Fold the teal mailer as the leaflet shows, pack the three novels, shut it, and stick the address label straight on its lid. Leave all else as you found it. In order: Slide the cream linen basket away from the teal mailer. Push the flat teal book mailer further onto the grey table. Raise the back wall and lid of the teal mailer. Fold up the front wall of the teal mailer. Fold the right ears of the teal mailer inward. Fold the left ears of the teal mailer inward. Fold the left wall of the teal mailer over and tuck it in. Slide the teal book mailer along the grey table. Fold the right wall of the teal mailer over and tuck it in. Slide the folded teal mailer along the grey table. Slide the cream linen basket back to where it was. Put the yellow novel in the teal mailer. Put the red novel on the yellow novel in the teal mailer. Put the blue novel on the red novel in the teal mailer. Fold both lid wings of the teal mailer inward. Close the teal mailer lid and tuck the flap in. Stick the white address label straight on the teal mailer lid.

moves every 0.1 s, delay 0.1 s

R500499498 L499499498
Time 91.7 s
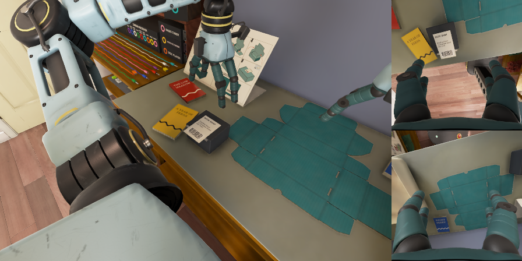C547 R574558305500600500446500584112t519434631i519566631m481566631r481434631e571515230 L509564351500600500554500416112t519566631i519434631m481434631r481566631e437529337 E558547

R500497498 L500496499
R499490498e499492502 L500489499e501490500
R499480498e499483502 L500480499e501481500
R499472498e498475502 L499472498e500474500
R500469498e498473502 L499469498e500471500
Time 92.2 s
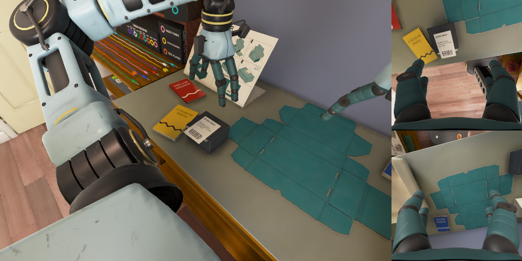C547 R574557305500600500446500584112t519434631i519566631m481566631r481434631e570515230 L509563351500600500554500416112t519566631i519434631m481434631r481566631e437529337 E558547

R500471498e499473502 L499470498e500471500
R500477498e501475501 L500477498e500476501
hold
hold
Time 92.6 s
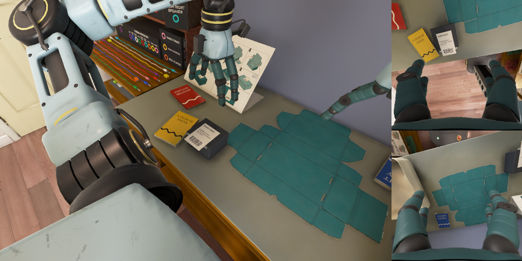C547 R574557305500600500446500584112t519434631i519566631m481566631r481434631e570515230 L509563351500600500554500416112t519566631i519434631m481434631r481566631e437529337 E558547

hold
hold
L499498499 B499501502
B496504512
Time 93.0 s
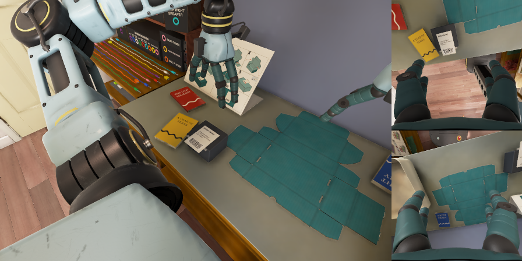C547 R574558305500600500446500584112t519434631i519566631m481566631r481434631e571515229 L509564351500600500554500416112t519566631i519434631m481434631r481566631e437529337 E558547

B491509530
B487514547
B484517555
R496498500 B484517552
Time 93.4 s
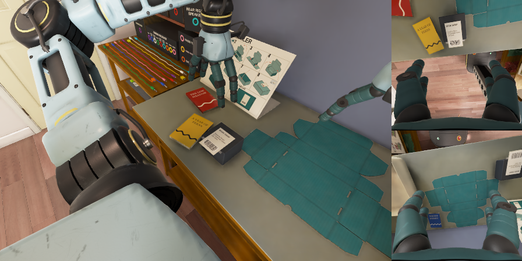C547 R574558305500600500446500584112t519434631i519566631m481566631r481434631e571515228 L509564351500600500554500416112t519566631i519434631m481434631r481566631e439530338 E558547

B487514541
B493508523
hold
hold
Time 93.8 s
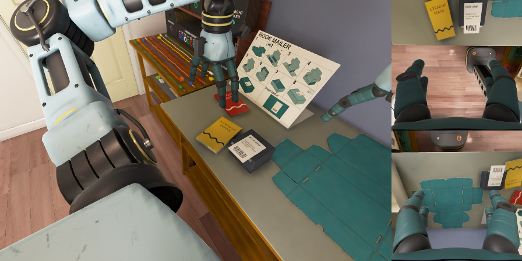C547 R575557305500600500446501584112t519434631i519566631m481566631r481434631e573515229 L510564351501600500554499416112t519566631i519434631m481434631r481566631e439529337 E558547

hold
hold
hold
hold
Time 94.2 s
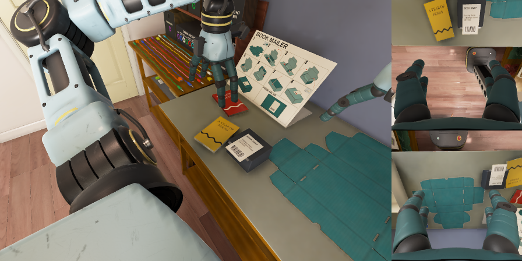C547 R574558305500600500446500584112t519434631i519566631m481566631r481434631e570515230 L509564351500600500554500416112t519566631i519434631m481434631r481566631e436529337 E558547

hold
hold
E496501
E480504
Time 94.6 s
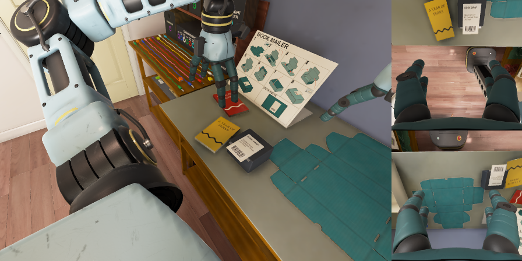C547 R574558305500600500446500584112t519434631i519566631m481566631r481434631e570515230 L509564351500600500554500416112t519566631i519434631m481434631r481566631e437529337 E558547

E451510
E416517
E385524
E363528
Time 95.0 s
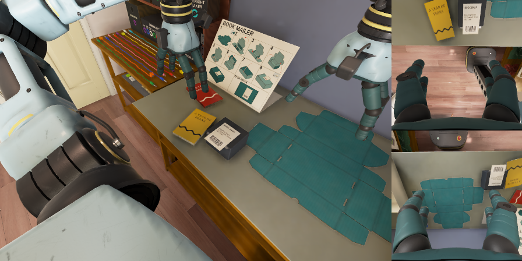C549 R557557320500600500429500571112t519434631i519566631m481566631r481434631e569515245 L483563351500600500571500429112t519566631i519434631m481434631r481566631e416528322 E545549

E354530
E358529
E375526
E403520
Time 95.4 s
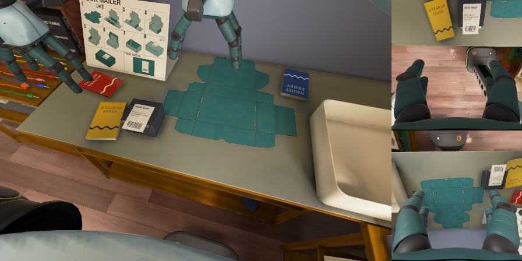C556 R497555339500600500402500519112t519434631i519566631m481566631r481434631e549512284 L419561323500600500598500481112t519566631i519434631m481434631r481566631e379526261 E511556

E439513
hold
hold
hold
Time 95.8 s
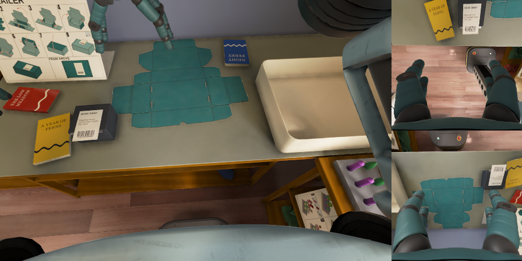C559 R469554335500600500400500492112t519434631i519566631m481566631r481434631e534512296 L398560299500600500600500508112t519566631i519434631m481434631r481566631e376525229 E496559

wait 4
R501500498499499501500
R500503499497497505500
R498506500494495512500e514504509
R496510500491492519500e524506513
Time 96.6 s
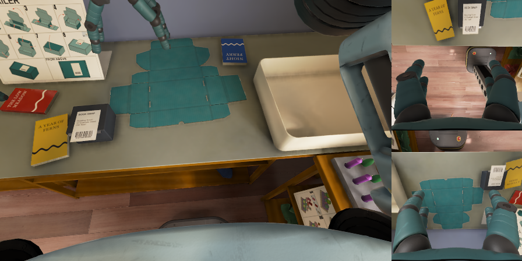C560 R468554335499600499400499490112t519434631i519566631m481566631r481434631e534512297 L398560299500600500600500509112t519566631i519434631m481434631r481566631e376525228 E495559

R495510500488491528500e535508518
R494508500485491536500e546513520
R495503501484493544500e557519521
R499496505485498551500e567525519
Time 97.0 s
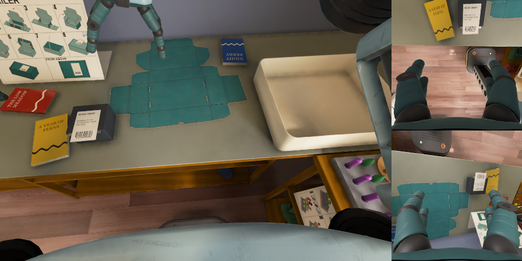C560 R465557335473595485406471483112t519434631i519566631m481566631r481434631e545514302 L398560299500600500600500509112t519566631i519434631m481434631r481566631e376525228 E495559

R506488512487505555500e576531513
R518482521489514557500e582537506
R533480533490525556500e586542496
R551485544491536551500e587544485
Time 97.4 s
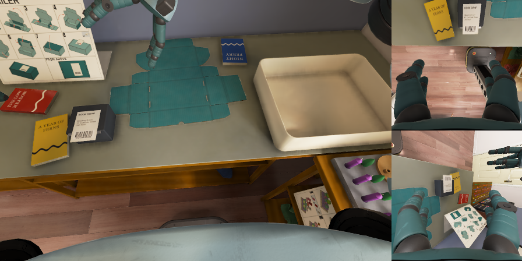C560 R464554338425561474439421493112t519434631i519566631m481566631r481434631e568523307 L398560299500600500600500509112t519566631i519434631m481434631r481566631e376526228 E495559

R569497552490545542500e587547472
R586515553489552530500e581544461
R599535546486555518500e575541450
R607554532482554506500e566535442
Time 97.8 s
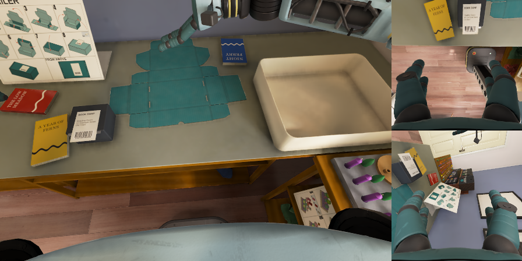C560 R482550355401513511490402519112t519434631i519566631m481566631r481434631e596537300 L397560299500600500600500509112t519566631i519434631m481434631r481566631e376526228 E495559

R607569513478550497500e557528437
R601578493475543489500e546522435 Le501498501
R590579474474536485500
R576575460473527482500
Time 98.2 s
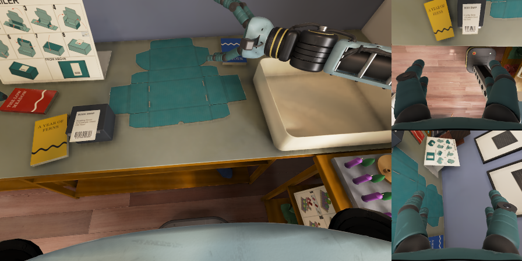C560 R517570364423519562510409540112t519434631i519566631m481566631r481434631e616547280 L397559299500600500600500509112t519566631i519434631m481434631r481566631e375525228 E495559

R561565453475520483500
R546552454478514486500
R533538461482509489500
R520524472487505492500
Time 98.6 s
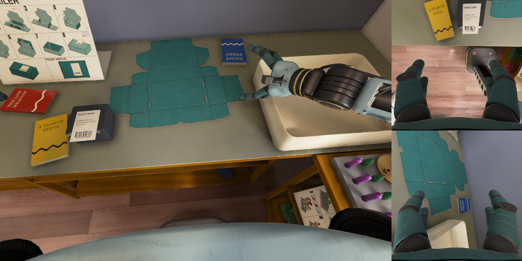C559 R541593351448549570508421561112t519434631i519566631m481566631r481434631e624549262 L397560299500600500600500509112t519566631i519434631m481434631r481566631e375525229 E495559

R510512484
hold
hold
hold
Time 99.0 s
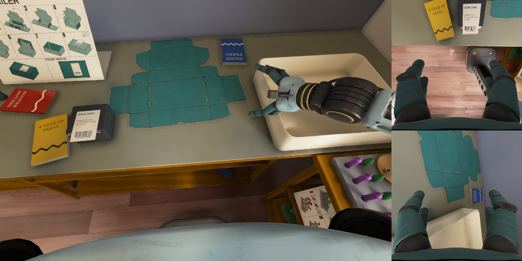C559 R546600344455560566505428570112t519434631i519566631m481566631r481434631e625550257 L397560299500600500600500509112t519566631i519434631m481434631r481566631e375525229 E495559

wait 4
R500499499
hold
hold
R503500501500494495500t500511500i500489500m500489500r500511500
R506501504500488490500t500512500i500488500m500488500r500512500
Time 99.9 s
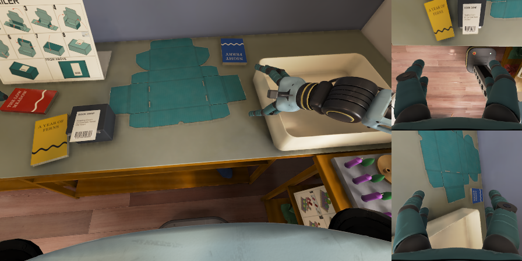C559 R546600344455561565505429570112t519434631i519566631m481566631r481434631e626550257 L397560299500600500600500509112t519566631i519434631m481434631r481566631e376525229 E495559

R509502506500483486500t500511500i500489500m500489500r500511500
R509502507499482485500t500511499i500490499m500490499r500510499
R509502507499482484500t500511500i500489500m500489500r500511500
R509502507499482484500t500511500i500489500m500489500r500511500
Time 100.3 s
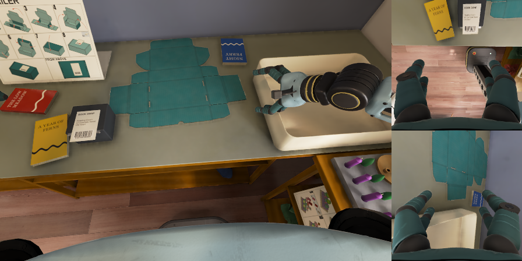C559 R549601346454568557482430569086t519450631i519552631m481552631r481448631e625549258 L397560299500600500600500509112t519566631i519434631m481434631r481566631e375525229 E495559

R509502507500481484500t500512500i500488500m500488500r500512500
R509502507500481484500t500512500i500489500m500489500r500511500
R509502506500481484500t500511500i500489500m500489500r500511500
R509502506499482484500t500505500i500495500m500495500r500505500
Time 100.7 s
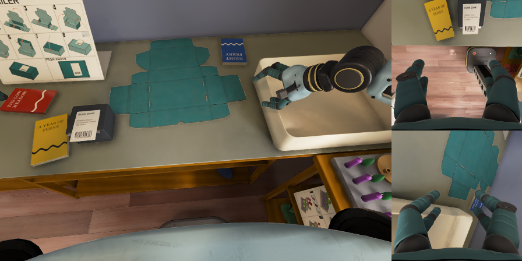C559 R552602348456577547455436563059t519464631i519539631m481539631r481461631e624548263 L397560299500600500600500509112t519566631i519434631m481434631r481566631e375525228 E495559

R509502507499482484500t500503500i500495500m500495500r500505500
R509502507499482484500i500498500m500498500r500502500
R509502507500482484500t500507499i500490499m500490499r500510499
R509502507500482484500t500501500i500497500m500497500r500503500
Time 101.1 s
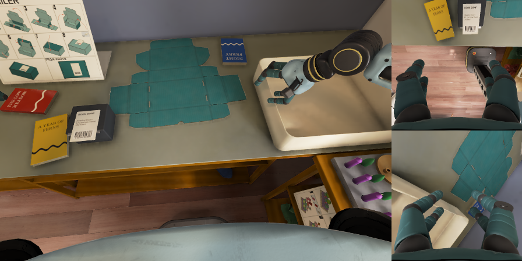C559 R555603350462585537432447551050t519468631i519534631m481534631r481466631e622548269 L397560299500600500600500509112t519566631i519434631m481434631r481566631e375525228 E495559

R509502507499482484500t500506499i500490498m500490498r500510498
R508502507499482484500t500497500i500502500m500502500r500498500
R508502506499482483500i500502500m500502500r500498500
R508502506500482483500
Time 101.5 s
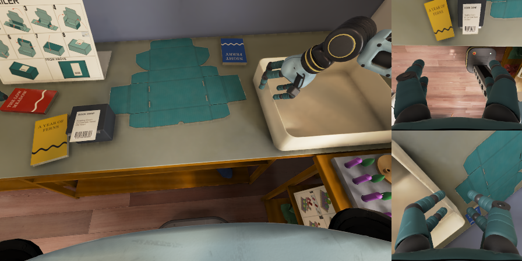C560 R558604353471591529415461535040t519471631i519528631m481528631r481472631e620547274 L397560299500600500600500509112t519566631i519434631m481434631r481566631e375525228 E495559

R509502506500481484500
R509503507500481484500
R509503506499482484500
R508503506499482484500
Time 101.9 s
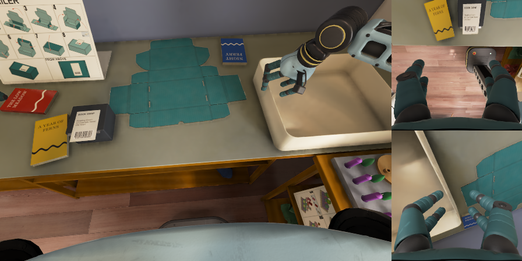C560 R561605355482596524404479515046t519469631i519531631m481531631r481469631e617546280 L397560299500600500600500509112t519566631i519434631m481434631r481566631e375525228 E495559

R508502506499482484500
R508502506500483485500
R506502504500488489500
hold
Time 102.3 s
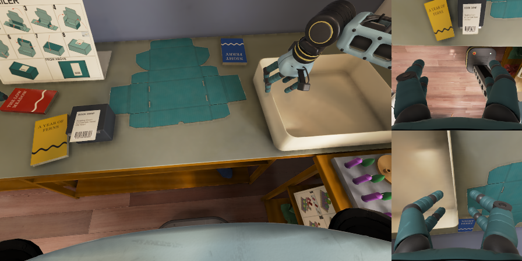C560 R564606357495598521400496495046t519469631i519531631m481531631r481469631e613545285 L397560299500600500600500509112t519566631i519434631m481434631r481566631e376525228 E495559

R501500500
hold
hold
R500509499
R500519499
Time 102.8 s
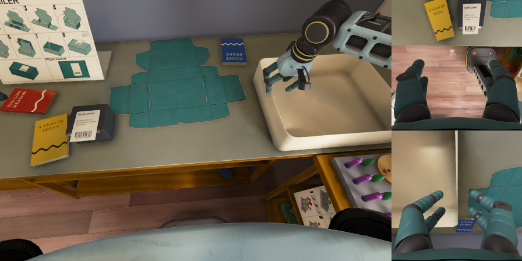C560 R564607358498598521400499492046t519469631i519531631m481531631r481469631e612545286 L397560299500600500600500509112t519566631i519434631m481434631r481566631e376525228 E495559

R501527499
R501529499
R500529499
R500528499
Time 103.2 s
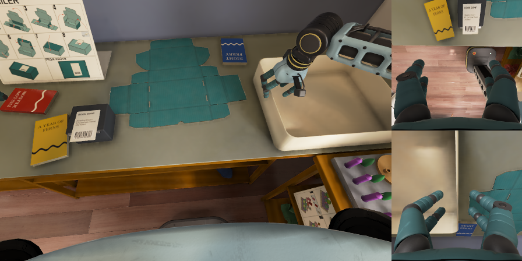C560 R564614358498598520400499492046t519469631i519531631m481531631r481469631e612547286 L397560299500600500600500509112t519566631i519434631m481434631r481566631e376525228 E495559

R500520499
hold
hold
Rt500505500i500495500m500495500r500505500
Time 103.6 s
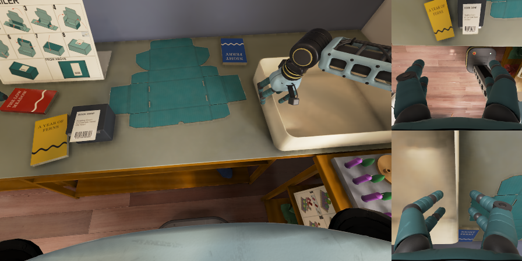C560 R564621358498598520400499492046t519469631i519531631m481531631r481469631e611549287 L397560299500600500600500509112t519566631i519434631m481434631r481566631e376525228 E495559

hold
hold
Rt500505500i500495500m500495500r500505500
Rt500504500i500495500m500495500r500505500
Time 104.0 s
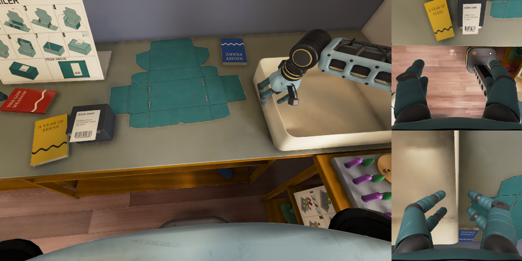C560 R564621358498598521400499492038t519473631i519527631m481527631r481473631e611549287 L397560299500600500600500509112t519566631i519434631m481434631r481566631e376525228 E495559

Rt500504500i500495500m500495500r500505500
Rt500504500i500495500m500495500r500505500
Rt500504500i500495500m500495500r500505500
R501500499t500504500i500495500m500495500r500505500
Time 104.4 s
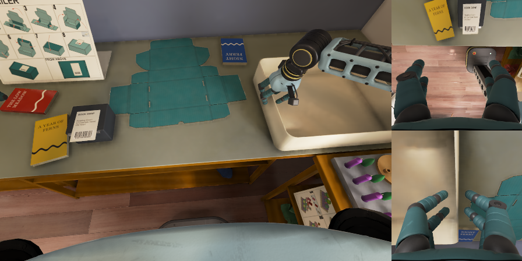C560 R564621358498598521400499492028t519478631i519522631m481522631r481478631e611549287 L397560299500600500600500509112t519566631i519434631m481434631r481566631e376525228 E495559

Rt500504500i500495500m500495500r500505500
Rt500504500i500495500m500495500r500505500
Rt500504500i500495500m500495500r500505500
Rt500504500i500495500m500495500r500505500
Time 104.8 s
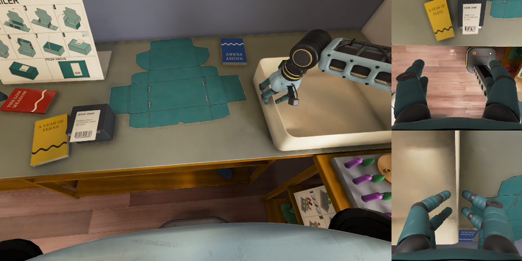C560 R565622358498598521400499492018t519482631i519516631m481516631r481484631e611550287 L397560299500600500600500509112t519566631i519434631m481434631r481566631e376525228 E495559

Rt500504500i500495500m500495500r500505500
Rt500504500i500495500m500495500r500505500
Rt500504500i500495500m500495500r500505500
Rt500504500i500495500m500499500r500505500
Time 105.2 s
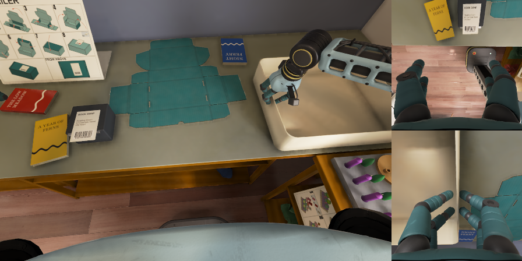C560 R565622358498598521400499492008t519487631i519511631m481511631r481489631e611550287 L397560299500600500600500509112t519566631i519434631m481434631r481566631e376525228 E495559

Rt500504500i500501500m500501500r500505500
Rt500504500r500500499
Rt500504501
Rt500501500i500498499m500498499r500502499
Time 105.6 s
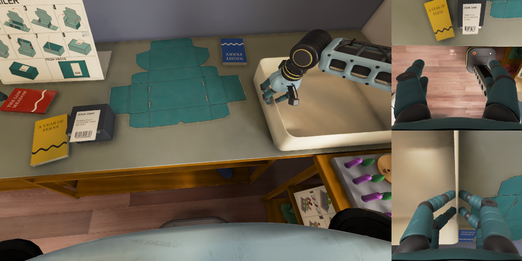C560 R565622358498598521400499492002t519492631i519511631m481511631r481492631e611550287 L397560299500600500600500509112t519566631i519434631m481434631r481566631e375525228 E495559

Rt500504498i500490497m500491497r500510497
Rt500508495i500483493m500484493r500516493
Rt500511493i500480490m500480490r500520490
Rt500511494m500482491r500519490
R500499499
Rt500510495
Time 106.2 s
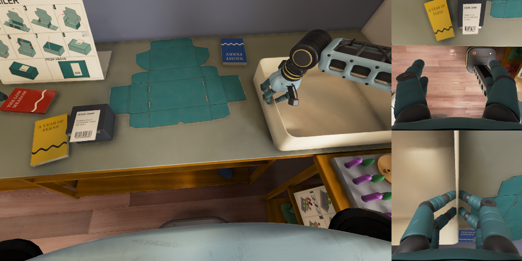C560 R565622358498598521400499492000t519494630i519508631m481509631r481494631e611550287 L397560299500600500600500509112t519566631i519434631m481434631r481566631e375525228 E495559

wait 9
R506499499
R513499500
R523499501
R529499501t500509496r500519489
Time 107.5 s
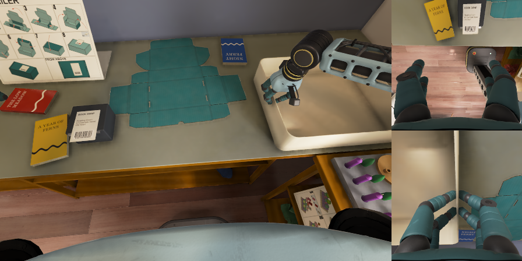C560 R566622358498598521400499492000t519494630i519508631m481509631r481494631e612550286 L397560299500600500600500509112t519566631i519434631m481434631r481566631e376525228 E495559

R534499502
R537499502
R538499502
R538499502
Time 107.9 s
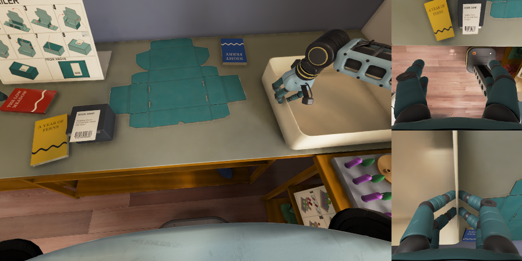C560 R576622359497598521400499492000t519493630i519508631m481509631r481495630e615550283 L397560299500600500600500509112t519566631i519434631m481434631r481566631e375525228 E495559

R538499502
R538499502e505497493
R538499502500500499500
R538499502
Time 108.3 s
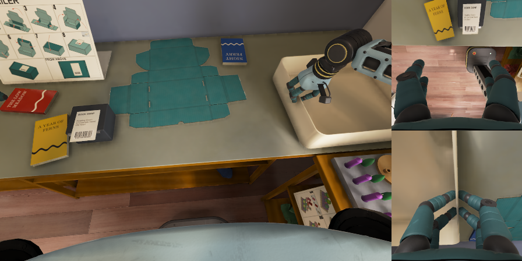C560 R588622360497598521400499492000t519493630i519508631m481509631r481495630e617550279 L397560299500600500600500509112t519566631i519434631m481434631r481566631e375525228 E495559

R538499502
R538499502
R537499502
R534499501
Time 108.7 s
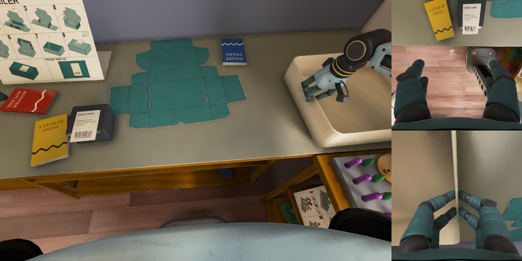C560 R601622361498598521400499492000t519493630i519508631m481509631r481495630e618550277 L397560299500600500600500509112t519566631i519434631m481434631r481566631e375525228 E495559

R530499501
R524499501
R515499500
hold
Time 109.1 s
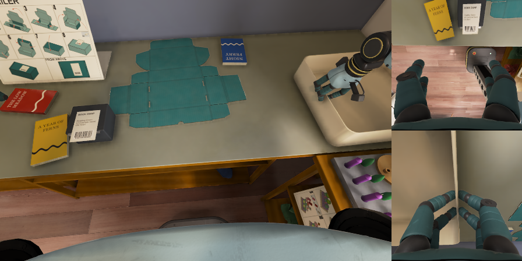C560 R611622362498598520400499492000t519493630i519508631m481509631r481495630e619550276 L397560299500600500600500509112t519566631i519434631m481434631r481566631e375525228 E495559

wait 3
Rt500504498i500491496m500491496r500510495
Rt500501500i500501500m500501500r500501500
Rt500498500i500502500m500502500r500498500
Rt500496500i500504500m500504500r500496500
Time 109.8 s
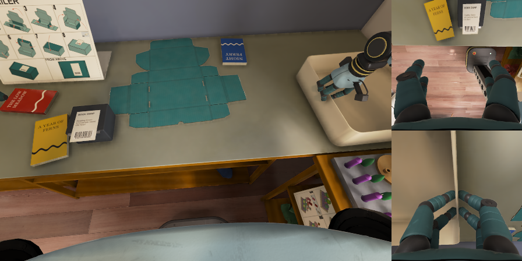C560 R613622362498598521400500492001t519492631i519509631m481510631r481494631e619550276 L397560299500600500600500509112t519566631i519434631m481434631r481566631e375525228 E495559

Rt500489500i500510500m500510500r500487500
Rt500488500i500511500m500511500r500486500
Rt500492500i500508500m500507500r500490500
Ri500503500m500502500
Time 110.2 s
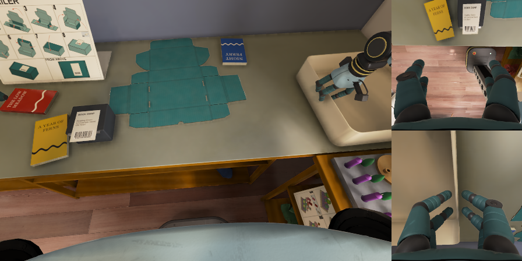C560 R613622362498598520400500492020t519482631i519518631m481519631r481483631e619550276 L397560299500600500600500509112t519566631i519434631m481434631r481566631e375525228 E495559

Rr500499500
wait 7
L501500499500500499500
L505504502502499496500
L513510509504496489500e498506501
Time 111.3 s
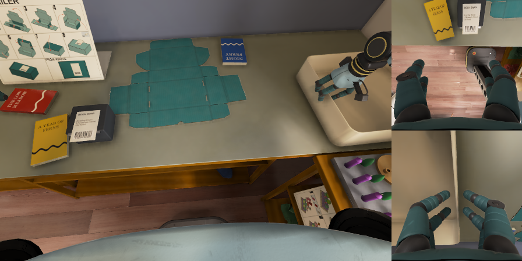C560 R613622362498598520400500492023t519481631i519520631m481520631r481480631e619550276 L397560299501600500600499509112t519566631i519434631m481434631r481566631e375525228 E495559

L525516517507493481500e496512502
L538520526508488471500e495516503
L552520534510484461500e493525505
L562516542509478452500
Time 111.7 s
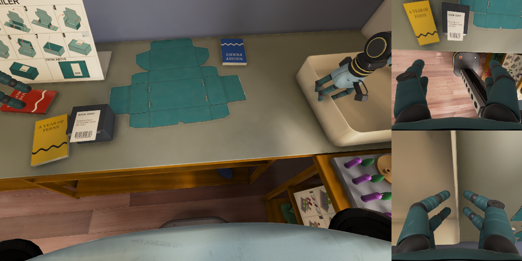C559 R613622362498598521400500492023t519481631i519520631m481520631r481480631e619550276 L407565305523597508596476516112t519566631i519434631m481434631r481566631e374529229 E495559

L569508549507471443500
R500500499 L570498556502465437500
L564489562495460432500
L553485567487456429500e498546521
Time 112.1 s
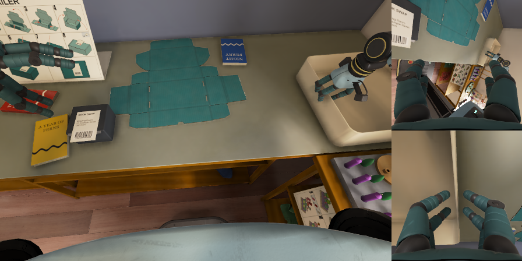C560 R613622362498598521400500492023t519481631i519520631m481520631r481480631e619550276 L430568322570566529554426539112t519566631i519434631m481434631r481566631e372540232 E495559

L539490569479454429500e502543525
L525502569472453431500e505539526
L515520565465454436500e507536528
L509540557460456443500
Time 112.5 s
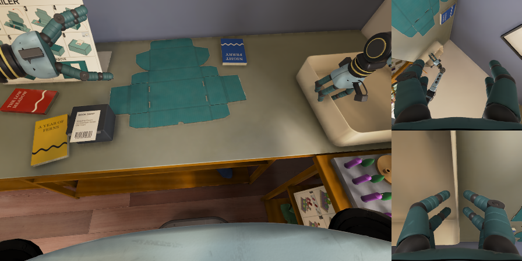C560 R613622362498598520400500492023t519481631i519520631m481520631r481480631e619550276 L443564346579514560464431563112t519566631i519434631m481434631r481566631e372554240 E495559

L507557545458459451500
L507569531458462460500
L508574517460467469500
L508572505464472477500
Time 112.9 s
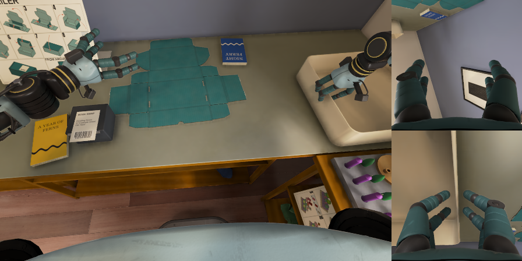C560 R613622362498598520400500492023t519481631i519520631m481520631r481480631e619550275 L445581361551512585414495552112t519566631i519434631m481434631r481566631e375564249 E495559

L508563497469477484500e511513520
L507549493476483489500e509509516
L505532493484489494500e506503512
L503517495
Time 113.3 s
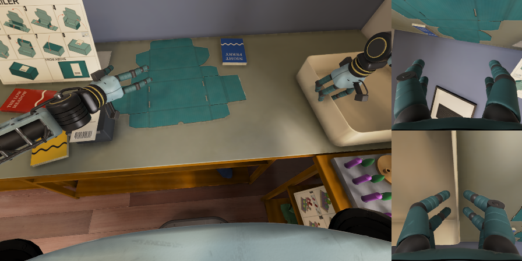C560 R613622362498598521400500492023t519481631i519520631m481520631r481480631e619550276 L447602361533533588407526525112t519566631i519434631m481434631r481566631e379570256 E495559

hold
hold
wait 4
L499498498
hold
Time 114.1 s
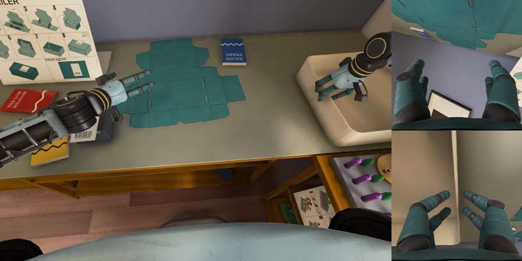C560 R613622362498598520400500492023t519481631i519520631m481520631r481480631e619550276 L448605361531537588406528521112t519566631i519434631m481434631r481566631e380570257 E495559

hold
hold
hold
R500486499 L502504504494497502500
R500473499 L505508509488495505500
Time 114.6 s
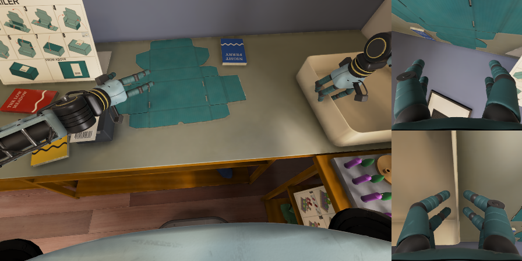C560 R613622362498598520400500492023t519481631i519520631m481520631r481480631e619550276 L448605361530537588406528521112t519566631i519434631m481434631r481566631e380570257 E495559

R500463499 L507512512483493508500
R497462500t500493500i500507500m500507500r500493500 L508513513482493509500
R484471502501500500500t500481500i500519500m500519500r500481500 L509513513481493509500
R467482505503499500500t500470500i500530500m500530500r500470500 L509513513481493509500
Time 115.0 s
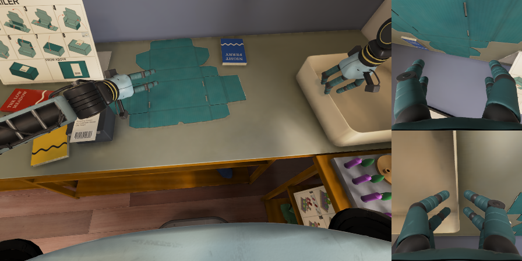C560 R613611362498598521400500492028t519477631i519522631m481522631r481478631e619548274 L449609365520554582403523509112t519566631i519434631m481434631r481566631e383569265 E495559

R450494508504499501500t500465500i500537500m500537500r500463500 L509513513481493509500
R440501511505499501500t500471500i500529500m500528500r500472500e492497515 L508513514481493509500e519499525
R434505511505499501500t500482500i500521499m500521499r500480500 L508512514481493509500e532495536
R433506511506499501500t500491500i500511499r500489499 L508513514481492509500
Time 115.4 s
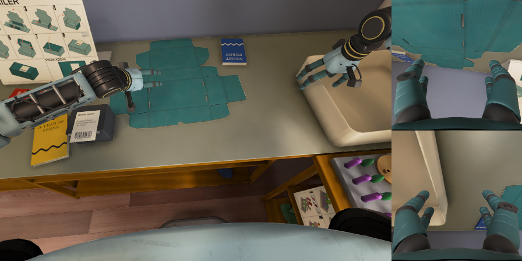C560 R597609365498597525400500491102t519440631i519558632m481558632r481443632e618547276 L452614369508572569401514498112t519566631i519434631m481434631r481566631e391569277 E495559

R433507511506499501500i500506499m500506499 L509513514481492509500
R433507511506499501500 L509512513483493508500
R433507511506498501500 L507508509488495506500
R432507511506498501500r500499500
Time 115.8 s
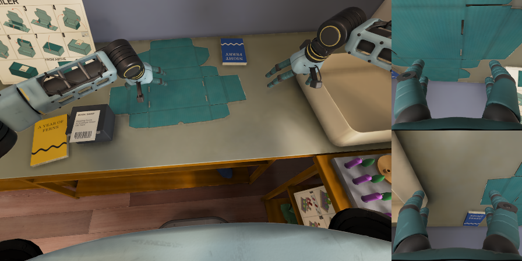C560 R575611369497595531400500490112t519434631i519566631m481565631r481435631e613547284 L455619374495585553401503487112t519566631i519434631m481434631r481566631e403567288 E495559

R432507510506498501500e472502531
R432506510506499501500e468500532
R433506510506499501500
R433507511506499501500
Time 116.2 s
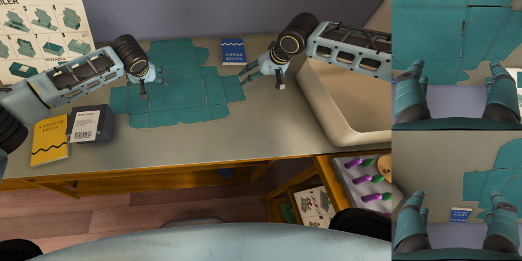C560 R553614373496593537401500489112t519434631i519566631m481565631r481434631e605548293 L456620375493587549401500486112t519566631i519434631m481434631r481566631e408566291 E495559

R433507511506499502500
R433507511506498502500
R433507511506498501500
R433507511506498501500e448507523
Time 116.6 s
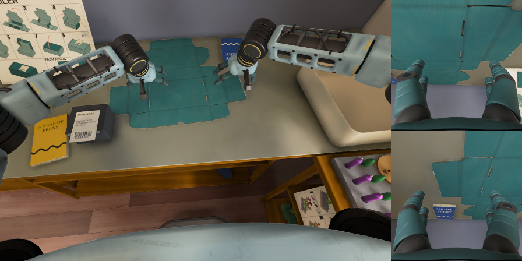C560 R531616377494590543401500487112t519434631i519566631m481565631r481434631e592550303 L456619374493587550401500486112t519566631i519434631m481434631r481566631e408566291 E495559

R433507511506499501500
R437506510506499501500
R455504507
R476502503
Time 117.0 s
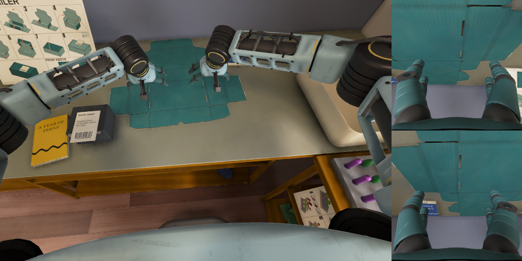C560 R509619381493587548401500486112t519434631i519566631m481565631r481434631e575553310 L456620374493587550401500486112t519566631i519434631m481434631r481566631e408567291 E495559

hold
hold
hold
hold
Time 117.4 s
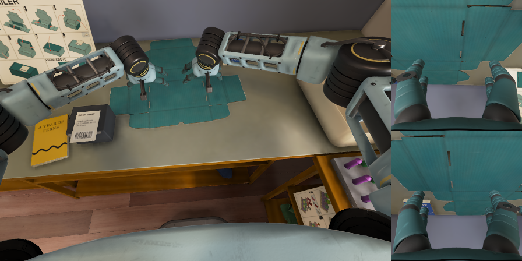C560 R505620382493587549401500486112t519434631i519566631m481565631r481434631e570554311 L456620374493587550401500486112t519566631i519434631m481434631r481566631e408567291 E495559

hold
R501512499 L500512499
R501525499 L501524498
R501536499 L501535498
R500538499 L501537499
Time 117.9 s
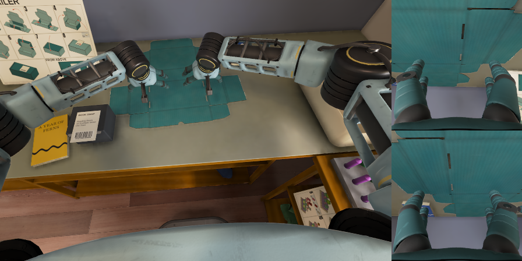C560 R505625382493587549401500486112t519434631i519566631m481565631r481434631e569555311 L456625374493587550401500486112t519566631i519434631m481434631r481566631e408568291 E495559

R500532499 L501532499
R500525498 L500525498500500500500
R501518498 L500518498
R500515498 L500514498
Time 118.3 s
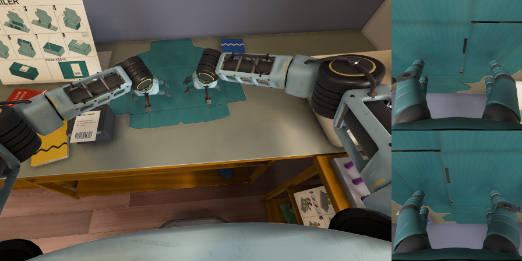C560 R505635382493587549401500486112t519434631i519566631m481565631r481434631e567561310 L456635374493587549401500486112t519566631i519434631m481434631r481566631e411573290 E495559

R500510499 L500509499
L500505499
hold
R501501499
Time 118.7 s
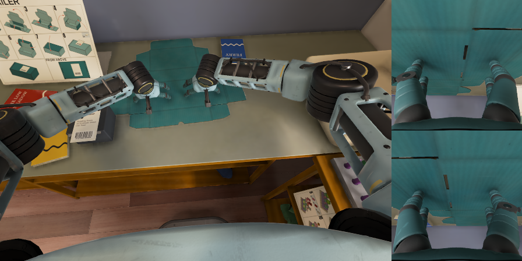C560 R505638382493587549401500486112t518434631i519566631m481565631r481434631e565564310 L456638375493587550401500486112t518566631i519434631m481434631r481566631e411574290 E495559

Re499498501
hold
hold
hold
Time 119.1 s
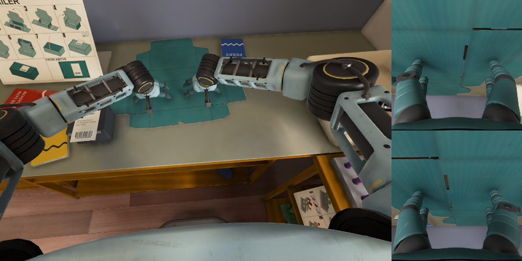C560 R505638382493587549401500486112t518434631i519566631m481565631r481434631e565563310 L456638375493587549401500486112t518566631i519434631m481434631r481566631e411574290 E495559

Rt501501499
R505501499 L505501500
R513501500i500500501 L513501500
R521501501 L521501501t501499500
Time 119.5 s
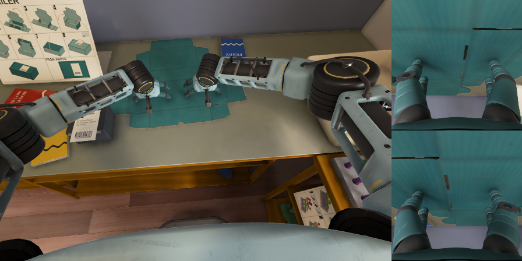C560 R506638382493587549401500486112t518434630i519567631m481565631r481434631e566562310 L456638375493587549401500486112t518567631i519434631m481434631r481566631e412574290 E495559

R526501501t501500501i500499501 L526501501
R525501501 L524501500
R520501500 L520501499
R514501498i500498500 L514501498t501499501
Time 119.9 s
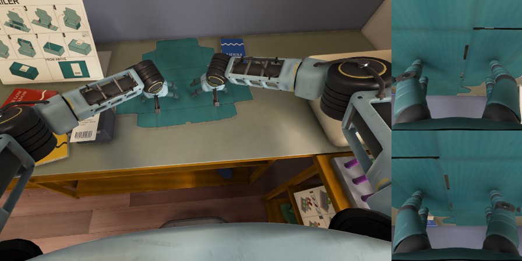C560 R513638383493587549401500485112t519434631i519567631m481565631r481434631e571562310 L464638375493587549401500486112t519566631i519434631m481434631r481566631e416575292 E495559

R511501497 L510501496500499500500
R508501494500499500500 L508501492500498500500e503499502
R507501491500498500500 L507501487500497500500t501498501
R505501486500497500500 L505501482i500501501
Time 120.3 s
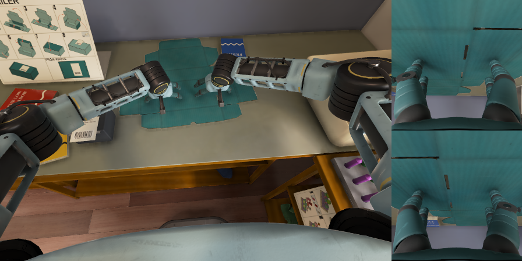C560 R517638382492587549401500485112t519434631i519566631m481565631r481434631e575561309 L467637374492587549401500485112t519567631i519434631m481434631r481566631e419575293 E495559

R504501481 L504501477500498500500
R504501475e516496495 L504501472
R504501471500499501500e517496495 L504502469t500499500i500501500
R504501469 L504502467500499500500
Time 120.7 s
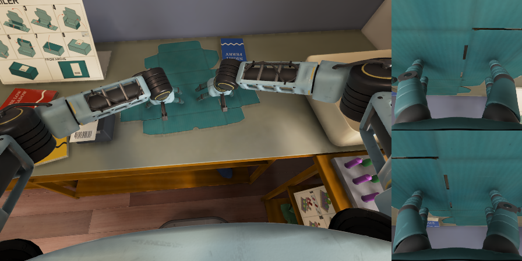C560 R518637375491587549402500482112t519433631i519566631m481565631r481434631e580561307 L469637366491587549402500483112t519566631i519434631m481434631r481566631e416575292 E495559

R504501468 L504502466
R504501467t500502501 L504501466
R505501465 L504501465
R505501464 L504501464i500502501
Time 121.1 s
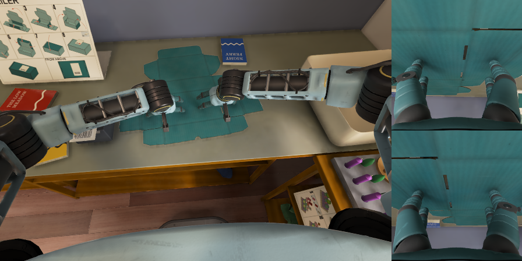C560 R519637365491586550402500482112t519433631i519566631m481565631r481434631e586559305 L470637356491586550402500482112t518566631i519434631m481434631r481566631e412576289 E495559

R506501463 L505501464
R506501463499501500500 L506501464
R508501462499502500500 L507501466499502500500e493502494
R508501461500503500500i500500501 L507501467499503500500e494501495
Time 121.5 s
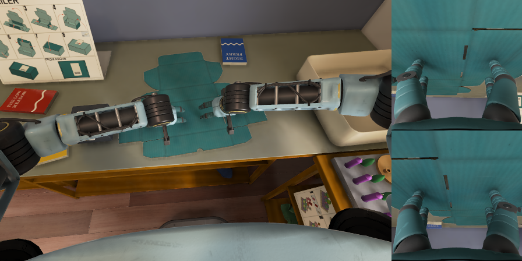C560 R521637354491586549402500482112t518434631i519566631m481565631r481434631e592560302 L472637344491586550402500482112t518566631i519434631m481434631r481566631e408578286 E495559

R508501461500504500500 L507501468499504500500
R507501461500504500500t501502500 L506501467
R506502461e510501493 L505501466500503500500
R506502461499503500500i500499500 L504501466500503500500i500501500
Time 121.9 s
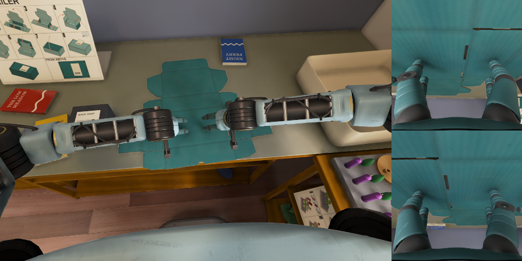C560 R524638341493586550401500486112t518434631i519566632m481565631r481434631e596561299 L474638334493587549401500486112t518566631i519434631m481434631r481566631e406579284 E495559

R505502460499503500500 L504501466500503500500
R504501461499503500500 L504501466500503500500
R504501462500503500500i500499500 L503501466t501499501
R503501463t501501501 L503500466500502500500
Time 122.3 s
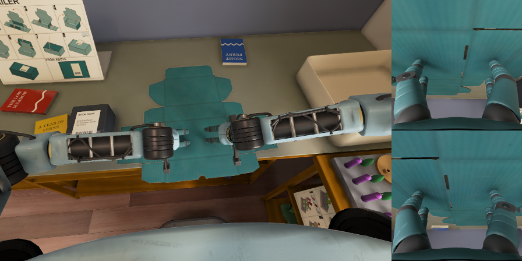C560 R525638329494587550401500489112t518434631i519566631m481565631r481434631e599562297 L476638323495586550401500489112t518566631i519434631m481434631r481566631e404581282 E495559

R503501463500502500500 L502500466
R503501469 L502501472499501500500
R502501480i500499500 L501501482
hold
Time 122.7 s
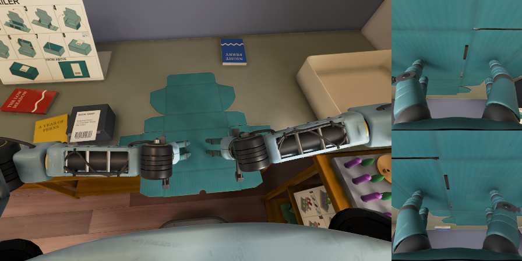C559 R526638318495586550400500491112t519434631i519566631m481565631r481434631e600564295 L477638313496587550400500491112t519566631i519435631m481434631r481566631e403583280 E495559

Li500500501
Li500500501
Lt500499500i500500501
Li500500499
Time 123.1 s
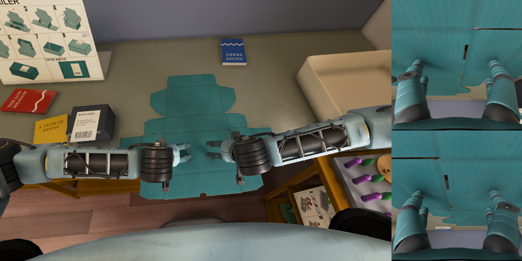C559 R527638317496587550400500491112t519434631i519566631m481565631r481434631e601565295 L477638312496587549400500491112t519566632i519434632m481434631r481566631e404583280 E495559

Li500500499
R500499499t500507500i500492500m500494500r500506500 L500499499
R500490500t500512500i500487500m500488500r500512500 L500489499
R501479503501498500500t500512500m500488500 L502480497e501492507
R503477511504493498500t500512500i500487500m500489500r500511500e509483498 L513479487498500500500
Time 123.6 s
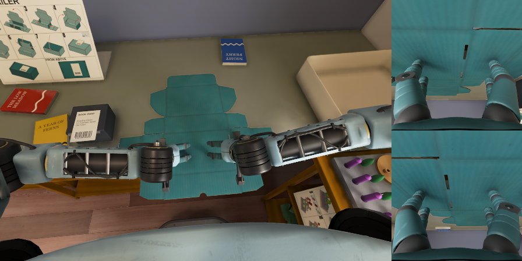C560 R527637317496587550400500491106t519439631i519561631m481561631r481439632e601564295 L477637312495587549400500491112t519566631i519434631m481434631r481566631e403583280 E495559

R506483520507486496500t500511500i500488500m500489500r500511500e511482495 L526485475496500500500t500501500
R508490526510482495500t500512500i500488500m500489500r500511500 L537493465493500499500
R510493529511480494500t500511500i500488500m500489500r500511500 L542497460492500499500
R510494528511479494500t500511500i500488500m500489500r500511500 L544498459492500499500
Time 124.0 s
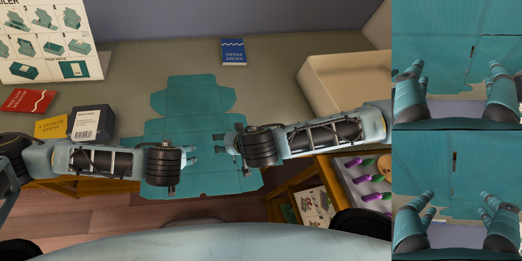C560 R528631322492584554402504479077t519454631i519547631m481548631r481452632e604559293 L483631306496589546400500491112t519566631i519434631m481434631r481566631e410583284 E495559

R508494528511479493500t500512500i500488500m500489500r500511500 L542498460492500499500
R508494526511479493500t500512500i500488500m500489500r500511500 L529499471
R507494525511479494500t500511500i500489500m500488500r500512500 L515499484
R507494523511479494500t500505500i500495500m500490500r500511500 L504500494
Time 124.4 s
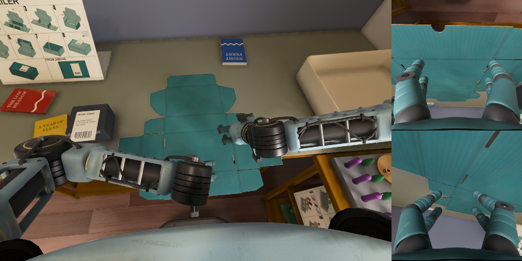C560 R530629332484577561411515458050t519468631i519534631m481536631r481464632e608556289 L497631293497592538400500491112t519566631i519434631m481434631r481566631e424590285 E495559

R506494523512479494500t500504500i500495500m500494500r500505500
R506494521512480494500i500498499m500498499r500502499
R506494520512480494500t500510497i500486496m500487496r500513496
R506495517511480494500t500501500i500498500m500499500r500502500
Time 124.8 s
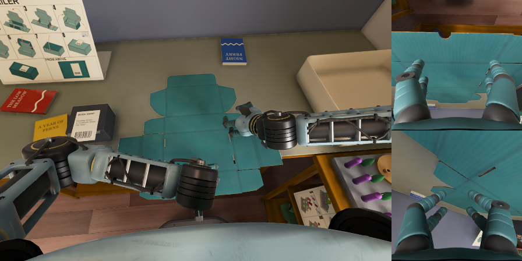C560 R533627340474571566425528440037t519474631i519527631m481527631r481472632e612553285 L498631292497593537400500491112t519566631i519434631m481434631r481566631e426590285 E495559

R506495516512479494500t500499500
R505495516512479494500i500505502
R505496515512479495500
R504497514512480495500m500501500r500499500
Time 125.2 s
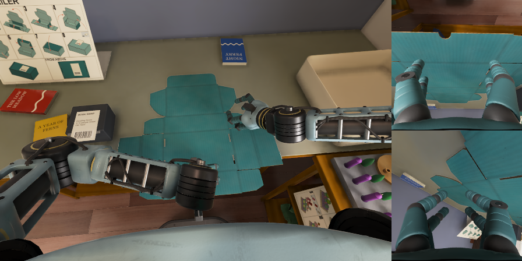C560 R534625346462564567443541429032t519476631i519524631m481525631r481476631e615552281 L498631292497593537400500491112t519566631i519434631m481434631r481566631e426590285 E495559

R505497514512480495500
R504497513512480494500
R504497512512479494500
R504498511512479494500
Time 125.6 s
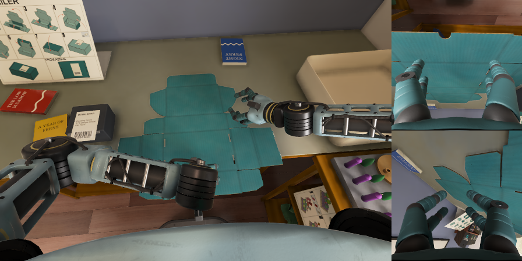C560 R536624351450557565463554424034t519475631i519525631m481526631r481475631e616552279 L498631292497593537400500491112t519566631i519434631m481434631r481566631e425590285 E495559

R504499511512479495500
R503499511512480495500
R503500510512480495500
R504500510512480494500
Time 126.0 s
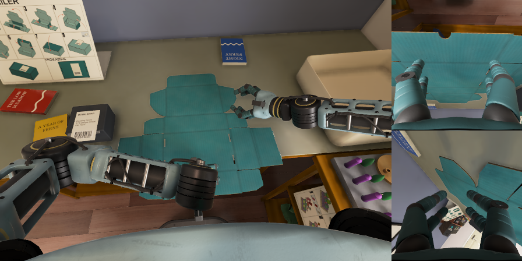C560 R537624355439552559485566426034t519475631i519525631m481526631r481475631e617554278 L498631292497593537400500491112t519566631i519434631m481434631r481566631e425590285 E495559

R504500509512480494500
R504500509512480494500
R503501509512480495500
R503502509512480495500
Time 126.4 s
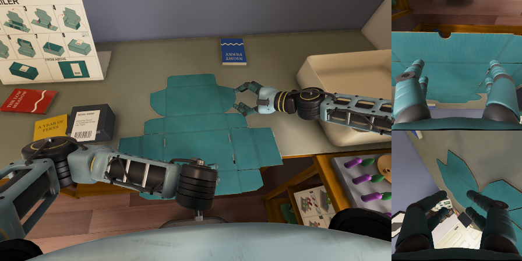C560 R538624359429549550506576435034t519475631i519525631m481526631r481475631e616559278 L498631292497593537400500491112t519566631i519434631m481434631r481566631e425590285 E495559

R502502509512480495500
R502502509512480495500
R502502509512480495500
R503503509512479495500
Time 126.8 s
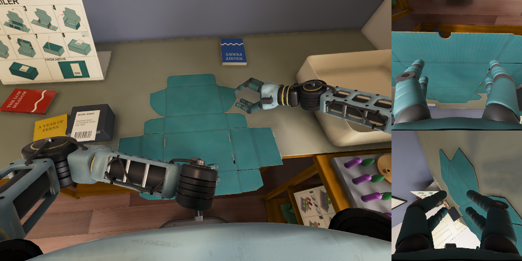C560 R539625362421548539525583449034t519475631i519525631m481526631r481475631e614563280 L498631292497593537400500491112t519566631i519434631m481434631r481566631e425590285 E495559

R503503509512479494500
R502503508512480494500
R502503508512480494500
R502504507512480495500
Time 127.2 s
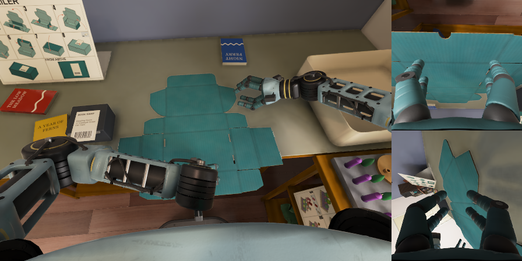C560 R540626365416548526540586469034t519475631i519525631m481526631r481475631e609566285 L498631292497593537400500491112t519566631i519434631m481434631r481566631e425590285 E495559

R502504508512480495500
R502504508512480494500
R501504508512480494500
R501504508512480494500
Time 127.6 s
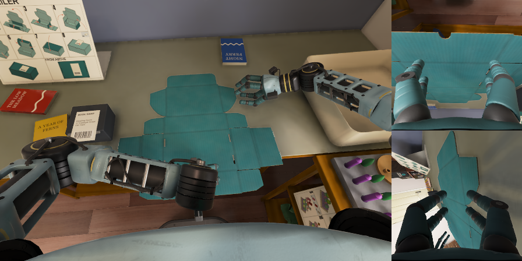C560 R541628367415550513549587492034t519475631i519525631m481526631r481475631e602569291 L498631292497593537400500491112t519566631i519434631m481434631r481566631e425590285 E495559

R501503507512481495500
R501502505508486496500
hold
hold
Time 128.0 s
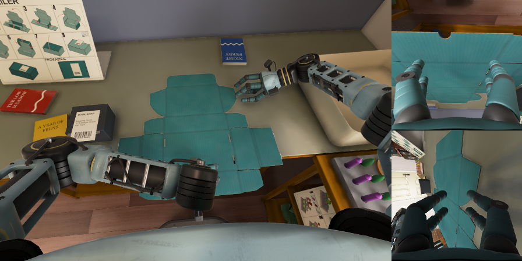C560 R542630369416554502554583514034t519475631i519525631m481526631r481475631e593570298 L498631292497593537400500491112t519566631i519434631m481434631r481566631e426590285 E495559

hold
hold
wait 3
R498499498 L499500499
hold
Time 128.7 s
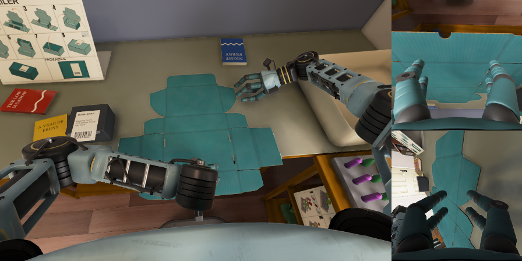C560 R542630370416555500554583516034t519475631i519525631m481526631r481475631e592570299 L498631292497593537400500491112t519566631i519434631m481434631r481566631e426590285 E495559

hold
R499499499
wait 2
R500504497 L500510497
R501509496 L501520496
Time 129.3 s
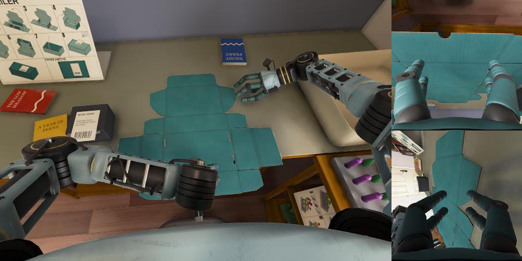C560 R541630370416555500554583516034t519475631i519525631m481526631r481475631e592570299 L498631292497593537400500491112t519566631i519434631m481434631r481566631e425590285 E495559

R501514495 L501524496
R501514495 L501521497500501500500
R500511496 L500516499
L499513499
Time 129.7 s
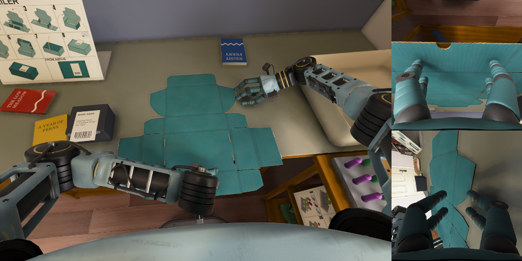C560 R542634369416555500554583516034t519475631i519525631m481526631r481475631e591572299 L499639291497593537400500491112t519567631i519434631m481434631r481566631e425592284 E495559

L499509500t500499500
L499505499
hold
Li500500501
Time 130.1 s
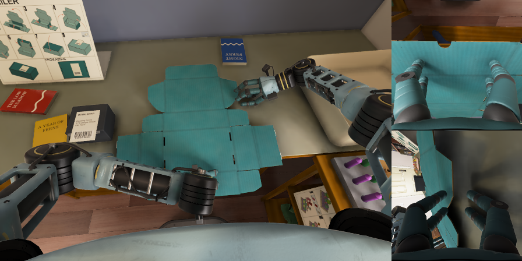C560 R542635369416555500554583516034t519475631i519525631m481524631r481475631e590573299 L499641291497593537400500492112t519566631i519434631m481434631r481566631e425593283 E495559

Rm500503501 Lt500499500
hold
R496499498
R489499498m500504501
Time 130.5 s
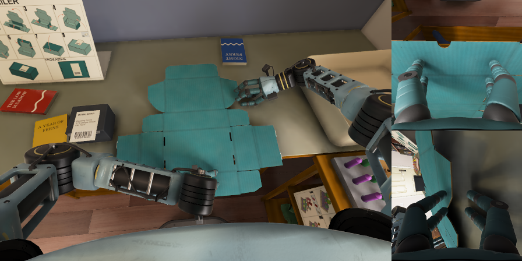C560 R542635369416555500554582516034t519475631i519525631m481524631r481475631e590573299 L499641291497593537400500492112t519566631i519433631m481434631r481566631e425593283 E495559

R483499497t500505500i500495500m500496500r500505500 Li500501500
R479499497e499497502
R479499497i500495500r500505500
R479498497t500503499i500495499m500495499r500505499
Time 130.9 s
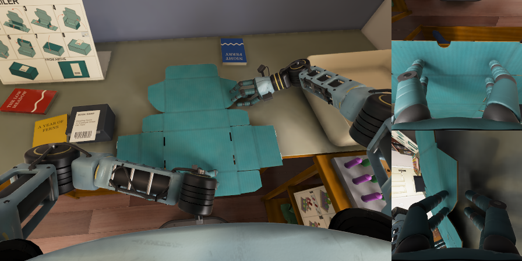C560 R537635368416555500554582516027t519479631i519522631m481521631r481478631e590573299 L499641291497593537400500492112t519566631i519433631m481434631r481566631e425593283 E495559

R483498497t500500501i500499500m500499500r500501500
R489498498t500503499i500494498m500495498r500506498
Rt500500501i500501500m500501500r500499500
Ri500501500r500499500 Li500502500
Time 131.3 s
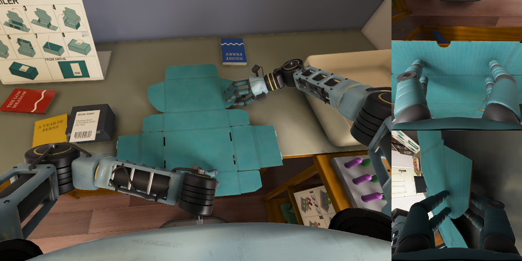C560 R532635368416555500554582516021t519481631i519518630m481518630r481482630e590572299 L499641291497593537400500492112t519566631i519433631m481434631r481566631e425593283 E495559

Rt500504500i500497501m500498501r500503501
Rt500505500
Rt500506500
Rt500505500i500495500m500496500r500505500
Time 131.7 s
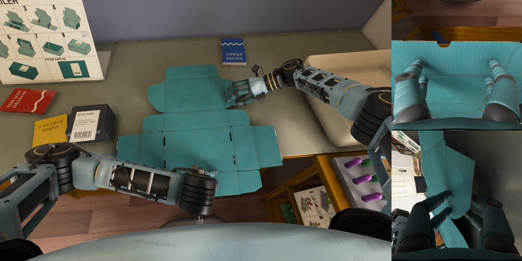C560 R532635368416555500554583516015t519484631i519516631m481517631r481484631e590572299 L499641291497593537400500492112t519566631i519434631m481434631r481566631e425593283 E495559

Rt500505500i500495500m500496500r500505500 Lt500500501
Rt500506500i500495500m500496500r500505500
Rt500505500i500495500m500496500r500505500
Rt500501500i500499500m500496501r500501500 Li500501501
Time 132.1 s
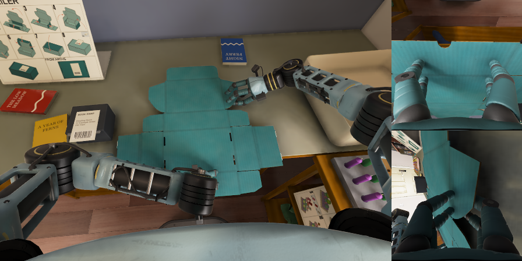C560 R532635368416555500554583516005t519490632i519512631m481513631r481488632e590572299 L499641291497593537400500492112t519567631i519434631m481434631r481566631e425593283 E495559

Rm500496500 Lt500499500
Ri500500499m500495500
Rm500494499
Rt500502499i500497499m500499499r500503499 Lt500499500
Rt500506497i500492497m500494497r500509496
Rt500510496i500487495m500490495r500515494
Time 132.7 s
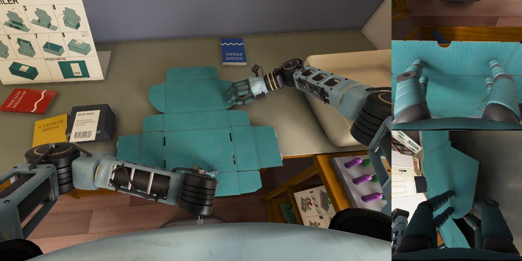C560 R532635368416555500554583516005t519490632i519511631m481508631r481488632e590572299 L499641291497593537400500492112t518566631i519434631m481434631r481566631e425593283 E495559

Rt500511495i500485493m500486493r500517492
Rt500509496i500486494r500515493
hold
hold
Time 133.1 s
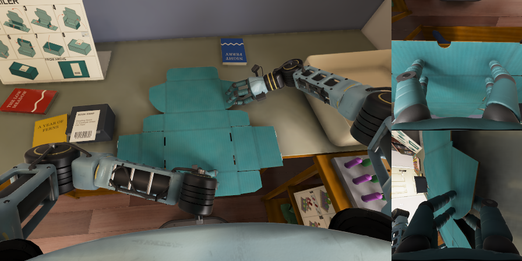C560 R532635368416555500554583516000t519493630i519509630m481507630r481490631e590572299 L499641291497593537400500492112t518566631i519434631m481434631r481566631e425593283 E495559

L499493499
L499485499
L500479501501500500500
R499499499501500500500 L499479504502499500500
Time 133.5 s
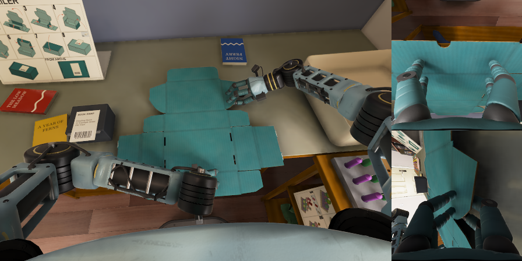C560 R532635368416555500554583516000t519493630i519509630m481507630r481491631e590572299 L499638291497593537400500492112t518566631i519434631m481434631r481566631e425593283 E495559

R499497502503500500500 L499484514506500500500i500499500
R499495505505500500500 L497490525510500501500
R498494507507500500500 L496495533513500501500
R498494508508500500500 L496497536514500501500e497487509
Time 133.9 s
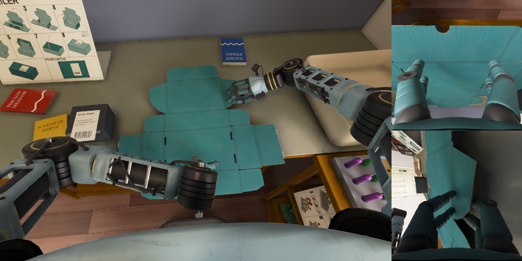C560 R532634369416554502554582518000t519493630i519509630m481507630r481491631e590572299 L498634296497590543400500492112t518566631i519434631m481434631r481566631e425590285 E495559

R498494508508500500500 L496497536515500501500e497487509
R499493509508500500500 L496497536515500501500e498487508
R499493509508500500500 L496497535515500501500
R499493508508501500500 L496498534515500501500
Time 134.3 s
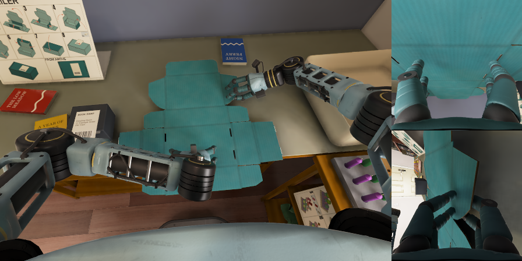C560 R532632372416554507553581526000t519493630i519509630m481507630r481491631e590572299 L497633309495582558400500491112t518566631i519433631m481434631r481566631e424587288 E495559

R499496505 L497505525514500501500t500501500
Rt500507497i500486493r500514494 L498512514514500501500
R499499500502500500500 L499518505513500501500
L499519501512500501500
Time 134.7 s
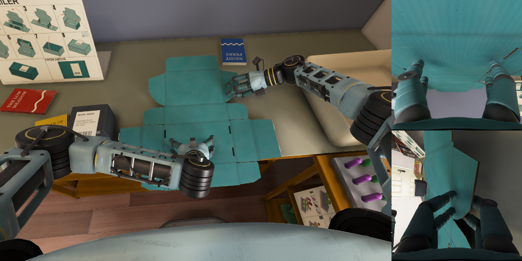C560 R532631374416553510554579530000t519493630i519509630m481506630r481490631e590572299 L496635317494571570400500491112t518566631i519433631m481434631r481566631e424585289 E495559

L499514499i500501500
L499511499504500501500t501499500
Rr500511495
R499498501 L498508500500501501500t502498500
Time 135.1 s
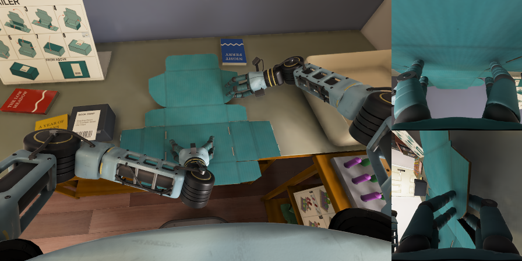C559 R532632374416553511553579531000t519493630i519508630m481508631r481493630e590572300 L497637318494564576400501491112t517567631i519434631m481434631r481566631e426587288 E495559

L498508500
Lt503497501
hold
R501495499502501497500 Lt504497502
R502489496508503493500 Lt504496502
R502483492513506488500
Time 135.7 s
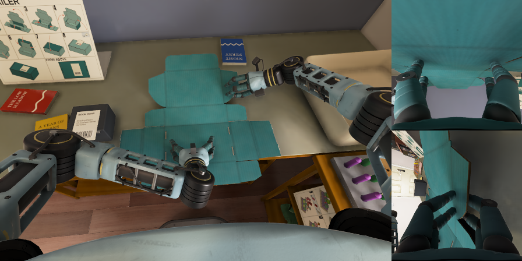C559 R531632374416553511554578531000t518493630i519508630m481508631r481492630e590572299 L496637318494564577400501491112t517567630i519433631m481434631r481566631e426587288 E495559

R502480489516507486500 Lt505496502i500502501
R501479487518508486500
R500479486519508487500 Li500503501
R500479485520508490500 Lt506496501
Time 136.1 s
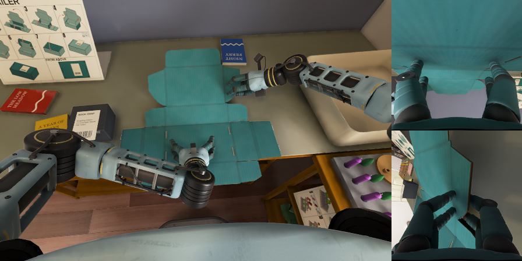C559 R532627372426562526567564538000t518493630i519508630m481508630r481492631e603564293 L496637318493564577400501491112t517566631i519432630m481434631r481566631e426587288 E495559

R499480484520506492500 Li500504501
R499481484519505495500
R500484486519504496500 Lt506497501i500505502
R495486483516501500500e509484490 Li500506503e498502498
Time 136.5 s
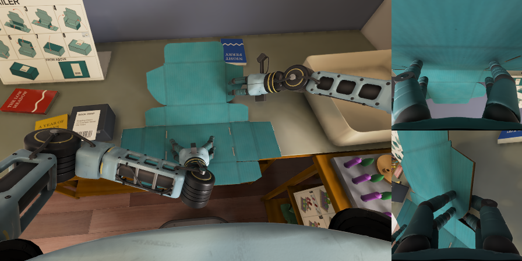C559 R532621367435561546576547545000t518493630i519508630m481508630r481492631e610555288 L496637319493564577400500491112t518566631i519432630m481434631r481566631e426587289 E495559

R496487484515500501500e514512478 Lt506497501
R498488484514500501500 Li500507503
R502490485515501501500
R503490486516500502500
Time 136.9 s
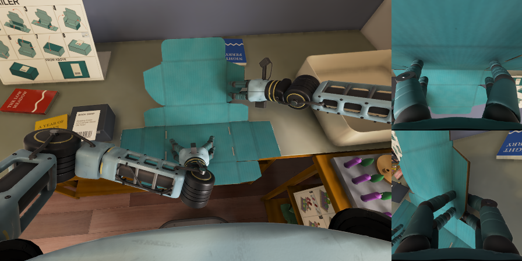C559 R532617363436552557577538552000t518493630i519508630m481507630r481492631e614556282 L496637319493564577400500492112t518567631i519432630m481434631r481566631e426587288 E495559

R503491486516497503500 Li500507503
R504492486516494504500 Lt506496501
R504493486516491506500 Li500508503
R504494487517488507500e504501490
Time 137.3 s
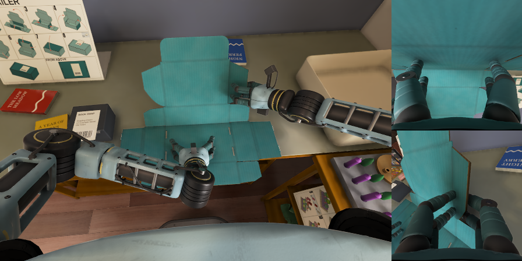C559 R533615358433539563574531559000t518492630i519508630m481507630r481492631e618565272 L497637319494564577400500492112t518566631i519432630m481434631r481566631e426587289 E495559

R504494487518486507500e502498496
R504494487518485507500 Li500509503
R504495486518484506500
R504496486518484506500 Li500510503
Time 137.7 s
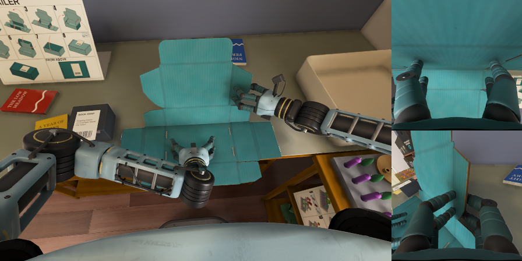C559 R534613354422522558562523575000t518493630i519508630m481506630r481491631e619565269 L497637319494564577400500493112t519566631i519432630m481434631r481566631e426587289 E495559

R503497485518484505500 Lt506496501i500510504
R503497484518484504500
R502498488514488503500i500488495r500513494 Li500511504
R501498493
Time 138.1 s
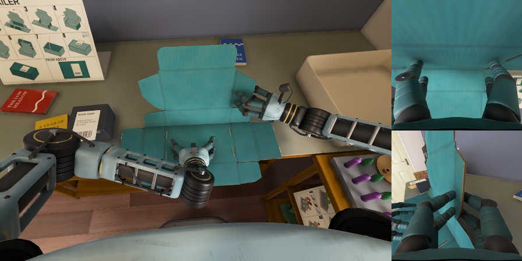C559 R535612348411506546546510588000t518492630i519507630m481506630r481491631e618567270 L497637318494564577400500493112t519566631i519432630m481434631r481566631e426587289 E495559

Li500512504
hold
Li500512504
Li500513504
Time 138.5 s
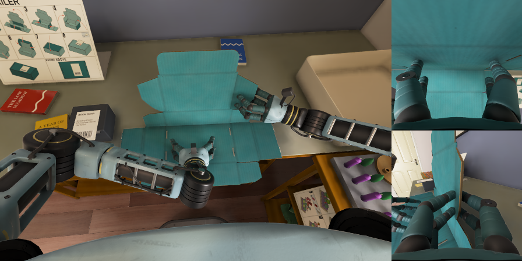C559 R535612346409502541541505591000t518492630i519507630m481506630r481491631e618568270 L497637318495564577400500493112t519566631i519432630m481434631r481566631e426587289 E495559

R500498498503498500500
R500498493508494500500 Lt506495502
R501499488513490501500 Li500514505
R501500484517487501500e495502510
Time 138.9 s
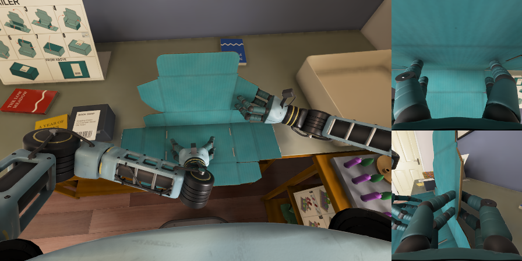C559 R535612345407500537537501593000t518492630i519507630m481506630r481491631e618568271 L497637318494564577400500493112t519567631i519432630m481434631r481566631e426587289 E495559

R501501483518487500500e495501511
R501502483519487499500e495499512 Li500515505
R501504482519488499500e495500510
R501505481520489499500e495500510
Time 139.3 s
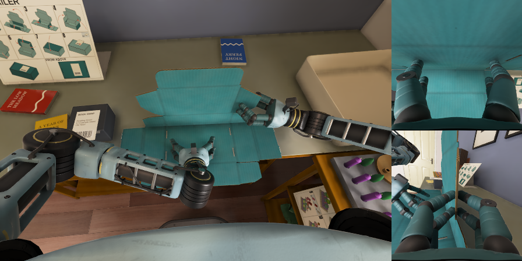C559 R535613339403494523524481595000t518492630i519507630m481505629r481491631e616568273 L497637318494564577400500493112t519566631i519432631m481434631r481566631e426587289 E495559

R502506480520490498500e496498509 Lt505495501i500516505
R502507481521491497500e496497510
R502509481521491497500e496496510
R501510482521491497500i500490495m500490495r500514493e495496511
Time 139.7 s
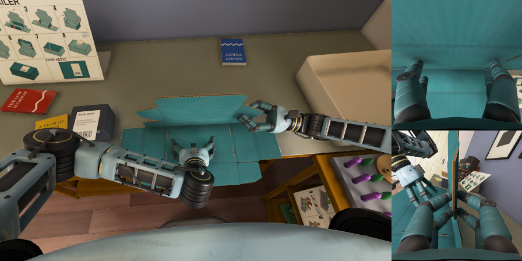C559 R536615333401492510512459590000t518492631i519506630m481505629r481491631e615568276 L497637318495564577400500493112t519566631i519432631m481434631r481566631e426587289 E495559

R501512482520492496500e496495510 Li500517505
R502513483521492496500e495494512
R502514483521493495500e495492513 Lt505494502
R502515485521493495500e494494513 Li500518505
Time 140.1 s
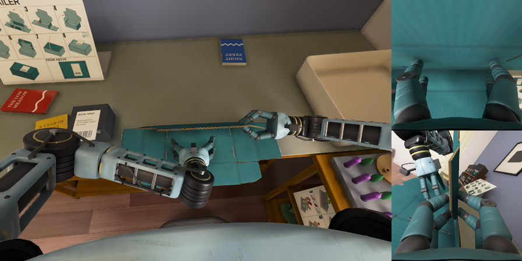C559 R536618327400494499503438578000t519492631i519506629m481505629r481491631e613566280 L497637319495564577400500493112t519566631i519433631m481434631r481566631e426587289 E495559

R501511490514495496500e495492511
R500502500501498498500e497494507
R500493510488501499500 Li500518505
R499488516480503501500
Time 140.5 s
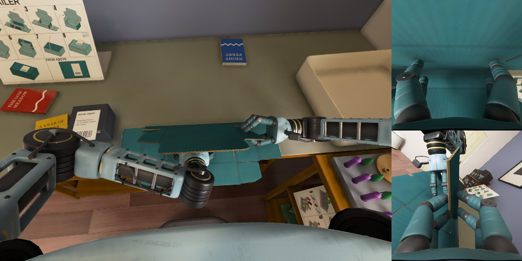C559 R537621324400498494497429570000t519492631i519506629m481505629r481491631e612563284 L497637319495564577400500493112t519567631i519433631m481434631r481566631e426587289 E495559

R499486519477505501500 Li500519505
R499487520476506502500
R499488521476507502500
R498489521476507502500
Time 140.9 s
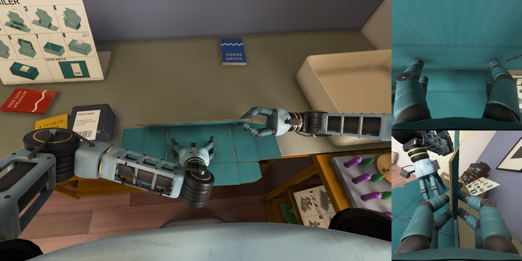C559 R536616330400495499502448585000t519492631i519506629m481505629r481491631e612562284 L497637319495564577400500493112t519567631i519433631m481434631r481566631e426587289 E495559

R498490522476507501500 Lt505493503i500519505
R498491523476507501500
R498493523476507500500 Li500519505
R498494523477508500500 Li500519505
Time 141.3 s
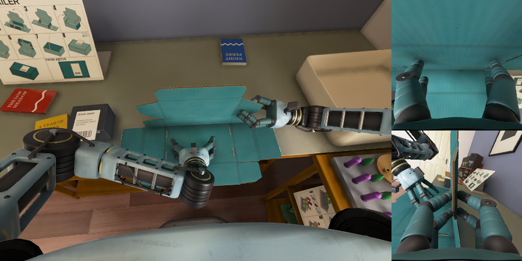C559 R536613337400495508509472596000t519492631i519506629m481505629r481491631e611560285 L497637319495564577400500493112t519567631i519434631m481434631r481566631e426587289 E495559

R497495523477508499500
R497496523477508499500
R497497524476507498500 Lt505492502
R497499524477507498500m500491496r500515492 Li500520505
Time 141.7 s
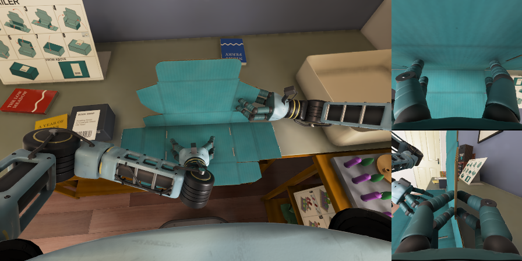C559 R535612345401499517517497599000t519492631i519507629m481505629r481491631e611559286 L497637319494564577400500493112t519567631i519434631m481434631r481566631e426587289 E495559

R497501524477507497500
R497502523477507497500
R497503523477507497500
R498504523478507496500e491490512
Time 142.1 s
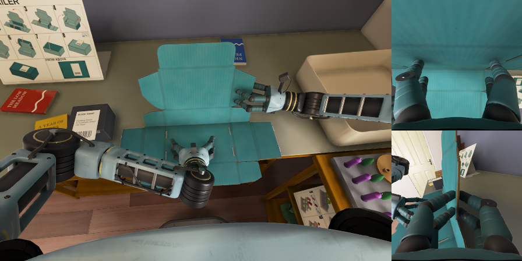C559 R534613353403507523524523594000t518492630i519507629m481506630r481491631e609557288 L497637319494564577400500492112t519567631i519434631m481434631r481566631e426587289 E495559

R498504520481506496500
R499502513 Li500520506
Lt505491503
hold
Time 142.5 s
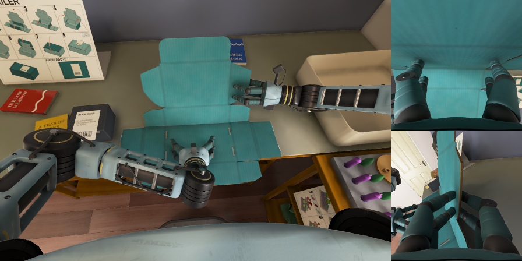C559 R534615358405516526530540586000t518492630i519507630m481506630r481492631e607554292 L497637319494564577400500492112t519567631i519434631m481434631r481566631e426587288 E495559

hold
R500499501500501500500t500506497i500492496m500492496r500511494
R500500502499500500500t500502499i500497499m500497499r500504498
R500500502498500500500t500499500i500501500m500501500r500499500 Lt505491502
R500500502498500499500t500497500i500503500m500503500r500497500 Lt505490502
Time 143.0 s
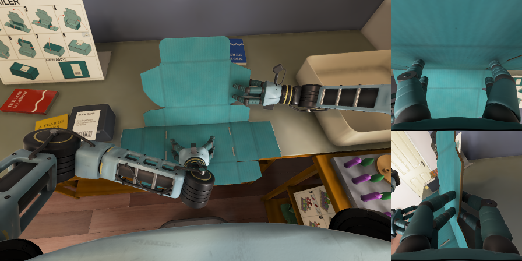C559 R534615359405516526531541586000t518492630i519507630m481506630r481491631e606554292 L497637319494564577400500492112t519567631i519434631m481434631r481566631e426587289 E495559

R500500502498501499500t500495500i500505500m500505500r500495500
R501500502t500484500i500517500m500518500r500484500 Lt505490503i500520505
R510500502498501499500t500479500i500522501m500522501r500480500
R520498503t500483500i500518501
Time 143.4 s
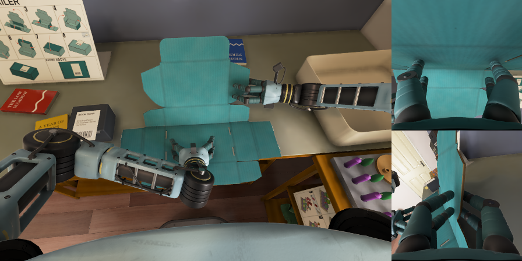C559 R534615360405517527532543585011t518486631i519513630m481512630r481485631e606554293 L497637319494564577400500492112t519567630i519434631m481434631r481566631e426587289 E495559

R527497503498500500500
R530496504498500500500m500505500
R531496504 Lt505489504
R529496504498501499500
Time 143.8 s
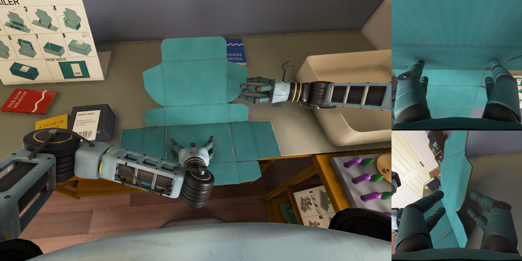C559 R542614361405518527532545583045t518469631i519530631m481530631r481469631e607553291 L497637319494564577400500492112t519567630i519434631m481434631r481566631e426587289 E495559

R521497503i500501500m500501500
hold
hold
hold
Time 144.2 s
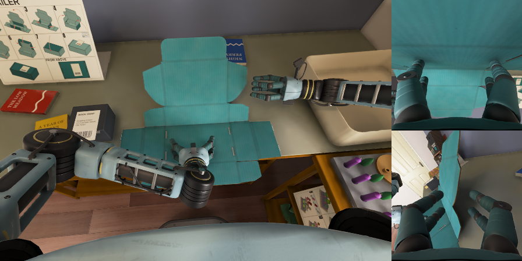C559 R550613362406519527533546582045t518469631i519531631m481531631r481469631e608552290 L496637319494564577400500492112t519567631i519434631m481434631r481566631e426587289 E495559

Lt505488504
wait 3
R499501500
hold
hold
Lt504488503i500520504
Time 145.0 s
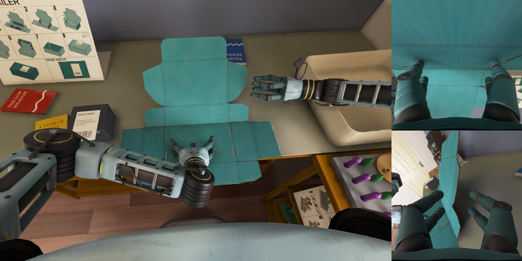C559 R550614362406519527533546582046t518469631i519531631m481531631r481469631e608553290 L496637319494564577400500492112t519566631i519434631m481434631r481566631e426587289 E495559

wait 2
R503500497499507501500 L498509499i500520505
R507501494497514501500
R511502491496520501500
R512502489495522502500
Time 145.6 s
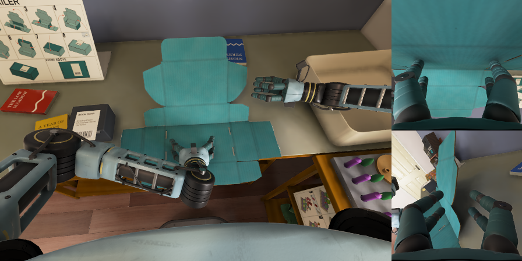C559 R551614361408519535540548578046t518469631i519531631m481531631r481469631e611552287 L497637319494564577400500492112t518566631i519434630m481434631r481566631e426587288 E495559

R512502489495523502500 Li500520506
R512502490495523502500
R512502490495523501500e517507463 Lt505488504
R512502490495522501500e515507462
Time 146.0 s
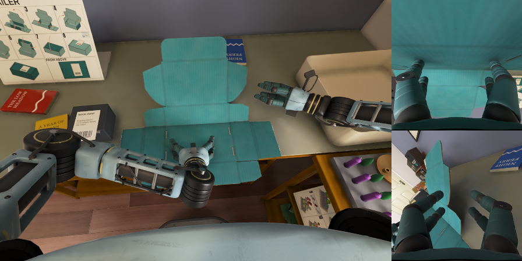C559 R556615359420520557558553562046t518469631i519531631m481531631r481469631e618552276 L496637319494564577400500492112t518566631i519434631m481434631r481566631e426587289 E495559

R512502490495522501500
R512501490496522502500
R511502490496522502500
R511502490495523502500 Lt505487504
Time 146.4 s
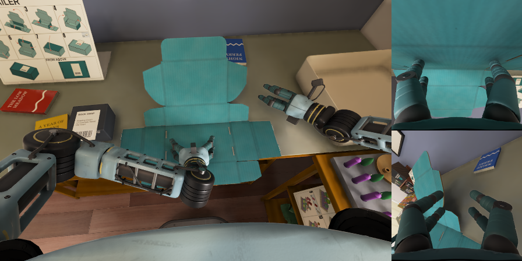C559 R561615356437522574570557543046t518469631i519531631m481531631r481469631e623554265 L496637319494564577400500492112t519566631i519434631m481434631r481566631e426587289 E495559

R511503490495523501500
R511503490495523501500
R511503490495523501500
R512503491495523501500
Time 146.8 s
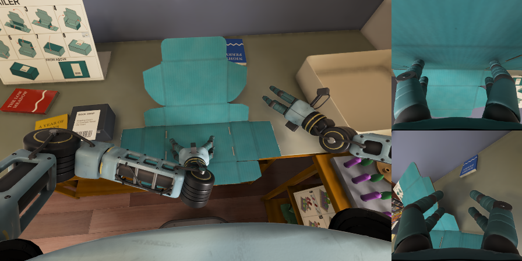C559 R565615353457525587577560521046t518469631i519531631m481531631r481469631e624554259 L496637319494564577400500492112t519566631i519434631m481434631r481566631e426587289 E495559

R512504491495523501500
R512503492495523501500
R511503492495523502500 Li500520506
R511503492495522501500 Lt505487503
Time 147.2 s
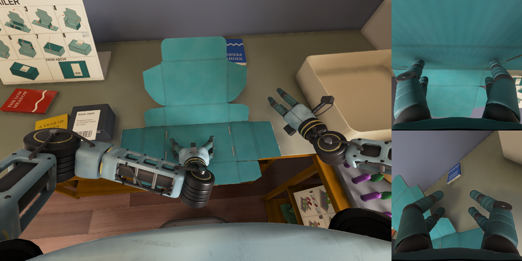C559 R569616350481529594578562497046t518469631i519531631m481531631r481469631e625554258 L496637319494564577400500492112t519566631i519434631m481434631r481566631e426587289 E495559

R507503494496516501500
hold
hold
R500500500
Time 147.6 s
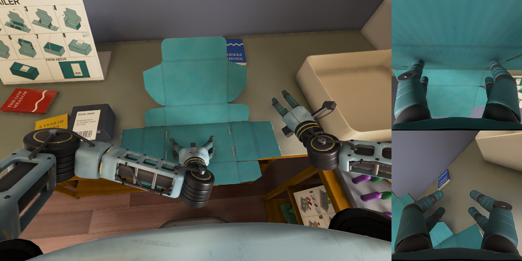C559 R573617348496533594576562481046t518469631i519531631m481531631r481469631e624554260 L497637319494564577400500492112t519566631i519434631m481434631r481566631e426587289 E495559

Li500520505
Lt505488504
R499499501
R500499504500502503500
R502497510500506507500
R504496517500511514500
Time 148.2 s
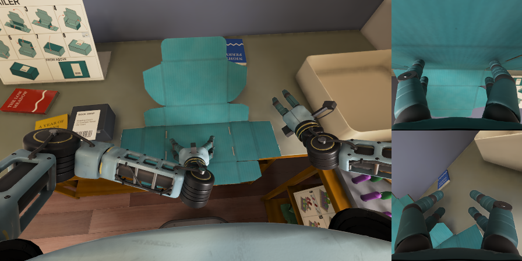C559 R573617349497533594575564480046t518469631i519531631m481531631r481469631e624554260 L497637319494564577400500492112t519566631i519434631m481434631r481566631e426587289 E495559

R506494524499517521500
R507492530499522529500e493508519
R507492533499528537500e491513521 Lt505487504i500519504
R506493534499533545500e489517522
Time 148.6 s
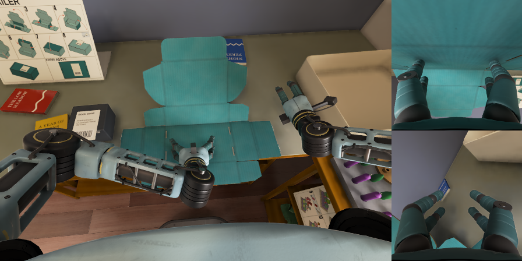C559 R575615357507534594551579467046t518469631i519531631m481531631r481469631e623556265 L497637319494564577400500492112t519566631i519434631m481434631r481566631e426587289 E495559

R503495533498539552500e487520524
R501499529497544559500e485524523
R497504522495549565500e483528521
R493510514493553569500e482532517 Li500519505
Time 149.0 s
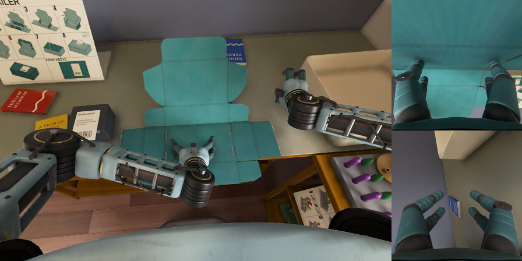C559 R577614367523546586480588457046t518469631i519531631m481531631r481469631e619562272 L497637319494564577400500492112t519566631i519434631m481434631r481566631e426587289 E495559

R488516504490557571500e480535513
R484519495486560572500e480538507
R480520487481561571500e480538502
R478518480477560569500e481538497 Lt505487503
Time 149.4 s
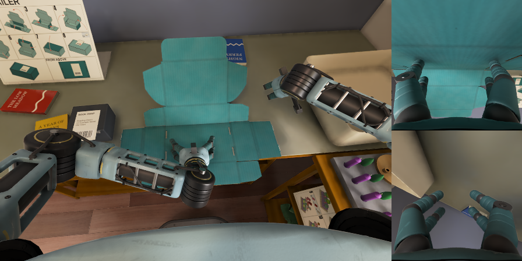C559 R574620368521576561406534491046t518469631i519531631m481531631r481469631e613573277 L497637319493564577400500492112t519566631i519434631m481434631r481566631e426587289 E495559

R477514476474558565500e482536492 Li500519506
R478508474472553561500e483534489
R481503474471548555500e484530486
R486498476472541549500e486526485
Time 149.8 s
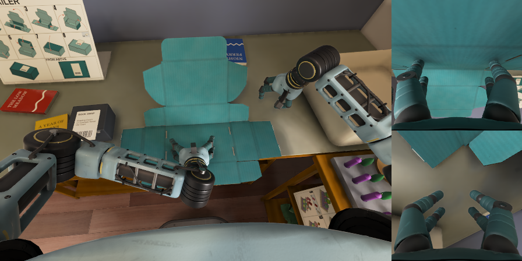C559 R566625359485594531420470553046t518469631i519531631m481531631r481469631e607585275 L497637319494564577400500492112t519566631i519434631m481434631r481566631e426587289 E495559

R491495479474534541500e488522486
R495494483478527533500e490518487 Lt505488504
R497494487483519525500
R498496492489512516500
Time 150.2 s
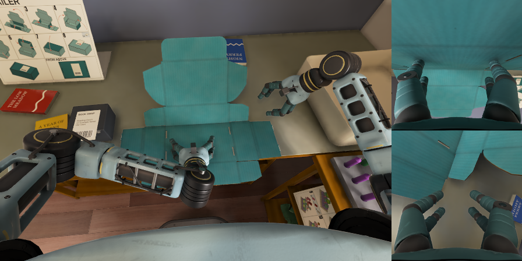C559 R562624352451586517465463586046t518469631i519531631m481531631r481469631e602593270 L497637319494564577400500492112t519566631i519434631m481434631r481566631e426587289 E495559

hold
R499499499498502503500 Li500519505
hold
hold
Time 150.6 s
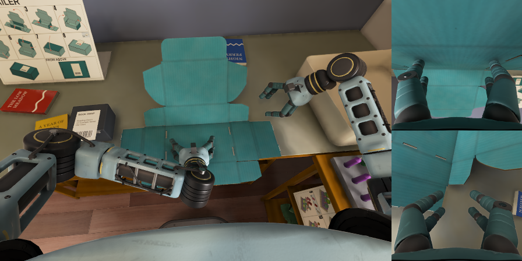C559 R562623350444581515476466591046t518469631i519531631m481531631r481469631e601595268 L497637319494564577400500492112t519566631i519434631m481434631r481566631e426587289 E495559

hold
R491501479503502507500 L499499500499500500500
R482502458506504514500 L501490500498500500500i500519504
R475503440509505519500e495523420 L501485502495501499500
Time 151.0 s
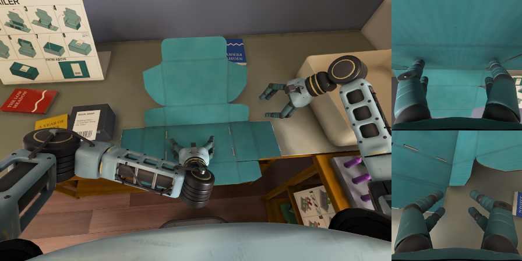C559 R560623347441579517478464591046t518469631i519531631m481531631r481469631e602595266 L497636318494564576400500492111t520565632i519437632m481434631r481566631e426587288 E495559

R473502433510505521500e485522412 L500484504491501498500t503492502i500506501
R473502431510505522500e474518410 L496488507486500498500t498505498i500489497
R474503431510505522500e465510410 L494494509481500499500t496510497i500484496
R475504432510505521500e457502412 L493499511478500499500t495511497i500486496
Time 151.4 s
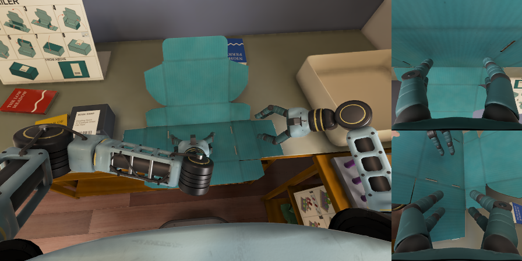C559 R551624326426561529493451587046t518469631i519531631m481531631r481469631e598602239 L496632320495573569400500493095t523557634i519446634m481434631r481566631e424585289 E495559

R475505432510505521500e450492415 L494500511477500498500
R475507432510505520500e445484421 L494500511477500498500i500496499
R475509433510505520500e442476429 L493500511478500498500
R474514435511505520500e440473441 L493501511478500498500
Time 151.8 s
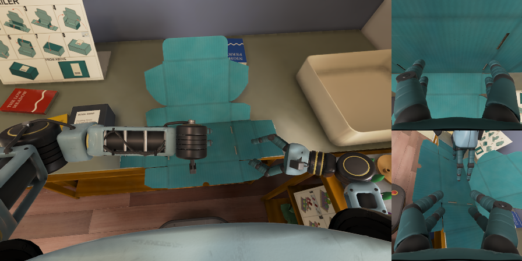C559 R543625304416538539511442580046t518469631i519531631m481531631r481469631e583601210 L495632323496588547400500493112t519566632i519435631m481434631r481566631e421582290 E495559

R472522439511506521500 L493501511478500498500
R470535450511506520500 L494501511477500498500
R470543463511506518500 L494501511477500498500
R477535478508504512500 L494501512477500498500
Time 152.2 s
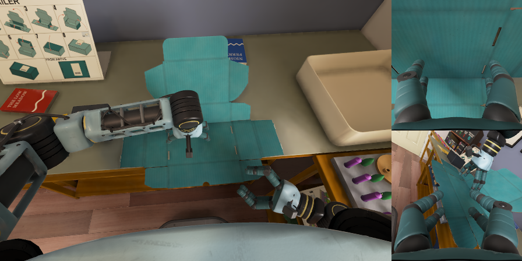C559 R535632286413513548531437571046t518469631i519531631m481531631r481469631e564593193 L493633327498597523400500493112t518566632i519434631m481434631r481566631e421580291 E495559

L494501511479500498500
R495507496 L496501508485500498500
L498500503492500499500
hold
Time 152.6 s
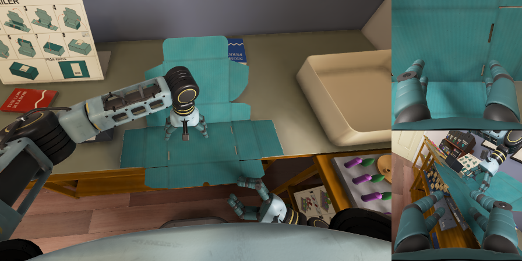C559 R530639282414503551538436567046t518469631i519531631m481531631r481469631e557594194 L491634330500600501400500493112t518566632i519434631m481434631r481566631e424579293 E495559

hold
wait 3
R500500499
hold
hold
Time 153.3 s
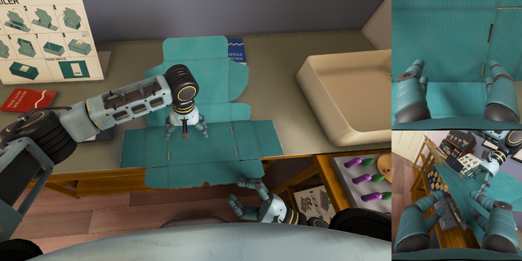C559 R530639282414503551537436567046t518469631i519531631m481531631r481469631e558595194 L491633330500600500400500493112t518566632i519434631m481434631r481566631e424579293 E495559

R498499506 L501505500
R496499514 L502511500
R494499520500499500500 L503516500500499500500e504502500
R493499522 L504517499
R493499522 L504517499
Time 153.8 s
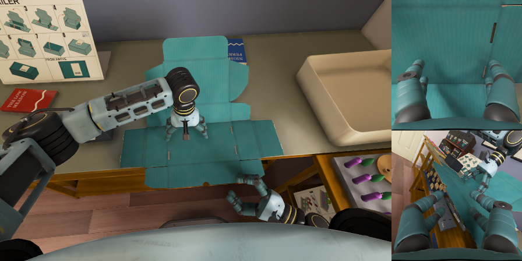C559 R529639286414503551537436567046t518469631i519531631m481531631r481469631e558596196 L491636330500600500400500492112t518566632i519434631m481434631r481566631e425580293 E495559

R493496521500499500500 L504515499
R495486515500498498500 L502511499
R496475509499496495500 L501509499t500499500
R495467508497493490500
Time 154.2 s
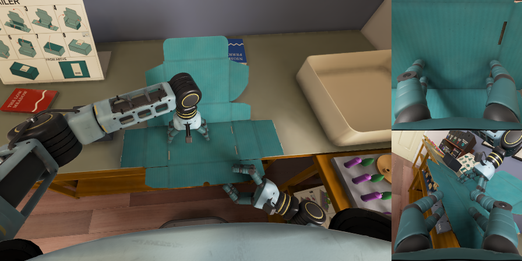C559 R527638293413504549536436568046t518469631i519531631m481531631r481469631e559600200 L493640331500600500400500492112t518567631i519434631m481434631r481567631e426580293 E495559

R494466511496490485500r500501500 Lr500498501
R492467516495488482500r500503500 Lt500497501
R491470521495487481500r500505500 Lr500497501
R490474525494487481500r500508500 Li500499499
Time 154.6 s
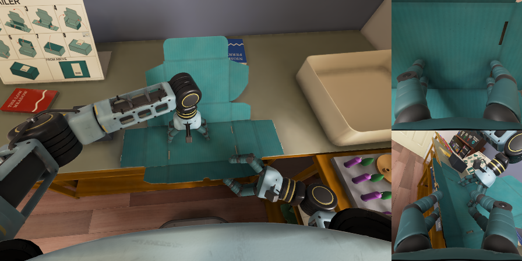C559 R525628296410519540519435573046t518469631i519531631m481531631r481463631e567600201 L493640331501600500400501492112t518568630i519434631m481435631r481568630e426581293 E495559

R489479529494487481500r500510499 Lm500499500r500496502
R489484532494487481500r500511499e531523564 Lt500496502
R490490534495488482500r500513499 Li500499500r500496502
R492497537496491486500r500513499 Lr500495502
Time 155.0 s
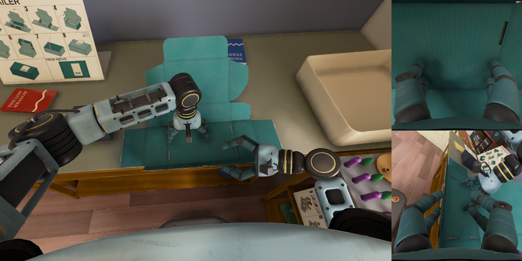C559 R522621304412541524492439579046t518469631i519531631m481531631r481463631e579606216 L493640331500600500400500492112t518568630i519434631m481434631r481568630e426581293 E495559

R494503538498494491500r500514499
R495508534r500513499 Lt501495502
R497510528r500512499 Lt501495501r500495502
R498508518
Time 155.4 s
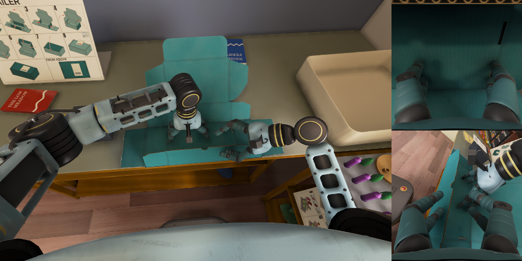C559 R520621315417553514477444580046t518469631i519531631m481531631r481467631e583611236 L493640331500600500400500491112t519567631i519434631m481434631r481567631e426580293 E495559

R499504507r500512498 Lt500496501
R500497491
R502491476501501501500
R504491465502504505500r500506499 Lt500496502r500495502
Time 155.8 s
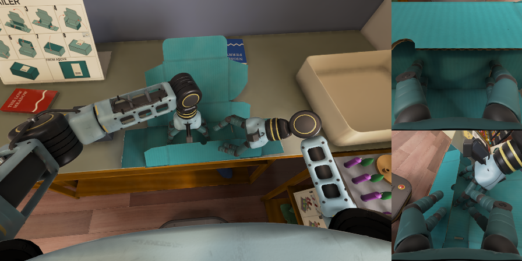C559 R520623318417554514477444580046t518469631i519531631m481531631r481473631e583611239 L493640331500600500400500491112t519566631i519433631m481433631r481567631e427580293 E495559

R506496461503506510500r500503500e490489439 Li500501501
R507504460504508513500r500501500
R508509462504508513500r500499500
R506509472502507509500r500497501
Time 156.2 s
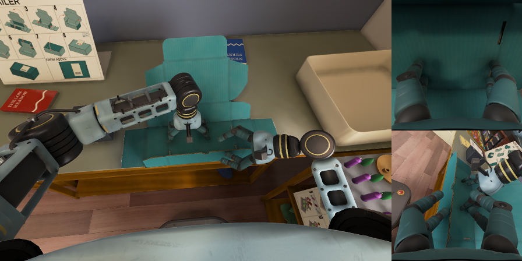C559 R521620307414546520486440579046t518469631i519531631m481531631r481477630e582608222 L493640331500600500400500491112t519566631i519433631m481433631r481566631e427580293 E495559

R504506485501504505500r500494501 Lm500501500
Rr500493501 Li500502501
Lr500495501
Lm500502500
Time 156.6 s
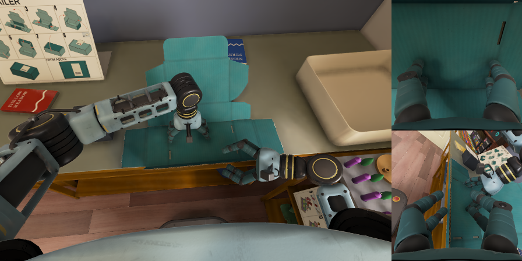C559 R523622300412539527496437578046t518469631i519531631m481531631r481473631e578603210 L493640331500600500400500491112t519566631i519433631m481433631r481566631e427580293 E495559

R500500500r500498500 Li500503500
R509499501 L500502498m500502501
R525498502 L500491498t499497501
R540498503499500499500t500488500i500512500m500512500r500488500 L500480494501500500500
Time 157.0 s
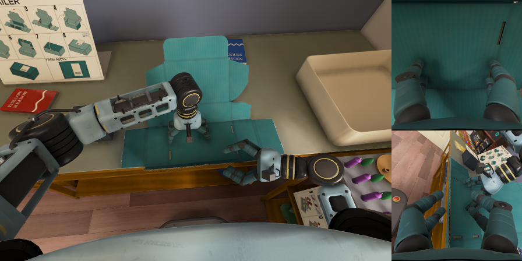C559 R524622300412539526496437578046t518469631i519531631m481531631r481469631e578603209 L493640331500600500400500491112t519565631i519433630m481433630r481565631e427580293 E495559

R548499504498500498500t500486500i500514500m500514500r500486500 L502471486504500500500r500497501
R550504505494501494500 L503466476506500500500t500502500i500500501r500502500
R550510508490503489500t500494500 L504467468508500500500t501503499i500499500m500499500r500504499
R547515511486504485500 L505469465509500501500
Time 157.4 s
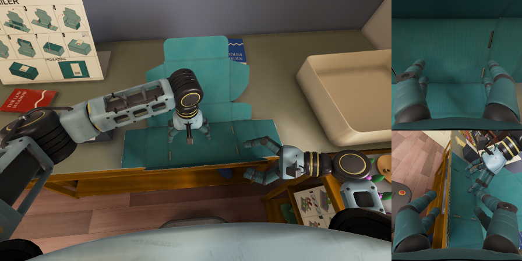C559 R540622301413543525494441580071t518456631i519543631m481543631r481457631e584602210 L494631326500600504400500491112t518564632i519435631m481435631r481563632e424579293 E495559

R544516515484505483500 L505470463509500501500
R539514516483505482500 L505471463509500501500
R534511517483506482500e528495531 L505472463509500501500e500493504
R527509517484506481500 L504478462510500501500e502489506
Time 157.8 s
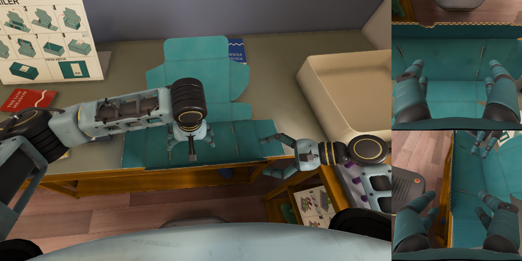C559 R554628306424562519489458590074t518455631i519545631m481545631r481455631e594600218 L495621314499599515400500491112t519566631i519434631m481434631r481565631e421577293 E495559

R521507517484506482500 L504488462511500501500e504483509
R516505515484505481500 L503497461511500501500e506484509
R512503514483505482500 L503503462511500501500e510483510
R508502513483505482500 L502504468509500501500e511488508
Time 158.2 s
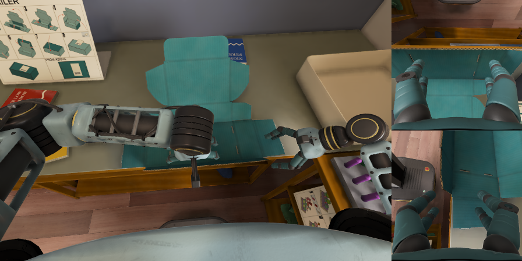C559 R562631311440579510488478597074t518455631i519545631m481545631r481455631e602597229 L497617302498596528400500491112t519566631i519434631m481434631r481566631e422573295 E495559

R505502513483505482500 L500503480
R504501510487504485500
R502500506492503490500
hold
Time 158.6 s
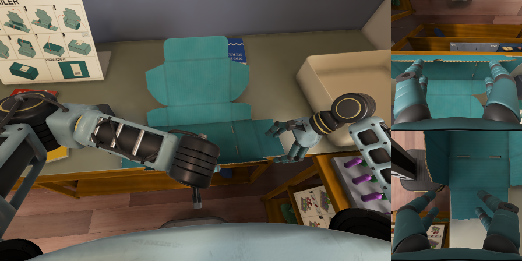C560 R564632315456590497491498600074t518455631i519545631m481545631r481455631e608594243 L497618296497594534400500491112t519566631i519434631m481434631r481566631e425570297 E495559

hold
hold
hold
L501509498501500500500
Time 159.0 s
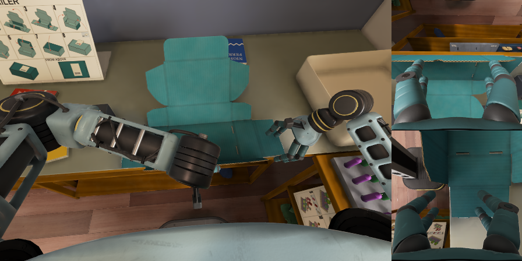C559 R564632316458591496492500600074t518455631i519545631m481545631r481455631e609593245 L497618296497594534400500491112t519566631i519434631m481434631r481566631e425570297 E495559

L503517498503499500500
L504524499505499500500
L503526501506500500500
L501527505508500501500
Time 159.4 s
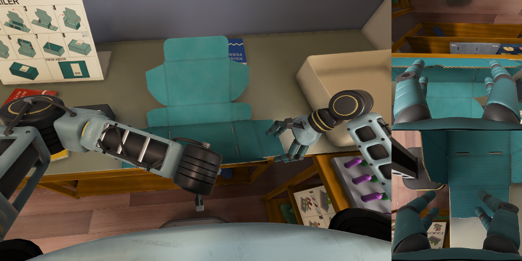C560 R564632316458591496492500600074t518455631i519545631m481545631r481455631e609593245 L498623296497593537400500490112t519566631i519434631m481434631r481566631e427572297 E495559

L499528509509500501500
L498529511507500500500
L498528513505500500500
L498528513
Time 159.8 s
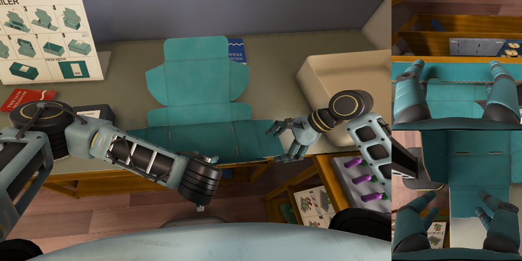C560 R564632316458591496492500600074t518455631i519545631m481545631r481455631e609593245 L499633299496589545400500490112t519566631i519434631m481434631r481566631e428575296 E495559

L498526512
L498523509
L498518506499500499500
L498511504493500499500
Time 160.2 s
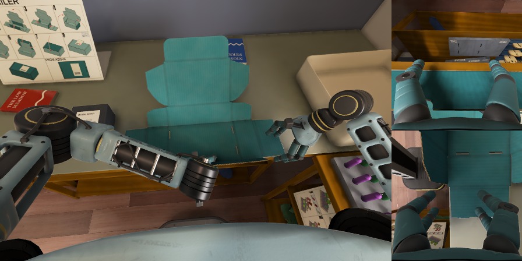C560 R564632316458591496492500600074t518455631i519545631m481545631r481455631e609593245 L498642303495589546400500490112t519566631i519434631m481434631r481566631e428577295 E495559

L498504502486500499500
L498503502481500498500m500501500e490494501
L498503503478500498500
L498504502478500498500
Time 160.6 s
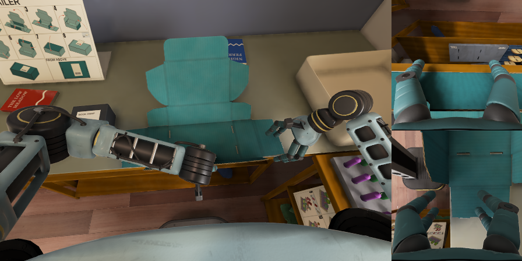C559 R564632316458591497492500600074t518455631i519545631m481545631r481455631e609594246 L498642305497594534400500490112t519566631i519434631m481433631r481566631e426577295 E495559

L498504502477500498500
L498504502477500498500m500502501r500499501
L498504501477500498500m500503501
L498505501477500498500
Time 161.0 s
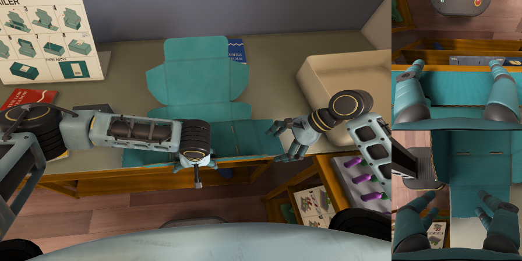C559 R564632316458591497492500600074t518455631i519545631m481545631r481455631e609594246 L498641305499599510400500490112t519566631i519434631m481432630r481567630e423575295 E495559

L498505501478500498500t499500500m500503502
L498506500484500498500m500504502
Lr500497502
Lm500504502
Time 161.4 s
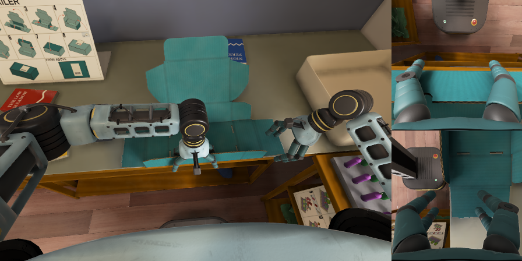C559 R564632316458591496492500600074t518455631i519545631m481545631r481455631e609594246 L498640305501600490400500491112t518566631i519434631m481433630r481568630e423575295 E495559

Lm500504502r500496502
Lm500504502r500495502
Lt501500500
R491502501 Li500499500m500505502r500495502
R477505502500499500500 Lr500494502
R466506505 Lm500506503
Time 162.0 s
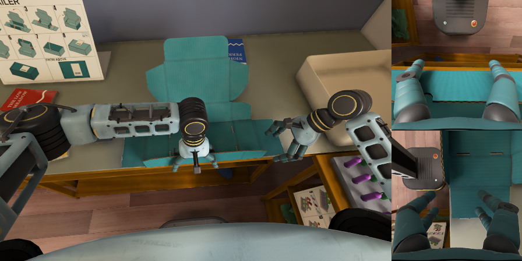C559 R563632316458591496492500600074t518455631i519545631m481545631r481455631e608594246 L498640305501599490400500490112t519566631i519434631m481433631r481568631e423575295 E495559

R463503509
R468499516 Lr500493503
R475497525
R481496531 L498508497497500500500t500501500i500501501m500507503r500493503
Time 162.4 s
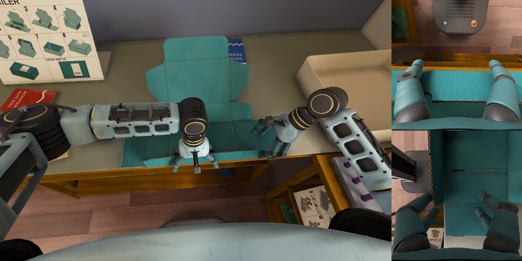C559 R552633320458591496491500600074t518455631i519545631m481545631r481455631e605597252 L498640305501599490400500490112t519566631i519433631m481433631r481568630e423575295 E495559

R484495535 Lr500492503
R480495531
R473496522t501502500 Lm500507502
R464497510 Lt500499500m500508502r500491503
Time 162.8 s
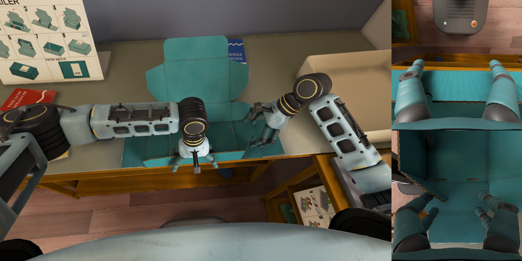C559 R546632330458591495490501600076t518452631i519545631m481545631r481455631e599599263 L498640305501599489400500490112t519567631i519434632m481433631r481568630e423575295 E495559

R458498502t501504500 Li500500499
R472499499
R502499501t500503501 Lm500509503r500490504
R532500502
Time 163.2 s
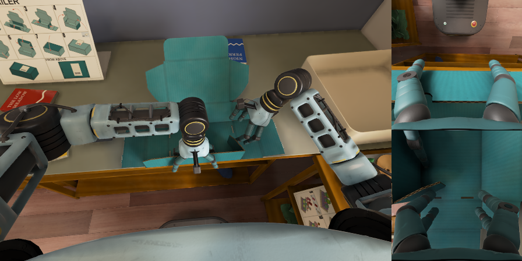C559 R536632331458591496491500600073t519456631i519545631m481545631r481455631e593601268 L498640305501599489400500490112t519566631i519434631m481432630r481567630e424575295 E495559

R551500504
R556500504 Lm500510504r500490504
R556500505t500498500 Li500499500r500489504
R548500510 Lt499501500m500510504
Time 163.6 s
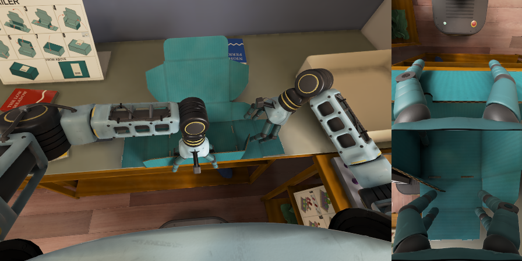C559 R551632333458591496491500600072t519457632i519545631m481545631r481455631e599598265 L498640305501599489400500490112t519566631i519434631m481433630r481568631e423575295 E495559

R534502520t500498499
R518503530 Lm500511504r500488504
R506505538
R498506542
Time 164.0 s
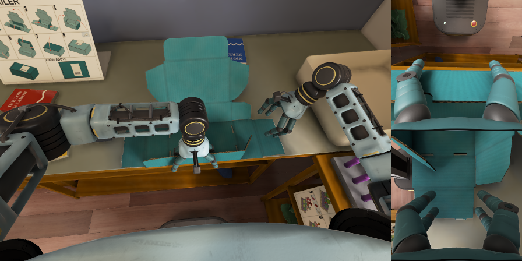C559 R562633340458590496491500600074t519455631i519545631m481545631r481455631e602595267 L498640305501599489400500490112t518567631i519434631m481433630r481567631e423575295 E495559

R493506542 Lm500512504
R486504535 Lr500487504
R474502522 Lt501499499
R468501507
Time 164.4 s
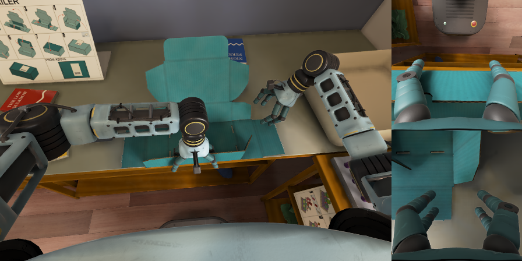C559 R560635352458590495491501600074t519455631i519545631m481545631r481455631e595593279 L498640305501599489400500490112t518567631i519434631m481433630r481567631e423575295 E495559

R468500493 Lm500513505
R476498482 Lr500486505
R487497473
R495497467 Lt500501500m500514505
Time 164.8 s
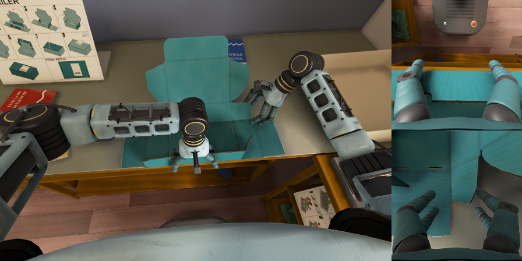C559 R551635350458591496491500600074t519455631i519545631m481545631r481455631e592595280 L498640305501599489400500490112t519565630i519434631m481433631r481567630e424575295 E495559

R500498463 Lt500501501
R501498462
R501499461i500495501e513505469 Li500501500r500485505
R497499468i500493501 Lm500514504
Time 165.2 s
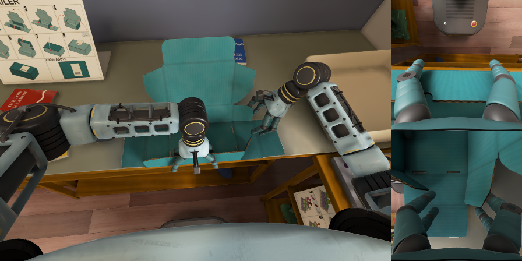C559 R551633339458591498491499600079t519455631i519550630m481545631r481455631e597597271 L498640305501599489400500491112t519567631i519434631m481433631r481567631e423575295 E495559

R490496480i500493501
R480495490i500493501 Lr500484505
R468496495 Li500499500
R459498496i500496501
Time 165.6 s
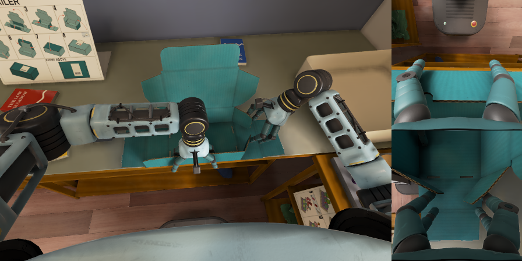C559 R547632332458591497491500600073t519455631i519544631m481545631r481455631e598599265 L498640305501599489400500491112t519567631i519435631m481433631r481567631e423575295 E495559

R454500496 Lt499499500m500515505
R461500496 Li500499500
R475500498i500501500 Lr500483505
Rt500500501
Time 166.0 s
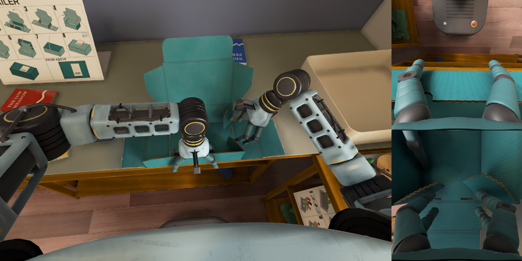C559 R534632331458591496491500600070t519455631i519541632m481545631r481455631e593601268 L498640305501599489400500491112t518566631i519434631m481433631r481567631e423575295 E495559

R496500500i500503500 L499509498
Lr500483505
Ri500503500 Lt501500500m500516505
Lr500482505
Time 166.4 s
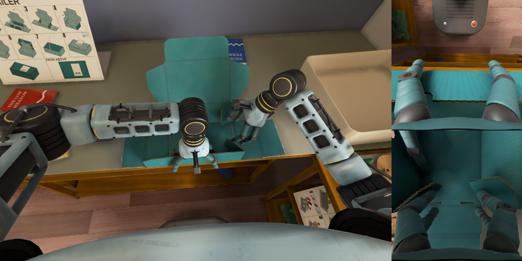C559 R533632331458591496491500600072t519455632i519543632m481545631r481455631e592602269 L498640305501599489400500491112t518566631i519433631m481433631r481567631e424575295 E495559

Ri500503499
Rt500499499 Lt500501499i500500499
Lm500516504
Lr500481505
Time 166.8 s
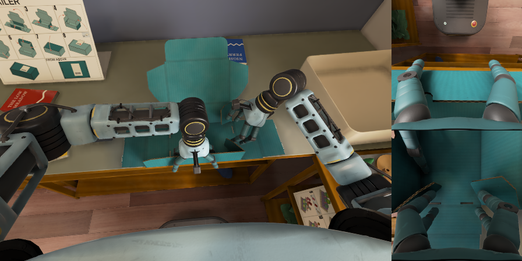C559 R533632331458591496491500600074t518455631i519545631m481545631r481455631e592602269 L498640305501599489400500491112t519566631i519434631m481433631r481567631e424575295 E495559

R499501500
Lm500517505
hold
Lt500500501r500480506
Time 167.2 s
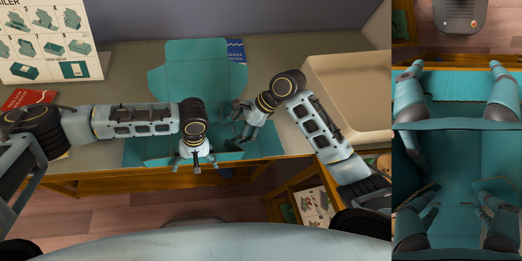C559 R532632331458591496491500600075t518455631i519546631m481545631r481455631e592602269 L498640305501599489400500491112t519566630i519434631m481433630r481567630e424575295 E495559

hold
hold
R515500502 Li500500501
R531500503 Lm500518506r500479506
R542500505 Lt500499500
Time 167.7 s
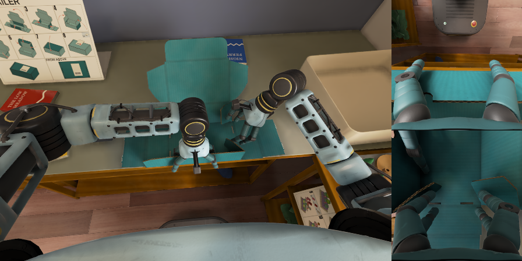C559 R533632331458591496491500600075t518455631i519546631m481545631r481455631e592602269 L498640305501599489400500491112t519567631i519434631m481433630r481567631e424575295 E495559

R543499506499499501500
R532497511497497505500i500499500
R519495515493495511500 Lr500479506
R507492520491493515500 Lm500518505
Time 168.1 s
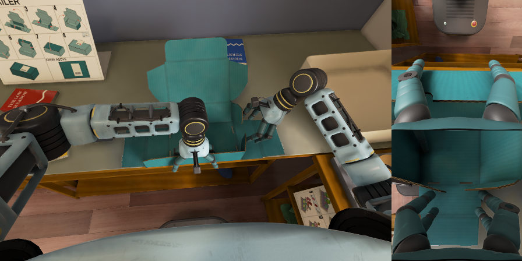C559 R547632334456590495490501599075t518454631i519546631m481545631r481455631e598599267 L498640305501599489400500491112t519566631i519434632m481433631r481567631e424575295 E495559

R501491523490492517500t500501500e488492532 Li500500499r500478506
R498490524490492518500e488487536
R497491524490492518500e488482538
R497490524490492518500e485479540
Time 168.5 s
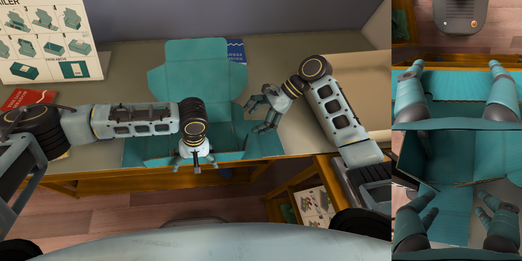C559 R548629340442579481480509598074t518455631i519545631m481545631r481455631e594596277 L498640305501599489400500491112t519566631i519434631m481434631r481567631e424575295 E495559

R497491522491492517500e481479539 Li500499500r500477507
R498493515493494512500 Lt500501500
R499496508 Lt500501499m500519505
Li500499500r500477506
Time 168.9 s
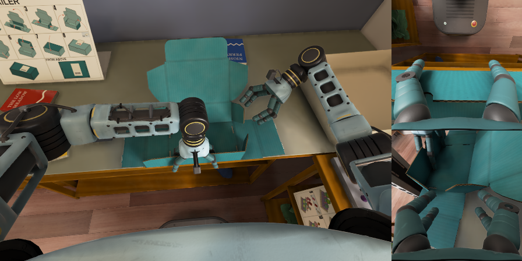C559 R547626347430563467469515594074t518455631i519545631m481545631r481455631e589589289 L498640305501599489400500491112t519566631i519434631m481434631r481567631e424575295 E495559

hold
hold
L498509498r500476506
R493500500500501500500
R482501499e500502498 Lt500500501
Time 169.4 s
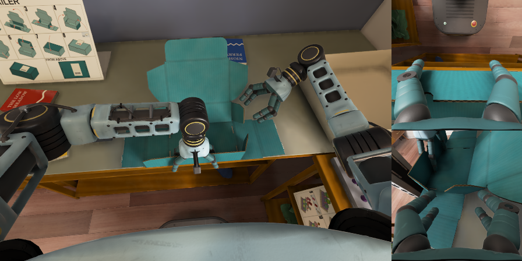C559 R547625348429562465468516593074t518455631i519545631m481545631r481455631e588589290 L498640305501599489400500491112t519566630i519433631m481434631r481567631e424575295 E495559

R473501498e499502497
R471501497500501500500 Lr500476505
R475501497
R482502496 Lr500476505
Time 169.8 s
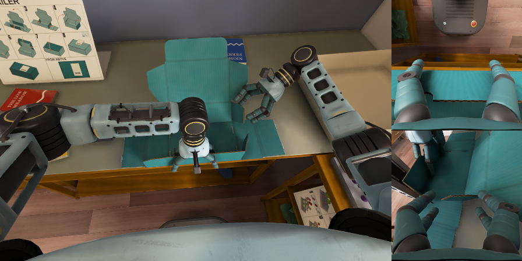C559 R540625347429562466469516594074t518455631i519545631m481545631r481455631e587589290 L498640305501599489400500491112t519567631i519433631m481434631r481567631e424575295 E495559

R490504495 Li500501500
R496507491 Lt500499500
R501506487500498500500
R504503483500495500500
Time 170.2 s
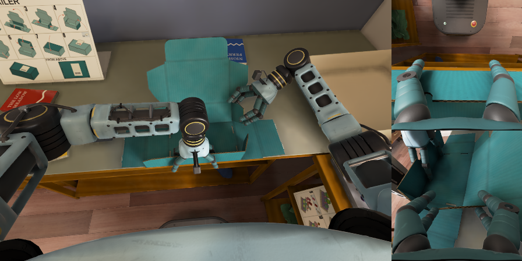C559 R536626346429562467469515594074t518455631i519545631m481545631r481455631e587591289 L498640305501599489400500491112t519566631i519434631m481433631r481566631e424575295 E495559

R506498482500492500500 Lm500520506
R506496480500490500500 Lr500476506
R506495479500491500500e513496494
R504497477m500493501e518496489 Lt500501499m500520505
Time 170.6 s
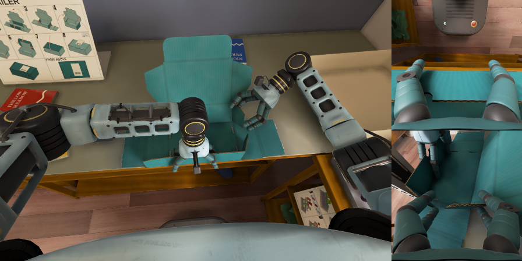C559 R538627340431562462463515592074t518455631i519545631m481550630r481455631e589592286 L498640305501599489400500491112t519565631i519435631m481433631r481566631e424575295 E495559

R502499476499499500500m500489501 Li500499499m500521505
R499501475499502500500m500484502
R496503474498506500500m500480502 Lr500475506
R494506474498509501500i500501500m500476503 Li500499500
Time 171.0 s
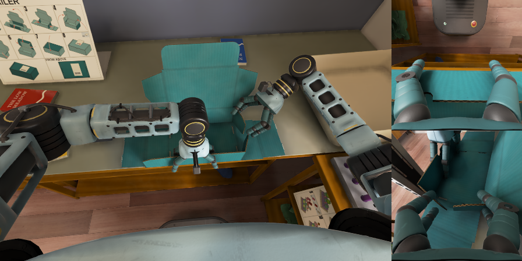C559 R539626333433563461460514591073t518455631i519544631m481560629r481455631e596591281 L498640305501599489400500491112t519566631i519434631m481434631r481567631e423575295 E495559

R492507477498512502500i500502500m500471503
R490507483498515504500m500466503
R489507488499516506500m500461503 Li500499500
R488507492500516506500i500502500m500457502 Lt500500501
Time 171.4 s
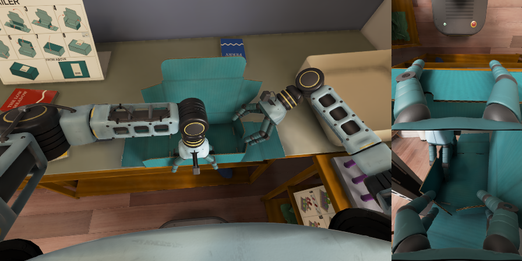C559 R538626327426562473473511596073t518455631i519544631m481565627r481455631e602593270 L498640305501599489400500492112t519566630i519434631m481435631r481567631e423575295 E495559

R487507495503513502500i500502500m500453501 Lr500474507
R485508497507508496500m500450500
R485507498508504489500i500501500m500448499 Lm500519505r500473507
R485506497505500484500m500448497 Lm500518505
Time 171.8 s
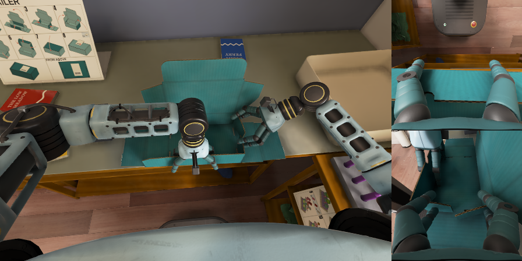C559 R535628328421561490491504600074t518455631i519546631m481560628r481455631e605594262 L498640305502599489400501493112t519567631i519434631m481435631r481568631e423575295 E495559

R486505496502498481500m500447496 Lm500517505r500472507
R487506496499497479500i500500499m500447494 Lm500516505r500471507
R487508496499497478500 Lm500515505
R487511496498497478500 Lr500470507
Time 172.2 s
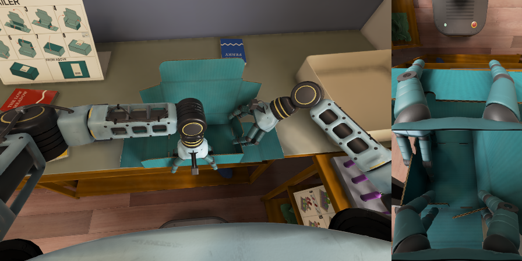C559 R533629329435576498494497600074t518455631i519545631m481556629r481455631e606592264 L498640304502599489400502492112t519566631i519434631m481437632r481568630e422576295 E495559

R487515495498497478500i500501500 Lm500514505
R487519495497497478500 Lm500513504r500469507
R487523495496497480500r500499500 Lm500512504
R486528495495497484500 Lm500511503r500468507
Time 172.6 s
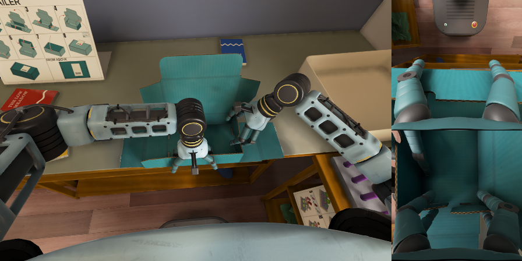C559 R531630329457590502494495600073t518455631i519544631m481555629r481455631e604591271 L498640305503599489400502492112t519566631i519434631m481437633r481568630e422576295 E495559

R486530495
R488531495 Lm500510502r500468506
R490527495 Lr500467506
R492522495491496502500i500502500 Li500499499m500508502
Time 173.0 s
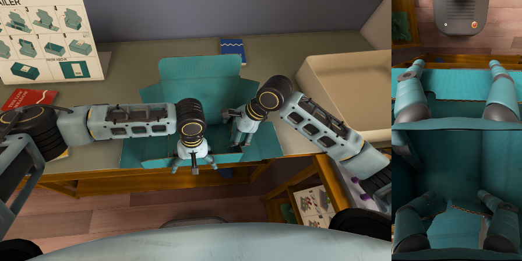C559 R530635330471595506495492600073t518455631i519545631m481555629r481455631e600593275 L498640305503599489400502491112t519566631i519434631m481437633r481568630e422576295 E495559

Lr500466506
Lm500507502
Lr500466506
Rr500500501 Lm500507502r500466506
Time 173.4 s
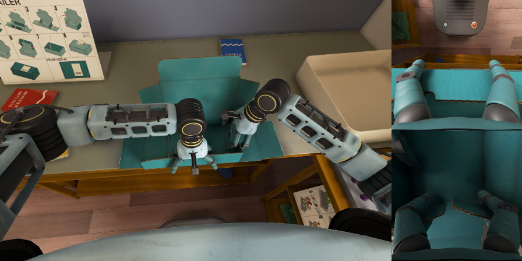C559 R530637330470595505495493600074t518455631i519546631m481555629r481454631e600594274 L497640305502599489400501491112t519566631i519434631m481436632r481567630e422576296 E495559

Lm500506503
R494511494r500501500 Lr500465507
R495508494492495501500 Li500499500m500505503
R497505494492496500500 Lm500505502r500465506
R499502494
R500500494i500500499 Lr500465506
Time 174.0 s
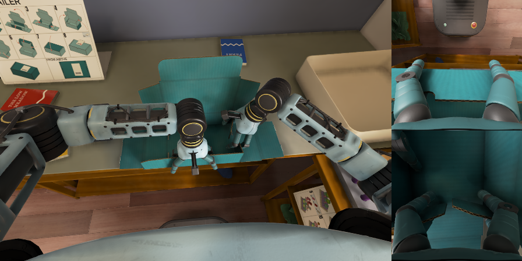C559 R530637329471596504494494600074t518455631i519546631m481556629r481455631e600593274 L498639304502599489400501491112t519566631i519433631m481436632r481567631e422576295 E495559

R501498494494497500500 Lm500505501
R500498494i500501499 Lr500465506
hold
Li500501500m500505502r500464506
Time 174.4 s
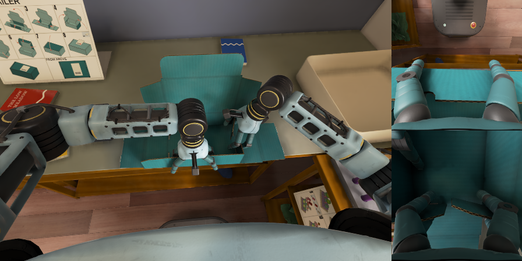C559 R531636328471596501493497600072t518455631i519543631m481554630r481455631e600593274 L498639304501599488400500492112t519566631i519433631m481435631r481567631e423575295 E495559

Ri500504499m500450493
hold
hold
R497500495i500504500 Lm500505502
R499499495i500505500 Li500499500
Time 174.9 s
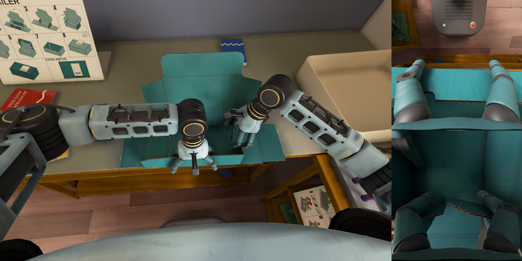C559 R532636328472596500493498600072t518455631i519544631m481553630r481455631e600593274 L498640304501599488400500493112t519566631i519435631m481434631r481567631e423575295 E495559

R500499495
R501499495
R500499495i500504499
Ri500503499
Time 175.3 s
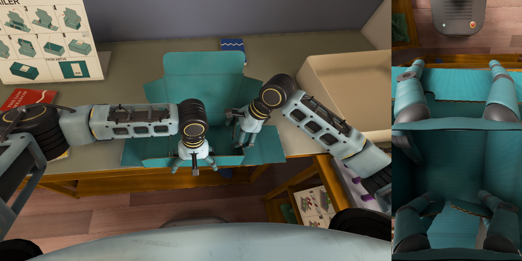C559 R533636328472596499493499600074t518455631i519546632m481551631r481455631e601592274 L498640304501599489400500494112t519566631i519434631m481434631r481566631e423575295 E495559

Lm500505503r500464507
hold
hold
R496500499498499500500
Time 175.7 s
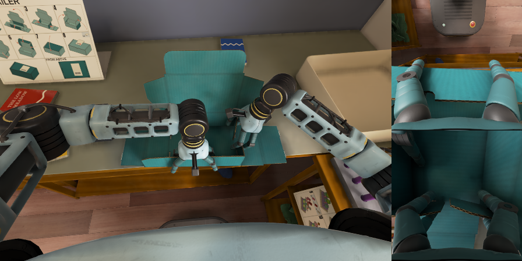C559 R533636328472596499492499600074t518455631i519545631m481550631r481455631e601592274 L498639304501599489400500494112t519566631i519433631m481434631r481566631e423575295 E495559

R495500502499500499500
R495500505i500503499
R494501507499500499500 Lr500465506
R494501508498500499500 Lm500506502
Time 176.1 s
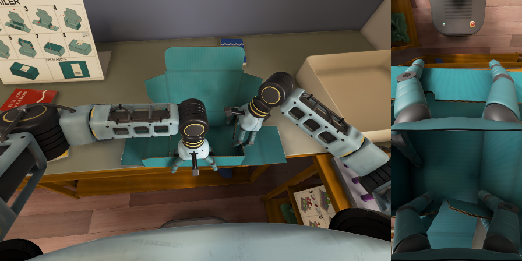C559 R533635330473596500494499600074t518455631i519545631m481545632r481455631e600592275 L498639304501599489400500494112t519566631i519433631m481433632r481566632e423575295 E495559

R494501507498500498500i500504499
R495501505m500462491 Li500501500r500465505
Ri500508499m500464491
Ri500509499m500466491
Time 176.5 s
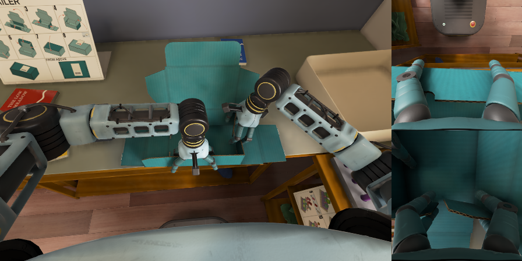C559 R532635333475597499495499600069t518455631i519540631m481540632r481455631e598592278 L498640304500599489400500493112t519566631i519434631m481433631r481565632e423575295 E495559

Ri500511499m500467492 Lm500507502r500466505
Ri500512499m500469492 Li500501501
Ri500513499m500470493
R498501498499497501500i500514499 Lm500508502r500467505
R501501497499492501500i500515499m500471493
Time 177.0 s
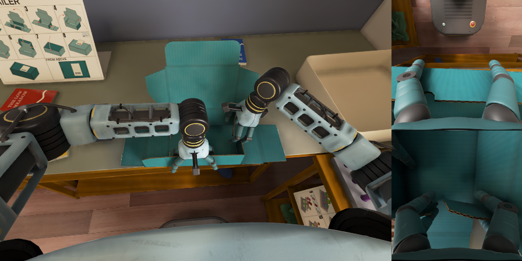C559 R532635333475597499494499600069t518455631i519541630m481540632r481455631e597592278 L498640304500599489400499493112t519566631i519434631m481433631r481565631e424575295 E495559

R504501497499487500500i500515499m500472494
R506501497499485500500i500515499m500473494 Lm500508503
R507501498499484500500i500515499m500473494
R508501498499483500500m500474495
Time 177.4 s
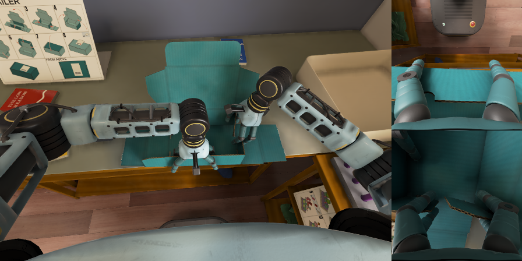C559 R534635333475597496481499598073t519455631i519544631m481541632r481455631e598592278 L498640304500599489400499493112t519566631i519433631m481433630r481565631e424575295 E495559

R509501498499483500500t500499501m500475495 Lm500509504
R509501499499483500500 Lr500468506
R509500500499486500500i500503500m500491499r500499500 Lm500510504
R509500501499490500500i500493501m500517503 Lr500470505
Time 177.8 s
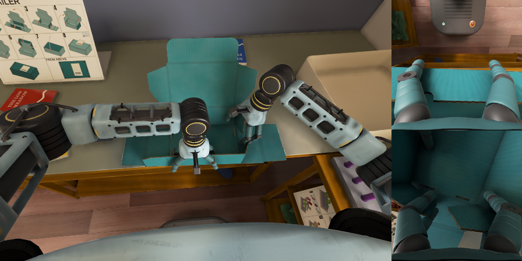C559 R537636332476597491463500593083t519456632i519556630m481520628r481454631e599590279 L498640305500599489400499493112t519566631i519433631m481432630r481564632e424575295 E495559

R509500501500493500500i500490501m500524503 Lm500511504r500470505
R508500501t500498499i500491500m500521501r500503500 Li500502500m500512504r500471505
R508499501501497500500m500513500
R508499501500497501500t500497499i500497500r500506501 Lr500473505
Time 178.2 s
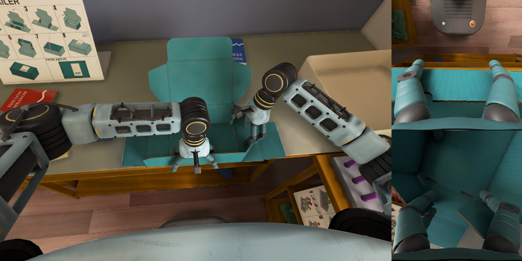C559 R540635332478597488456501590075t519455632i519547631m481541631r481452631e600589280 L498640305499599489400498491112t519566631i519434631m481432630r481563632e424575295 E495559

R506499500t500499499r500502500 Lm500513505
Rt500501500 Lm500514505r500474506
hold
Lm500515505r500475505
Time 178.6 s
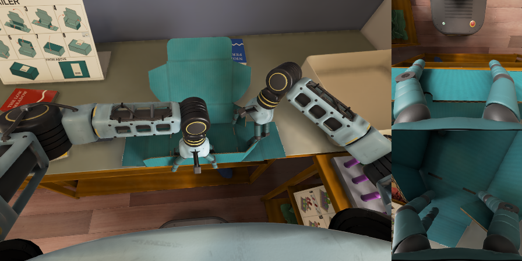C559 R542635332477597488454500589075t519454631i519545631m481545631r481455631e601588279 L498640305500599489400499491112t519566631i519435631m481432630r481563632e424575295 E495559

Lr500475505
Li500499500m500515505r500476505
R499499501 Lm500516505
R498491502 Lr500477505
R498483504499501501500 Lr500478505
R497476506498502502500 Lm500517506
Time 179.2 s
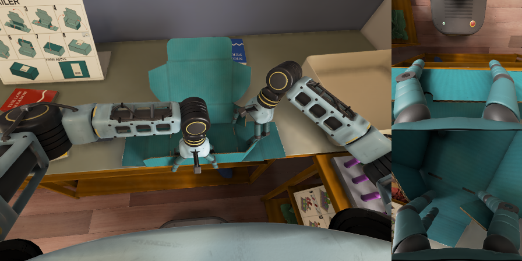C559 R542634333477596488454500589074t519455631i519545631m481545631r481455631e601588279 L498639305500599489400499491112t519566631i519434631m481432630r481564632e424575295 E495559

R497474507497503502500 Lr500478505
R496476508495503503500 Li500500501m500518506r500479505
R496480508494504505500
R496487508490507508500 Lm500518505r500480505
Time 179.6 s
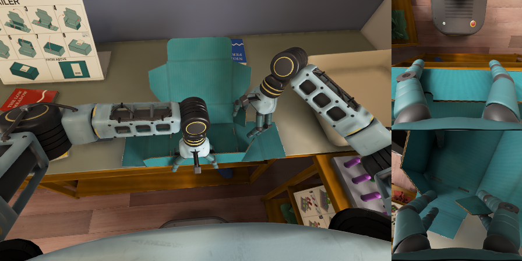C559 R541626335474595485457502590074t519455631i519545631m481545631r481455631e600586282 L498639305500599489400499491112t519566631i519434631m481433631r481564632e424575295 E495559

R497492509487509510500
R497495509485511512500 Lm500518505
R497497509485511513500 Lr500480504
R497498509485512513500 Li500502500m500518505
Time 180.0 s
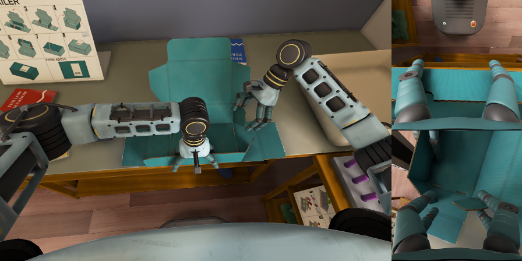C559 R540623337461588475465511593074t519455631i519545631m481545631r481455631e597587285 L498639305500599489400499491112t519566631i519433631m481433631r481565632e424575295 E495559

R497499509484512513500
R497499509484512513500 Lr500480505
R497499509484512513500 Lr500481505
R497499509484512512500
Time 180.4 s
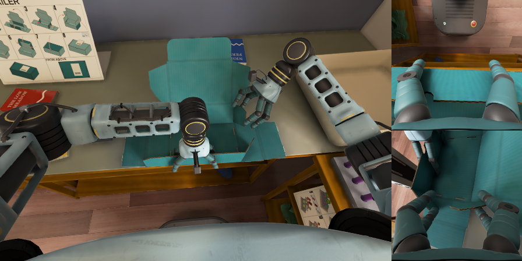C559 R538622340444576466476524594074t519455631i519545631m481545631r481455631e593588287 L498640305501599489400500491112t519566631i519435631m481433631r481565631e424575295 E495559

R497499508485511512500 Lm500519505
R498499506490508508500
hold
Li500499499r500482505
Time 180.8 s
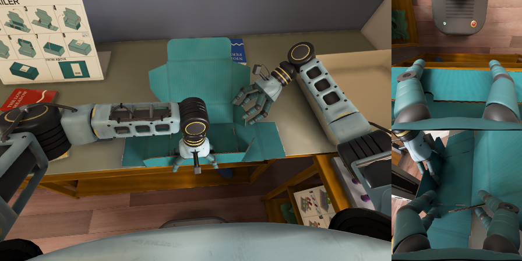C559 R538621342431562462482536592074t519455631i519545631m481545631r481455631e590589288 L498640305501599489400500491112t519566631i519435631m481433631r481565631e424575295 E495559

hold
R499500500500500500500
hold
R497501499 Li500499500
R495502498499500500500 Lm500519505
R494505496
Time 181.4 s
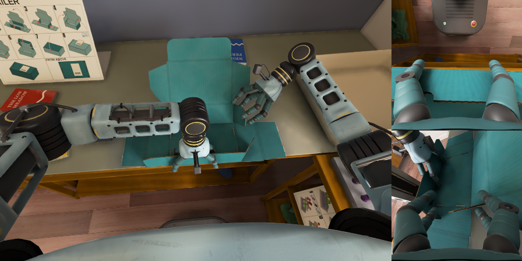C559 R537621343431562462483537592074t519455631i519545631m481545631r481455631e590589288 L498640305501599489400500491112t519566631i519434631m481433631r481565631e424575295 E495559

R495507493 Li500499500r500483506
R498508489502497501500 Lm500520505
R502506486504493502500
R506504484507489504500m500499500 Lr500482505
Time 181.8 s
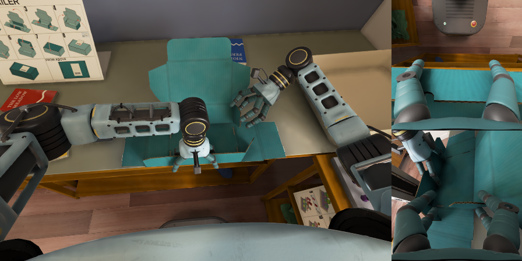C559 R536623340431562462482536591074t519455631i519545631m481546631r481455631e590590287 L498639305501599489400500491112t519566631i519434631m481434631r481566632e424575295 E495559

R508503483509485505500e510498493
R508503482510484506500e514495493 Lm500519505
R506503480509486506500e516495491
R503504479507491505500
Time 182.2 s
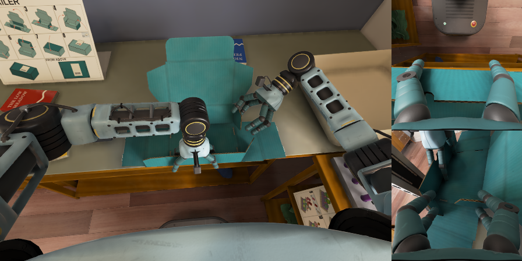C559 R539625334434562458465525590074t519455631i519546631m481546631r481455631e593590284 L498640305501599489400500491112t519566631i519433631m481434631r481566631e424575295 E495559

R500505478506497504500
R496506478504503503500
R494507478503508503500m500497501
R492506481502509502500i500498500r500497501 Lr500482504
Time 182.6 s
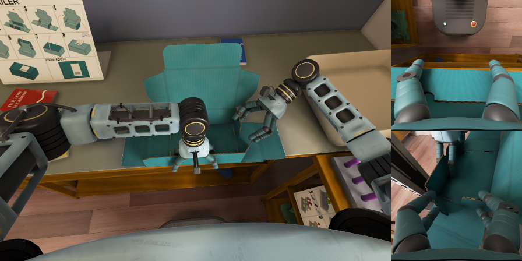C559 R539626328433562460462517591075t519455631i519547631m481547630r481457631e599590278 L498639305501599489400500491112t519566631i519433631m481434631r481566631e423575295 E495559

R495504488m500496501
R497502495500503501500i500497500m500496501r500499500
Li500501500
R499500500
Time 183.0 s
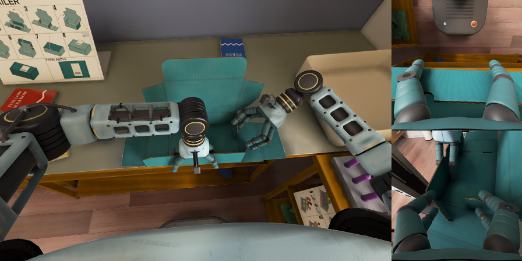C559 R538627324429562466468515594075t519455631i519547631m481545631r481454631e603591271 L498640305501599489400500491112t519566631i519433631m481434631r481566630e423575295 E495559

Ri500497500 Lr500481505
R499500499500501501500
R496501498501507502500i500496500 Lr500481506
R494501497502514504500 Li500499500
R492502497502519506500 Lm500519506
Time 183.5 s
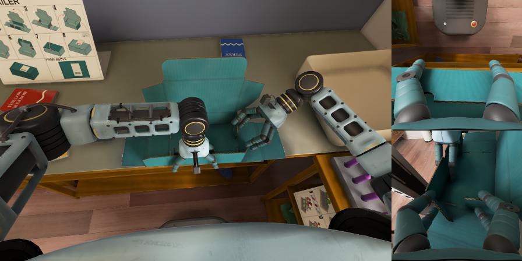C559 R538627324428561468470515594075t519455631i519546631m481544631r481455631e604591270 L498640305501599489400500491112t519566631i519435631m481434631r481566630e423575295 E495559

R491502497503520506500m500501500
R489503500508515501500m500501500 Li500499500
R488504502511510494500
R488503503511504487500
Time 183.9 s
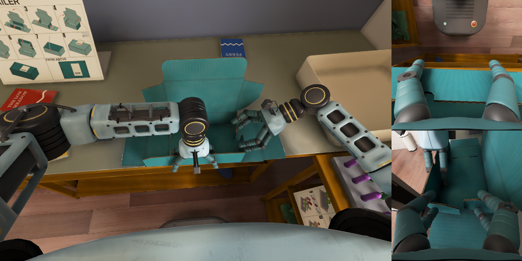C559 R535628324420559486490510599073t519455631i519545631m481543631r481455631e608591261 L498639305501599489400500491112t519566631i519434631m481434631r481566631e423575295 E495559

R489502503508502482500i500498501m500505500 Lm500518505r500480506
R490502503505500479500
R492503502502500478500m500505499
R493506502501500477500m500504499r500501501
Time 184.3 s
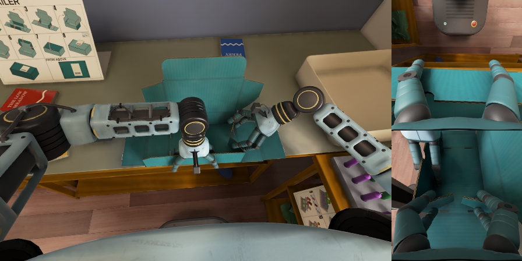C559 R532629325432573496494500600073t519455631i519544631m481544632r481454631e609589262 L498639305501599489400500491112t519566631i519433631m481434632r481566631e423575295 E495559

R493508502501500477500i500499500
R492512501501500477500 Li500501500
R492515501501500477500m500502500
R491517501501500481500i500500499 Lm500518504
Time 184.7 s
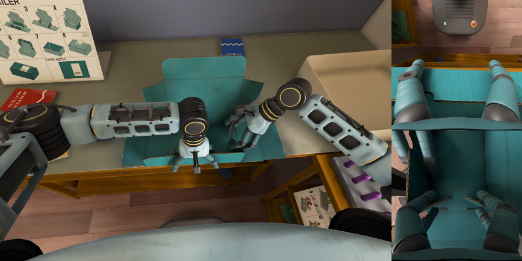C559 R531632325453588497494500600072t519455631i519544632m481546631r481456632e606590270 L498639305501599489400500491112t519566631i519433631m481434632r481566631e423575295 E495559

R491518500501500486500m500501500r500499500 Lr500480505
R493518500i500501499 Li500500499
R495517499500500498500i500501500
Rr500498499 Li500499499
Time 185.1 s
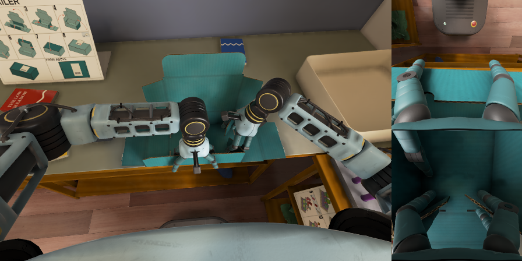C559 R529637326469595499494500600073t519455631i519544631m481547631r481456632e601592274 L498640305501599489400500491112t519566631i519435631m481434631r481566631e424575295 E495559

R499510499m500500501 Lm500518505r500480505
R499510500m500499500
hold
Rr500497501
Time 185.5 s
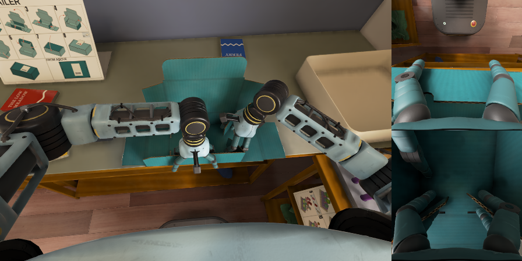C559 R529638326470595499494499600075t519455631i519546631m481547631r481456630e600592275 L498640306501599489400500491112t519566631i519435631m481434631r481566631e424575296 E495559

Ri500498501m500499500 Li500498500
L499507499
Rr500497502 L499503499
R499509498i500497501 L498502498r500481505
R498509496 L497501495
R496510494499499501500 L497502493498498499500i500501501m500518506
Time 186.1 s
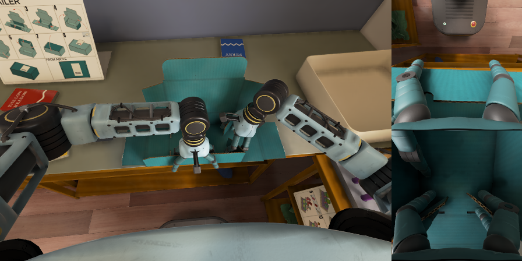C559 R529638326470595499494499600075t519455631i519546631m481545631r481455631e600592275 L498639305501599489400500491112t519566631i519433631m481434631r481565631e424575295 E495559

R495510492 L497502491r500483505
R495510491499499501500 L496502490498498499500
R495510491499499501500r500496501 L496502490498498500500m500517505r500484505
R496510491i500498500 L497502490498498500500i500501500r500484504
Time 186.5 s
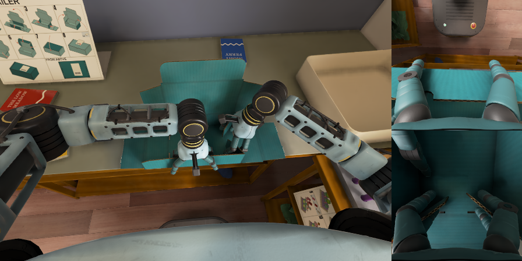C559 R528638324470595498492499600074t519455631i519545631m481545631r481456631e600593274 L498639303501599488401500490112t519566631i519433631m481435632r481564632e423576295 E495559

R496510491499499501500r500495501 L497502490m500516504r500485504
R496510492 L497502491i500501500
Rr500494501 L498502493499499499500r500486504
Rr500493501 Lm500515504
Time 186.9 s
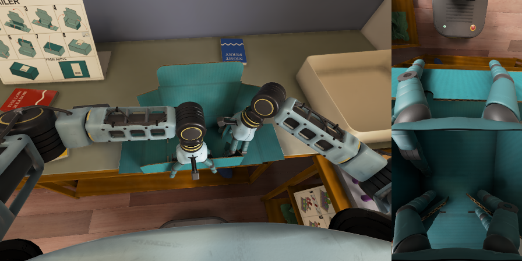C559 R527638322470595498491500600073t519455631i519545631m481545631r481457631e600593274 L497639300501599488401500488112t519566631i519434631m481435632r481564632e421576294 E495559

Lm500515503r500487503
Rr500492501 L499502498m500514503
Ri500499500 Li500500499r500487503
L499500498500500500500m500513503
R499511497r500491500 L499491497505502500500m500512503r500488503
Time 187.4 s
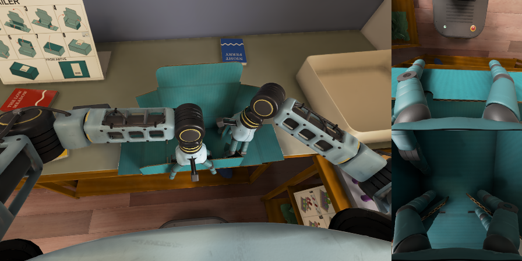C559 R526638322470596497490500600073t519455631i519544631m481545631r481457632e600593274 L497639300502599488401500488112t519566631i519435631m481437632r481564632e421576294 E495559

R499512497 L499480496510503501500m500511503
R499513497i500499500 L499466497510503501500i500499500m500505502r500493502
R499514497i500499500r500490500 L499456499507502501500t500494500i500507500m500500498r500499498e498478508
Ri500500501 L494454500503499500500t500488500i500513501m500503497r500497497e493477506
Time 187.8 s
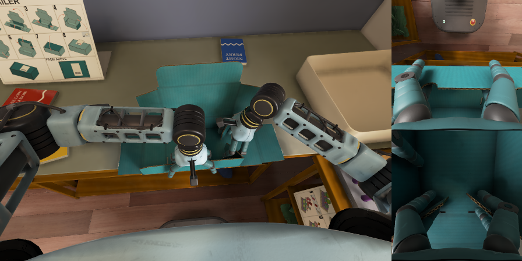C559 R526638322471596497490500600073t519455631i519545631m481545631r481457631e600593274 L496632299501600497400500490112t519566631i519434631m481446635r481554635e420574295 E495559

Ri500500501r500489500 L487456501501495499500m500502497
L471467501498489498500t500490499i500512500m500505498r500495498
Ri500499500 L456477502496483497500t500490500i500511500m500508499r500492499
Rr500488499 L448487501494479496500t500489499i500511499m500510499r500490499
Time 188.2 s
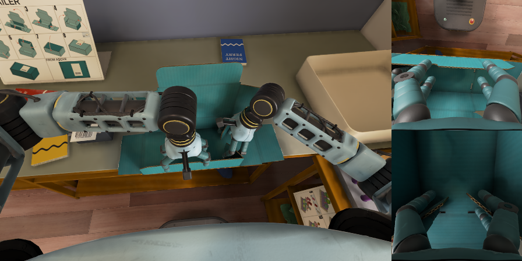C559 R526638322471596497490500600075t519455631i519546631m481545631r481457631e600593274 L491619299502600499401502484089t519553631i519448631m481450632r481550632e415567296 E495559

Ri500498499 L447492501494477495500t500489500i500511500m500510500r500489500
Rt499500500 L452497500494476495500t500489500i500511500m500511500r500489500
Ri500498500r500487500 L457501500494476495500t500498500i500503500m500503500r500497500
L463505499494476496500t500490499i500515498m500515498r500485498
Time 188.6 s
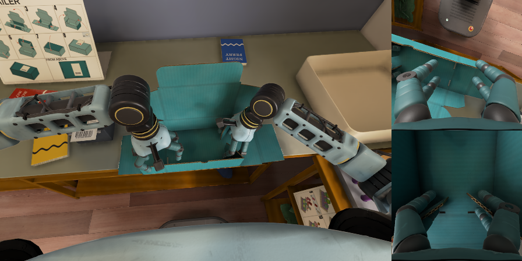C559 R526638322471596498490500600075t518455631i519546630m481545631r481456631e600593274 L474616300510599494409506458063t519540631i519460631m481461631r481538631e397566285 E495559

Ri500498501r500487500 L467508499494476496500t500495500i500505500m500504500r500497500
L472511499495476495500t500490499i500514498m500513498r500486498
Rt501500501r500486500 L475512499495476495500t500499500i500499500m500498500r500503500
L478513499495476495500
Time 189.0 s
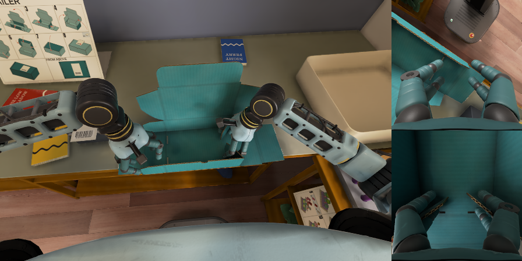C559 R526638322471596497490500600075t518455631i519546631m481545631r481456631e600593274 L464618299518598491425508435046t519532631i519470630m481470631r481529631e386565273 E495559

L480514498495477495500i500495501r500506501
Rm500501501 L482514498496477495500
Rt500501500r500485500 L483515498496476495500
Ri500497501 L484515499496476495500
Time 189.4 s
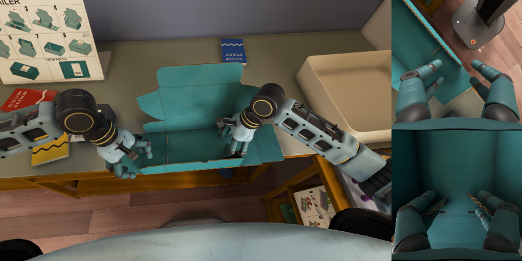C559 R526638322471596497490500600075t519454632i519545631m481545631r481456631e600593274 L457623298526596492445508417051t519534631i519466631m481466631r481534631e380564262 E495559

Rt500499499i500497500m500499500r500492500 L485515500495476495500
Rt500503500i500492500m500493500r500504500 L486515500495477495500
Rt500507500i500487500m500487500r500511500 L487515499496477494500
Ri500490500m500488500r500510500 L487515499496476494500
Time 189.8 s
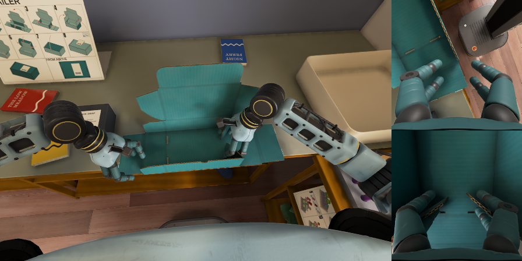C559 R526638322471596498490500600071t519455631i519542631m481545631r481457631e600593274 L452628298534594495471505405052t519534631i519466631m481466631r481534631e376562254 E495559

R500513498t500504500i500496500m500491500r500507501 L487515500496476494500
Rt500500499i500502500m500493500r500504501 L487515500495476495500
Rt500498500i500505500m500495500r500503501 L489514500496478495500
Ri500505500m500496501r500501501 L492510500497484497500
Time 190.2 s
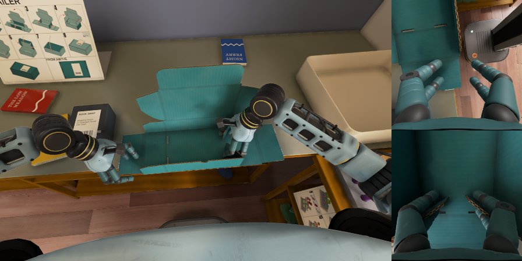C559 R527638322471596497490500600061t519459631i519537631m481546631r481457630e601593274 L448633298540591501498502400052t519534631i519466631m481466631r481534631e374560247 E495559

Rt500498500i500504500m500497501
Rt500498500i500503500r500500501
Ri500502500m500497501
Ri500502500m500498501r500499501 L501501501500500500500
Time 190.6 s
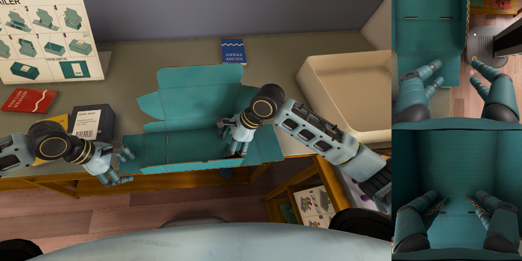C559 R527638322471596497490500600069t519457631i519542631m481546630r481457630e601593274 L446635298542591504509500400052t519534631i519466631m481466631r481534631e374559245 E495559

hold
hold
Ri500501500 L517498502
L532497503
L540497508e510518529
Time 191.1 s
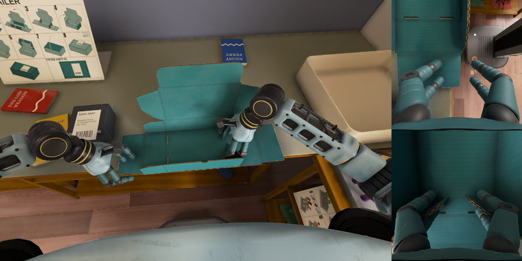C559 R527638322471596498491500600071t519456631i519544631m481546630r481457630e601593274 L447635298542591504509500400052t519534631i519466631m481466631r481534631e374560245 E495559

L537499514e512517532
L526500523
L517501530
Rt500499500 L511501535
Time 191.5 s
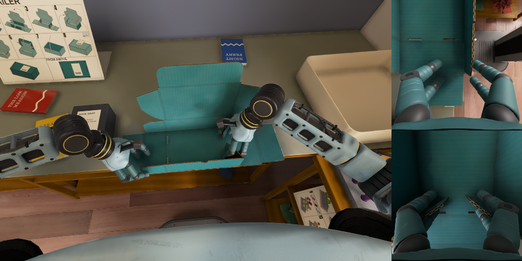C559 R526638322471596498491500600072t519456631i519544631m481546630r481457630e600593274 L459634302542591503509500400052t519534631i519466631m481466631r481534631e377565255 E495559

Rm500499501 L510501536
L518501530
L527501522
L536500515501499500500t500498501
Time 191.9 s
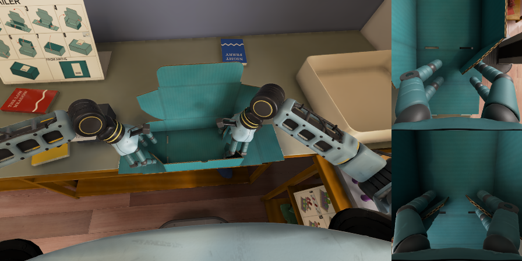C559 R527638322471596498491500600073t519455631i519544631m481546630r481457630e601593274 L463634313542591503508499400054t519536631i519466631m481466631r481534631e382569264 E495559

L537500509
L513500503
L481501498
Rr500499501 L455501495t500499500
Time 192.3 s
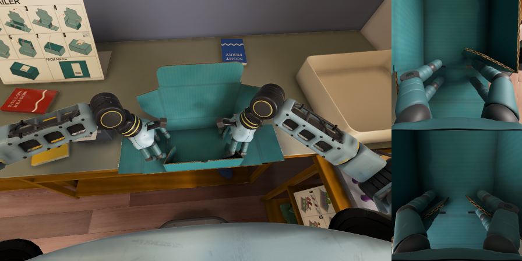C559 R526638322471596498491500600073t519455631i519544631m481546630r481457630e600593274 L473634317542591504509500400052t518534632i519466631m481466631r481534631e388573271 E495559

L445501495
L444500496t500500499
L447500499t500501499
L458500510
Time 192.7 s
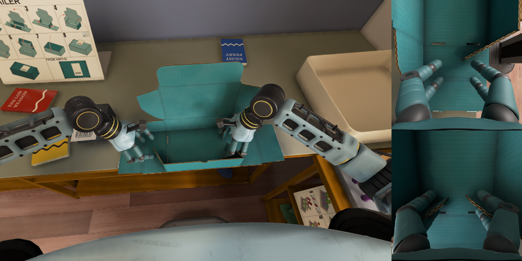C559 R527638322471596498491499600073t519455631i519544631m481546630r481457630e601593274 L457634315543590504509500400051t518533632i519466631m481466631r481534631e381568261 E495559

L472500523t500501500e500494504
L486499536
L496499541
L510499534
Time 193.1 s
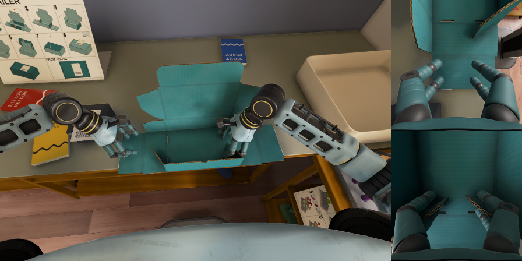C559 R527638322471596498491499600073t519455631i519545631m481546630r481457630e601593274 L445634321543590504509500400052t518534631i519466631m481466631r481534631e379565259 E495559

L523499524
L532500509
L533500498
L525500484
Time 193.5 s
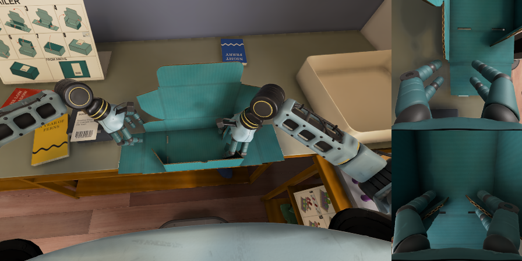C559 R526638322471596498491499600073t519455631i519545631m481546630r481457630e601593274 L450634330543590504509500400052t518534631i519466631m481466631r481534631e384568267 E495559

L516500473
L509500466
L507501465
L510501473
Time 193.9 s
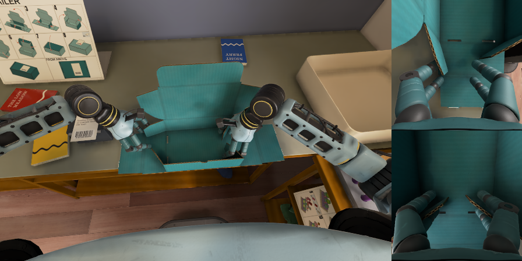C559 R526638322471596498491499600073t519455631i519545631m481546630r481457630e601593274 L457634323542591504510500400054t518534631i519464631m481466631r481534631e383569265 E495559

L514502483
L525501493i500505499
L536501500
L544500503i500505499e521512527
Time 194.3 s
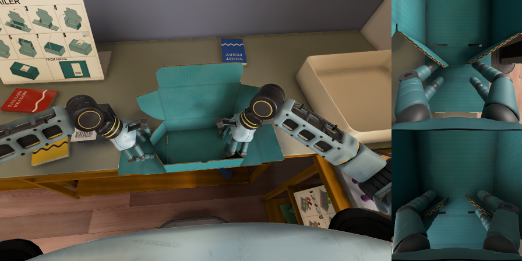C559 R526638322471596498490499600073t519455631i519545631m481546630r481457630e601593274 L461634316542590504510500400055t518534631i519463631m481466631r481534631e382569264 E495559

L545500505i500502500e523511528
L533500504
L518500502i500500501
Li500499501
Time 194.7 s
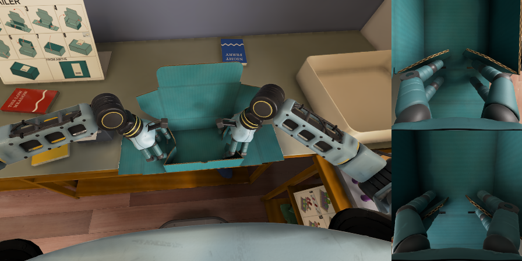C559 R526638322471596498491499600073t519455631i519545631m481545630r481457630e601593274 L474635317542591504509500400050t518534631i519468630m481466631r481534631e389573272 E495559

Li500498501
hold
Li500498500
Li500498500
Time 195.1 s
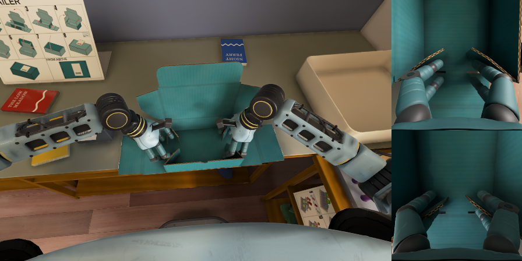C559 R526638322471596498491499600073t519455631i519545631m481545630r481457630e601593274 L475635317542590504509500400050t518534631i519468631m481466631r481534631e390574273 E495559

Li500497500
Lt501501500e501507497
Li500497500e504519491
Li500497500e508532485
Li500497500e512539481
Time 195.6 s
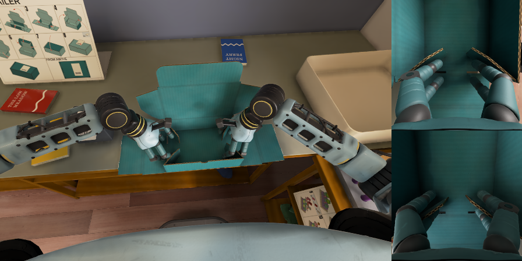C559 R526638322471596498491499600073t519455631i519545631m481545630r481457630e601593274 L475634317542590504509500400051t519534631i519467631m481466631r481534631e390575272 E495559

Li500497500e517542479
Le521543477
Lt500501500e526543476
Le532543476
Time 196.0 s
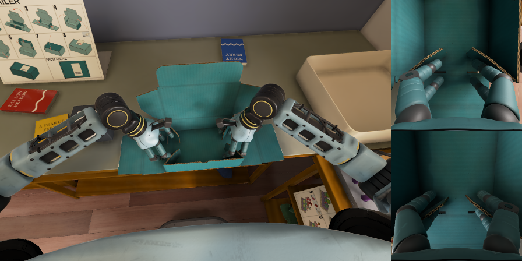C559 R526638322471596498491499600073t519455631i519545631m481545630r481457630e601593274 L476634317543590504509500400053t519534631i519466631m481466631r481534631e395588265 E495559

Lt499501500e537542475
L500501500e541540475
L487501499e526526476
L470501497e503510477
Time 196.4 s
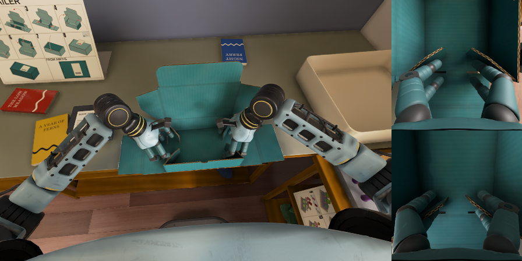C559 R526638322471596498491499600073t519455631i519545631m481545630r481457630e601593274 L475634317543590504509500400053t518534631i519465631m481466631r481534631e405602257 E495559

L456501496
L450500494t500500501
L455497491504503499500t500499500i500501500
L463493486510506496500
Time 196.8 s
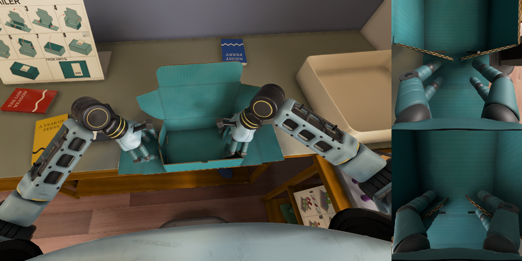C559 R526638322471596498491499600073t519455631i519545631m481545630r481457630e601593274 L461634315543590504509500400055t518535631i519464631m481466631r481534631e404604249 E495559

L471489481516509494500
L477488478519511492500
L480488476520512492500i500501500
L482490475520512491500e488479441
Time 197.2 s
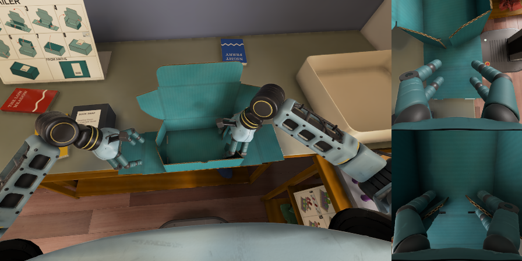C559 R526638322471596498491499600073t519455631i519545631m481546630r481457630e601593274 L451631309550585515500518402053t518534631i519465631m481466631r481534631e394598235 E495559

L483493474520511491500
L485497473521511492500
L486502472521510492500
L487506472522510493500
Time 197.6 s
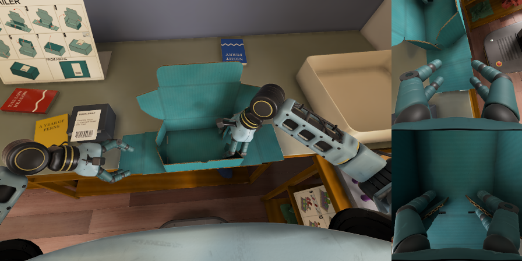C559 R526638322471596498491499600073t519455631i519545631m481546630r481457630e601593274 L446628301561574527490541409052t518534631i519466631m481466631r481534631e391591215 E495559

L489511471522509494500
L492515471523509494500e539498452
L495520472523508495500e544502459
L498524473523507495500
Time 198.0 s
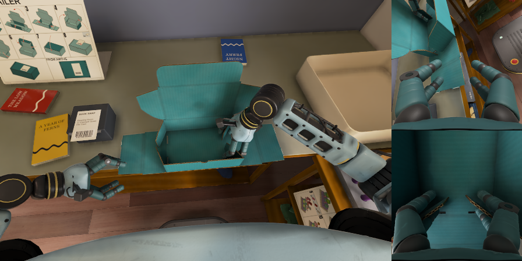C559 R526638322471596498491499600074t519455631i519545631m481546631r481457630e601593274 L442631291570560538486564424052t518534631i519466631m481466631r481534631e400588197 E495559

L502529476524506496500
L505532479524505496500
L508534484525504497500
L510536489525503497500
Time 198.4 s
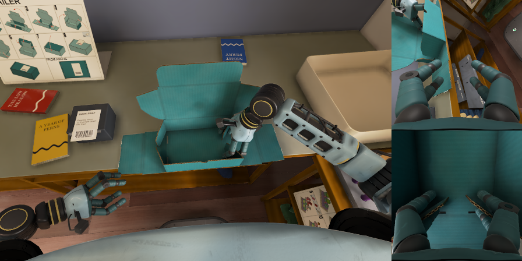C559 R526638322471596498491499600074t519455631i519545631m481546631r481457630e601593274 L443640283576544548486583446052t518534631i519466631m481466631r481534631e415590187 E495559

L513536495525502498500
L515536500524501498500
L517535506524500499500
L518533510524499499500
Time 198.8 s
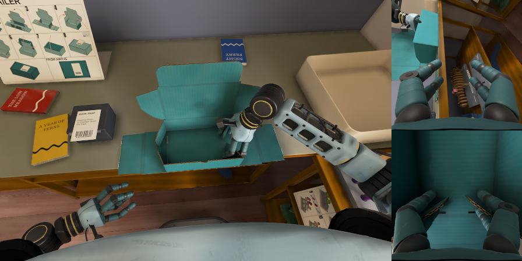C559 R526638322471596498491499600074t519455631i519545631m481546631r481457630e600593274 L447652281578526557488595472052t518534631i519466631m481466631r481534631e426596189 E495559

L515524510518499499500
L509514507510499500500
L504505503
L501502501501500501500
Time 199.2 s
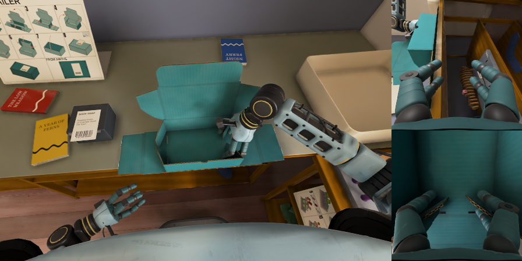C559 R526638322471596498491499600074t519455631i519545631m481546631r481457630e600593274 L451659284578513561490599491052t518534631i519466631m481466631r481534631e433604196 E495559

hold
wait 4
L501500502
L502500503
hold
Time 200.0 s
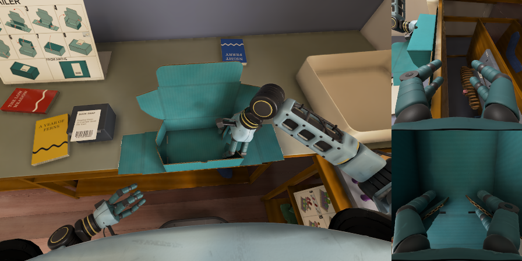C559 R526638322471596498491499600074t519455631i519545631m481546631r481457630e600593274 L451659284578513561489599492052t518534631i519466631m481466631r481534631e433604196 E495559

hold
hold
L501501510
L501502519
L502503527
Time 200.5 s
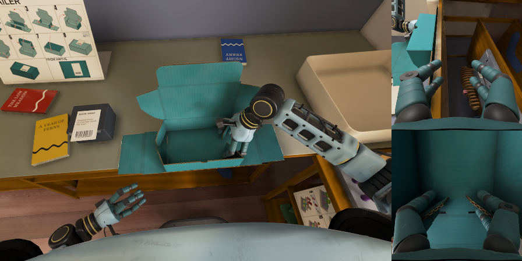C559 R526638322471596498491499600074t519455631i519545631m481546631r481457630e600593274 L451659285578513561489599492052t518534631i519466631m481466631r481534631e433604197 E495559

L501500528
L498487520499500501500
L495472511499501502500
L492461504498504503500
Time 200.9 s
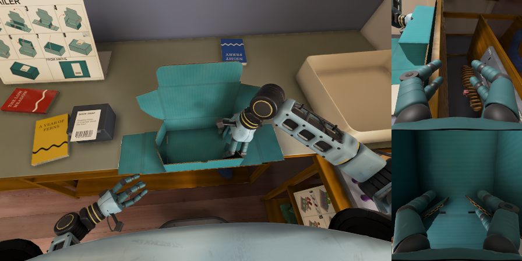C559 R526638322471596498491499600074t519455631i519545631m481546631r481457630e600593274 L451658293578513561490599492052t518534631i519466631m481466631r481534631e432607201 E495559

L491457501497508505500
L491458501495513507500
L492460501495518508500
L494464502495521509500m500498501
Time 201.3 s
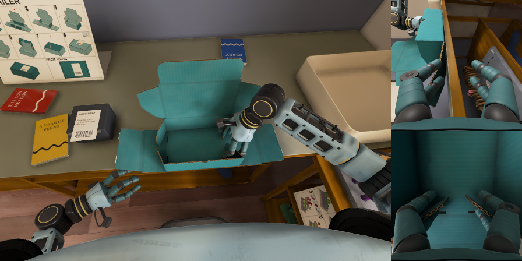C559 R526638322470596498491499600075t519455631i519546630m481545631r481457630e600593274 L448645293581520555483598489052t518534631i519466631m481467631r481534631e425603197 E495559

L496468503496522509500m500497501
L498473504497522510500e456493526
L500475505497522510500m500496501
L501476507497522510500m500495500
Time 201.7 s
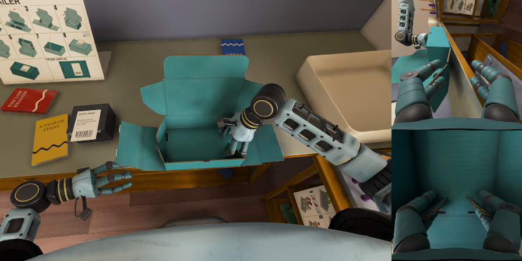C559 R526638322470595498491499600076t519455631i519547630m481545631r481457630e601593274 L447634293589532533470595490052t518534631i519466631m481469631r481534631e411600202 E495559

L503476509497522510500m500494500
L509476516498518511500m500494500
L516475523499514512500
L523475529499510512500m500495500
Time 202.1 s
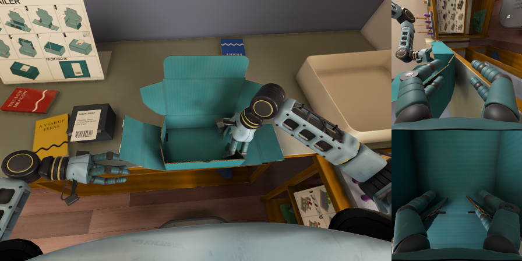C559 R527638322471596498491499600075t519455631i519546631m481545631r481457630e601593274 L448627295590543509457590495052t518534631i519466631m481467631r481534631e399598214 E495559

L527477532499507512500
L530481533499503512500
L533484531500499511500
L535488527500495511500m500498500
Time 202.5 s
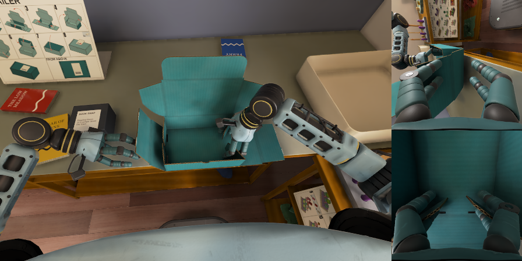C559 R527638322472596498491499600074t519455631i519546631m481545631r481457630e601593274 L455619305583555500445583499052t518534631i519466631m481464631r481534631e395599231 E495559

L536491521500494512500
L535494514500494515500m500499500
L533497508499494518500
L530501505499496521500m500500501
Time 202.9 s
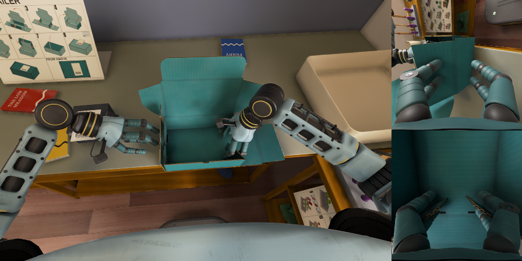C559 R527638322472596498491499600074t519455631i519545631m481545631r481457630e601593274 L466616312575567504434575496052t518534631i519466631m481464631r481534631e397600243 E495559

L526504503499497523500
L523508503498499524500m500499500
L520510503498500524500m500498500
L514509502499500517500
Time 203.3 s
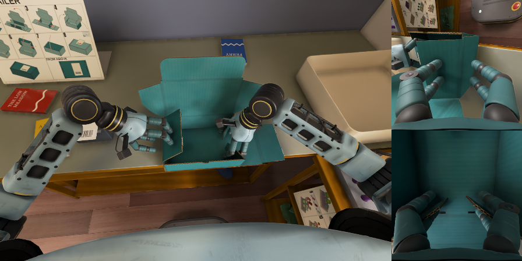C559 R527638322472596498491499600074t519455631i519545631m481545631r481457630e601593274 L475618313556583505417556492052t518534631i519466631m481467631r481534631e401600255 E495559

hold
hold
Lm500501500
Li500499500
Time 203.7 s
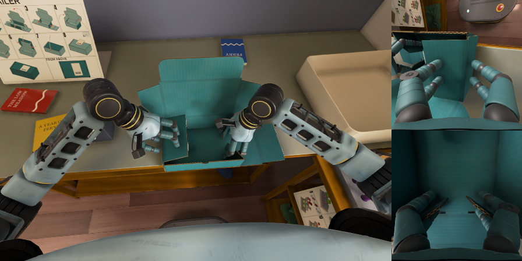C559 R526638322473596498491499600074t519455631i519545631m481545631r481457630e600593275 L477620314543590505410543491051t518534631i519467631m481465631r481534631e404599262 E495559

hold
L503505501499500505500t500501500i500498500
L504513501498500512500
L505519501498500518500t500498500i500503500m500504500r500496500
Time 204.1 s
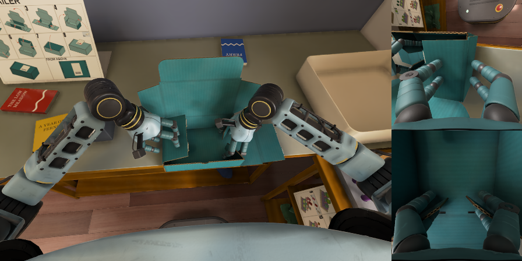C559 R527638322473596498491499600074t519455631i519545631m481545631r481457630e600593275 L478620314541591504409541491052t518534631i519466631m481465631r481534631e405599262 E495559

L504522501498500519500t500490498i500515497m500516497r500485497
L502521500498500518500t500481496i500528493m500528493r500473493
L499519500499500515500t500477493i500535488m500535488r500467488
L498515500499501512500t500485496i500524492m500525492r500476492e505496510
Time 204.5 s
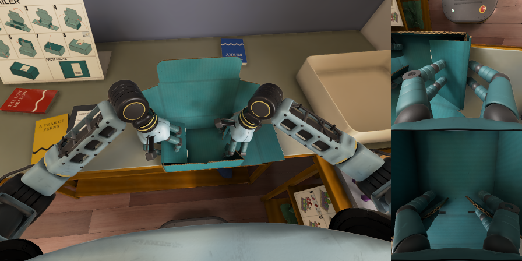C559 R526638322473596498491499600074t519455631i519545631m481545630r481457630e600593275 L478627314521598502403521490032t518524629i519477629m481476630r481524629e409599268 E495559

L499513500499501509500i500517494m500517494r500482494e501494509
L500510500499501507500t500499501i500508497m500507497r500493499e499493509
L501509500499500505500t500506504i500501500m500501500r500502503e499493508
L501509500499500505500t500502502i500509496m500509496r500495500e499493508
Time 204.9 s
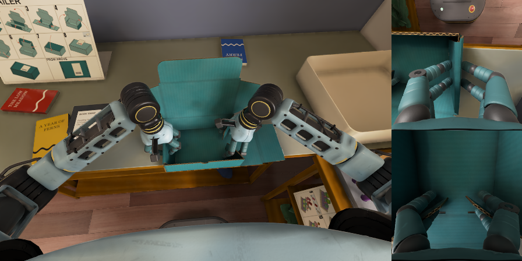C559 R527638322474596498491499600073t519455631i519545631m481545630r481457630e600593275 L476630314510599501401510491013t518514626i519486628m481485628r481513625e411597272 E495559

L500508500499500504500t500493498i500517492m500517492r500486496e498493507
L500507500498501503500t500490496e498493507
L500506500498501503500e498493507
L500506500498501503500r500486496e498493507
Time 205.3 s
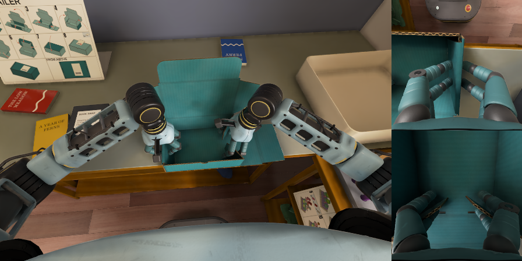C559 R526638322473596498491499600073t519455631i519545631m481545630r481457630e600593275 L476630314505600502401505490012t518514627i519487627m481486627r481513625e410595275 E495559

Le498493507
L500505500498500502500
Le498493505
L500505500498501502500
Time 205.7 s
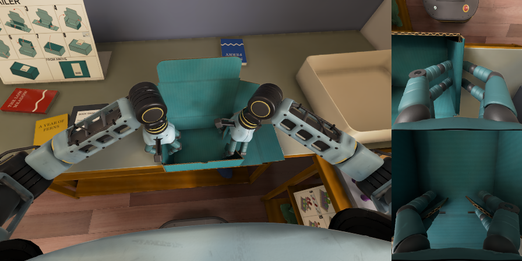C559 R526638322473596498491499600073t519455631i519545631m481545630r481457630e600593275 L476630314502600501401502490012t518514627i519487627m481486627r481513625e409592277 E495559

L500504500r500485495
hold
hold
L500503500
hold
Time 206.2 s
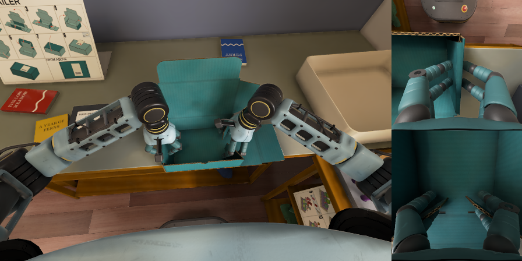C559 R526638322473596498491499600073t519455631i519545631m481545630r481457630e600593275 L476630314501600501400501490012t518514627i519487627m481486627r481513625e409591278 E495559

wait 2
L500502500
Le498495503
hold
Le496491506
L500501500
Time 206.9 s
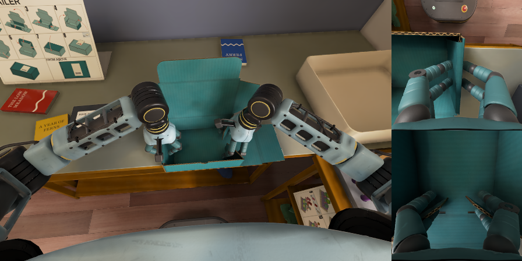C559 R526639322473596498491499600073t519455631i519545631m481545630r481457630e600593275 L476630314501600501400501490012t518514627i519487627m481486627r481513625e409590279 E495559

hold
Lr500485494
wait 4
L500500500
hold
hold
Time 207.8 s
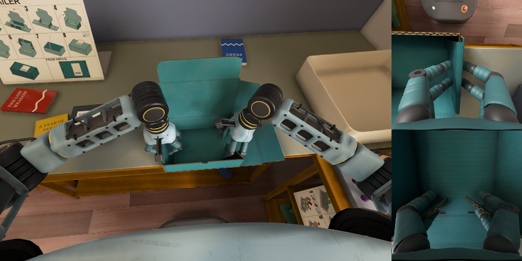C559 R526638322473596498491499600073t519455631i519545631m481545630r481457630e600593275 L476630314501600501400501490012t518514627i519486627m481486627r481513625e408588280 E495559

L500500500
hold
hold
L500500500
hold
L500499500
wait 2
L499499500r500485494
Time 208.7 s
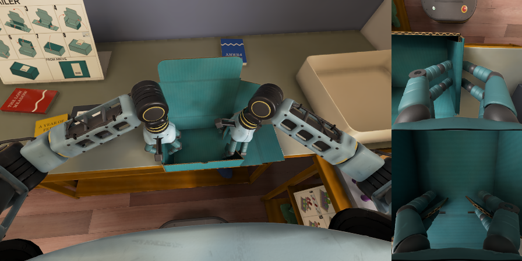C559 R526638322473596498491499600073t519455631i519545631m481545630r481457630e600593275 L476629314501600501400501490012t518514627i519486627m481486627r481513625e408588280 E495559

Lt500495498
hold
Li500517492
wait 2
L500501500t500497499i500509497m500508497r500492498
L500502500t500500499i500499500m500501500r500501500
L501503500t500499500i500501500m500501500r500499500
L502504500t500499500i500501500m500501500r500499500
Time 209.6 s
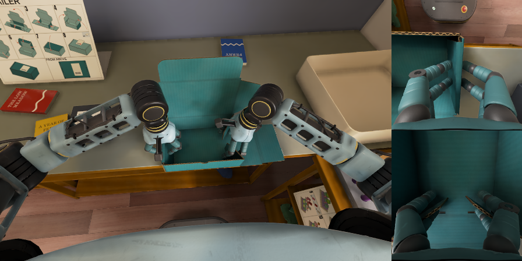C559 R526638322473596498491499600073t519455631i519545631m481545630r481457630e600593274 L475629314501600500400501490013t518515627i519485628m481485628r481513626e408588280 E495559

L502504500t500499500
L503504500i500502499
L503505500m500502499
L503506500i500502499r500498499
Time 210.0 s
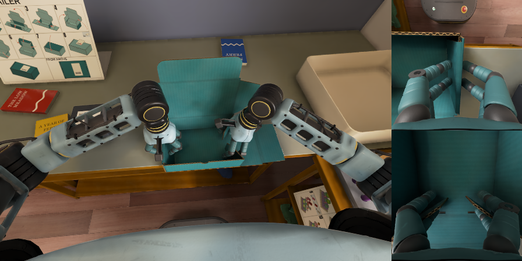C559 R527638322473596498491499600073t519455631i519545631m481545630r481457630e600593275 L476630314501600500400501491014t518515628i519485628m481484628r481514626e408588280 E495559

L503509500i500502499m500502499r500497499
L503512500t500503502i500498502m500499502r500504504
L503514500t500495500i500510498m500510498r500492501
L502516500499500498500t500487496i500521492m500521492r500481495
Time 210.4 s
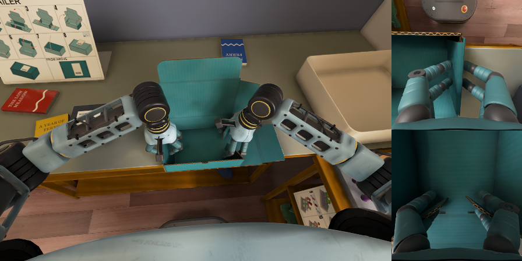C559 R527638322473596498491499600073t519455631i519545631m481545630r481457630e600593275 L476631314501600500400501491014t518516628i519486627m481485627r481515625e409588280 E495559

L500515500500500495500t500483493i500523489m500523489r500475489
L498514500500500492500
L498514500500500491500
L497514500499500491500
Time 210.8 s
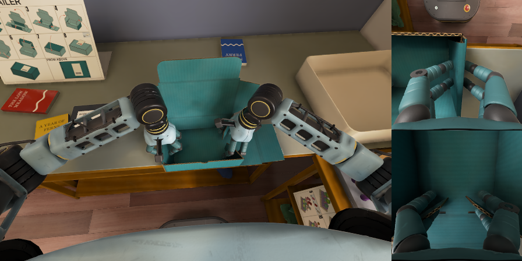C559 R526638322473596498491499600073t519455631i519545631m481545630r481457630e600593275 L476631314505600502401505491011t518516628i519488627m481488627r481515628e407588279 E495559

L497513500499500491500
L497513500499500492500
L497512500499500493500
L497512500499500494500
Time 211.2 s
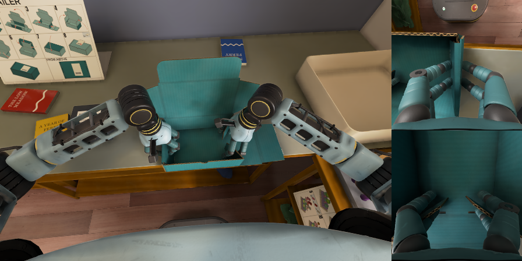C559 R526638322473596498491499600073t519455631i519545631m481545630r481457630e600593275 L476631314515599502402515491011t518514627i519487628m481487628r481514627e402588275 E495559

L497512500499500494500
L497511500500500494500
hold
L498511500
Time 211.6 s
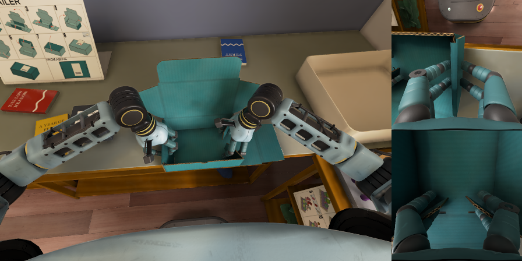C559 R526638322473596498491499600073t519455631i519545631m481545630r481457630e599593275 L475631314523597503403523491011t518512627i519485629m481485628r481512626e399588272 E495559

Lt500489496i500526487m500527487r500481492
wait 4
L499508500t500494498i500514494m500514494r500490496
L499505500t500501500i500501500m500501500r500501500
L499503500t500502500i500498500m500498500r500502500
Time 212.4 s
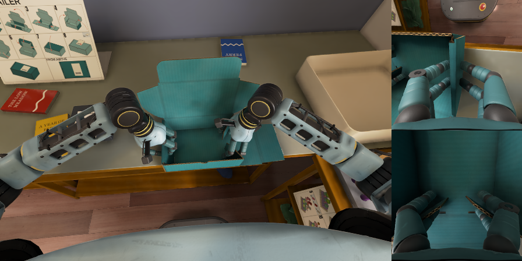C559 R526638322473596498491499600073t519455631i519545631m481545630r481457630e599593275 L475631314525597504404525491012t518512627i519484629m481484629r481511626e398588271 E495559

L500500500t500501500i500500499m500500499r500501500
L503498500499500502500t500503501i500499500m500499500r500503501
L505497500499500503500t500505501i500497500m500497500r500505501
L508496500499500504500t500515502i500487501m500488501r500516503
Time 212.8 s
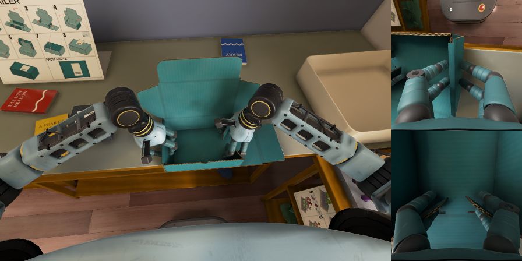C559 R526638322473596498491499600073t519455631i519545631m481545630r481457630e600593275 L475631313524597503403524491017t518513627i519480629m481480629r481512626e399588271 E495559

L508497500499500505500t500516503i500485502m500485502r500520504
L507501500499500505500i500484502m500484502
L505506500499500505500t500503502i500497501m500495501r500504502
L503511500499500505500t500493500i500512499m500511499r500489499
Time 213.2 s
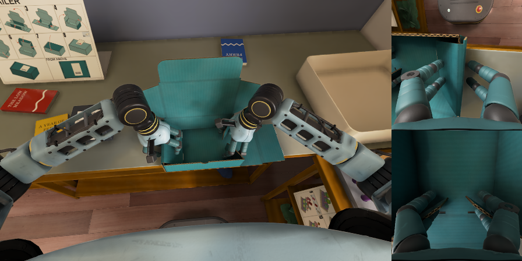C559 R526638322473596498491499600074t519455631i519545631m481545630r481457630e600593275 L477630313519598502402519491045t518529630i519468631m481468631r481529630e402588274 E495559

L500514500500500506500m500514498
L499512500500500507500i500512498
L498508500500500507500t500496499i500509498m500509499r500493499
L498504500499500507500t500503501i500498501m500498502r500505502
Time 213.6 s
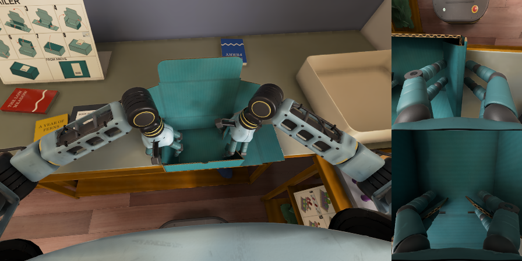C559 R526638322473596498491499600074t519455631i519545631m481545630r481457630e600593274 L477633313513599501401513490031t518523630i519476630m481476630r481521630e404589275 E495559

L498503500499500507500t500497501i500497501m500496502r500505502
L499502500499500506500r500505502
L499502500499500505500
L499501501499500504500t500499499i500505499m500506499r500495499
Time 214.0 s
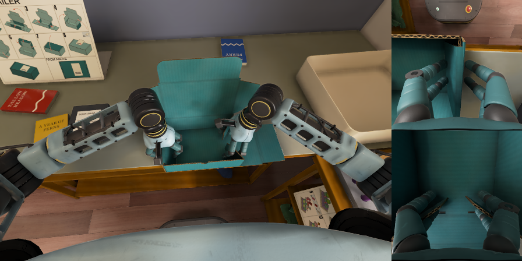C559 R526638322473596498491499600073t519455631i519545631m481545630r481457630e600593275 L476634313505600500401505490029t518521631i519476631m481475631r481523631e406589277 E495559

Lt500494498i500514497m500515496r500485496
L500501501500500502500t500488495i500524492m500525491r500476491
L499500500t500482492i500531486m500532485r500470485
L498500500500500500500i500529486
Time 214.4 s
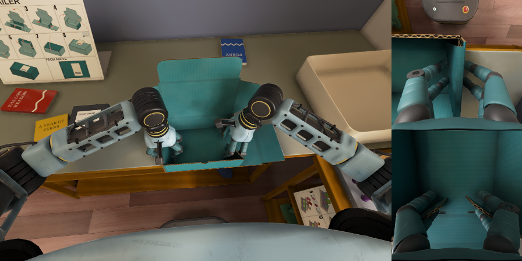C559 R526638322473596498491499600073t519455631i519545631m481545630r481457630e600593275 L476634313502600500400502490019t518515629i519480630m481480630r481515629e407589278 E495559

L498500500500500498500i500524488m500525488
L500500500500500496500t500487495i500519491m500520490r500477488
L500499500501500495500
L500499500501500495500i500520490m500521490
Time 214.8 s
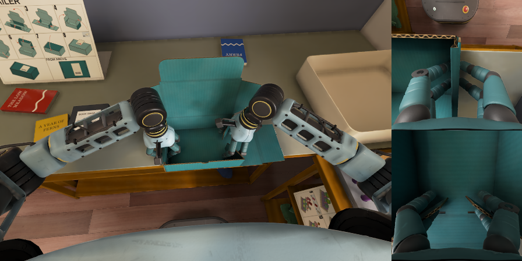C559 R526638322472596498491499600074t519455631i519545631m481545630r481456630e600593274 L475634313503600500401503490004t518510627i519490627m481490627r481509627e407589278 E495559

L500499500500501495500i500521489m500522489
L500500500500501496500m500523488
L500500500500500497500
hold
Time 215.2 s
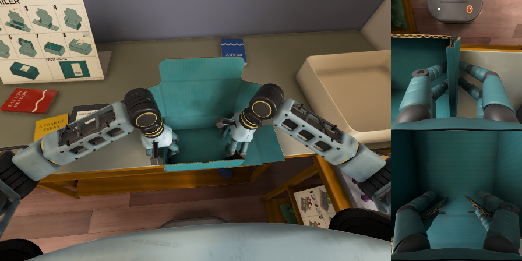C559 R527638322472596498491499600074t519455631i519545631m481545630r481456630e600593274 L475634313509600501401509491004t518509627i519489628m481489629r481508627e404589276 E495559

L501499500500500499500
hold
L501499501
L501499501
hold
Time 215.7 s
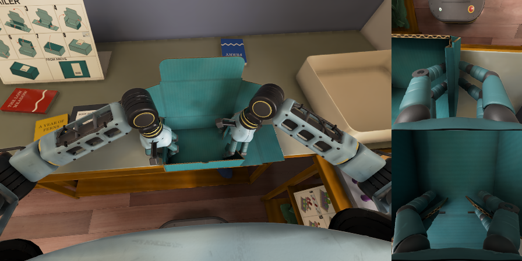C559 R527638322472596498491499600074t519455631i519545631m481545630r481456630e600593274 L475634313511599501401511490004t518509627i519489628m481489629r481508627e404589275 E495559

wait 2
L501501500500500502500
L501503500500500504500
L501505500499500505500
L501506501499500506500
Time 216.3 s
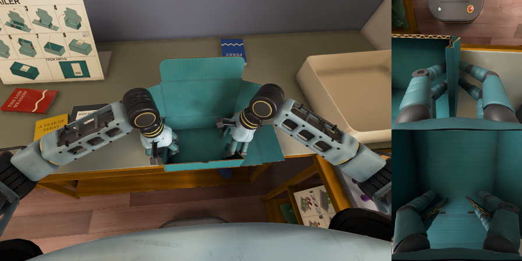C559 R527638322472596498491499600074t519455631i519545631m481545630r481456630e600593274 L475634313509600501401509490004t518509627i519489628m481489629r481508627e404589276 E495559

L502506501499500506500
L502506501499500506500t500491496i500517492m500518491r500483491
Lt500497499i500506498m500506498r500494498
Lt500501500i500498500m500499500r500501500
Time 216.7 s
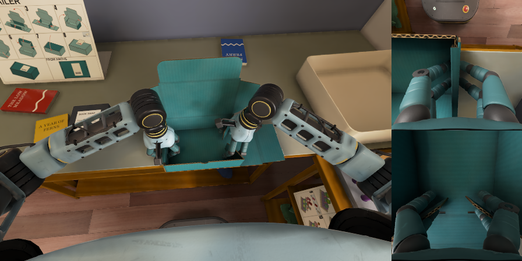C559 R527638322473596498491499600074t519455631i519545631m481545630r481457630e600593275 L475635313502600500401502490004t518509628i519490628m481489629r481509628e407589278 E495559

Lt500503500i500496500m500496500r500503500
Lt500504500i500495500m500495500r500504500
L501503500t500510502i500490502m500490502r500510502
Lt500512503m500491502r500513503
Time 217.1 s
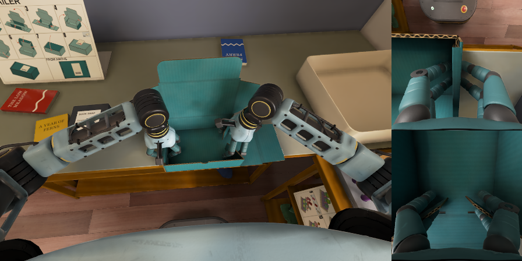C559 R527638322473596498491499600074t519455631i519545631m481545630r481457630e600593275 L475636313501600500400500490010t518512628i519486628m481486629r481512628e408589278 E495559

Lt500509503i500493502r500510503
Li500496501m500496501
hold
hold
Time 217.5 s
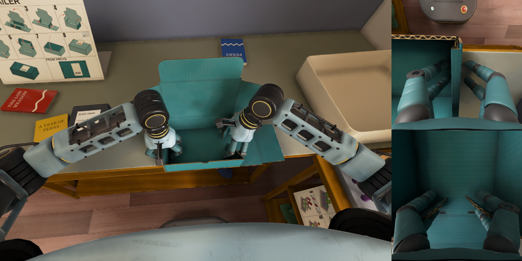C559 R526638322472596498491499600074t519455631i519545631m481545630r481456630e600593274 L475636313501600500400501490030t518524631i519478631m481477631r481523631e408589278 E495559

hold
hold
Li500499500
L501499501
hold
hold
L500499500
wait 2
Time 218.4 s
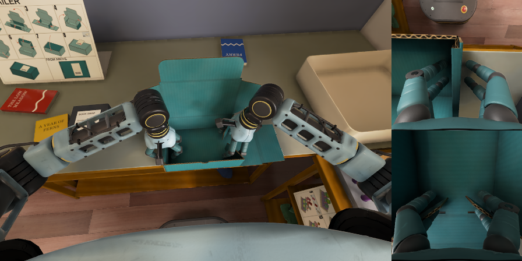C559 R526638322472596498491499600074t519455631i519545631m481545630r481456630e600593274 L475636313501600500400501490031t518524631i519477631m481477631r481523631e408589278 E495559

hold
hold
L501490500t501511500i500489500m500489500r500511500
L501481501
L501473501
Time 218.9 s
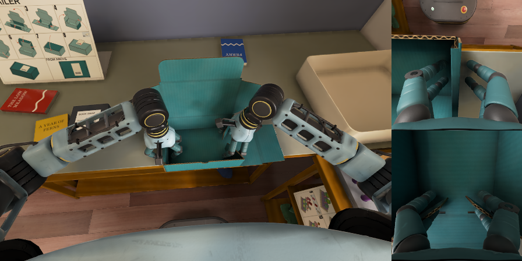C559 R526638322472596498491499600074t519455631i519545631m481545630r481456630e600593274 L475634313501600499400501490039t518528631i519473631m481473631r481527631e408589278 E495559

L501471501e498485511
L500471501e495479513
L498472501e493474514
L492477503e489475510
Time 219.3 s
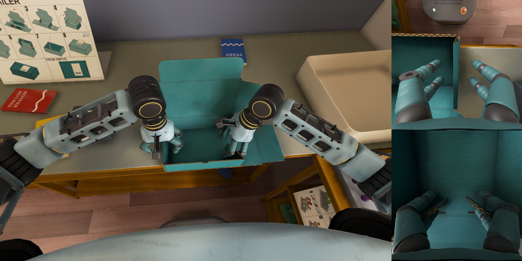C559 R526638322472596498491499600074t519455631i519545631m481545630r481456630e600593274 L475625313501600500400501490052t519534631i519466631m481467631r481534631e407585281 E495559

L485483506e486480503
L479489508e483486497
L477493509
L483496507
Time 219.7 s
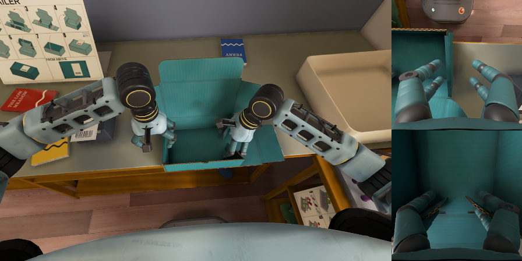C559 R526638322472596498491499600074t519455631i519545631m481545630r481456630e600593274 L470619315501600500400501490053t519534631i519466631m481466631r481534631e403578283 E495559

L491498504
hold
hold
hold
hold
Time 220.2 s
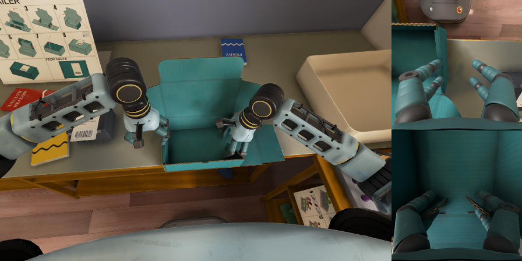C559 R527638322472596498491499600074t519455631i519545631m481545630r481456630e600593274 L466618316501600500400501490053t519534631i519466631m481466631r481534631e400576282 E495559

L502507501
L502512501500501500500
L502515501
L502513501
L502511501
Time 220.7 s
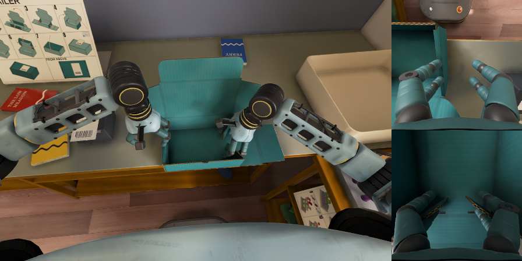C559 R527638322472596498491499600074t519455631i519545631m481545630r481456630e600593274 L467621316501600499400501491053t519534631i519466631m481467631r481534631e400577281 E495559

L501512501500500501500
L500515501i500499501m500497501
L500516500
L499515500m500496502
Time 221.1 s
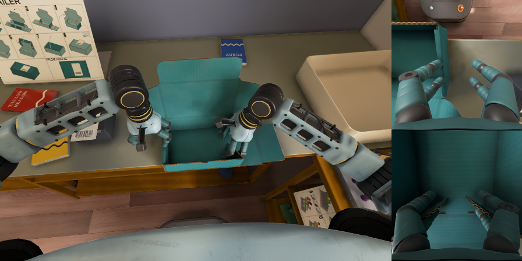C559 R526638322473596498491499600073t519455631i519545631m481545630r481457630e600593275 L467622317502600501400502491052t519534631i519467630m481468630r481534631e400578281 E495559

L499515501i500498502
Lm500494503
hold
Li500497502m500493503
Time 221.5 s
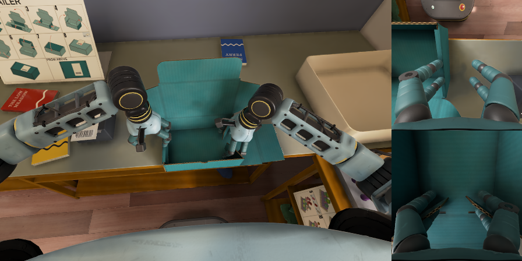C559 R526638322473596498491499600073t519455631i519545631m481545630r481457630e600593275 L467622317504600501400504491051t519534631i519467630m481469629r481534631e399578281 E495559

Li500497503
Lm500492504
Li500496503
L500507501t500488500i500510501m500498501r500489500
L500494501t500494499i500508499m500508499r500491499
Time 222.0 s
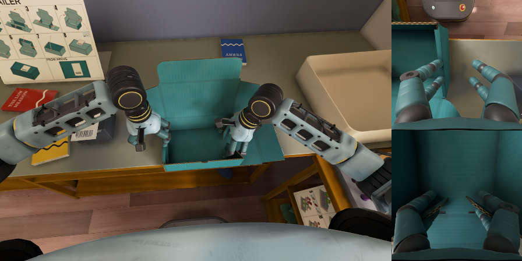C559 R526638322473596498491499600073t519455631i519545631m481546630r481457630e600593275 L467622317504600501400504491051t519534631i519467631m481468631r481534631e399578281 E495559

L506486502t500486497i500521495m500522495r500479495
L514483503t500480493i500535487m500536487r500469488
L523485504t500479492i500536485m500537485r500469486e521493519
L530491505t500482494i500528488m500529487r500476489e524490522
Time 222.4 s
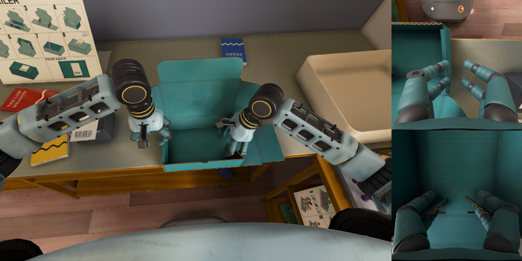C559 R526638322472596498491499600073t519455631i519545631m481545630r481457630e600593274 L470618317501600500400501491011t519515627i519489626m481489626r481510626e401577282 E495559

L534496506t500511505i500482508m500483507r500517507e526490522
L536499507m500482507r500518507e528493520
L536499507
L537499507
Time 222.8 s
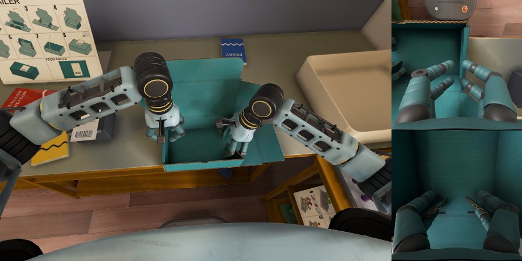C559 R526638322472596498491499600073t519455631i519545631m481545630r481457630e600593274 L480617319500600500400500491019t519519630i519484629m481483630r481517629e410575290 E495559

L535501506
L531505506m500499500r500501500
L523513504
L513522503
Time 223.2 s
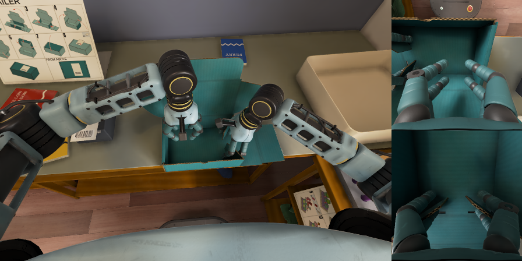C559 R526638322472596498491499600073t519455631i519545631m481545630r481457630e600593274 L491618321500600499400500491029t519522631i519477631m481477631r481523631e420575294 E495559

L505530501
L501534500
L499536500
L499535500
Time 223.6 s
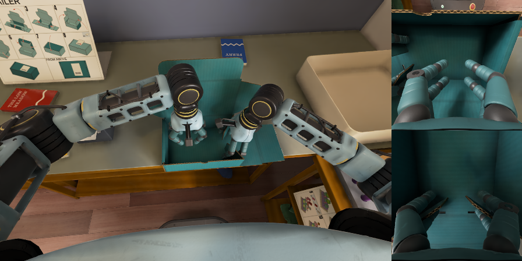C559 R526638322472596498491499600073t519455631i519545631m481545630r481457630e600593274 L493627321500600500400500491029t519522631i519477631m481478631r481523631e423578294 E495559

L500531500
L500526500
L501522500
L500520500
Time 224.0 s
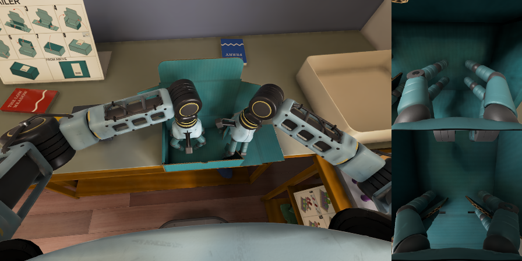C559 R526638322472596498491499600073t519455631i519545631m481545630r481457630e600593274 L493637321500600500400500491029t519522631i519477631m481478631r481523631e423582292 E495559

L501517500
hold
L500511500r500500501
Lt500499500i500503500m500503500r500497500
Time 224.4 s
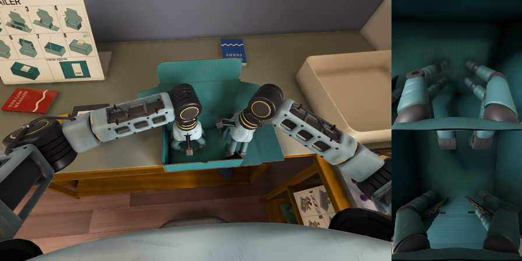C559 R526639322473596498491499600073t519455631i519545631m481545630r481457630e600593275 L493640322500600500400500491029t519523630i519478630m481478630r481523630e423583292 E495559

Lt500495499i500509498m500509498r500491498
Lt500491498i500515496m500515496r500485496
R500511499 Lt500490497i500516495m500515495r500484495
R501505499499500501500 Lt500491498i500513496m500509497r500490497
R503499500499500498500 Lt500495500i500502500m500500501r500499500
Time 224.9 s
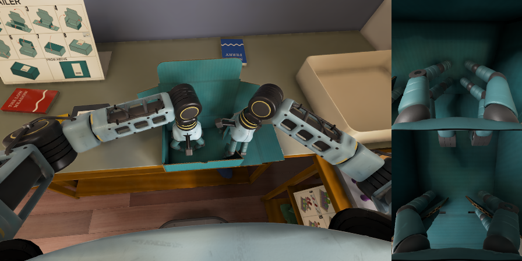C559 R527638322473596498491499600073t519455631i519545631m481545630r481457630e600593275 L493640322499600499400499491016t519520629i519488628m481489628r481512628e424583292 E495559

R509497500500500495500 Lt500505504i500486505m500486505r500513505
R515495501500499492500 Lt500507505i500485505
R516494501500499493500i500501500r500498500 Lt500508505i500486504m500483505r500513504
R510496501500500495500i500501500m500501500r500497500 Lt500508504i500488503m500484504r500512503
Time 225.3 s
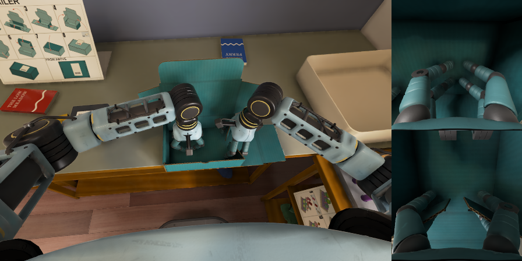C559 R529637321479598498491500600073t519455631i519544631m481544631r481457631e600592275 L493640321499600499400499491016t519519629i519487629m481488628r481514629e423583291 E495559

R504498501 Li500489502m500485503r500511502
Lt500508503i500490502m500486502
Lt499508503i500491502m500487502r500508502
L499500500500500500500t499509503
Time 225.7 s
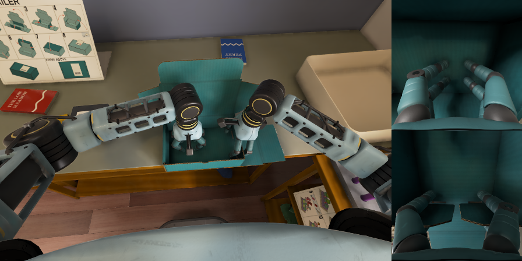C559 R531637322483598498491500600074t519455631i519545631m481544631r481455631e600591276 L493639321500600500400500491026t519520631i519478630m481479630r481522631e423583291 E495559

Rr500498500 Lm500491502
Rr500499500 Lt500509502
Li500502500m500498501r500498500
Rr500501500 Lt500504500i500505499m500500501r500495499
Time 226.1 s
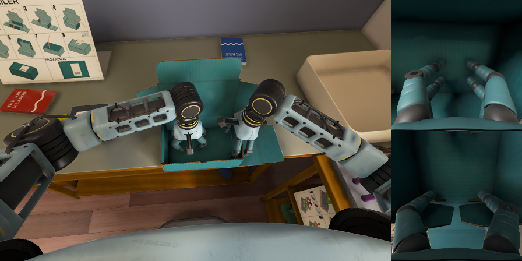C560 R531637321483598498491500600074t519455631i519545631m481545631r481454631e600591275 L493639321499600499400499491037t518525633i519472632m481470632r481528632e424582290 E495559

Lt500503499m500502500
Lt500501499i500504499m500503500
L499502499t500499499m500504500
R503498499500500499500 Lt500495499m500505500
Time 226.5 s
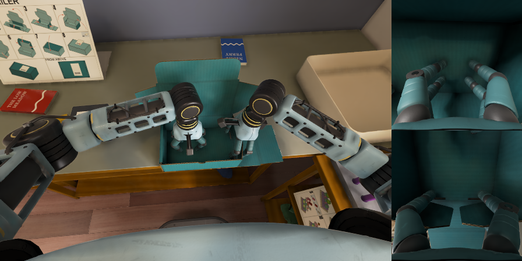C560 R531636321483598498491500600074t519455631i519545631m481545631r481454631e600591275 L493639321500600500400500491036t518529632i519476631m481471632r481524632e423582290 E495559

R507494498501500497500 Lt500495499m500505499
R510483499 Lm500505499
R511470499500500499500
R510460500500499501500 Lt500499500m500503499
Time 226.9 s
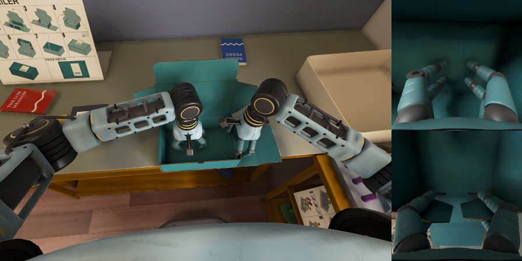C560 R533635321485599499492500600074t519455631i519545631m481545631r481455631e601590275 L493639321500600500400500491031t518524631i519477631m481476631r481523631e423583290 E495559

R509456500499499502500 Lm500503500
R507465500
R503479499 Lm500502500r500499500
hold
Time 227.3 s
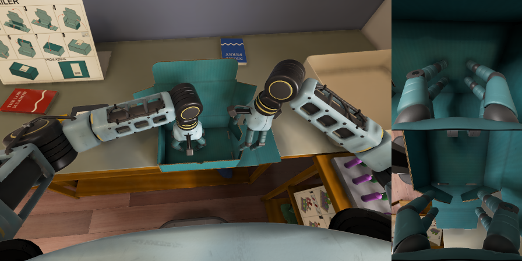C560 R537621321483599499491500600074t519455631i519545631m481545631r481455631e604586277 L493639321500600500400500491030t518523631i519477631m481478631r481523631e423583290 E495559

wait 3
Lr500498499
hold
Lm500500499
Lr500500501
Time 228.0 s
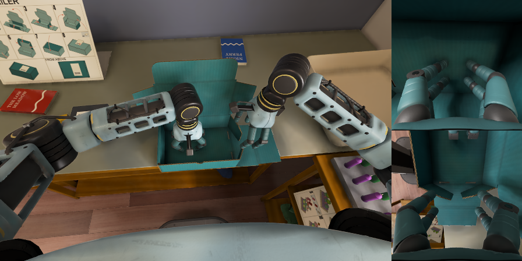C560 R537619321483599498491500600074t519455631i519545631m481545631r481455631e604586277 L493639321500600500400500491029t518523631i519478631m481479630r481522631e423583290 E495559

Lm500499500r500501501
hold
Lt501499500r500501500
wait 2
R494498498 L498503498
R487497497 L496507496501500499500
R480497497 L489508495r500501500
R476497497 L480508495m500499501
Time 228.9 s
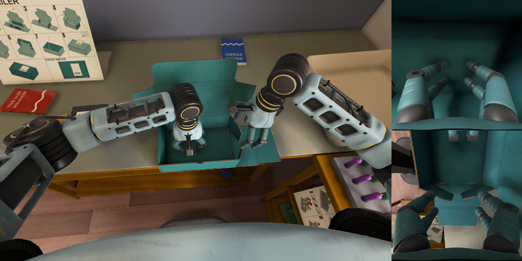C560 R536619321483599498491500600074t519455631i519545631m481545631r481455631e603586278 L493639321500600500400500491029t519522631i519477631m481478631r481522631e423583290 E495559

R475497497e485504514 L472508495t500501500
R475497497e488499515 L468508496t500502501
R475496498e488497516 L466508496t499503501r500503501
R475496498 L466508496t499504501i500503500
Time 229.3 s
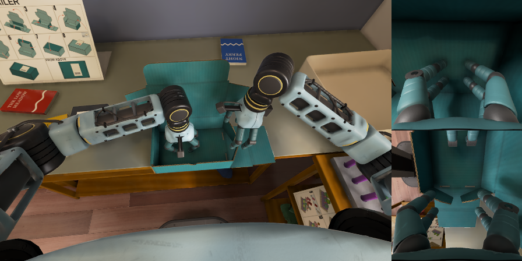C559 R528618320483599498491500600074t519455631i519545631m481545631r481455631e598588283 L487639320501600501400501491029t519520630i519475631m481477631r481521630e416583288 E495559

R475496497e485500514 L467508496
R475496497e487496515 L467508495i500504500r500504501
R481497498e492494512 L474510496t500505501
R488498499 L483512497t500505502
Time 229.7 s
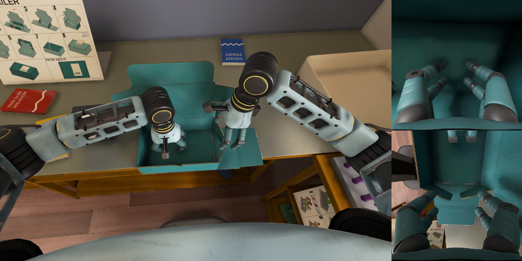C559 R520617320483599498491500600074t519455631i519545631m481545631r481455631e593587288 L477639319501600501400501491029t518521630i519476631m481477631r481522630e407581284 E495559

L491513498i500504501r500504502
Lt500505502
hold
Lt500506502i500505500m500501500
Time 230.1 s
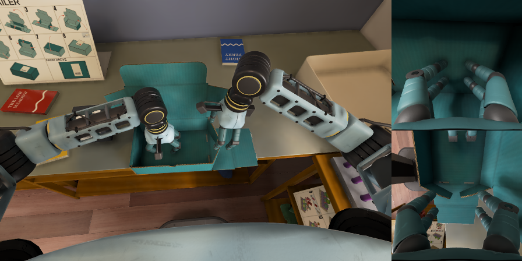C559 R517617320483599498491500600074t519455631i519545631m481545631r481455631e592586290 L473640319501600501400501491029t518521630i519476631m481477631r481522631e405581283 E495559

Lm500501500
Lm500501500
Lt500507502m500501500
Li500505500m500501500
R498500501 Lm500500501r500504502
Lm500499500
Lt501507502i500505500m500499500
Lt501508502r500504502
hold
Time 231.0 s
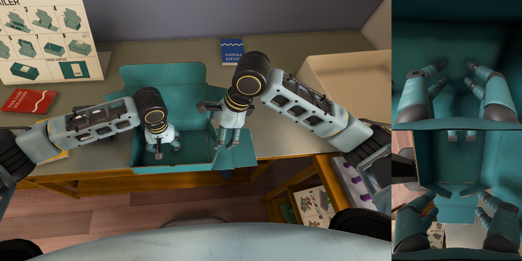C559 R517617320483599498491500600074t519455631i519545631m481545631r481455631e591586290 L473639319501600501400501491029t518522631i519477631m481478631r481522631e405581283 E495559

Li500505500
Li500505500
R502500500501499502500
R512501499502495507500 Lt500505502
R523501498504490513500
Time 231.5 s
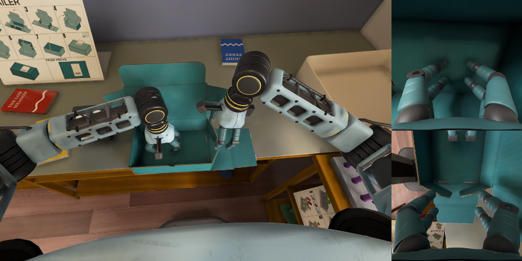C559 R517617320483598498490500600074t519455631i519545631m481545631r481455631e592586290 L473639319500600500400500491030t519524631i519478631m481477631r481523631e405581284 E495559

R532501497505487516500
R534500496505486518500 Lt500505502
R533499495506486517500 Lt500504501r500503501
R528498495506487516500
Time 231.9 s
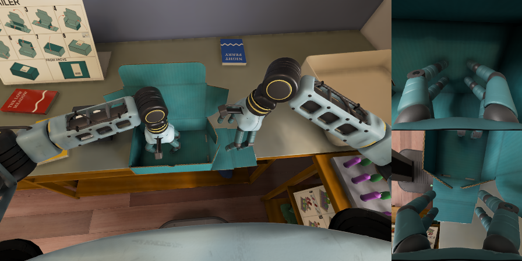C559 R526617319467594500479493597074t519455631i519545631m481545631r481455631e606582279 L473639319500600500400500491030t519524632i519478631m481477631r481523632e405581284 E495559

R518498497504491510500e520491470
R508499499502495505500e501513481 Lt500503501
R501500500e487533487 Lm500501500r500502501
Rt500501500i500498500m500499500r500502500e479540488 Li500504499
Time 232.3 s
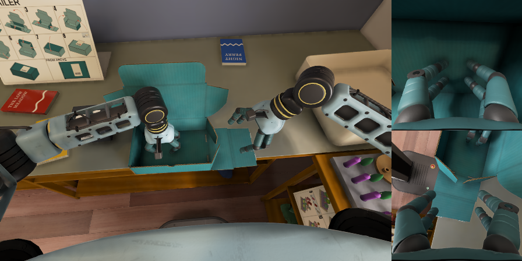C559 R533616317454589500469484594074t519455631i519545631m481545631r481455631e614578268 L473639319500600500400500491030t519524631i519478631m481477631r481523631e405581284 E495559

R505500498501498503500t500511500i500489500m500489500r500511500e486530481 Lt500502501
R514499495503493509500t500507500m500490500e501512471
R521497491506489513500i500495500m500496500r500505500
R523495489508487516500t500504500i500496500m500496500r500504500 Lm500501500
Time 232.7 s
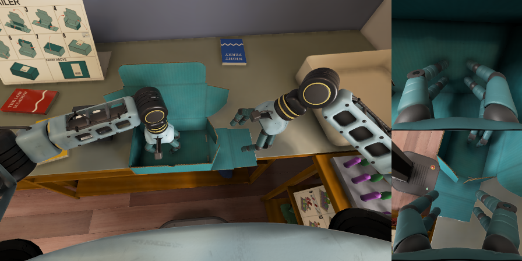C559 R535616317450587500467481592060t519462631i519538631m481539631r481461631e611588261 L473639319500600501400500491028t519523631i519479631m481477631r481522631e405581284 E495559

R521493487509487516500t500510499i500487498m500487498r500513498 Li500501500
R518492485510488517500t500501500i500498500m500499500r500502500 Lt500502502
R514492482512488516500t500509499i500485498m500485498r500515498 Li500500501
R510493479513489516500t500497501i500504501m500504501r500496501 Li500499501m500502500
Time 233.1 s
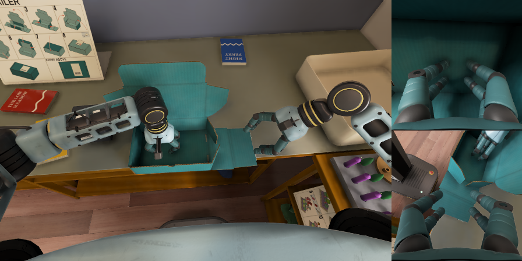C559 R542613312435576499459465584045t519469631i519530630m481531631r481470630e615585248 L473639319500600501400500491027t519523631i519480631m481477631r481522631e405581284 E495559

R505495477515490515500t500498500m500503500
R502497475516492515500 Li500498500
R498502474518494514500
R496508475519496512500 Lt499503501m500503500r500504501
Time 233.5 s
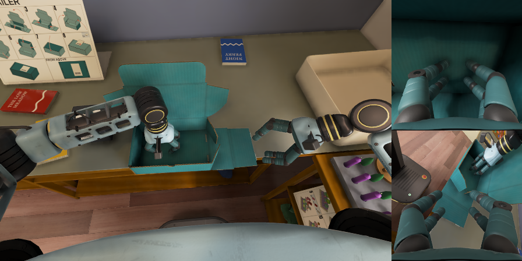C559 R545611305422562503458444572049t519466631i519532631m481532631r481468631e610589232 L473639319500600500400500491027t519523631i519480631m481476631r481522631e405581284 E495559

R493516477520498511500 Li500497501
R492523479520500510500
R493532482521502509500 Li500497501
R494540485521504508500 Li500496501m500504500
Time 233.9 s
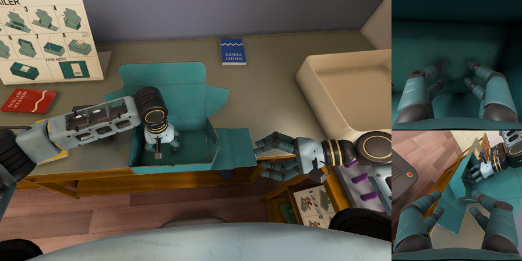C559 R544615297413548513466424555052t519466631i519534631m481534631r481466631e599593215 L473639319500600501400500491027t519523631i519479631m481476631r481522631e405581284 E495559

R494548488521505507500e450508469
R495554491521506506500e451511479 Lr500505501
R495560494521507506500 Lt499502502i500495501
R497564497521507506500
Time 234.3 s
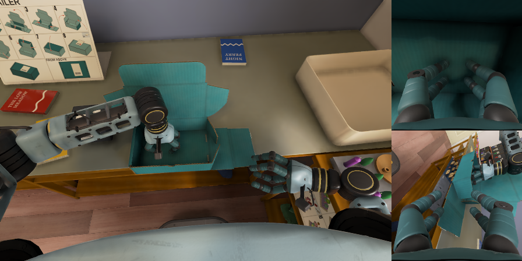C559 R542629293410535528476410536052t519466631i519534631m481534631r481466631e583596203 L473639319500600501400500491028t518523631i519479631m481477631r481522631e405581284 E495559

R498567498521508505500 Lm500505500
R498568499521508505500 Lt500503502i500495502
R498555500516506503500
R498534501510504501500
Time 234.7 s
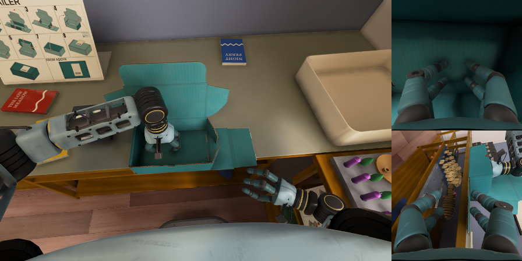C559 R542650292411518542487402514052t519466631i519534631m481534631r481466631e571602206 L473639319500600500400500491029t518522631i519477631m481477631r481523631e405581284 E495559

Lr500503501
Li500496501
Lr500502501
hold
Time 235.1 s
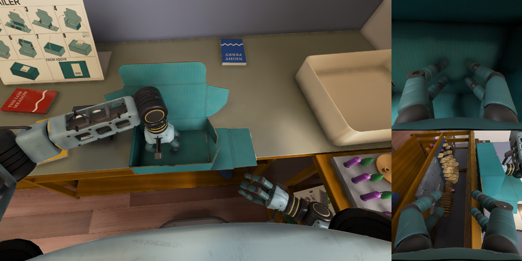C559 R542659292413513547488401506052t519466631i519534631m481534631r481466631e568606210 L473639319500600500400500492029t518522631i519477631m481477631r481524631e405581284 E495559

hold
Lt500503501
Lr500501500
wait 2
R499501502
R496501506
R492502512500501500500 Lr500500501
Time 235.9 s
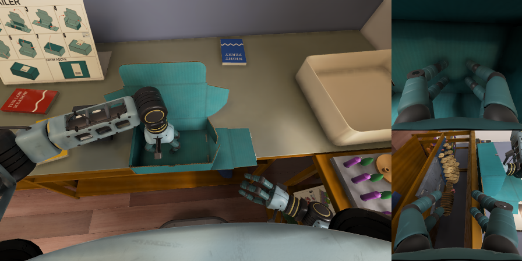C559 R542659292413513547488401506052t519466631i519534631m481534631r481466631e568605210 L473639319500600500400500492029t518523631i519478631m481478631r481524631e405581284 E495559

R489502515 Lt501503501
R487502517500502500500
R487502517499502500500 Lr500499501
R488500516499502500500
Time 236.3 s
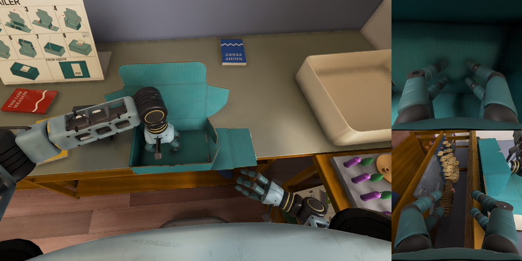C559 R538659297413513548488401506052t519466631i519534631m481534631r481466631e567607212 L473639319500600501400500492029t518523631i519478631m481478631r481524631e405581284 E495559

R494487512
R501472507499500499500
R506461503498496496500 Lr500499500
R508457502498492494500
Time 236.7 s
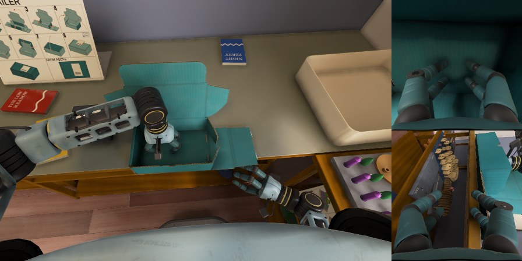C559 R537654300414514549488401507052t519466631i519534631m481534631r481466631e566607212 L473639319500600501400500492029t519523631i519477631m481478631r481523631e405581284 E495559

R508458502497487492500 Lr500498500
R508460503496482491500m500501500
R506464503496479490500
R504468504497478490500m500504501
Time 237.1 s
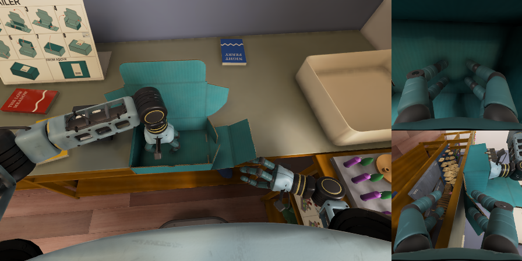C559 R540641300409524535477403508052t519466631i519534631m481529630r481466631e575604210 L473639319500600501400500492029t519523631i519477631m481478631r481524631e405581284 E495559

R501472504499478490500m500507501
R499475504499478491500m500509501 Lt500503502r500497500
R498477505499478490500m500510501 Lm500503499
R495477507499478490500m500510501
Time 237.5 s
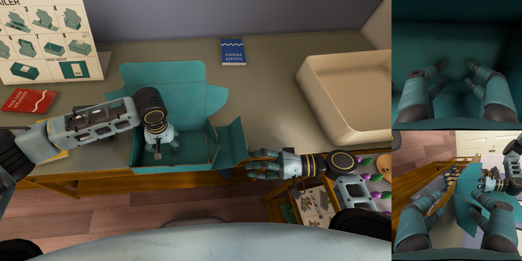C559 R541631300407535511465407503052t519466631i519534631m481530631r481466631e587603218 L473639319500600501400500492029t519523631i519477631m481478631r481524631e405581284 E495559

R488476513500482489500m500509501
R480475520500486488500m500508500 Lm500501500r500497500
R473475526501490487500 Lm500498501
R469477528501493487500m500503500
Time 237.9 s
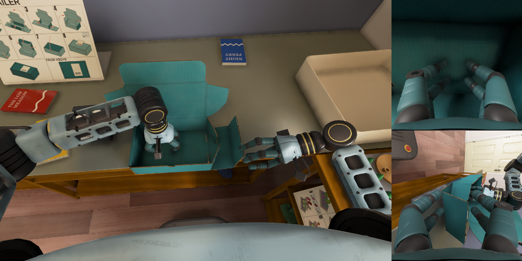C559 R537624304412547492453412495052t519466631i519534631m481538631r481466631e596603232 L473639319500600500400500492029t519522631i519477631m481480630r481523631e405581284 E495559

R466480528501497488500m500497500
R463484527501501489500m500495500 Li500498502m500497501
R462488523502505489500t500501500i500498500m500499500 Lt500505502
R461490517502506488500t500506500i500492499m500494500r500508499 Lm500497500
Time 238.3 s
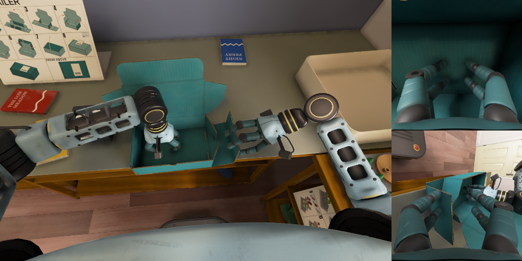C559 R526618313421560489441420493053t519464631i519534631m481537631r481463631e597604248 L472639319500600500400500491030t519522631i519476631m481479631r481523631e405581284 E495559

R507502495500499502500t500508499i500491498m500493499r500511498e502499491 L499501501500500500500m500496500
R520506490t500509499i500491498m500491499r500511498 L498501501
Rt500507499i500493498m500489498r500510498 Lt500504501i500498501m500498500
Ri500494499m500489498r500508499 Li500498501m500501500r500501500
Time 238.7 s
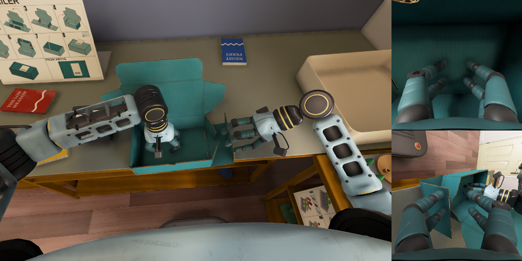C559 R526618312421561489440421493037t519472630i519525630m481530631r481473630e597604250 L473639319500600499400499491031t519524632i519477632m481476631r481520631e406580283 E495559

Rt500506500i500494500m500495500 Lr500502500
Rt500492501i500511502m500509501r500489502 Lt500501500
Ri500513502r500486502 Lt500500499i500498500
Rr500484502 Lt500499499r500501500
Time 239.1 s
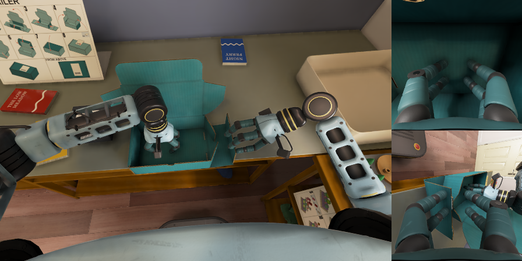C559 R527618312421560489441420493036t519472631i519524630m481527630r481473630e597604248 L473639319500600500400500491033t519526632i519477632m481477631r481522631e405580283 E495559

Rr500488500 Li500499500
Rr500492500 Lt500498500
Rr500495500 Lt500498500
Rr500502500 Li500499500
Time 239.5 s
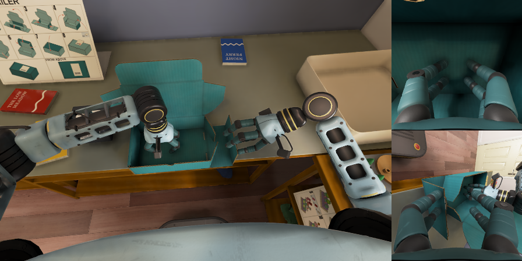C559 R527618312421560489441420493051t519466631i519534631m481534631r481460631e597604248 L473639319500600500400500491031t519524631i519477631m481477631r481522631e405580283 E495559

Rr500506500
R503496501499501499500 L500502499t500498499
R506491504498501498500 L500504499
R510486507497502497500t499500500r500503500 L500506499
R511485508497502497500 L500507499
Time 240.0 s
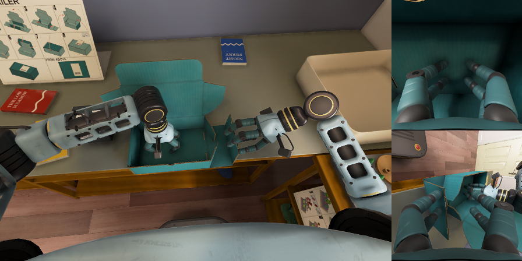C559 R528617312421560489440420494052t519466631i519534631m481534631r481464631e598603249 L473639319500600500400500491029t519523631i519477631m481477631r481523631e405581283 E495559

R511485508497502497500 L499509498
R511486508497502497500 L499511498500500499500
R508489506 Lt500501501
R504494504499501498500t501500500
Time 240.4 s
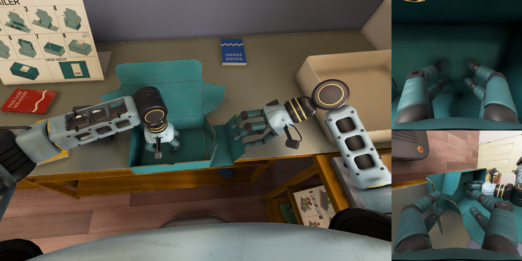C559 R532612315423563489437422498052t518466631i519534631m481534631r481465631e599601254 L473640319500600501400500491028t519522630i519478630m481478631r481523631e405581283 E495559

L499511499500500500500r500499501
Lm500499501
hold
hold
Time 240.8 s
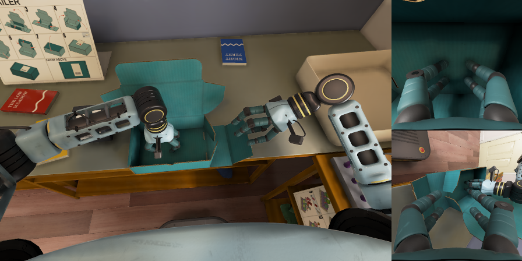C559 R533611316424564489436423499052t519466631i519534631m481534631r481466631e600601255 L473640320500600501400500491028t519522630i519478631m481478631r481523631e405581284 E495559

R499501501495506498500 Li500498502r500498501
R499501501490512497500
R499501501486516495500 Lt500502502
R499501501485518495500
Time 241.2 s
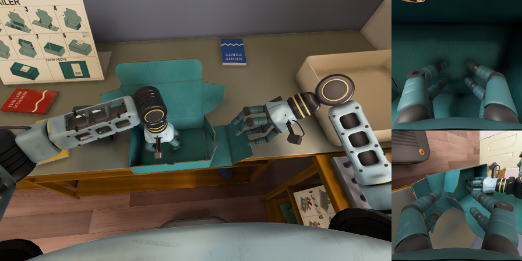C559 R533611317424565490435425509052t519466631i519534631m481534631r481466631e600600255 L473639320500600501400500491028t519522631i519478631m481478631r481523631e405581284 E495559

R498501501485518495500
R499501501486518495500
R499501501486518494500
R499500501485518494500 Lm500498500
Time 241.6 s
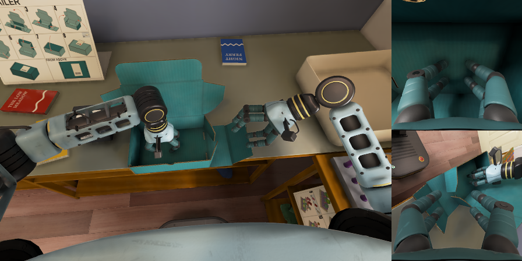C559 R533611317427568495435433535052t519466631i519534631m481534631r481466631e601600254 L473639320500600501400500491028t519522631i519478631m481478631r481523631e405581284 E495559

R499501501485518494500 Lt500503501r500498500
R499500502485518494500
R499501502486518494500
R499501502486518494500
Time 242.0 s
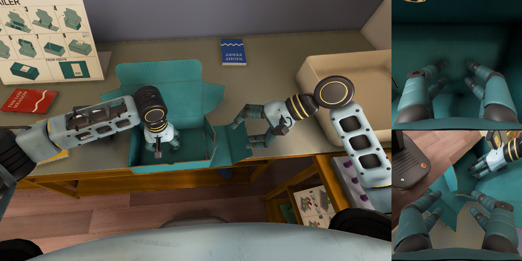C559 R533612317431572497440445558052t519466631i519534631m481534631r481466631e601600254 L473639320500600501400500491028t519522631i519478631m481477631r481523631e405581284 E495559

R498502502486518494500 Lt500503501
R497503502485518494500 Lr500497500
R496505503485518494500 Li500497501
R495507503485518494500 Lm500500501
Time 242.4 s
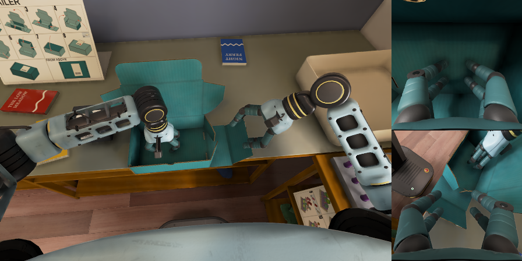C559 R533612318436577499451460578052t519466631i519534631m481534631r481466631e601599256 L473639320500600501400500491028t519522631i519478631m481477631r481523631e405581284 E495559

R494509505486518493500 Lt500504501
R492512506486518493500e490506511 Lm500501500
R489516507486517493500
R486520508485517493500
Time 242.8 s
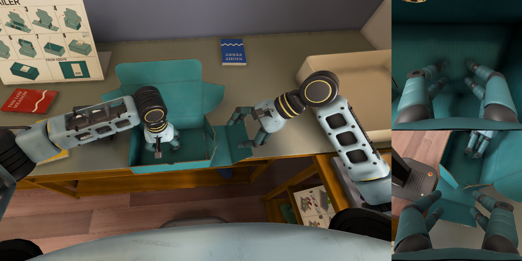C559 R531616319442581499467478592052t519466631i519534631m481534631r481466631e600600259 L473639320500600501400500491028t519522631i519478631m481477631r481523631e405581284 E495559

R483524509485517493500 Lr500496499
R481527510486517493500
R483530508490513494500 Li500496501m500501500
R485531505493509496500
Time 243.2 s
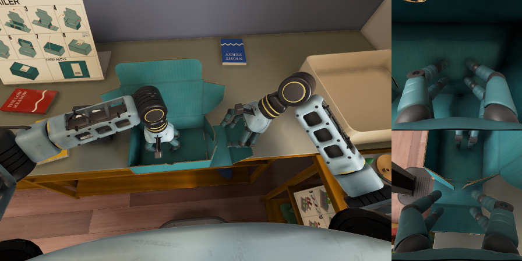C559 R526624322448585495484496599052t519466631i519534631m481534631r481466631e594602264 L473639320500600501400500491028t519523631i519478631m481477631r481522631e405581284 E495559

R486529502
R484526499 Lr500501500
R478518498 Lr500502500
R473510497
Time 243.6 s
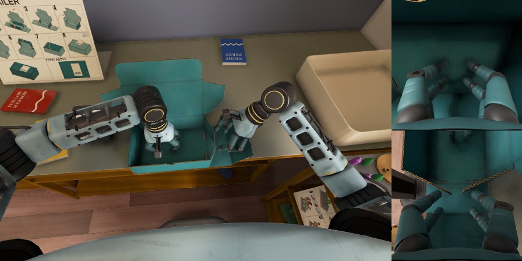C559 R521633322449586494490501599052t519466631i519534631m481534631r481466631e590605265 L473639320500600500400500491028t519523631i519478631m481477631r481520630e405581284 E495559

R468503497 Li500495502r500502501
R466501497t500497500i500504500m500503500r500497500
R470500497
R474500498t500497500i500504500 Li500494502
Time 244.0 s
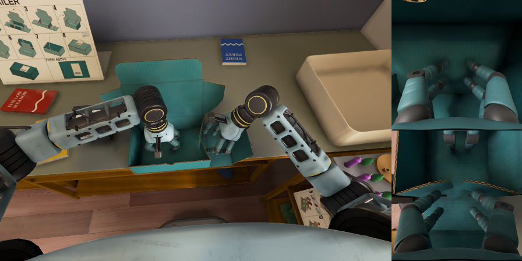C559 R511635321450586494490501599054t519464631i519535631m481535631r481465631e584607266 L473639320500600500400500491028t519523631i519478631m481477631r481521631e405581284 E495559

R479500498t500498500i500503500 Lr500502501
R482500499 Lt500503502m500501501
R487500499t499498500
Li500493502r500503501
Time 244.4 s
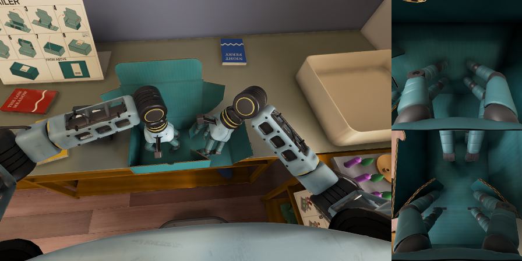C559 R504635321450586494490501599059t519463631i519538631m481536631r481463631e580608268 L473639320500600501400500491028t519523631i519478631m481477631r481521631e405581284 E495559

hold
R499500500
hold
Rt501500501 Lr500503500
Lm500502500
Rt501501500 Li500493501r500504500
Ri500501500
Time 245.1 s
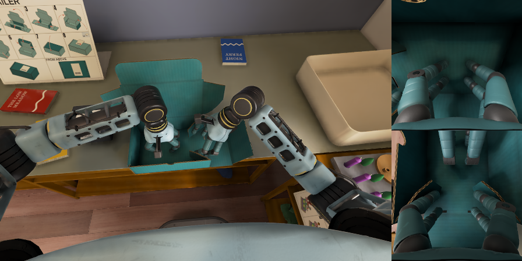C559 R503635321449586494490500599059t518462632i519538631m481536631r481463631e579608269 L473639320500600501400501491028t519522631i519478631m481477631r481523631e405581284 E495559

R504500501t500503499i500494500m500493500r500506499
R512500503t500513498i500479497m500479497r500521496 Li500493501r500500501
R520500504t500521495i500467491m500467491r500533491
R525499504t500519496i500472492m500473492r500527492
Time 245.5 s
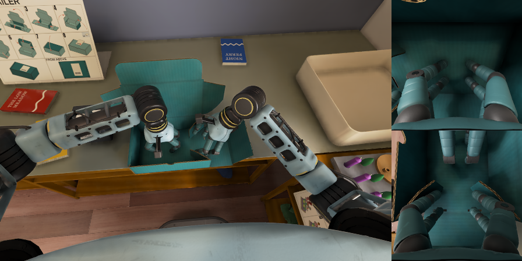C559 R505634321449586494490500599049t519467631i519532631m481531631r481468631e580608268 L473639320500600501400500491030t519522631i519476631m481477631r481525631e405581284 E495559

R529497504t500506499i500491498m500492498r500509498 Li500495501m500502499r500499500
R531494504t500492503i500511504m500512504r500488504 Li500496501r500498500
R530487504t500486503i500521506m500522506r500479506 Lt499504501
R525477504 Lr500498500
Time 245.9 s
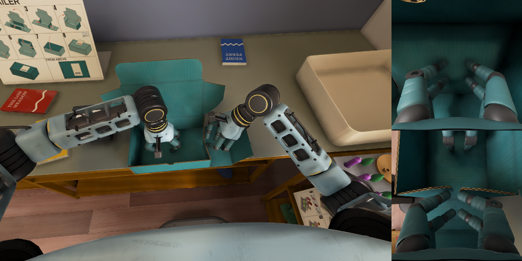C559 R514634322449586494490500599014t519480628i519511626m481511626r481489626e585606266 L473639320500600501400500491031t519522631i519475631m481478631r481524631e405581284 E495559

R521468503t500494501m500511502 Li500497501m500499500
R517461503t500494501i500510501m500510501r500490501 Lr500497500
R513466502m500507501r500493501 Lt499505502i500498502
R507478501
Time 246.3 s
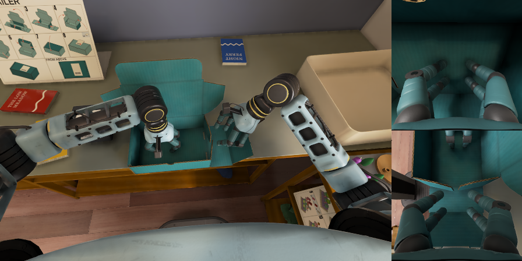C559 R522624323449586495490500599043t519469631i519529630m481529630r481471630e590604267 L473639320500600500400500491031t519522631i519475631m481478631r481524631e405581284 E495559

Rt500499500 Li500499502r500496500
hold
Lr500495500
Li500499501
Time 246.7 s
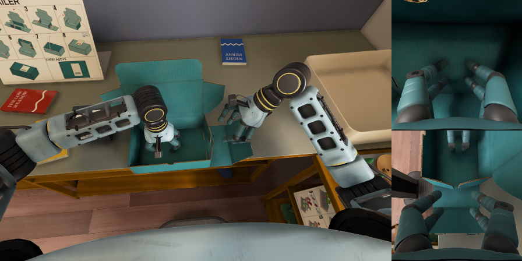C559 R524619323449586494490500599051t519466631i519534631m481534631r481466631e591602269 L473639320500600500400500490030t518523631i519476631m481478631r481524631e405581284 E495559

R501500500501499501500 Lr500495500
R512497497506497505500 L499510499
R523494492511495510500e520499466 L499509498501500500500i500500501r500494500
R532492488515493513500e524498452 Lt500505502
R534492485517492514500 L499509496t500505501r500494499
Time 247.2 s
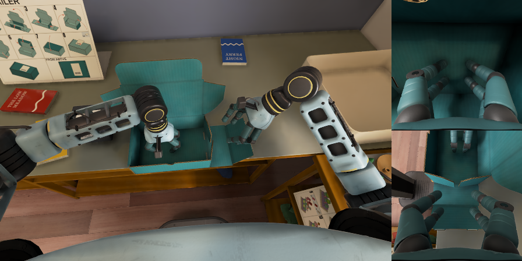C559 R528617322444583499486492599051t519466631i519534631m481534631r481466631e594602265 L473639319500600500400500490030t518522631i519476631m481478631r481524632e405581283 E495559

R533493483518491514500 Li500500501
R530495480518491514500 L498509494500501499500
R526497477519492514500 L498509494i500500501r500502500
R522500473519492513500 L498509494501501500500r500504500
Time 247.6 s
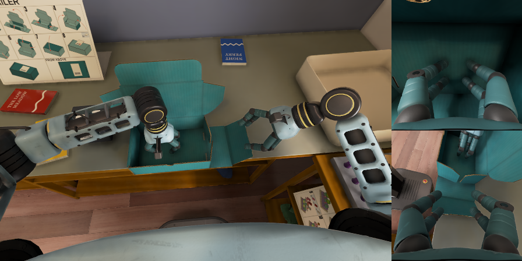C559 R539615316430571508480470593051t519466631i519534631m481534631r481466631e600601246 L473639318501600500400501490030t518524631i519477631m481478631r481518631e405581283 E495559

R517505470520493512500 L499510495501501500500i500499500
R513509468521493511500 L498511496t501502501
R507514466521494511500 L498512497
R503517464522494510500e463496443
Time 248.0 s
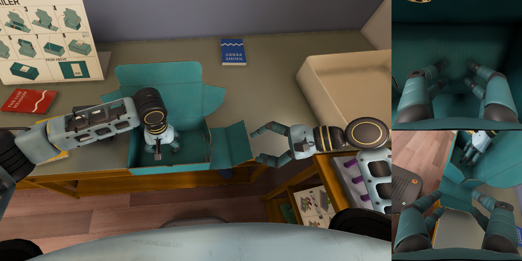C559 R544616307420557517479446581051t519466631i519534631m481534631r481466631e596601226 L473639318500600500400500491031t518524631i519478631m481478631r481522631e405581283 E495559

R498522464522495508500
R495527466523496507500 Lt501501502r500501501
R491531470523497505500 Lm500500501
R489535475524498504500 Lr500502501
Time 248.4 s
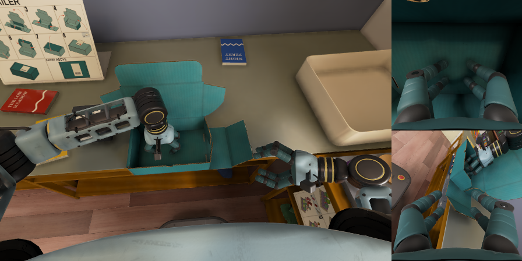C559 R544623296414543526482425563051t519466631i519534631m481534631r481466631e584599207 L473639318500600500400500492031t518524631i519477631m481478631r481522631e405581283 E495559

R488538481524499502500
R488541487525500502500 Lt501501501i500500501
R488543494525500501500
R489544500525501500500
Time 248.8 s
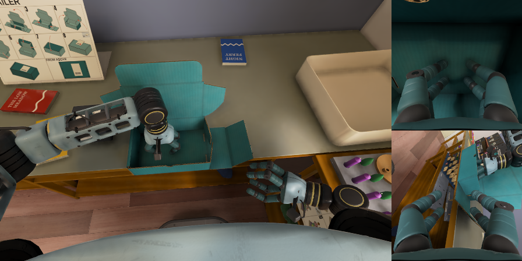C559 R541636290412530536485409539051t519466631i519534631m481534631r481466631e572597199 L473639318500600501400500492030t519523631i519477631m481477631r481522631e405581283 E495559

R490546505524502499500
R490544508523502499500 Lr500502500
R493531506516502499500 Lt501500501i500501501
R496516504509501499500
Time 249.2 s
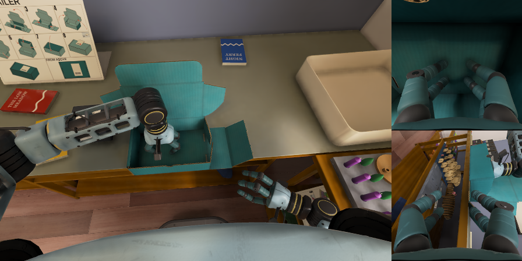C559 R538650291412518545486402513051t519466631i519534631m481534631r481466631e564602203 L473639318500600501400500492030t519523631i519477631m481478631r481522631e405581283 E495559

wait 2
Lm500499500
hold
Lt501499501
hold
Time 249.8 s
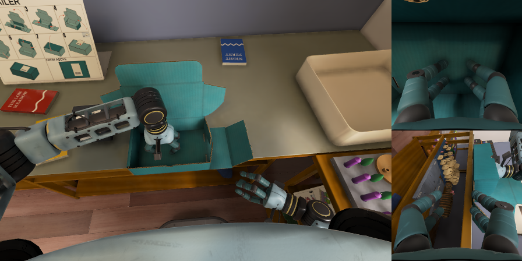C559 R537652292413517546486401508051t519466631i519534631m481534631r481466631e563604205 L473639318500600500400500492030t519523631i519477631m481478631r481523631e405581283 E495559

R500501500
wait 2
R500500500 Lr500500501
hold
Lt501499501i500502500
hold
R498500505 Lt501499501
R494501514
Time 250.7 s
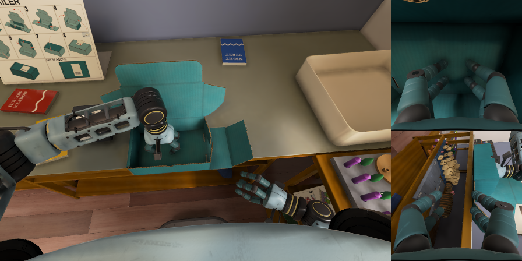C559 R537652291413517546486401508051t519466631i519534631m481534631r481466631e563604205 L473639318500600500400500492030t519523631i519477631m481477631r481523631e405581283 E495559

R491502522 Lm500501500
R489502527
R491496523499500499500 Lt501499500i500503500
R493485515499499498500
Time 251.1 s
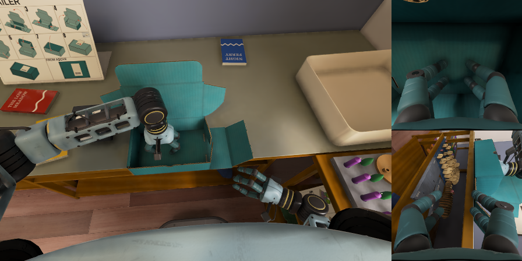C559 R535653297413517546486401508051t519466631i519534631m481534631r481466631e563606209 L473639318500600500400500492030t519523631i519477631m481477631r481523631e405581283 E495559

R495475506498497495500 Lr500500499
R497469501497496493500 Li500503500
R498468500496493490500 Lm500499500
R497469500495489488500 Li500503500r500499500
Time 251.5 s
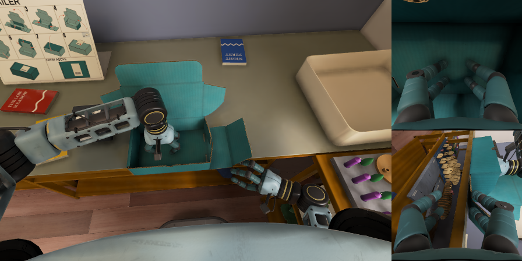C559 R533647300412522543481402510051t519466631i519534631m481533631r481466631e564606208 L473639318500600501400500492030t519523631i519477631m481478631r481523631e405581283 E495559

R496471501495486487500m500503500 L499512498t500498500
R495473502495484486500
R494475502496483487500m500505500 Lt500497501
R494478503497481488500e528507529 Li500504500
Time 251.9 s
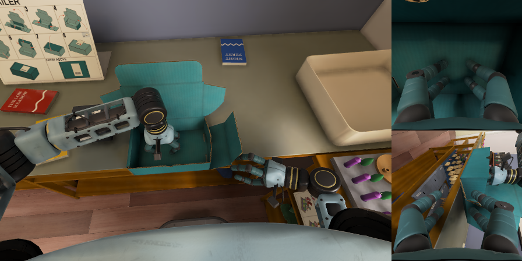C559 R532637300412537529465407512051t519466631i519534631m481531631r481466631e573604209 L473639318500600500400500492030t519523631i519477631m481478631r481523631e405581283 E495559

R493480504498480489500m500506501 L499512498
R493481505499480489500m500506501
R494485504499484491500
R496490502499490494500
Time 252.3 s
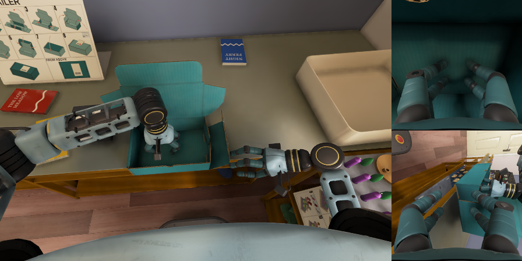C559 R531630301413549509451413505051t519466631i519534631m481533631r481466631e582607220 L473639318500600500400500492030t518523631i519477631m481478631r481522631e405581283 E495559

hold
Lm500498501
hold
hold
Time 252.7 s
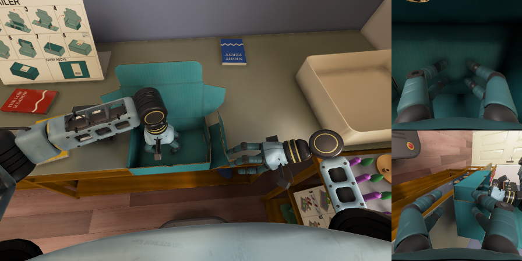C559 R530628301416554501446416502051t519466631i519534631m481536631r481466631e585607225 L473639318500600500400500492030t518523631i519477631m481478631r481522631e405581283 E495559

R495501500501503507500m500502500 L498511498501500495500
R491501499502506515500 L497510498502500490500i500505500
R487501499503508521500m500501500 L496509498502500486500r500501500
R486501499503510522500 L497508498502500483500t501498501i500499500m500500499
R486501499502510523500 L497508498502499483500i500497500m500501499r500502501
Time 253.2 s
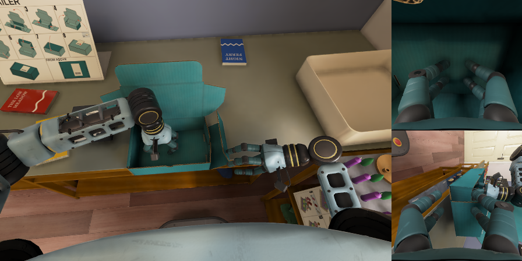C559 R528628301410542506458409502051t519466631i519534631m481536631r481466631e581608221 L472639318507600501401507492024t518521631i519481631m481476632r481521630e402581281 E495559

R487501499502509521500 L498508498502499483500r500503501
R487499499501506514500m500500499 L498508499502499488500t501502502r500504502
R486496499500502504500m500499500 Lt500504502r500506502
R486493501499497493500 L500508499501500496500t500507503i500499500r500508503
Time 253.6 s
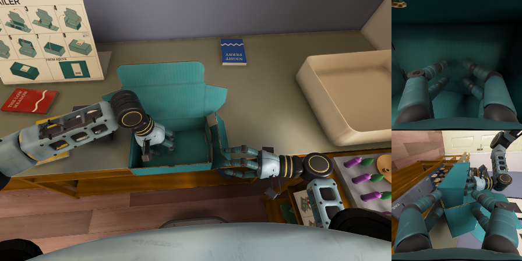C559 R524627301403520517481402503051t519466631i519534631m481536631r481466631e573608216 L472639318523597502403523492022t519516630i519478631m481477631r481518629e395581275 E495559

R484491503498493485500m500498500 Lt500508503
R484491507498490480500m500497500 Lt500509503r500509503
R484492509498488478500r500498501e519509537 Lt500510503r500510503
R484493512498487478500m500497500r500497501 Lt500511503r500510503
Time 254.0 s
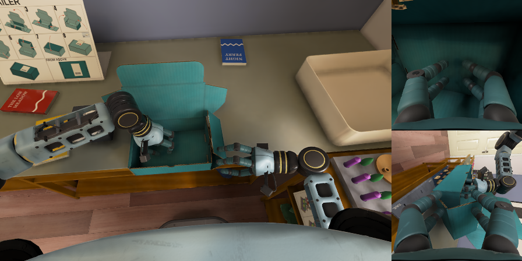C559 R519625301406531511469405503051t519466631i519534631m481536631r481467630e575609219 L471638318525597503404525492023t519517630i519478631m481477631r481519630e394581274 E495559

R484493514499488477500m500497500 Lt500512503r500511503
R483494518499490476500m500497500 Lt499513503
R483495521501492475500 Lt499514503r500511503
R482497523501494475500r500501500 Lt499514503r500511503
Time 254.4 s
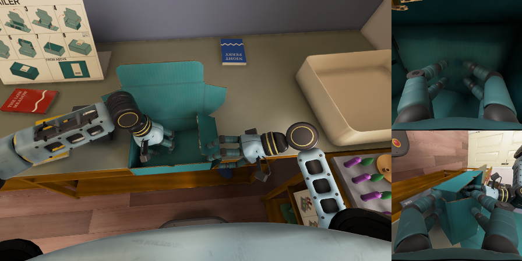C559 R514623304416554498446416499052t519466631i519534631m481534631r481464631e580612234 L471638318525597504404525492025t519518630i519478631m481477631r481520630e394580274 E495559

R481498524502495475500r500502500 Lt500514502
R480499524502497475500 Lt500515502r500509502
R480499523502499476500m500499500e481496554 L500511497
R486499517502500482500m500501500 Lt500513502r500507502
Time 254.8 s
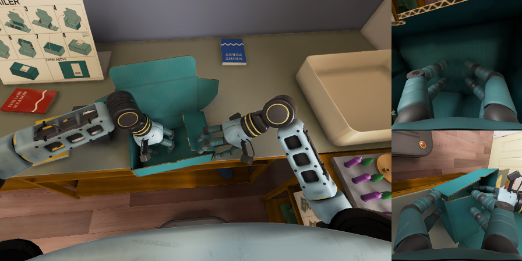C559 R508623311434575493425434493052t519465631i519533631m481533631r481464631e580612255 L471638318525597504403525492028t518521631i519478631m481477631r481525631e394580274 E495559

Ri500503501r500502500 Lt500512502
R496500505i500507501r500504499 Lr500502503
Ri500509502 Lr500501503
Ri500510502r500505499 Lt501509502r500499502
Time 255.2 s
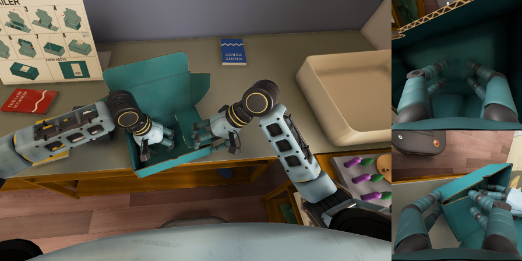C559 R505623315447584494416446491046t519466631i519528630m481534631r481463632e576611264 L471638319524597504403524492031t518525631i519478631m481477631r481529631e394580274 E495559

Ri500512502r500505499 Lr500498502
R499500503499498500500i500513501r500506499 Lt501508502r500497502
R501499502496491501500i500514501e508493515 Lr500496502
R504499502494485502500i500515501r500506499e513487524 Lt501507502r500495502
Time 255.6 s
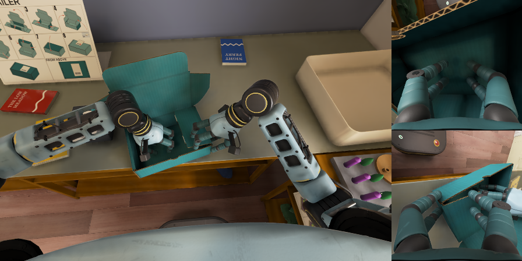C559 R505623315447584493416446490047t519466631i519529631m481534631r481464631e575611264 L471638319524597505403524492032t518525631i519478631m481477631r481528632e394580274 E495559

R507499502492481502500r500507499e516483529
R509499501492479502500i500501500r500508500e514482529 Lt501507502r500495501
R509498500492477503500i500494500e511481529 Lr500495501
R508498502493479503500i500492499e508481528
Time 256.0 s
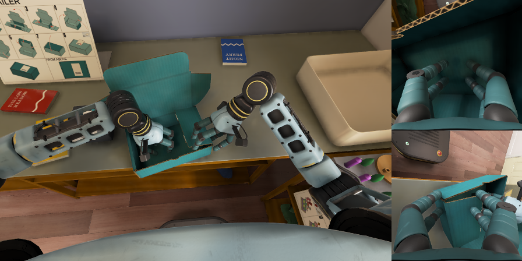C559 R507623315448582477420444479060t519466631i519542632m481535631r481465631e580606272 L471638318524597504403524492030t519524631i519478631m481477631r481525632e394580274 E495559

R505498506494482503500e506481527 Lr500496500
R502499511495487502500m500499500e503481526 Lt500508502
R498499517497493502500e500482525
R495500522498497502500e497485522 Lr500501500
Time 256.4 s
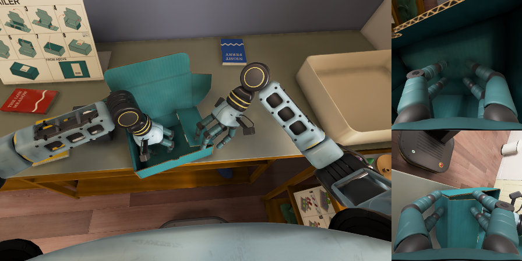C559 R509622315452578460428439466053t519466631i519535631m481535631r481468631e582600281 L471638318524597503403524492029t519522631i519478631m481477631r481520632e394580274 E495559

R493500524499500502500r500502499e492489519 Lt500508502r500502500
R491500522502503501500 Lr500503500
R490501517507508499500r500499500
R488502512512513497500 Lr500504500
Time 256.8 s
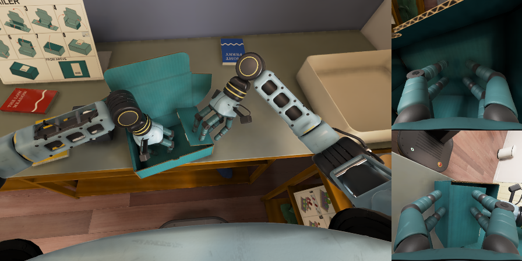C559 R507622323452576457430437466053t519466631i519535631m481535631r481470631e581596288 L471638318524597503403525492029t519523631i519478631m481477631r481520631e395580274 E495559

R488503509515516495500m500498500r500498500 Lt500508503
R489503506513514496500r500498500 Lr500505500
R492502504509509498500r500498500
hold
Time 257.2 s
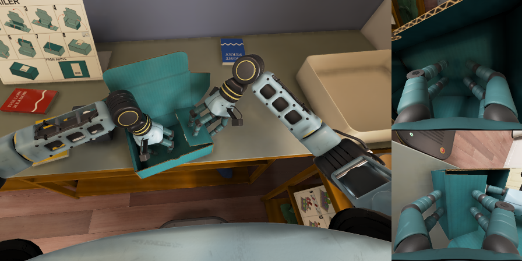C559 R504622327450583476423445469052t519466631i519534631m481534631r481467631e582596287 L471638318525597503403525492029t518522630i519478631m481477631r481521631e394580274 E495559

R498501501 Lr500504501
R499501500500500500500
hold
R498501500500499499500m500501500r500500501
R498501500502499493500
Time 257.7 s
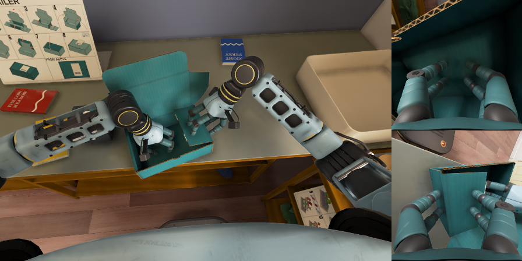C559 R503622327450584481421446470053t519465631i519534631m481533631r481466631e582597286 L471638318525597502403525492029t518522631i519478631m481477631r481522631e394580274 E495559

R497502499505498487500 Lt500508504
R497504499507498482500m500501500 Lr500504501
R497506499508498480500i500499500m500499500r500501500
R499512500508499481500t500506499i500491499m500491499r500510498 Lt500509503
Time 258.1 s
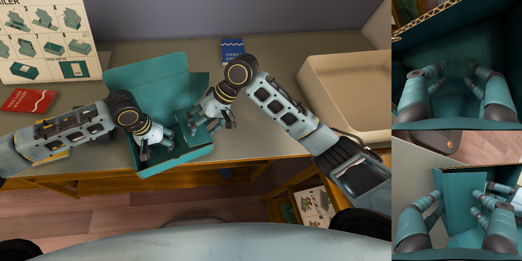C559 R503623327460590484416457467053t519465631i519534631m481534631r481465632e580595289 L471638318525597502403525492028t518522631i519478631m481477631r481523631e395580274 E495559

R500519500507499483500i500490499m500490499 Lr500503501
R501523500505500486500t500507499i500489499m500489499r500511498 Lt501510503
R502525500504500489500t500507500i500488499m500487498r500510499
R502523500503500491500t500504500i500491498m500490498r500505500 Lt501511502
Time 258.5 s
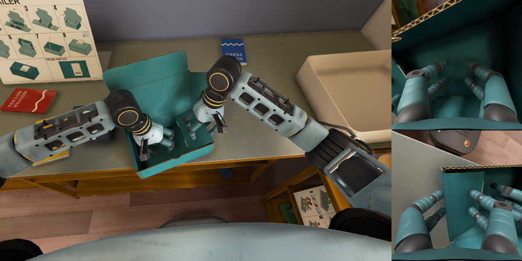C559 R503627328479597492410478463043t519471630i519530631m481530631r481472629e576594292 L471638318525597502403525492028t518521632i519478631m481477631r481523631e395580274 E495559

R502520500502500492500i500493499r500502501
R502515500502500493500i500495499m500493499r500502501
R502510500502500494500t500502500r500504501 Lr500502501
R502507500502499494500t500507499i500492499m500492499r500510499
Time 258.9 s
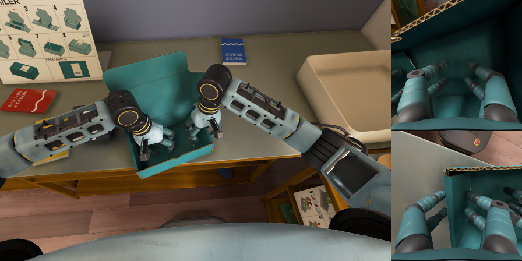C559 R504633328489599496408488463031t519474630i519522629m481521629r481476629e574594293 L471638318525597503403525492029t518522631i519478631m481477631r481524631e395580274 E495559

R502505501502499494500t500508499i500491498m500492499r500511498
R502504501501500495500t500509498i500489497m500491498r500512497 Lr500501501
R501503500500500496500t500508498i500490497m500490497r500513496
R501502500500500497500t500508498i500489497m500489497r500514496
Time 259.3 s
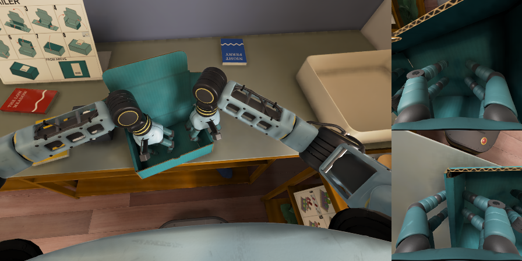C559 R505634328495600499408495462020t519480629i519516629m481516628r481481629e573593294 L471638318525597503403525492029t518522631i519478631m481477631r481524631e395580274 E495559

R502502500500500497500t500508498i500488496m500487496r500515495
Rt500509498i500488496m500487496r500516495 Lt501511502
Rt500509497i500487495m500486495r500517494 Lr500501501
R502502500499500501500t500510496i500486494m500485494r500518493
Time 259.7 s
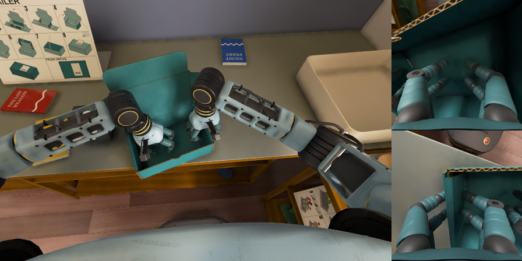C559 R505634328498600500407498462017t519481630i519515629m481515628r481482629e573593294 L471638318525597503403525492029t519522631i519478631m481477631r481523631e395580274 E495559

R502502500498500502500t500511496i500484493m500483493r500519492 Lr500500501
R502502500498500503500i500483493m500482493r500520492
R502501500498500503500t500512496i500482492m500481492r500521491 Lt501512503
R502501500498500503500t500512495i500482492m500481492r500522490
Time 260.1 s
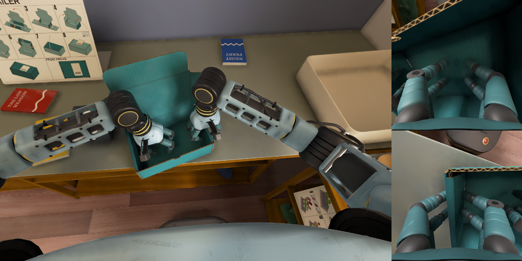C559 R505634328496600499408496462015t519483629i519514629m481514628r481483629e574593294 L471638318525597503403525492028t519522631i519478631m481477631r481523631e395580274 E495559

R501500500498500503500t500512495m500483492r500522489 Lr500500502
R499499499498499503500t500513495i500486494m500484493r500523489
Rt500514495i500484493m500482492r500524488
R499498499t500515494i500483491m500481490r500525487 Lr500500501
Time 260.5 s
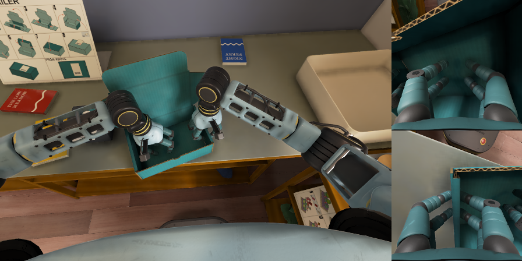C559 R506634328493600498408492463004t519487628i519507627m481508626r481487628e575593293 L471638318524597503403525492029t519523631i519478631m481477631r481523631e394580274 E495559

R499498499499500501500t500515493i500482490m500480489r500526486 Lt500511502
Rt500515493i500481489
hold
R498498499
hold
R498497499
Lr500501500
hold
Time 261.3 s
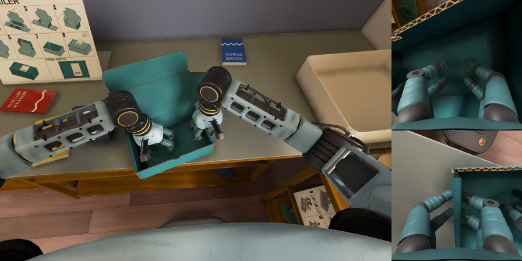C559 R506634328492600497408491462004t519487629i519507628m481507627r481488629e575593292 L471638318524597503403525492029t519523631i519478631m481477631r481522631e394580274 E495559

hold
R498499500500500499500 Lt499511503
R498501499501500498500
R498503499501500497500
R497504499501499496500 Lr500502501
R497506499501499495500
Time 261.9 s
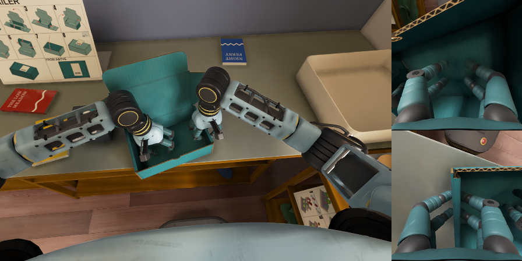C559 R506634328494600498407494463003t519487628i519507627m481507627r481488629e575593293 L471638318525597503403525492029t518523631i519478631m481477631r481522631e394580274 E495559

R498507499501499495500t500512495i500486493m500484492r500520490 Lt500511503
Rt500504499i500495498m500495498r500507498
Rt500499500i500501500m500501500r500499500
Rt500497500i500503500m500503500r500497500
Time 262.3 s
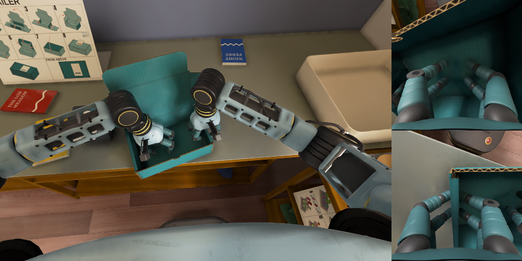C559 R506635329499600501408499462004t519487629i519507628m481507627r481488629e573593294 L471638318525597503403525492029t518523631i519478631m481477631r481522631e394580274 E495559

Rt500495500i500505500m500505500r500495500
Rt500491501i500513502m500513502r500492501
R499503500t500490502i500513503m500513503r500490502
Rt500494502r500493502
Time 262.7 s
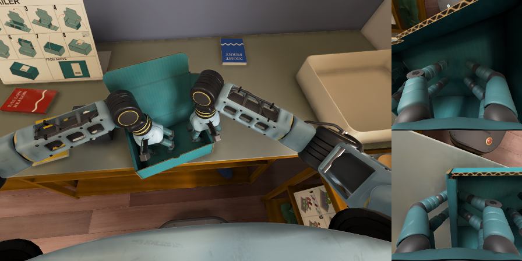C559 R506636328499600500408500462014t519482629i519512628m481512628r481483629e573593294 L472638318525597502403525492029t518523631i519478631m481477631r481522631e395580274 E495559

Rt500498501i500506502m500506502r500497501 Lt501511503
Rr500499501 Lr500503500
Rm500502501
R500499500
Ri500501500 Lr500503501
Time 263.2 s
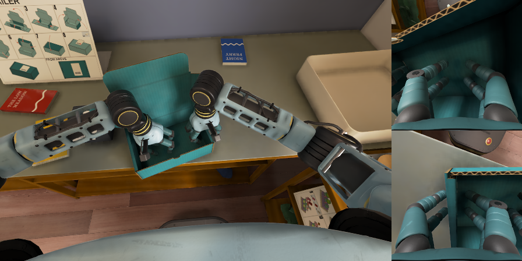C559 R506636328499600500408499462030t519476631i519523631m481523631r481476631e573593294 L472638318525597502403525492029t519522631i519478631m481477631r481522631e395580274 E495559

hold
R500498500t500494500i500508500m500507500r500494500
R500493500t500490500i500511500m500511500r500490500
R500486500
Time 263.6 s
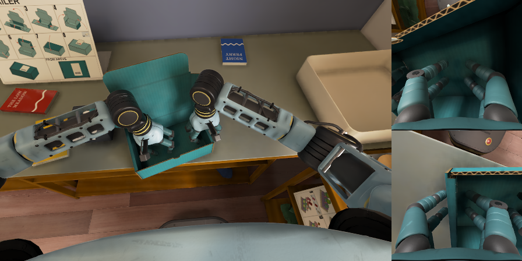C559 R506636328499600500408499462033t519475631i519524631m481524631r481475631e573593294 L472638318525597502403525492029t519522631i519478631m481477631r481523631e395580274 E495559

R500478500e501490508
R501473500e503484512
R501469501e505478515
R502470502e506476516 Lt500512503
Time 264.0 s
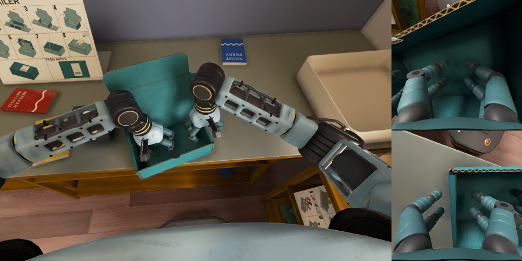C559 R505630328499600500408499462051t519466631i519533631m481534631r481467631e573591296 L472638318525597503403525492029t519522631i519478631m481477631r481523631e395580274 E495559

R505474507e508475515 Lr500503501
R510481513e511475513
R515487519e513475511
R517491522e513477509
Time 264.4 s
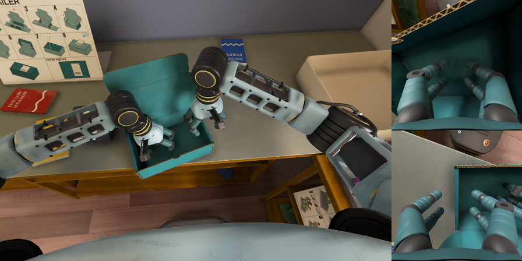C559 R507621330499600500408499462051t519466631i519534631m481534631r481466631e576583301 L472638318525597503403525492029t519522631i519478631m481477631r481523631e395580274 E495559

R513494517e510483506
hold
hold
hold
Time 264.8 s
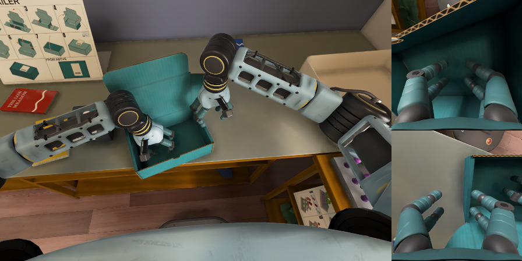C559 R511618336499600500408499461051t519466631i519534631m481534631r481466631e579576303 L471638318525597503403525492029t519523631i519478631m481477631r481523631e395580274 E495559

hold
R501506501
R502512501500499500500
R503514501
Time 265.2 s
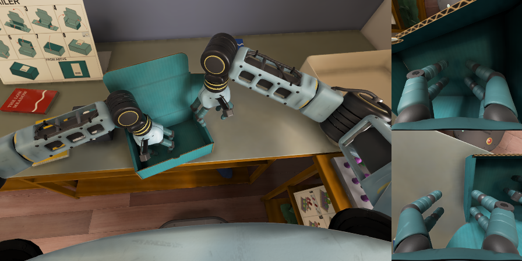C559 R512619336499600500408499462051t519466631i519534631m481534631r481466631e579576303 L472638318525597503403525492029t519523631i519478631m481477631r481523631e395580274 E495559

R502513500
R500511500
R500512500
R500514500
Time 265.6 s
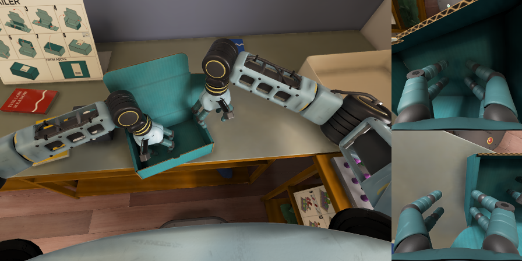C559 R512622337498600500408498461051t519466631i519534630m481534631r481466631e580577303 L472638318525597503403525492029t518523631i519478631m481477631r481523631e395580274 E495559

R501515500i500501501
R501514500m500501501
Ri500501502m500501502
Lr500502501
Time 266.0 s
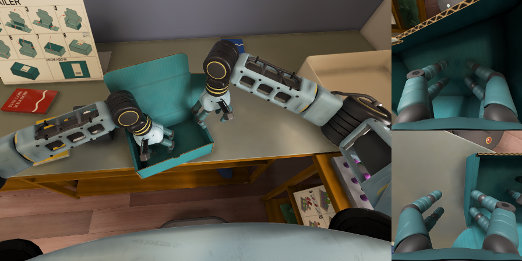C559 R512623337497600499408497461051t519466631i519533630m481533630r481466631e580578303 L472638318525597503403525493029t518523631i519478631m481477631r481523631e395580275 E495559

Ri500502503m500502502
Rm500502502
Ri500503503
Rm500502502
Ri500503503m500503503
L501512499500499501500
L502512499499499506500t501512503
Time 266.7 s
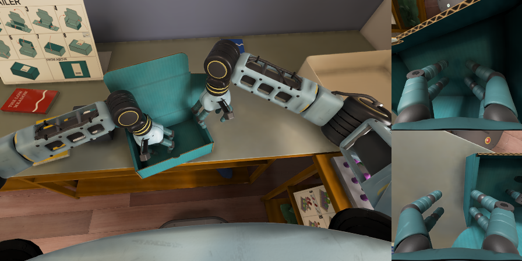C559 R512623337496600499408496461051t519466631i519533631m481533631r481466631e580578302 L472638318525597503403525493029t518523631i519478631m481477631r481523631e395580275 E495559

R501507500i500503502 L503512499499499510500
R502495500 L503512499499500512500
R510483502i500503502m500503501 L503512499499500513500
R522474503 L502512499499500514500
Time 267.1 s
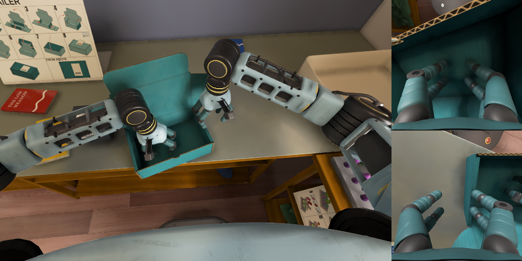C559 R512622337496600499408496461052t519466631i519535632m481535632r481466631e580578302 L472638318515599502401515492029t519523631i519478631m481477631r481523631e398581278 E495559

R535468505i500500499m500500499 L503511502500501511500
R545469505i500498498m500498498e533478493 L505510507501504507500
R550474508t500502500m500496498r500502500e538474490 L506509513501507502500
R552481510501502499500t500500501m500499499r500501500 L507509518501509500500t500508502r500499500
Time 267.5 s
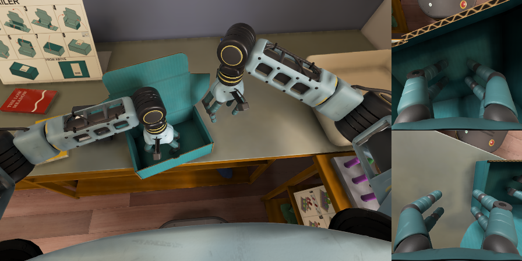C559 R521613338499600500408499461053t519466631i519536632m481536632r481466631e587573301 L473639318500600500400500493032t519525632i519477631m481477631r481525632e405581283 E495559

R553488513502504500500t500506500i500491499m500491499r500510499 L507509519501510498500t499504501r500498499
R555494515503505500500t500502500i500497500m500498500r500502500 L507509520501510498500t499500501
R556498516504506501500t500507499i500489498m500489498r500511498 L508509520501510497500t499496500
R556500516504506501500t500499500i500501500m500501500r500497500 L508508519501510497500t499494500
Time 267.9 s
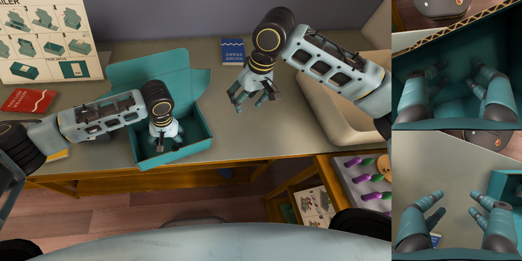C559 R539607342498600502407499464044t519470631i519530631m481530631r481471631e600567295 L476639324498600500400498503040t519533633i519478631m481477631r481524631e410580287 E495559

R556501516504506500500 L509508519501510497500t499492500
R556501516504506500500 L509508519502510497500t499491500m500500501
R556501516504506500500 L509508520502510498500t499491500
R556501516504507500500 L508508519501510498500t499493500
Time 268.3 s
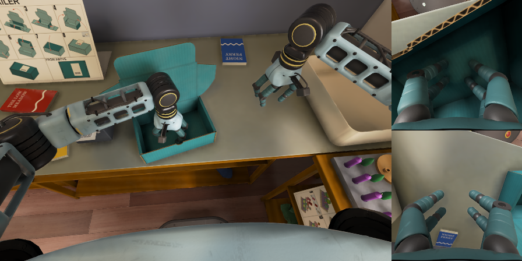C559 R558607347497600507405499470044t519469631i519530631m481530631r481470631e609564287 L479639330498600500401499514034t519527632i519478631m481477631r481523631e415579290 E495559

R556501517504507500500 L507508516501508498500t499494499
R557501517504507500500 L504508510
R557501516504506500500 L501500505
R556500516504506500500 L499485501
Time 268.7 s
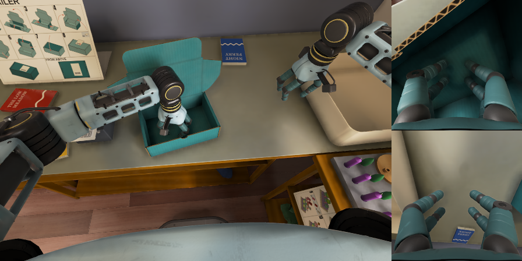C559 R577608353497599511403500478046t519469631i519531631m481531631r481469631e614561280 L481639336500600500403499524028t518521631i519477631m481478631r481523631e419578292 E495559

R556500516505506501500 L499470500t500499500
R556499515505506501500 L499456499t501502500e494481506
R556499513505507500500 L499452498t501503500
R556499514505507500500 L498452497
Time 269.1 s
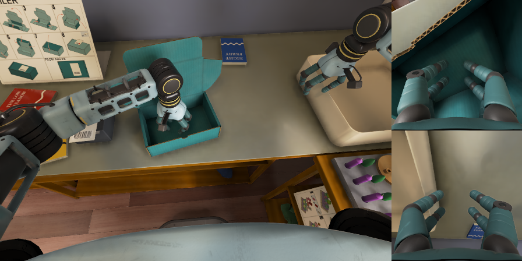C560 R596608358496599515401499484046t519469631i519531631m481531631r481469631e618559275 L481632335500600501403500524027t518520631i519477631m481478631r481523631e417575292 E495559

R546500512 L489458493499497500500
R529500508502503500500 L474465485499492500500
L459473475499486500500
R501499500501501499500 L448477468500483500500
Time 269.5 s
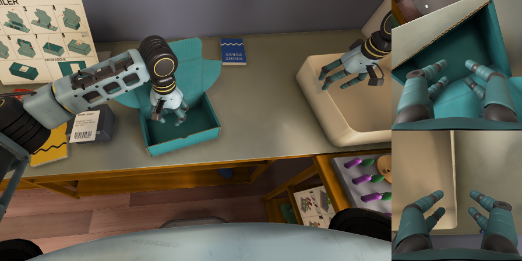C560 R612608362497598519401498490046t519469631i519531631m481531631r481469631e617559275 L478617334500600501402500521029t519522631i519477631m481478631r481523631e413570292 E495559

L442480464500481500500
L441482463499480500500
L451486469499483500500
L469491480499489501500
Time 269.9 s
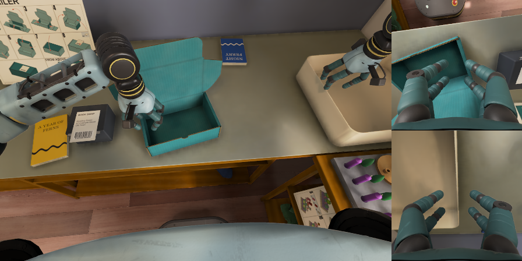C560 R613608363497598520400499491046t519469631i519531631m481531631r481469631e618559275 L461610323501600502400501501029t519522631i519477631m481478631r481523631e397568282 E495559

R499500499 L486496491499495501500
hold
hold
hold
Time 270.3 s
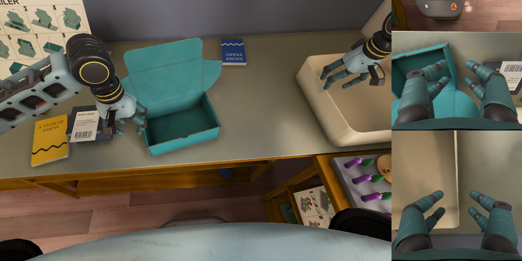C560 R613608363498598520400499491046t519469631i519531631m481531631r481469631e618559275 L454608319500600501400500491029t519522631i519477631m481478631r481523631e390567277 E495559

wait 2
R499499498 L498500498
R498498498 L498500497
hold
L498500498
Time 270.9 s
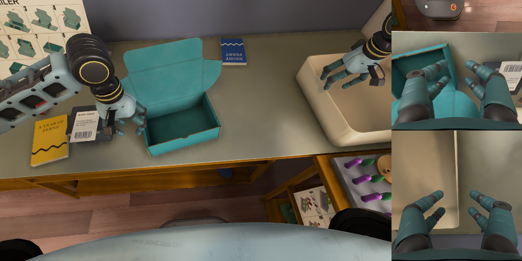C560 R613608363498598520400499491046t519469631i519531631m481531631r481469631e618559275 L453608318500600501400500491029t519522631i519477631m481478631r481523631e390567277 E495559

hold
hold
hold
R500508498
R500517497
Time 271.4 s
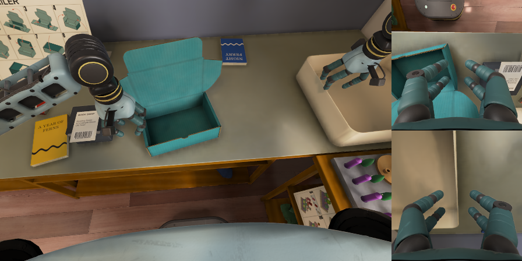C560 R613608362498598520400499491046t519469631i519531631m481531631r481469631e618559275 L453608318500600501400500491029t519522631i519477631m481478631r481523631e390567276 E495559

R500525496
R500528496
R499528497
R499526497e499504500
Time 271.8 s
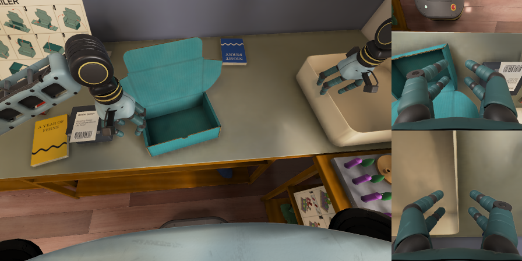C560 R613615362497598520400499491046t519469631i519531631m481531631r481469631e618560274 L453608318500600501400500491029t519522631i519477631m481478631r481523631e390567276 E495559

R499518498
hold
hold
Rt500505500i500495500m500495500r500504500
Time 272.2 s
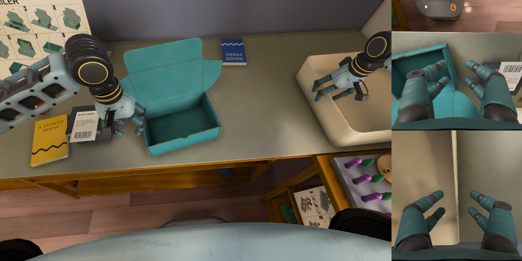C560 R613622361498598520400499491046t519469631i519531631m481531631r481469631e618561274 L453608318500600501400500491029t519522631i519477631m481478631r481523631e390567276 E495559

hold
Ri500495500r500504500
Rt500505500i500495500m500495500r500504500
Rt500505500i500495500m500495500r500504500
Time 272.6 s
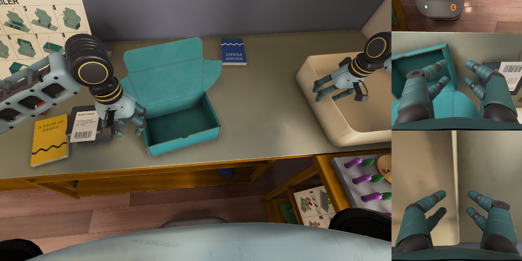C560 R613622361498598520400499491037t519473631i519527631m481527631r481472631e618561274 L453608318500600501400500491029t519522631i519477631m481478631r481523631e390567276 E495559

Ri500495500m500495500r500504500
Rt500505500i500495500m500495500r500504500
Rt500505500i500495500m500495500r500504500
Ri500495500m500495500r500504500
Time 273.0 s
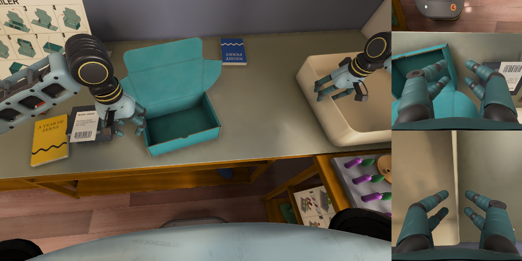C560 R613622361498598520400499491027t519479631i519522631m481522631r481476631e618561274 L453608318500600501400500491029t519522631i519477631m481478631r481523631e390567276 E495559

Rt500505500i500495500m500495500r500504500
Rt500504500i500495500m500495500r500504500
Rt500504500i500495500m500495500r500504500
Rt500505500i500495500m500495500r500504500
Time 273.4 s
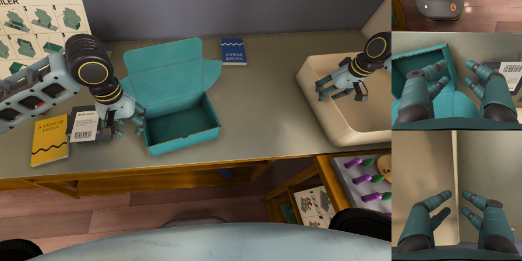C560 R613622361497598520400499491016t519484631i519516631m481516631r481480631e618561274 L453608318500600501400500491029t519522631i519477631m481478631r481523631e390567276 E495559

Ri500495500m500495500r500498500
Rt500505500i500495500m500495500
Rt500505500i500495500m500495500
Rt500505500i500495500m500498500
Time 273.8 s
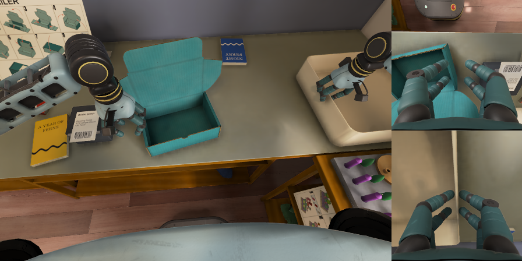C560 R613622361497598520400499491005t519489631i519511631m481511631r481481631e618561274 L453608318500600501400500491029t519522631i519477631m481478631r481523631e390567276 E495559

Rt500505500i500495500m500501500
Rt500503499i500495498m500494498r500505499
Rt500507496i500488494m500486494r500512497
Rt500511493i500481489m500479490r500519493
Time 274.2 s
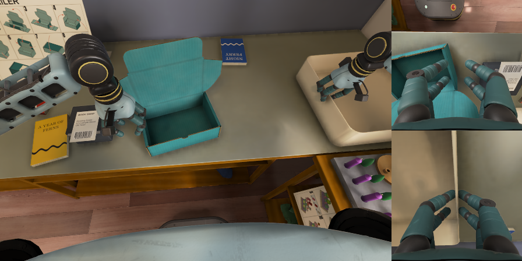C560 R613622361497598520400499491000t519492632i519509632m481510631r481481630e618561274 L453608318500600501400500491029t519522631i519477631m481478631r481523631e390567277 E495559

Rt500512493m500481490
Rt500513493i500484491m500484491
Rt500513494i500485492m500485492r500507497
hold
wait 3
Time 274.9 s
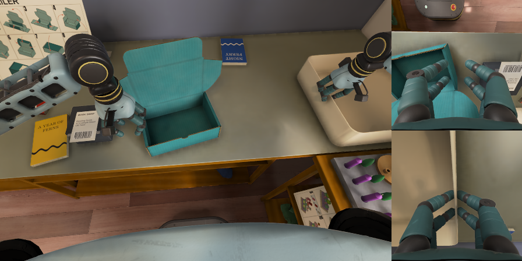C560 R613622361497598520400499490000t519491631i519506630m481506630r481491628e618561274 L453608318500600501400500491029t519522631i519477631m481478631r481523631e390567276 E495559

hold
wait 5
R493499498
R486498497
R477498497
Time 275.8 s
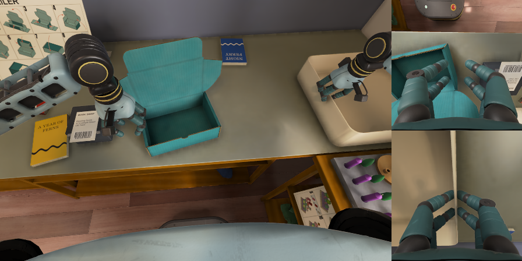C560 R612622361498598520400499491000t519491631i519506630m481506630r481491628e618561274 L453608318500600501400500491029t519522631i519477631m481478631r481523631e390567276 E495559

R471498496
R466498496
R463498495m500487493
R462498495
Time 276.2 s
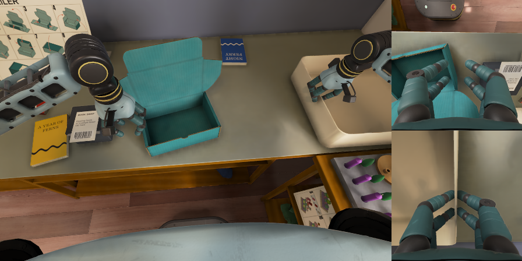C560 R603622360498598520400500491000t519492631i519506630m481505630r481490628e618562274 L453608318500600501400500491029t519522631i519477631m481478631r481523631e390567276 E495559

R461498495
R461498496
R461498496
R461498496
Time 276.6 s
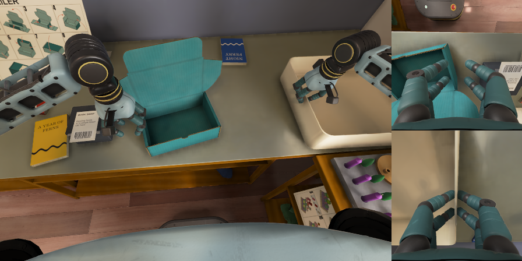C560 R590622359498598520400500491000t519492630i519506630m481505630r481490628e617563275 L453608318500600501400500491029t519522631i519477631m481478631r481523631e390567276 E495559

R462498495
R462498495t499513494m500488494r500509496
R462498495
R462497495
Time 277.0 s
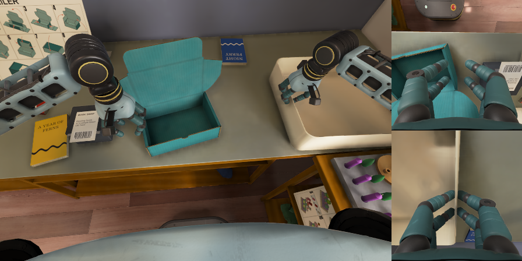C560 R578622358498598520400500491000t519492630i519506630m481505630r481490628e614565278 L453608318500600501400500491029t519522631i519477631m481478631r481523631e390567276 E495559

R465497496
R469498496e491503512
R476498497
R485498498
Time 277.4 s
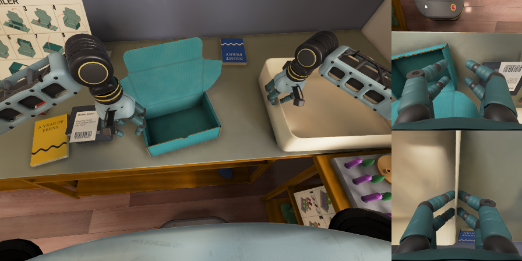C560 R567622357498598520400500491000t518492630i519506630m481505630r481490628e611567282 L453608318500600501400500491029t519522631i519477631m481478631r481523631e390567276 E495559

hold
hold
R499498498
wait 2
Rt500507497i500492496m500494497r500505498
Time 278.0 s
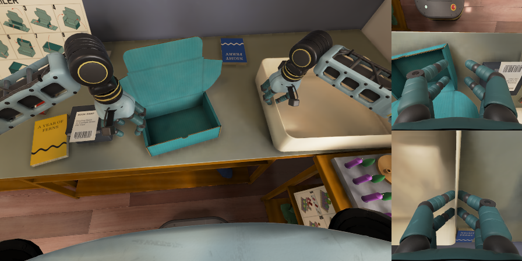C560 R564622357498598520400499491000t518492630i519507630m481506630r481490628e610567283 L453607318500600501400500491029t519522631i519477631m481478631r481523631e390567276 E495559

Rt500499500i500499500m500499500r500499500
Rt500498500i500502500m500502500r500498500
Rt500496500i500504500m500504500r500496500
Rt500489500i500513500m500513500r500488501
Rt500489500i500513500m500513500r500487502
Ri500510500r500491502
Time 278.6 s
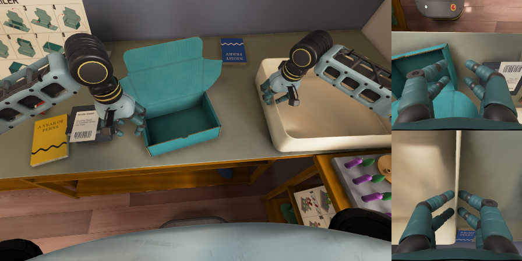C560 R564621357498598520400499491008t519487631i519511631m481510630r481486628e610567283 L453607318500600501400500491029t519522631i519477631m481478631r481523631e390567276 E495559

Rr500499502
Rr500501501
hold
hold
hold
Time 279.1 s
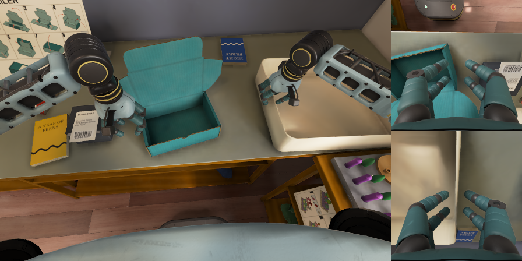C560 R564622357498598520400499491026t519479631i519521631m481521631r481479631e610567283 L453607318500600501400500491029t519522631i519477631m481478631r481523631e390567276 E495559

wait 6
R501500500
hold
hold
hold
Lt500501500m500499500
Lt500511502i500489502m500489502r500511502
Lt500536501i500465501m500464501r500535501
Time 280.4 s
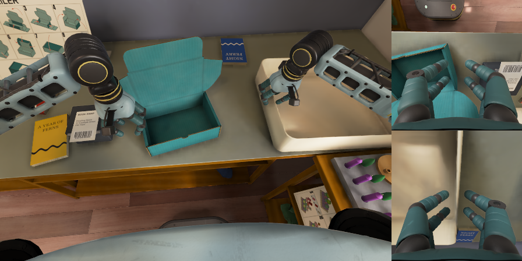C560 R565622357498598520400499491026t519479631i519521631m481521631r481479631e610567283 L453607318500600501400500491029t519523631i519477631m481478631r481523631e390567276 E495559

Lt500555493i500444492m500446492r500556492
Lt500558482i500442483m500439480r500558483
Lt500539481i500455479r500545479
Lt500521485i500474484m500473484r500526484
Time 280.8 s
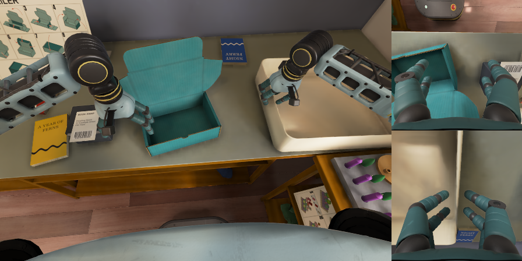C560 R565622357498598520400499491026t519479631i519521631m481521631r481479631e610567283 L453607318500600501400500491112t519573628i519432629m481432629r481568629e390567276 E495559

hold
hold
R499487499 L479501500500498499500t500494504i500508505m500506504r500492505e488494487
R500474499 L459503502500495499500t500487509i500513509m500513509r500487509e477489474
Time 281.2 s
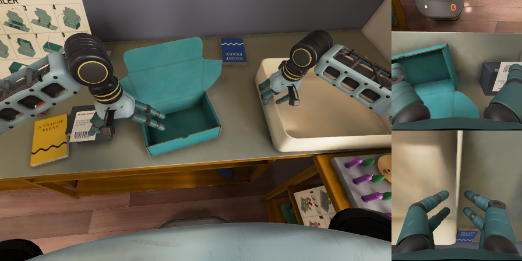C560 R565622357498598520400499491026t519479631i519521631m481521631r481479631e610567283 L453607318500600501400500491112t519592614i519406613m481406613r481594613e390567276 E495559

R500464499 L442504503500494499500t500487509i500513509m500513508
R500461497 L437505503500494499500t500488508i500513508m500511506r500488508
R504466486 L436505504500494500500t500492505m500510506r500490506
R511471474 L437506505500494500500t500497500i500506503m500506503r500493503
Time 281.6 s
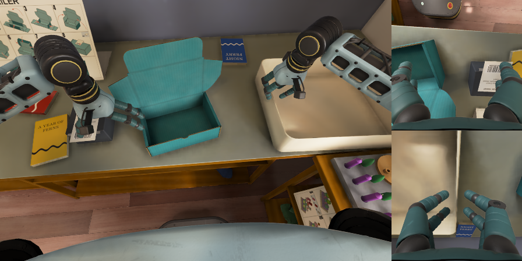C560 R565613357497598520400499491026t519479631i519521631m481521631r481479631e611565284 L438609319502600501401502486112t519579624i519419622m481418621r481582622e382563266 E495559

R518478459 L437506505500494501500t500489505i500518508m500518509r500481508
R522482448 L437507504500494501500t500499500i500502501m500503502r500498501
R524484442 L437508504500494501500
R525485439 L437509504500495501500
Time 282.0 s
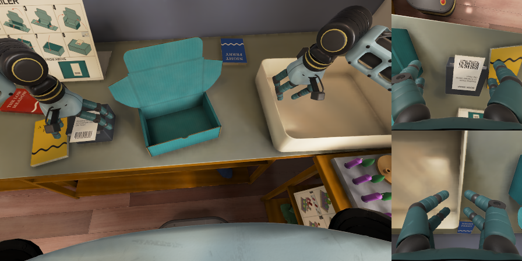C560 R569604346498598521400499491026t519479631i519521631m481521631r481479631e618559275 L417611321502600501402502479112t519570628i519432629m481430628r481568629e376559255 E495559

R525485439 L437509505501495501500
R525485439 L437509505501495501500t500501500
R525485439 L438510505500494501500i500499500
R523486442e497455430 L438510505500494501500
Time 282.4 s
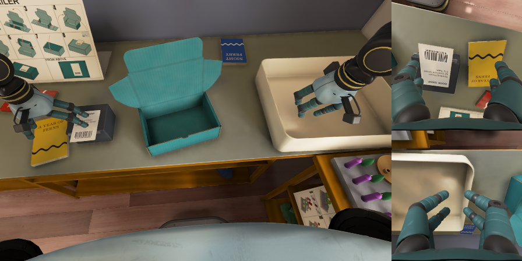C560 R577599327498598521400500491026t519479631i519521631m481521631r481479631e626546255 L396614323502600501404502473112t519574626i519426626m481426626r481574626e374557249 E495559

R516490458e494471450 L438510505500495501500
R509495477 L441510505500495502500
L458507504
L478504503
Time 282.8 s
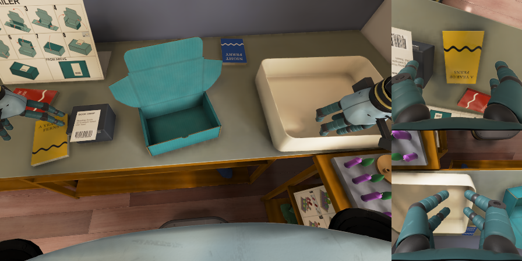C559 R584595312498598521400500491026t519479631i519521631m481521631r481479631e625534236 L375618325502600500405502467112t519575626i519426626m481426626r481574626e374557249 E495559

hold
hold
hold
hold
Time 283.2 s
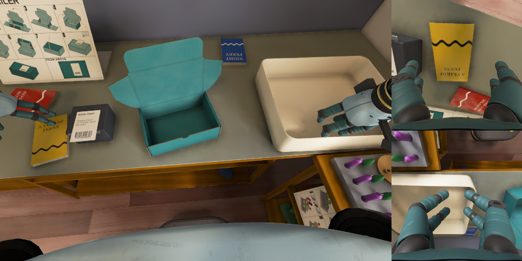C560 R584595312498598520400499491026t519479631i519521631m481521631r481479631e625534235 L370619326500600500406500466112t519575626i519426626m481426626r481574626e374557249 E495559

hold
hold
R501500499 L502499500
R501500499 L502499500
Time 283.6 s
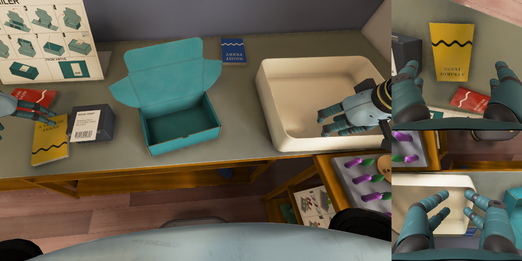C559 R584595312498598520400499491026t519479631i519521631m481521631r481479631e625534236 L370619326500600500406500466112t519575626i519426626m481426626r481574626e374557249 E495559

L502499500
hold
hold
L500512499t500497502i500503502m500503502r500497502
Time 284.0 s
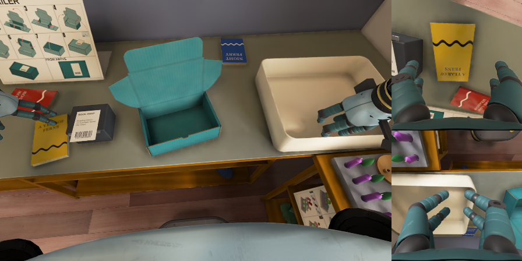C559 R584596312498598520400499491026t519479631i519521631m481521631r481479631e625534236 L370619326500600500406500466112t519575626i519426626m481426626r481574626e374557250 E495559

L501524499501501500500t500494503i500509504m500508504r500493504
L502532499t500497502i500503502m500503502r500497502
L503530500501502500500t500492503i500512505m500511504r500490504
L505526500t500501499i500498499m500498499r500501499
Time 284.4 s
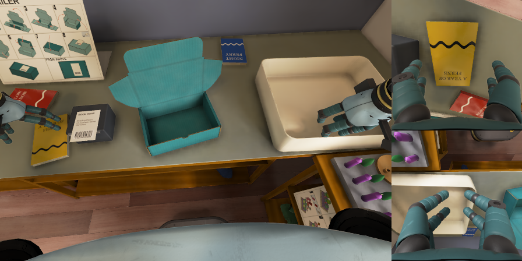C559 R584596312498598520400499491026t519479631i519521631m481521631r481479631e625534236 L370626326500600501406500467112t519570629i519431629m481431629r481570629e375559250 E495559

L507522501t500501499r500502499
L505520501500500500500
L503519500
L501519499e502504505
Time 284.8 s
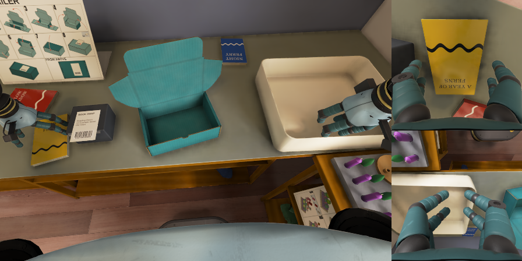C559 R584596312498598520400499491026t519479631i519521631m481521631r481479631e625534236 L372634327500600501405501467112t519570628i519430628m481430628r481570628e375562251 E495559

L501518499
L500512499
hold
L500502499
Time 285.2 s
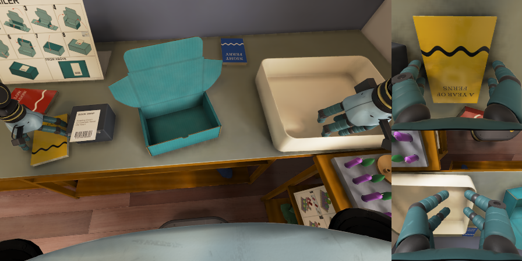C559 R584595312498598520400499491026t519479631i519521631m481521631r481479631e625534235 L372639327500600501405501467112t519571628i519429628m481429628r481571628e376563253 E495559

Lt500497502i500505503m500505503r500495503
L501500500t500491503i500511503m500511503r500489503
Lt500491503m500511503
Lt500491501i500510501m500510501r500489501
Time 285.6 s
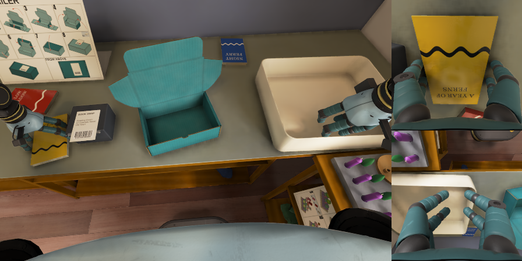C559 R584595312498598520400499491026t519479631i519521631m481521631r481479631e625534235 L372640327500600501405501467112t519566630i519435630m481435630r481565631e376563253 E495559

Lt500494500r500497500
Lt500495502i500508503m500508503r500492503
Lt500486504i500524505m500524505r500477505
Lt500476504i500539503m500538503r500461503
Lt500473503i500542502m500542502r500458502
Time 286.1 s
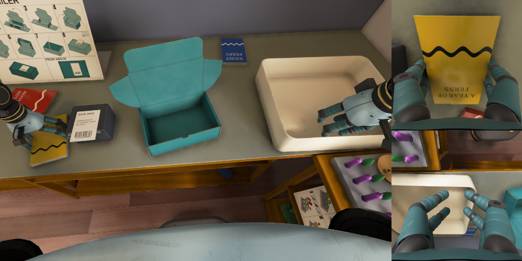C559 R584595312498598520400499491026t519479631i519521631m481521631r481479631e625534235 L372640327500600501405501467106t519561631i519439631m481439631r481561631e376563253 E495559

hold
L501500499
hold
L502500499
hold
L502500500
hold
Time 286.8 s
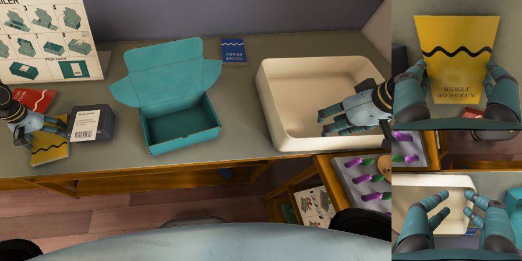C559 R584595312498598520400499491026t519479631i519521631m481521631r481479631e625534236 L373640327500600501405501467104t519560631i519439631m481440631r481560632e376563253 E495559

hold
hold
L499490499
L498479498
L496468498
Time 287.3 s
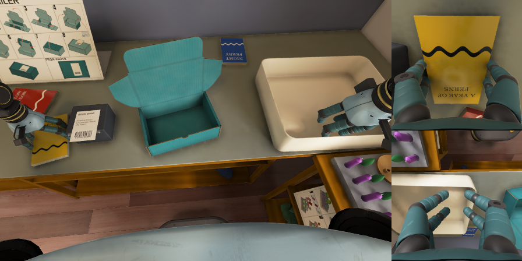C559 R584595312498598520400499491026t519479631i519521631m481521631r481479631e625534236 L373639327500600501405501467104t519560631i519439631m481440631r481560632e376563253 E495559

L496461497
L496456497
L496451497
L496449498
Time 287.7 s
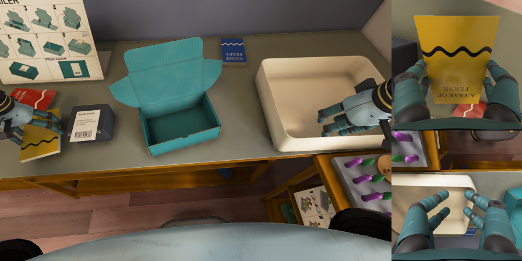C559 R584595312498598520400499491026t519479631i519521631m481521631r481479631e625534235 L372628326500600501405501467104t519560631i519439631m481440631r481560632e375559250 E495559

L495451498
L497465498
L499481498
hold
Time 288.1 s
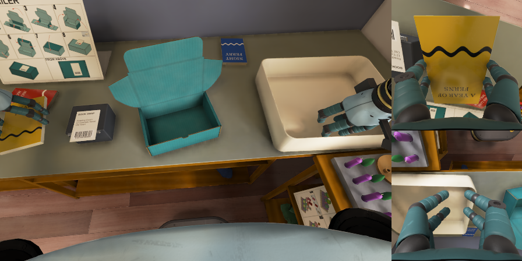C559 R584595312498598520400499491026t519479631i519521631m481521631r481479631e625534236 L370612326500600501405501468104t519560631i519439631m481440631r481560632e374556249 E495559

hold
hold
B500501499
B501508495
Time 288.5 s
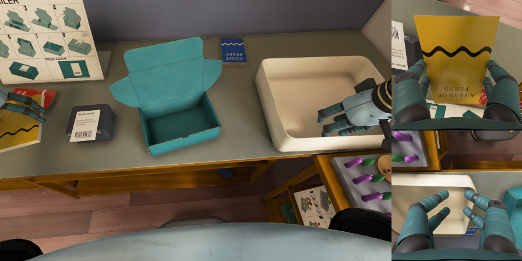C559 R584595312498598520400499491026t519479631i519521631m481521631r481479631e625534235 L370611326500600501405501467104t519560631i519439631m481440631r481560632e374555249 E495559

B504520487
B507534477
B509546469
B510555464
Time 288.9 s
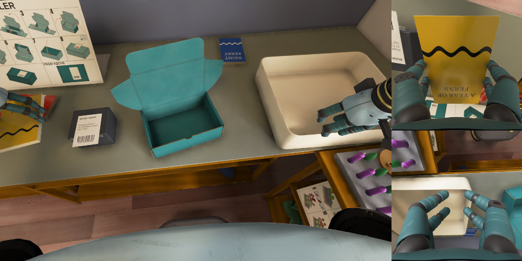C559 R583596312497598520400499491026t519479631i519521631m481521631r481479631e625534237 L369610326500600501405500467104t519560631i519439631m481440631r481560632e374555247 E495559

B511559462
B511558463
B511552466
B509543471
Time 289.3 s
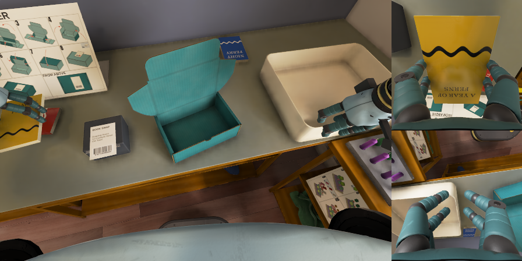C559 R584595312498598520400500491026t519479631i519521631m481521631r481479631e628534237 L371611326501600501405501467104t519560631i519439631m481440631r481560632e377555247 E495559

B506531479
B503516489
hold
hold
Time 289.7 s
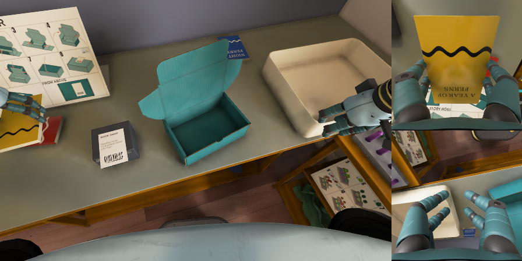C560 R585595312498598520400500491026t519479631i519521631m481521631r481479631e627533235 L371611326501600501405501467104t519560631i519439631m481440631r481560632e376555249 E495559

hold
hold
hold
hold
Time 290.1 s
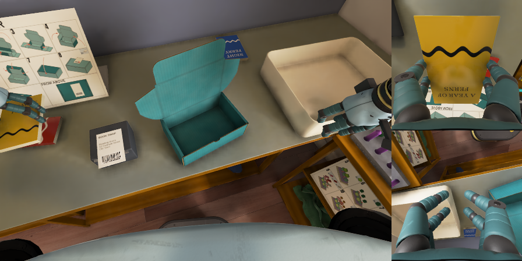C559 R584595312498598520400499491026t519479631i519521631m481521631r481479631e625534235 L370611326500600501405501467104t519560631i519439631m481440631r481560632e373555249 E495559

hold
hold
L519498491499506500500
L537499483498513500500
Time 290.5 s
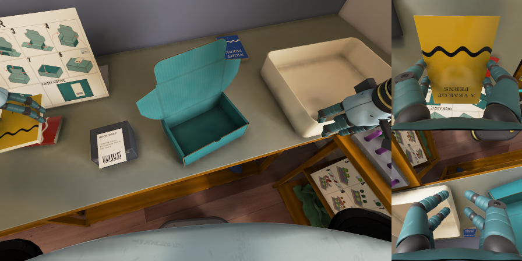C559 R584595312498598520400499491026t519479631i519521631m481521631r481479631e625534235 L370611326500600501405501468104t519560631i519439631m481440631r481560632e374555249 E495559

L552499476497518500500
L557499473496520500500
L558499473496520499500
L558499473496520499500
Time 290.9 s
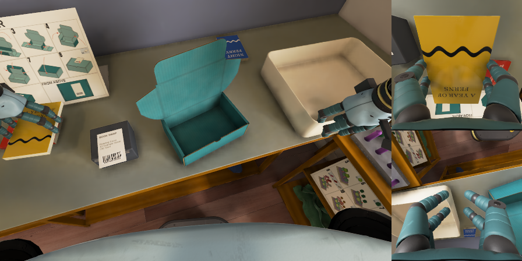C559 R584595312498598520400500491026t519479631i519521631m481521631r481479631e625534236 L386611319499600498401499486104t519560631i519439631m481440631r481560632e373554245 E495559

L558498474496520499500
L559498474496520499500
L559499475496520499500
L560499476496520499500
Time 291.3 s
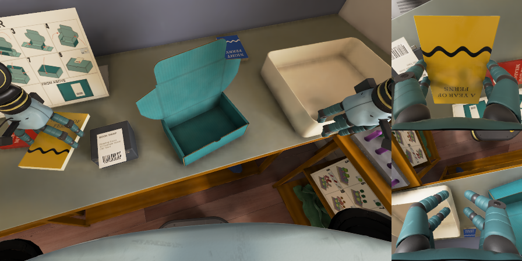C559 R584595312498598520400500491026t519479631i519521631m481521631r481479631e625534236 L405611311499600494400499509104t519560631i519439631m481440631r481560632e373554245 E495559

L560499477496520499500
L560498478497520499500
L560498480497520499500e512516532
L561498482497520499500e515518537
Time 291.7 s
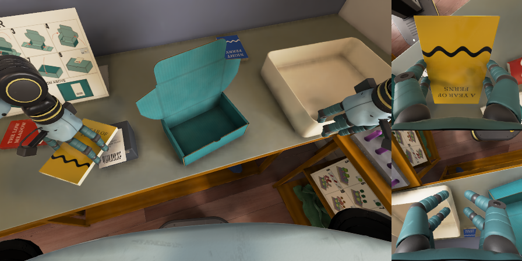C559 R584595312498598520400500491026t519479631i519521631m481521631r481479631e625534236 L425611303497600491405500531104t519560631i519439631m481440631r481560632e374558251 E495559

L561498484497520499500
L562498487498520499500
L562498491499519498500e533515549
L562499495499519498500e536504551
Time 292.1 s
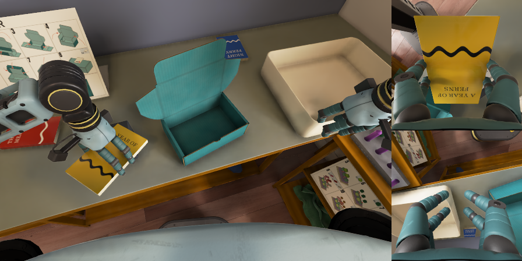C559 R584595312498598520400500491026t519479631i519521631m481521631r481479631e625534236 L445610298495599489415502552104t519560631i519439631m481440631r481560632e381565264 E495559

L562499500500518498500e540495552
L561499505500517498500e543490550
L560499512501516498500e547489546
L558499518502514497500e550491540
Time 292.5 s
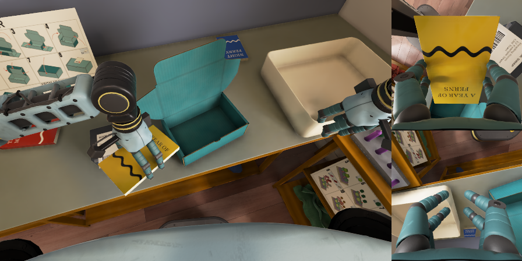C559 R584595312498598520400500491026t519479631i519521631m481521631r481479631e625534235 L465610299494599489427503568104t519560631i519439631m481440631r481560632e394565281 E495559

L556500525503513497500
L553501530503512497500
L550501534504510496500
L548501538504509496500
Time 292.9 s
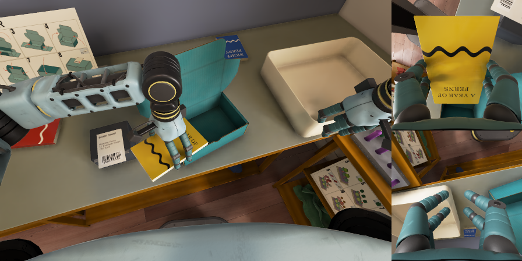C560 R584595312498598520400499491026t519479631i519521631m481521631r481479631e624534235 L484610307494600492439503579104t519560631i519439631m481440631r481560632e410563294 E495559

L545501541505508496500
L543502543505507496500
L542502545505507496500
L539502543505506497500
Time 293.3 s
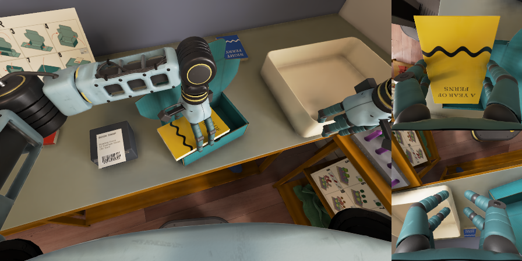C560 R584595312498598520400499491026t519479631i519521631m481521631r481479631e624534235 L499611321497600496446502584104t519560631i519439631m481440631r481560632e426562299 E495559

L527501531
L514500517503502498500
hold
hold
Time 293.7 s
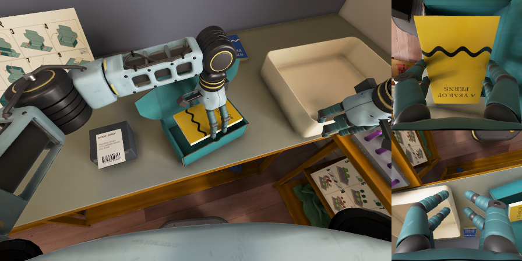C560 R584595312498598520400499491026t519479631i519521631m481521631r481479631e624534235 L508612330499600499451500587104t519560631i519439631m481440631r481560632e438561301 E495559

L498499500
hold
hold
hold
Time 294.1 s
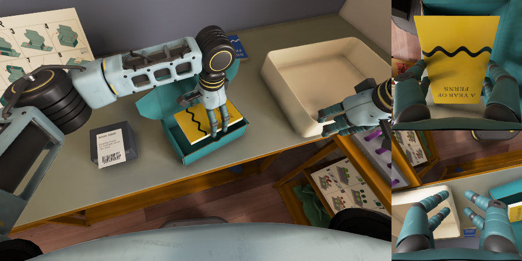C560 R584595312498598520400499491026t519479631i519521631m481521631r481479631e624534235 L508612331500600500451500587104t519560631i519439631m481440631r481560632e438561301 E495559

L497499499
hold
hold
hold
hold
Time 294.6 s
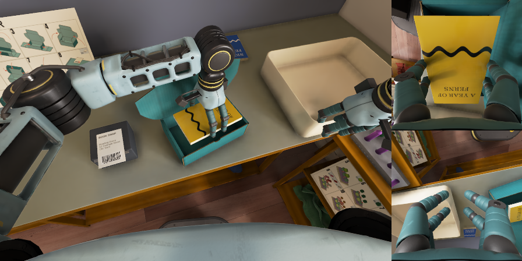C560 R584595312498598520400499491026t519479631i519521631m481521631r481479631e624534235 L508612331500600500450500587104t519560631i519439631m481440631r481560632e437561301 E495559

L497506503
L494514506
L493521507
L495523505
L497525503
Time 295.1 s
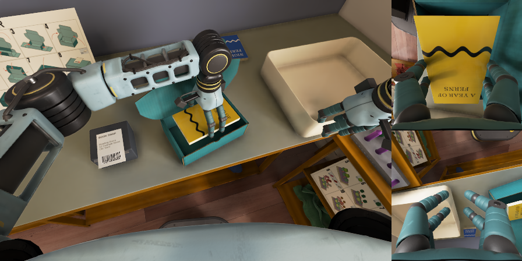C560 R584595312498598520400499491026t519479631i519521631m481521631r481479631e624534235 L507616333500600500450500587104t519560631i519439631m481440631r481560632e437563301 E495559

L498527501
L499529500
L499531499
L499532499
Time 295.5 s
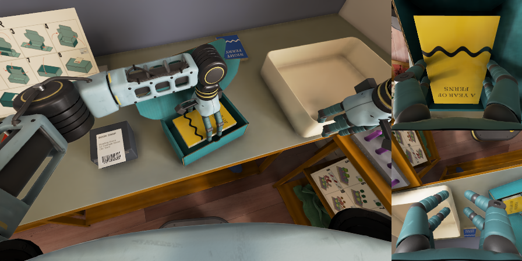C560 R584595312498598520400499491026t519479631i519521631m481521631r481479631e624534235 L506625334500600500450500587104t519560631i519439631m481440631r481560632e437566300 E495559

L499531499e505510497
L499527499
L499521498
L499513498
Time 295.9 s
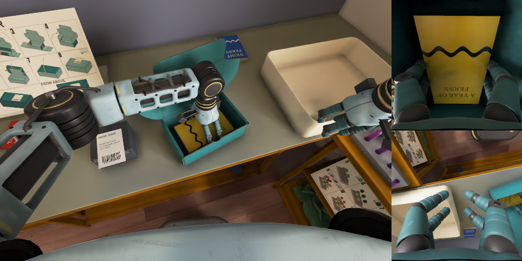C560 R584595312498598520400499491026t519479631i519521631m481521631r481479631e624534235 L506635334500600500450500587104t519560631i519439631m481440631r481560632e439570298 E495559

hold
hold
hold
Lt500487502i500521503m500521503r500480503
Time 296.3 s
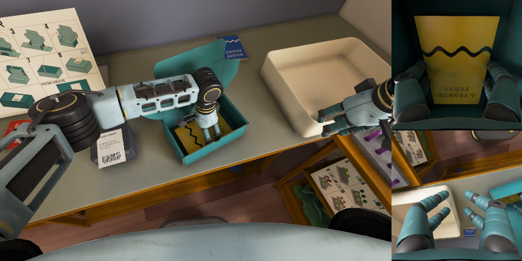C560 R584595312498598520400499491026t519479631i519521631m481521631r481479631e624534235 L506639334500600500450500587104t519560631i519439631m481440631r481560632e439572298 E495559

Lt500499500i500499500m500499500r500499500
Lt500502500i500498500m500498500r500502500
Lt500504500i500496500m500496500r500504500
hold
hold
Lt500501500
hold
Lt500501500
hold
hold
Lr500501500
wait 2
L499486499
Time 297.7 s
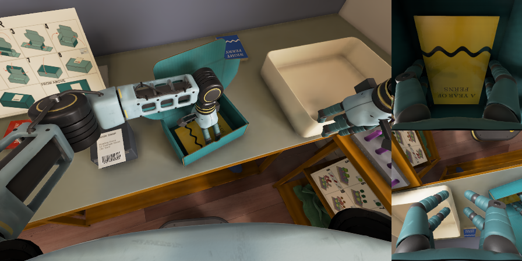C560 R584595312498598520400499491026t519479631i519521631m481521631r481479631e624534235 L506639334500600500450500587112t519566631i519434631m481435631r481566631e439572298 E495559

L499472499
L499460500
L499456499
L501455497
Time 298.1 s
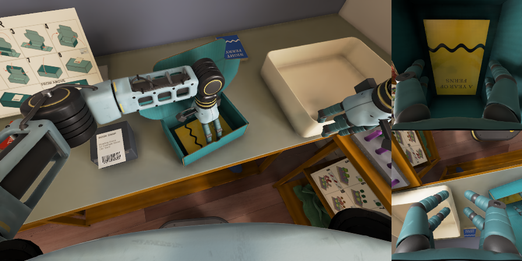C560 R584595312498598520400499491026t519479631i519521631m481521631r481479631e624534235 L506630334500600500450500587112t519566631i519435631m481435631r481566631e438569299 E495559

L502455493t500506497i500494497m500494497r500505497
L501459486500497500500t500508495i500491495m500491495r500508495
L498466477499493500500t500508496i500492496
L489479470499486500500m500495497e482494500
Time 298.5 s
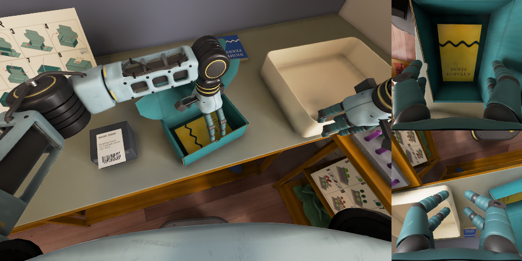C560 R584595312497598520400499491026t519479631i519521631m481521631r481479631e624534235 L507616331500600501449500586112t519571628i519429628m481429628r481571628e436564300 E495559

L481490465498481499500
L474498464498477499500
L471501465497476499500
L469502469497475499500
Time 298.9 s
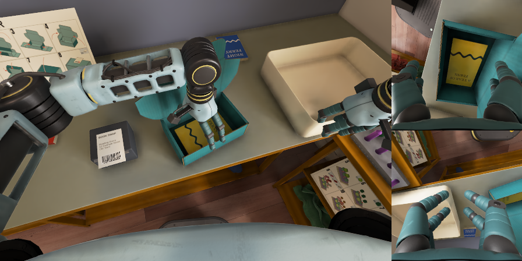C560 R584595312497598520400499491026t519479631i519521631m481521631r481479631e624534235 L501612320501600500432501573112t519574626i519426627m481426626r481574626e428563300 E495559

L467502473497475500500
L465502477498475500500
L462502481498476500500
L460502485498476500500
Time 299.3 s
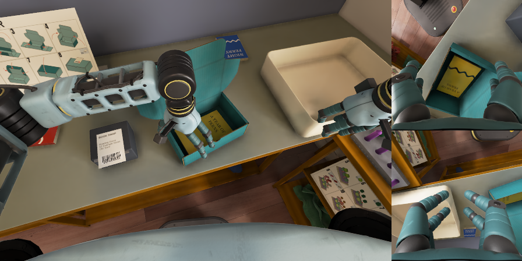C560 R584595312497598520400499491026t519479631i519521631m481521631r481479631e624534235 L490612312503600498414503551112t519574626i519426627m481426626r481574626e416566296 E495559

L458502488498475500500
L456501492498475500500
L455501494499475500500
L454501497499476501500
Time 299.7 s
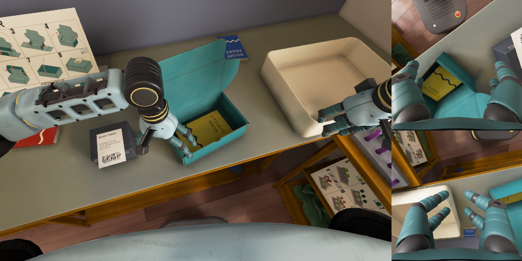C560 R584595312497598520400499491026t519479631i519521631m481521631r481479631e624534235 L477613308504600497403505525112t519574626i519426627m481426626r481574626e404567289 E495559

L452501499499476501500
L451501501499476501500
L450501503499475501500
L449501505500475501500
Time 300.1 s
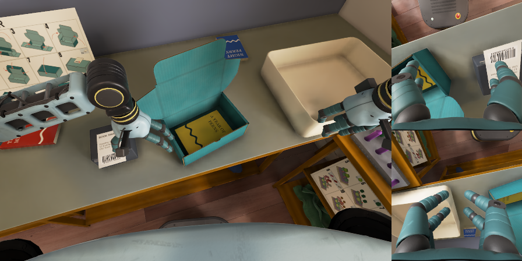C559 R584595312497598520400499491026t519479631i519521631m481521631r481479631e624534235 L461613308504600498400504498112t519574626i519426627m481426626r481574626e391566279 E495559

L448501506500475501500
L448501507500476501500
L447501508500476501500
L447502508499476501500
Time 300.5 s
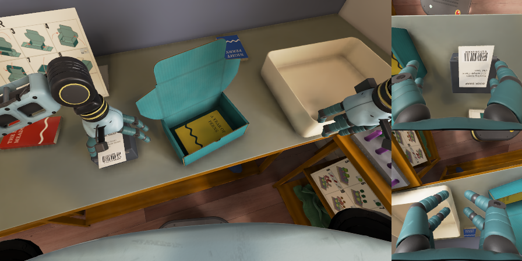C559 R584595312497598520400499491026t519479631i519521631m481521631r481479631e625534235 L444614311504600499405504469112t519574626i519426627m481426626r481574626e382563267 E495559

L446502509500476501500
L446502509500475502500
L446502510500476502500
L445501510500476502500
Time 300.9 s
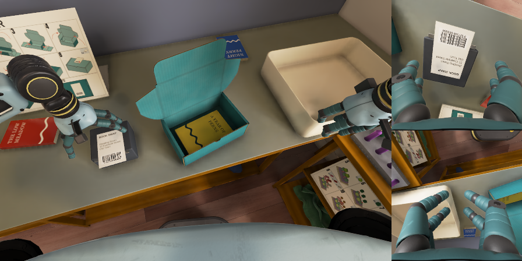C559 R584595312498598520400499491026t519479631i519521631m481521631r481479631e625534236 L427615314504600499417503444112t519574626i519426627m481426626r481574626e376559256 E495559

L444501511500476501500
L444502511500475501500
L444502511500475501500
L445502511500475502500
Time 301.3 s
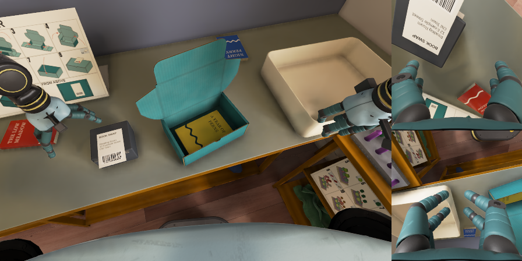C559 R584595312498598520400499491026t519479631i519521631m481521631r481479631e625534236 L408615318503600500436502423112t519574626i519426627m481426626r481574626e374556250 E495559

L444502512500476502500
L444502512500476502500e499495499
L444502512500476502500
L444502512500475502500
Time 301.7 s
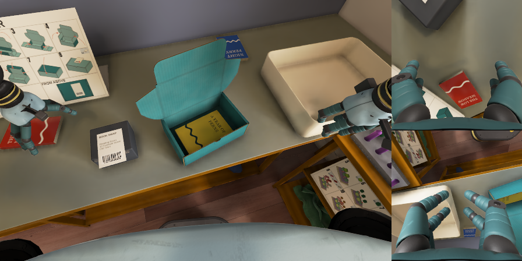C559 R584595312498598520400499491026t519479631i519521631m481521631r481479631e625534236 L390616322502600500460501408112t519574626i519426627m481426626r481574626e373555247 E495559

L444502511500476502500
L444502512500476502500
L444502512501476502500
L444503512501475502500
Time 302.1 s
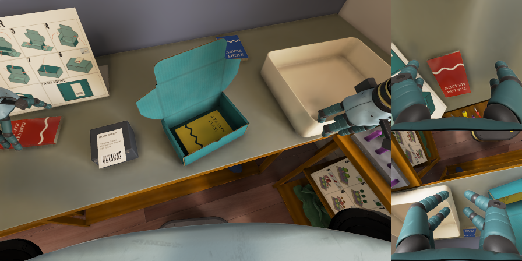C559 R584595312498598520400499491026t519479631i519521631m481521631r481479631e625534236 L371617326501600500487500401112t519574626i519426627m481426626r481574626e374555250 E495559

L447503511501477501500
L463502508500483501500
hold
L494499501
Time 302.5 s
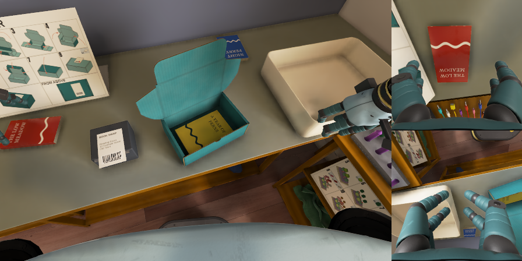C560 R584595312498598520400500491026t519479631i519521631m481521631r481479631e625534235 L355618329501600500512500401112t519574626i519426627m481426626r481574626e376557256 E495559

hold
hold
hold
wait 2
L502499500
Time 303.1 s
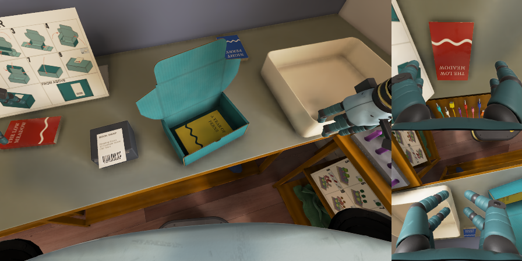C559 R584595312498598520400500491026t519479631i519521631m481521631r481479631e625534235 L354618330500600500513500401112t519574626i519426627m481426626r481574626e376557257 E495559

hold
hold
hold
hold
L501512499t500497501i500505502m500503501r500498501
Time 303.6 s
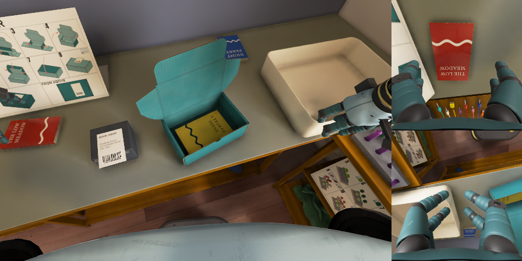C559 R584595312498598520400499491026t519479631i519521631m481521631r481479631e625534235 L354618330500600500513500401112t519574626i519426627m481426626r481574626e376557257 E495559

L502525500t500491504i500513505m500511505r500489505
L502533501t500496502i500506503m500504502r500496502
L501532503t500491504i500514505m500513505r500487505
L500527505t500503499i500495498m500497499r500503499
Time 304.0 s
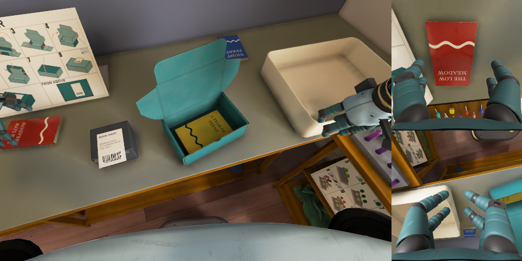C559 R584595312498598520400499491026t519479631i519521631m481521631r481479631e625534235 L355625330500600500513500401112t519569629i519434630m481432629r481568629e377559258 E495559

L500523505
L500520504
L500520502i500495498
L500519500m500498499
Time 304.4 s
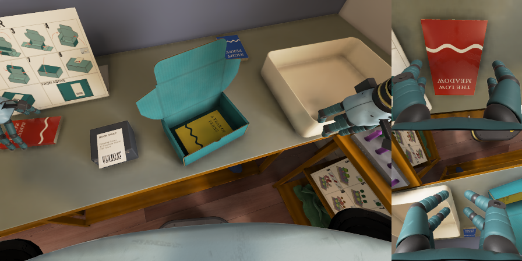C560 R584595312498598520400499491026t519479631i519521631m481521631r481479631e625534235 L355634332500600500513500401112t519571628i519430629m481430629r481570629e379562261 E495559

L500518500
L500513499
hold
hold
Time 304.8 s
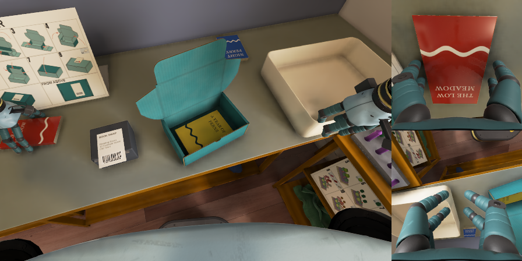C560 R584595312498598520400499491026t519479631i519521631m481521631r481479631e625534235 L354639332500600500513500401112t519571628i519429628m481429628r481571628e381565263 E495559

Lt500494503i500506503m500505503r500495503
L501499500t500488503i500512503m500511503r500489503
L501499500500501500500t500488503m500511503r500489503
Lt500493501i500507501m500510501r500490501
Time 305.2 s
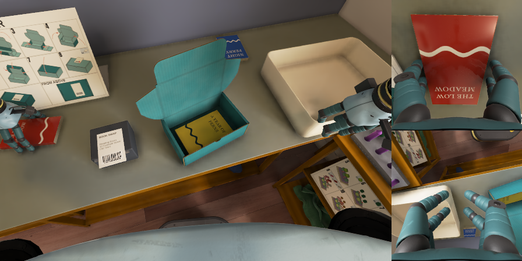C559 R584595312498598520400499491026t519479631i519521631m481521631r481479631e625534235 L354640333500600500513500401112t519564631i519435630m481434630r481565631e381565263 E495559

Lt499500500i500499500m500501500
Lt500494502i500509503m500509503r500492503
Lt500484503i500526504m500525505r500478504
Lt500474503i500541503m500541503r500464503
Lt500473503i500543502m500543502r500460502
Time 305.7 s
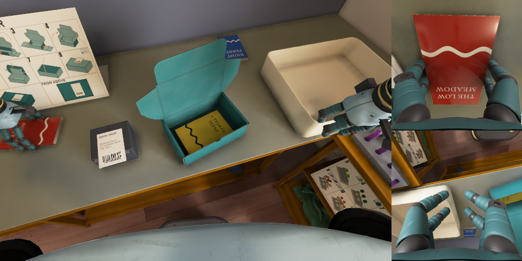C559 R584595312498598520400499491026t519479631i519521631m481521631r481479631e625534235 L355640333500600500512500401107t519561631i519438631m481438631r481560631e381565263 E495559

L500499500r500460502
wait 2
L500500500
L500500501
hold
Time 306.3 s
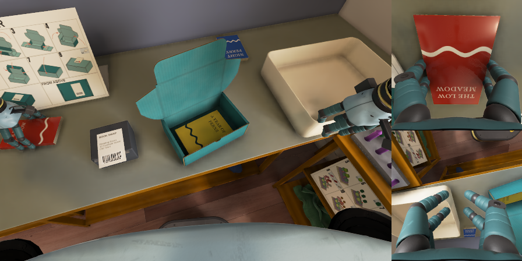C559 R584595312498598520400499491026t519479631i519521631m481521631r481479631e625534235 L354639333500600500512500401105t519560631i519439631m481439631r481560632e381565264 E495559

hold
hold
hold
L500488497
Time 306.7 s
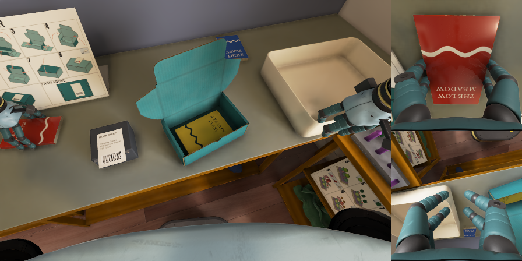C559 R584595312498598520400499491026t519479631i519521631m481521631r481479631e625534235 L354639333500600500512500401105t519560631i519439631m481439631r481560632e381565264 E495559

L501476496
L501462495e490482488
L501454494
L501447493
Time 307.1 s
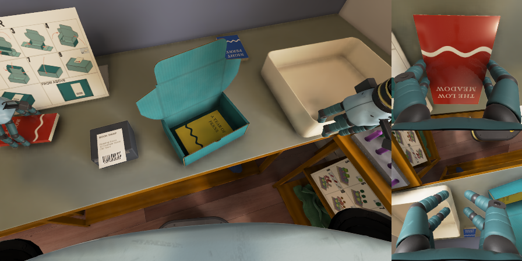C560 R584595312498598520400500491026t519479631i519521631m481521631r481479631e625534235 L355632332500600500512500401105t519560631i519439631m481439631r481560632e380563262 E495559

L503445493
L510451491500503500500
L519460488499508500500
L533474483498514499500
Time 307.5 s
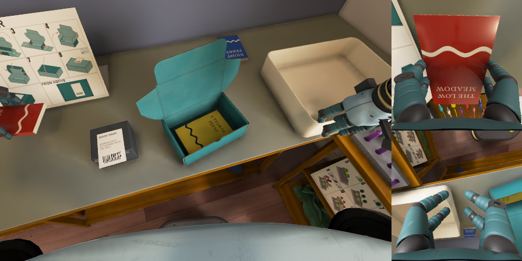C560 R584595312498598520400500491026t519479631i519521631m481521631r481479631e625534235 L356615330500600500510500401105t519560631i519439631m481439631r481560632e376556257 E495559

L544486479498520499500
L552494477498523498500
L555497476497524498500
L556498476497524498500
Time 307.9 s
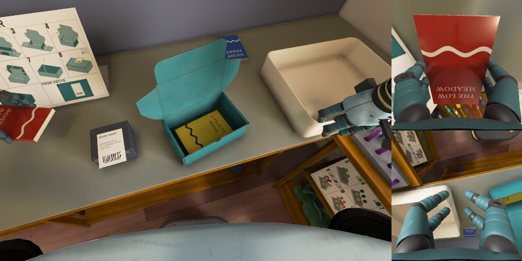C559 R584595312498598520400500491026t519479631i519521631m481521631r481479631e625534235 L370610324500600498489498401105t519560631i519439631m481439631r481559632e374553249 E495559

L556498476497525498500
L556499477497525498500
L556499477497525498500
L556499478497525498500
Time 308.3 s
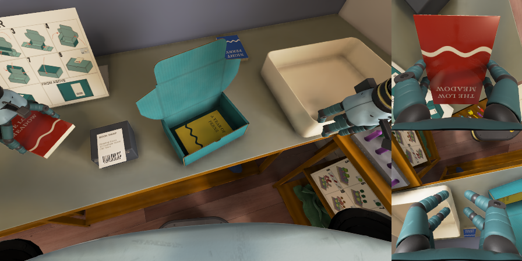C559 R584595312498598520400500491026t519479631i519521631m481521631r481479631e625534236 L388610316500600495462496408105t519560631i519439631m481439631r481559632e373552244 E495559

L556498478498525498500
L556499479498525498500
L556499479498524498500
L555499480497524498500e504504518
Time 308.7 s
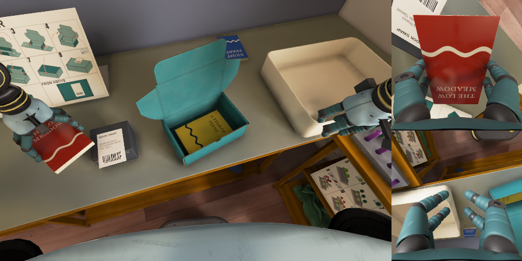C559 R584595312498598520400500491026t519479631i519521631m481521631r481479631e625534236 L406610309499600493437494422105t519560631i519439631m481439631r481559632e373552244 E495559

L555499481497525499500
L554499483498525499500
L554499484498525498500
L553499485499525498500
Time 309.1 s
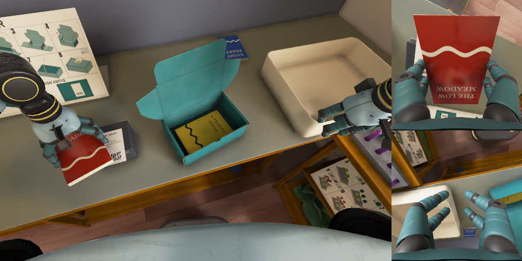C559 R584595312498598520400500491026t519479631i519521631m481521631r481479631e625534236 L424610304497600491418493443105t519560631i519439631m481439631r481559632e374554250 E495559

L553499487499525498500
L552499488499524498500
L552499490499524498500
L550499492499524498500
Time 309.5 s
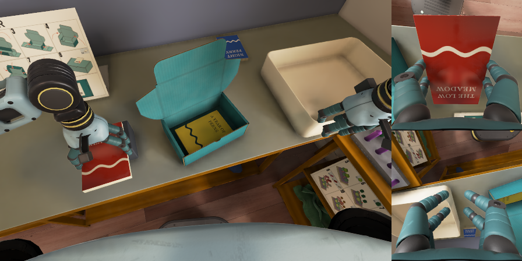C559 R584595312498598520400500491026t519479631i519521631m481521631r481479631e625534236 L441610300496599491405493468105t519560631i519439631m481439631r481559632e378559262 E495559

L550500494499524498500
L548500497500524498500
L548500499500524498500
L546499502500525498500
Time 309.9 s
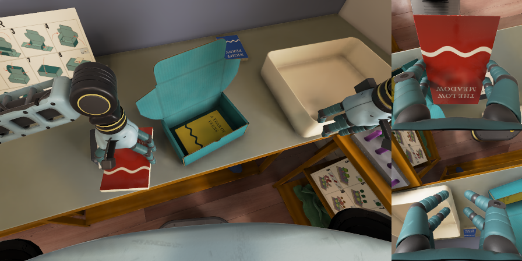C559 R584595312498598520400500491026t519479631i519521631m481521631r481479631e625534235 L458610298495599491400495496105t519559631i519439631m481439631r481559632e388564275 E495559

L546500505500525498500e538498535
L544500508501524498500e536491532
L543500512501524498500e536490529
L541500515502524497500e538492525
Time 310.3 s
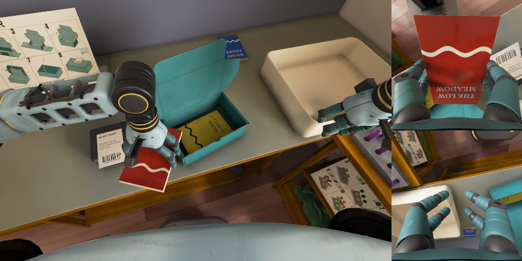C560 R584595312498598520400499491026t519479631i519521631m481521631r481479631e624534235 L473610300494600492403496524105t519559631i519439631m481439631r481559632e400565287 E495559

L540501519502524497500
L539501523502524497500
L537501526502524497500
L536501530502524497500
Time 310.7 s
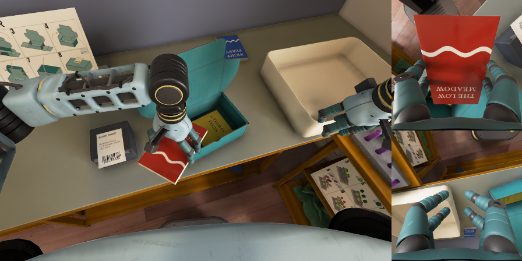C560 R584595312498598520400499491026t519479631i519521631m481521631r481479631e624534235 L487610307495600495413498550105t519560631i519439631m481439631r481559632e413562295 E495559

L534501533502524496500
L533501537502524496500
L532501539502524496500
L531501541503524496500
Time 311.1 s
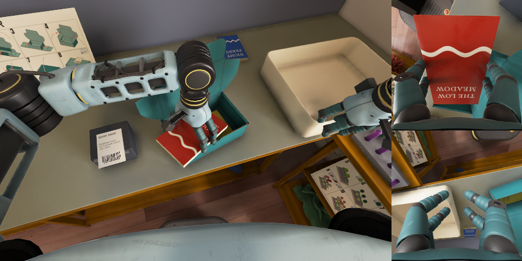C560 R584595312498598520400499491026t519479631i519521631m481521631r481479631e624534235 L498611318497600497431500572105t519560631i519439631m481439631r481559632e425561299 E495559

L529501540503523497500
L520501529503516498500
L510500516502509498500
hold
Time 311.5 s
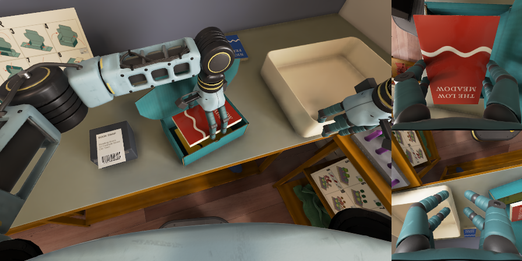C560 R584595312498598520400499491026t519479631i519521631m481521631r481479631e624534235 L507612330499600499450500586105t519560631i519439631m481439631r481559632e436560301 E495559

hold
hold
hold
hold
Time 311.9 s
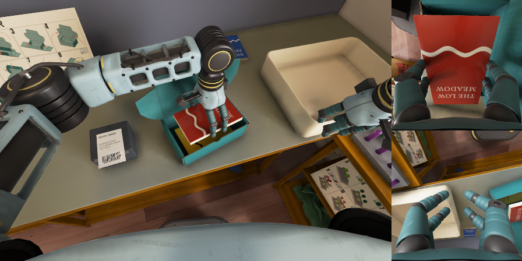C560 R584595312498598520400499491026t519479631i519521631m481521631r481479631e624534235 L508612331500600500451500587105t519560631i519439631m481439631r481559632e437560301 E495559

hold
L498499499
hold
L498499499
hold
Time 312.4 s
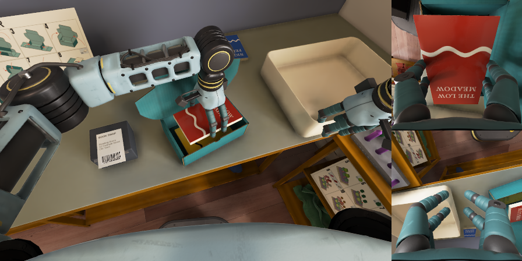C560 R584595312498598520400499491026t519479631i519521631m481521631r481479631e624534235 L508612331500600500451500587105t519560631i519439631m481439631r481559632e437560301 E495559

hold
L496507503
L494515507
L494522507
L495524505
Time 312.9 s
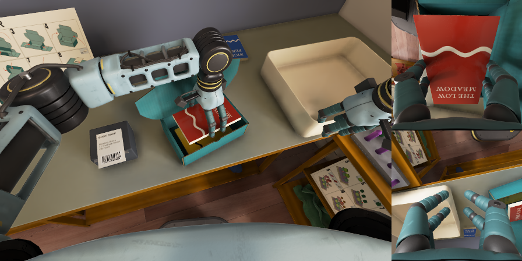C560 R584595312498598520400499491026t519479631i519521631m481521631r481479631e624534235 L507614332500600500451500587105t519560631i519439631m481439631r481559632e436561301 E495559

L497527502
L498529500
L499532499
L499533499
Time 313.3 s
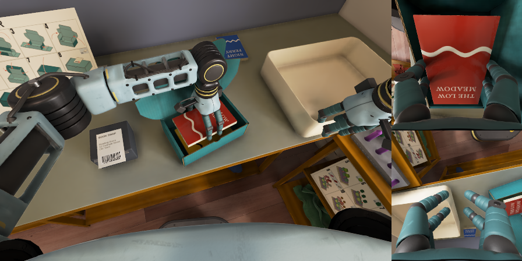C560 R584595312498598520400499491026t519479631i519521631m481521631r481479631e624534235 L506623334500600500451500587105t519560631i519439631m481439631r481559632e437565300 E495559

L500529499e505510497
L499523499
L499514499
hold
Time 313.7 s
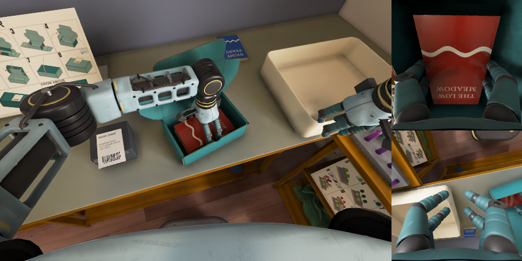C560 R584595312498598520400499491026t519479631i519521631m481521631r481479631e624534235 L506633334500600500451500587105t519560631i519439631m481439631r481559632e438569299 E495559

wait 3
Lt500487502i500521503m500521503r500480503
L499499499t500499500i500499500m500499500r500499500
Lt500502500i500498500m500498500r500502500
Lt500504500i500496500m500496500r500504500
hold
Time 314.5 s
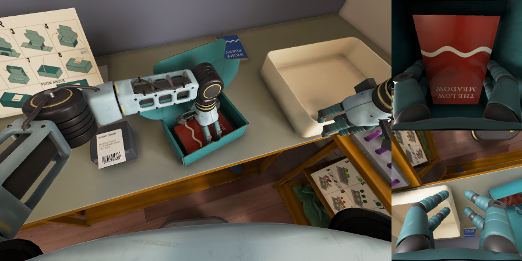C560 R584595312498598520400499491026t519479631i519521631m481521631r481479631e624534235 L506635334500600500451500587110t519562631i519436631m481436630r481562631e438569299 E495559

hold
Lt500501500r500501500
Lt500501500r500501500
hold
Lr500501500
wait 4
R516493505 L500485499
R533487512 L500471499
R547481517 L499459499
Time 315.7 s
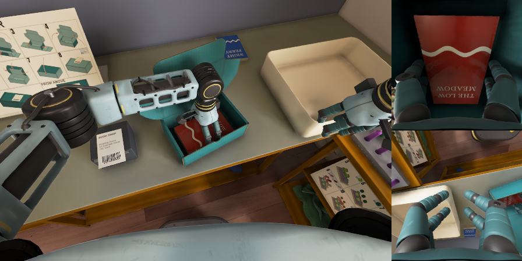C560 R585595312498598520400499491026t519479631i519521631m481521631r481479631e624534235 L506635334500600500451500587112t519565631i519434631m481434631r481566631e438569299 E495559

R551480518 L499456497
R552479518 L501453492
R549480517 L500452486
R535486512 L490451478e484479503
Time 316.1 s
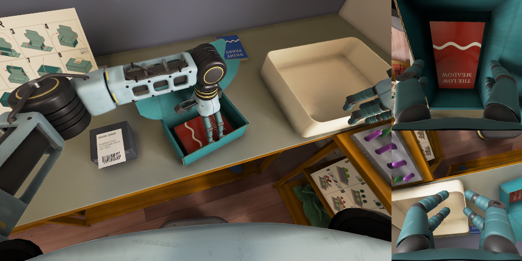C560 R601589318497598520400499491026t519479631i519521631m481521631r481479631e624533234 L506621333500600501451500587112t519565631i519434631m481434631r481566631e436563300 E495559

R519492506 L476452473
L463454470
L455455468
L452455469499499501500
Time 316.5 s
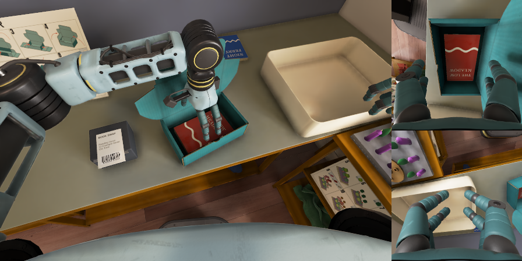C560 R610586321497598520400499491026t519479631i519521631m481521631r481479631e624533235 L500605325501600501451499587112t519565631i519434631m481434631r481566631e427557301 E495559

L451455471e454471487
L449455477e454468484
Re501502501 L447456485499500501500e454462478
L447460500e459471477
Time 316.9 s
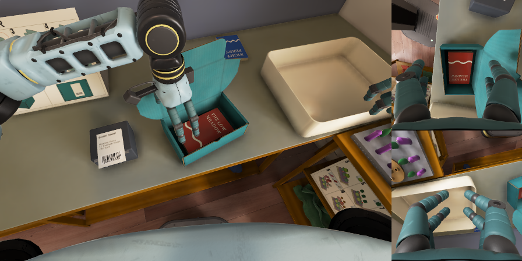C560 R610586321497598520400499491026t519479631i519521631m481521631r481479631e624533235 L485590316500600502450499587112t519565631i519434631m481434631r481566631e412549296 E495559

L448464517e468471478
L453469535e479475483
L458474544e491481491
L472483535e497489496
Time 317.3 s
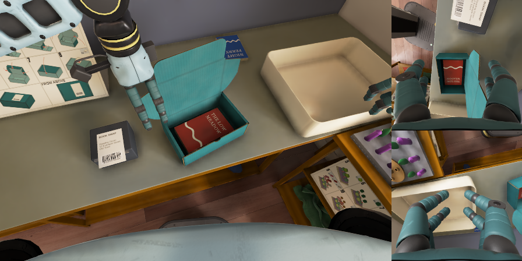C559 R610586322497598520400499491026t519479631i519521631m481521631r481479631e625534235 L468577320500600501450499587112t519565631i519434631m481434631r481566631e400540289 E495559

L484491519
L494497506500501500500
hold
R499499498
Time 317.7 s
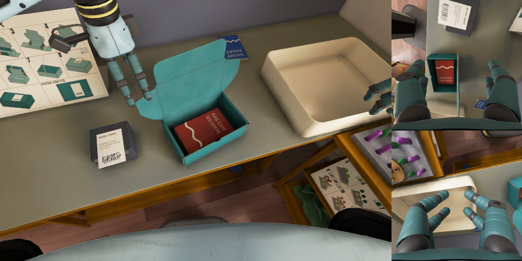C560 R610586321498598520400499491026t519479631i519521631m481521631r481479631e624534235 L461573329500600500450500587112t519565631i519434631m481434631r481566631e399537288 E495559

hold
B500499502
B500496508
B499493517
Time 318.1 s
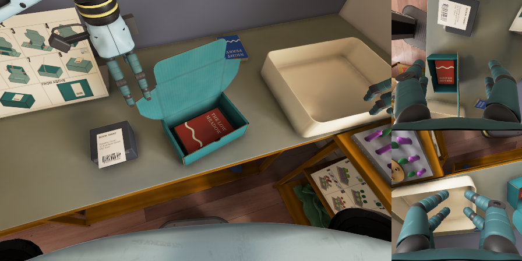C560 R610586321498598520400499491026t519479631i519521631m481521631r481479631e624534234 L461573329500600500451500587112t519565631i519434631m481434631r481566631e399537288 E495559

B498489526
L500499498 B498484535
B498480543
B498477551
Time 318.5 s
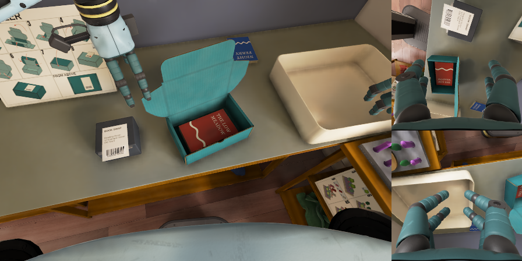C559 R610585321498598520400500491026t519479631i519521631m481521631r481479631e624534233 L462573329500600500451500587112t519565631i519434631m481434631r481566631e400537290 E495559

B498474558
B498471565
B498469571
B498467576
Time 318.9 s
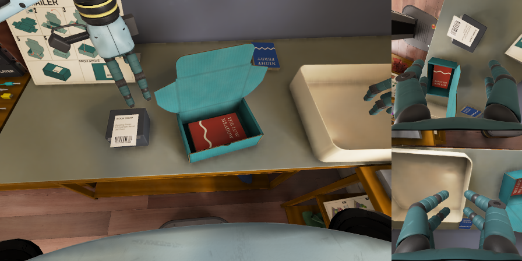C560 R610586321498598520400499491026t519479631i519521631m481521631r481479631e623534232 L461573329500600500451500587112t519565631i519434631m481434631r481566631e399537291 E495559

B498465579
B497464582
B497463584
B498462586
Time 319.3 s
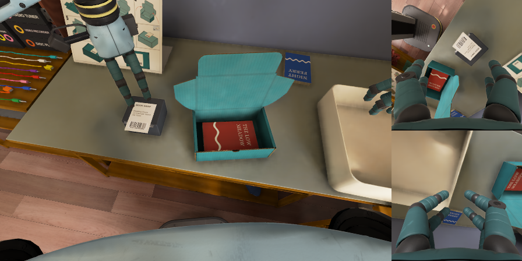C560 R610586321498598520400499491026t519479631i519521631m481521631r481479631e623534231 L461573329500600500451500587112t519565631i519434631m481434631r481566631e399537291 E495559

B498462586
B498462585
B498463583
B498464580
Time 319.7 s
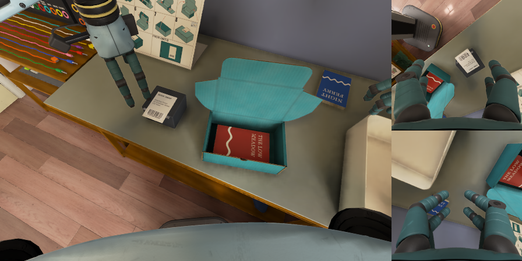C559 R610586322498598520400499491026t519479631i519521631m481521631r481479631e623534231 L461573329500600500451500587112t519565631i519434631m481434631r481566631e399537291 E495559

B497467576
B497469571
B498471565
B498474559
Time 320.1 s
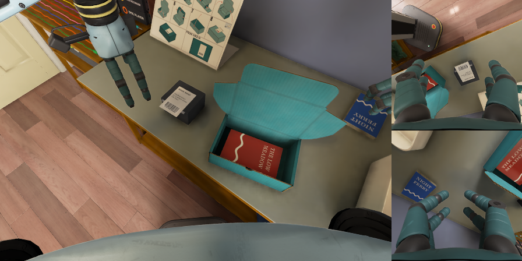C559 R610586321498598520400499491026t519479631i519521631m481521631r481479631e623534232 L461573329500600500451500587112t519565631i519434631m481434631r481566631e399537291 E495559

B498477552
B498481544
B499484536
B499488527
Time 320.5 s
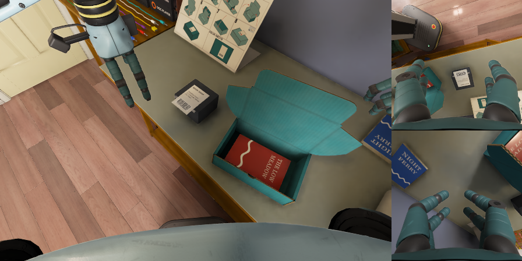C560 R610586321497598520400499491026t519479631i519521631m481521631r481479631e623534233 L461573329500600500451500587112t519565631i519434631m481434631r481566631e399537289 E495559

B499492518
B499496509
hold
hold
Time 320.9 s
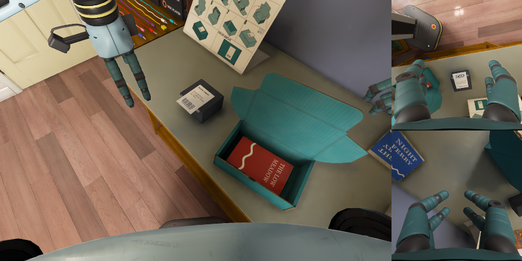C560 R610586321498598520400499491026t519479631i519521631m481521631r481479631e624534235 L461573329500600500451500587112t519565631i519434631m481434631r481566631e399537288 E495559

hold
hold
hold
Rt500494502i500506502m500507502r500494502
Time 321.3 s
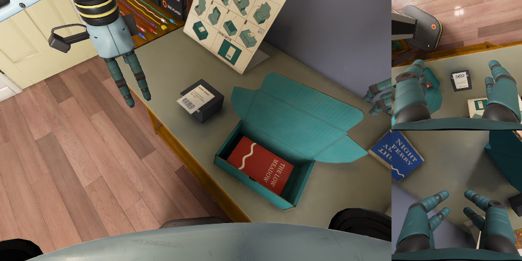C560 R610586321498598520400499491026t519479631i519521631m481521631r481479631e624534235 L461573329500600500451500587112t519565631i519434631m481434631r481566631e399537288 E495559

Rt500472503i500528503m500528503r500472503
Rt500450497i500553495m500551496r500449496
Rt500438483i500564482m500563483r500437483
Rt500455482m500549481r500451481
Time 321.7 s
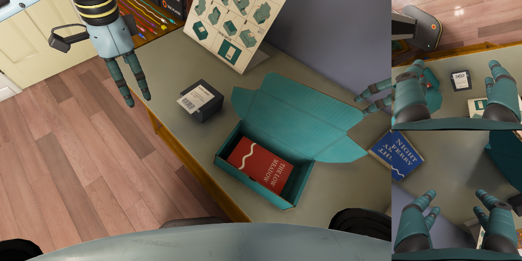C560 R610586321498598520400499491092t519444633i519553633m481552633r481448633e624534235 L461573329500600500451500587112t519565631i519434631m481434631r481566631e399537288 E495559

Rt500473483i500531482m500533482r500468482
Rt500488491
hold
Rt500501501i500498502m500499500r500501501
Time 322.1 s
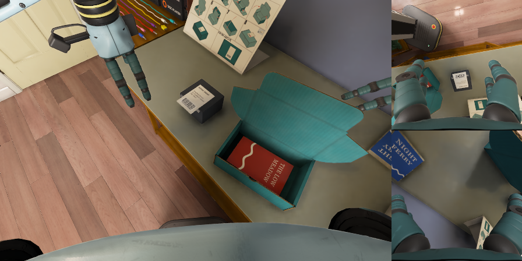C560 R610586321498598520400499491112t519406614i519593614m481593614r481408615e624534235 L461573329500600500451500587112t519565631i519434631m481434631r481566631e399537288 E495559

R509505498499505500500t500513508i500487508m500487508r500513508
R523512497498512501500t500513508
R535519495497519501500t500511506i500488507m500488507r500513508
R541522494496522502500t500507504i500494504m500493504r500506504
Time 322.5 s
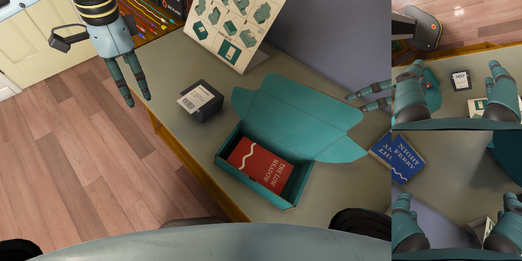C560 R614588321498598519400498498112t519417621i519583621m481584620r481418621e625534235 L461573329500600500451500587112t519565631i519434631m481434631r481566631e399537288 E495559

R542523494496523501500t500506504i500491505m500490506r500509505
R542524494496522501500i500495504m500495504r500504503
R542523495496522501500t500504503m500496503r500503502
R542523495496522501500t500507504i500488506m500489505r500513506
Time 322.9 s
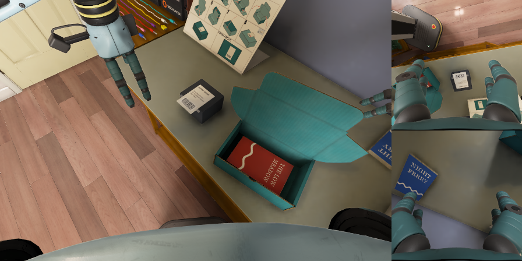C560 R628596320500599514403497524112t519424625i519575625m481576625r481425626e624534235 L461573329500600500451500587112t519565631i519434631m481434631r481566631e399537288 E495559

R542523495496523501500t500500501i500499500m500499500r500501500
R542524495496523501500t500499500
R542524495496523501500t500498499
R543523495496523501500r500497499
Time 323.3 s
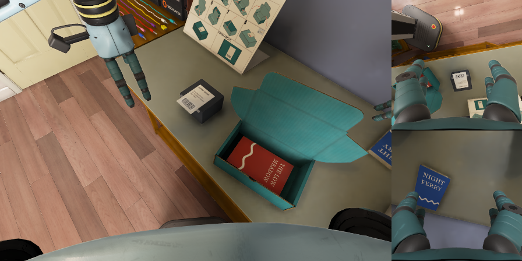C560 R643604318501600509413496548112t519425626i519573627m481573626r481428627e625535239 L461573329500600500451500587112t519565631i519434631m481434631r481566631e399537288 E495559

R542523494496522501500m500501500
R542523494496522501500r500499500
R542523495496522501500
R542523496496523501500
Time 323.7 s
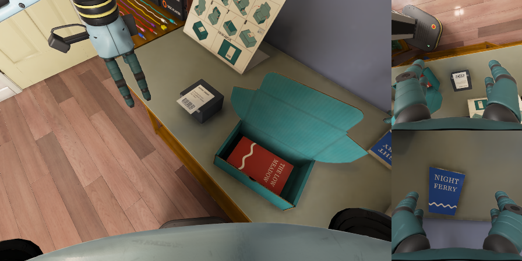C560 R657612317500600504428497569112t519426626i519574626m481575626r481426626e626540245 L461573329500600500451500587112t519565631i519434631m481434631r481566631e399537288 E495559

R532518496497518500500
R518510497
R506503498499504499500
hold
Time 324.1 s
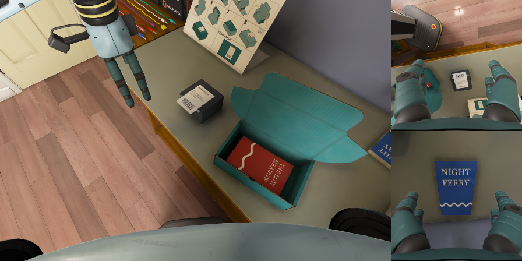C560 R667618315499600500442499582112t519426626i519574626m481574626r481425626e625546253 L461573329500600500451500587112t519565631i519434631m481434631r481566631e399537288 E495559

R499499499
hold
hold
hold
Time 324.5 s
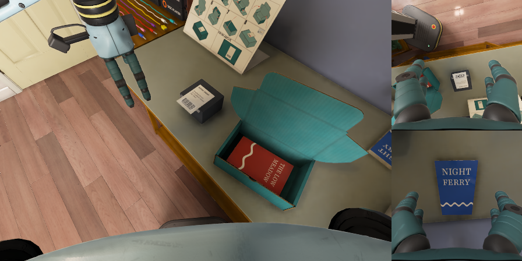C560 R667618316500600500442500582112t519426626i519574626m481575626r481425626e626547253 L461573329500600500451500587112t519565631i519434631m481434631r481566631e399537288 E495559

hold
R498498499
R497498498
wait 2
R499499499
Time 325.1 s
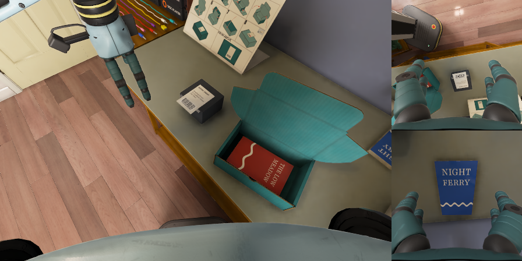C560 R667618315500600500442500582112t519426626i519574626m481575626r481425626e626546253 L461573329500600500451500587112t519565631i519434631m481434631r481566631e399537288 E495559

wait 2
R500512499
R500525499
R500536499
R500537500
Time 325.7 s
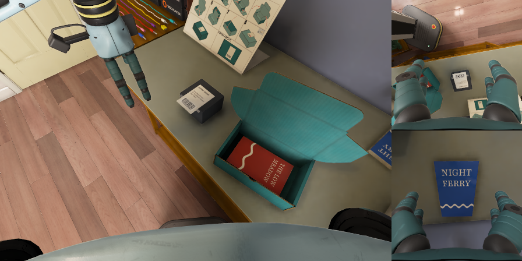C560 R667621315500600500442500582112t519426626i519574626m481575626r481425626e626547254 L461573329500600500451500587112t519565631i519434631m481434631r481566631e399537288 E495559

R500534499
R500528499
R500525498
R499521499
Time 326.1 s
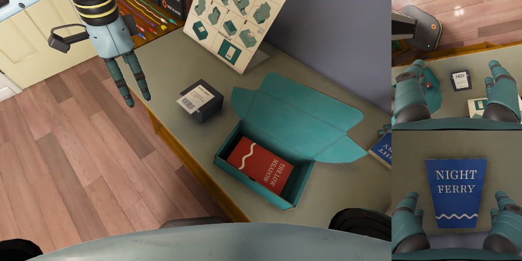C560 R667633315499600500442500582112t519426626i519574626m481575626r481425626e625552257 L461573329500600500451500587112t519565631i519434631m481434631r481566631e399537288 E495559

R499515499
hold
hold
Rt500506504i500496503m500495504r500506504
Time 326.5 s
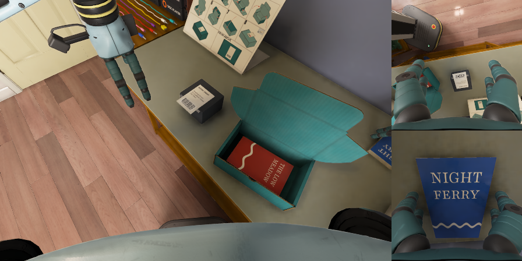C560 R667639316500600500442500582112t519426626i519574626m481575626r481425626e624555259 L461573329500600500451500587112t519565631i519434631m481434631r481566631e399537288 E495559

Rt500512505i500490505m500489505r500512505
Rt500513504i500490505m500488504r500512504
Rt500512502i500490504m500487503r500512503
Rt500506501i500491502m500493501r500507501
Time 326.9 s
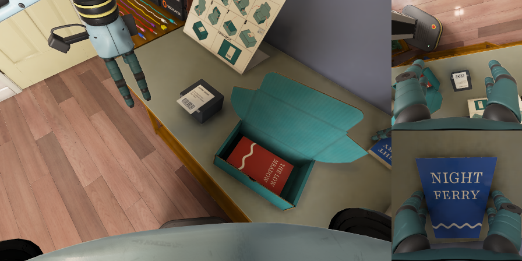C560 R668639316500600500442500582112t519435631i519568629m481567630r481434630e624555259 L461573329500600500451500587112t519565631i519434631m481434631r481566631e399537288 E495559

Rt500499500m500499500r500506500
Rt500505501i500493502m500491502r500507502
Rt500517503i500479505m500476505r500522504
Rt500527503i500464504m500461503r500537503
Rt500528502i500459503m500457502r500542502
hold
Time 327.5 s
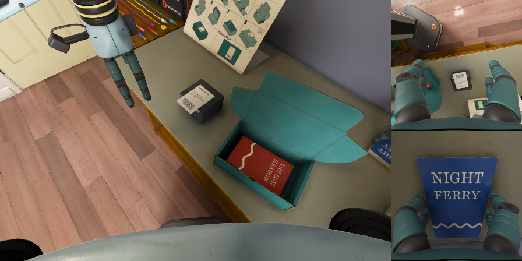C560 R668639316500600500442500582105t519441631i519562631m481562631r481441631e624555259 L461573329500600500451500587112t519565631i519434631m481434631r481566631e399537288 E495559

Ri500459503r500540501
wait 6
R499489499
R499479499
R499467499
R498460499
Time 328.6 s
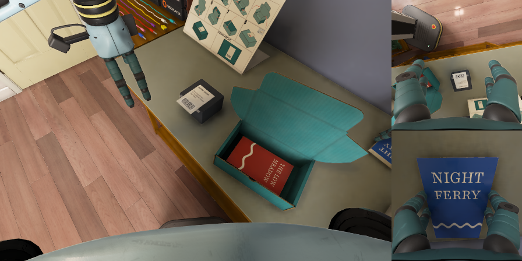C560 R668637315500600500442500582104t519442631i519562631m481562631r481441631e624554258 L461573329500600500451500587112t519565631i519434631m481434631r481566631e399537288 E495559

R499455499
R499451499
R499449499
R499451499
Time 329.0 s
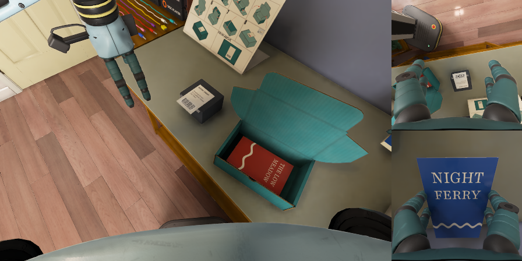C560 R668623316500600500442500582104t519442631i519562631m481562631r481441631e625548254 L461573329500600500451500587112t519565631i519434631m481434631r481566631e399537288 E495559

R499464499
hold
hold
R499498499
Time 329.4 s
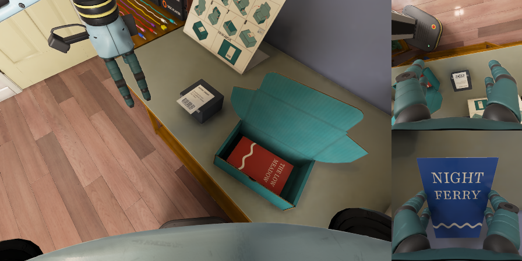C560 R668611316500600500442500582104t519442631i519562631m481562631r481441631e626545252 L461573329500600500451500587112t519565631i519434631m481434631r481566631e399537288 E495559

hold
hold
R499496498 L499497498
R499490499e500494501 L499491499e501492501
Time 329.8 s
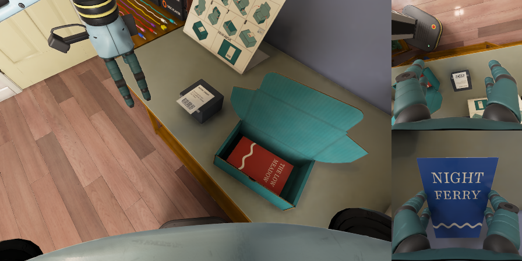C560 R667611316500600500442500582104t519442631i519562631m481562631r481441631e626545252 L461573329500600500451500587112t519565631i519434631m481434631r481566631e399537288 E495559

R499481499e500485501 L499482499e501483501
R499472499e500477501 L499473499e501474501
R499466498e500472501 L498468498e501470501
R499465498e500471501 L498466498e501469501
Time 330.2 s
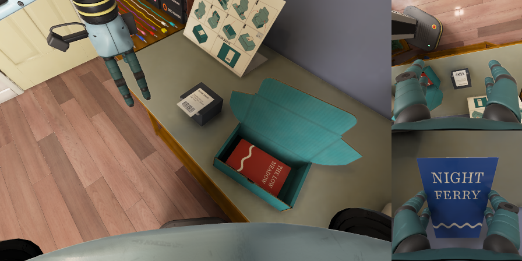C560 R667610315500600500442500582104t519442631i519562631m481562631r481441631e626546252 L461572329500600500451500587112t519565631i519434631m481434631r481566631e399538288 E495559

R499468499e500471502 L499469499e501470501
R499475499e500473502 L499476499e501473501
R499485499e500482502 L499486499e500482500
hold
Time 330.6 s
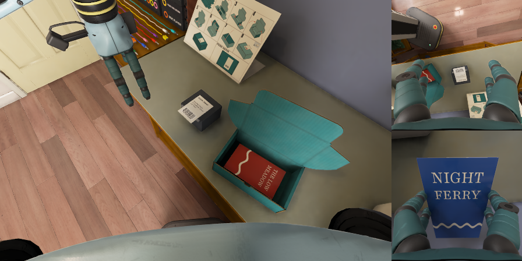C560 R668610316500600500442500582104t519442631i519562631m481562631r481441631e626546252 L461572329500600500451500587112t519565631i519434631m481434631r481566631e399538288 E495559

hold
hold
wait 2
B499501495
B497503484
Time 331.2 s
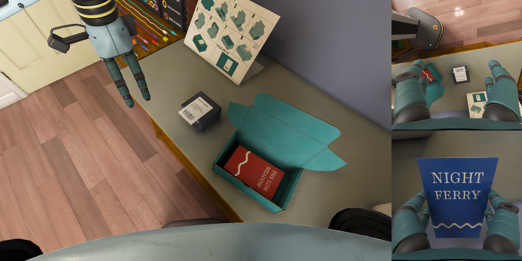C560 R668611315500600500442500582104t519442631i519562631m481562631r481441631e626545252 L461573329500600500451500587112t519565631i519434631m481434631r481566631e399537288 E495559

B495505471
B493506458
B491508448
B490510438
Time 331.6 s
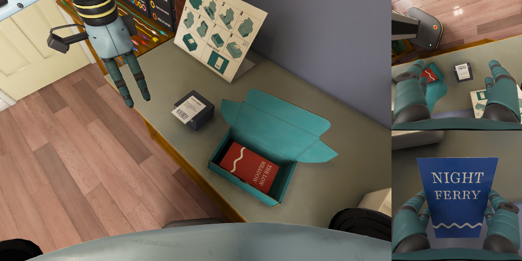C560 R668611315500600500442500582104t519442631i519562631m481562631r481441631e626545251 L461573328500600500451500587112t519565631i519434631m481434631r481566631e399537287 E495559

B489512431
B488513425
B487513421
B487513419
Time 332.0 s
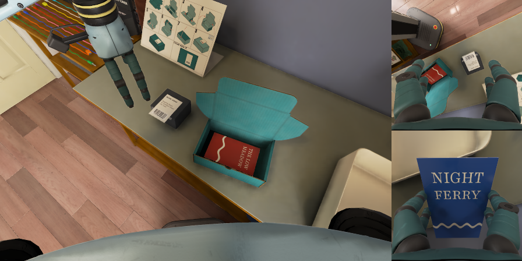C560 R667611315500600500442500582104t519442631i519562631m481562631r481441631e625545251 L461573329500600500451500587112t519565631i519434631m481434631r481566631e398537287 E495559

R499498499 B487514420
B488513423
B489512428
B489511434
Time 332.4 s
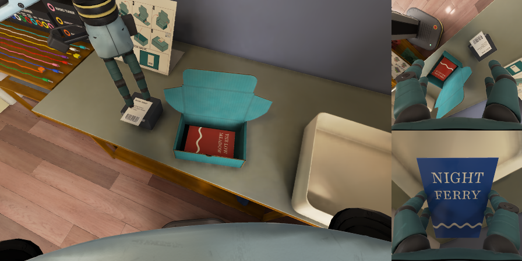C560 R667611316500600500442500582104t519442631i519562631m481562631r481441631e625545252 L461573329500600500451500587112t519565631i519434631m481434631r481566631e398537288 E495559

B490510443
B492508453
B495506464
L499500500 B496503477
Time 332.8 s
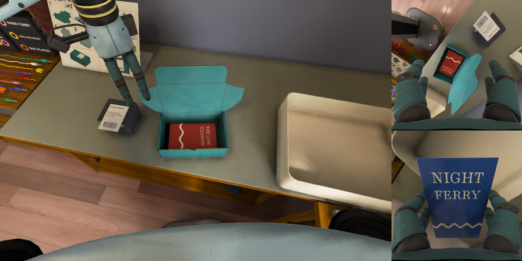C559 R667611316500600500442500582104t519442631i519562631m481562631r481441631e625545252 L461573329500600500451500587112t519565631i519434631m481434631r481566631e399537288 E495559

B498501490
hold
hold
hold
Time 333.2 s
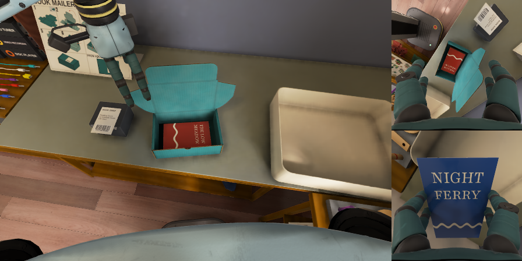C560 R667611316500600500442500582104t519442631i519562631m481562631r481441631e625545252 L461573329500600500451500587112t519565631i519434631m481434631r481566631e399537288 E495559

hold
hold
hold
hold
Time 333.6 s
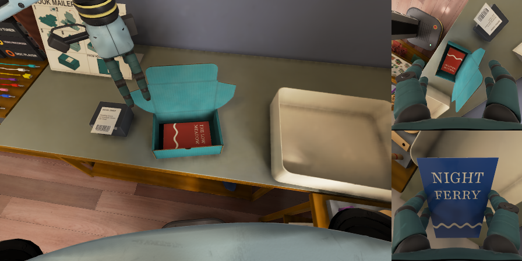C560 R668610316500600500442500582104t519442631i519562631m481562631r481441631e626545252 L461573329500600500451500587112t519565631i519434631m481434631r481566631e399537288 E495559

hold
R482500499500492500500 L483510490500503500500t500489500i500511500m500512500r500490500
R465501499500484500500 L467521481500507500500t500488500i500513500m500513500r500488500
R451502498500477499500 L453530473500510500500t500488500i500512500m500512500r500489500
R445502497501475499500 L448533470500510500500t500489500i500511500m500511500r500490500
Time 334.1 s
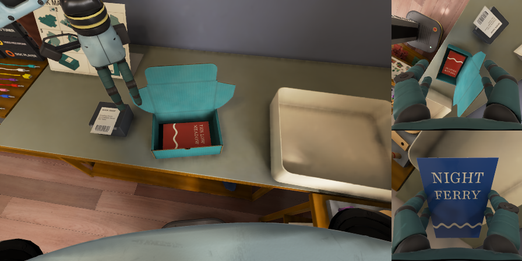C560 R661611316500600500434500575104t519442631i519562631m481562631r481441631e625544249 L455577325500600500455500589096t519555631i519443631m481444631r481557632e394539284 E495559

R444503498501475500500 L448533470500510500500t500489500i500512500m500512500r500489500
R445504499500475501500 L450533471500510500500t500489500i500512500m500512500r500489500
R445505500500475501500 L451533472499511500500t500489500i500511500m500512500r500490500
R445505499500475501500t500527502m500457502r500538501 L451533472499511501500t500489500i500511500m500512500r500490500
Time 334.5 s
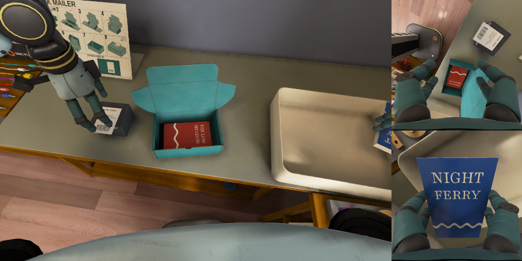C559 R644613316501600500416501554104t519442631i519562631m481562631r481441631e626539244 L439588316501600501466500594071t519543631i519456631m481456631r481545632e382545270 E495559

R443505500500475500500 L450533471499511501500t500488500i500512500m500512500r500489500
R443505499500475500500 L450533470500511501500t500488500i500512500m500512500r500489500
R442505500500475500500 L450533470500510500500t500495500i500511500m500510500r500489500
R443505500500475501500 L450534471500510500500t500495500i500505500m500505500r500494500
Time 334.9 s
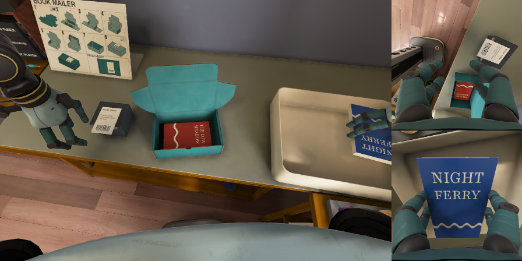C559 R626615316501600501404501528104t519442631i519562631m481562631r481441631e626537242 L423599307500600500478500598045t519529631i519468631m481469631r481534632e374548251 E495559

R443505501500474501500 L450533471500510500500i500505500m500504500r500494500
R442506502500474501500 L453531473500510501500t500497499i500503499m500504499r500496499
R441506502500475501500 L466522480500507501500t500492498i500511497m500511497r500489497
R441506502500475500500 L482512489500504501500t500499500i500501500m500501500r500497500
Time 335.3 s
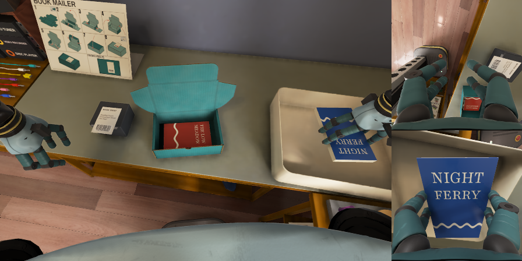C559 R607617317501600501400501498104t519442631i519562631m481562631r481441631e626539245 L407610298501600500489500599036t519525631i519474631m481474631r481528631e371548232 E495559

R441506503500475500500 Lt500501500r500499500
R441507504500475500500 L499500499
R440506504500475501500
R440506504500475501500
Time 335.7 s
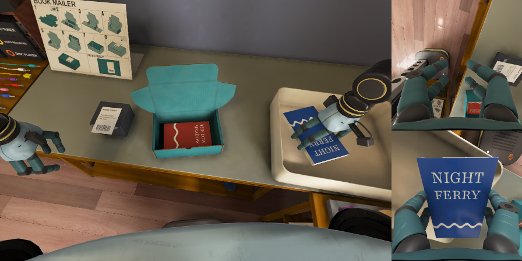C559 R587619318501600501405501470104t519442631i519562631m481562631r481441631e626546253 L404612297500600500491500600034t519525631i519475631m481475631r481525631e372547228 E495559

R439506505500475501500
R439506506500475500500e484533542
R438505507500475500500e478531546
R438505507500475500500e474531545
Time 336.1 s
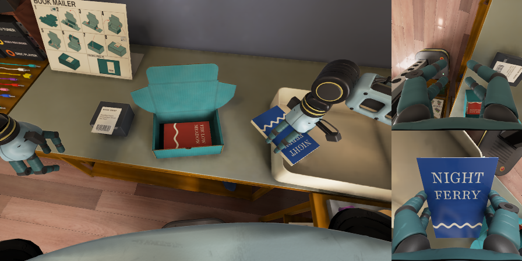C559 R567622320501600500417501444104t519442631i519562631m481562631r481441631e623557265 L404612297500600500491500600035t519525631i519475631m481475631r481525631e372547228 E495559

R438505508500475501500e469531544
R438506509500475501500e464528544
R438505510500475501500
R438505510500475500500
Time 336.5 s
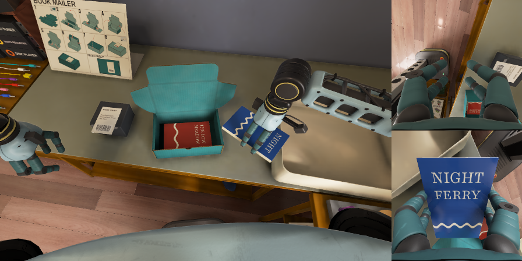C560 R546624323501600500437500422104t519442631i519562631m481562631r481441631e613567280 L404612297500600500491500600035t519525631i519475631m481475631r481525631e372547228 E495559

R438504510501475501500
R438505511501475501500
R437505511501475501500
R437504512500475500500
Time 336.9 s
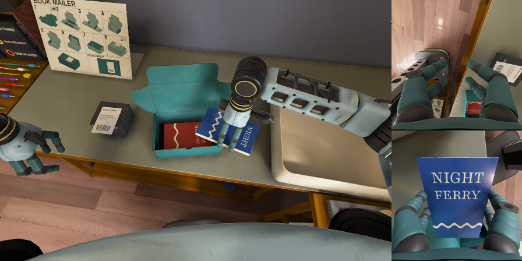C560 R526626327500600500462500408104t519442631i519562631m481562631r481441631e597573294 L404612296500600500491500600035t519525631i519475631m481475631r481525631e372547228 E495559

R438504512500475500500
R438504513500476501500
R438504513501476501500
R441504513501477501500
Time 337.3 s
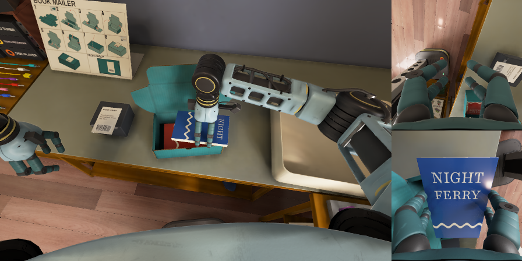C560 R505627331501600499490499401104t519442631i519562631m481562631r481441631e578576303 L404612296500600500491500600035t519525631i519475631m481475631r481525631e372547228 E495559

R458502509501483501500
hold
R494500501
hold
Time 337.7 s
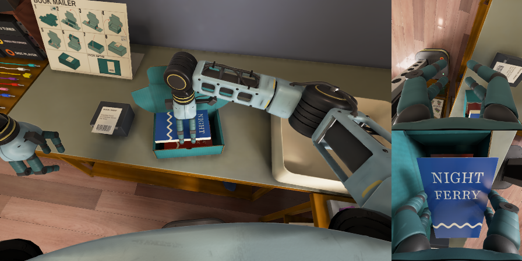C560 R492628334501600500508500400104t519442631i519562631m481562631r481441631e563575307 L404612296500600500491500600035t519525631i519475631m481475631r481525631e373547227 E495559

hold
hold
R501499499
hold
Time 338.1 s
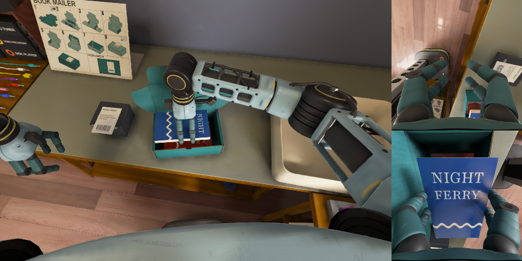C560 R491629334501600500508500400104t519442631i519562631m481562631r481441631e563575307 L404612296500600500491500600035t519525631i519475631m481475631r481525631e372547228 E495559

L502499499
hold
hold
hold
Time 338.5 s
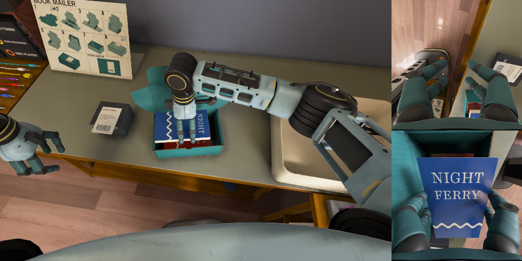C560 R491629334500600500508500400104t519442631i519562631m481562631r481441631e563575307 L405612296500600500491500600035t519525631i519475631m481475631r481525631e372547228 E495559

R506505503
R511510507
R514516508
R512519507
R508522505
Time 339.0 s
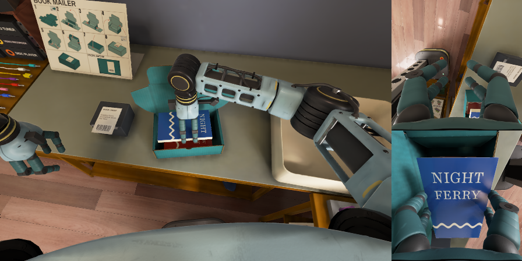C560 R494631336500600500508500400104t519442631i519562631m481562631r481441631e564576306 L405612296500600500491500600035t519525631i519475631m481475631r481525631e372547228 E495559

R504525503
R501528501
R501529499
R501526499
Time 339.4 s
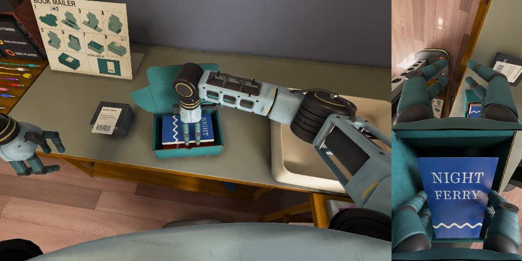C560 R495640337501600500508500400104t519442631i519562631m481562631r481441631e564578305 L405612296500600500491500600035t519525631i519475631m481475631r481525631e372547228 E495559

R501521499
R501512499
hold
R501501499
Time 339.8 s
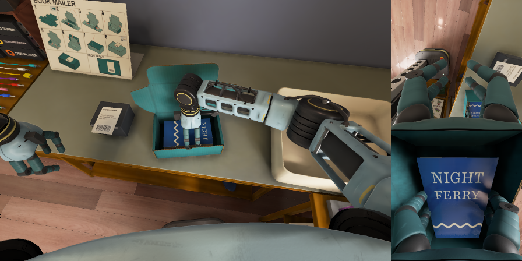C560 R495648337501600500508500400104t519442631i519562631m481562631r481441631e563581303 L405612296500600500491500600035t519525631i519475631m481475631r481525631e372547228 E495559

hold
hold
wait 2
R503499499
hold
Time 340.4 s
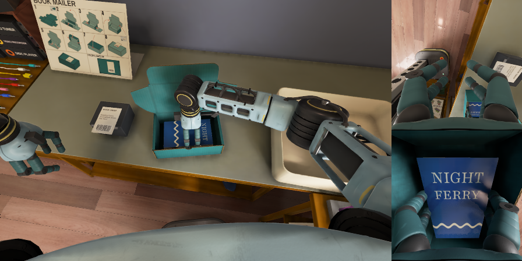C560 R495648337500600500508500400104t519442631i519562631m481562631r481441631e563581303 L405612296500600500491500600035t519525631i519475631m481475631r481525631e372547228 E495559

hold
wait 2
R501500500t500514502i500480504m500478504r500519503
Rt500500499i500501500m500499500r500501500
Rt500498500i500502500m500502500r500498500
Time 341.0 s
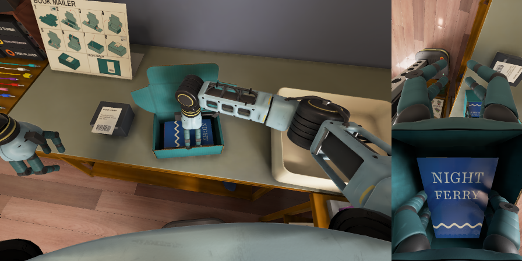C560 R496648338500600500508500400105t519441631i519563631m481562631r481441631e563581303 L405612296500600500491500600035t519525631i519475631m481475631r481525631e372547228 E495559

Rt500496500i500504499m500504500r500496500
Rt500497501i500502500
hold
Rt500498500i500499500m500499500
Ri500498501
Rt500499500r500499500
Rm500499500
Ri500499500
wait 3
R501485499 L514495514501500496500t500498500i500504499m500504499r500497499
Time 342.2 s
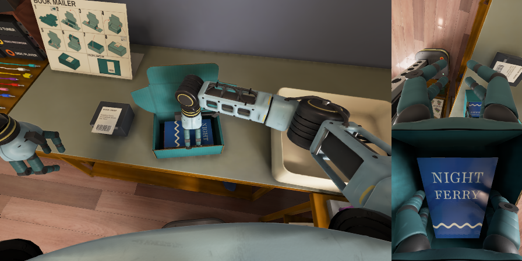C560 R496648338500600500508500400112t519435631i519565631m481565630r481435631e563581303 L405612296500600500491500600035t519525631i519475631m481475631r481525631e372547228 E495559

R501471499 L526491530501500493500t500494499i500511497m500511497r500490498
R501459497 L536487543501500490500t500498500i500505499m500505499r500496499
R502457494t500506500i500494500m500493500r500506500 L540486547501500490500t500493498i500511497m500511497r500489497
R506457490500499501500t500512500i500487500m500487500r500512500e514483506 L540485547502500490500t500502501i500495502m500495502r500504502e507503552
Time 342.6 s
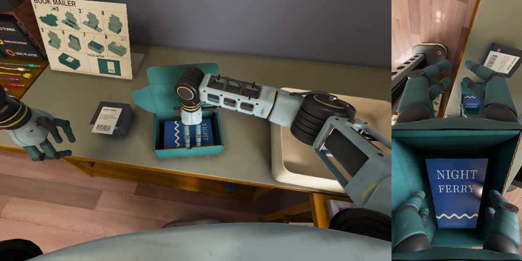C560 R496639337500600501508501400112t519436631i519565631m481565631r481435631e565579304 L412610306508600500491500600024t519522630i519481630m481482630r481519630e372548236 E495559

R512459487501499502500t500512500m500487500r500512500 L541485546502499491500r500505502
R521465489502500503500t500511500i500488500m500487500r500511500 L540485545502499492500r500507502
R529471493503500505500t500512500i500488500m500487500r500511500 L541485546502499494500
R534475497504500505500t500512500i500488500m500487500r500511500 L541486547502500495500i500498500m500498500
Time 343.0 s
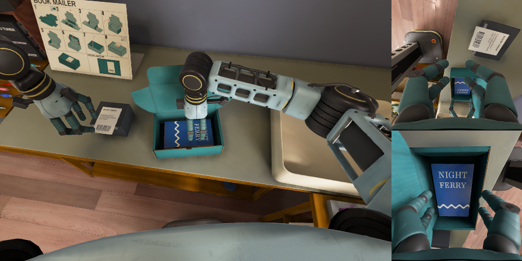C560 R500626334498600503508503400085t519450631i519551631m481550631r481448631e572574306 L426605322518598502491500600030t519523631i519477631m481478631r481522631e375550254 E495559

R535476499504500506500t500511500i500488500m500487500r500511500 L541486548501500495500
R534476500504500506500t500512500i500488500m500488500r500511500 L541487547501500496500
R533475501503500506500t500512500i500488500m500488500r500511500 L541487547501500496500e534497549
R531475502503500505500t500512500i500488500m500488500r500511500 L541488547502500497500
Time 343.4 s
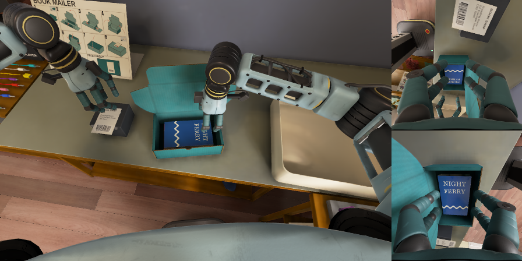C560 R510618334491599508508508401057t519464631i519538631m481536631r481461631e585572302 L439601338523597502491500600031t519523631i519476631m481476631r481523631e383550270 E495559

R530474503503499505500t500510500i500488500m500489500r500512500 L538489544502500497500
R527474505502499504500t500505500i500495500m500495500r500511500 L527492532
R525474507501499504500t500504500i500495500m500496500r500506500 L515495516
R521474509500499504500r500502499
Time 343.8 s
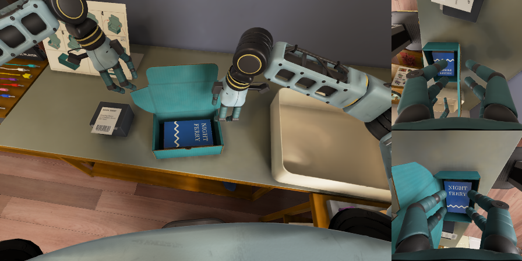C560 R520610335485598511508512401036t519475631i519527631m481526631r481473632e595568297 L450597351526597502491500600031t519523631i519476631m481476631r481523631e394549284 E495559

R519475510500500504500t500506498i500492498m500492498r500506498
R516478513499499503500t500501500i500498500m500499500r500502500
R515480515499499503500t500499500
R512483518498499503500
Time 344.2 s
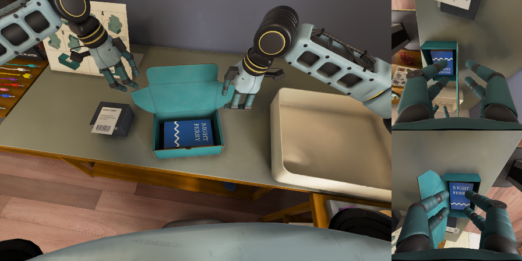C560 R526602339480598510509512401028t519478631i519522631m481521630r481477631e601565295 L451597352526597503491499600031t519523631i519476631m481476631r481523631e395549285 E495559

R510486520497499503500
R508489522496499502500
R506491524496498502500
R504495525496498502500
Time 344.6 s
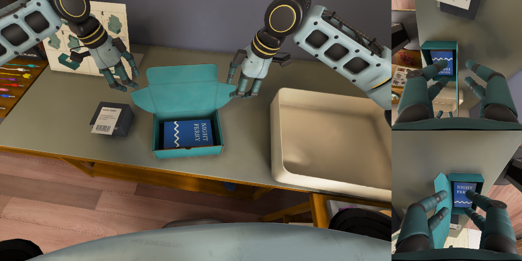C560 R529598346477597506510508401031t519476631i519523631m481523631r481476631e600563296 L451597352526597503491499600031t519523631i519476631m481476631r481523631e395549285 E495559

R502497527496498502500
R501499528496498502500
R500501528496498501500
R500501520497499501500
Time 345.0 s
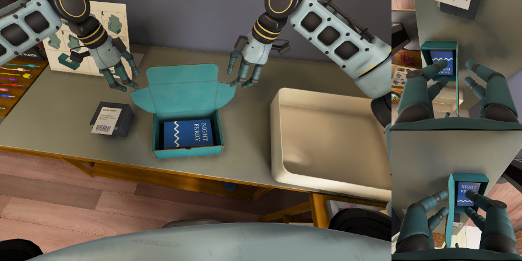C560 R530597355475597500512503401031t519476631i519523631m481523631r481476631e595562299 L451597352526597503491499600031t519523631i519476631m481476631r481523631e395549285 E495559

hold
hold
hold
hold
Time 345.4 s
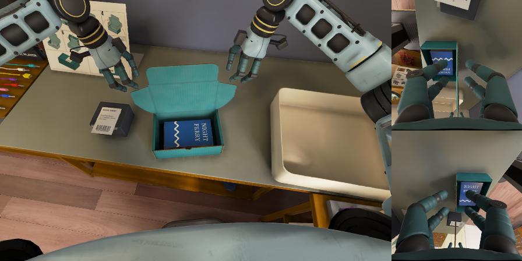C560 R530597359474597497513501401031t519476631i519523631m481523631r481476631e591561302 L451597352526597503491499600031t519523631i519476631m481476631r481523631e395549285 E495559

hold
R497507499500499500500 L501509500t500497499i500504499m500504499r500496499
R494513499500498500500t500501500i500499500r500501500 L503519499t500492497i500513496m500513496r500488496
R493519499t500505499i500491498m500492498r500509498 L506526499t500497499i500505499m500505499r500495499
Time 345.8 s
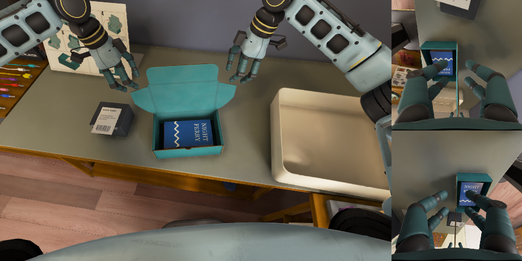C560 R530598360474597497513501401031t519476631i519523631m481523631r481476631e591562302 L451598352526597503491499600029t519522631i519477631m481478631r481522631e395549285 E495559

R493521498t500503500i500497500m500497500r500503500 L507528499t500492498i500513496m500513496r500487496
R494521498501499500500t500507498i500489497m500489497r500512497 L508528500t500503502i500496502m500495502r500504502
R494521498t500500501i500502501m500501501r500499501 L507527500t500499502i500501502m500501502r500499502
R494521498 L505519499t500499502i500500503m500499503r500501503
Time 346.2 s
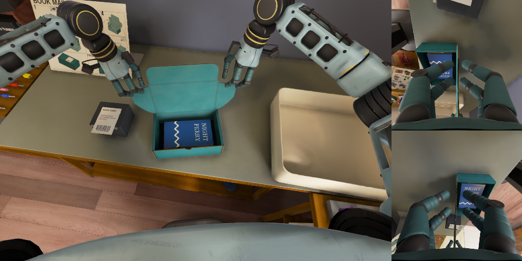C560 R527605359474597497515501401019t519481630i519517630m481517630r481483630e589564302 L453608352526597503491499600016t519517630i519485629m481485629r481514629e396553286 E495559

R494520498t500497501i500505501r500495501 Lr500498501
R496515498 Lt500495500i500505500m500504500r500496500
Lt500494500i500506500m500505500r500495500
Li500506500m500506500r500495500
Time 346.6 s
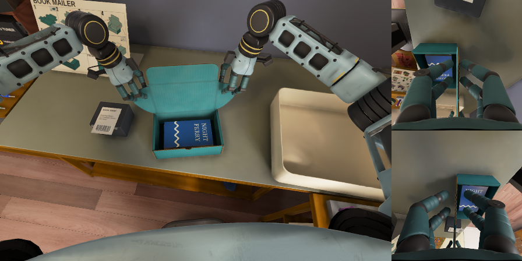C560 R526611359474597497515501401025t519479631i519520631m481520631r481480631e588567302 L454612352526597503491499600011t519514631i519487631m481486631r481513631e397555286 E495559

Rt500505500i500495500m500495500r500505500 Lt500495500i500505500m500505500r500496500
Lt500494500i500506500m500505500r500495500
Rt500505500m500495500 Lt500494500m500506500r500495500
Rt500505500i500495500m500495500r500505500 Lt500499500i500502500m500503500r500499500
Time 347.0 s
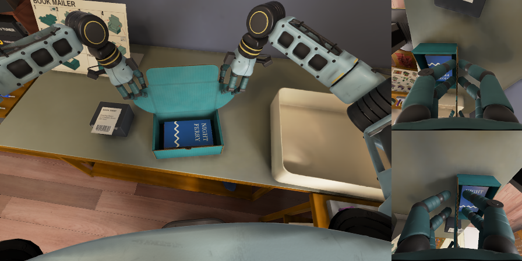C560 R525612359474597497515501401018t519483631i519517631m481517631r481483631e588567302 L454612352526597503491499600000t519509632i519492632m481492631r481509631e397555286 E495559

Rt500505500i500495500m500495500r500505500 Lt500492496i500514493m500513494r500488494
Rt500505500m500495500r500505500 Lt500484490i500526484m500524485r500477486
Rt500505500i500495500m500495500r500505500 Lt500478486i500533477m500531478r500469479
Rt500505500i500495500m500495500r500505500 Li500531478
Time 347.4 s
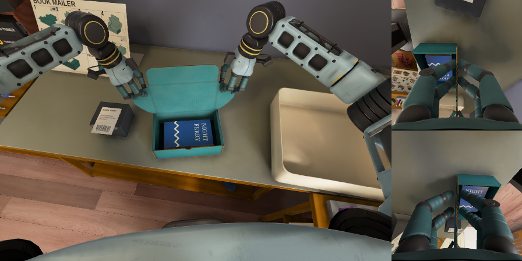C560 R525612359474597497515501401007t519489631i519512631m481512631r481488631e588567302 L454612352526597503491499600000t519507631i519494631m481494631r481507631e397555286 E495559

Rt500505500i500495500m500495500r500505500 Lt500480488
Rt500505500i500495500m500495500r500505500 Lm500529480
Rt500501499i500498499m500498499r500502499
Rt500508495i500487493m500487493r500513493
Rt500516491i500475485m500475485r500524485
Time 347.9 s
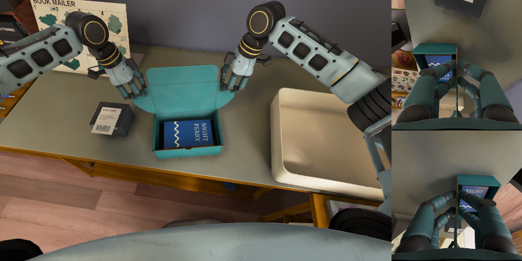C560 R526612359474597497515501401000t519493632i519509632m481508632r481492632e588567302 L454612352526596503491499600000t519507630i519494631m481494631r481507630e397555286 E495559

Rt500520488i500469479m500469479r500531479
Ri500470480
Rr500529480
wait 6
R500498498
hold
hold
hold
R500499496500508500500 L500499496500493500500e498496499
R500499494500515500500 L501499494500486500500
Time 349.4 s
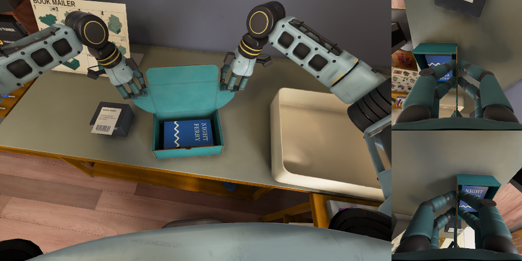C560 R525612359474597497515501401000t519494630i519507630m481506630r481493630e588567301 L454612352526596503491499600000t519507630i519494631m481494631r481507630e397555286 E495559

R500499492500521500500e510501494 L502499492500480500500
R500498491500523500500e510500494 L502499491500477500500
R499498491500524500500e509500495 L502499491500477500500
R499499491500524500500e508501495 L503499492500477500500
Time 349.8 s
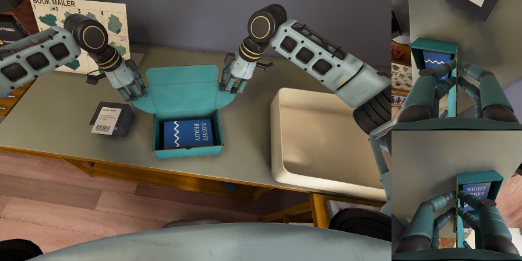C560 R525612357474597503495501400000t519494630i519507630m481506631r481494630e591568300 L454612350525596508472499596000t519507630i519494631m481494631r481507630e395554284 E495559

R498499491500524501500 L503499492500477500500
R498499491500524501500 L504499492500476500500
R497499491500524501500 L504499493500476500500
R497499492500524500500 L505499493500477500500
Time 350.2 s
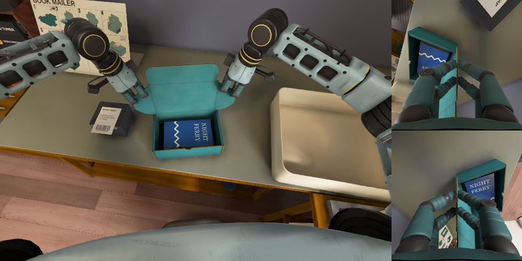C560 R525611355475596510468501405000t519494630i519507630m481506631r481494630e594568298 L455611348522596515448499586000t519507630i519495631m481494631r481507630e393554282 E495559

R497499492500524500500 L505499494500477500500
R496499493500524500500 L505499494500477499500
R495499493500524501500 L506499494500477499500
R495499493500524501500 L506499494500477500500
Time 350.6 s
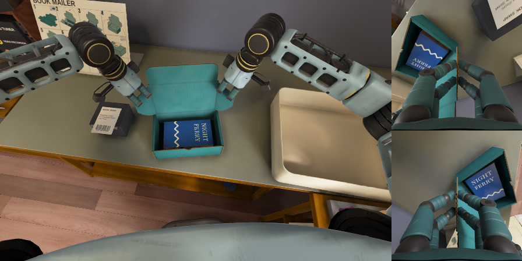C560 R524611353479596516444501417000t519494630i519507630m481506631r481494630e595569297 L456611347518596520428499569000t519507630i519495631m481494631r481507630e392553282 E495559

R495499493500524501500 L506499494500476500500e505497505
R494499494500524500500 L507499495500476500500e506497506
R494499494500525500500 L507499496500476499500e506496506
R494499495500525500500 L507499496500477500500e506499506
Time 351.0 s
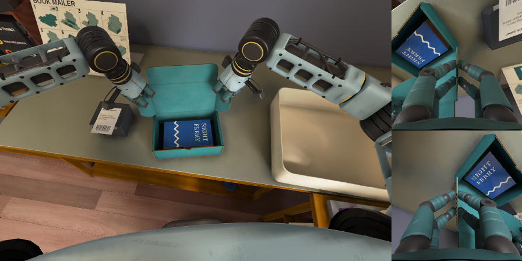C560 R522611351484596521423501436000t519494630i519507630m481506631r481494630e594570297 L458611345512596524412499547000t519507630i519495631m481494631r481507630e393553283 E495559

R493499495500524501500 L507499496500477500500t500481489m500529479
R493499495500524501500 L507499497500477500500
R493499496500524501500 L507499497500477499500
R493499495501524501500 L507500497501477499500
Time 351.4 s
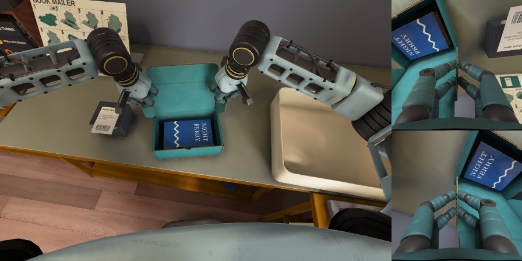C560 R520611350490596524409501460000t519494630i519507630m481506631r481494630e591571299 L461611345506596526403499523000t519507630i519495631m481494631r481507630e396553285 E495559

R494501492505522501500 L507501493505479499500
R495503488510520502500 L507503489509480500500
R497505483515517502500t500518490m500470479 L507505483514483500500
R498508479518514503500 L506507480518486500500
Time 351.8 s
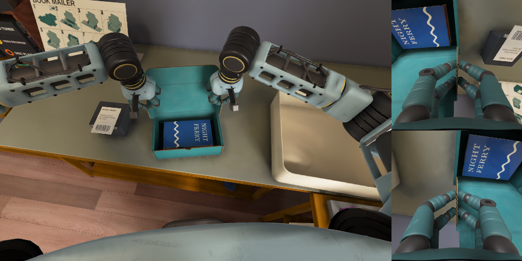C560 R518612348496595530401501484000t519494630i519507630m481506631r481494630e589573299 L463612343499595531400500498000t519507630i519495631m481494631r481507630e398553286 E495559

R499510477521510504500 L505510477521489500500
R500513476522507504500 L504513477523493500500
R501515476524504504500 L504515477524496500500
R501517477524502503500 L503517477524498501500e499517495
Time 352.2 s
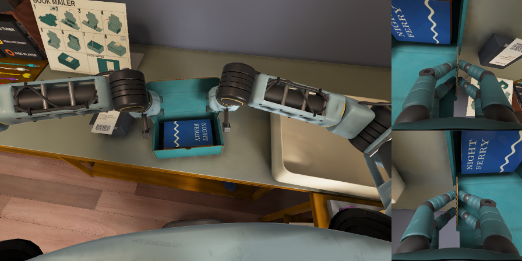C560 R518615342498586551400499497000t519494630i519507630m481507631r481494630e592577295 L464615337493586550401501485000t519507630i519495631m481494631r481506630e396557285 E495559

R502519478524500502500 L502518478524500502500
R503520480524498501500 L501520479524502503500
R503522481525497500500 L501521481524503504500
R503523482525497500500 L501522482524503504500
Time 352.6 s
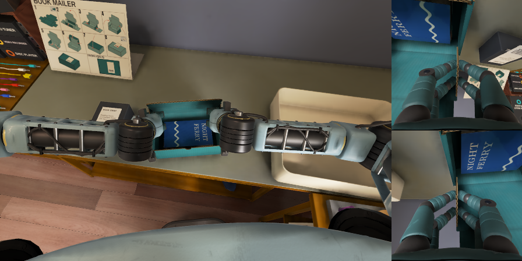C560 R518621336496569572400497498000t519494630i519507630m481506631r481494630e596582289 L465621331491569572401504485000t519507630i519495631m481494631r481506630e396564284 E495559

R503524484525497500500e502516484 L500523484524503504500
R503523486523497500500e499515487 L500522486523502504500e516527500
R502517490517498499500 L500516490517502503500
hold
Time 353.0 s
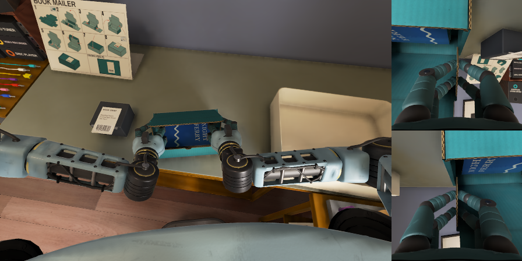C559 R519628331493546588400498493000t519494630i519507630m481506631r481494630e598588283 L465628326491547588401502489000t519507630i519495631m481494631r481506630e400573283 E495559

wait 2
R500500499
L500499499
Rt500509496i500484492m500483491r500515492
Rt500501500i500501500m500501500r500500501
Rt500498500i500502500m500502500r500498500
Rt500496500i500504500m500504500r500496500
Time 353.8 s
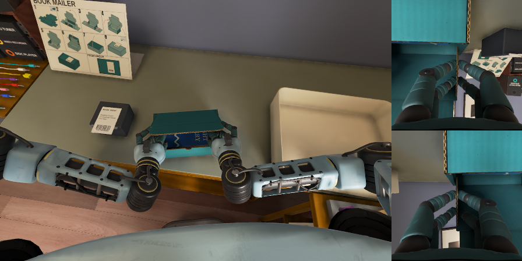C560 R519630330493539592400499492000t519493630i519507630m481507631r481493631e597589282 L465630325492539592400502490000t519507630i519495631m481494631r481506630e401575283 E495559

Rt500492500i500507500m500508500r500492500
Rt500491500i500507500m500509500r500491500
Rt500492500m500506500r500494500
Rt500497500
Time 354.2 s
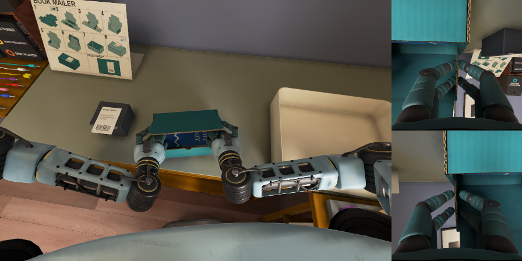C560 R519630330493539592400499492011t519486631i519513631m481514631r481486631e597589282 L465629325492539592400502490000t519507630i519495631m481494631r481506630e401575283 E495559

Rr500499500
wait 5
R500498495
R501495487
R502492480
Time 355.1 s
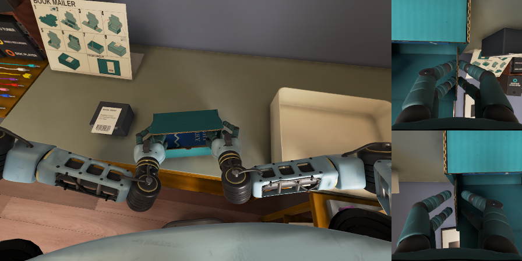C560 R519629329493539592400499492017t519483630i519516631m481517631r481484631e597589282 L465629325492539592400502490000t519507630i519495631m481494631r481506630e401575283 E495559

R502490476
R510490481500499500500 Lt500481490m500530478
R523492490499498499500
R537493499498496498500
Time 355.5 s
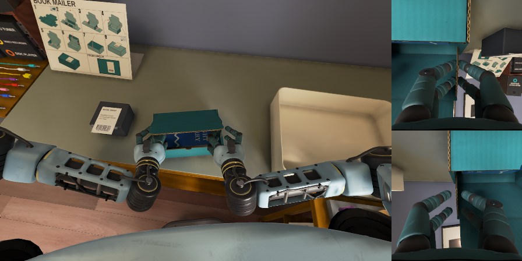C560 R521626323492539592400499492017t519483630i519516631m481517631r481484631e599590280 L465629325492539592400502490000t519507630i519495631m481494631r481506630e401575283 E495559

R545494504498496497500
R544494508497495496500t500487500i500514500m500513500r500487500
R538494512497493494500t500475500i500526500m500525500r500475500
R527493520495489492500t500470500i500531500m500531500r500469500
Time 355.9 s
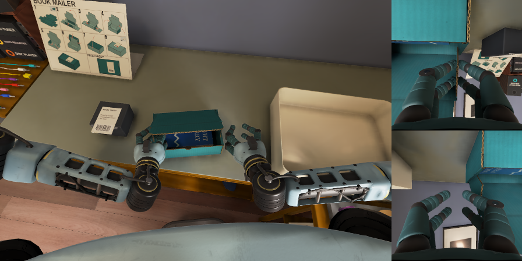C559 R535625324489542590401502487027t519477631i519521631m481521631r481479631e611579273 L465629325492539592400501490000t519507630i519495631m481494630r481507630e401575283 E495559

R514491529493486489500t500479500i500523500m500523500 L500500499
R504489535492483488500
R497488536491482487500e504475508
R494487534491481487500r500498500
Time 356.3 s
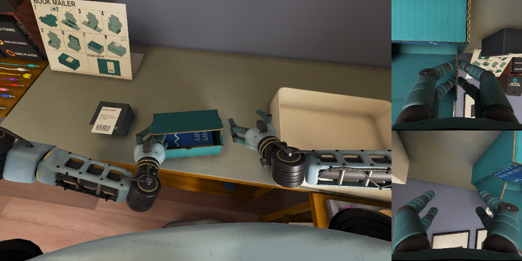C559 R539622334481551584405513470079t519452631i519547631m481547631r481453631e618567270 L465630325492539592400502490000t519507630i519495631m481494630r481507630e401575283 E495559

R491485530491481487500
R488484526491481487500
R486483521491481486500
R482483516490481486500
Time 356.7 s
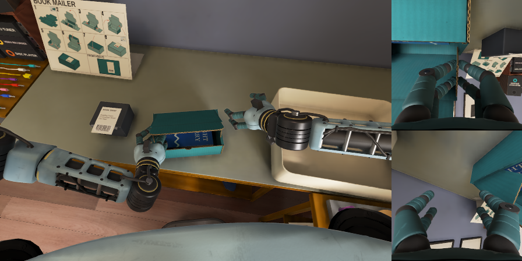C560 R536618344472563573417522449080t519452631i519548631m481548631r481451631e618560274 L465630325492539592400501490000t519507630i519495631m481494630r481507630e401575283 E495559

R480482511490481486500
R476482506490481486500
R474482502490481486500
R471483498490481486500
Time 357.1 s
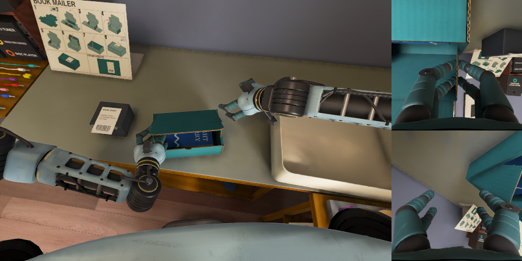C560 R530613347469575559434528430080t519452631i519548631m481548631r481451631e615556281 L465630325492539592400502490000t519507630i519495631m481494630r481507630e401575283 E495559

R469483495490482485500
R466484492490482485500
R464485489490482485500e463483536
R462487487489482485500
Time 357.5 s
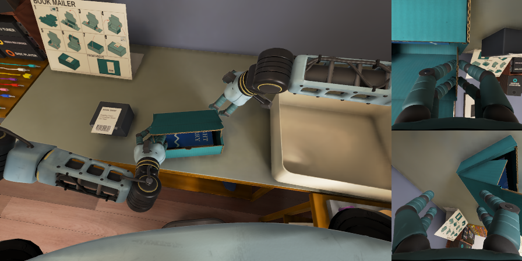C560 R520608346472586543455528415080t519452631i519548631m481548631r481451631e607552292 L465630325492539592400502490000t519507630i519495631m481494630r481507630e401575283 E495559

R461488485489483485500
R459489484490483485500
R457490483490483485500
R456492482490483485500
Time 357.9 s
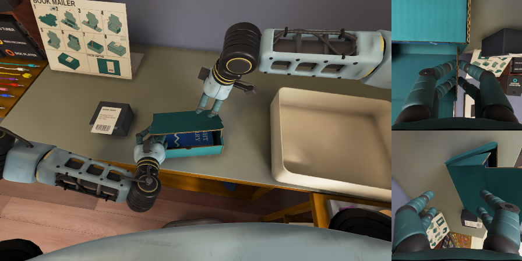C560 R507604341481594527478523405080t519452631i519548631m481548631r481451631e593546303 L465629325492539592400501490000t519507630i519495631m481494630r481507630e401575283 E495559

R455493481490483485500
R457495480490483486500
R461498480491485487500
R471504480494488491500
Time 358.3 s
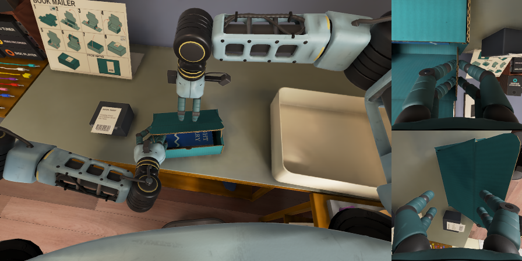C560 R493602335494599513500513401080t519452631i519548631m481548631r481451631e573543310 L465629325492539592400502490000t519507630i519495631m481494630r481506630e402575283 E495559

R484512480497493495500
R494515483499497498500
hold
hold
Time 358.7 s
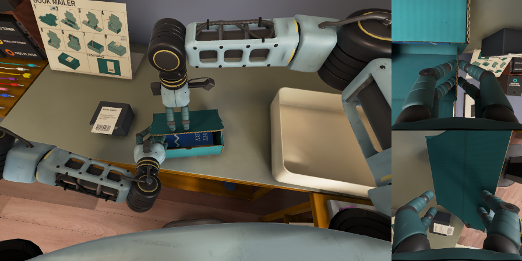C560 R487606329500600509509509401080t519452631i519548631m481548631r481451631e563544312 L465629325492539592400501490000t519507630i519495631m481494630r481506630e402575283 E495559

hold
Rm500502500
Ri500501500
Rm500502499 Lt500486493i500523485m500524485r500477486
Lt500495498i500508496m500509496r500492496
Rm500503499 Lt500501500i500499500m500499500r500501500
Lt500503500i500497500m500497500r500503500
Lt500505500i500495500m500495500r500505500
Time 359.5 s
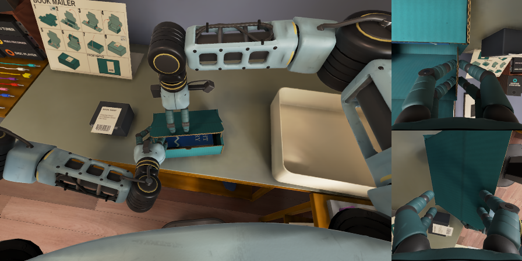C560 R487606328500600509509509401080t519452631i519548631m481548631r481451631e563545312 L465629325492539592400502490000t519509631i519493631m481492631r481508631e402575283 E495559

R501500499i500502500 Lt500508500i500489500m500491500r500509500
Lt500508500i500491500
Rm500502500 Lt500504500r500505500
Lm500498500
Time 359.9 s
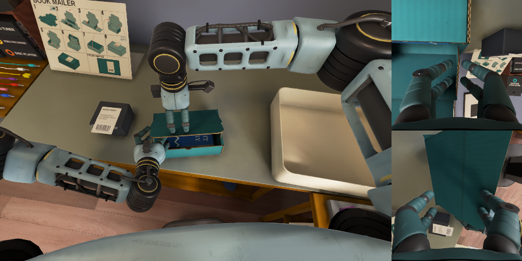C560 R487606328500600509509509401081t519452631i519549631m481549631r481451631e563545312 L465629325492539592400502490017t519517631i519485631m481484631r481516631e402575283 E495559

Rm500502501 Lt500499500
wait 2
Ri500499500m500501500
R501500498i500499500
R501501498e499497500 L501499498
L501496491
R501501498m500501500 L502493483e498505495
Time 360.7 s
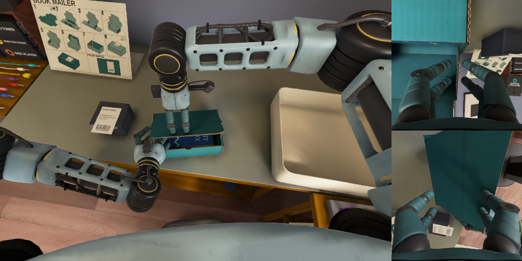C560 R487606328499600509509509401081t519452631i519549631m481549631r481451631e563545312 L465629325492539592400502490018t519517631i519483631m481483631r481517631e402575283 E495559

R501501498 L502490478e495509490
R501501497 L500490477e492513484
Rm500500499 L489491483500501501500e481506478
R501501498 L476493489499502502500
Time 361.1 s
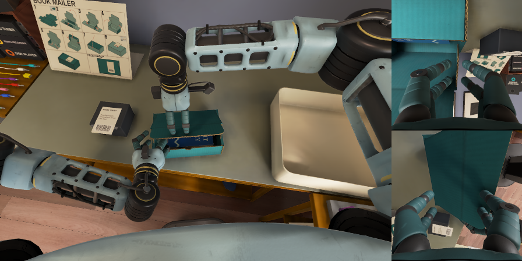C560 R487607328499600509509509401081t519452631i519549631m481549631r481451631e563544312 L466627319492539592400502490018t519517631i519483631m481483631r481517631e400578280 E495559

L465494495499503503500
R500501499 L460495497498503503500
L459496497498503503500e462475462
R501502498 L461495499498504504500t500506500i500494500m500493500r500507500e464475457
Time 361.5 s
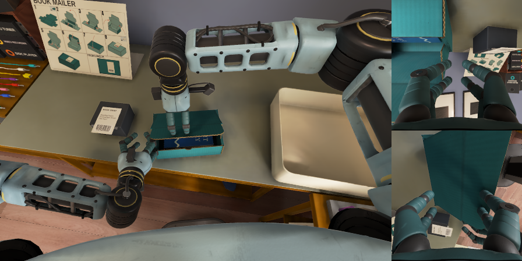C560 R487607327500600509509509401081t519452631i519549631m481549631r481451631e563545312 L456625316493541591400499493018t519517631i519483631m481483631r481517631e390574272 E495559

R501510492m500500501 L469494506496507508500t500518500i500482500m500481500r500519500
R502519485 L479492516493512511500t500529500i500470500m500470500r500530500
R502528482501500500500 L486491524491515514500t500533500i500463500m500463500r500537500
R503532481503500500500 L489491527490516515500t500530500i500469500m500469500r500530500
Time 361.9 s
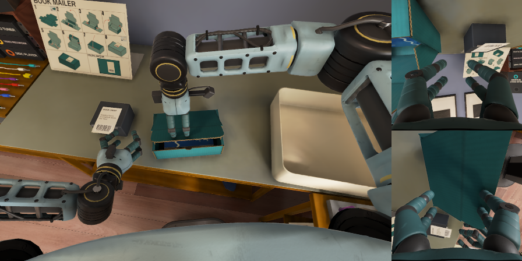C559 R487610326500600509509509401080t519452631i519549631m481548631r481451631e563546312 L445624318497544590400491501046t519532631i519470631m481469632r481531631e379565260 E495559

R503534482504500501500 L490491527490517516500i500479499m500479499r500521499
R503534482505500501500 L490490527490517516500r500511499
R503535485506500501500 L490490527490517516500
R502536487507500501500 L491490527490517515500t500501500
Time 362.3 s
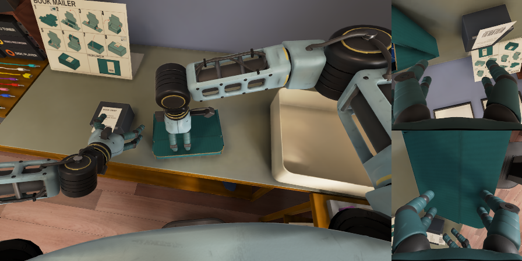C560 R488621320499599513509513401080t519452631i519549631m481548632r481451631e563551312 L441621327505555583406475522106t519561631i519440631m481439632r481560631e376557255 E495559

R502536490508500501500 L491490528490517515500
R502534491509500501500 L492490528490517515500
R502524493 L495492528490516516500
Rm500501499 L500495528490516516500
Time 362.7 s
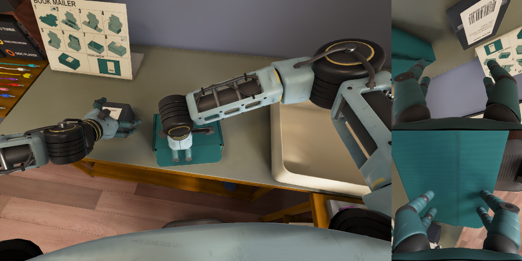C560 R488633317498598521509521403080t519452631i519549631m481548632r481451631e562556312 L438619337510565575417463543108t519563631i519438631m481438631r481563631e376551255 E495559

R501504498 L508499529490517516500
Rm500502499 L515503530489517516500
Rm500503500 L523508531489517516500
L528511532490517516500
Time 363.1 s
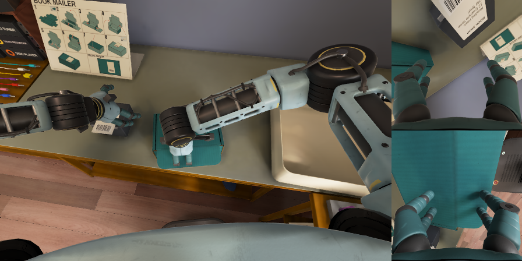C560 R488636316498597524509524403080t519452631i519548631m481548631r481451631e561558312 L439618346510576565435456562109t519563631i519438631m481438631r481563631e380545266 E495559

Ri500501500m500500501 L531513532490517516500
L532513531490517516500
Rm500499500 L532513531490516515500
R501500499501500500500 L533513531490516515500
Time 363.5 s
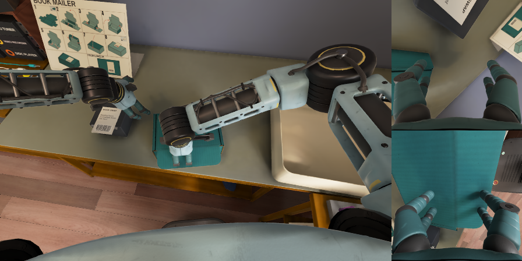C560 R488636316498597523509524403080t519452631i519548631m481549631r481451631e561558311 L448623357507585553457455578109t519563631i519438631m481438631r481563631e393541283 E495559

L533514531490516515500
L534514530491516515500
R501500500 L536515526493514512500
L538516522495510509500
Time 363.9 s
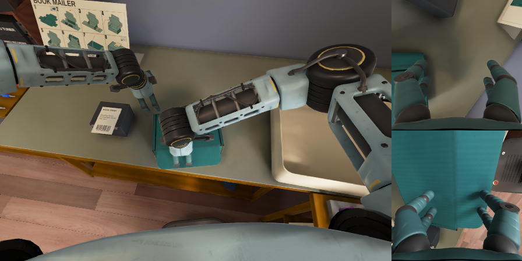C560 R488636316498597524509524403080t519452631i519548631m481549631r481451631e561558311 L458628367501591541480459589109t519563631i519438631m481438631r481563631e411542295 E495559

L539518516497506505500
L540519512
L541519510
L540518508
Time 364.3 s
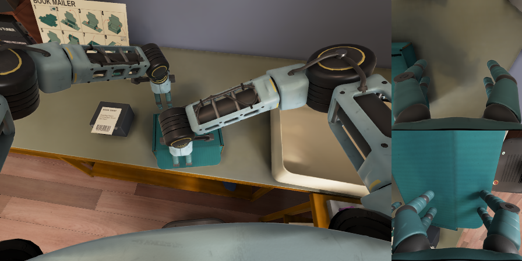C560 R488636316498597524509524403081t519452631i519549631m481549631r481451631e561558311 L471634374497593536492463593109t519563631i519438631m481438631r481563631e428550301 E495559

L529513505
Rm500499501
hold
hold
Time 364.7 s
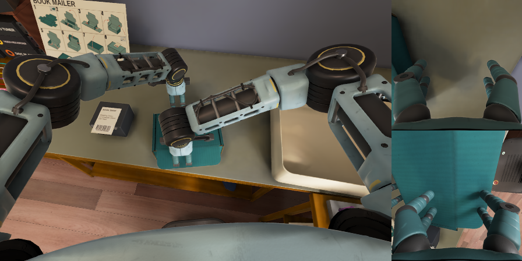C560 R488636316498597524508524403081t519452631i519549631m481549631r481451631e561558311 L481639376497593536492463593109t519563631i519438631m481438631r481563631e439556301 E495559

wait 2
Rm500499500
L499500499
L499500500
hold
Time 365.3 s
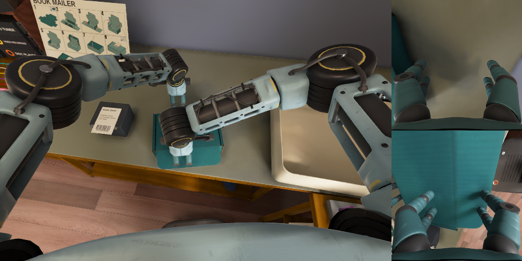C560 R488636316498597524509524403081t519452631i519549631m481549631r481451631e561558311 L482639377497593537492463592109t519563631i519438631m481438631r481563631e439556302 E495559

hold
hold
R500504498507500500500 L500500494
R500508497513500501500e491501500 L501500489
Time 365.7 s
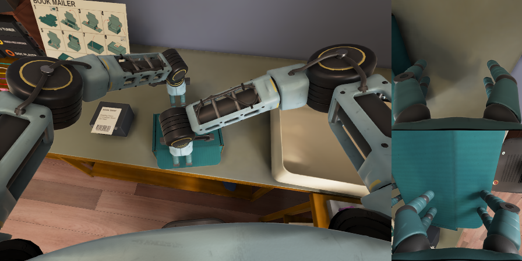C560 R488636316498597524509524403081t519452631i519549631m481549631r481451631e561558311 L481639377497593537492463592109t519563631i519438631m481438631r481563631e439557301 E495559

R500512497518500501500e487502500 L501499486
R500513500520501501500 L501499485e494492501
R499513503520500501500 L500499489e497493501
R499513507519500501500
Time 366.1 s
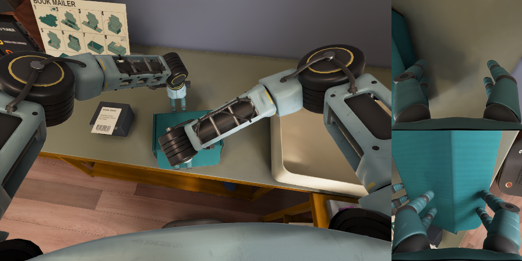C560 R488639316497591541508542409081t519452631i519549631m481547631r481451631e558558311 L482639373497593537492463592109t519563631i519438631m481438631r481563631e437555302 E495559

R499510512515500501500m500502500
R499505517 Li500498500
R499496519501500500500m500502500
R499488520494500499500i500499500m500501500 Lm500497499
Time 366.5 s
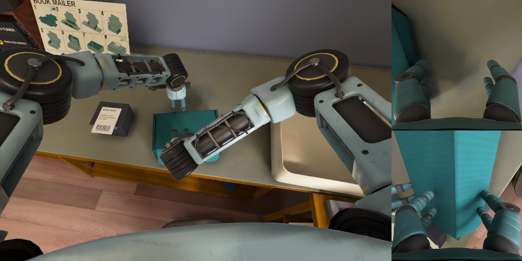C560 R488642319495584554507554416082t519452631i519550631m481549631r481451631e554560311 L482639372497593537492463592107t519563631i519440632m481440632r481563631e436553302 E495559

R499481519487501498500m500499501 Li500496499
R499477518483501498500i500493501m500495501 Li500495498m500495498
R499474517480501498500i500491502m500493502 Li500495498m500494498
R499475517479500499500i500490502m500491502 Li500494498m500493498
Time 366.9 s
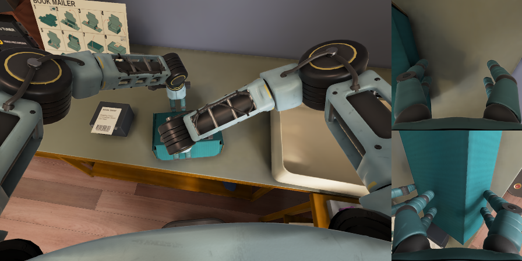C560 R487637324497592540508540409087t519452631i519555630m481555630r481451631e558556311 L482639372497593537492463592106t519563631i519440632m481441632r481563631e437553302 E495559

R498478518481500499500i500489502m500491502
R498485517485500500500i500489501m500491501 Li500493497m500492497
R498497510494500500500m500491501
R500508500502500501500i500491500 Lm500493497
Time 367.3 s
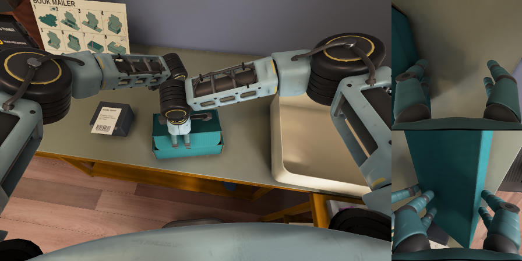C560 R487631329499598520508520402082t519452631i519550631m481550631r481451631e560553312 L482639372497593537492463592108t519563631i519438632m481439632r481563631e436553302 E495559

R501510490505500500500i500492500m500493500
R501507484m500494500 Li500495498m500494498
R501508484502500500500
R501511485
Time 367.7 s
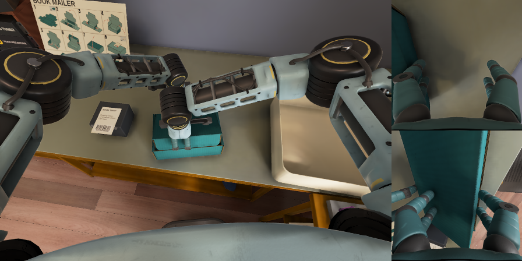C560 R487634326498597523508524403077t519451631i519545631m481545631r481451631e560554312 L482639372497593537492463592111t519563631i519435630m481435630r481563631e436553302 E495559

R501515488i500498500m500499500 Li500501501m500499500
R501517489i500502500m500502500 Li500503501m500503501
R501518492i500505500m500504500r500502500 Li500504502m500505502
R501519493i500506500m500506501r500504501
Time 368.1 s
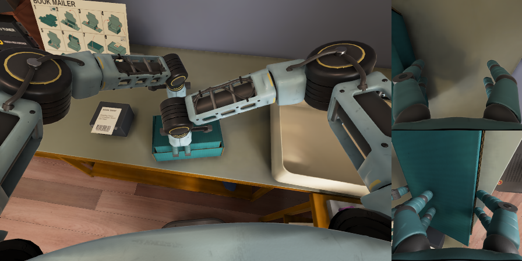C560 R487638323498597524508524403078t519449631i519543631m481544631r481449631e560556312 L482639372497593537492463592112t519563631i519435630m481434630r481563631e436553302 E495559

R500512496t500503501r500504500
Rm500503500
Rm500501500r500504500
R501502498
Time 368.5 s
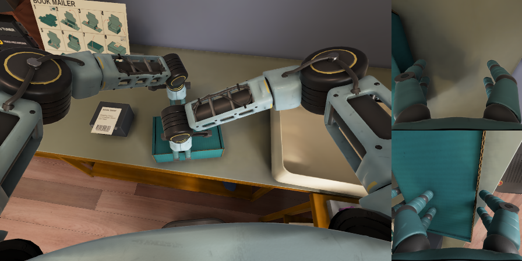C560 R487642322498597524508525403082t519450631i519548631m481549632r481450631e559559311 L482639372497593537492463592110t519563631i519437631m481437631r481563631e436553302 E495559

Rt500504501
Ri500496500m500497500r500507501
Rt500507500i500490500m500491500r500512501
Rt500510500i500485500m500486500r500517501
R500502499499500500500i500489500r500515500
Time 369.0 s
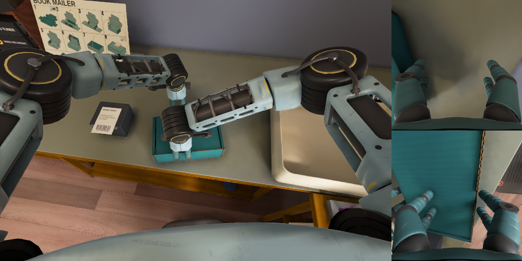C560 R488642322498597525508525404079t519450631i519546631m481547632r481451631e559559311 L482639372497593537492463592110t519563631i519437631m481437631r481563631e436553302 E495559

Rt500508500i500492500m500493500r500513500
R500502499t500505500i500495500m500496500r500510500 L501499499
Rt500504500i500497500m500498500r500507500
Rt500503501i500499500m500499500r500506501
Rt500502501m500500499r500505501
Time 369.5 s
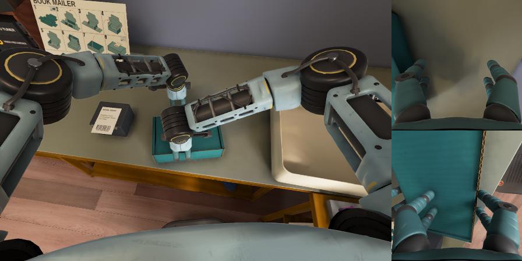C560 R487642322498597525508525404075t519452631i519543631m481544631r481452631e559559311 L482639372497593537492463592110t519563631i519437631m481437631r481563631e437553302 E495559

Ri500499500r500504501
Rt500502500i500501500m500501500
hold
R500495499t500502500r500504500e500494501 L500492499
R500483499 L500479499
R504472502498500500500t500507500i500491500m500492500r500512500 L495469496502501500500t500489500i500512500m500512500r500488500
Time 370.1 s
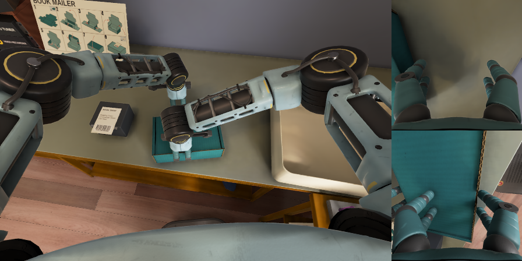C560 R488641322498597525508525404077t519452631i519545631m481546631r481452631e559559311 L482638372497593537492463592110t519563631i519437631m481437631r481563631e436553302 E495559

R511466507497500500500t500515500i500478499m500478499r500524499 L486466490505502500500r500487500
R523469516496500499500t500523498i500466494m500465495r500535494 L472471480510503499500t500489500i500511500m500511500r500488500
R535474526493500499500t500527495i500463490m500462490r500537490 L457480470515503499500t500490499i500510499m500510499r500489499
R544478533492500499500t500527493i500467487m500467487r500533487 L447487462519504498500t500489500i500511500m500511500r500488500e426482474
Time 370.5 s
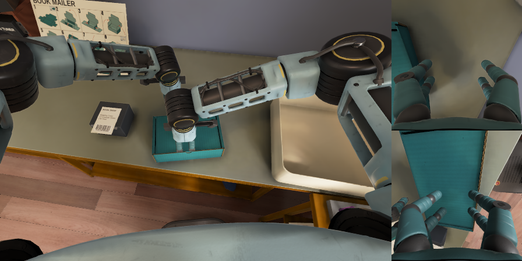C560 R492631325498598522508522403036t519470630i519522629m481524630r481478629e563553312 L477627369498590544494456590087t519551632i519449631m481448632r481551631e428544301 E495559

R549479536491500499500t500503502i500502504m500501503r500498504 L443492456520505498500t500489500i500511500m500511500r500488500e421496465
R551480537491500499500t500503504i500508507m500507507r500492507 L443496453521506497500t500488500i500512500m500512500r500487500e419515455
R551480537490500499500t500496505 L445498451522505498500t500489500i500511500m500511500r500488500e421530444
R552480538490500499500t500502501m500502503r500497503 L446502449523504498500t500488500i500512500m500511500r500488500e427538432
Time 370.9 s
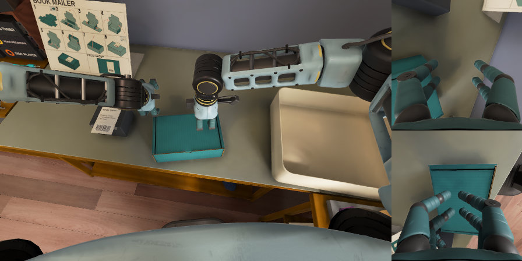C560 R508624337499599511509511401013t519483631i519512629m481514629r481487629e577549309 L458625356503577563497437577061t519537631i519461631m481461631r481537631e403541291 E495559

R552480538491500499500t500504498i500494498m500494498r500506498 L446504449524504499500t500490500i500512500m500512500r500490500e437541423
R543483531493500499500t500512495i500481492m500482492r500518492 L446506449524503499500t500495500i500505500m500505500r500495500e448536416
R527490518t500503499i500495498m500495498r500504498 L447508448524503500500t500496500i500505500m500506500r500496500e460528414
R512495507498500499500t500506499i500492497m500491497r500508497 L446510448524503501500t500497499i500504499m500504499r500496499
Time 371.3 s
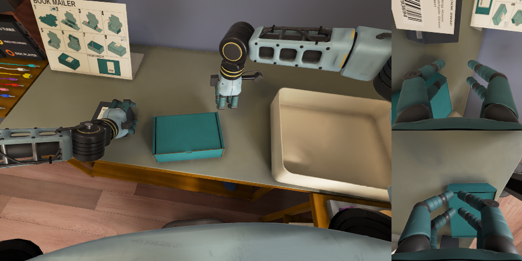C560 R524618348500600501509501400000t519490628i519505627m481507628r481494628e586547306 L441625340507558581499419558040t519527631i519471631m481471631r481528631e381553267 E495559

Rt500495503i500510504m500508503r500492504 L446512448524503501500t500492498i500511498m500511498r500490498
L446513448523503501500t500499500i500502500m500502500r500499500
L447514448523503501500t500502500
L457512456519503501500t500504501
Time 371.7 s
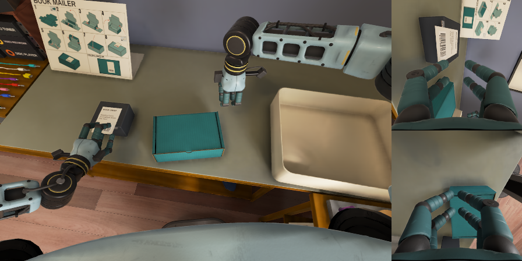C560 R526618350500600500509500400008t519487631i519511630m481512630r481488630e587546306 L423628324509534594501406534029t519522630i519477631m481477631r481522630e373557242 E495559

Rm500502501 L474508471
Rr500499500 L489504485m500499500
Ri500501500
L500500498501500501500
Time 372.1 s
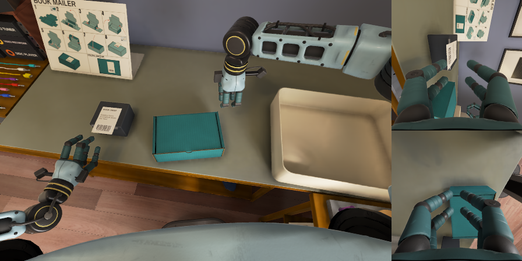C560 R525618350501600500509500400011t519486631i519514631m481515631r481486631e586546306 L414631315511521597502402521035t519526631i519475631m481475631r481525631e373557235 E495559

hold
hold
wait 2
R501500500
R501501500
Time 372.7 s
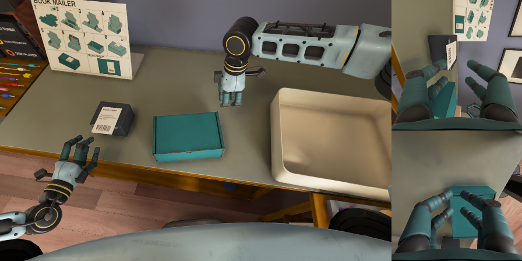C560 R525618350501600500509500400012t519486631i519514631m481515631r481486631e586546306 L414631315511521597503402521035t519526631i519475631m481475631r481525631e373557235 E495559

hold
hold
hold
L500507506504500499500
L501515512509500499500
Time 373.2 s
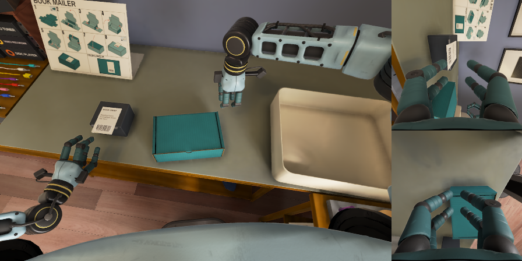C560 R525618350501600500509500400012t519486631i519514631m481515631r481486631e586546306 L414631315511521597503402521035t519526631i519475631m481475631r481525631e373557235 E495559

L502522517512500498500e510532534
L503523518513500499500t500495500i500504500m500504500r500496500e513535531
L503521518512500499500t500494499i500509498m500509498r500492498e515535525
L503517517510500499500t500496500i500504500m500504500r500496500
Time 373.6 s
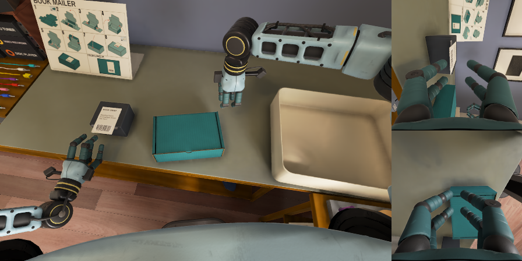C560 R525618350501600500509500400012t519486631i519514631m481515631r481486631e586546306 L414636320512510599501400510034t519525631i519475631m481475631r481525631e375565245 E495559

L503511518507500499500t500493498i500512497m500512497r500489497
L503506518t500501500i500499500m500499500r500501500
L503502519t500501501i500498501m500498501r500502501
L503500518t500503501
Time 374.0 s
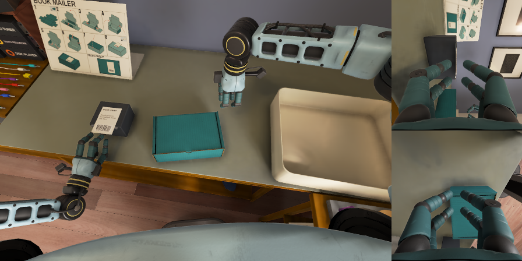C560 R525618350501600500509500400012t519486631i519514631m481515631r481486631e586546306 L415641326512500599500400500018t519518630i519484630m481484630r481516629e379573251 E495559

L502499512i500497501m500497501
L502499506
hold
Lt500495500i500505500m500505500r500495500
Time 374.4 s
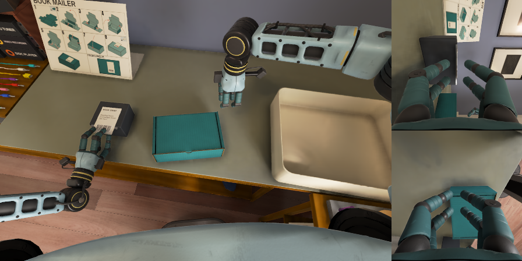C560 R525618350501600500509500400012t519486631i519514631m481515631r481486631e586546306 L415641331512500599500400500026t519521631i519480631m481479631r481521631e380574253 E495559

hold
Lt500495500i500505500m500505500
Lt500495500i500505500m500505500r500495500
Lt500495500i500505500m500505500r500495500
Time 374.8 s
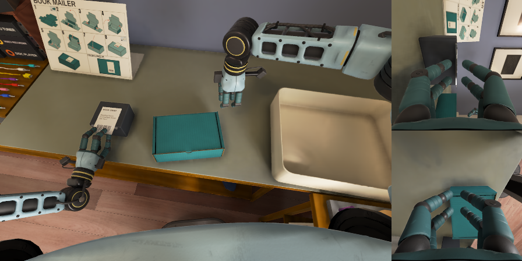C560 R525618350501600500509500400012t519486631i519514631m481515631r481486631e586546306 L416641331512500599500400500017t519517631i519484631m481483631r481517631e380574253 E495559

Lt500495500i500505500m500505500r500495500
Lt500495500i500505500m500505500r500495500
Lt500495500i500505500m500505500r500495500
Lt500495500i500505500m500505500r500495500
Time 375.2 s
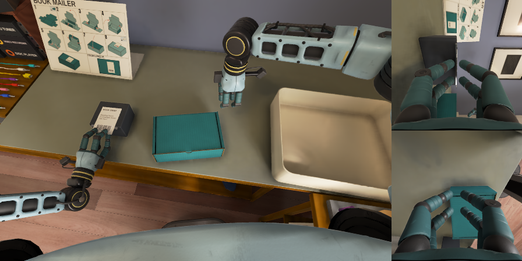C560 R525618350501600500509500400012t519486631i519514631m481515631r481486631e586546306 L416641331512500599500400500006t519511631i519489631m481489631r481511631e380574253 E495559

Lt500495500i500505500m500505500r500495500
Lt500498500i500502500m500503500r500497500
Lt500492496i500512494m500512494r500489494
Lt500485491i500524485m500523486r500478486
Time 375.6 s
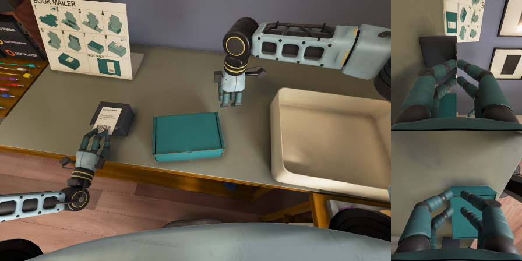C560 R525618350501600500509500400012t519486631i519514631m481515631r481486631e586546306 L416641331512500599500400500000t519507632i519493632m481493632r481507631e380574253 E495559

Lt500480487i500531478m500530478r500470479
Lm500529480r500472481
Li500529480
Lt500482489
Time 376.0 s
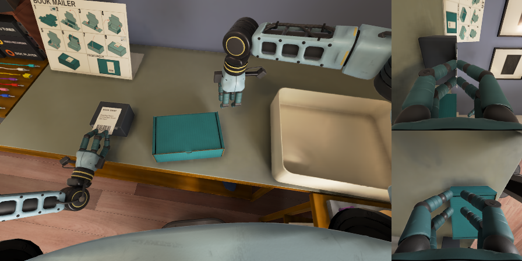C560 R525618350501600500509500400012t519486631i519514631m481515631r481486631e586546306 L416641331512500599500400500000t519505630i519495630m481495630r481505630e380574253 E495559

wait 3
R487504496 L500494498
R475507494500499500500 L500489497
R475507494 L500483495
R485504496 L499480493
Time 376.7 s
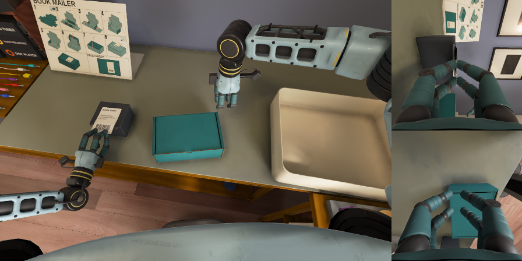C560 R521620349501600500509500400012t519486631i519514631m481515631r481486631e584547307 L415639331512500599500400500000t519505630i519495630m481495630r481505630e380573252 E495559

L500478493
L502477493
L512478493
L524480494
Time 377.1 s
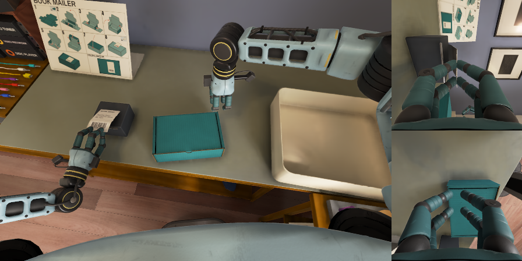C560 R518620349501600500509500400012t519486631i519514631m481515631r481486631e581548308 L416632329512500599500400500000t519505630i519495630m481495630r481505630e377569248 E495559

L538483494
L549485495e506509514
L555486495501499500500e510514520
L558486496e513518523
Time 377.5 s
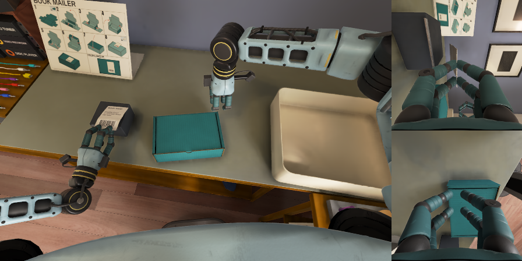C560 R518620349501600500509500400012t519486631i519514631m481515631r481486631e581548309 L428627328512500599500400500000t519505630i519495630m481495630r481505630e377568249 E495559

L558487495500499500500e517521524
L559488494499499500500
L559489494499498500500
L559490494498497500500
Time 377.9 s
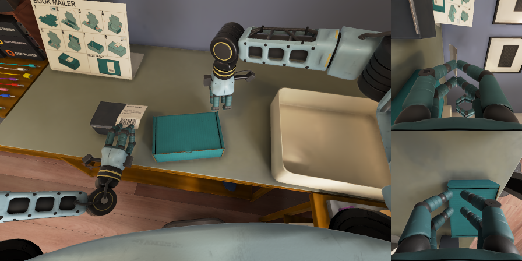C560 R518620349501600500509500400012t519486631i519514631m481515631r481486631e581548308 L447623326510500600500400500000t519505630i519495630m481495630r481505630e382575256 E495559

L559493494497497500500
L559495494496496500500e540532527
L559498494496495500500e546533526
L559500494495494500500e553533523
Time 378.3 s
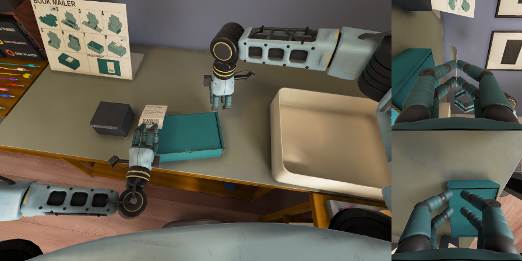C560 R518620349501600500509500400012t519486631i519514631m481515631r481486631e581548308 L466621325505504600500400504000t519505630i519495630m481495630r481505630e392585264 E495559

L559503494493493500500e557533518
L559506494492493500500e561531513
L559508494492492500500e565528508
L556508494492492500500e564524504
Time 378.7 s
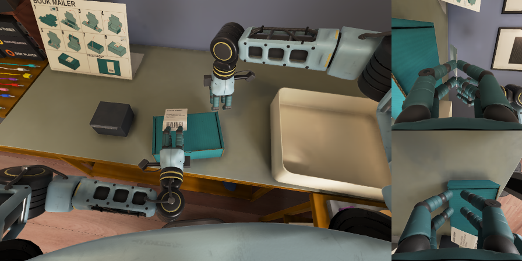C560 R518620349501600500509500400012t519486631i519514631m481515631r481486631e581548308 L485622323497511599499401511000t519505630i519495630m481495630r481505630e410596271 E495559

L540506495494494500500
hold
hold
L500500499
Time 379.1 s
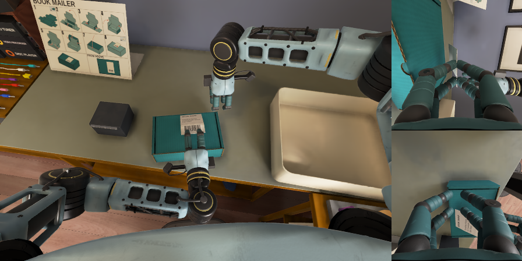C560 R518620349500600500509500400012t519486631i519514631m481515631r481486631e580548308 L497624322490517598499401517000t519505630i519495630m481495630r481505630e427603272 E495559

hold
hold
hold
R490502497 L499506500499500500500
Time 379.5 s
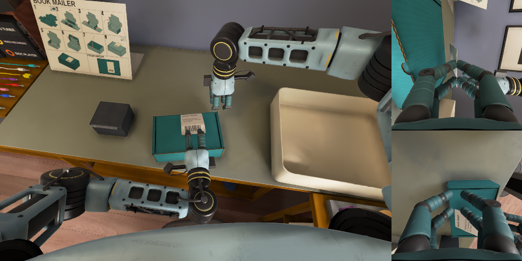C560 R518620349501600500509500400012t519486631i519514631m481515631r481486631e581548308 L498624322491517598498402517000t519505630i519495630m481495630r481505630e428603272 E495559

R480506495 L499512501498500500500
R471509494 L499517502496500499500
R469510493 L499517502494500499500
R468509493e474505506 L499513501489500499500
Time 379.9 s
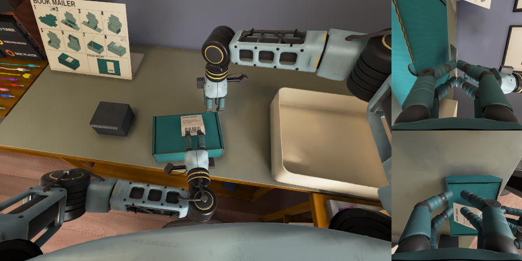C560 R512622348501600500509500400012t519486631i519514631m481515631r481486631e577549310 L498628323491520598498402520000t519505630i519495630m481495630r481505630e428603272 E495559

R469509493e474505505 L499509499484500499500
R469509493e474506504 L500505498480500498500
R470510493e474506503 L500502498478500498500
R474513494 L500501499478500498500
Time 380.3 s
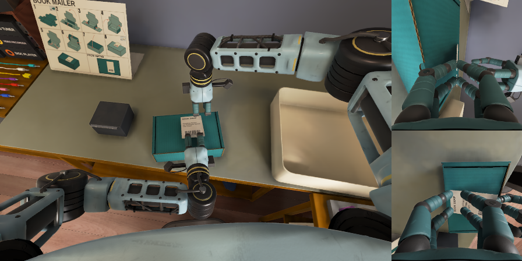C560 R502625346501600500509500400012t519486631i519514631m481515631r481486631e568551311 L498632323491537592496407537000t519505630i519495630m481495630r481505630e427603271 E495559

R480516495 L500500499479500498500
R489520496 L500500499485500498500
R495522496
R499517497
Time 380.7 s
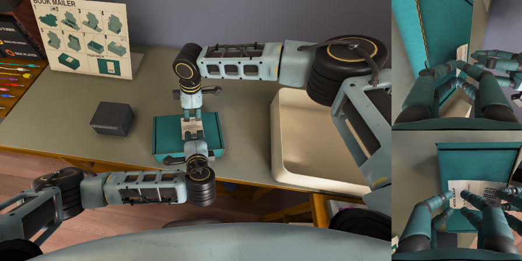C560 R496631344501600500509499400012t519486631i519514631m481515631r481486631e561554312 L498633322492557582494418556000t519505630i519495630m481495630r481505630e426603271 E495559

hold
hold
hold
hold
R500502499
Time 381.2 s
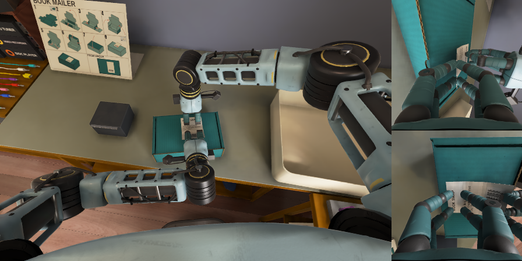C560 R495635344501600500509500400012t519486631i519514631m481515631r481486631e561556312 L498633322492558581494418557000t519505630i519495630m481495630r481505630e426603271 E495559

R500505499
R500507499
R500508499
R500508499
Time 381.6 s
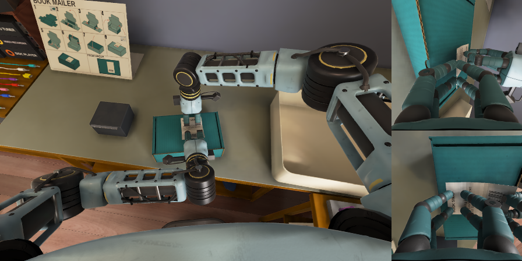C560 R495636344501600500509500400012t519486631i519514631m481515631r481486631e560557311 L498633322492558581494418557000t519505630i519495630m481495630r481505630e426603271 E495559

R501508499
hold
R501507499
hold
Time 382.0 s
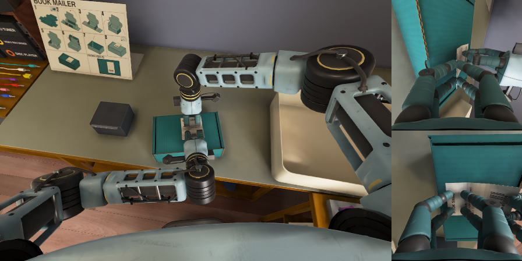C559 R495637344500600500510500400012t519486631i519514631m481515631r481486631e560558312 L498633323492557582494418557000t519505630i519495630m481495630r481505630e426603272 E495559

hold
Rr500499501 Lt500491496i500516492m500515492r500485492
Rt500498501m500499500 L500499500t500501500i500501500m500499500r500500501
Rr500498501 Lt500502500i500498500m500498500r500502500
Lt500504500i500496500m500496500r500504500
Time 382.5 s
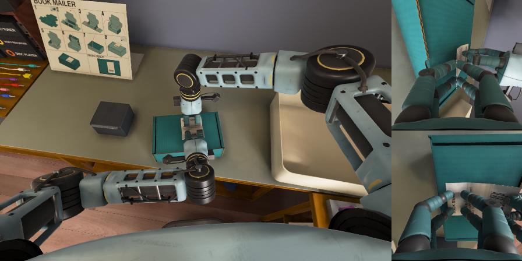C559 R495637345500600500510500400012t519486631i519514631m481515631r481486631e560558312 L498633323492557581494418557000t519506630i519494631m481494630r481506630e426603272 E495559

L500499500t500511500i500488500m500489500r500511500
Lt500516501i500481500m500482500r500517500
Li500480499m500486500r500514500
Rt500497501 Li500484498m500492500r500508500
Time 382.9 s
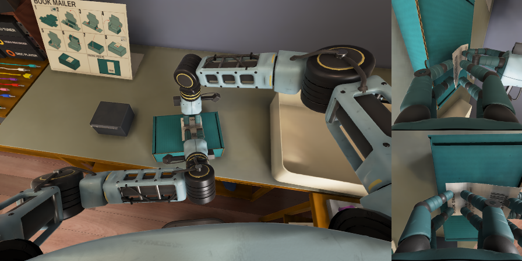C559 R495637345500600501509501400012t519486631i519514631m481515631r481486631e560558312 L498633323492557581494418557015t519516630i519485631m481485631r481515631e426603272 E495559

Rm500498500 Lt500502500i500489498
Ri500500501r500497502 Li500493499
Rm500498501 Li500496500
Rt500496502r500496502 Li500498500
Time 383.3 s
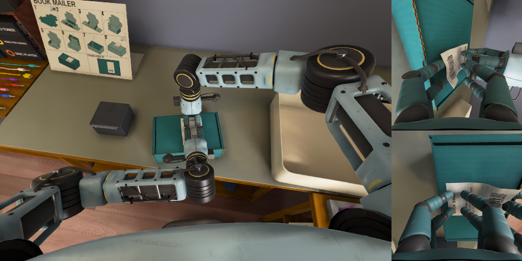C559 R495637344500600500510500400011t519487630i519514631m481515631r481487630e560558312 L498633323492557582494418557036t519523631i519471630m481477631r481522631e426603272 E495559

L500499498i500500501
Rr500496502 L500498499i500501501
Rt500496502i500501500m500499500r500496502 Li500505501
Li500506500
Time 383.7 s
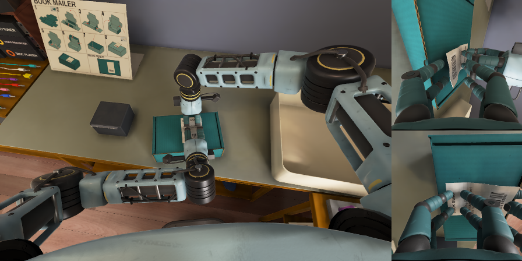C559 R495637345500600500509500400012t519486631i519514632m481514632r481486631e560558312 L498632323492557582494418557036t519523631i519471631m481477631r481522631e426603272 E495559

Rr500496502 L500499501i500505500
hold
Rr500495502
Rm500500499 L500500500
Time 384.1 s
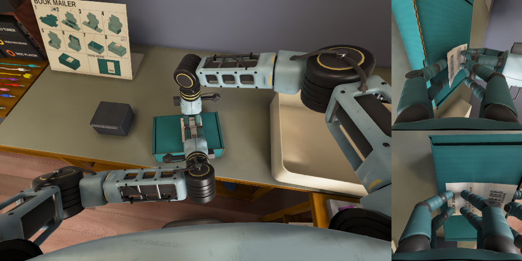C559 R495637345500600501509501400012t519486631i519515631m481514632r481486631e560558312 L498632323492557581494418557031t519523631i519476631m481477631r481522631e426603273 E495559

hold
hold
R501507499499499500500t500495502m500501500
Rt500495501
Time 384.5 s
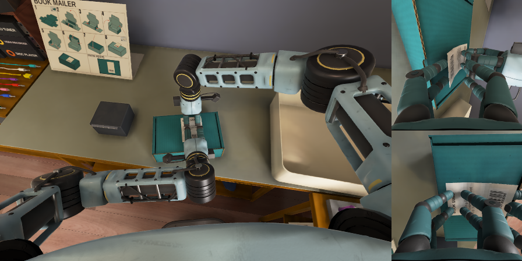C559 R495637345500600501509501400012t519486631i519515631m481514631r481487631e560558312 L498632323492557581494418557030t519523631i519476631m481477631r481522631e426603273 E495559

Rr500494501 L500501501
hold
Rr500494502
Rt500495502
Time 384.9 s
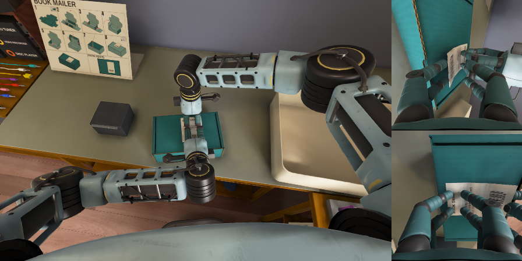C559 R495637345500600501510501401012t519486631i519514631m481514631r481486631e560558312 L498632324492557581494418557030t519523631i519476631m481477631r481522631e426603273 E495559

hold
hold
Rt500495502 L500499498
L500499496
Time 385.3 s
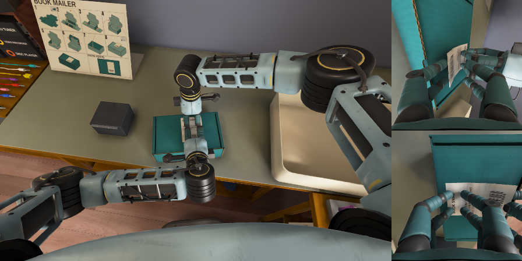C559 R495637345500600501510501401012t519486631i519514631m481514631r481486631e560558312 L498632324492557581494418557030t519523631i519476631m481477631r481522631e426603273 E495559

L500499494
L500499493
Rr500494503 L500499493
L500499494
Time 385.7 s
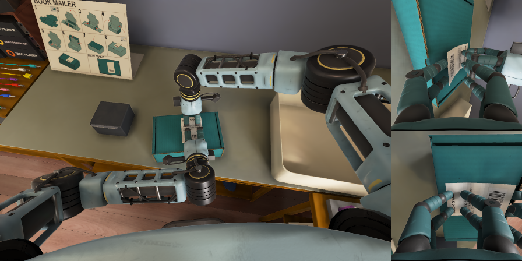C559 R495637345500600501510501401012t519486631i519514631m481514631r481486631e560558312 L498632322492557581494418557030t519523631i519476631m481477631r481522631e426603272 E495559

L500499496
hold
hold
Rt500495503
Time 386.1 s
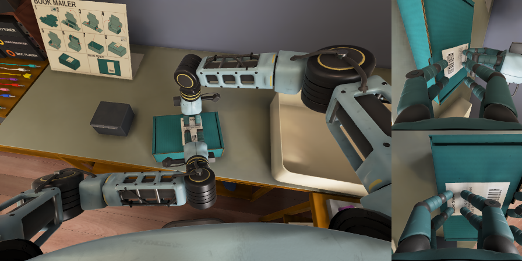C559 R495637345500600501510501401013t519486631i519515631m481514631r481486631e560558312 L498632320492557581494418557030t519523631i519476631m481477631r481522631e426603272 E495559

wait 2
R501498499t500489502i500505500m500505500r500488502 L501496491
R500491499t500488501r500487502 L501492483
R496490496t500488501i500504500r500487501 L492489480
R492492491t500497499r500497499 L479490484
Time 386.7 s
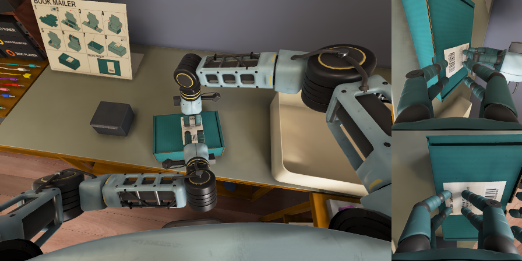C559 R496637344500600500510500401023t519479633i519517631m481517631r481479633e560557312 L498631318492558581494418557030t519523631i519476631m481477631r481522631e426604271 E495559

R492499490t500504498r500504498 L461493491499500500500
R495506493t500506498r500507498 L448496498
R498512497t500505499 L440498503
R500513499e494504500 L437499505499499500500
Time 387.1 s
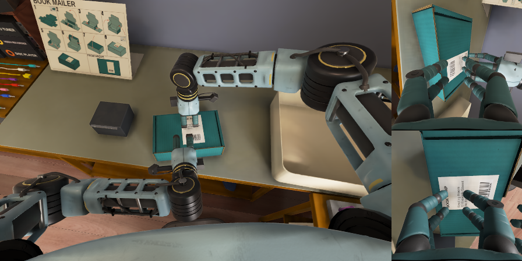C560 R493635342500600500510500401025t519478631i519519631m481519631r481477632e559557312 L488628314493558581494419558030t519523631i519476631m481477631r481522631e416602268 E495559

R501510500 L437499505498499501500
R501505499 L438499505
R501497498 L438498505498500500500
R503488499 L437498506
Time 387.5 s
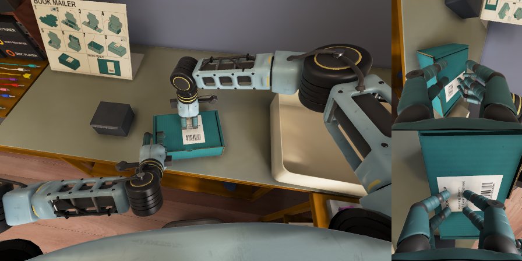C559 R493638343500600501510501401022t519481631i519519631m481519631r481481631e559558312 L467628316492560580494420559030t519523631i519476631m481477631r481522631e396592262 E495559

R511487500 L437498505499500500500
R518490501 L441498504499499500500
R517500500 L458498502
R511508500
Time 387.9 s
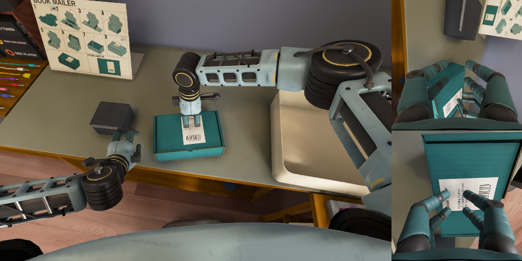C560 R496634342500600500510500401022t519480631i519519631m481519631r481481631e562556312 L447627317493561579494421561030t519523631i519477631m481477631r481522631e381576250 E495559

R505513500
R502514500 L499500500500500501500
hold
R501505498
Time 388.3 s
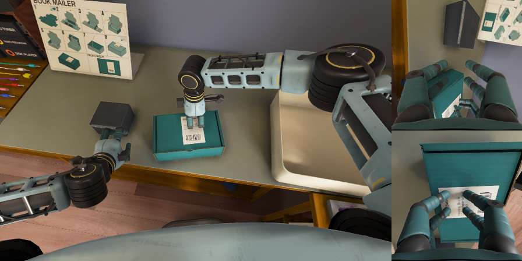C560 R498637343500600500510500401022t519481631i519519631m481519631r481481631e564557311 L441627318492562578493421561030t519523631i519477631m481477631r481522631e377571246 E495559

R501496497
R500487495
R498486484r500500501
R495489471e504491501
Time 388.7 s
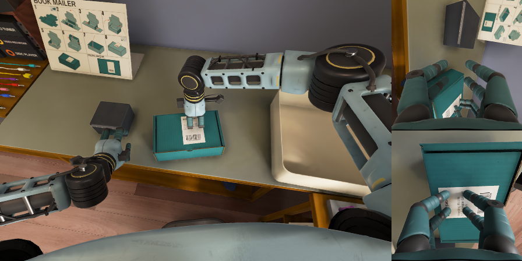C560 R498637342500600500510500401022t519480631i519519631m481519631r481481631e564557311 L441627318492562578494421561030t519523631i519477631m481477631r481522631e378571247 E495559

R492495461
R491500459
R493505470
R497510483
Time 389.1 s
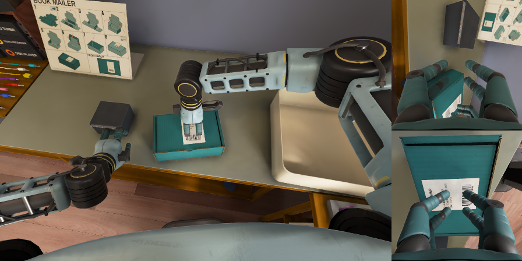C560 R496634332500600500510500401022t519480631i519519631m481519631r481481632e566554312 L441627318492561578494421561030t519523631i519477631m481477631r481522631e377571247 E495559

R499514493
R501515497
R501511498
R501505498
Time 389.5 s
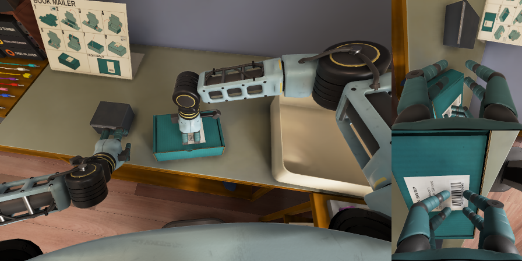C560 R495638328500600500510500401022t519480631i519519631m481519631r481481631e565556311 L441627318492562578494421561030t519523631i519477631m481477631r481522631e378571247 E495559

R501496498r500499500
R503488499
R511487500t500501500
R518490501
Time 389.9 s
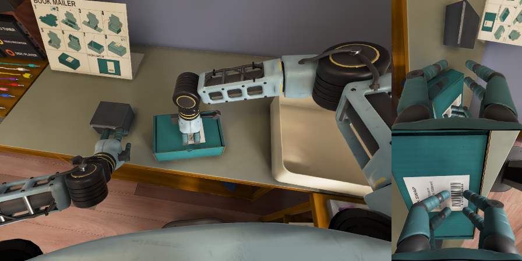C560 R495637328500600500510500401022t519480631i519519631m481519631r481481631e565556312 L441627318492562578494421561030t519523631i519477631m481477631r481522631e378571247 E495559

R518500500
R511507500
R505513499e498503500
R501514500
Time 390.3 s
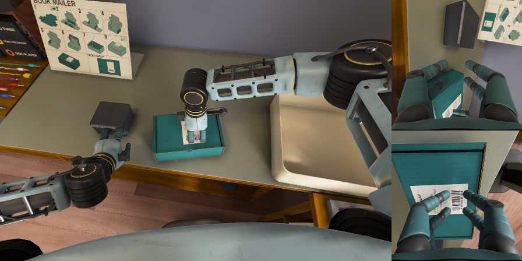C559 R499635328500600500510500401022t519481631i519519631m481519631r481481631e570555311 L441627318492561578494421561030t519523631i519477631m481477631r481522631e377571247 E495559

R501510499
Rt500499500
hold
hold
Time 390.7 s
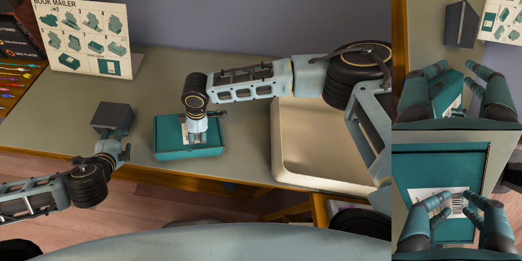C559 R500638329500600501510501401021t519482631i519519631m481519631r481481630e569556312 L441627318492561579494421561030t519523631i519477631m481477631r481522631e377572247 E495559

hold
R501491499t500498501r500499501
R504478499t500491501i500507499m500507500r500492501
R516467501t500479501i500519500m500518500r500479501
R533464503t500483500i500517500r500482500
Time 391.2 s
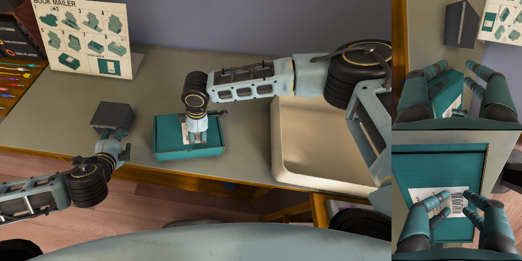C560 R500636328500600500510500401024t519479631i519520631m481520631r481480631e570554311 L441627318492562578494421561030t519523631i519477631m481477631r481522631e378571247 E495559

R549466505r500488500
R558469507
R563471508e552482477
R565472508e551482473
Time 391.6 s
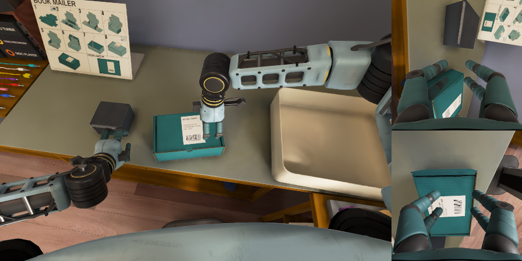C560 R513624330500600500510500401057t519463631i519536631m481536631r481463631e583549308 L441627318492561579494421561030t519523631i519477631m481477631r481522631e377571247 E495559

R565471508t500501500
R562472507
R544480504
R525489502
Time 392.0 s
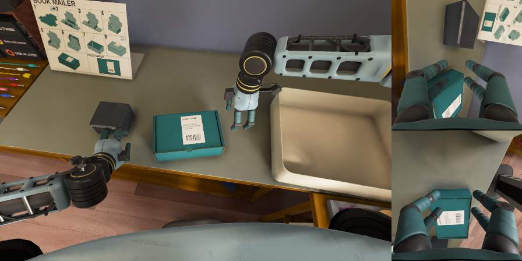C560 R534615333499600500510500401057t519463631i519536631m481537631r481463631e600543298 L441627318492561578494421561030t519523631i519477631m481477631r481522631e377571247 E495559

hold
R502499500
hold
hold
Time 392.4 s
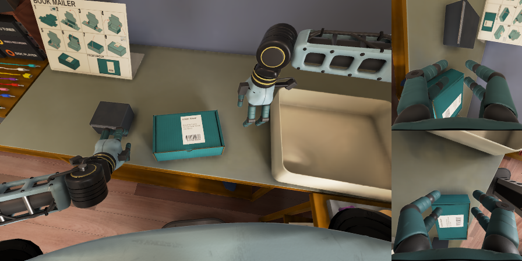C560 R540612334500600500510500401057t519463631i519536631m481537631r481463631e604543295 L441627318492562578494421561030t519523631i519477631m481477631r481522631e377571247 E495559

hold
hold
hold
hold
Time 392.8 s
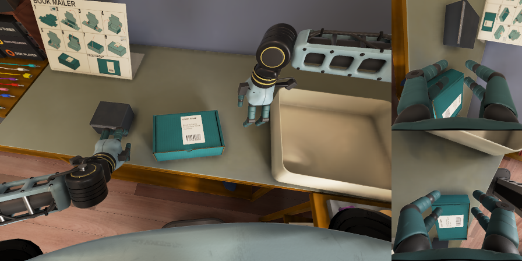C560 R540612334500600500510500401057t519463631i519536631m481537631r481463631e604543295 L441627318492562578494421561030t519523631i519477631m481477631r481522631e377571247 E495559

hold
hold
hold
hold
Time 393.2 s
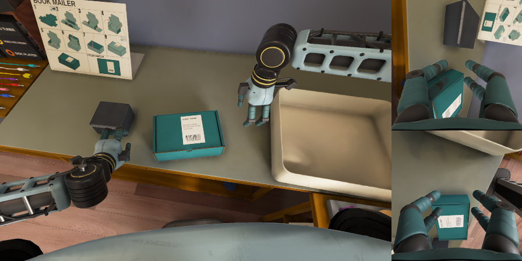C560 R540612334500600500510500401057t519463631i519536631m481537631r481463631e604543295 L441627318492562578494421561030t519523631i519477631m481477631r481522631e377571247 E495559

hold
hold
hold
hold
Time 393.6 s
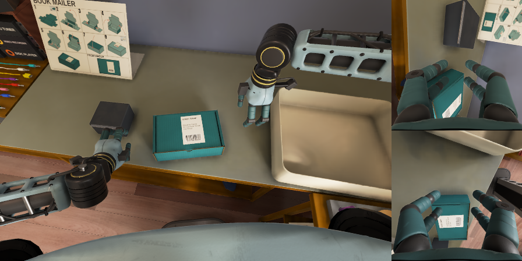C560 R540612334500600500510500401057t519463631i519536631m481537631r481463631e604543295 L441627318492562578494421561030t519523631i519477631m481477631r481522631e377571247 E495559

done
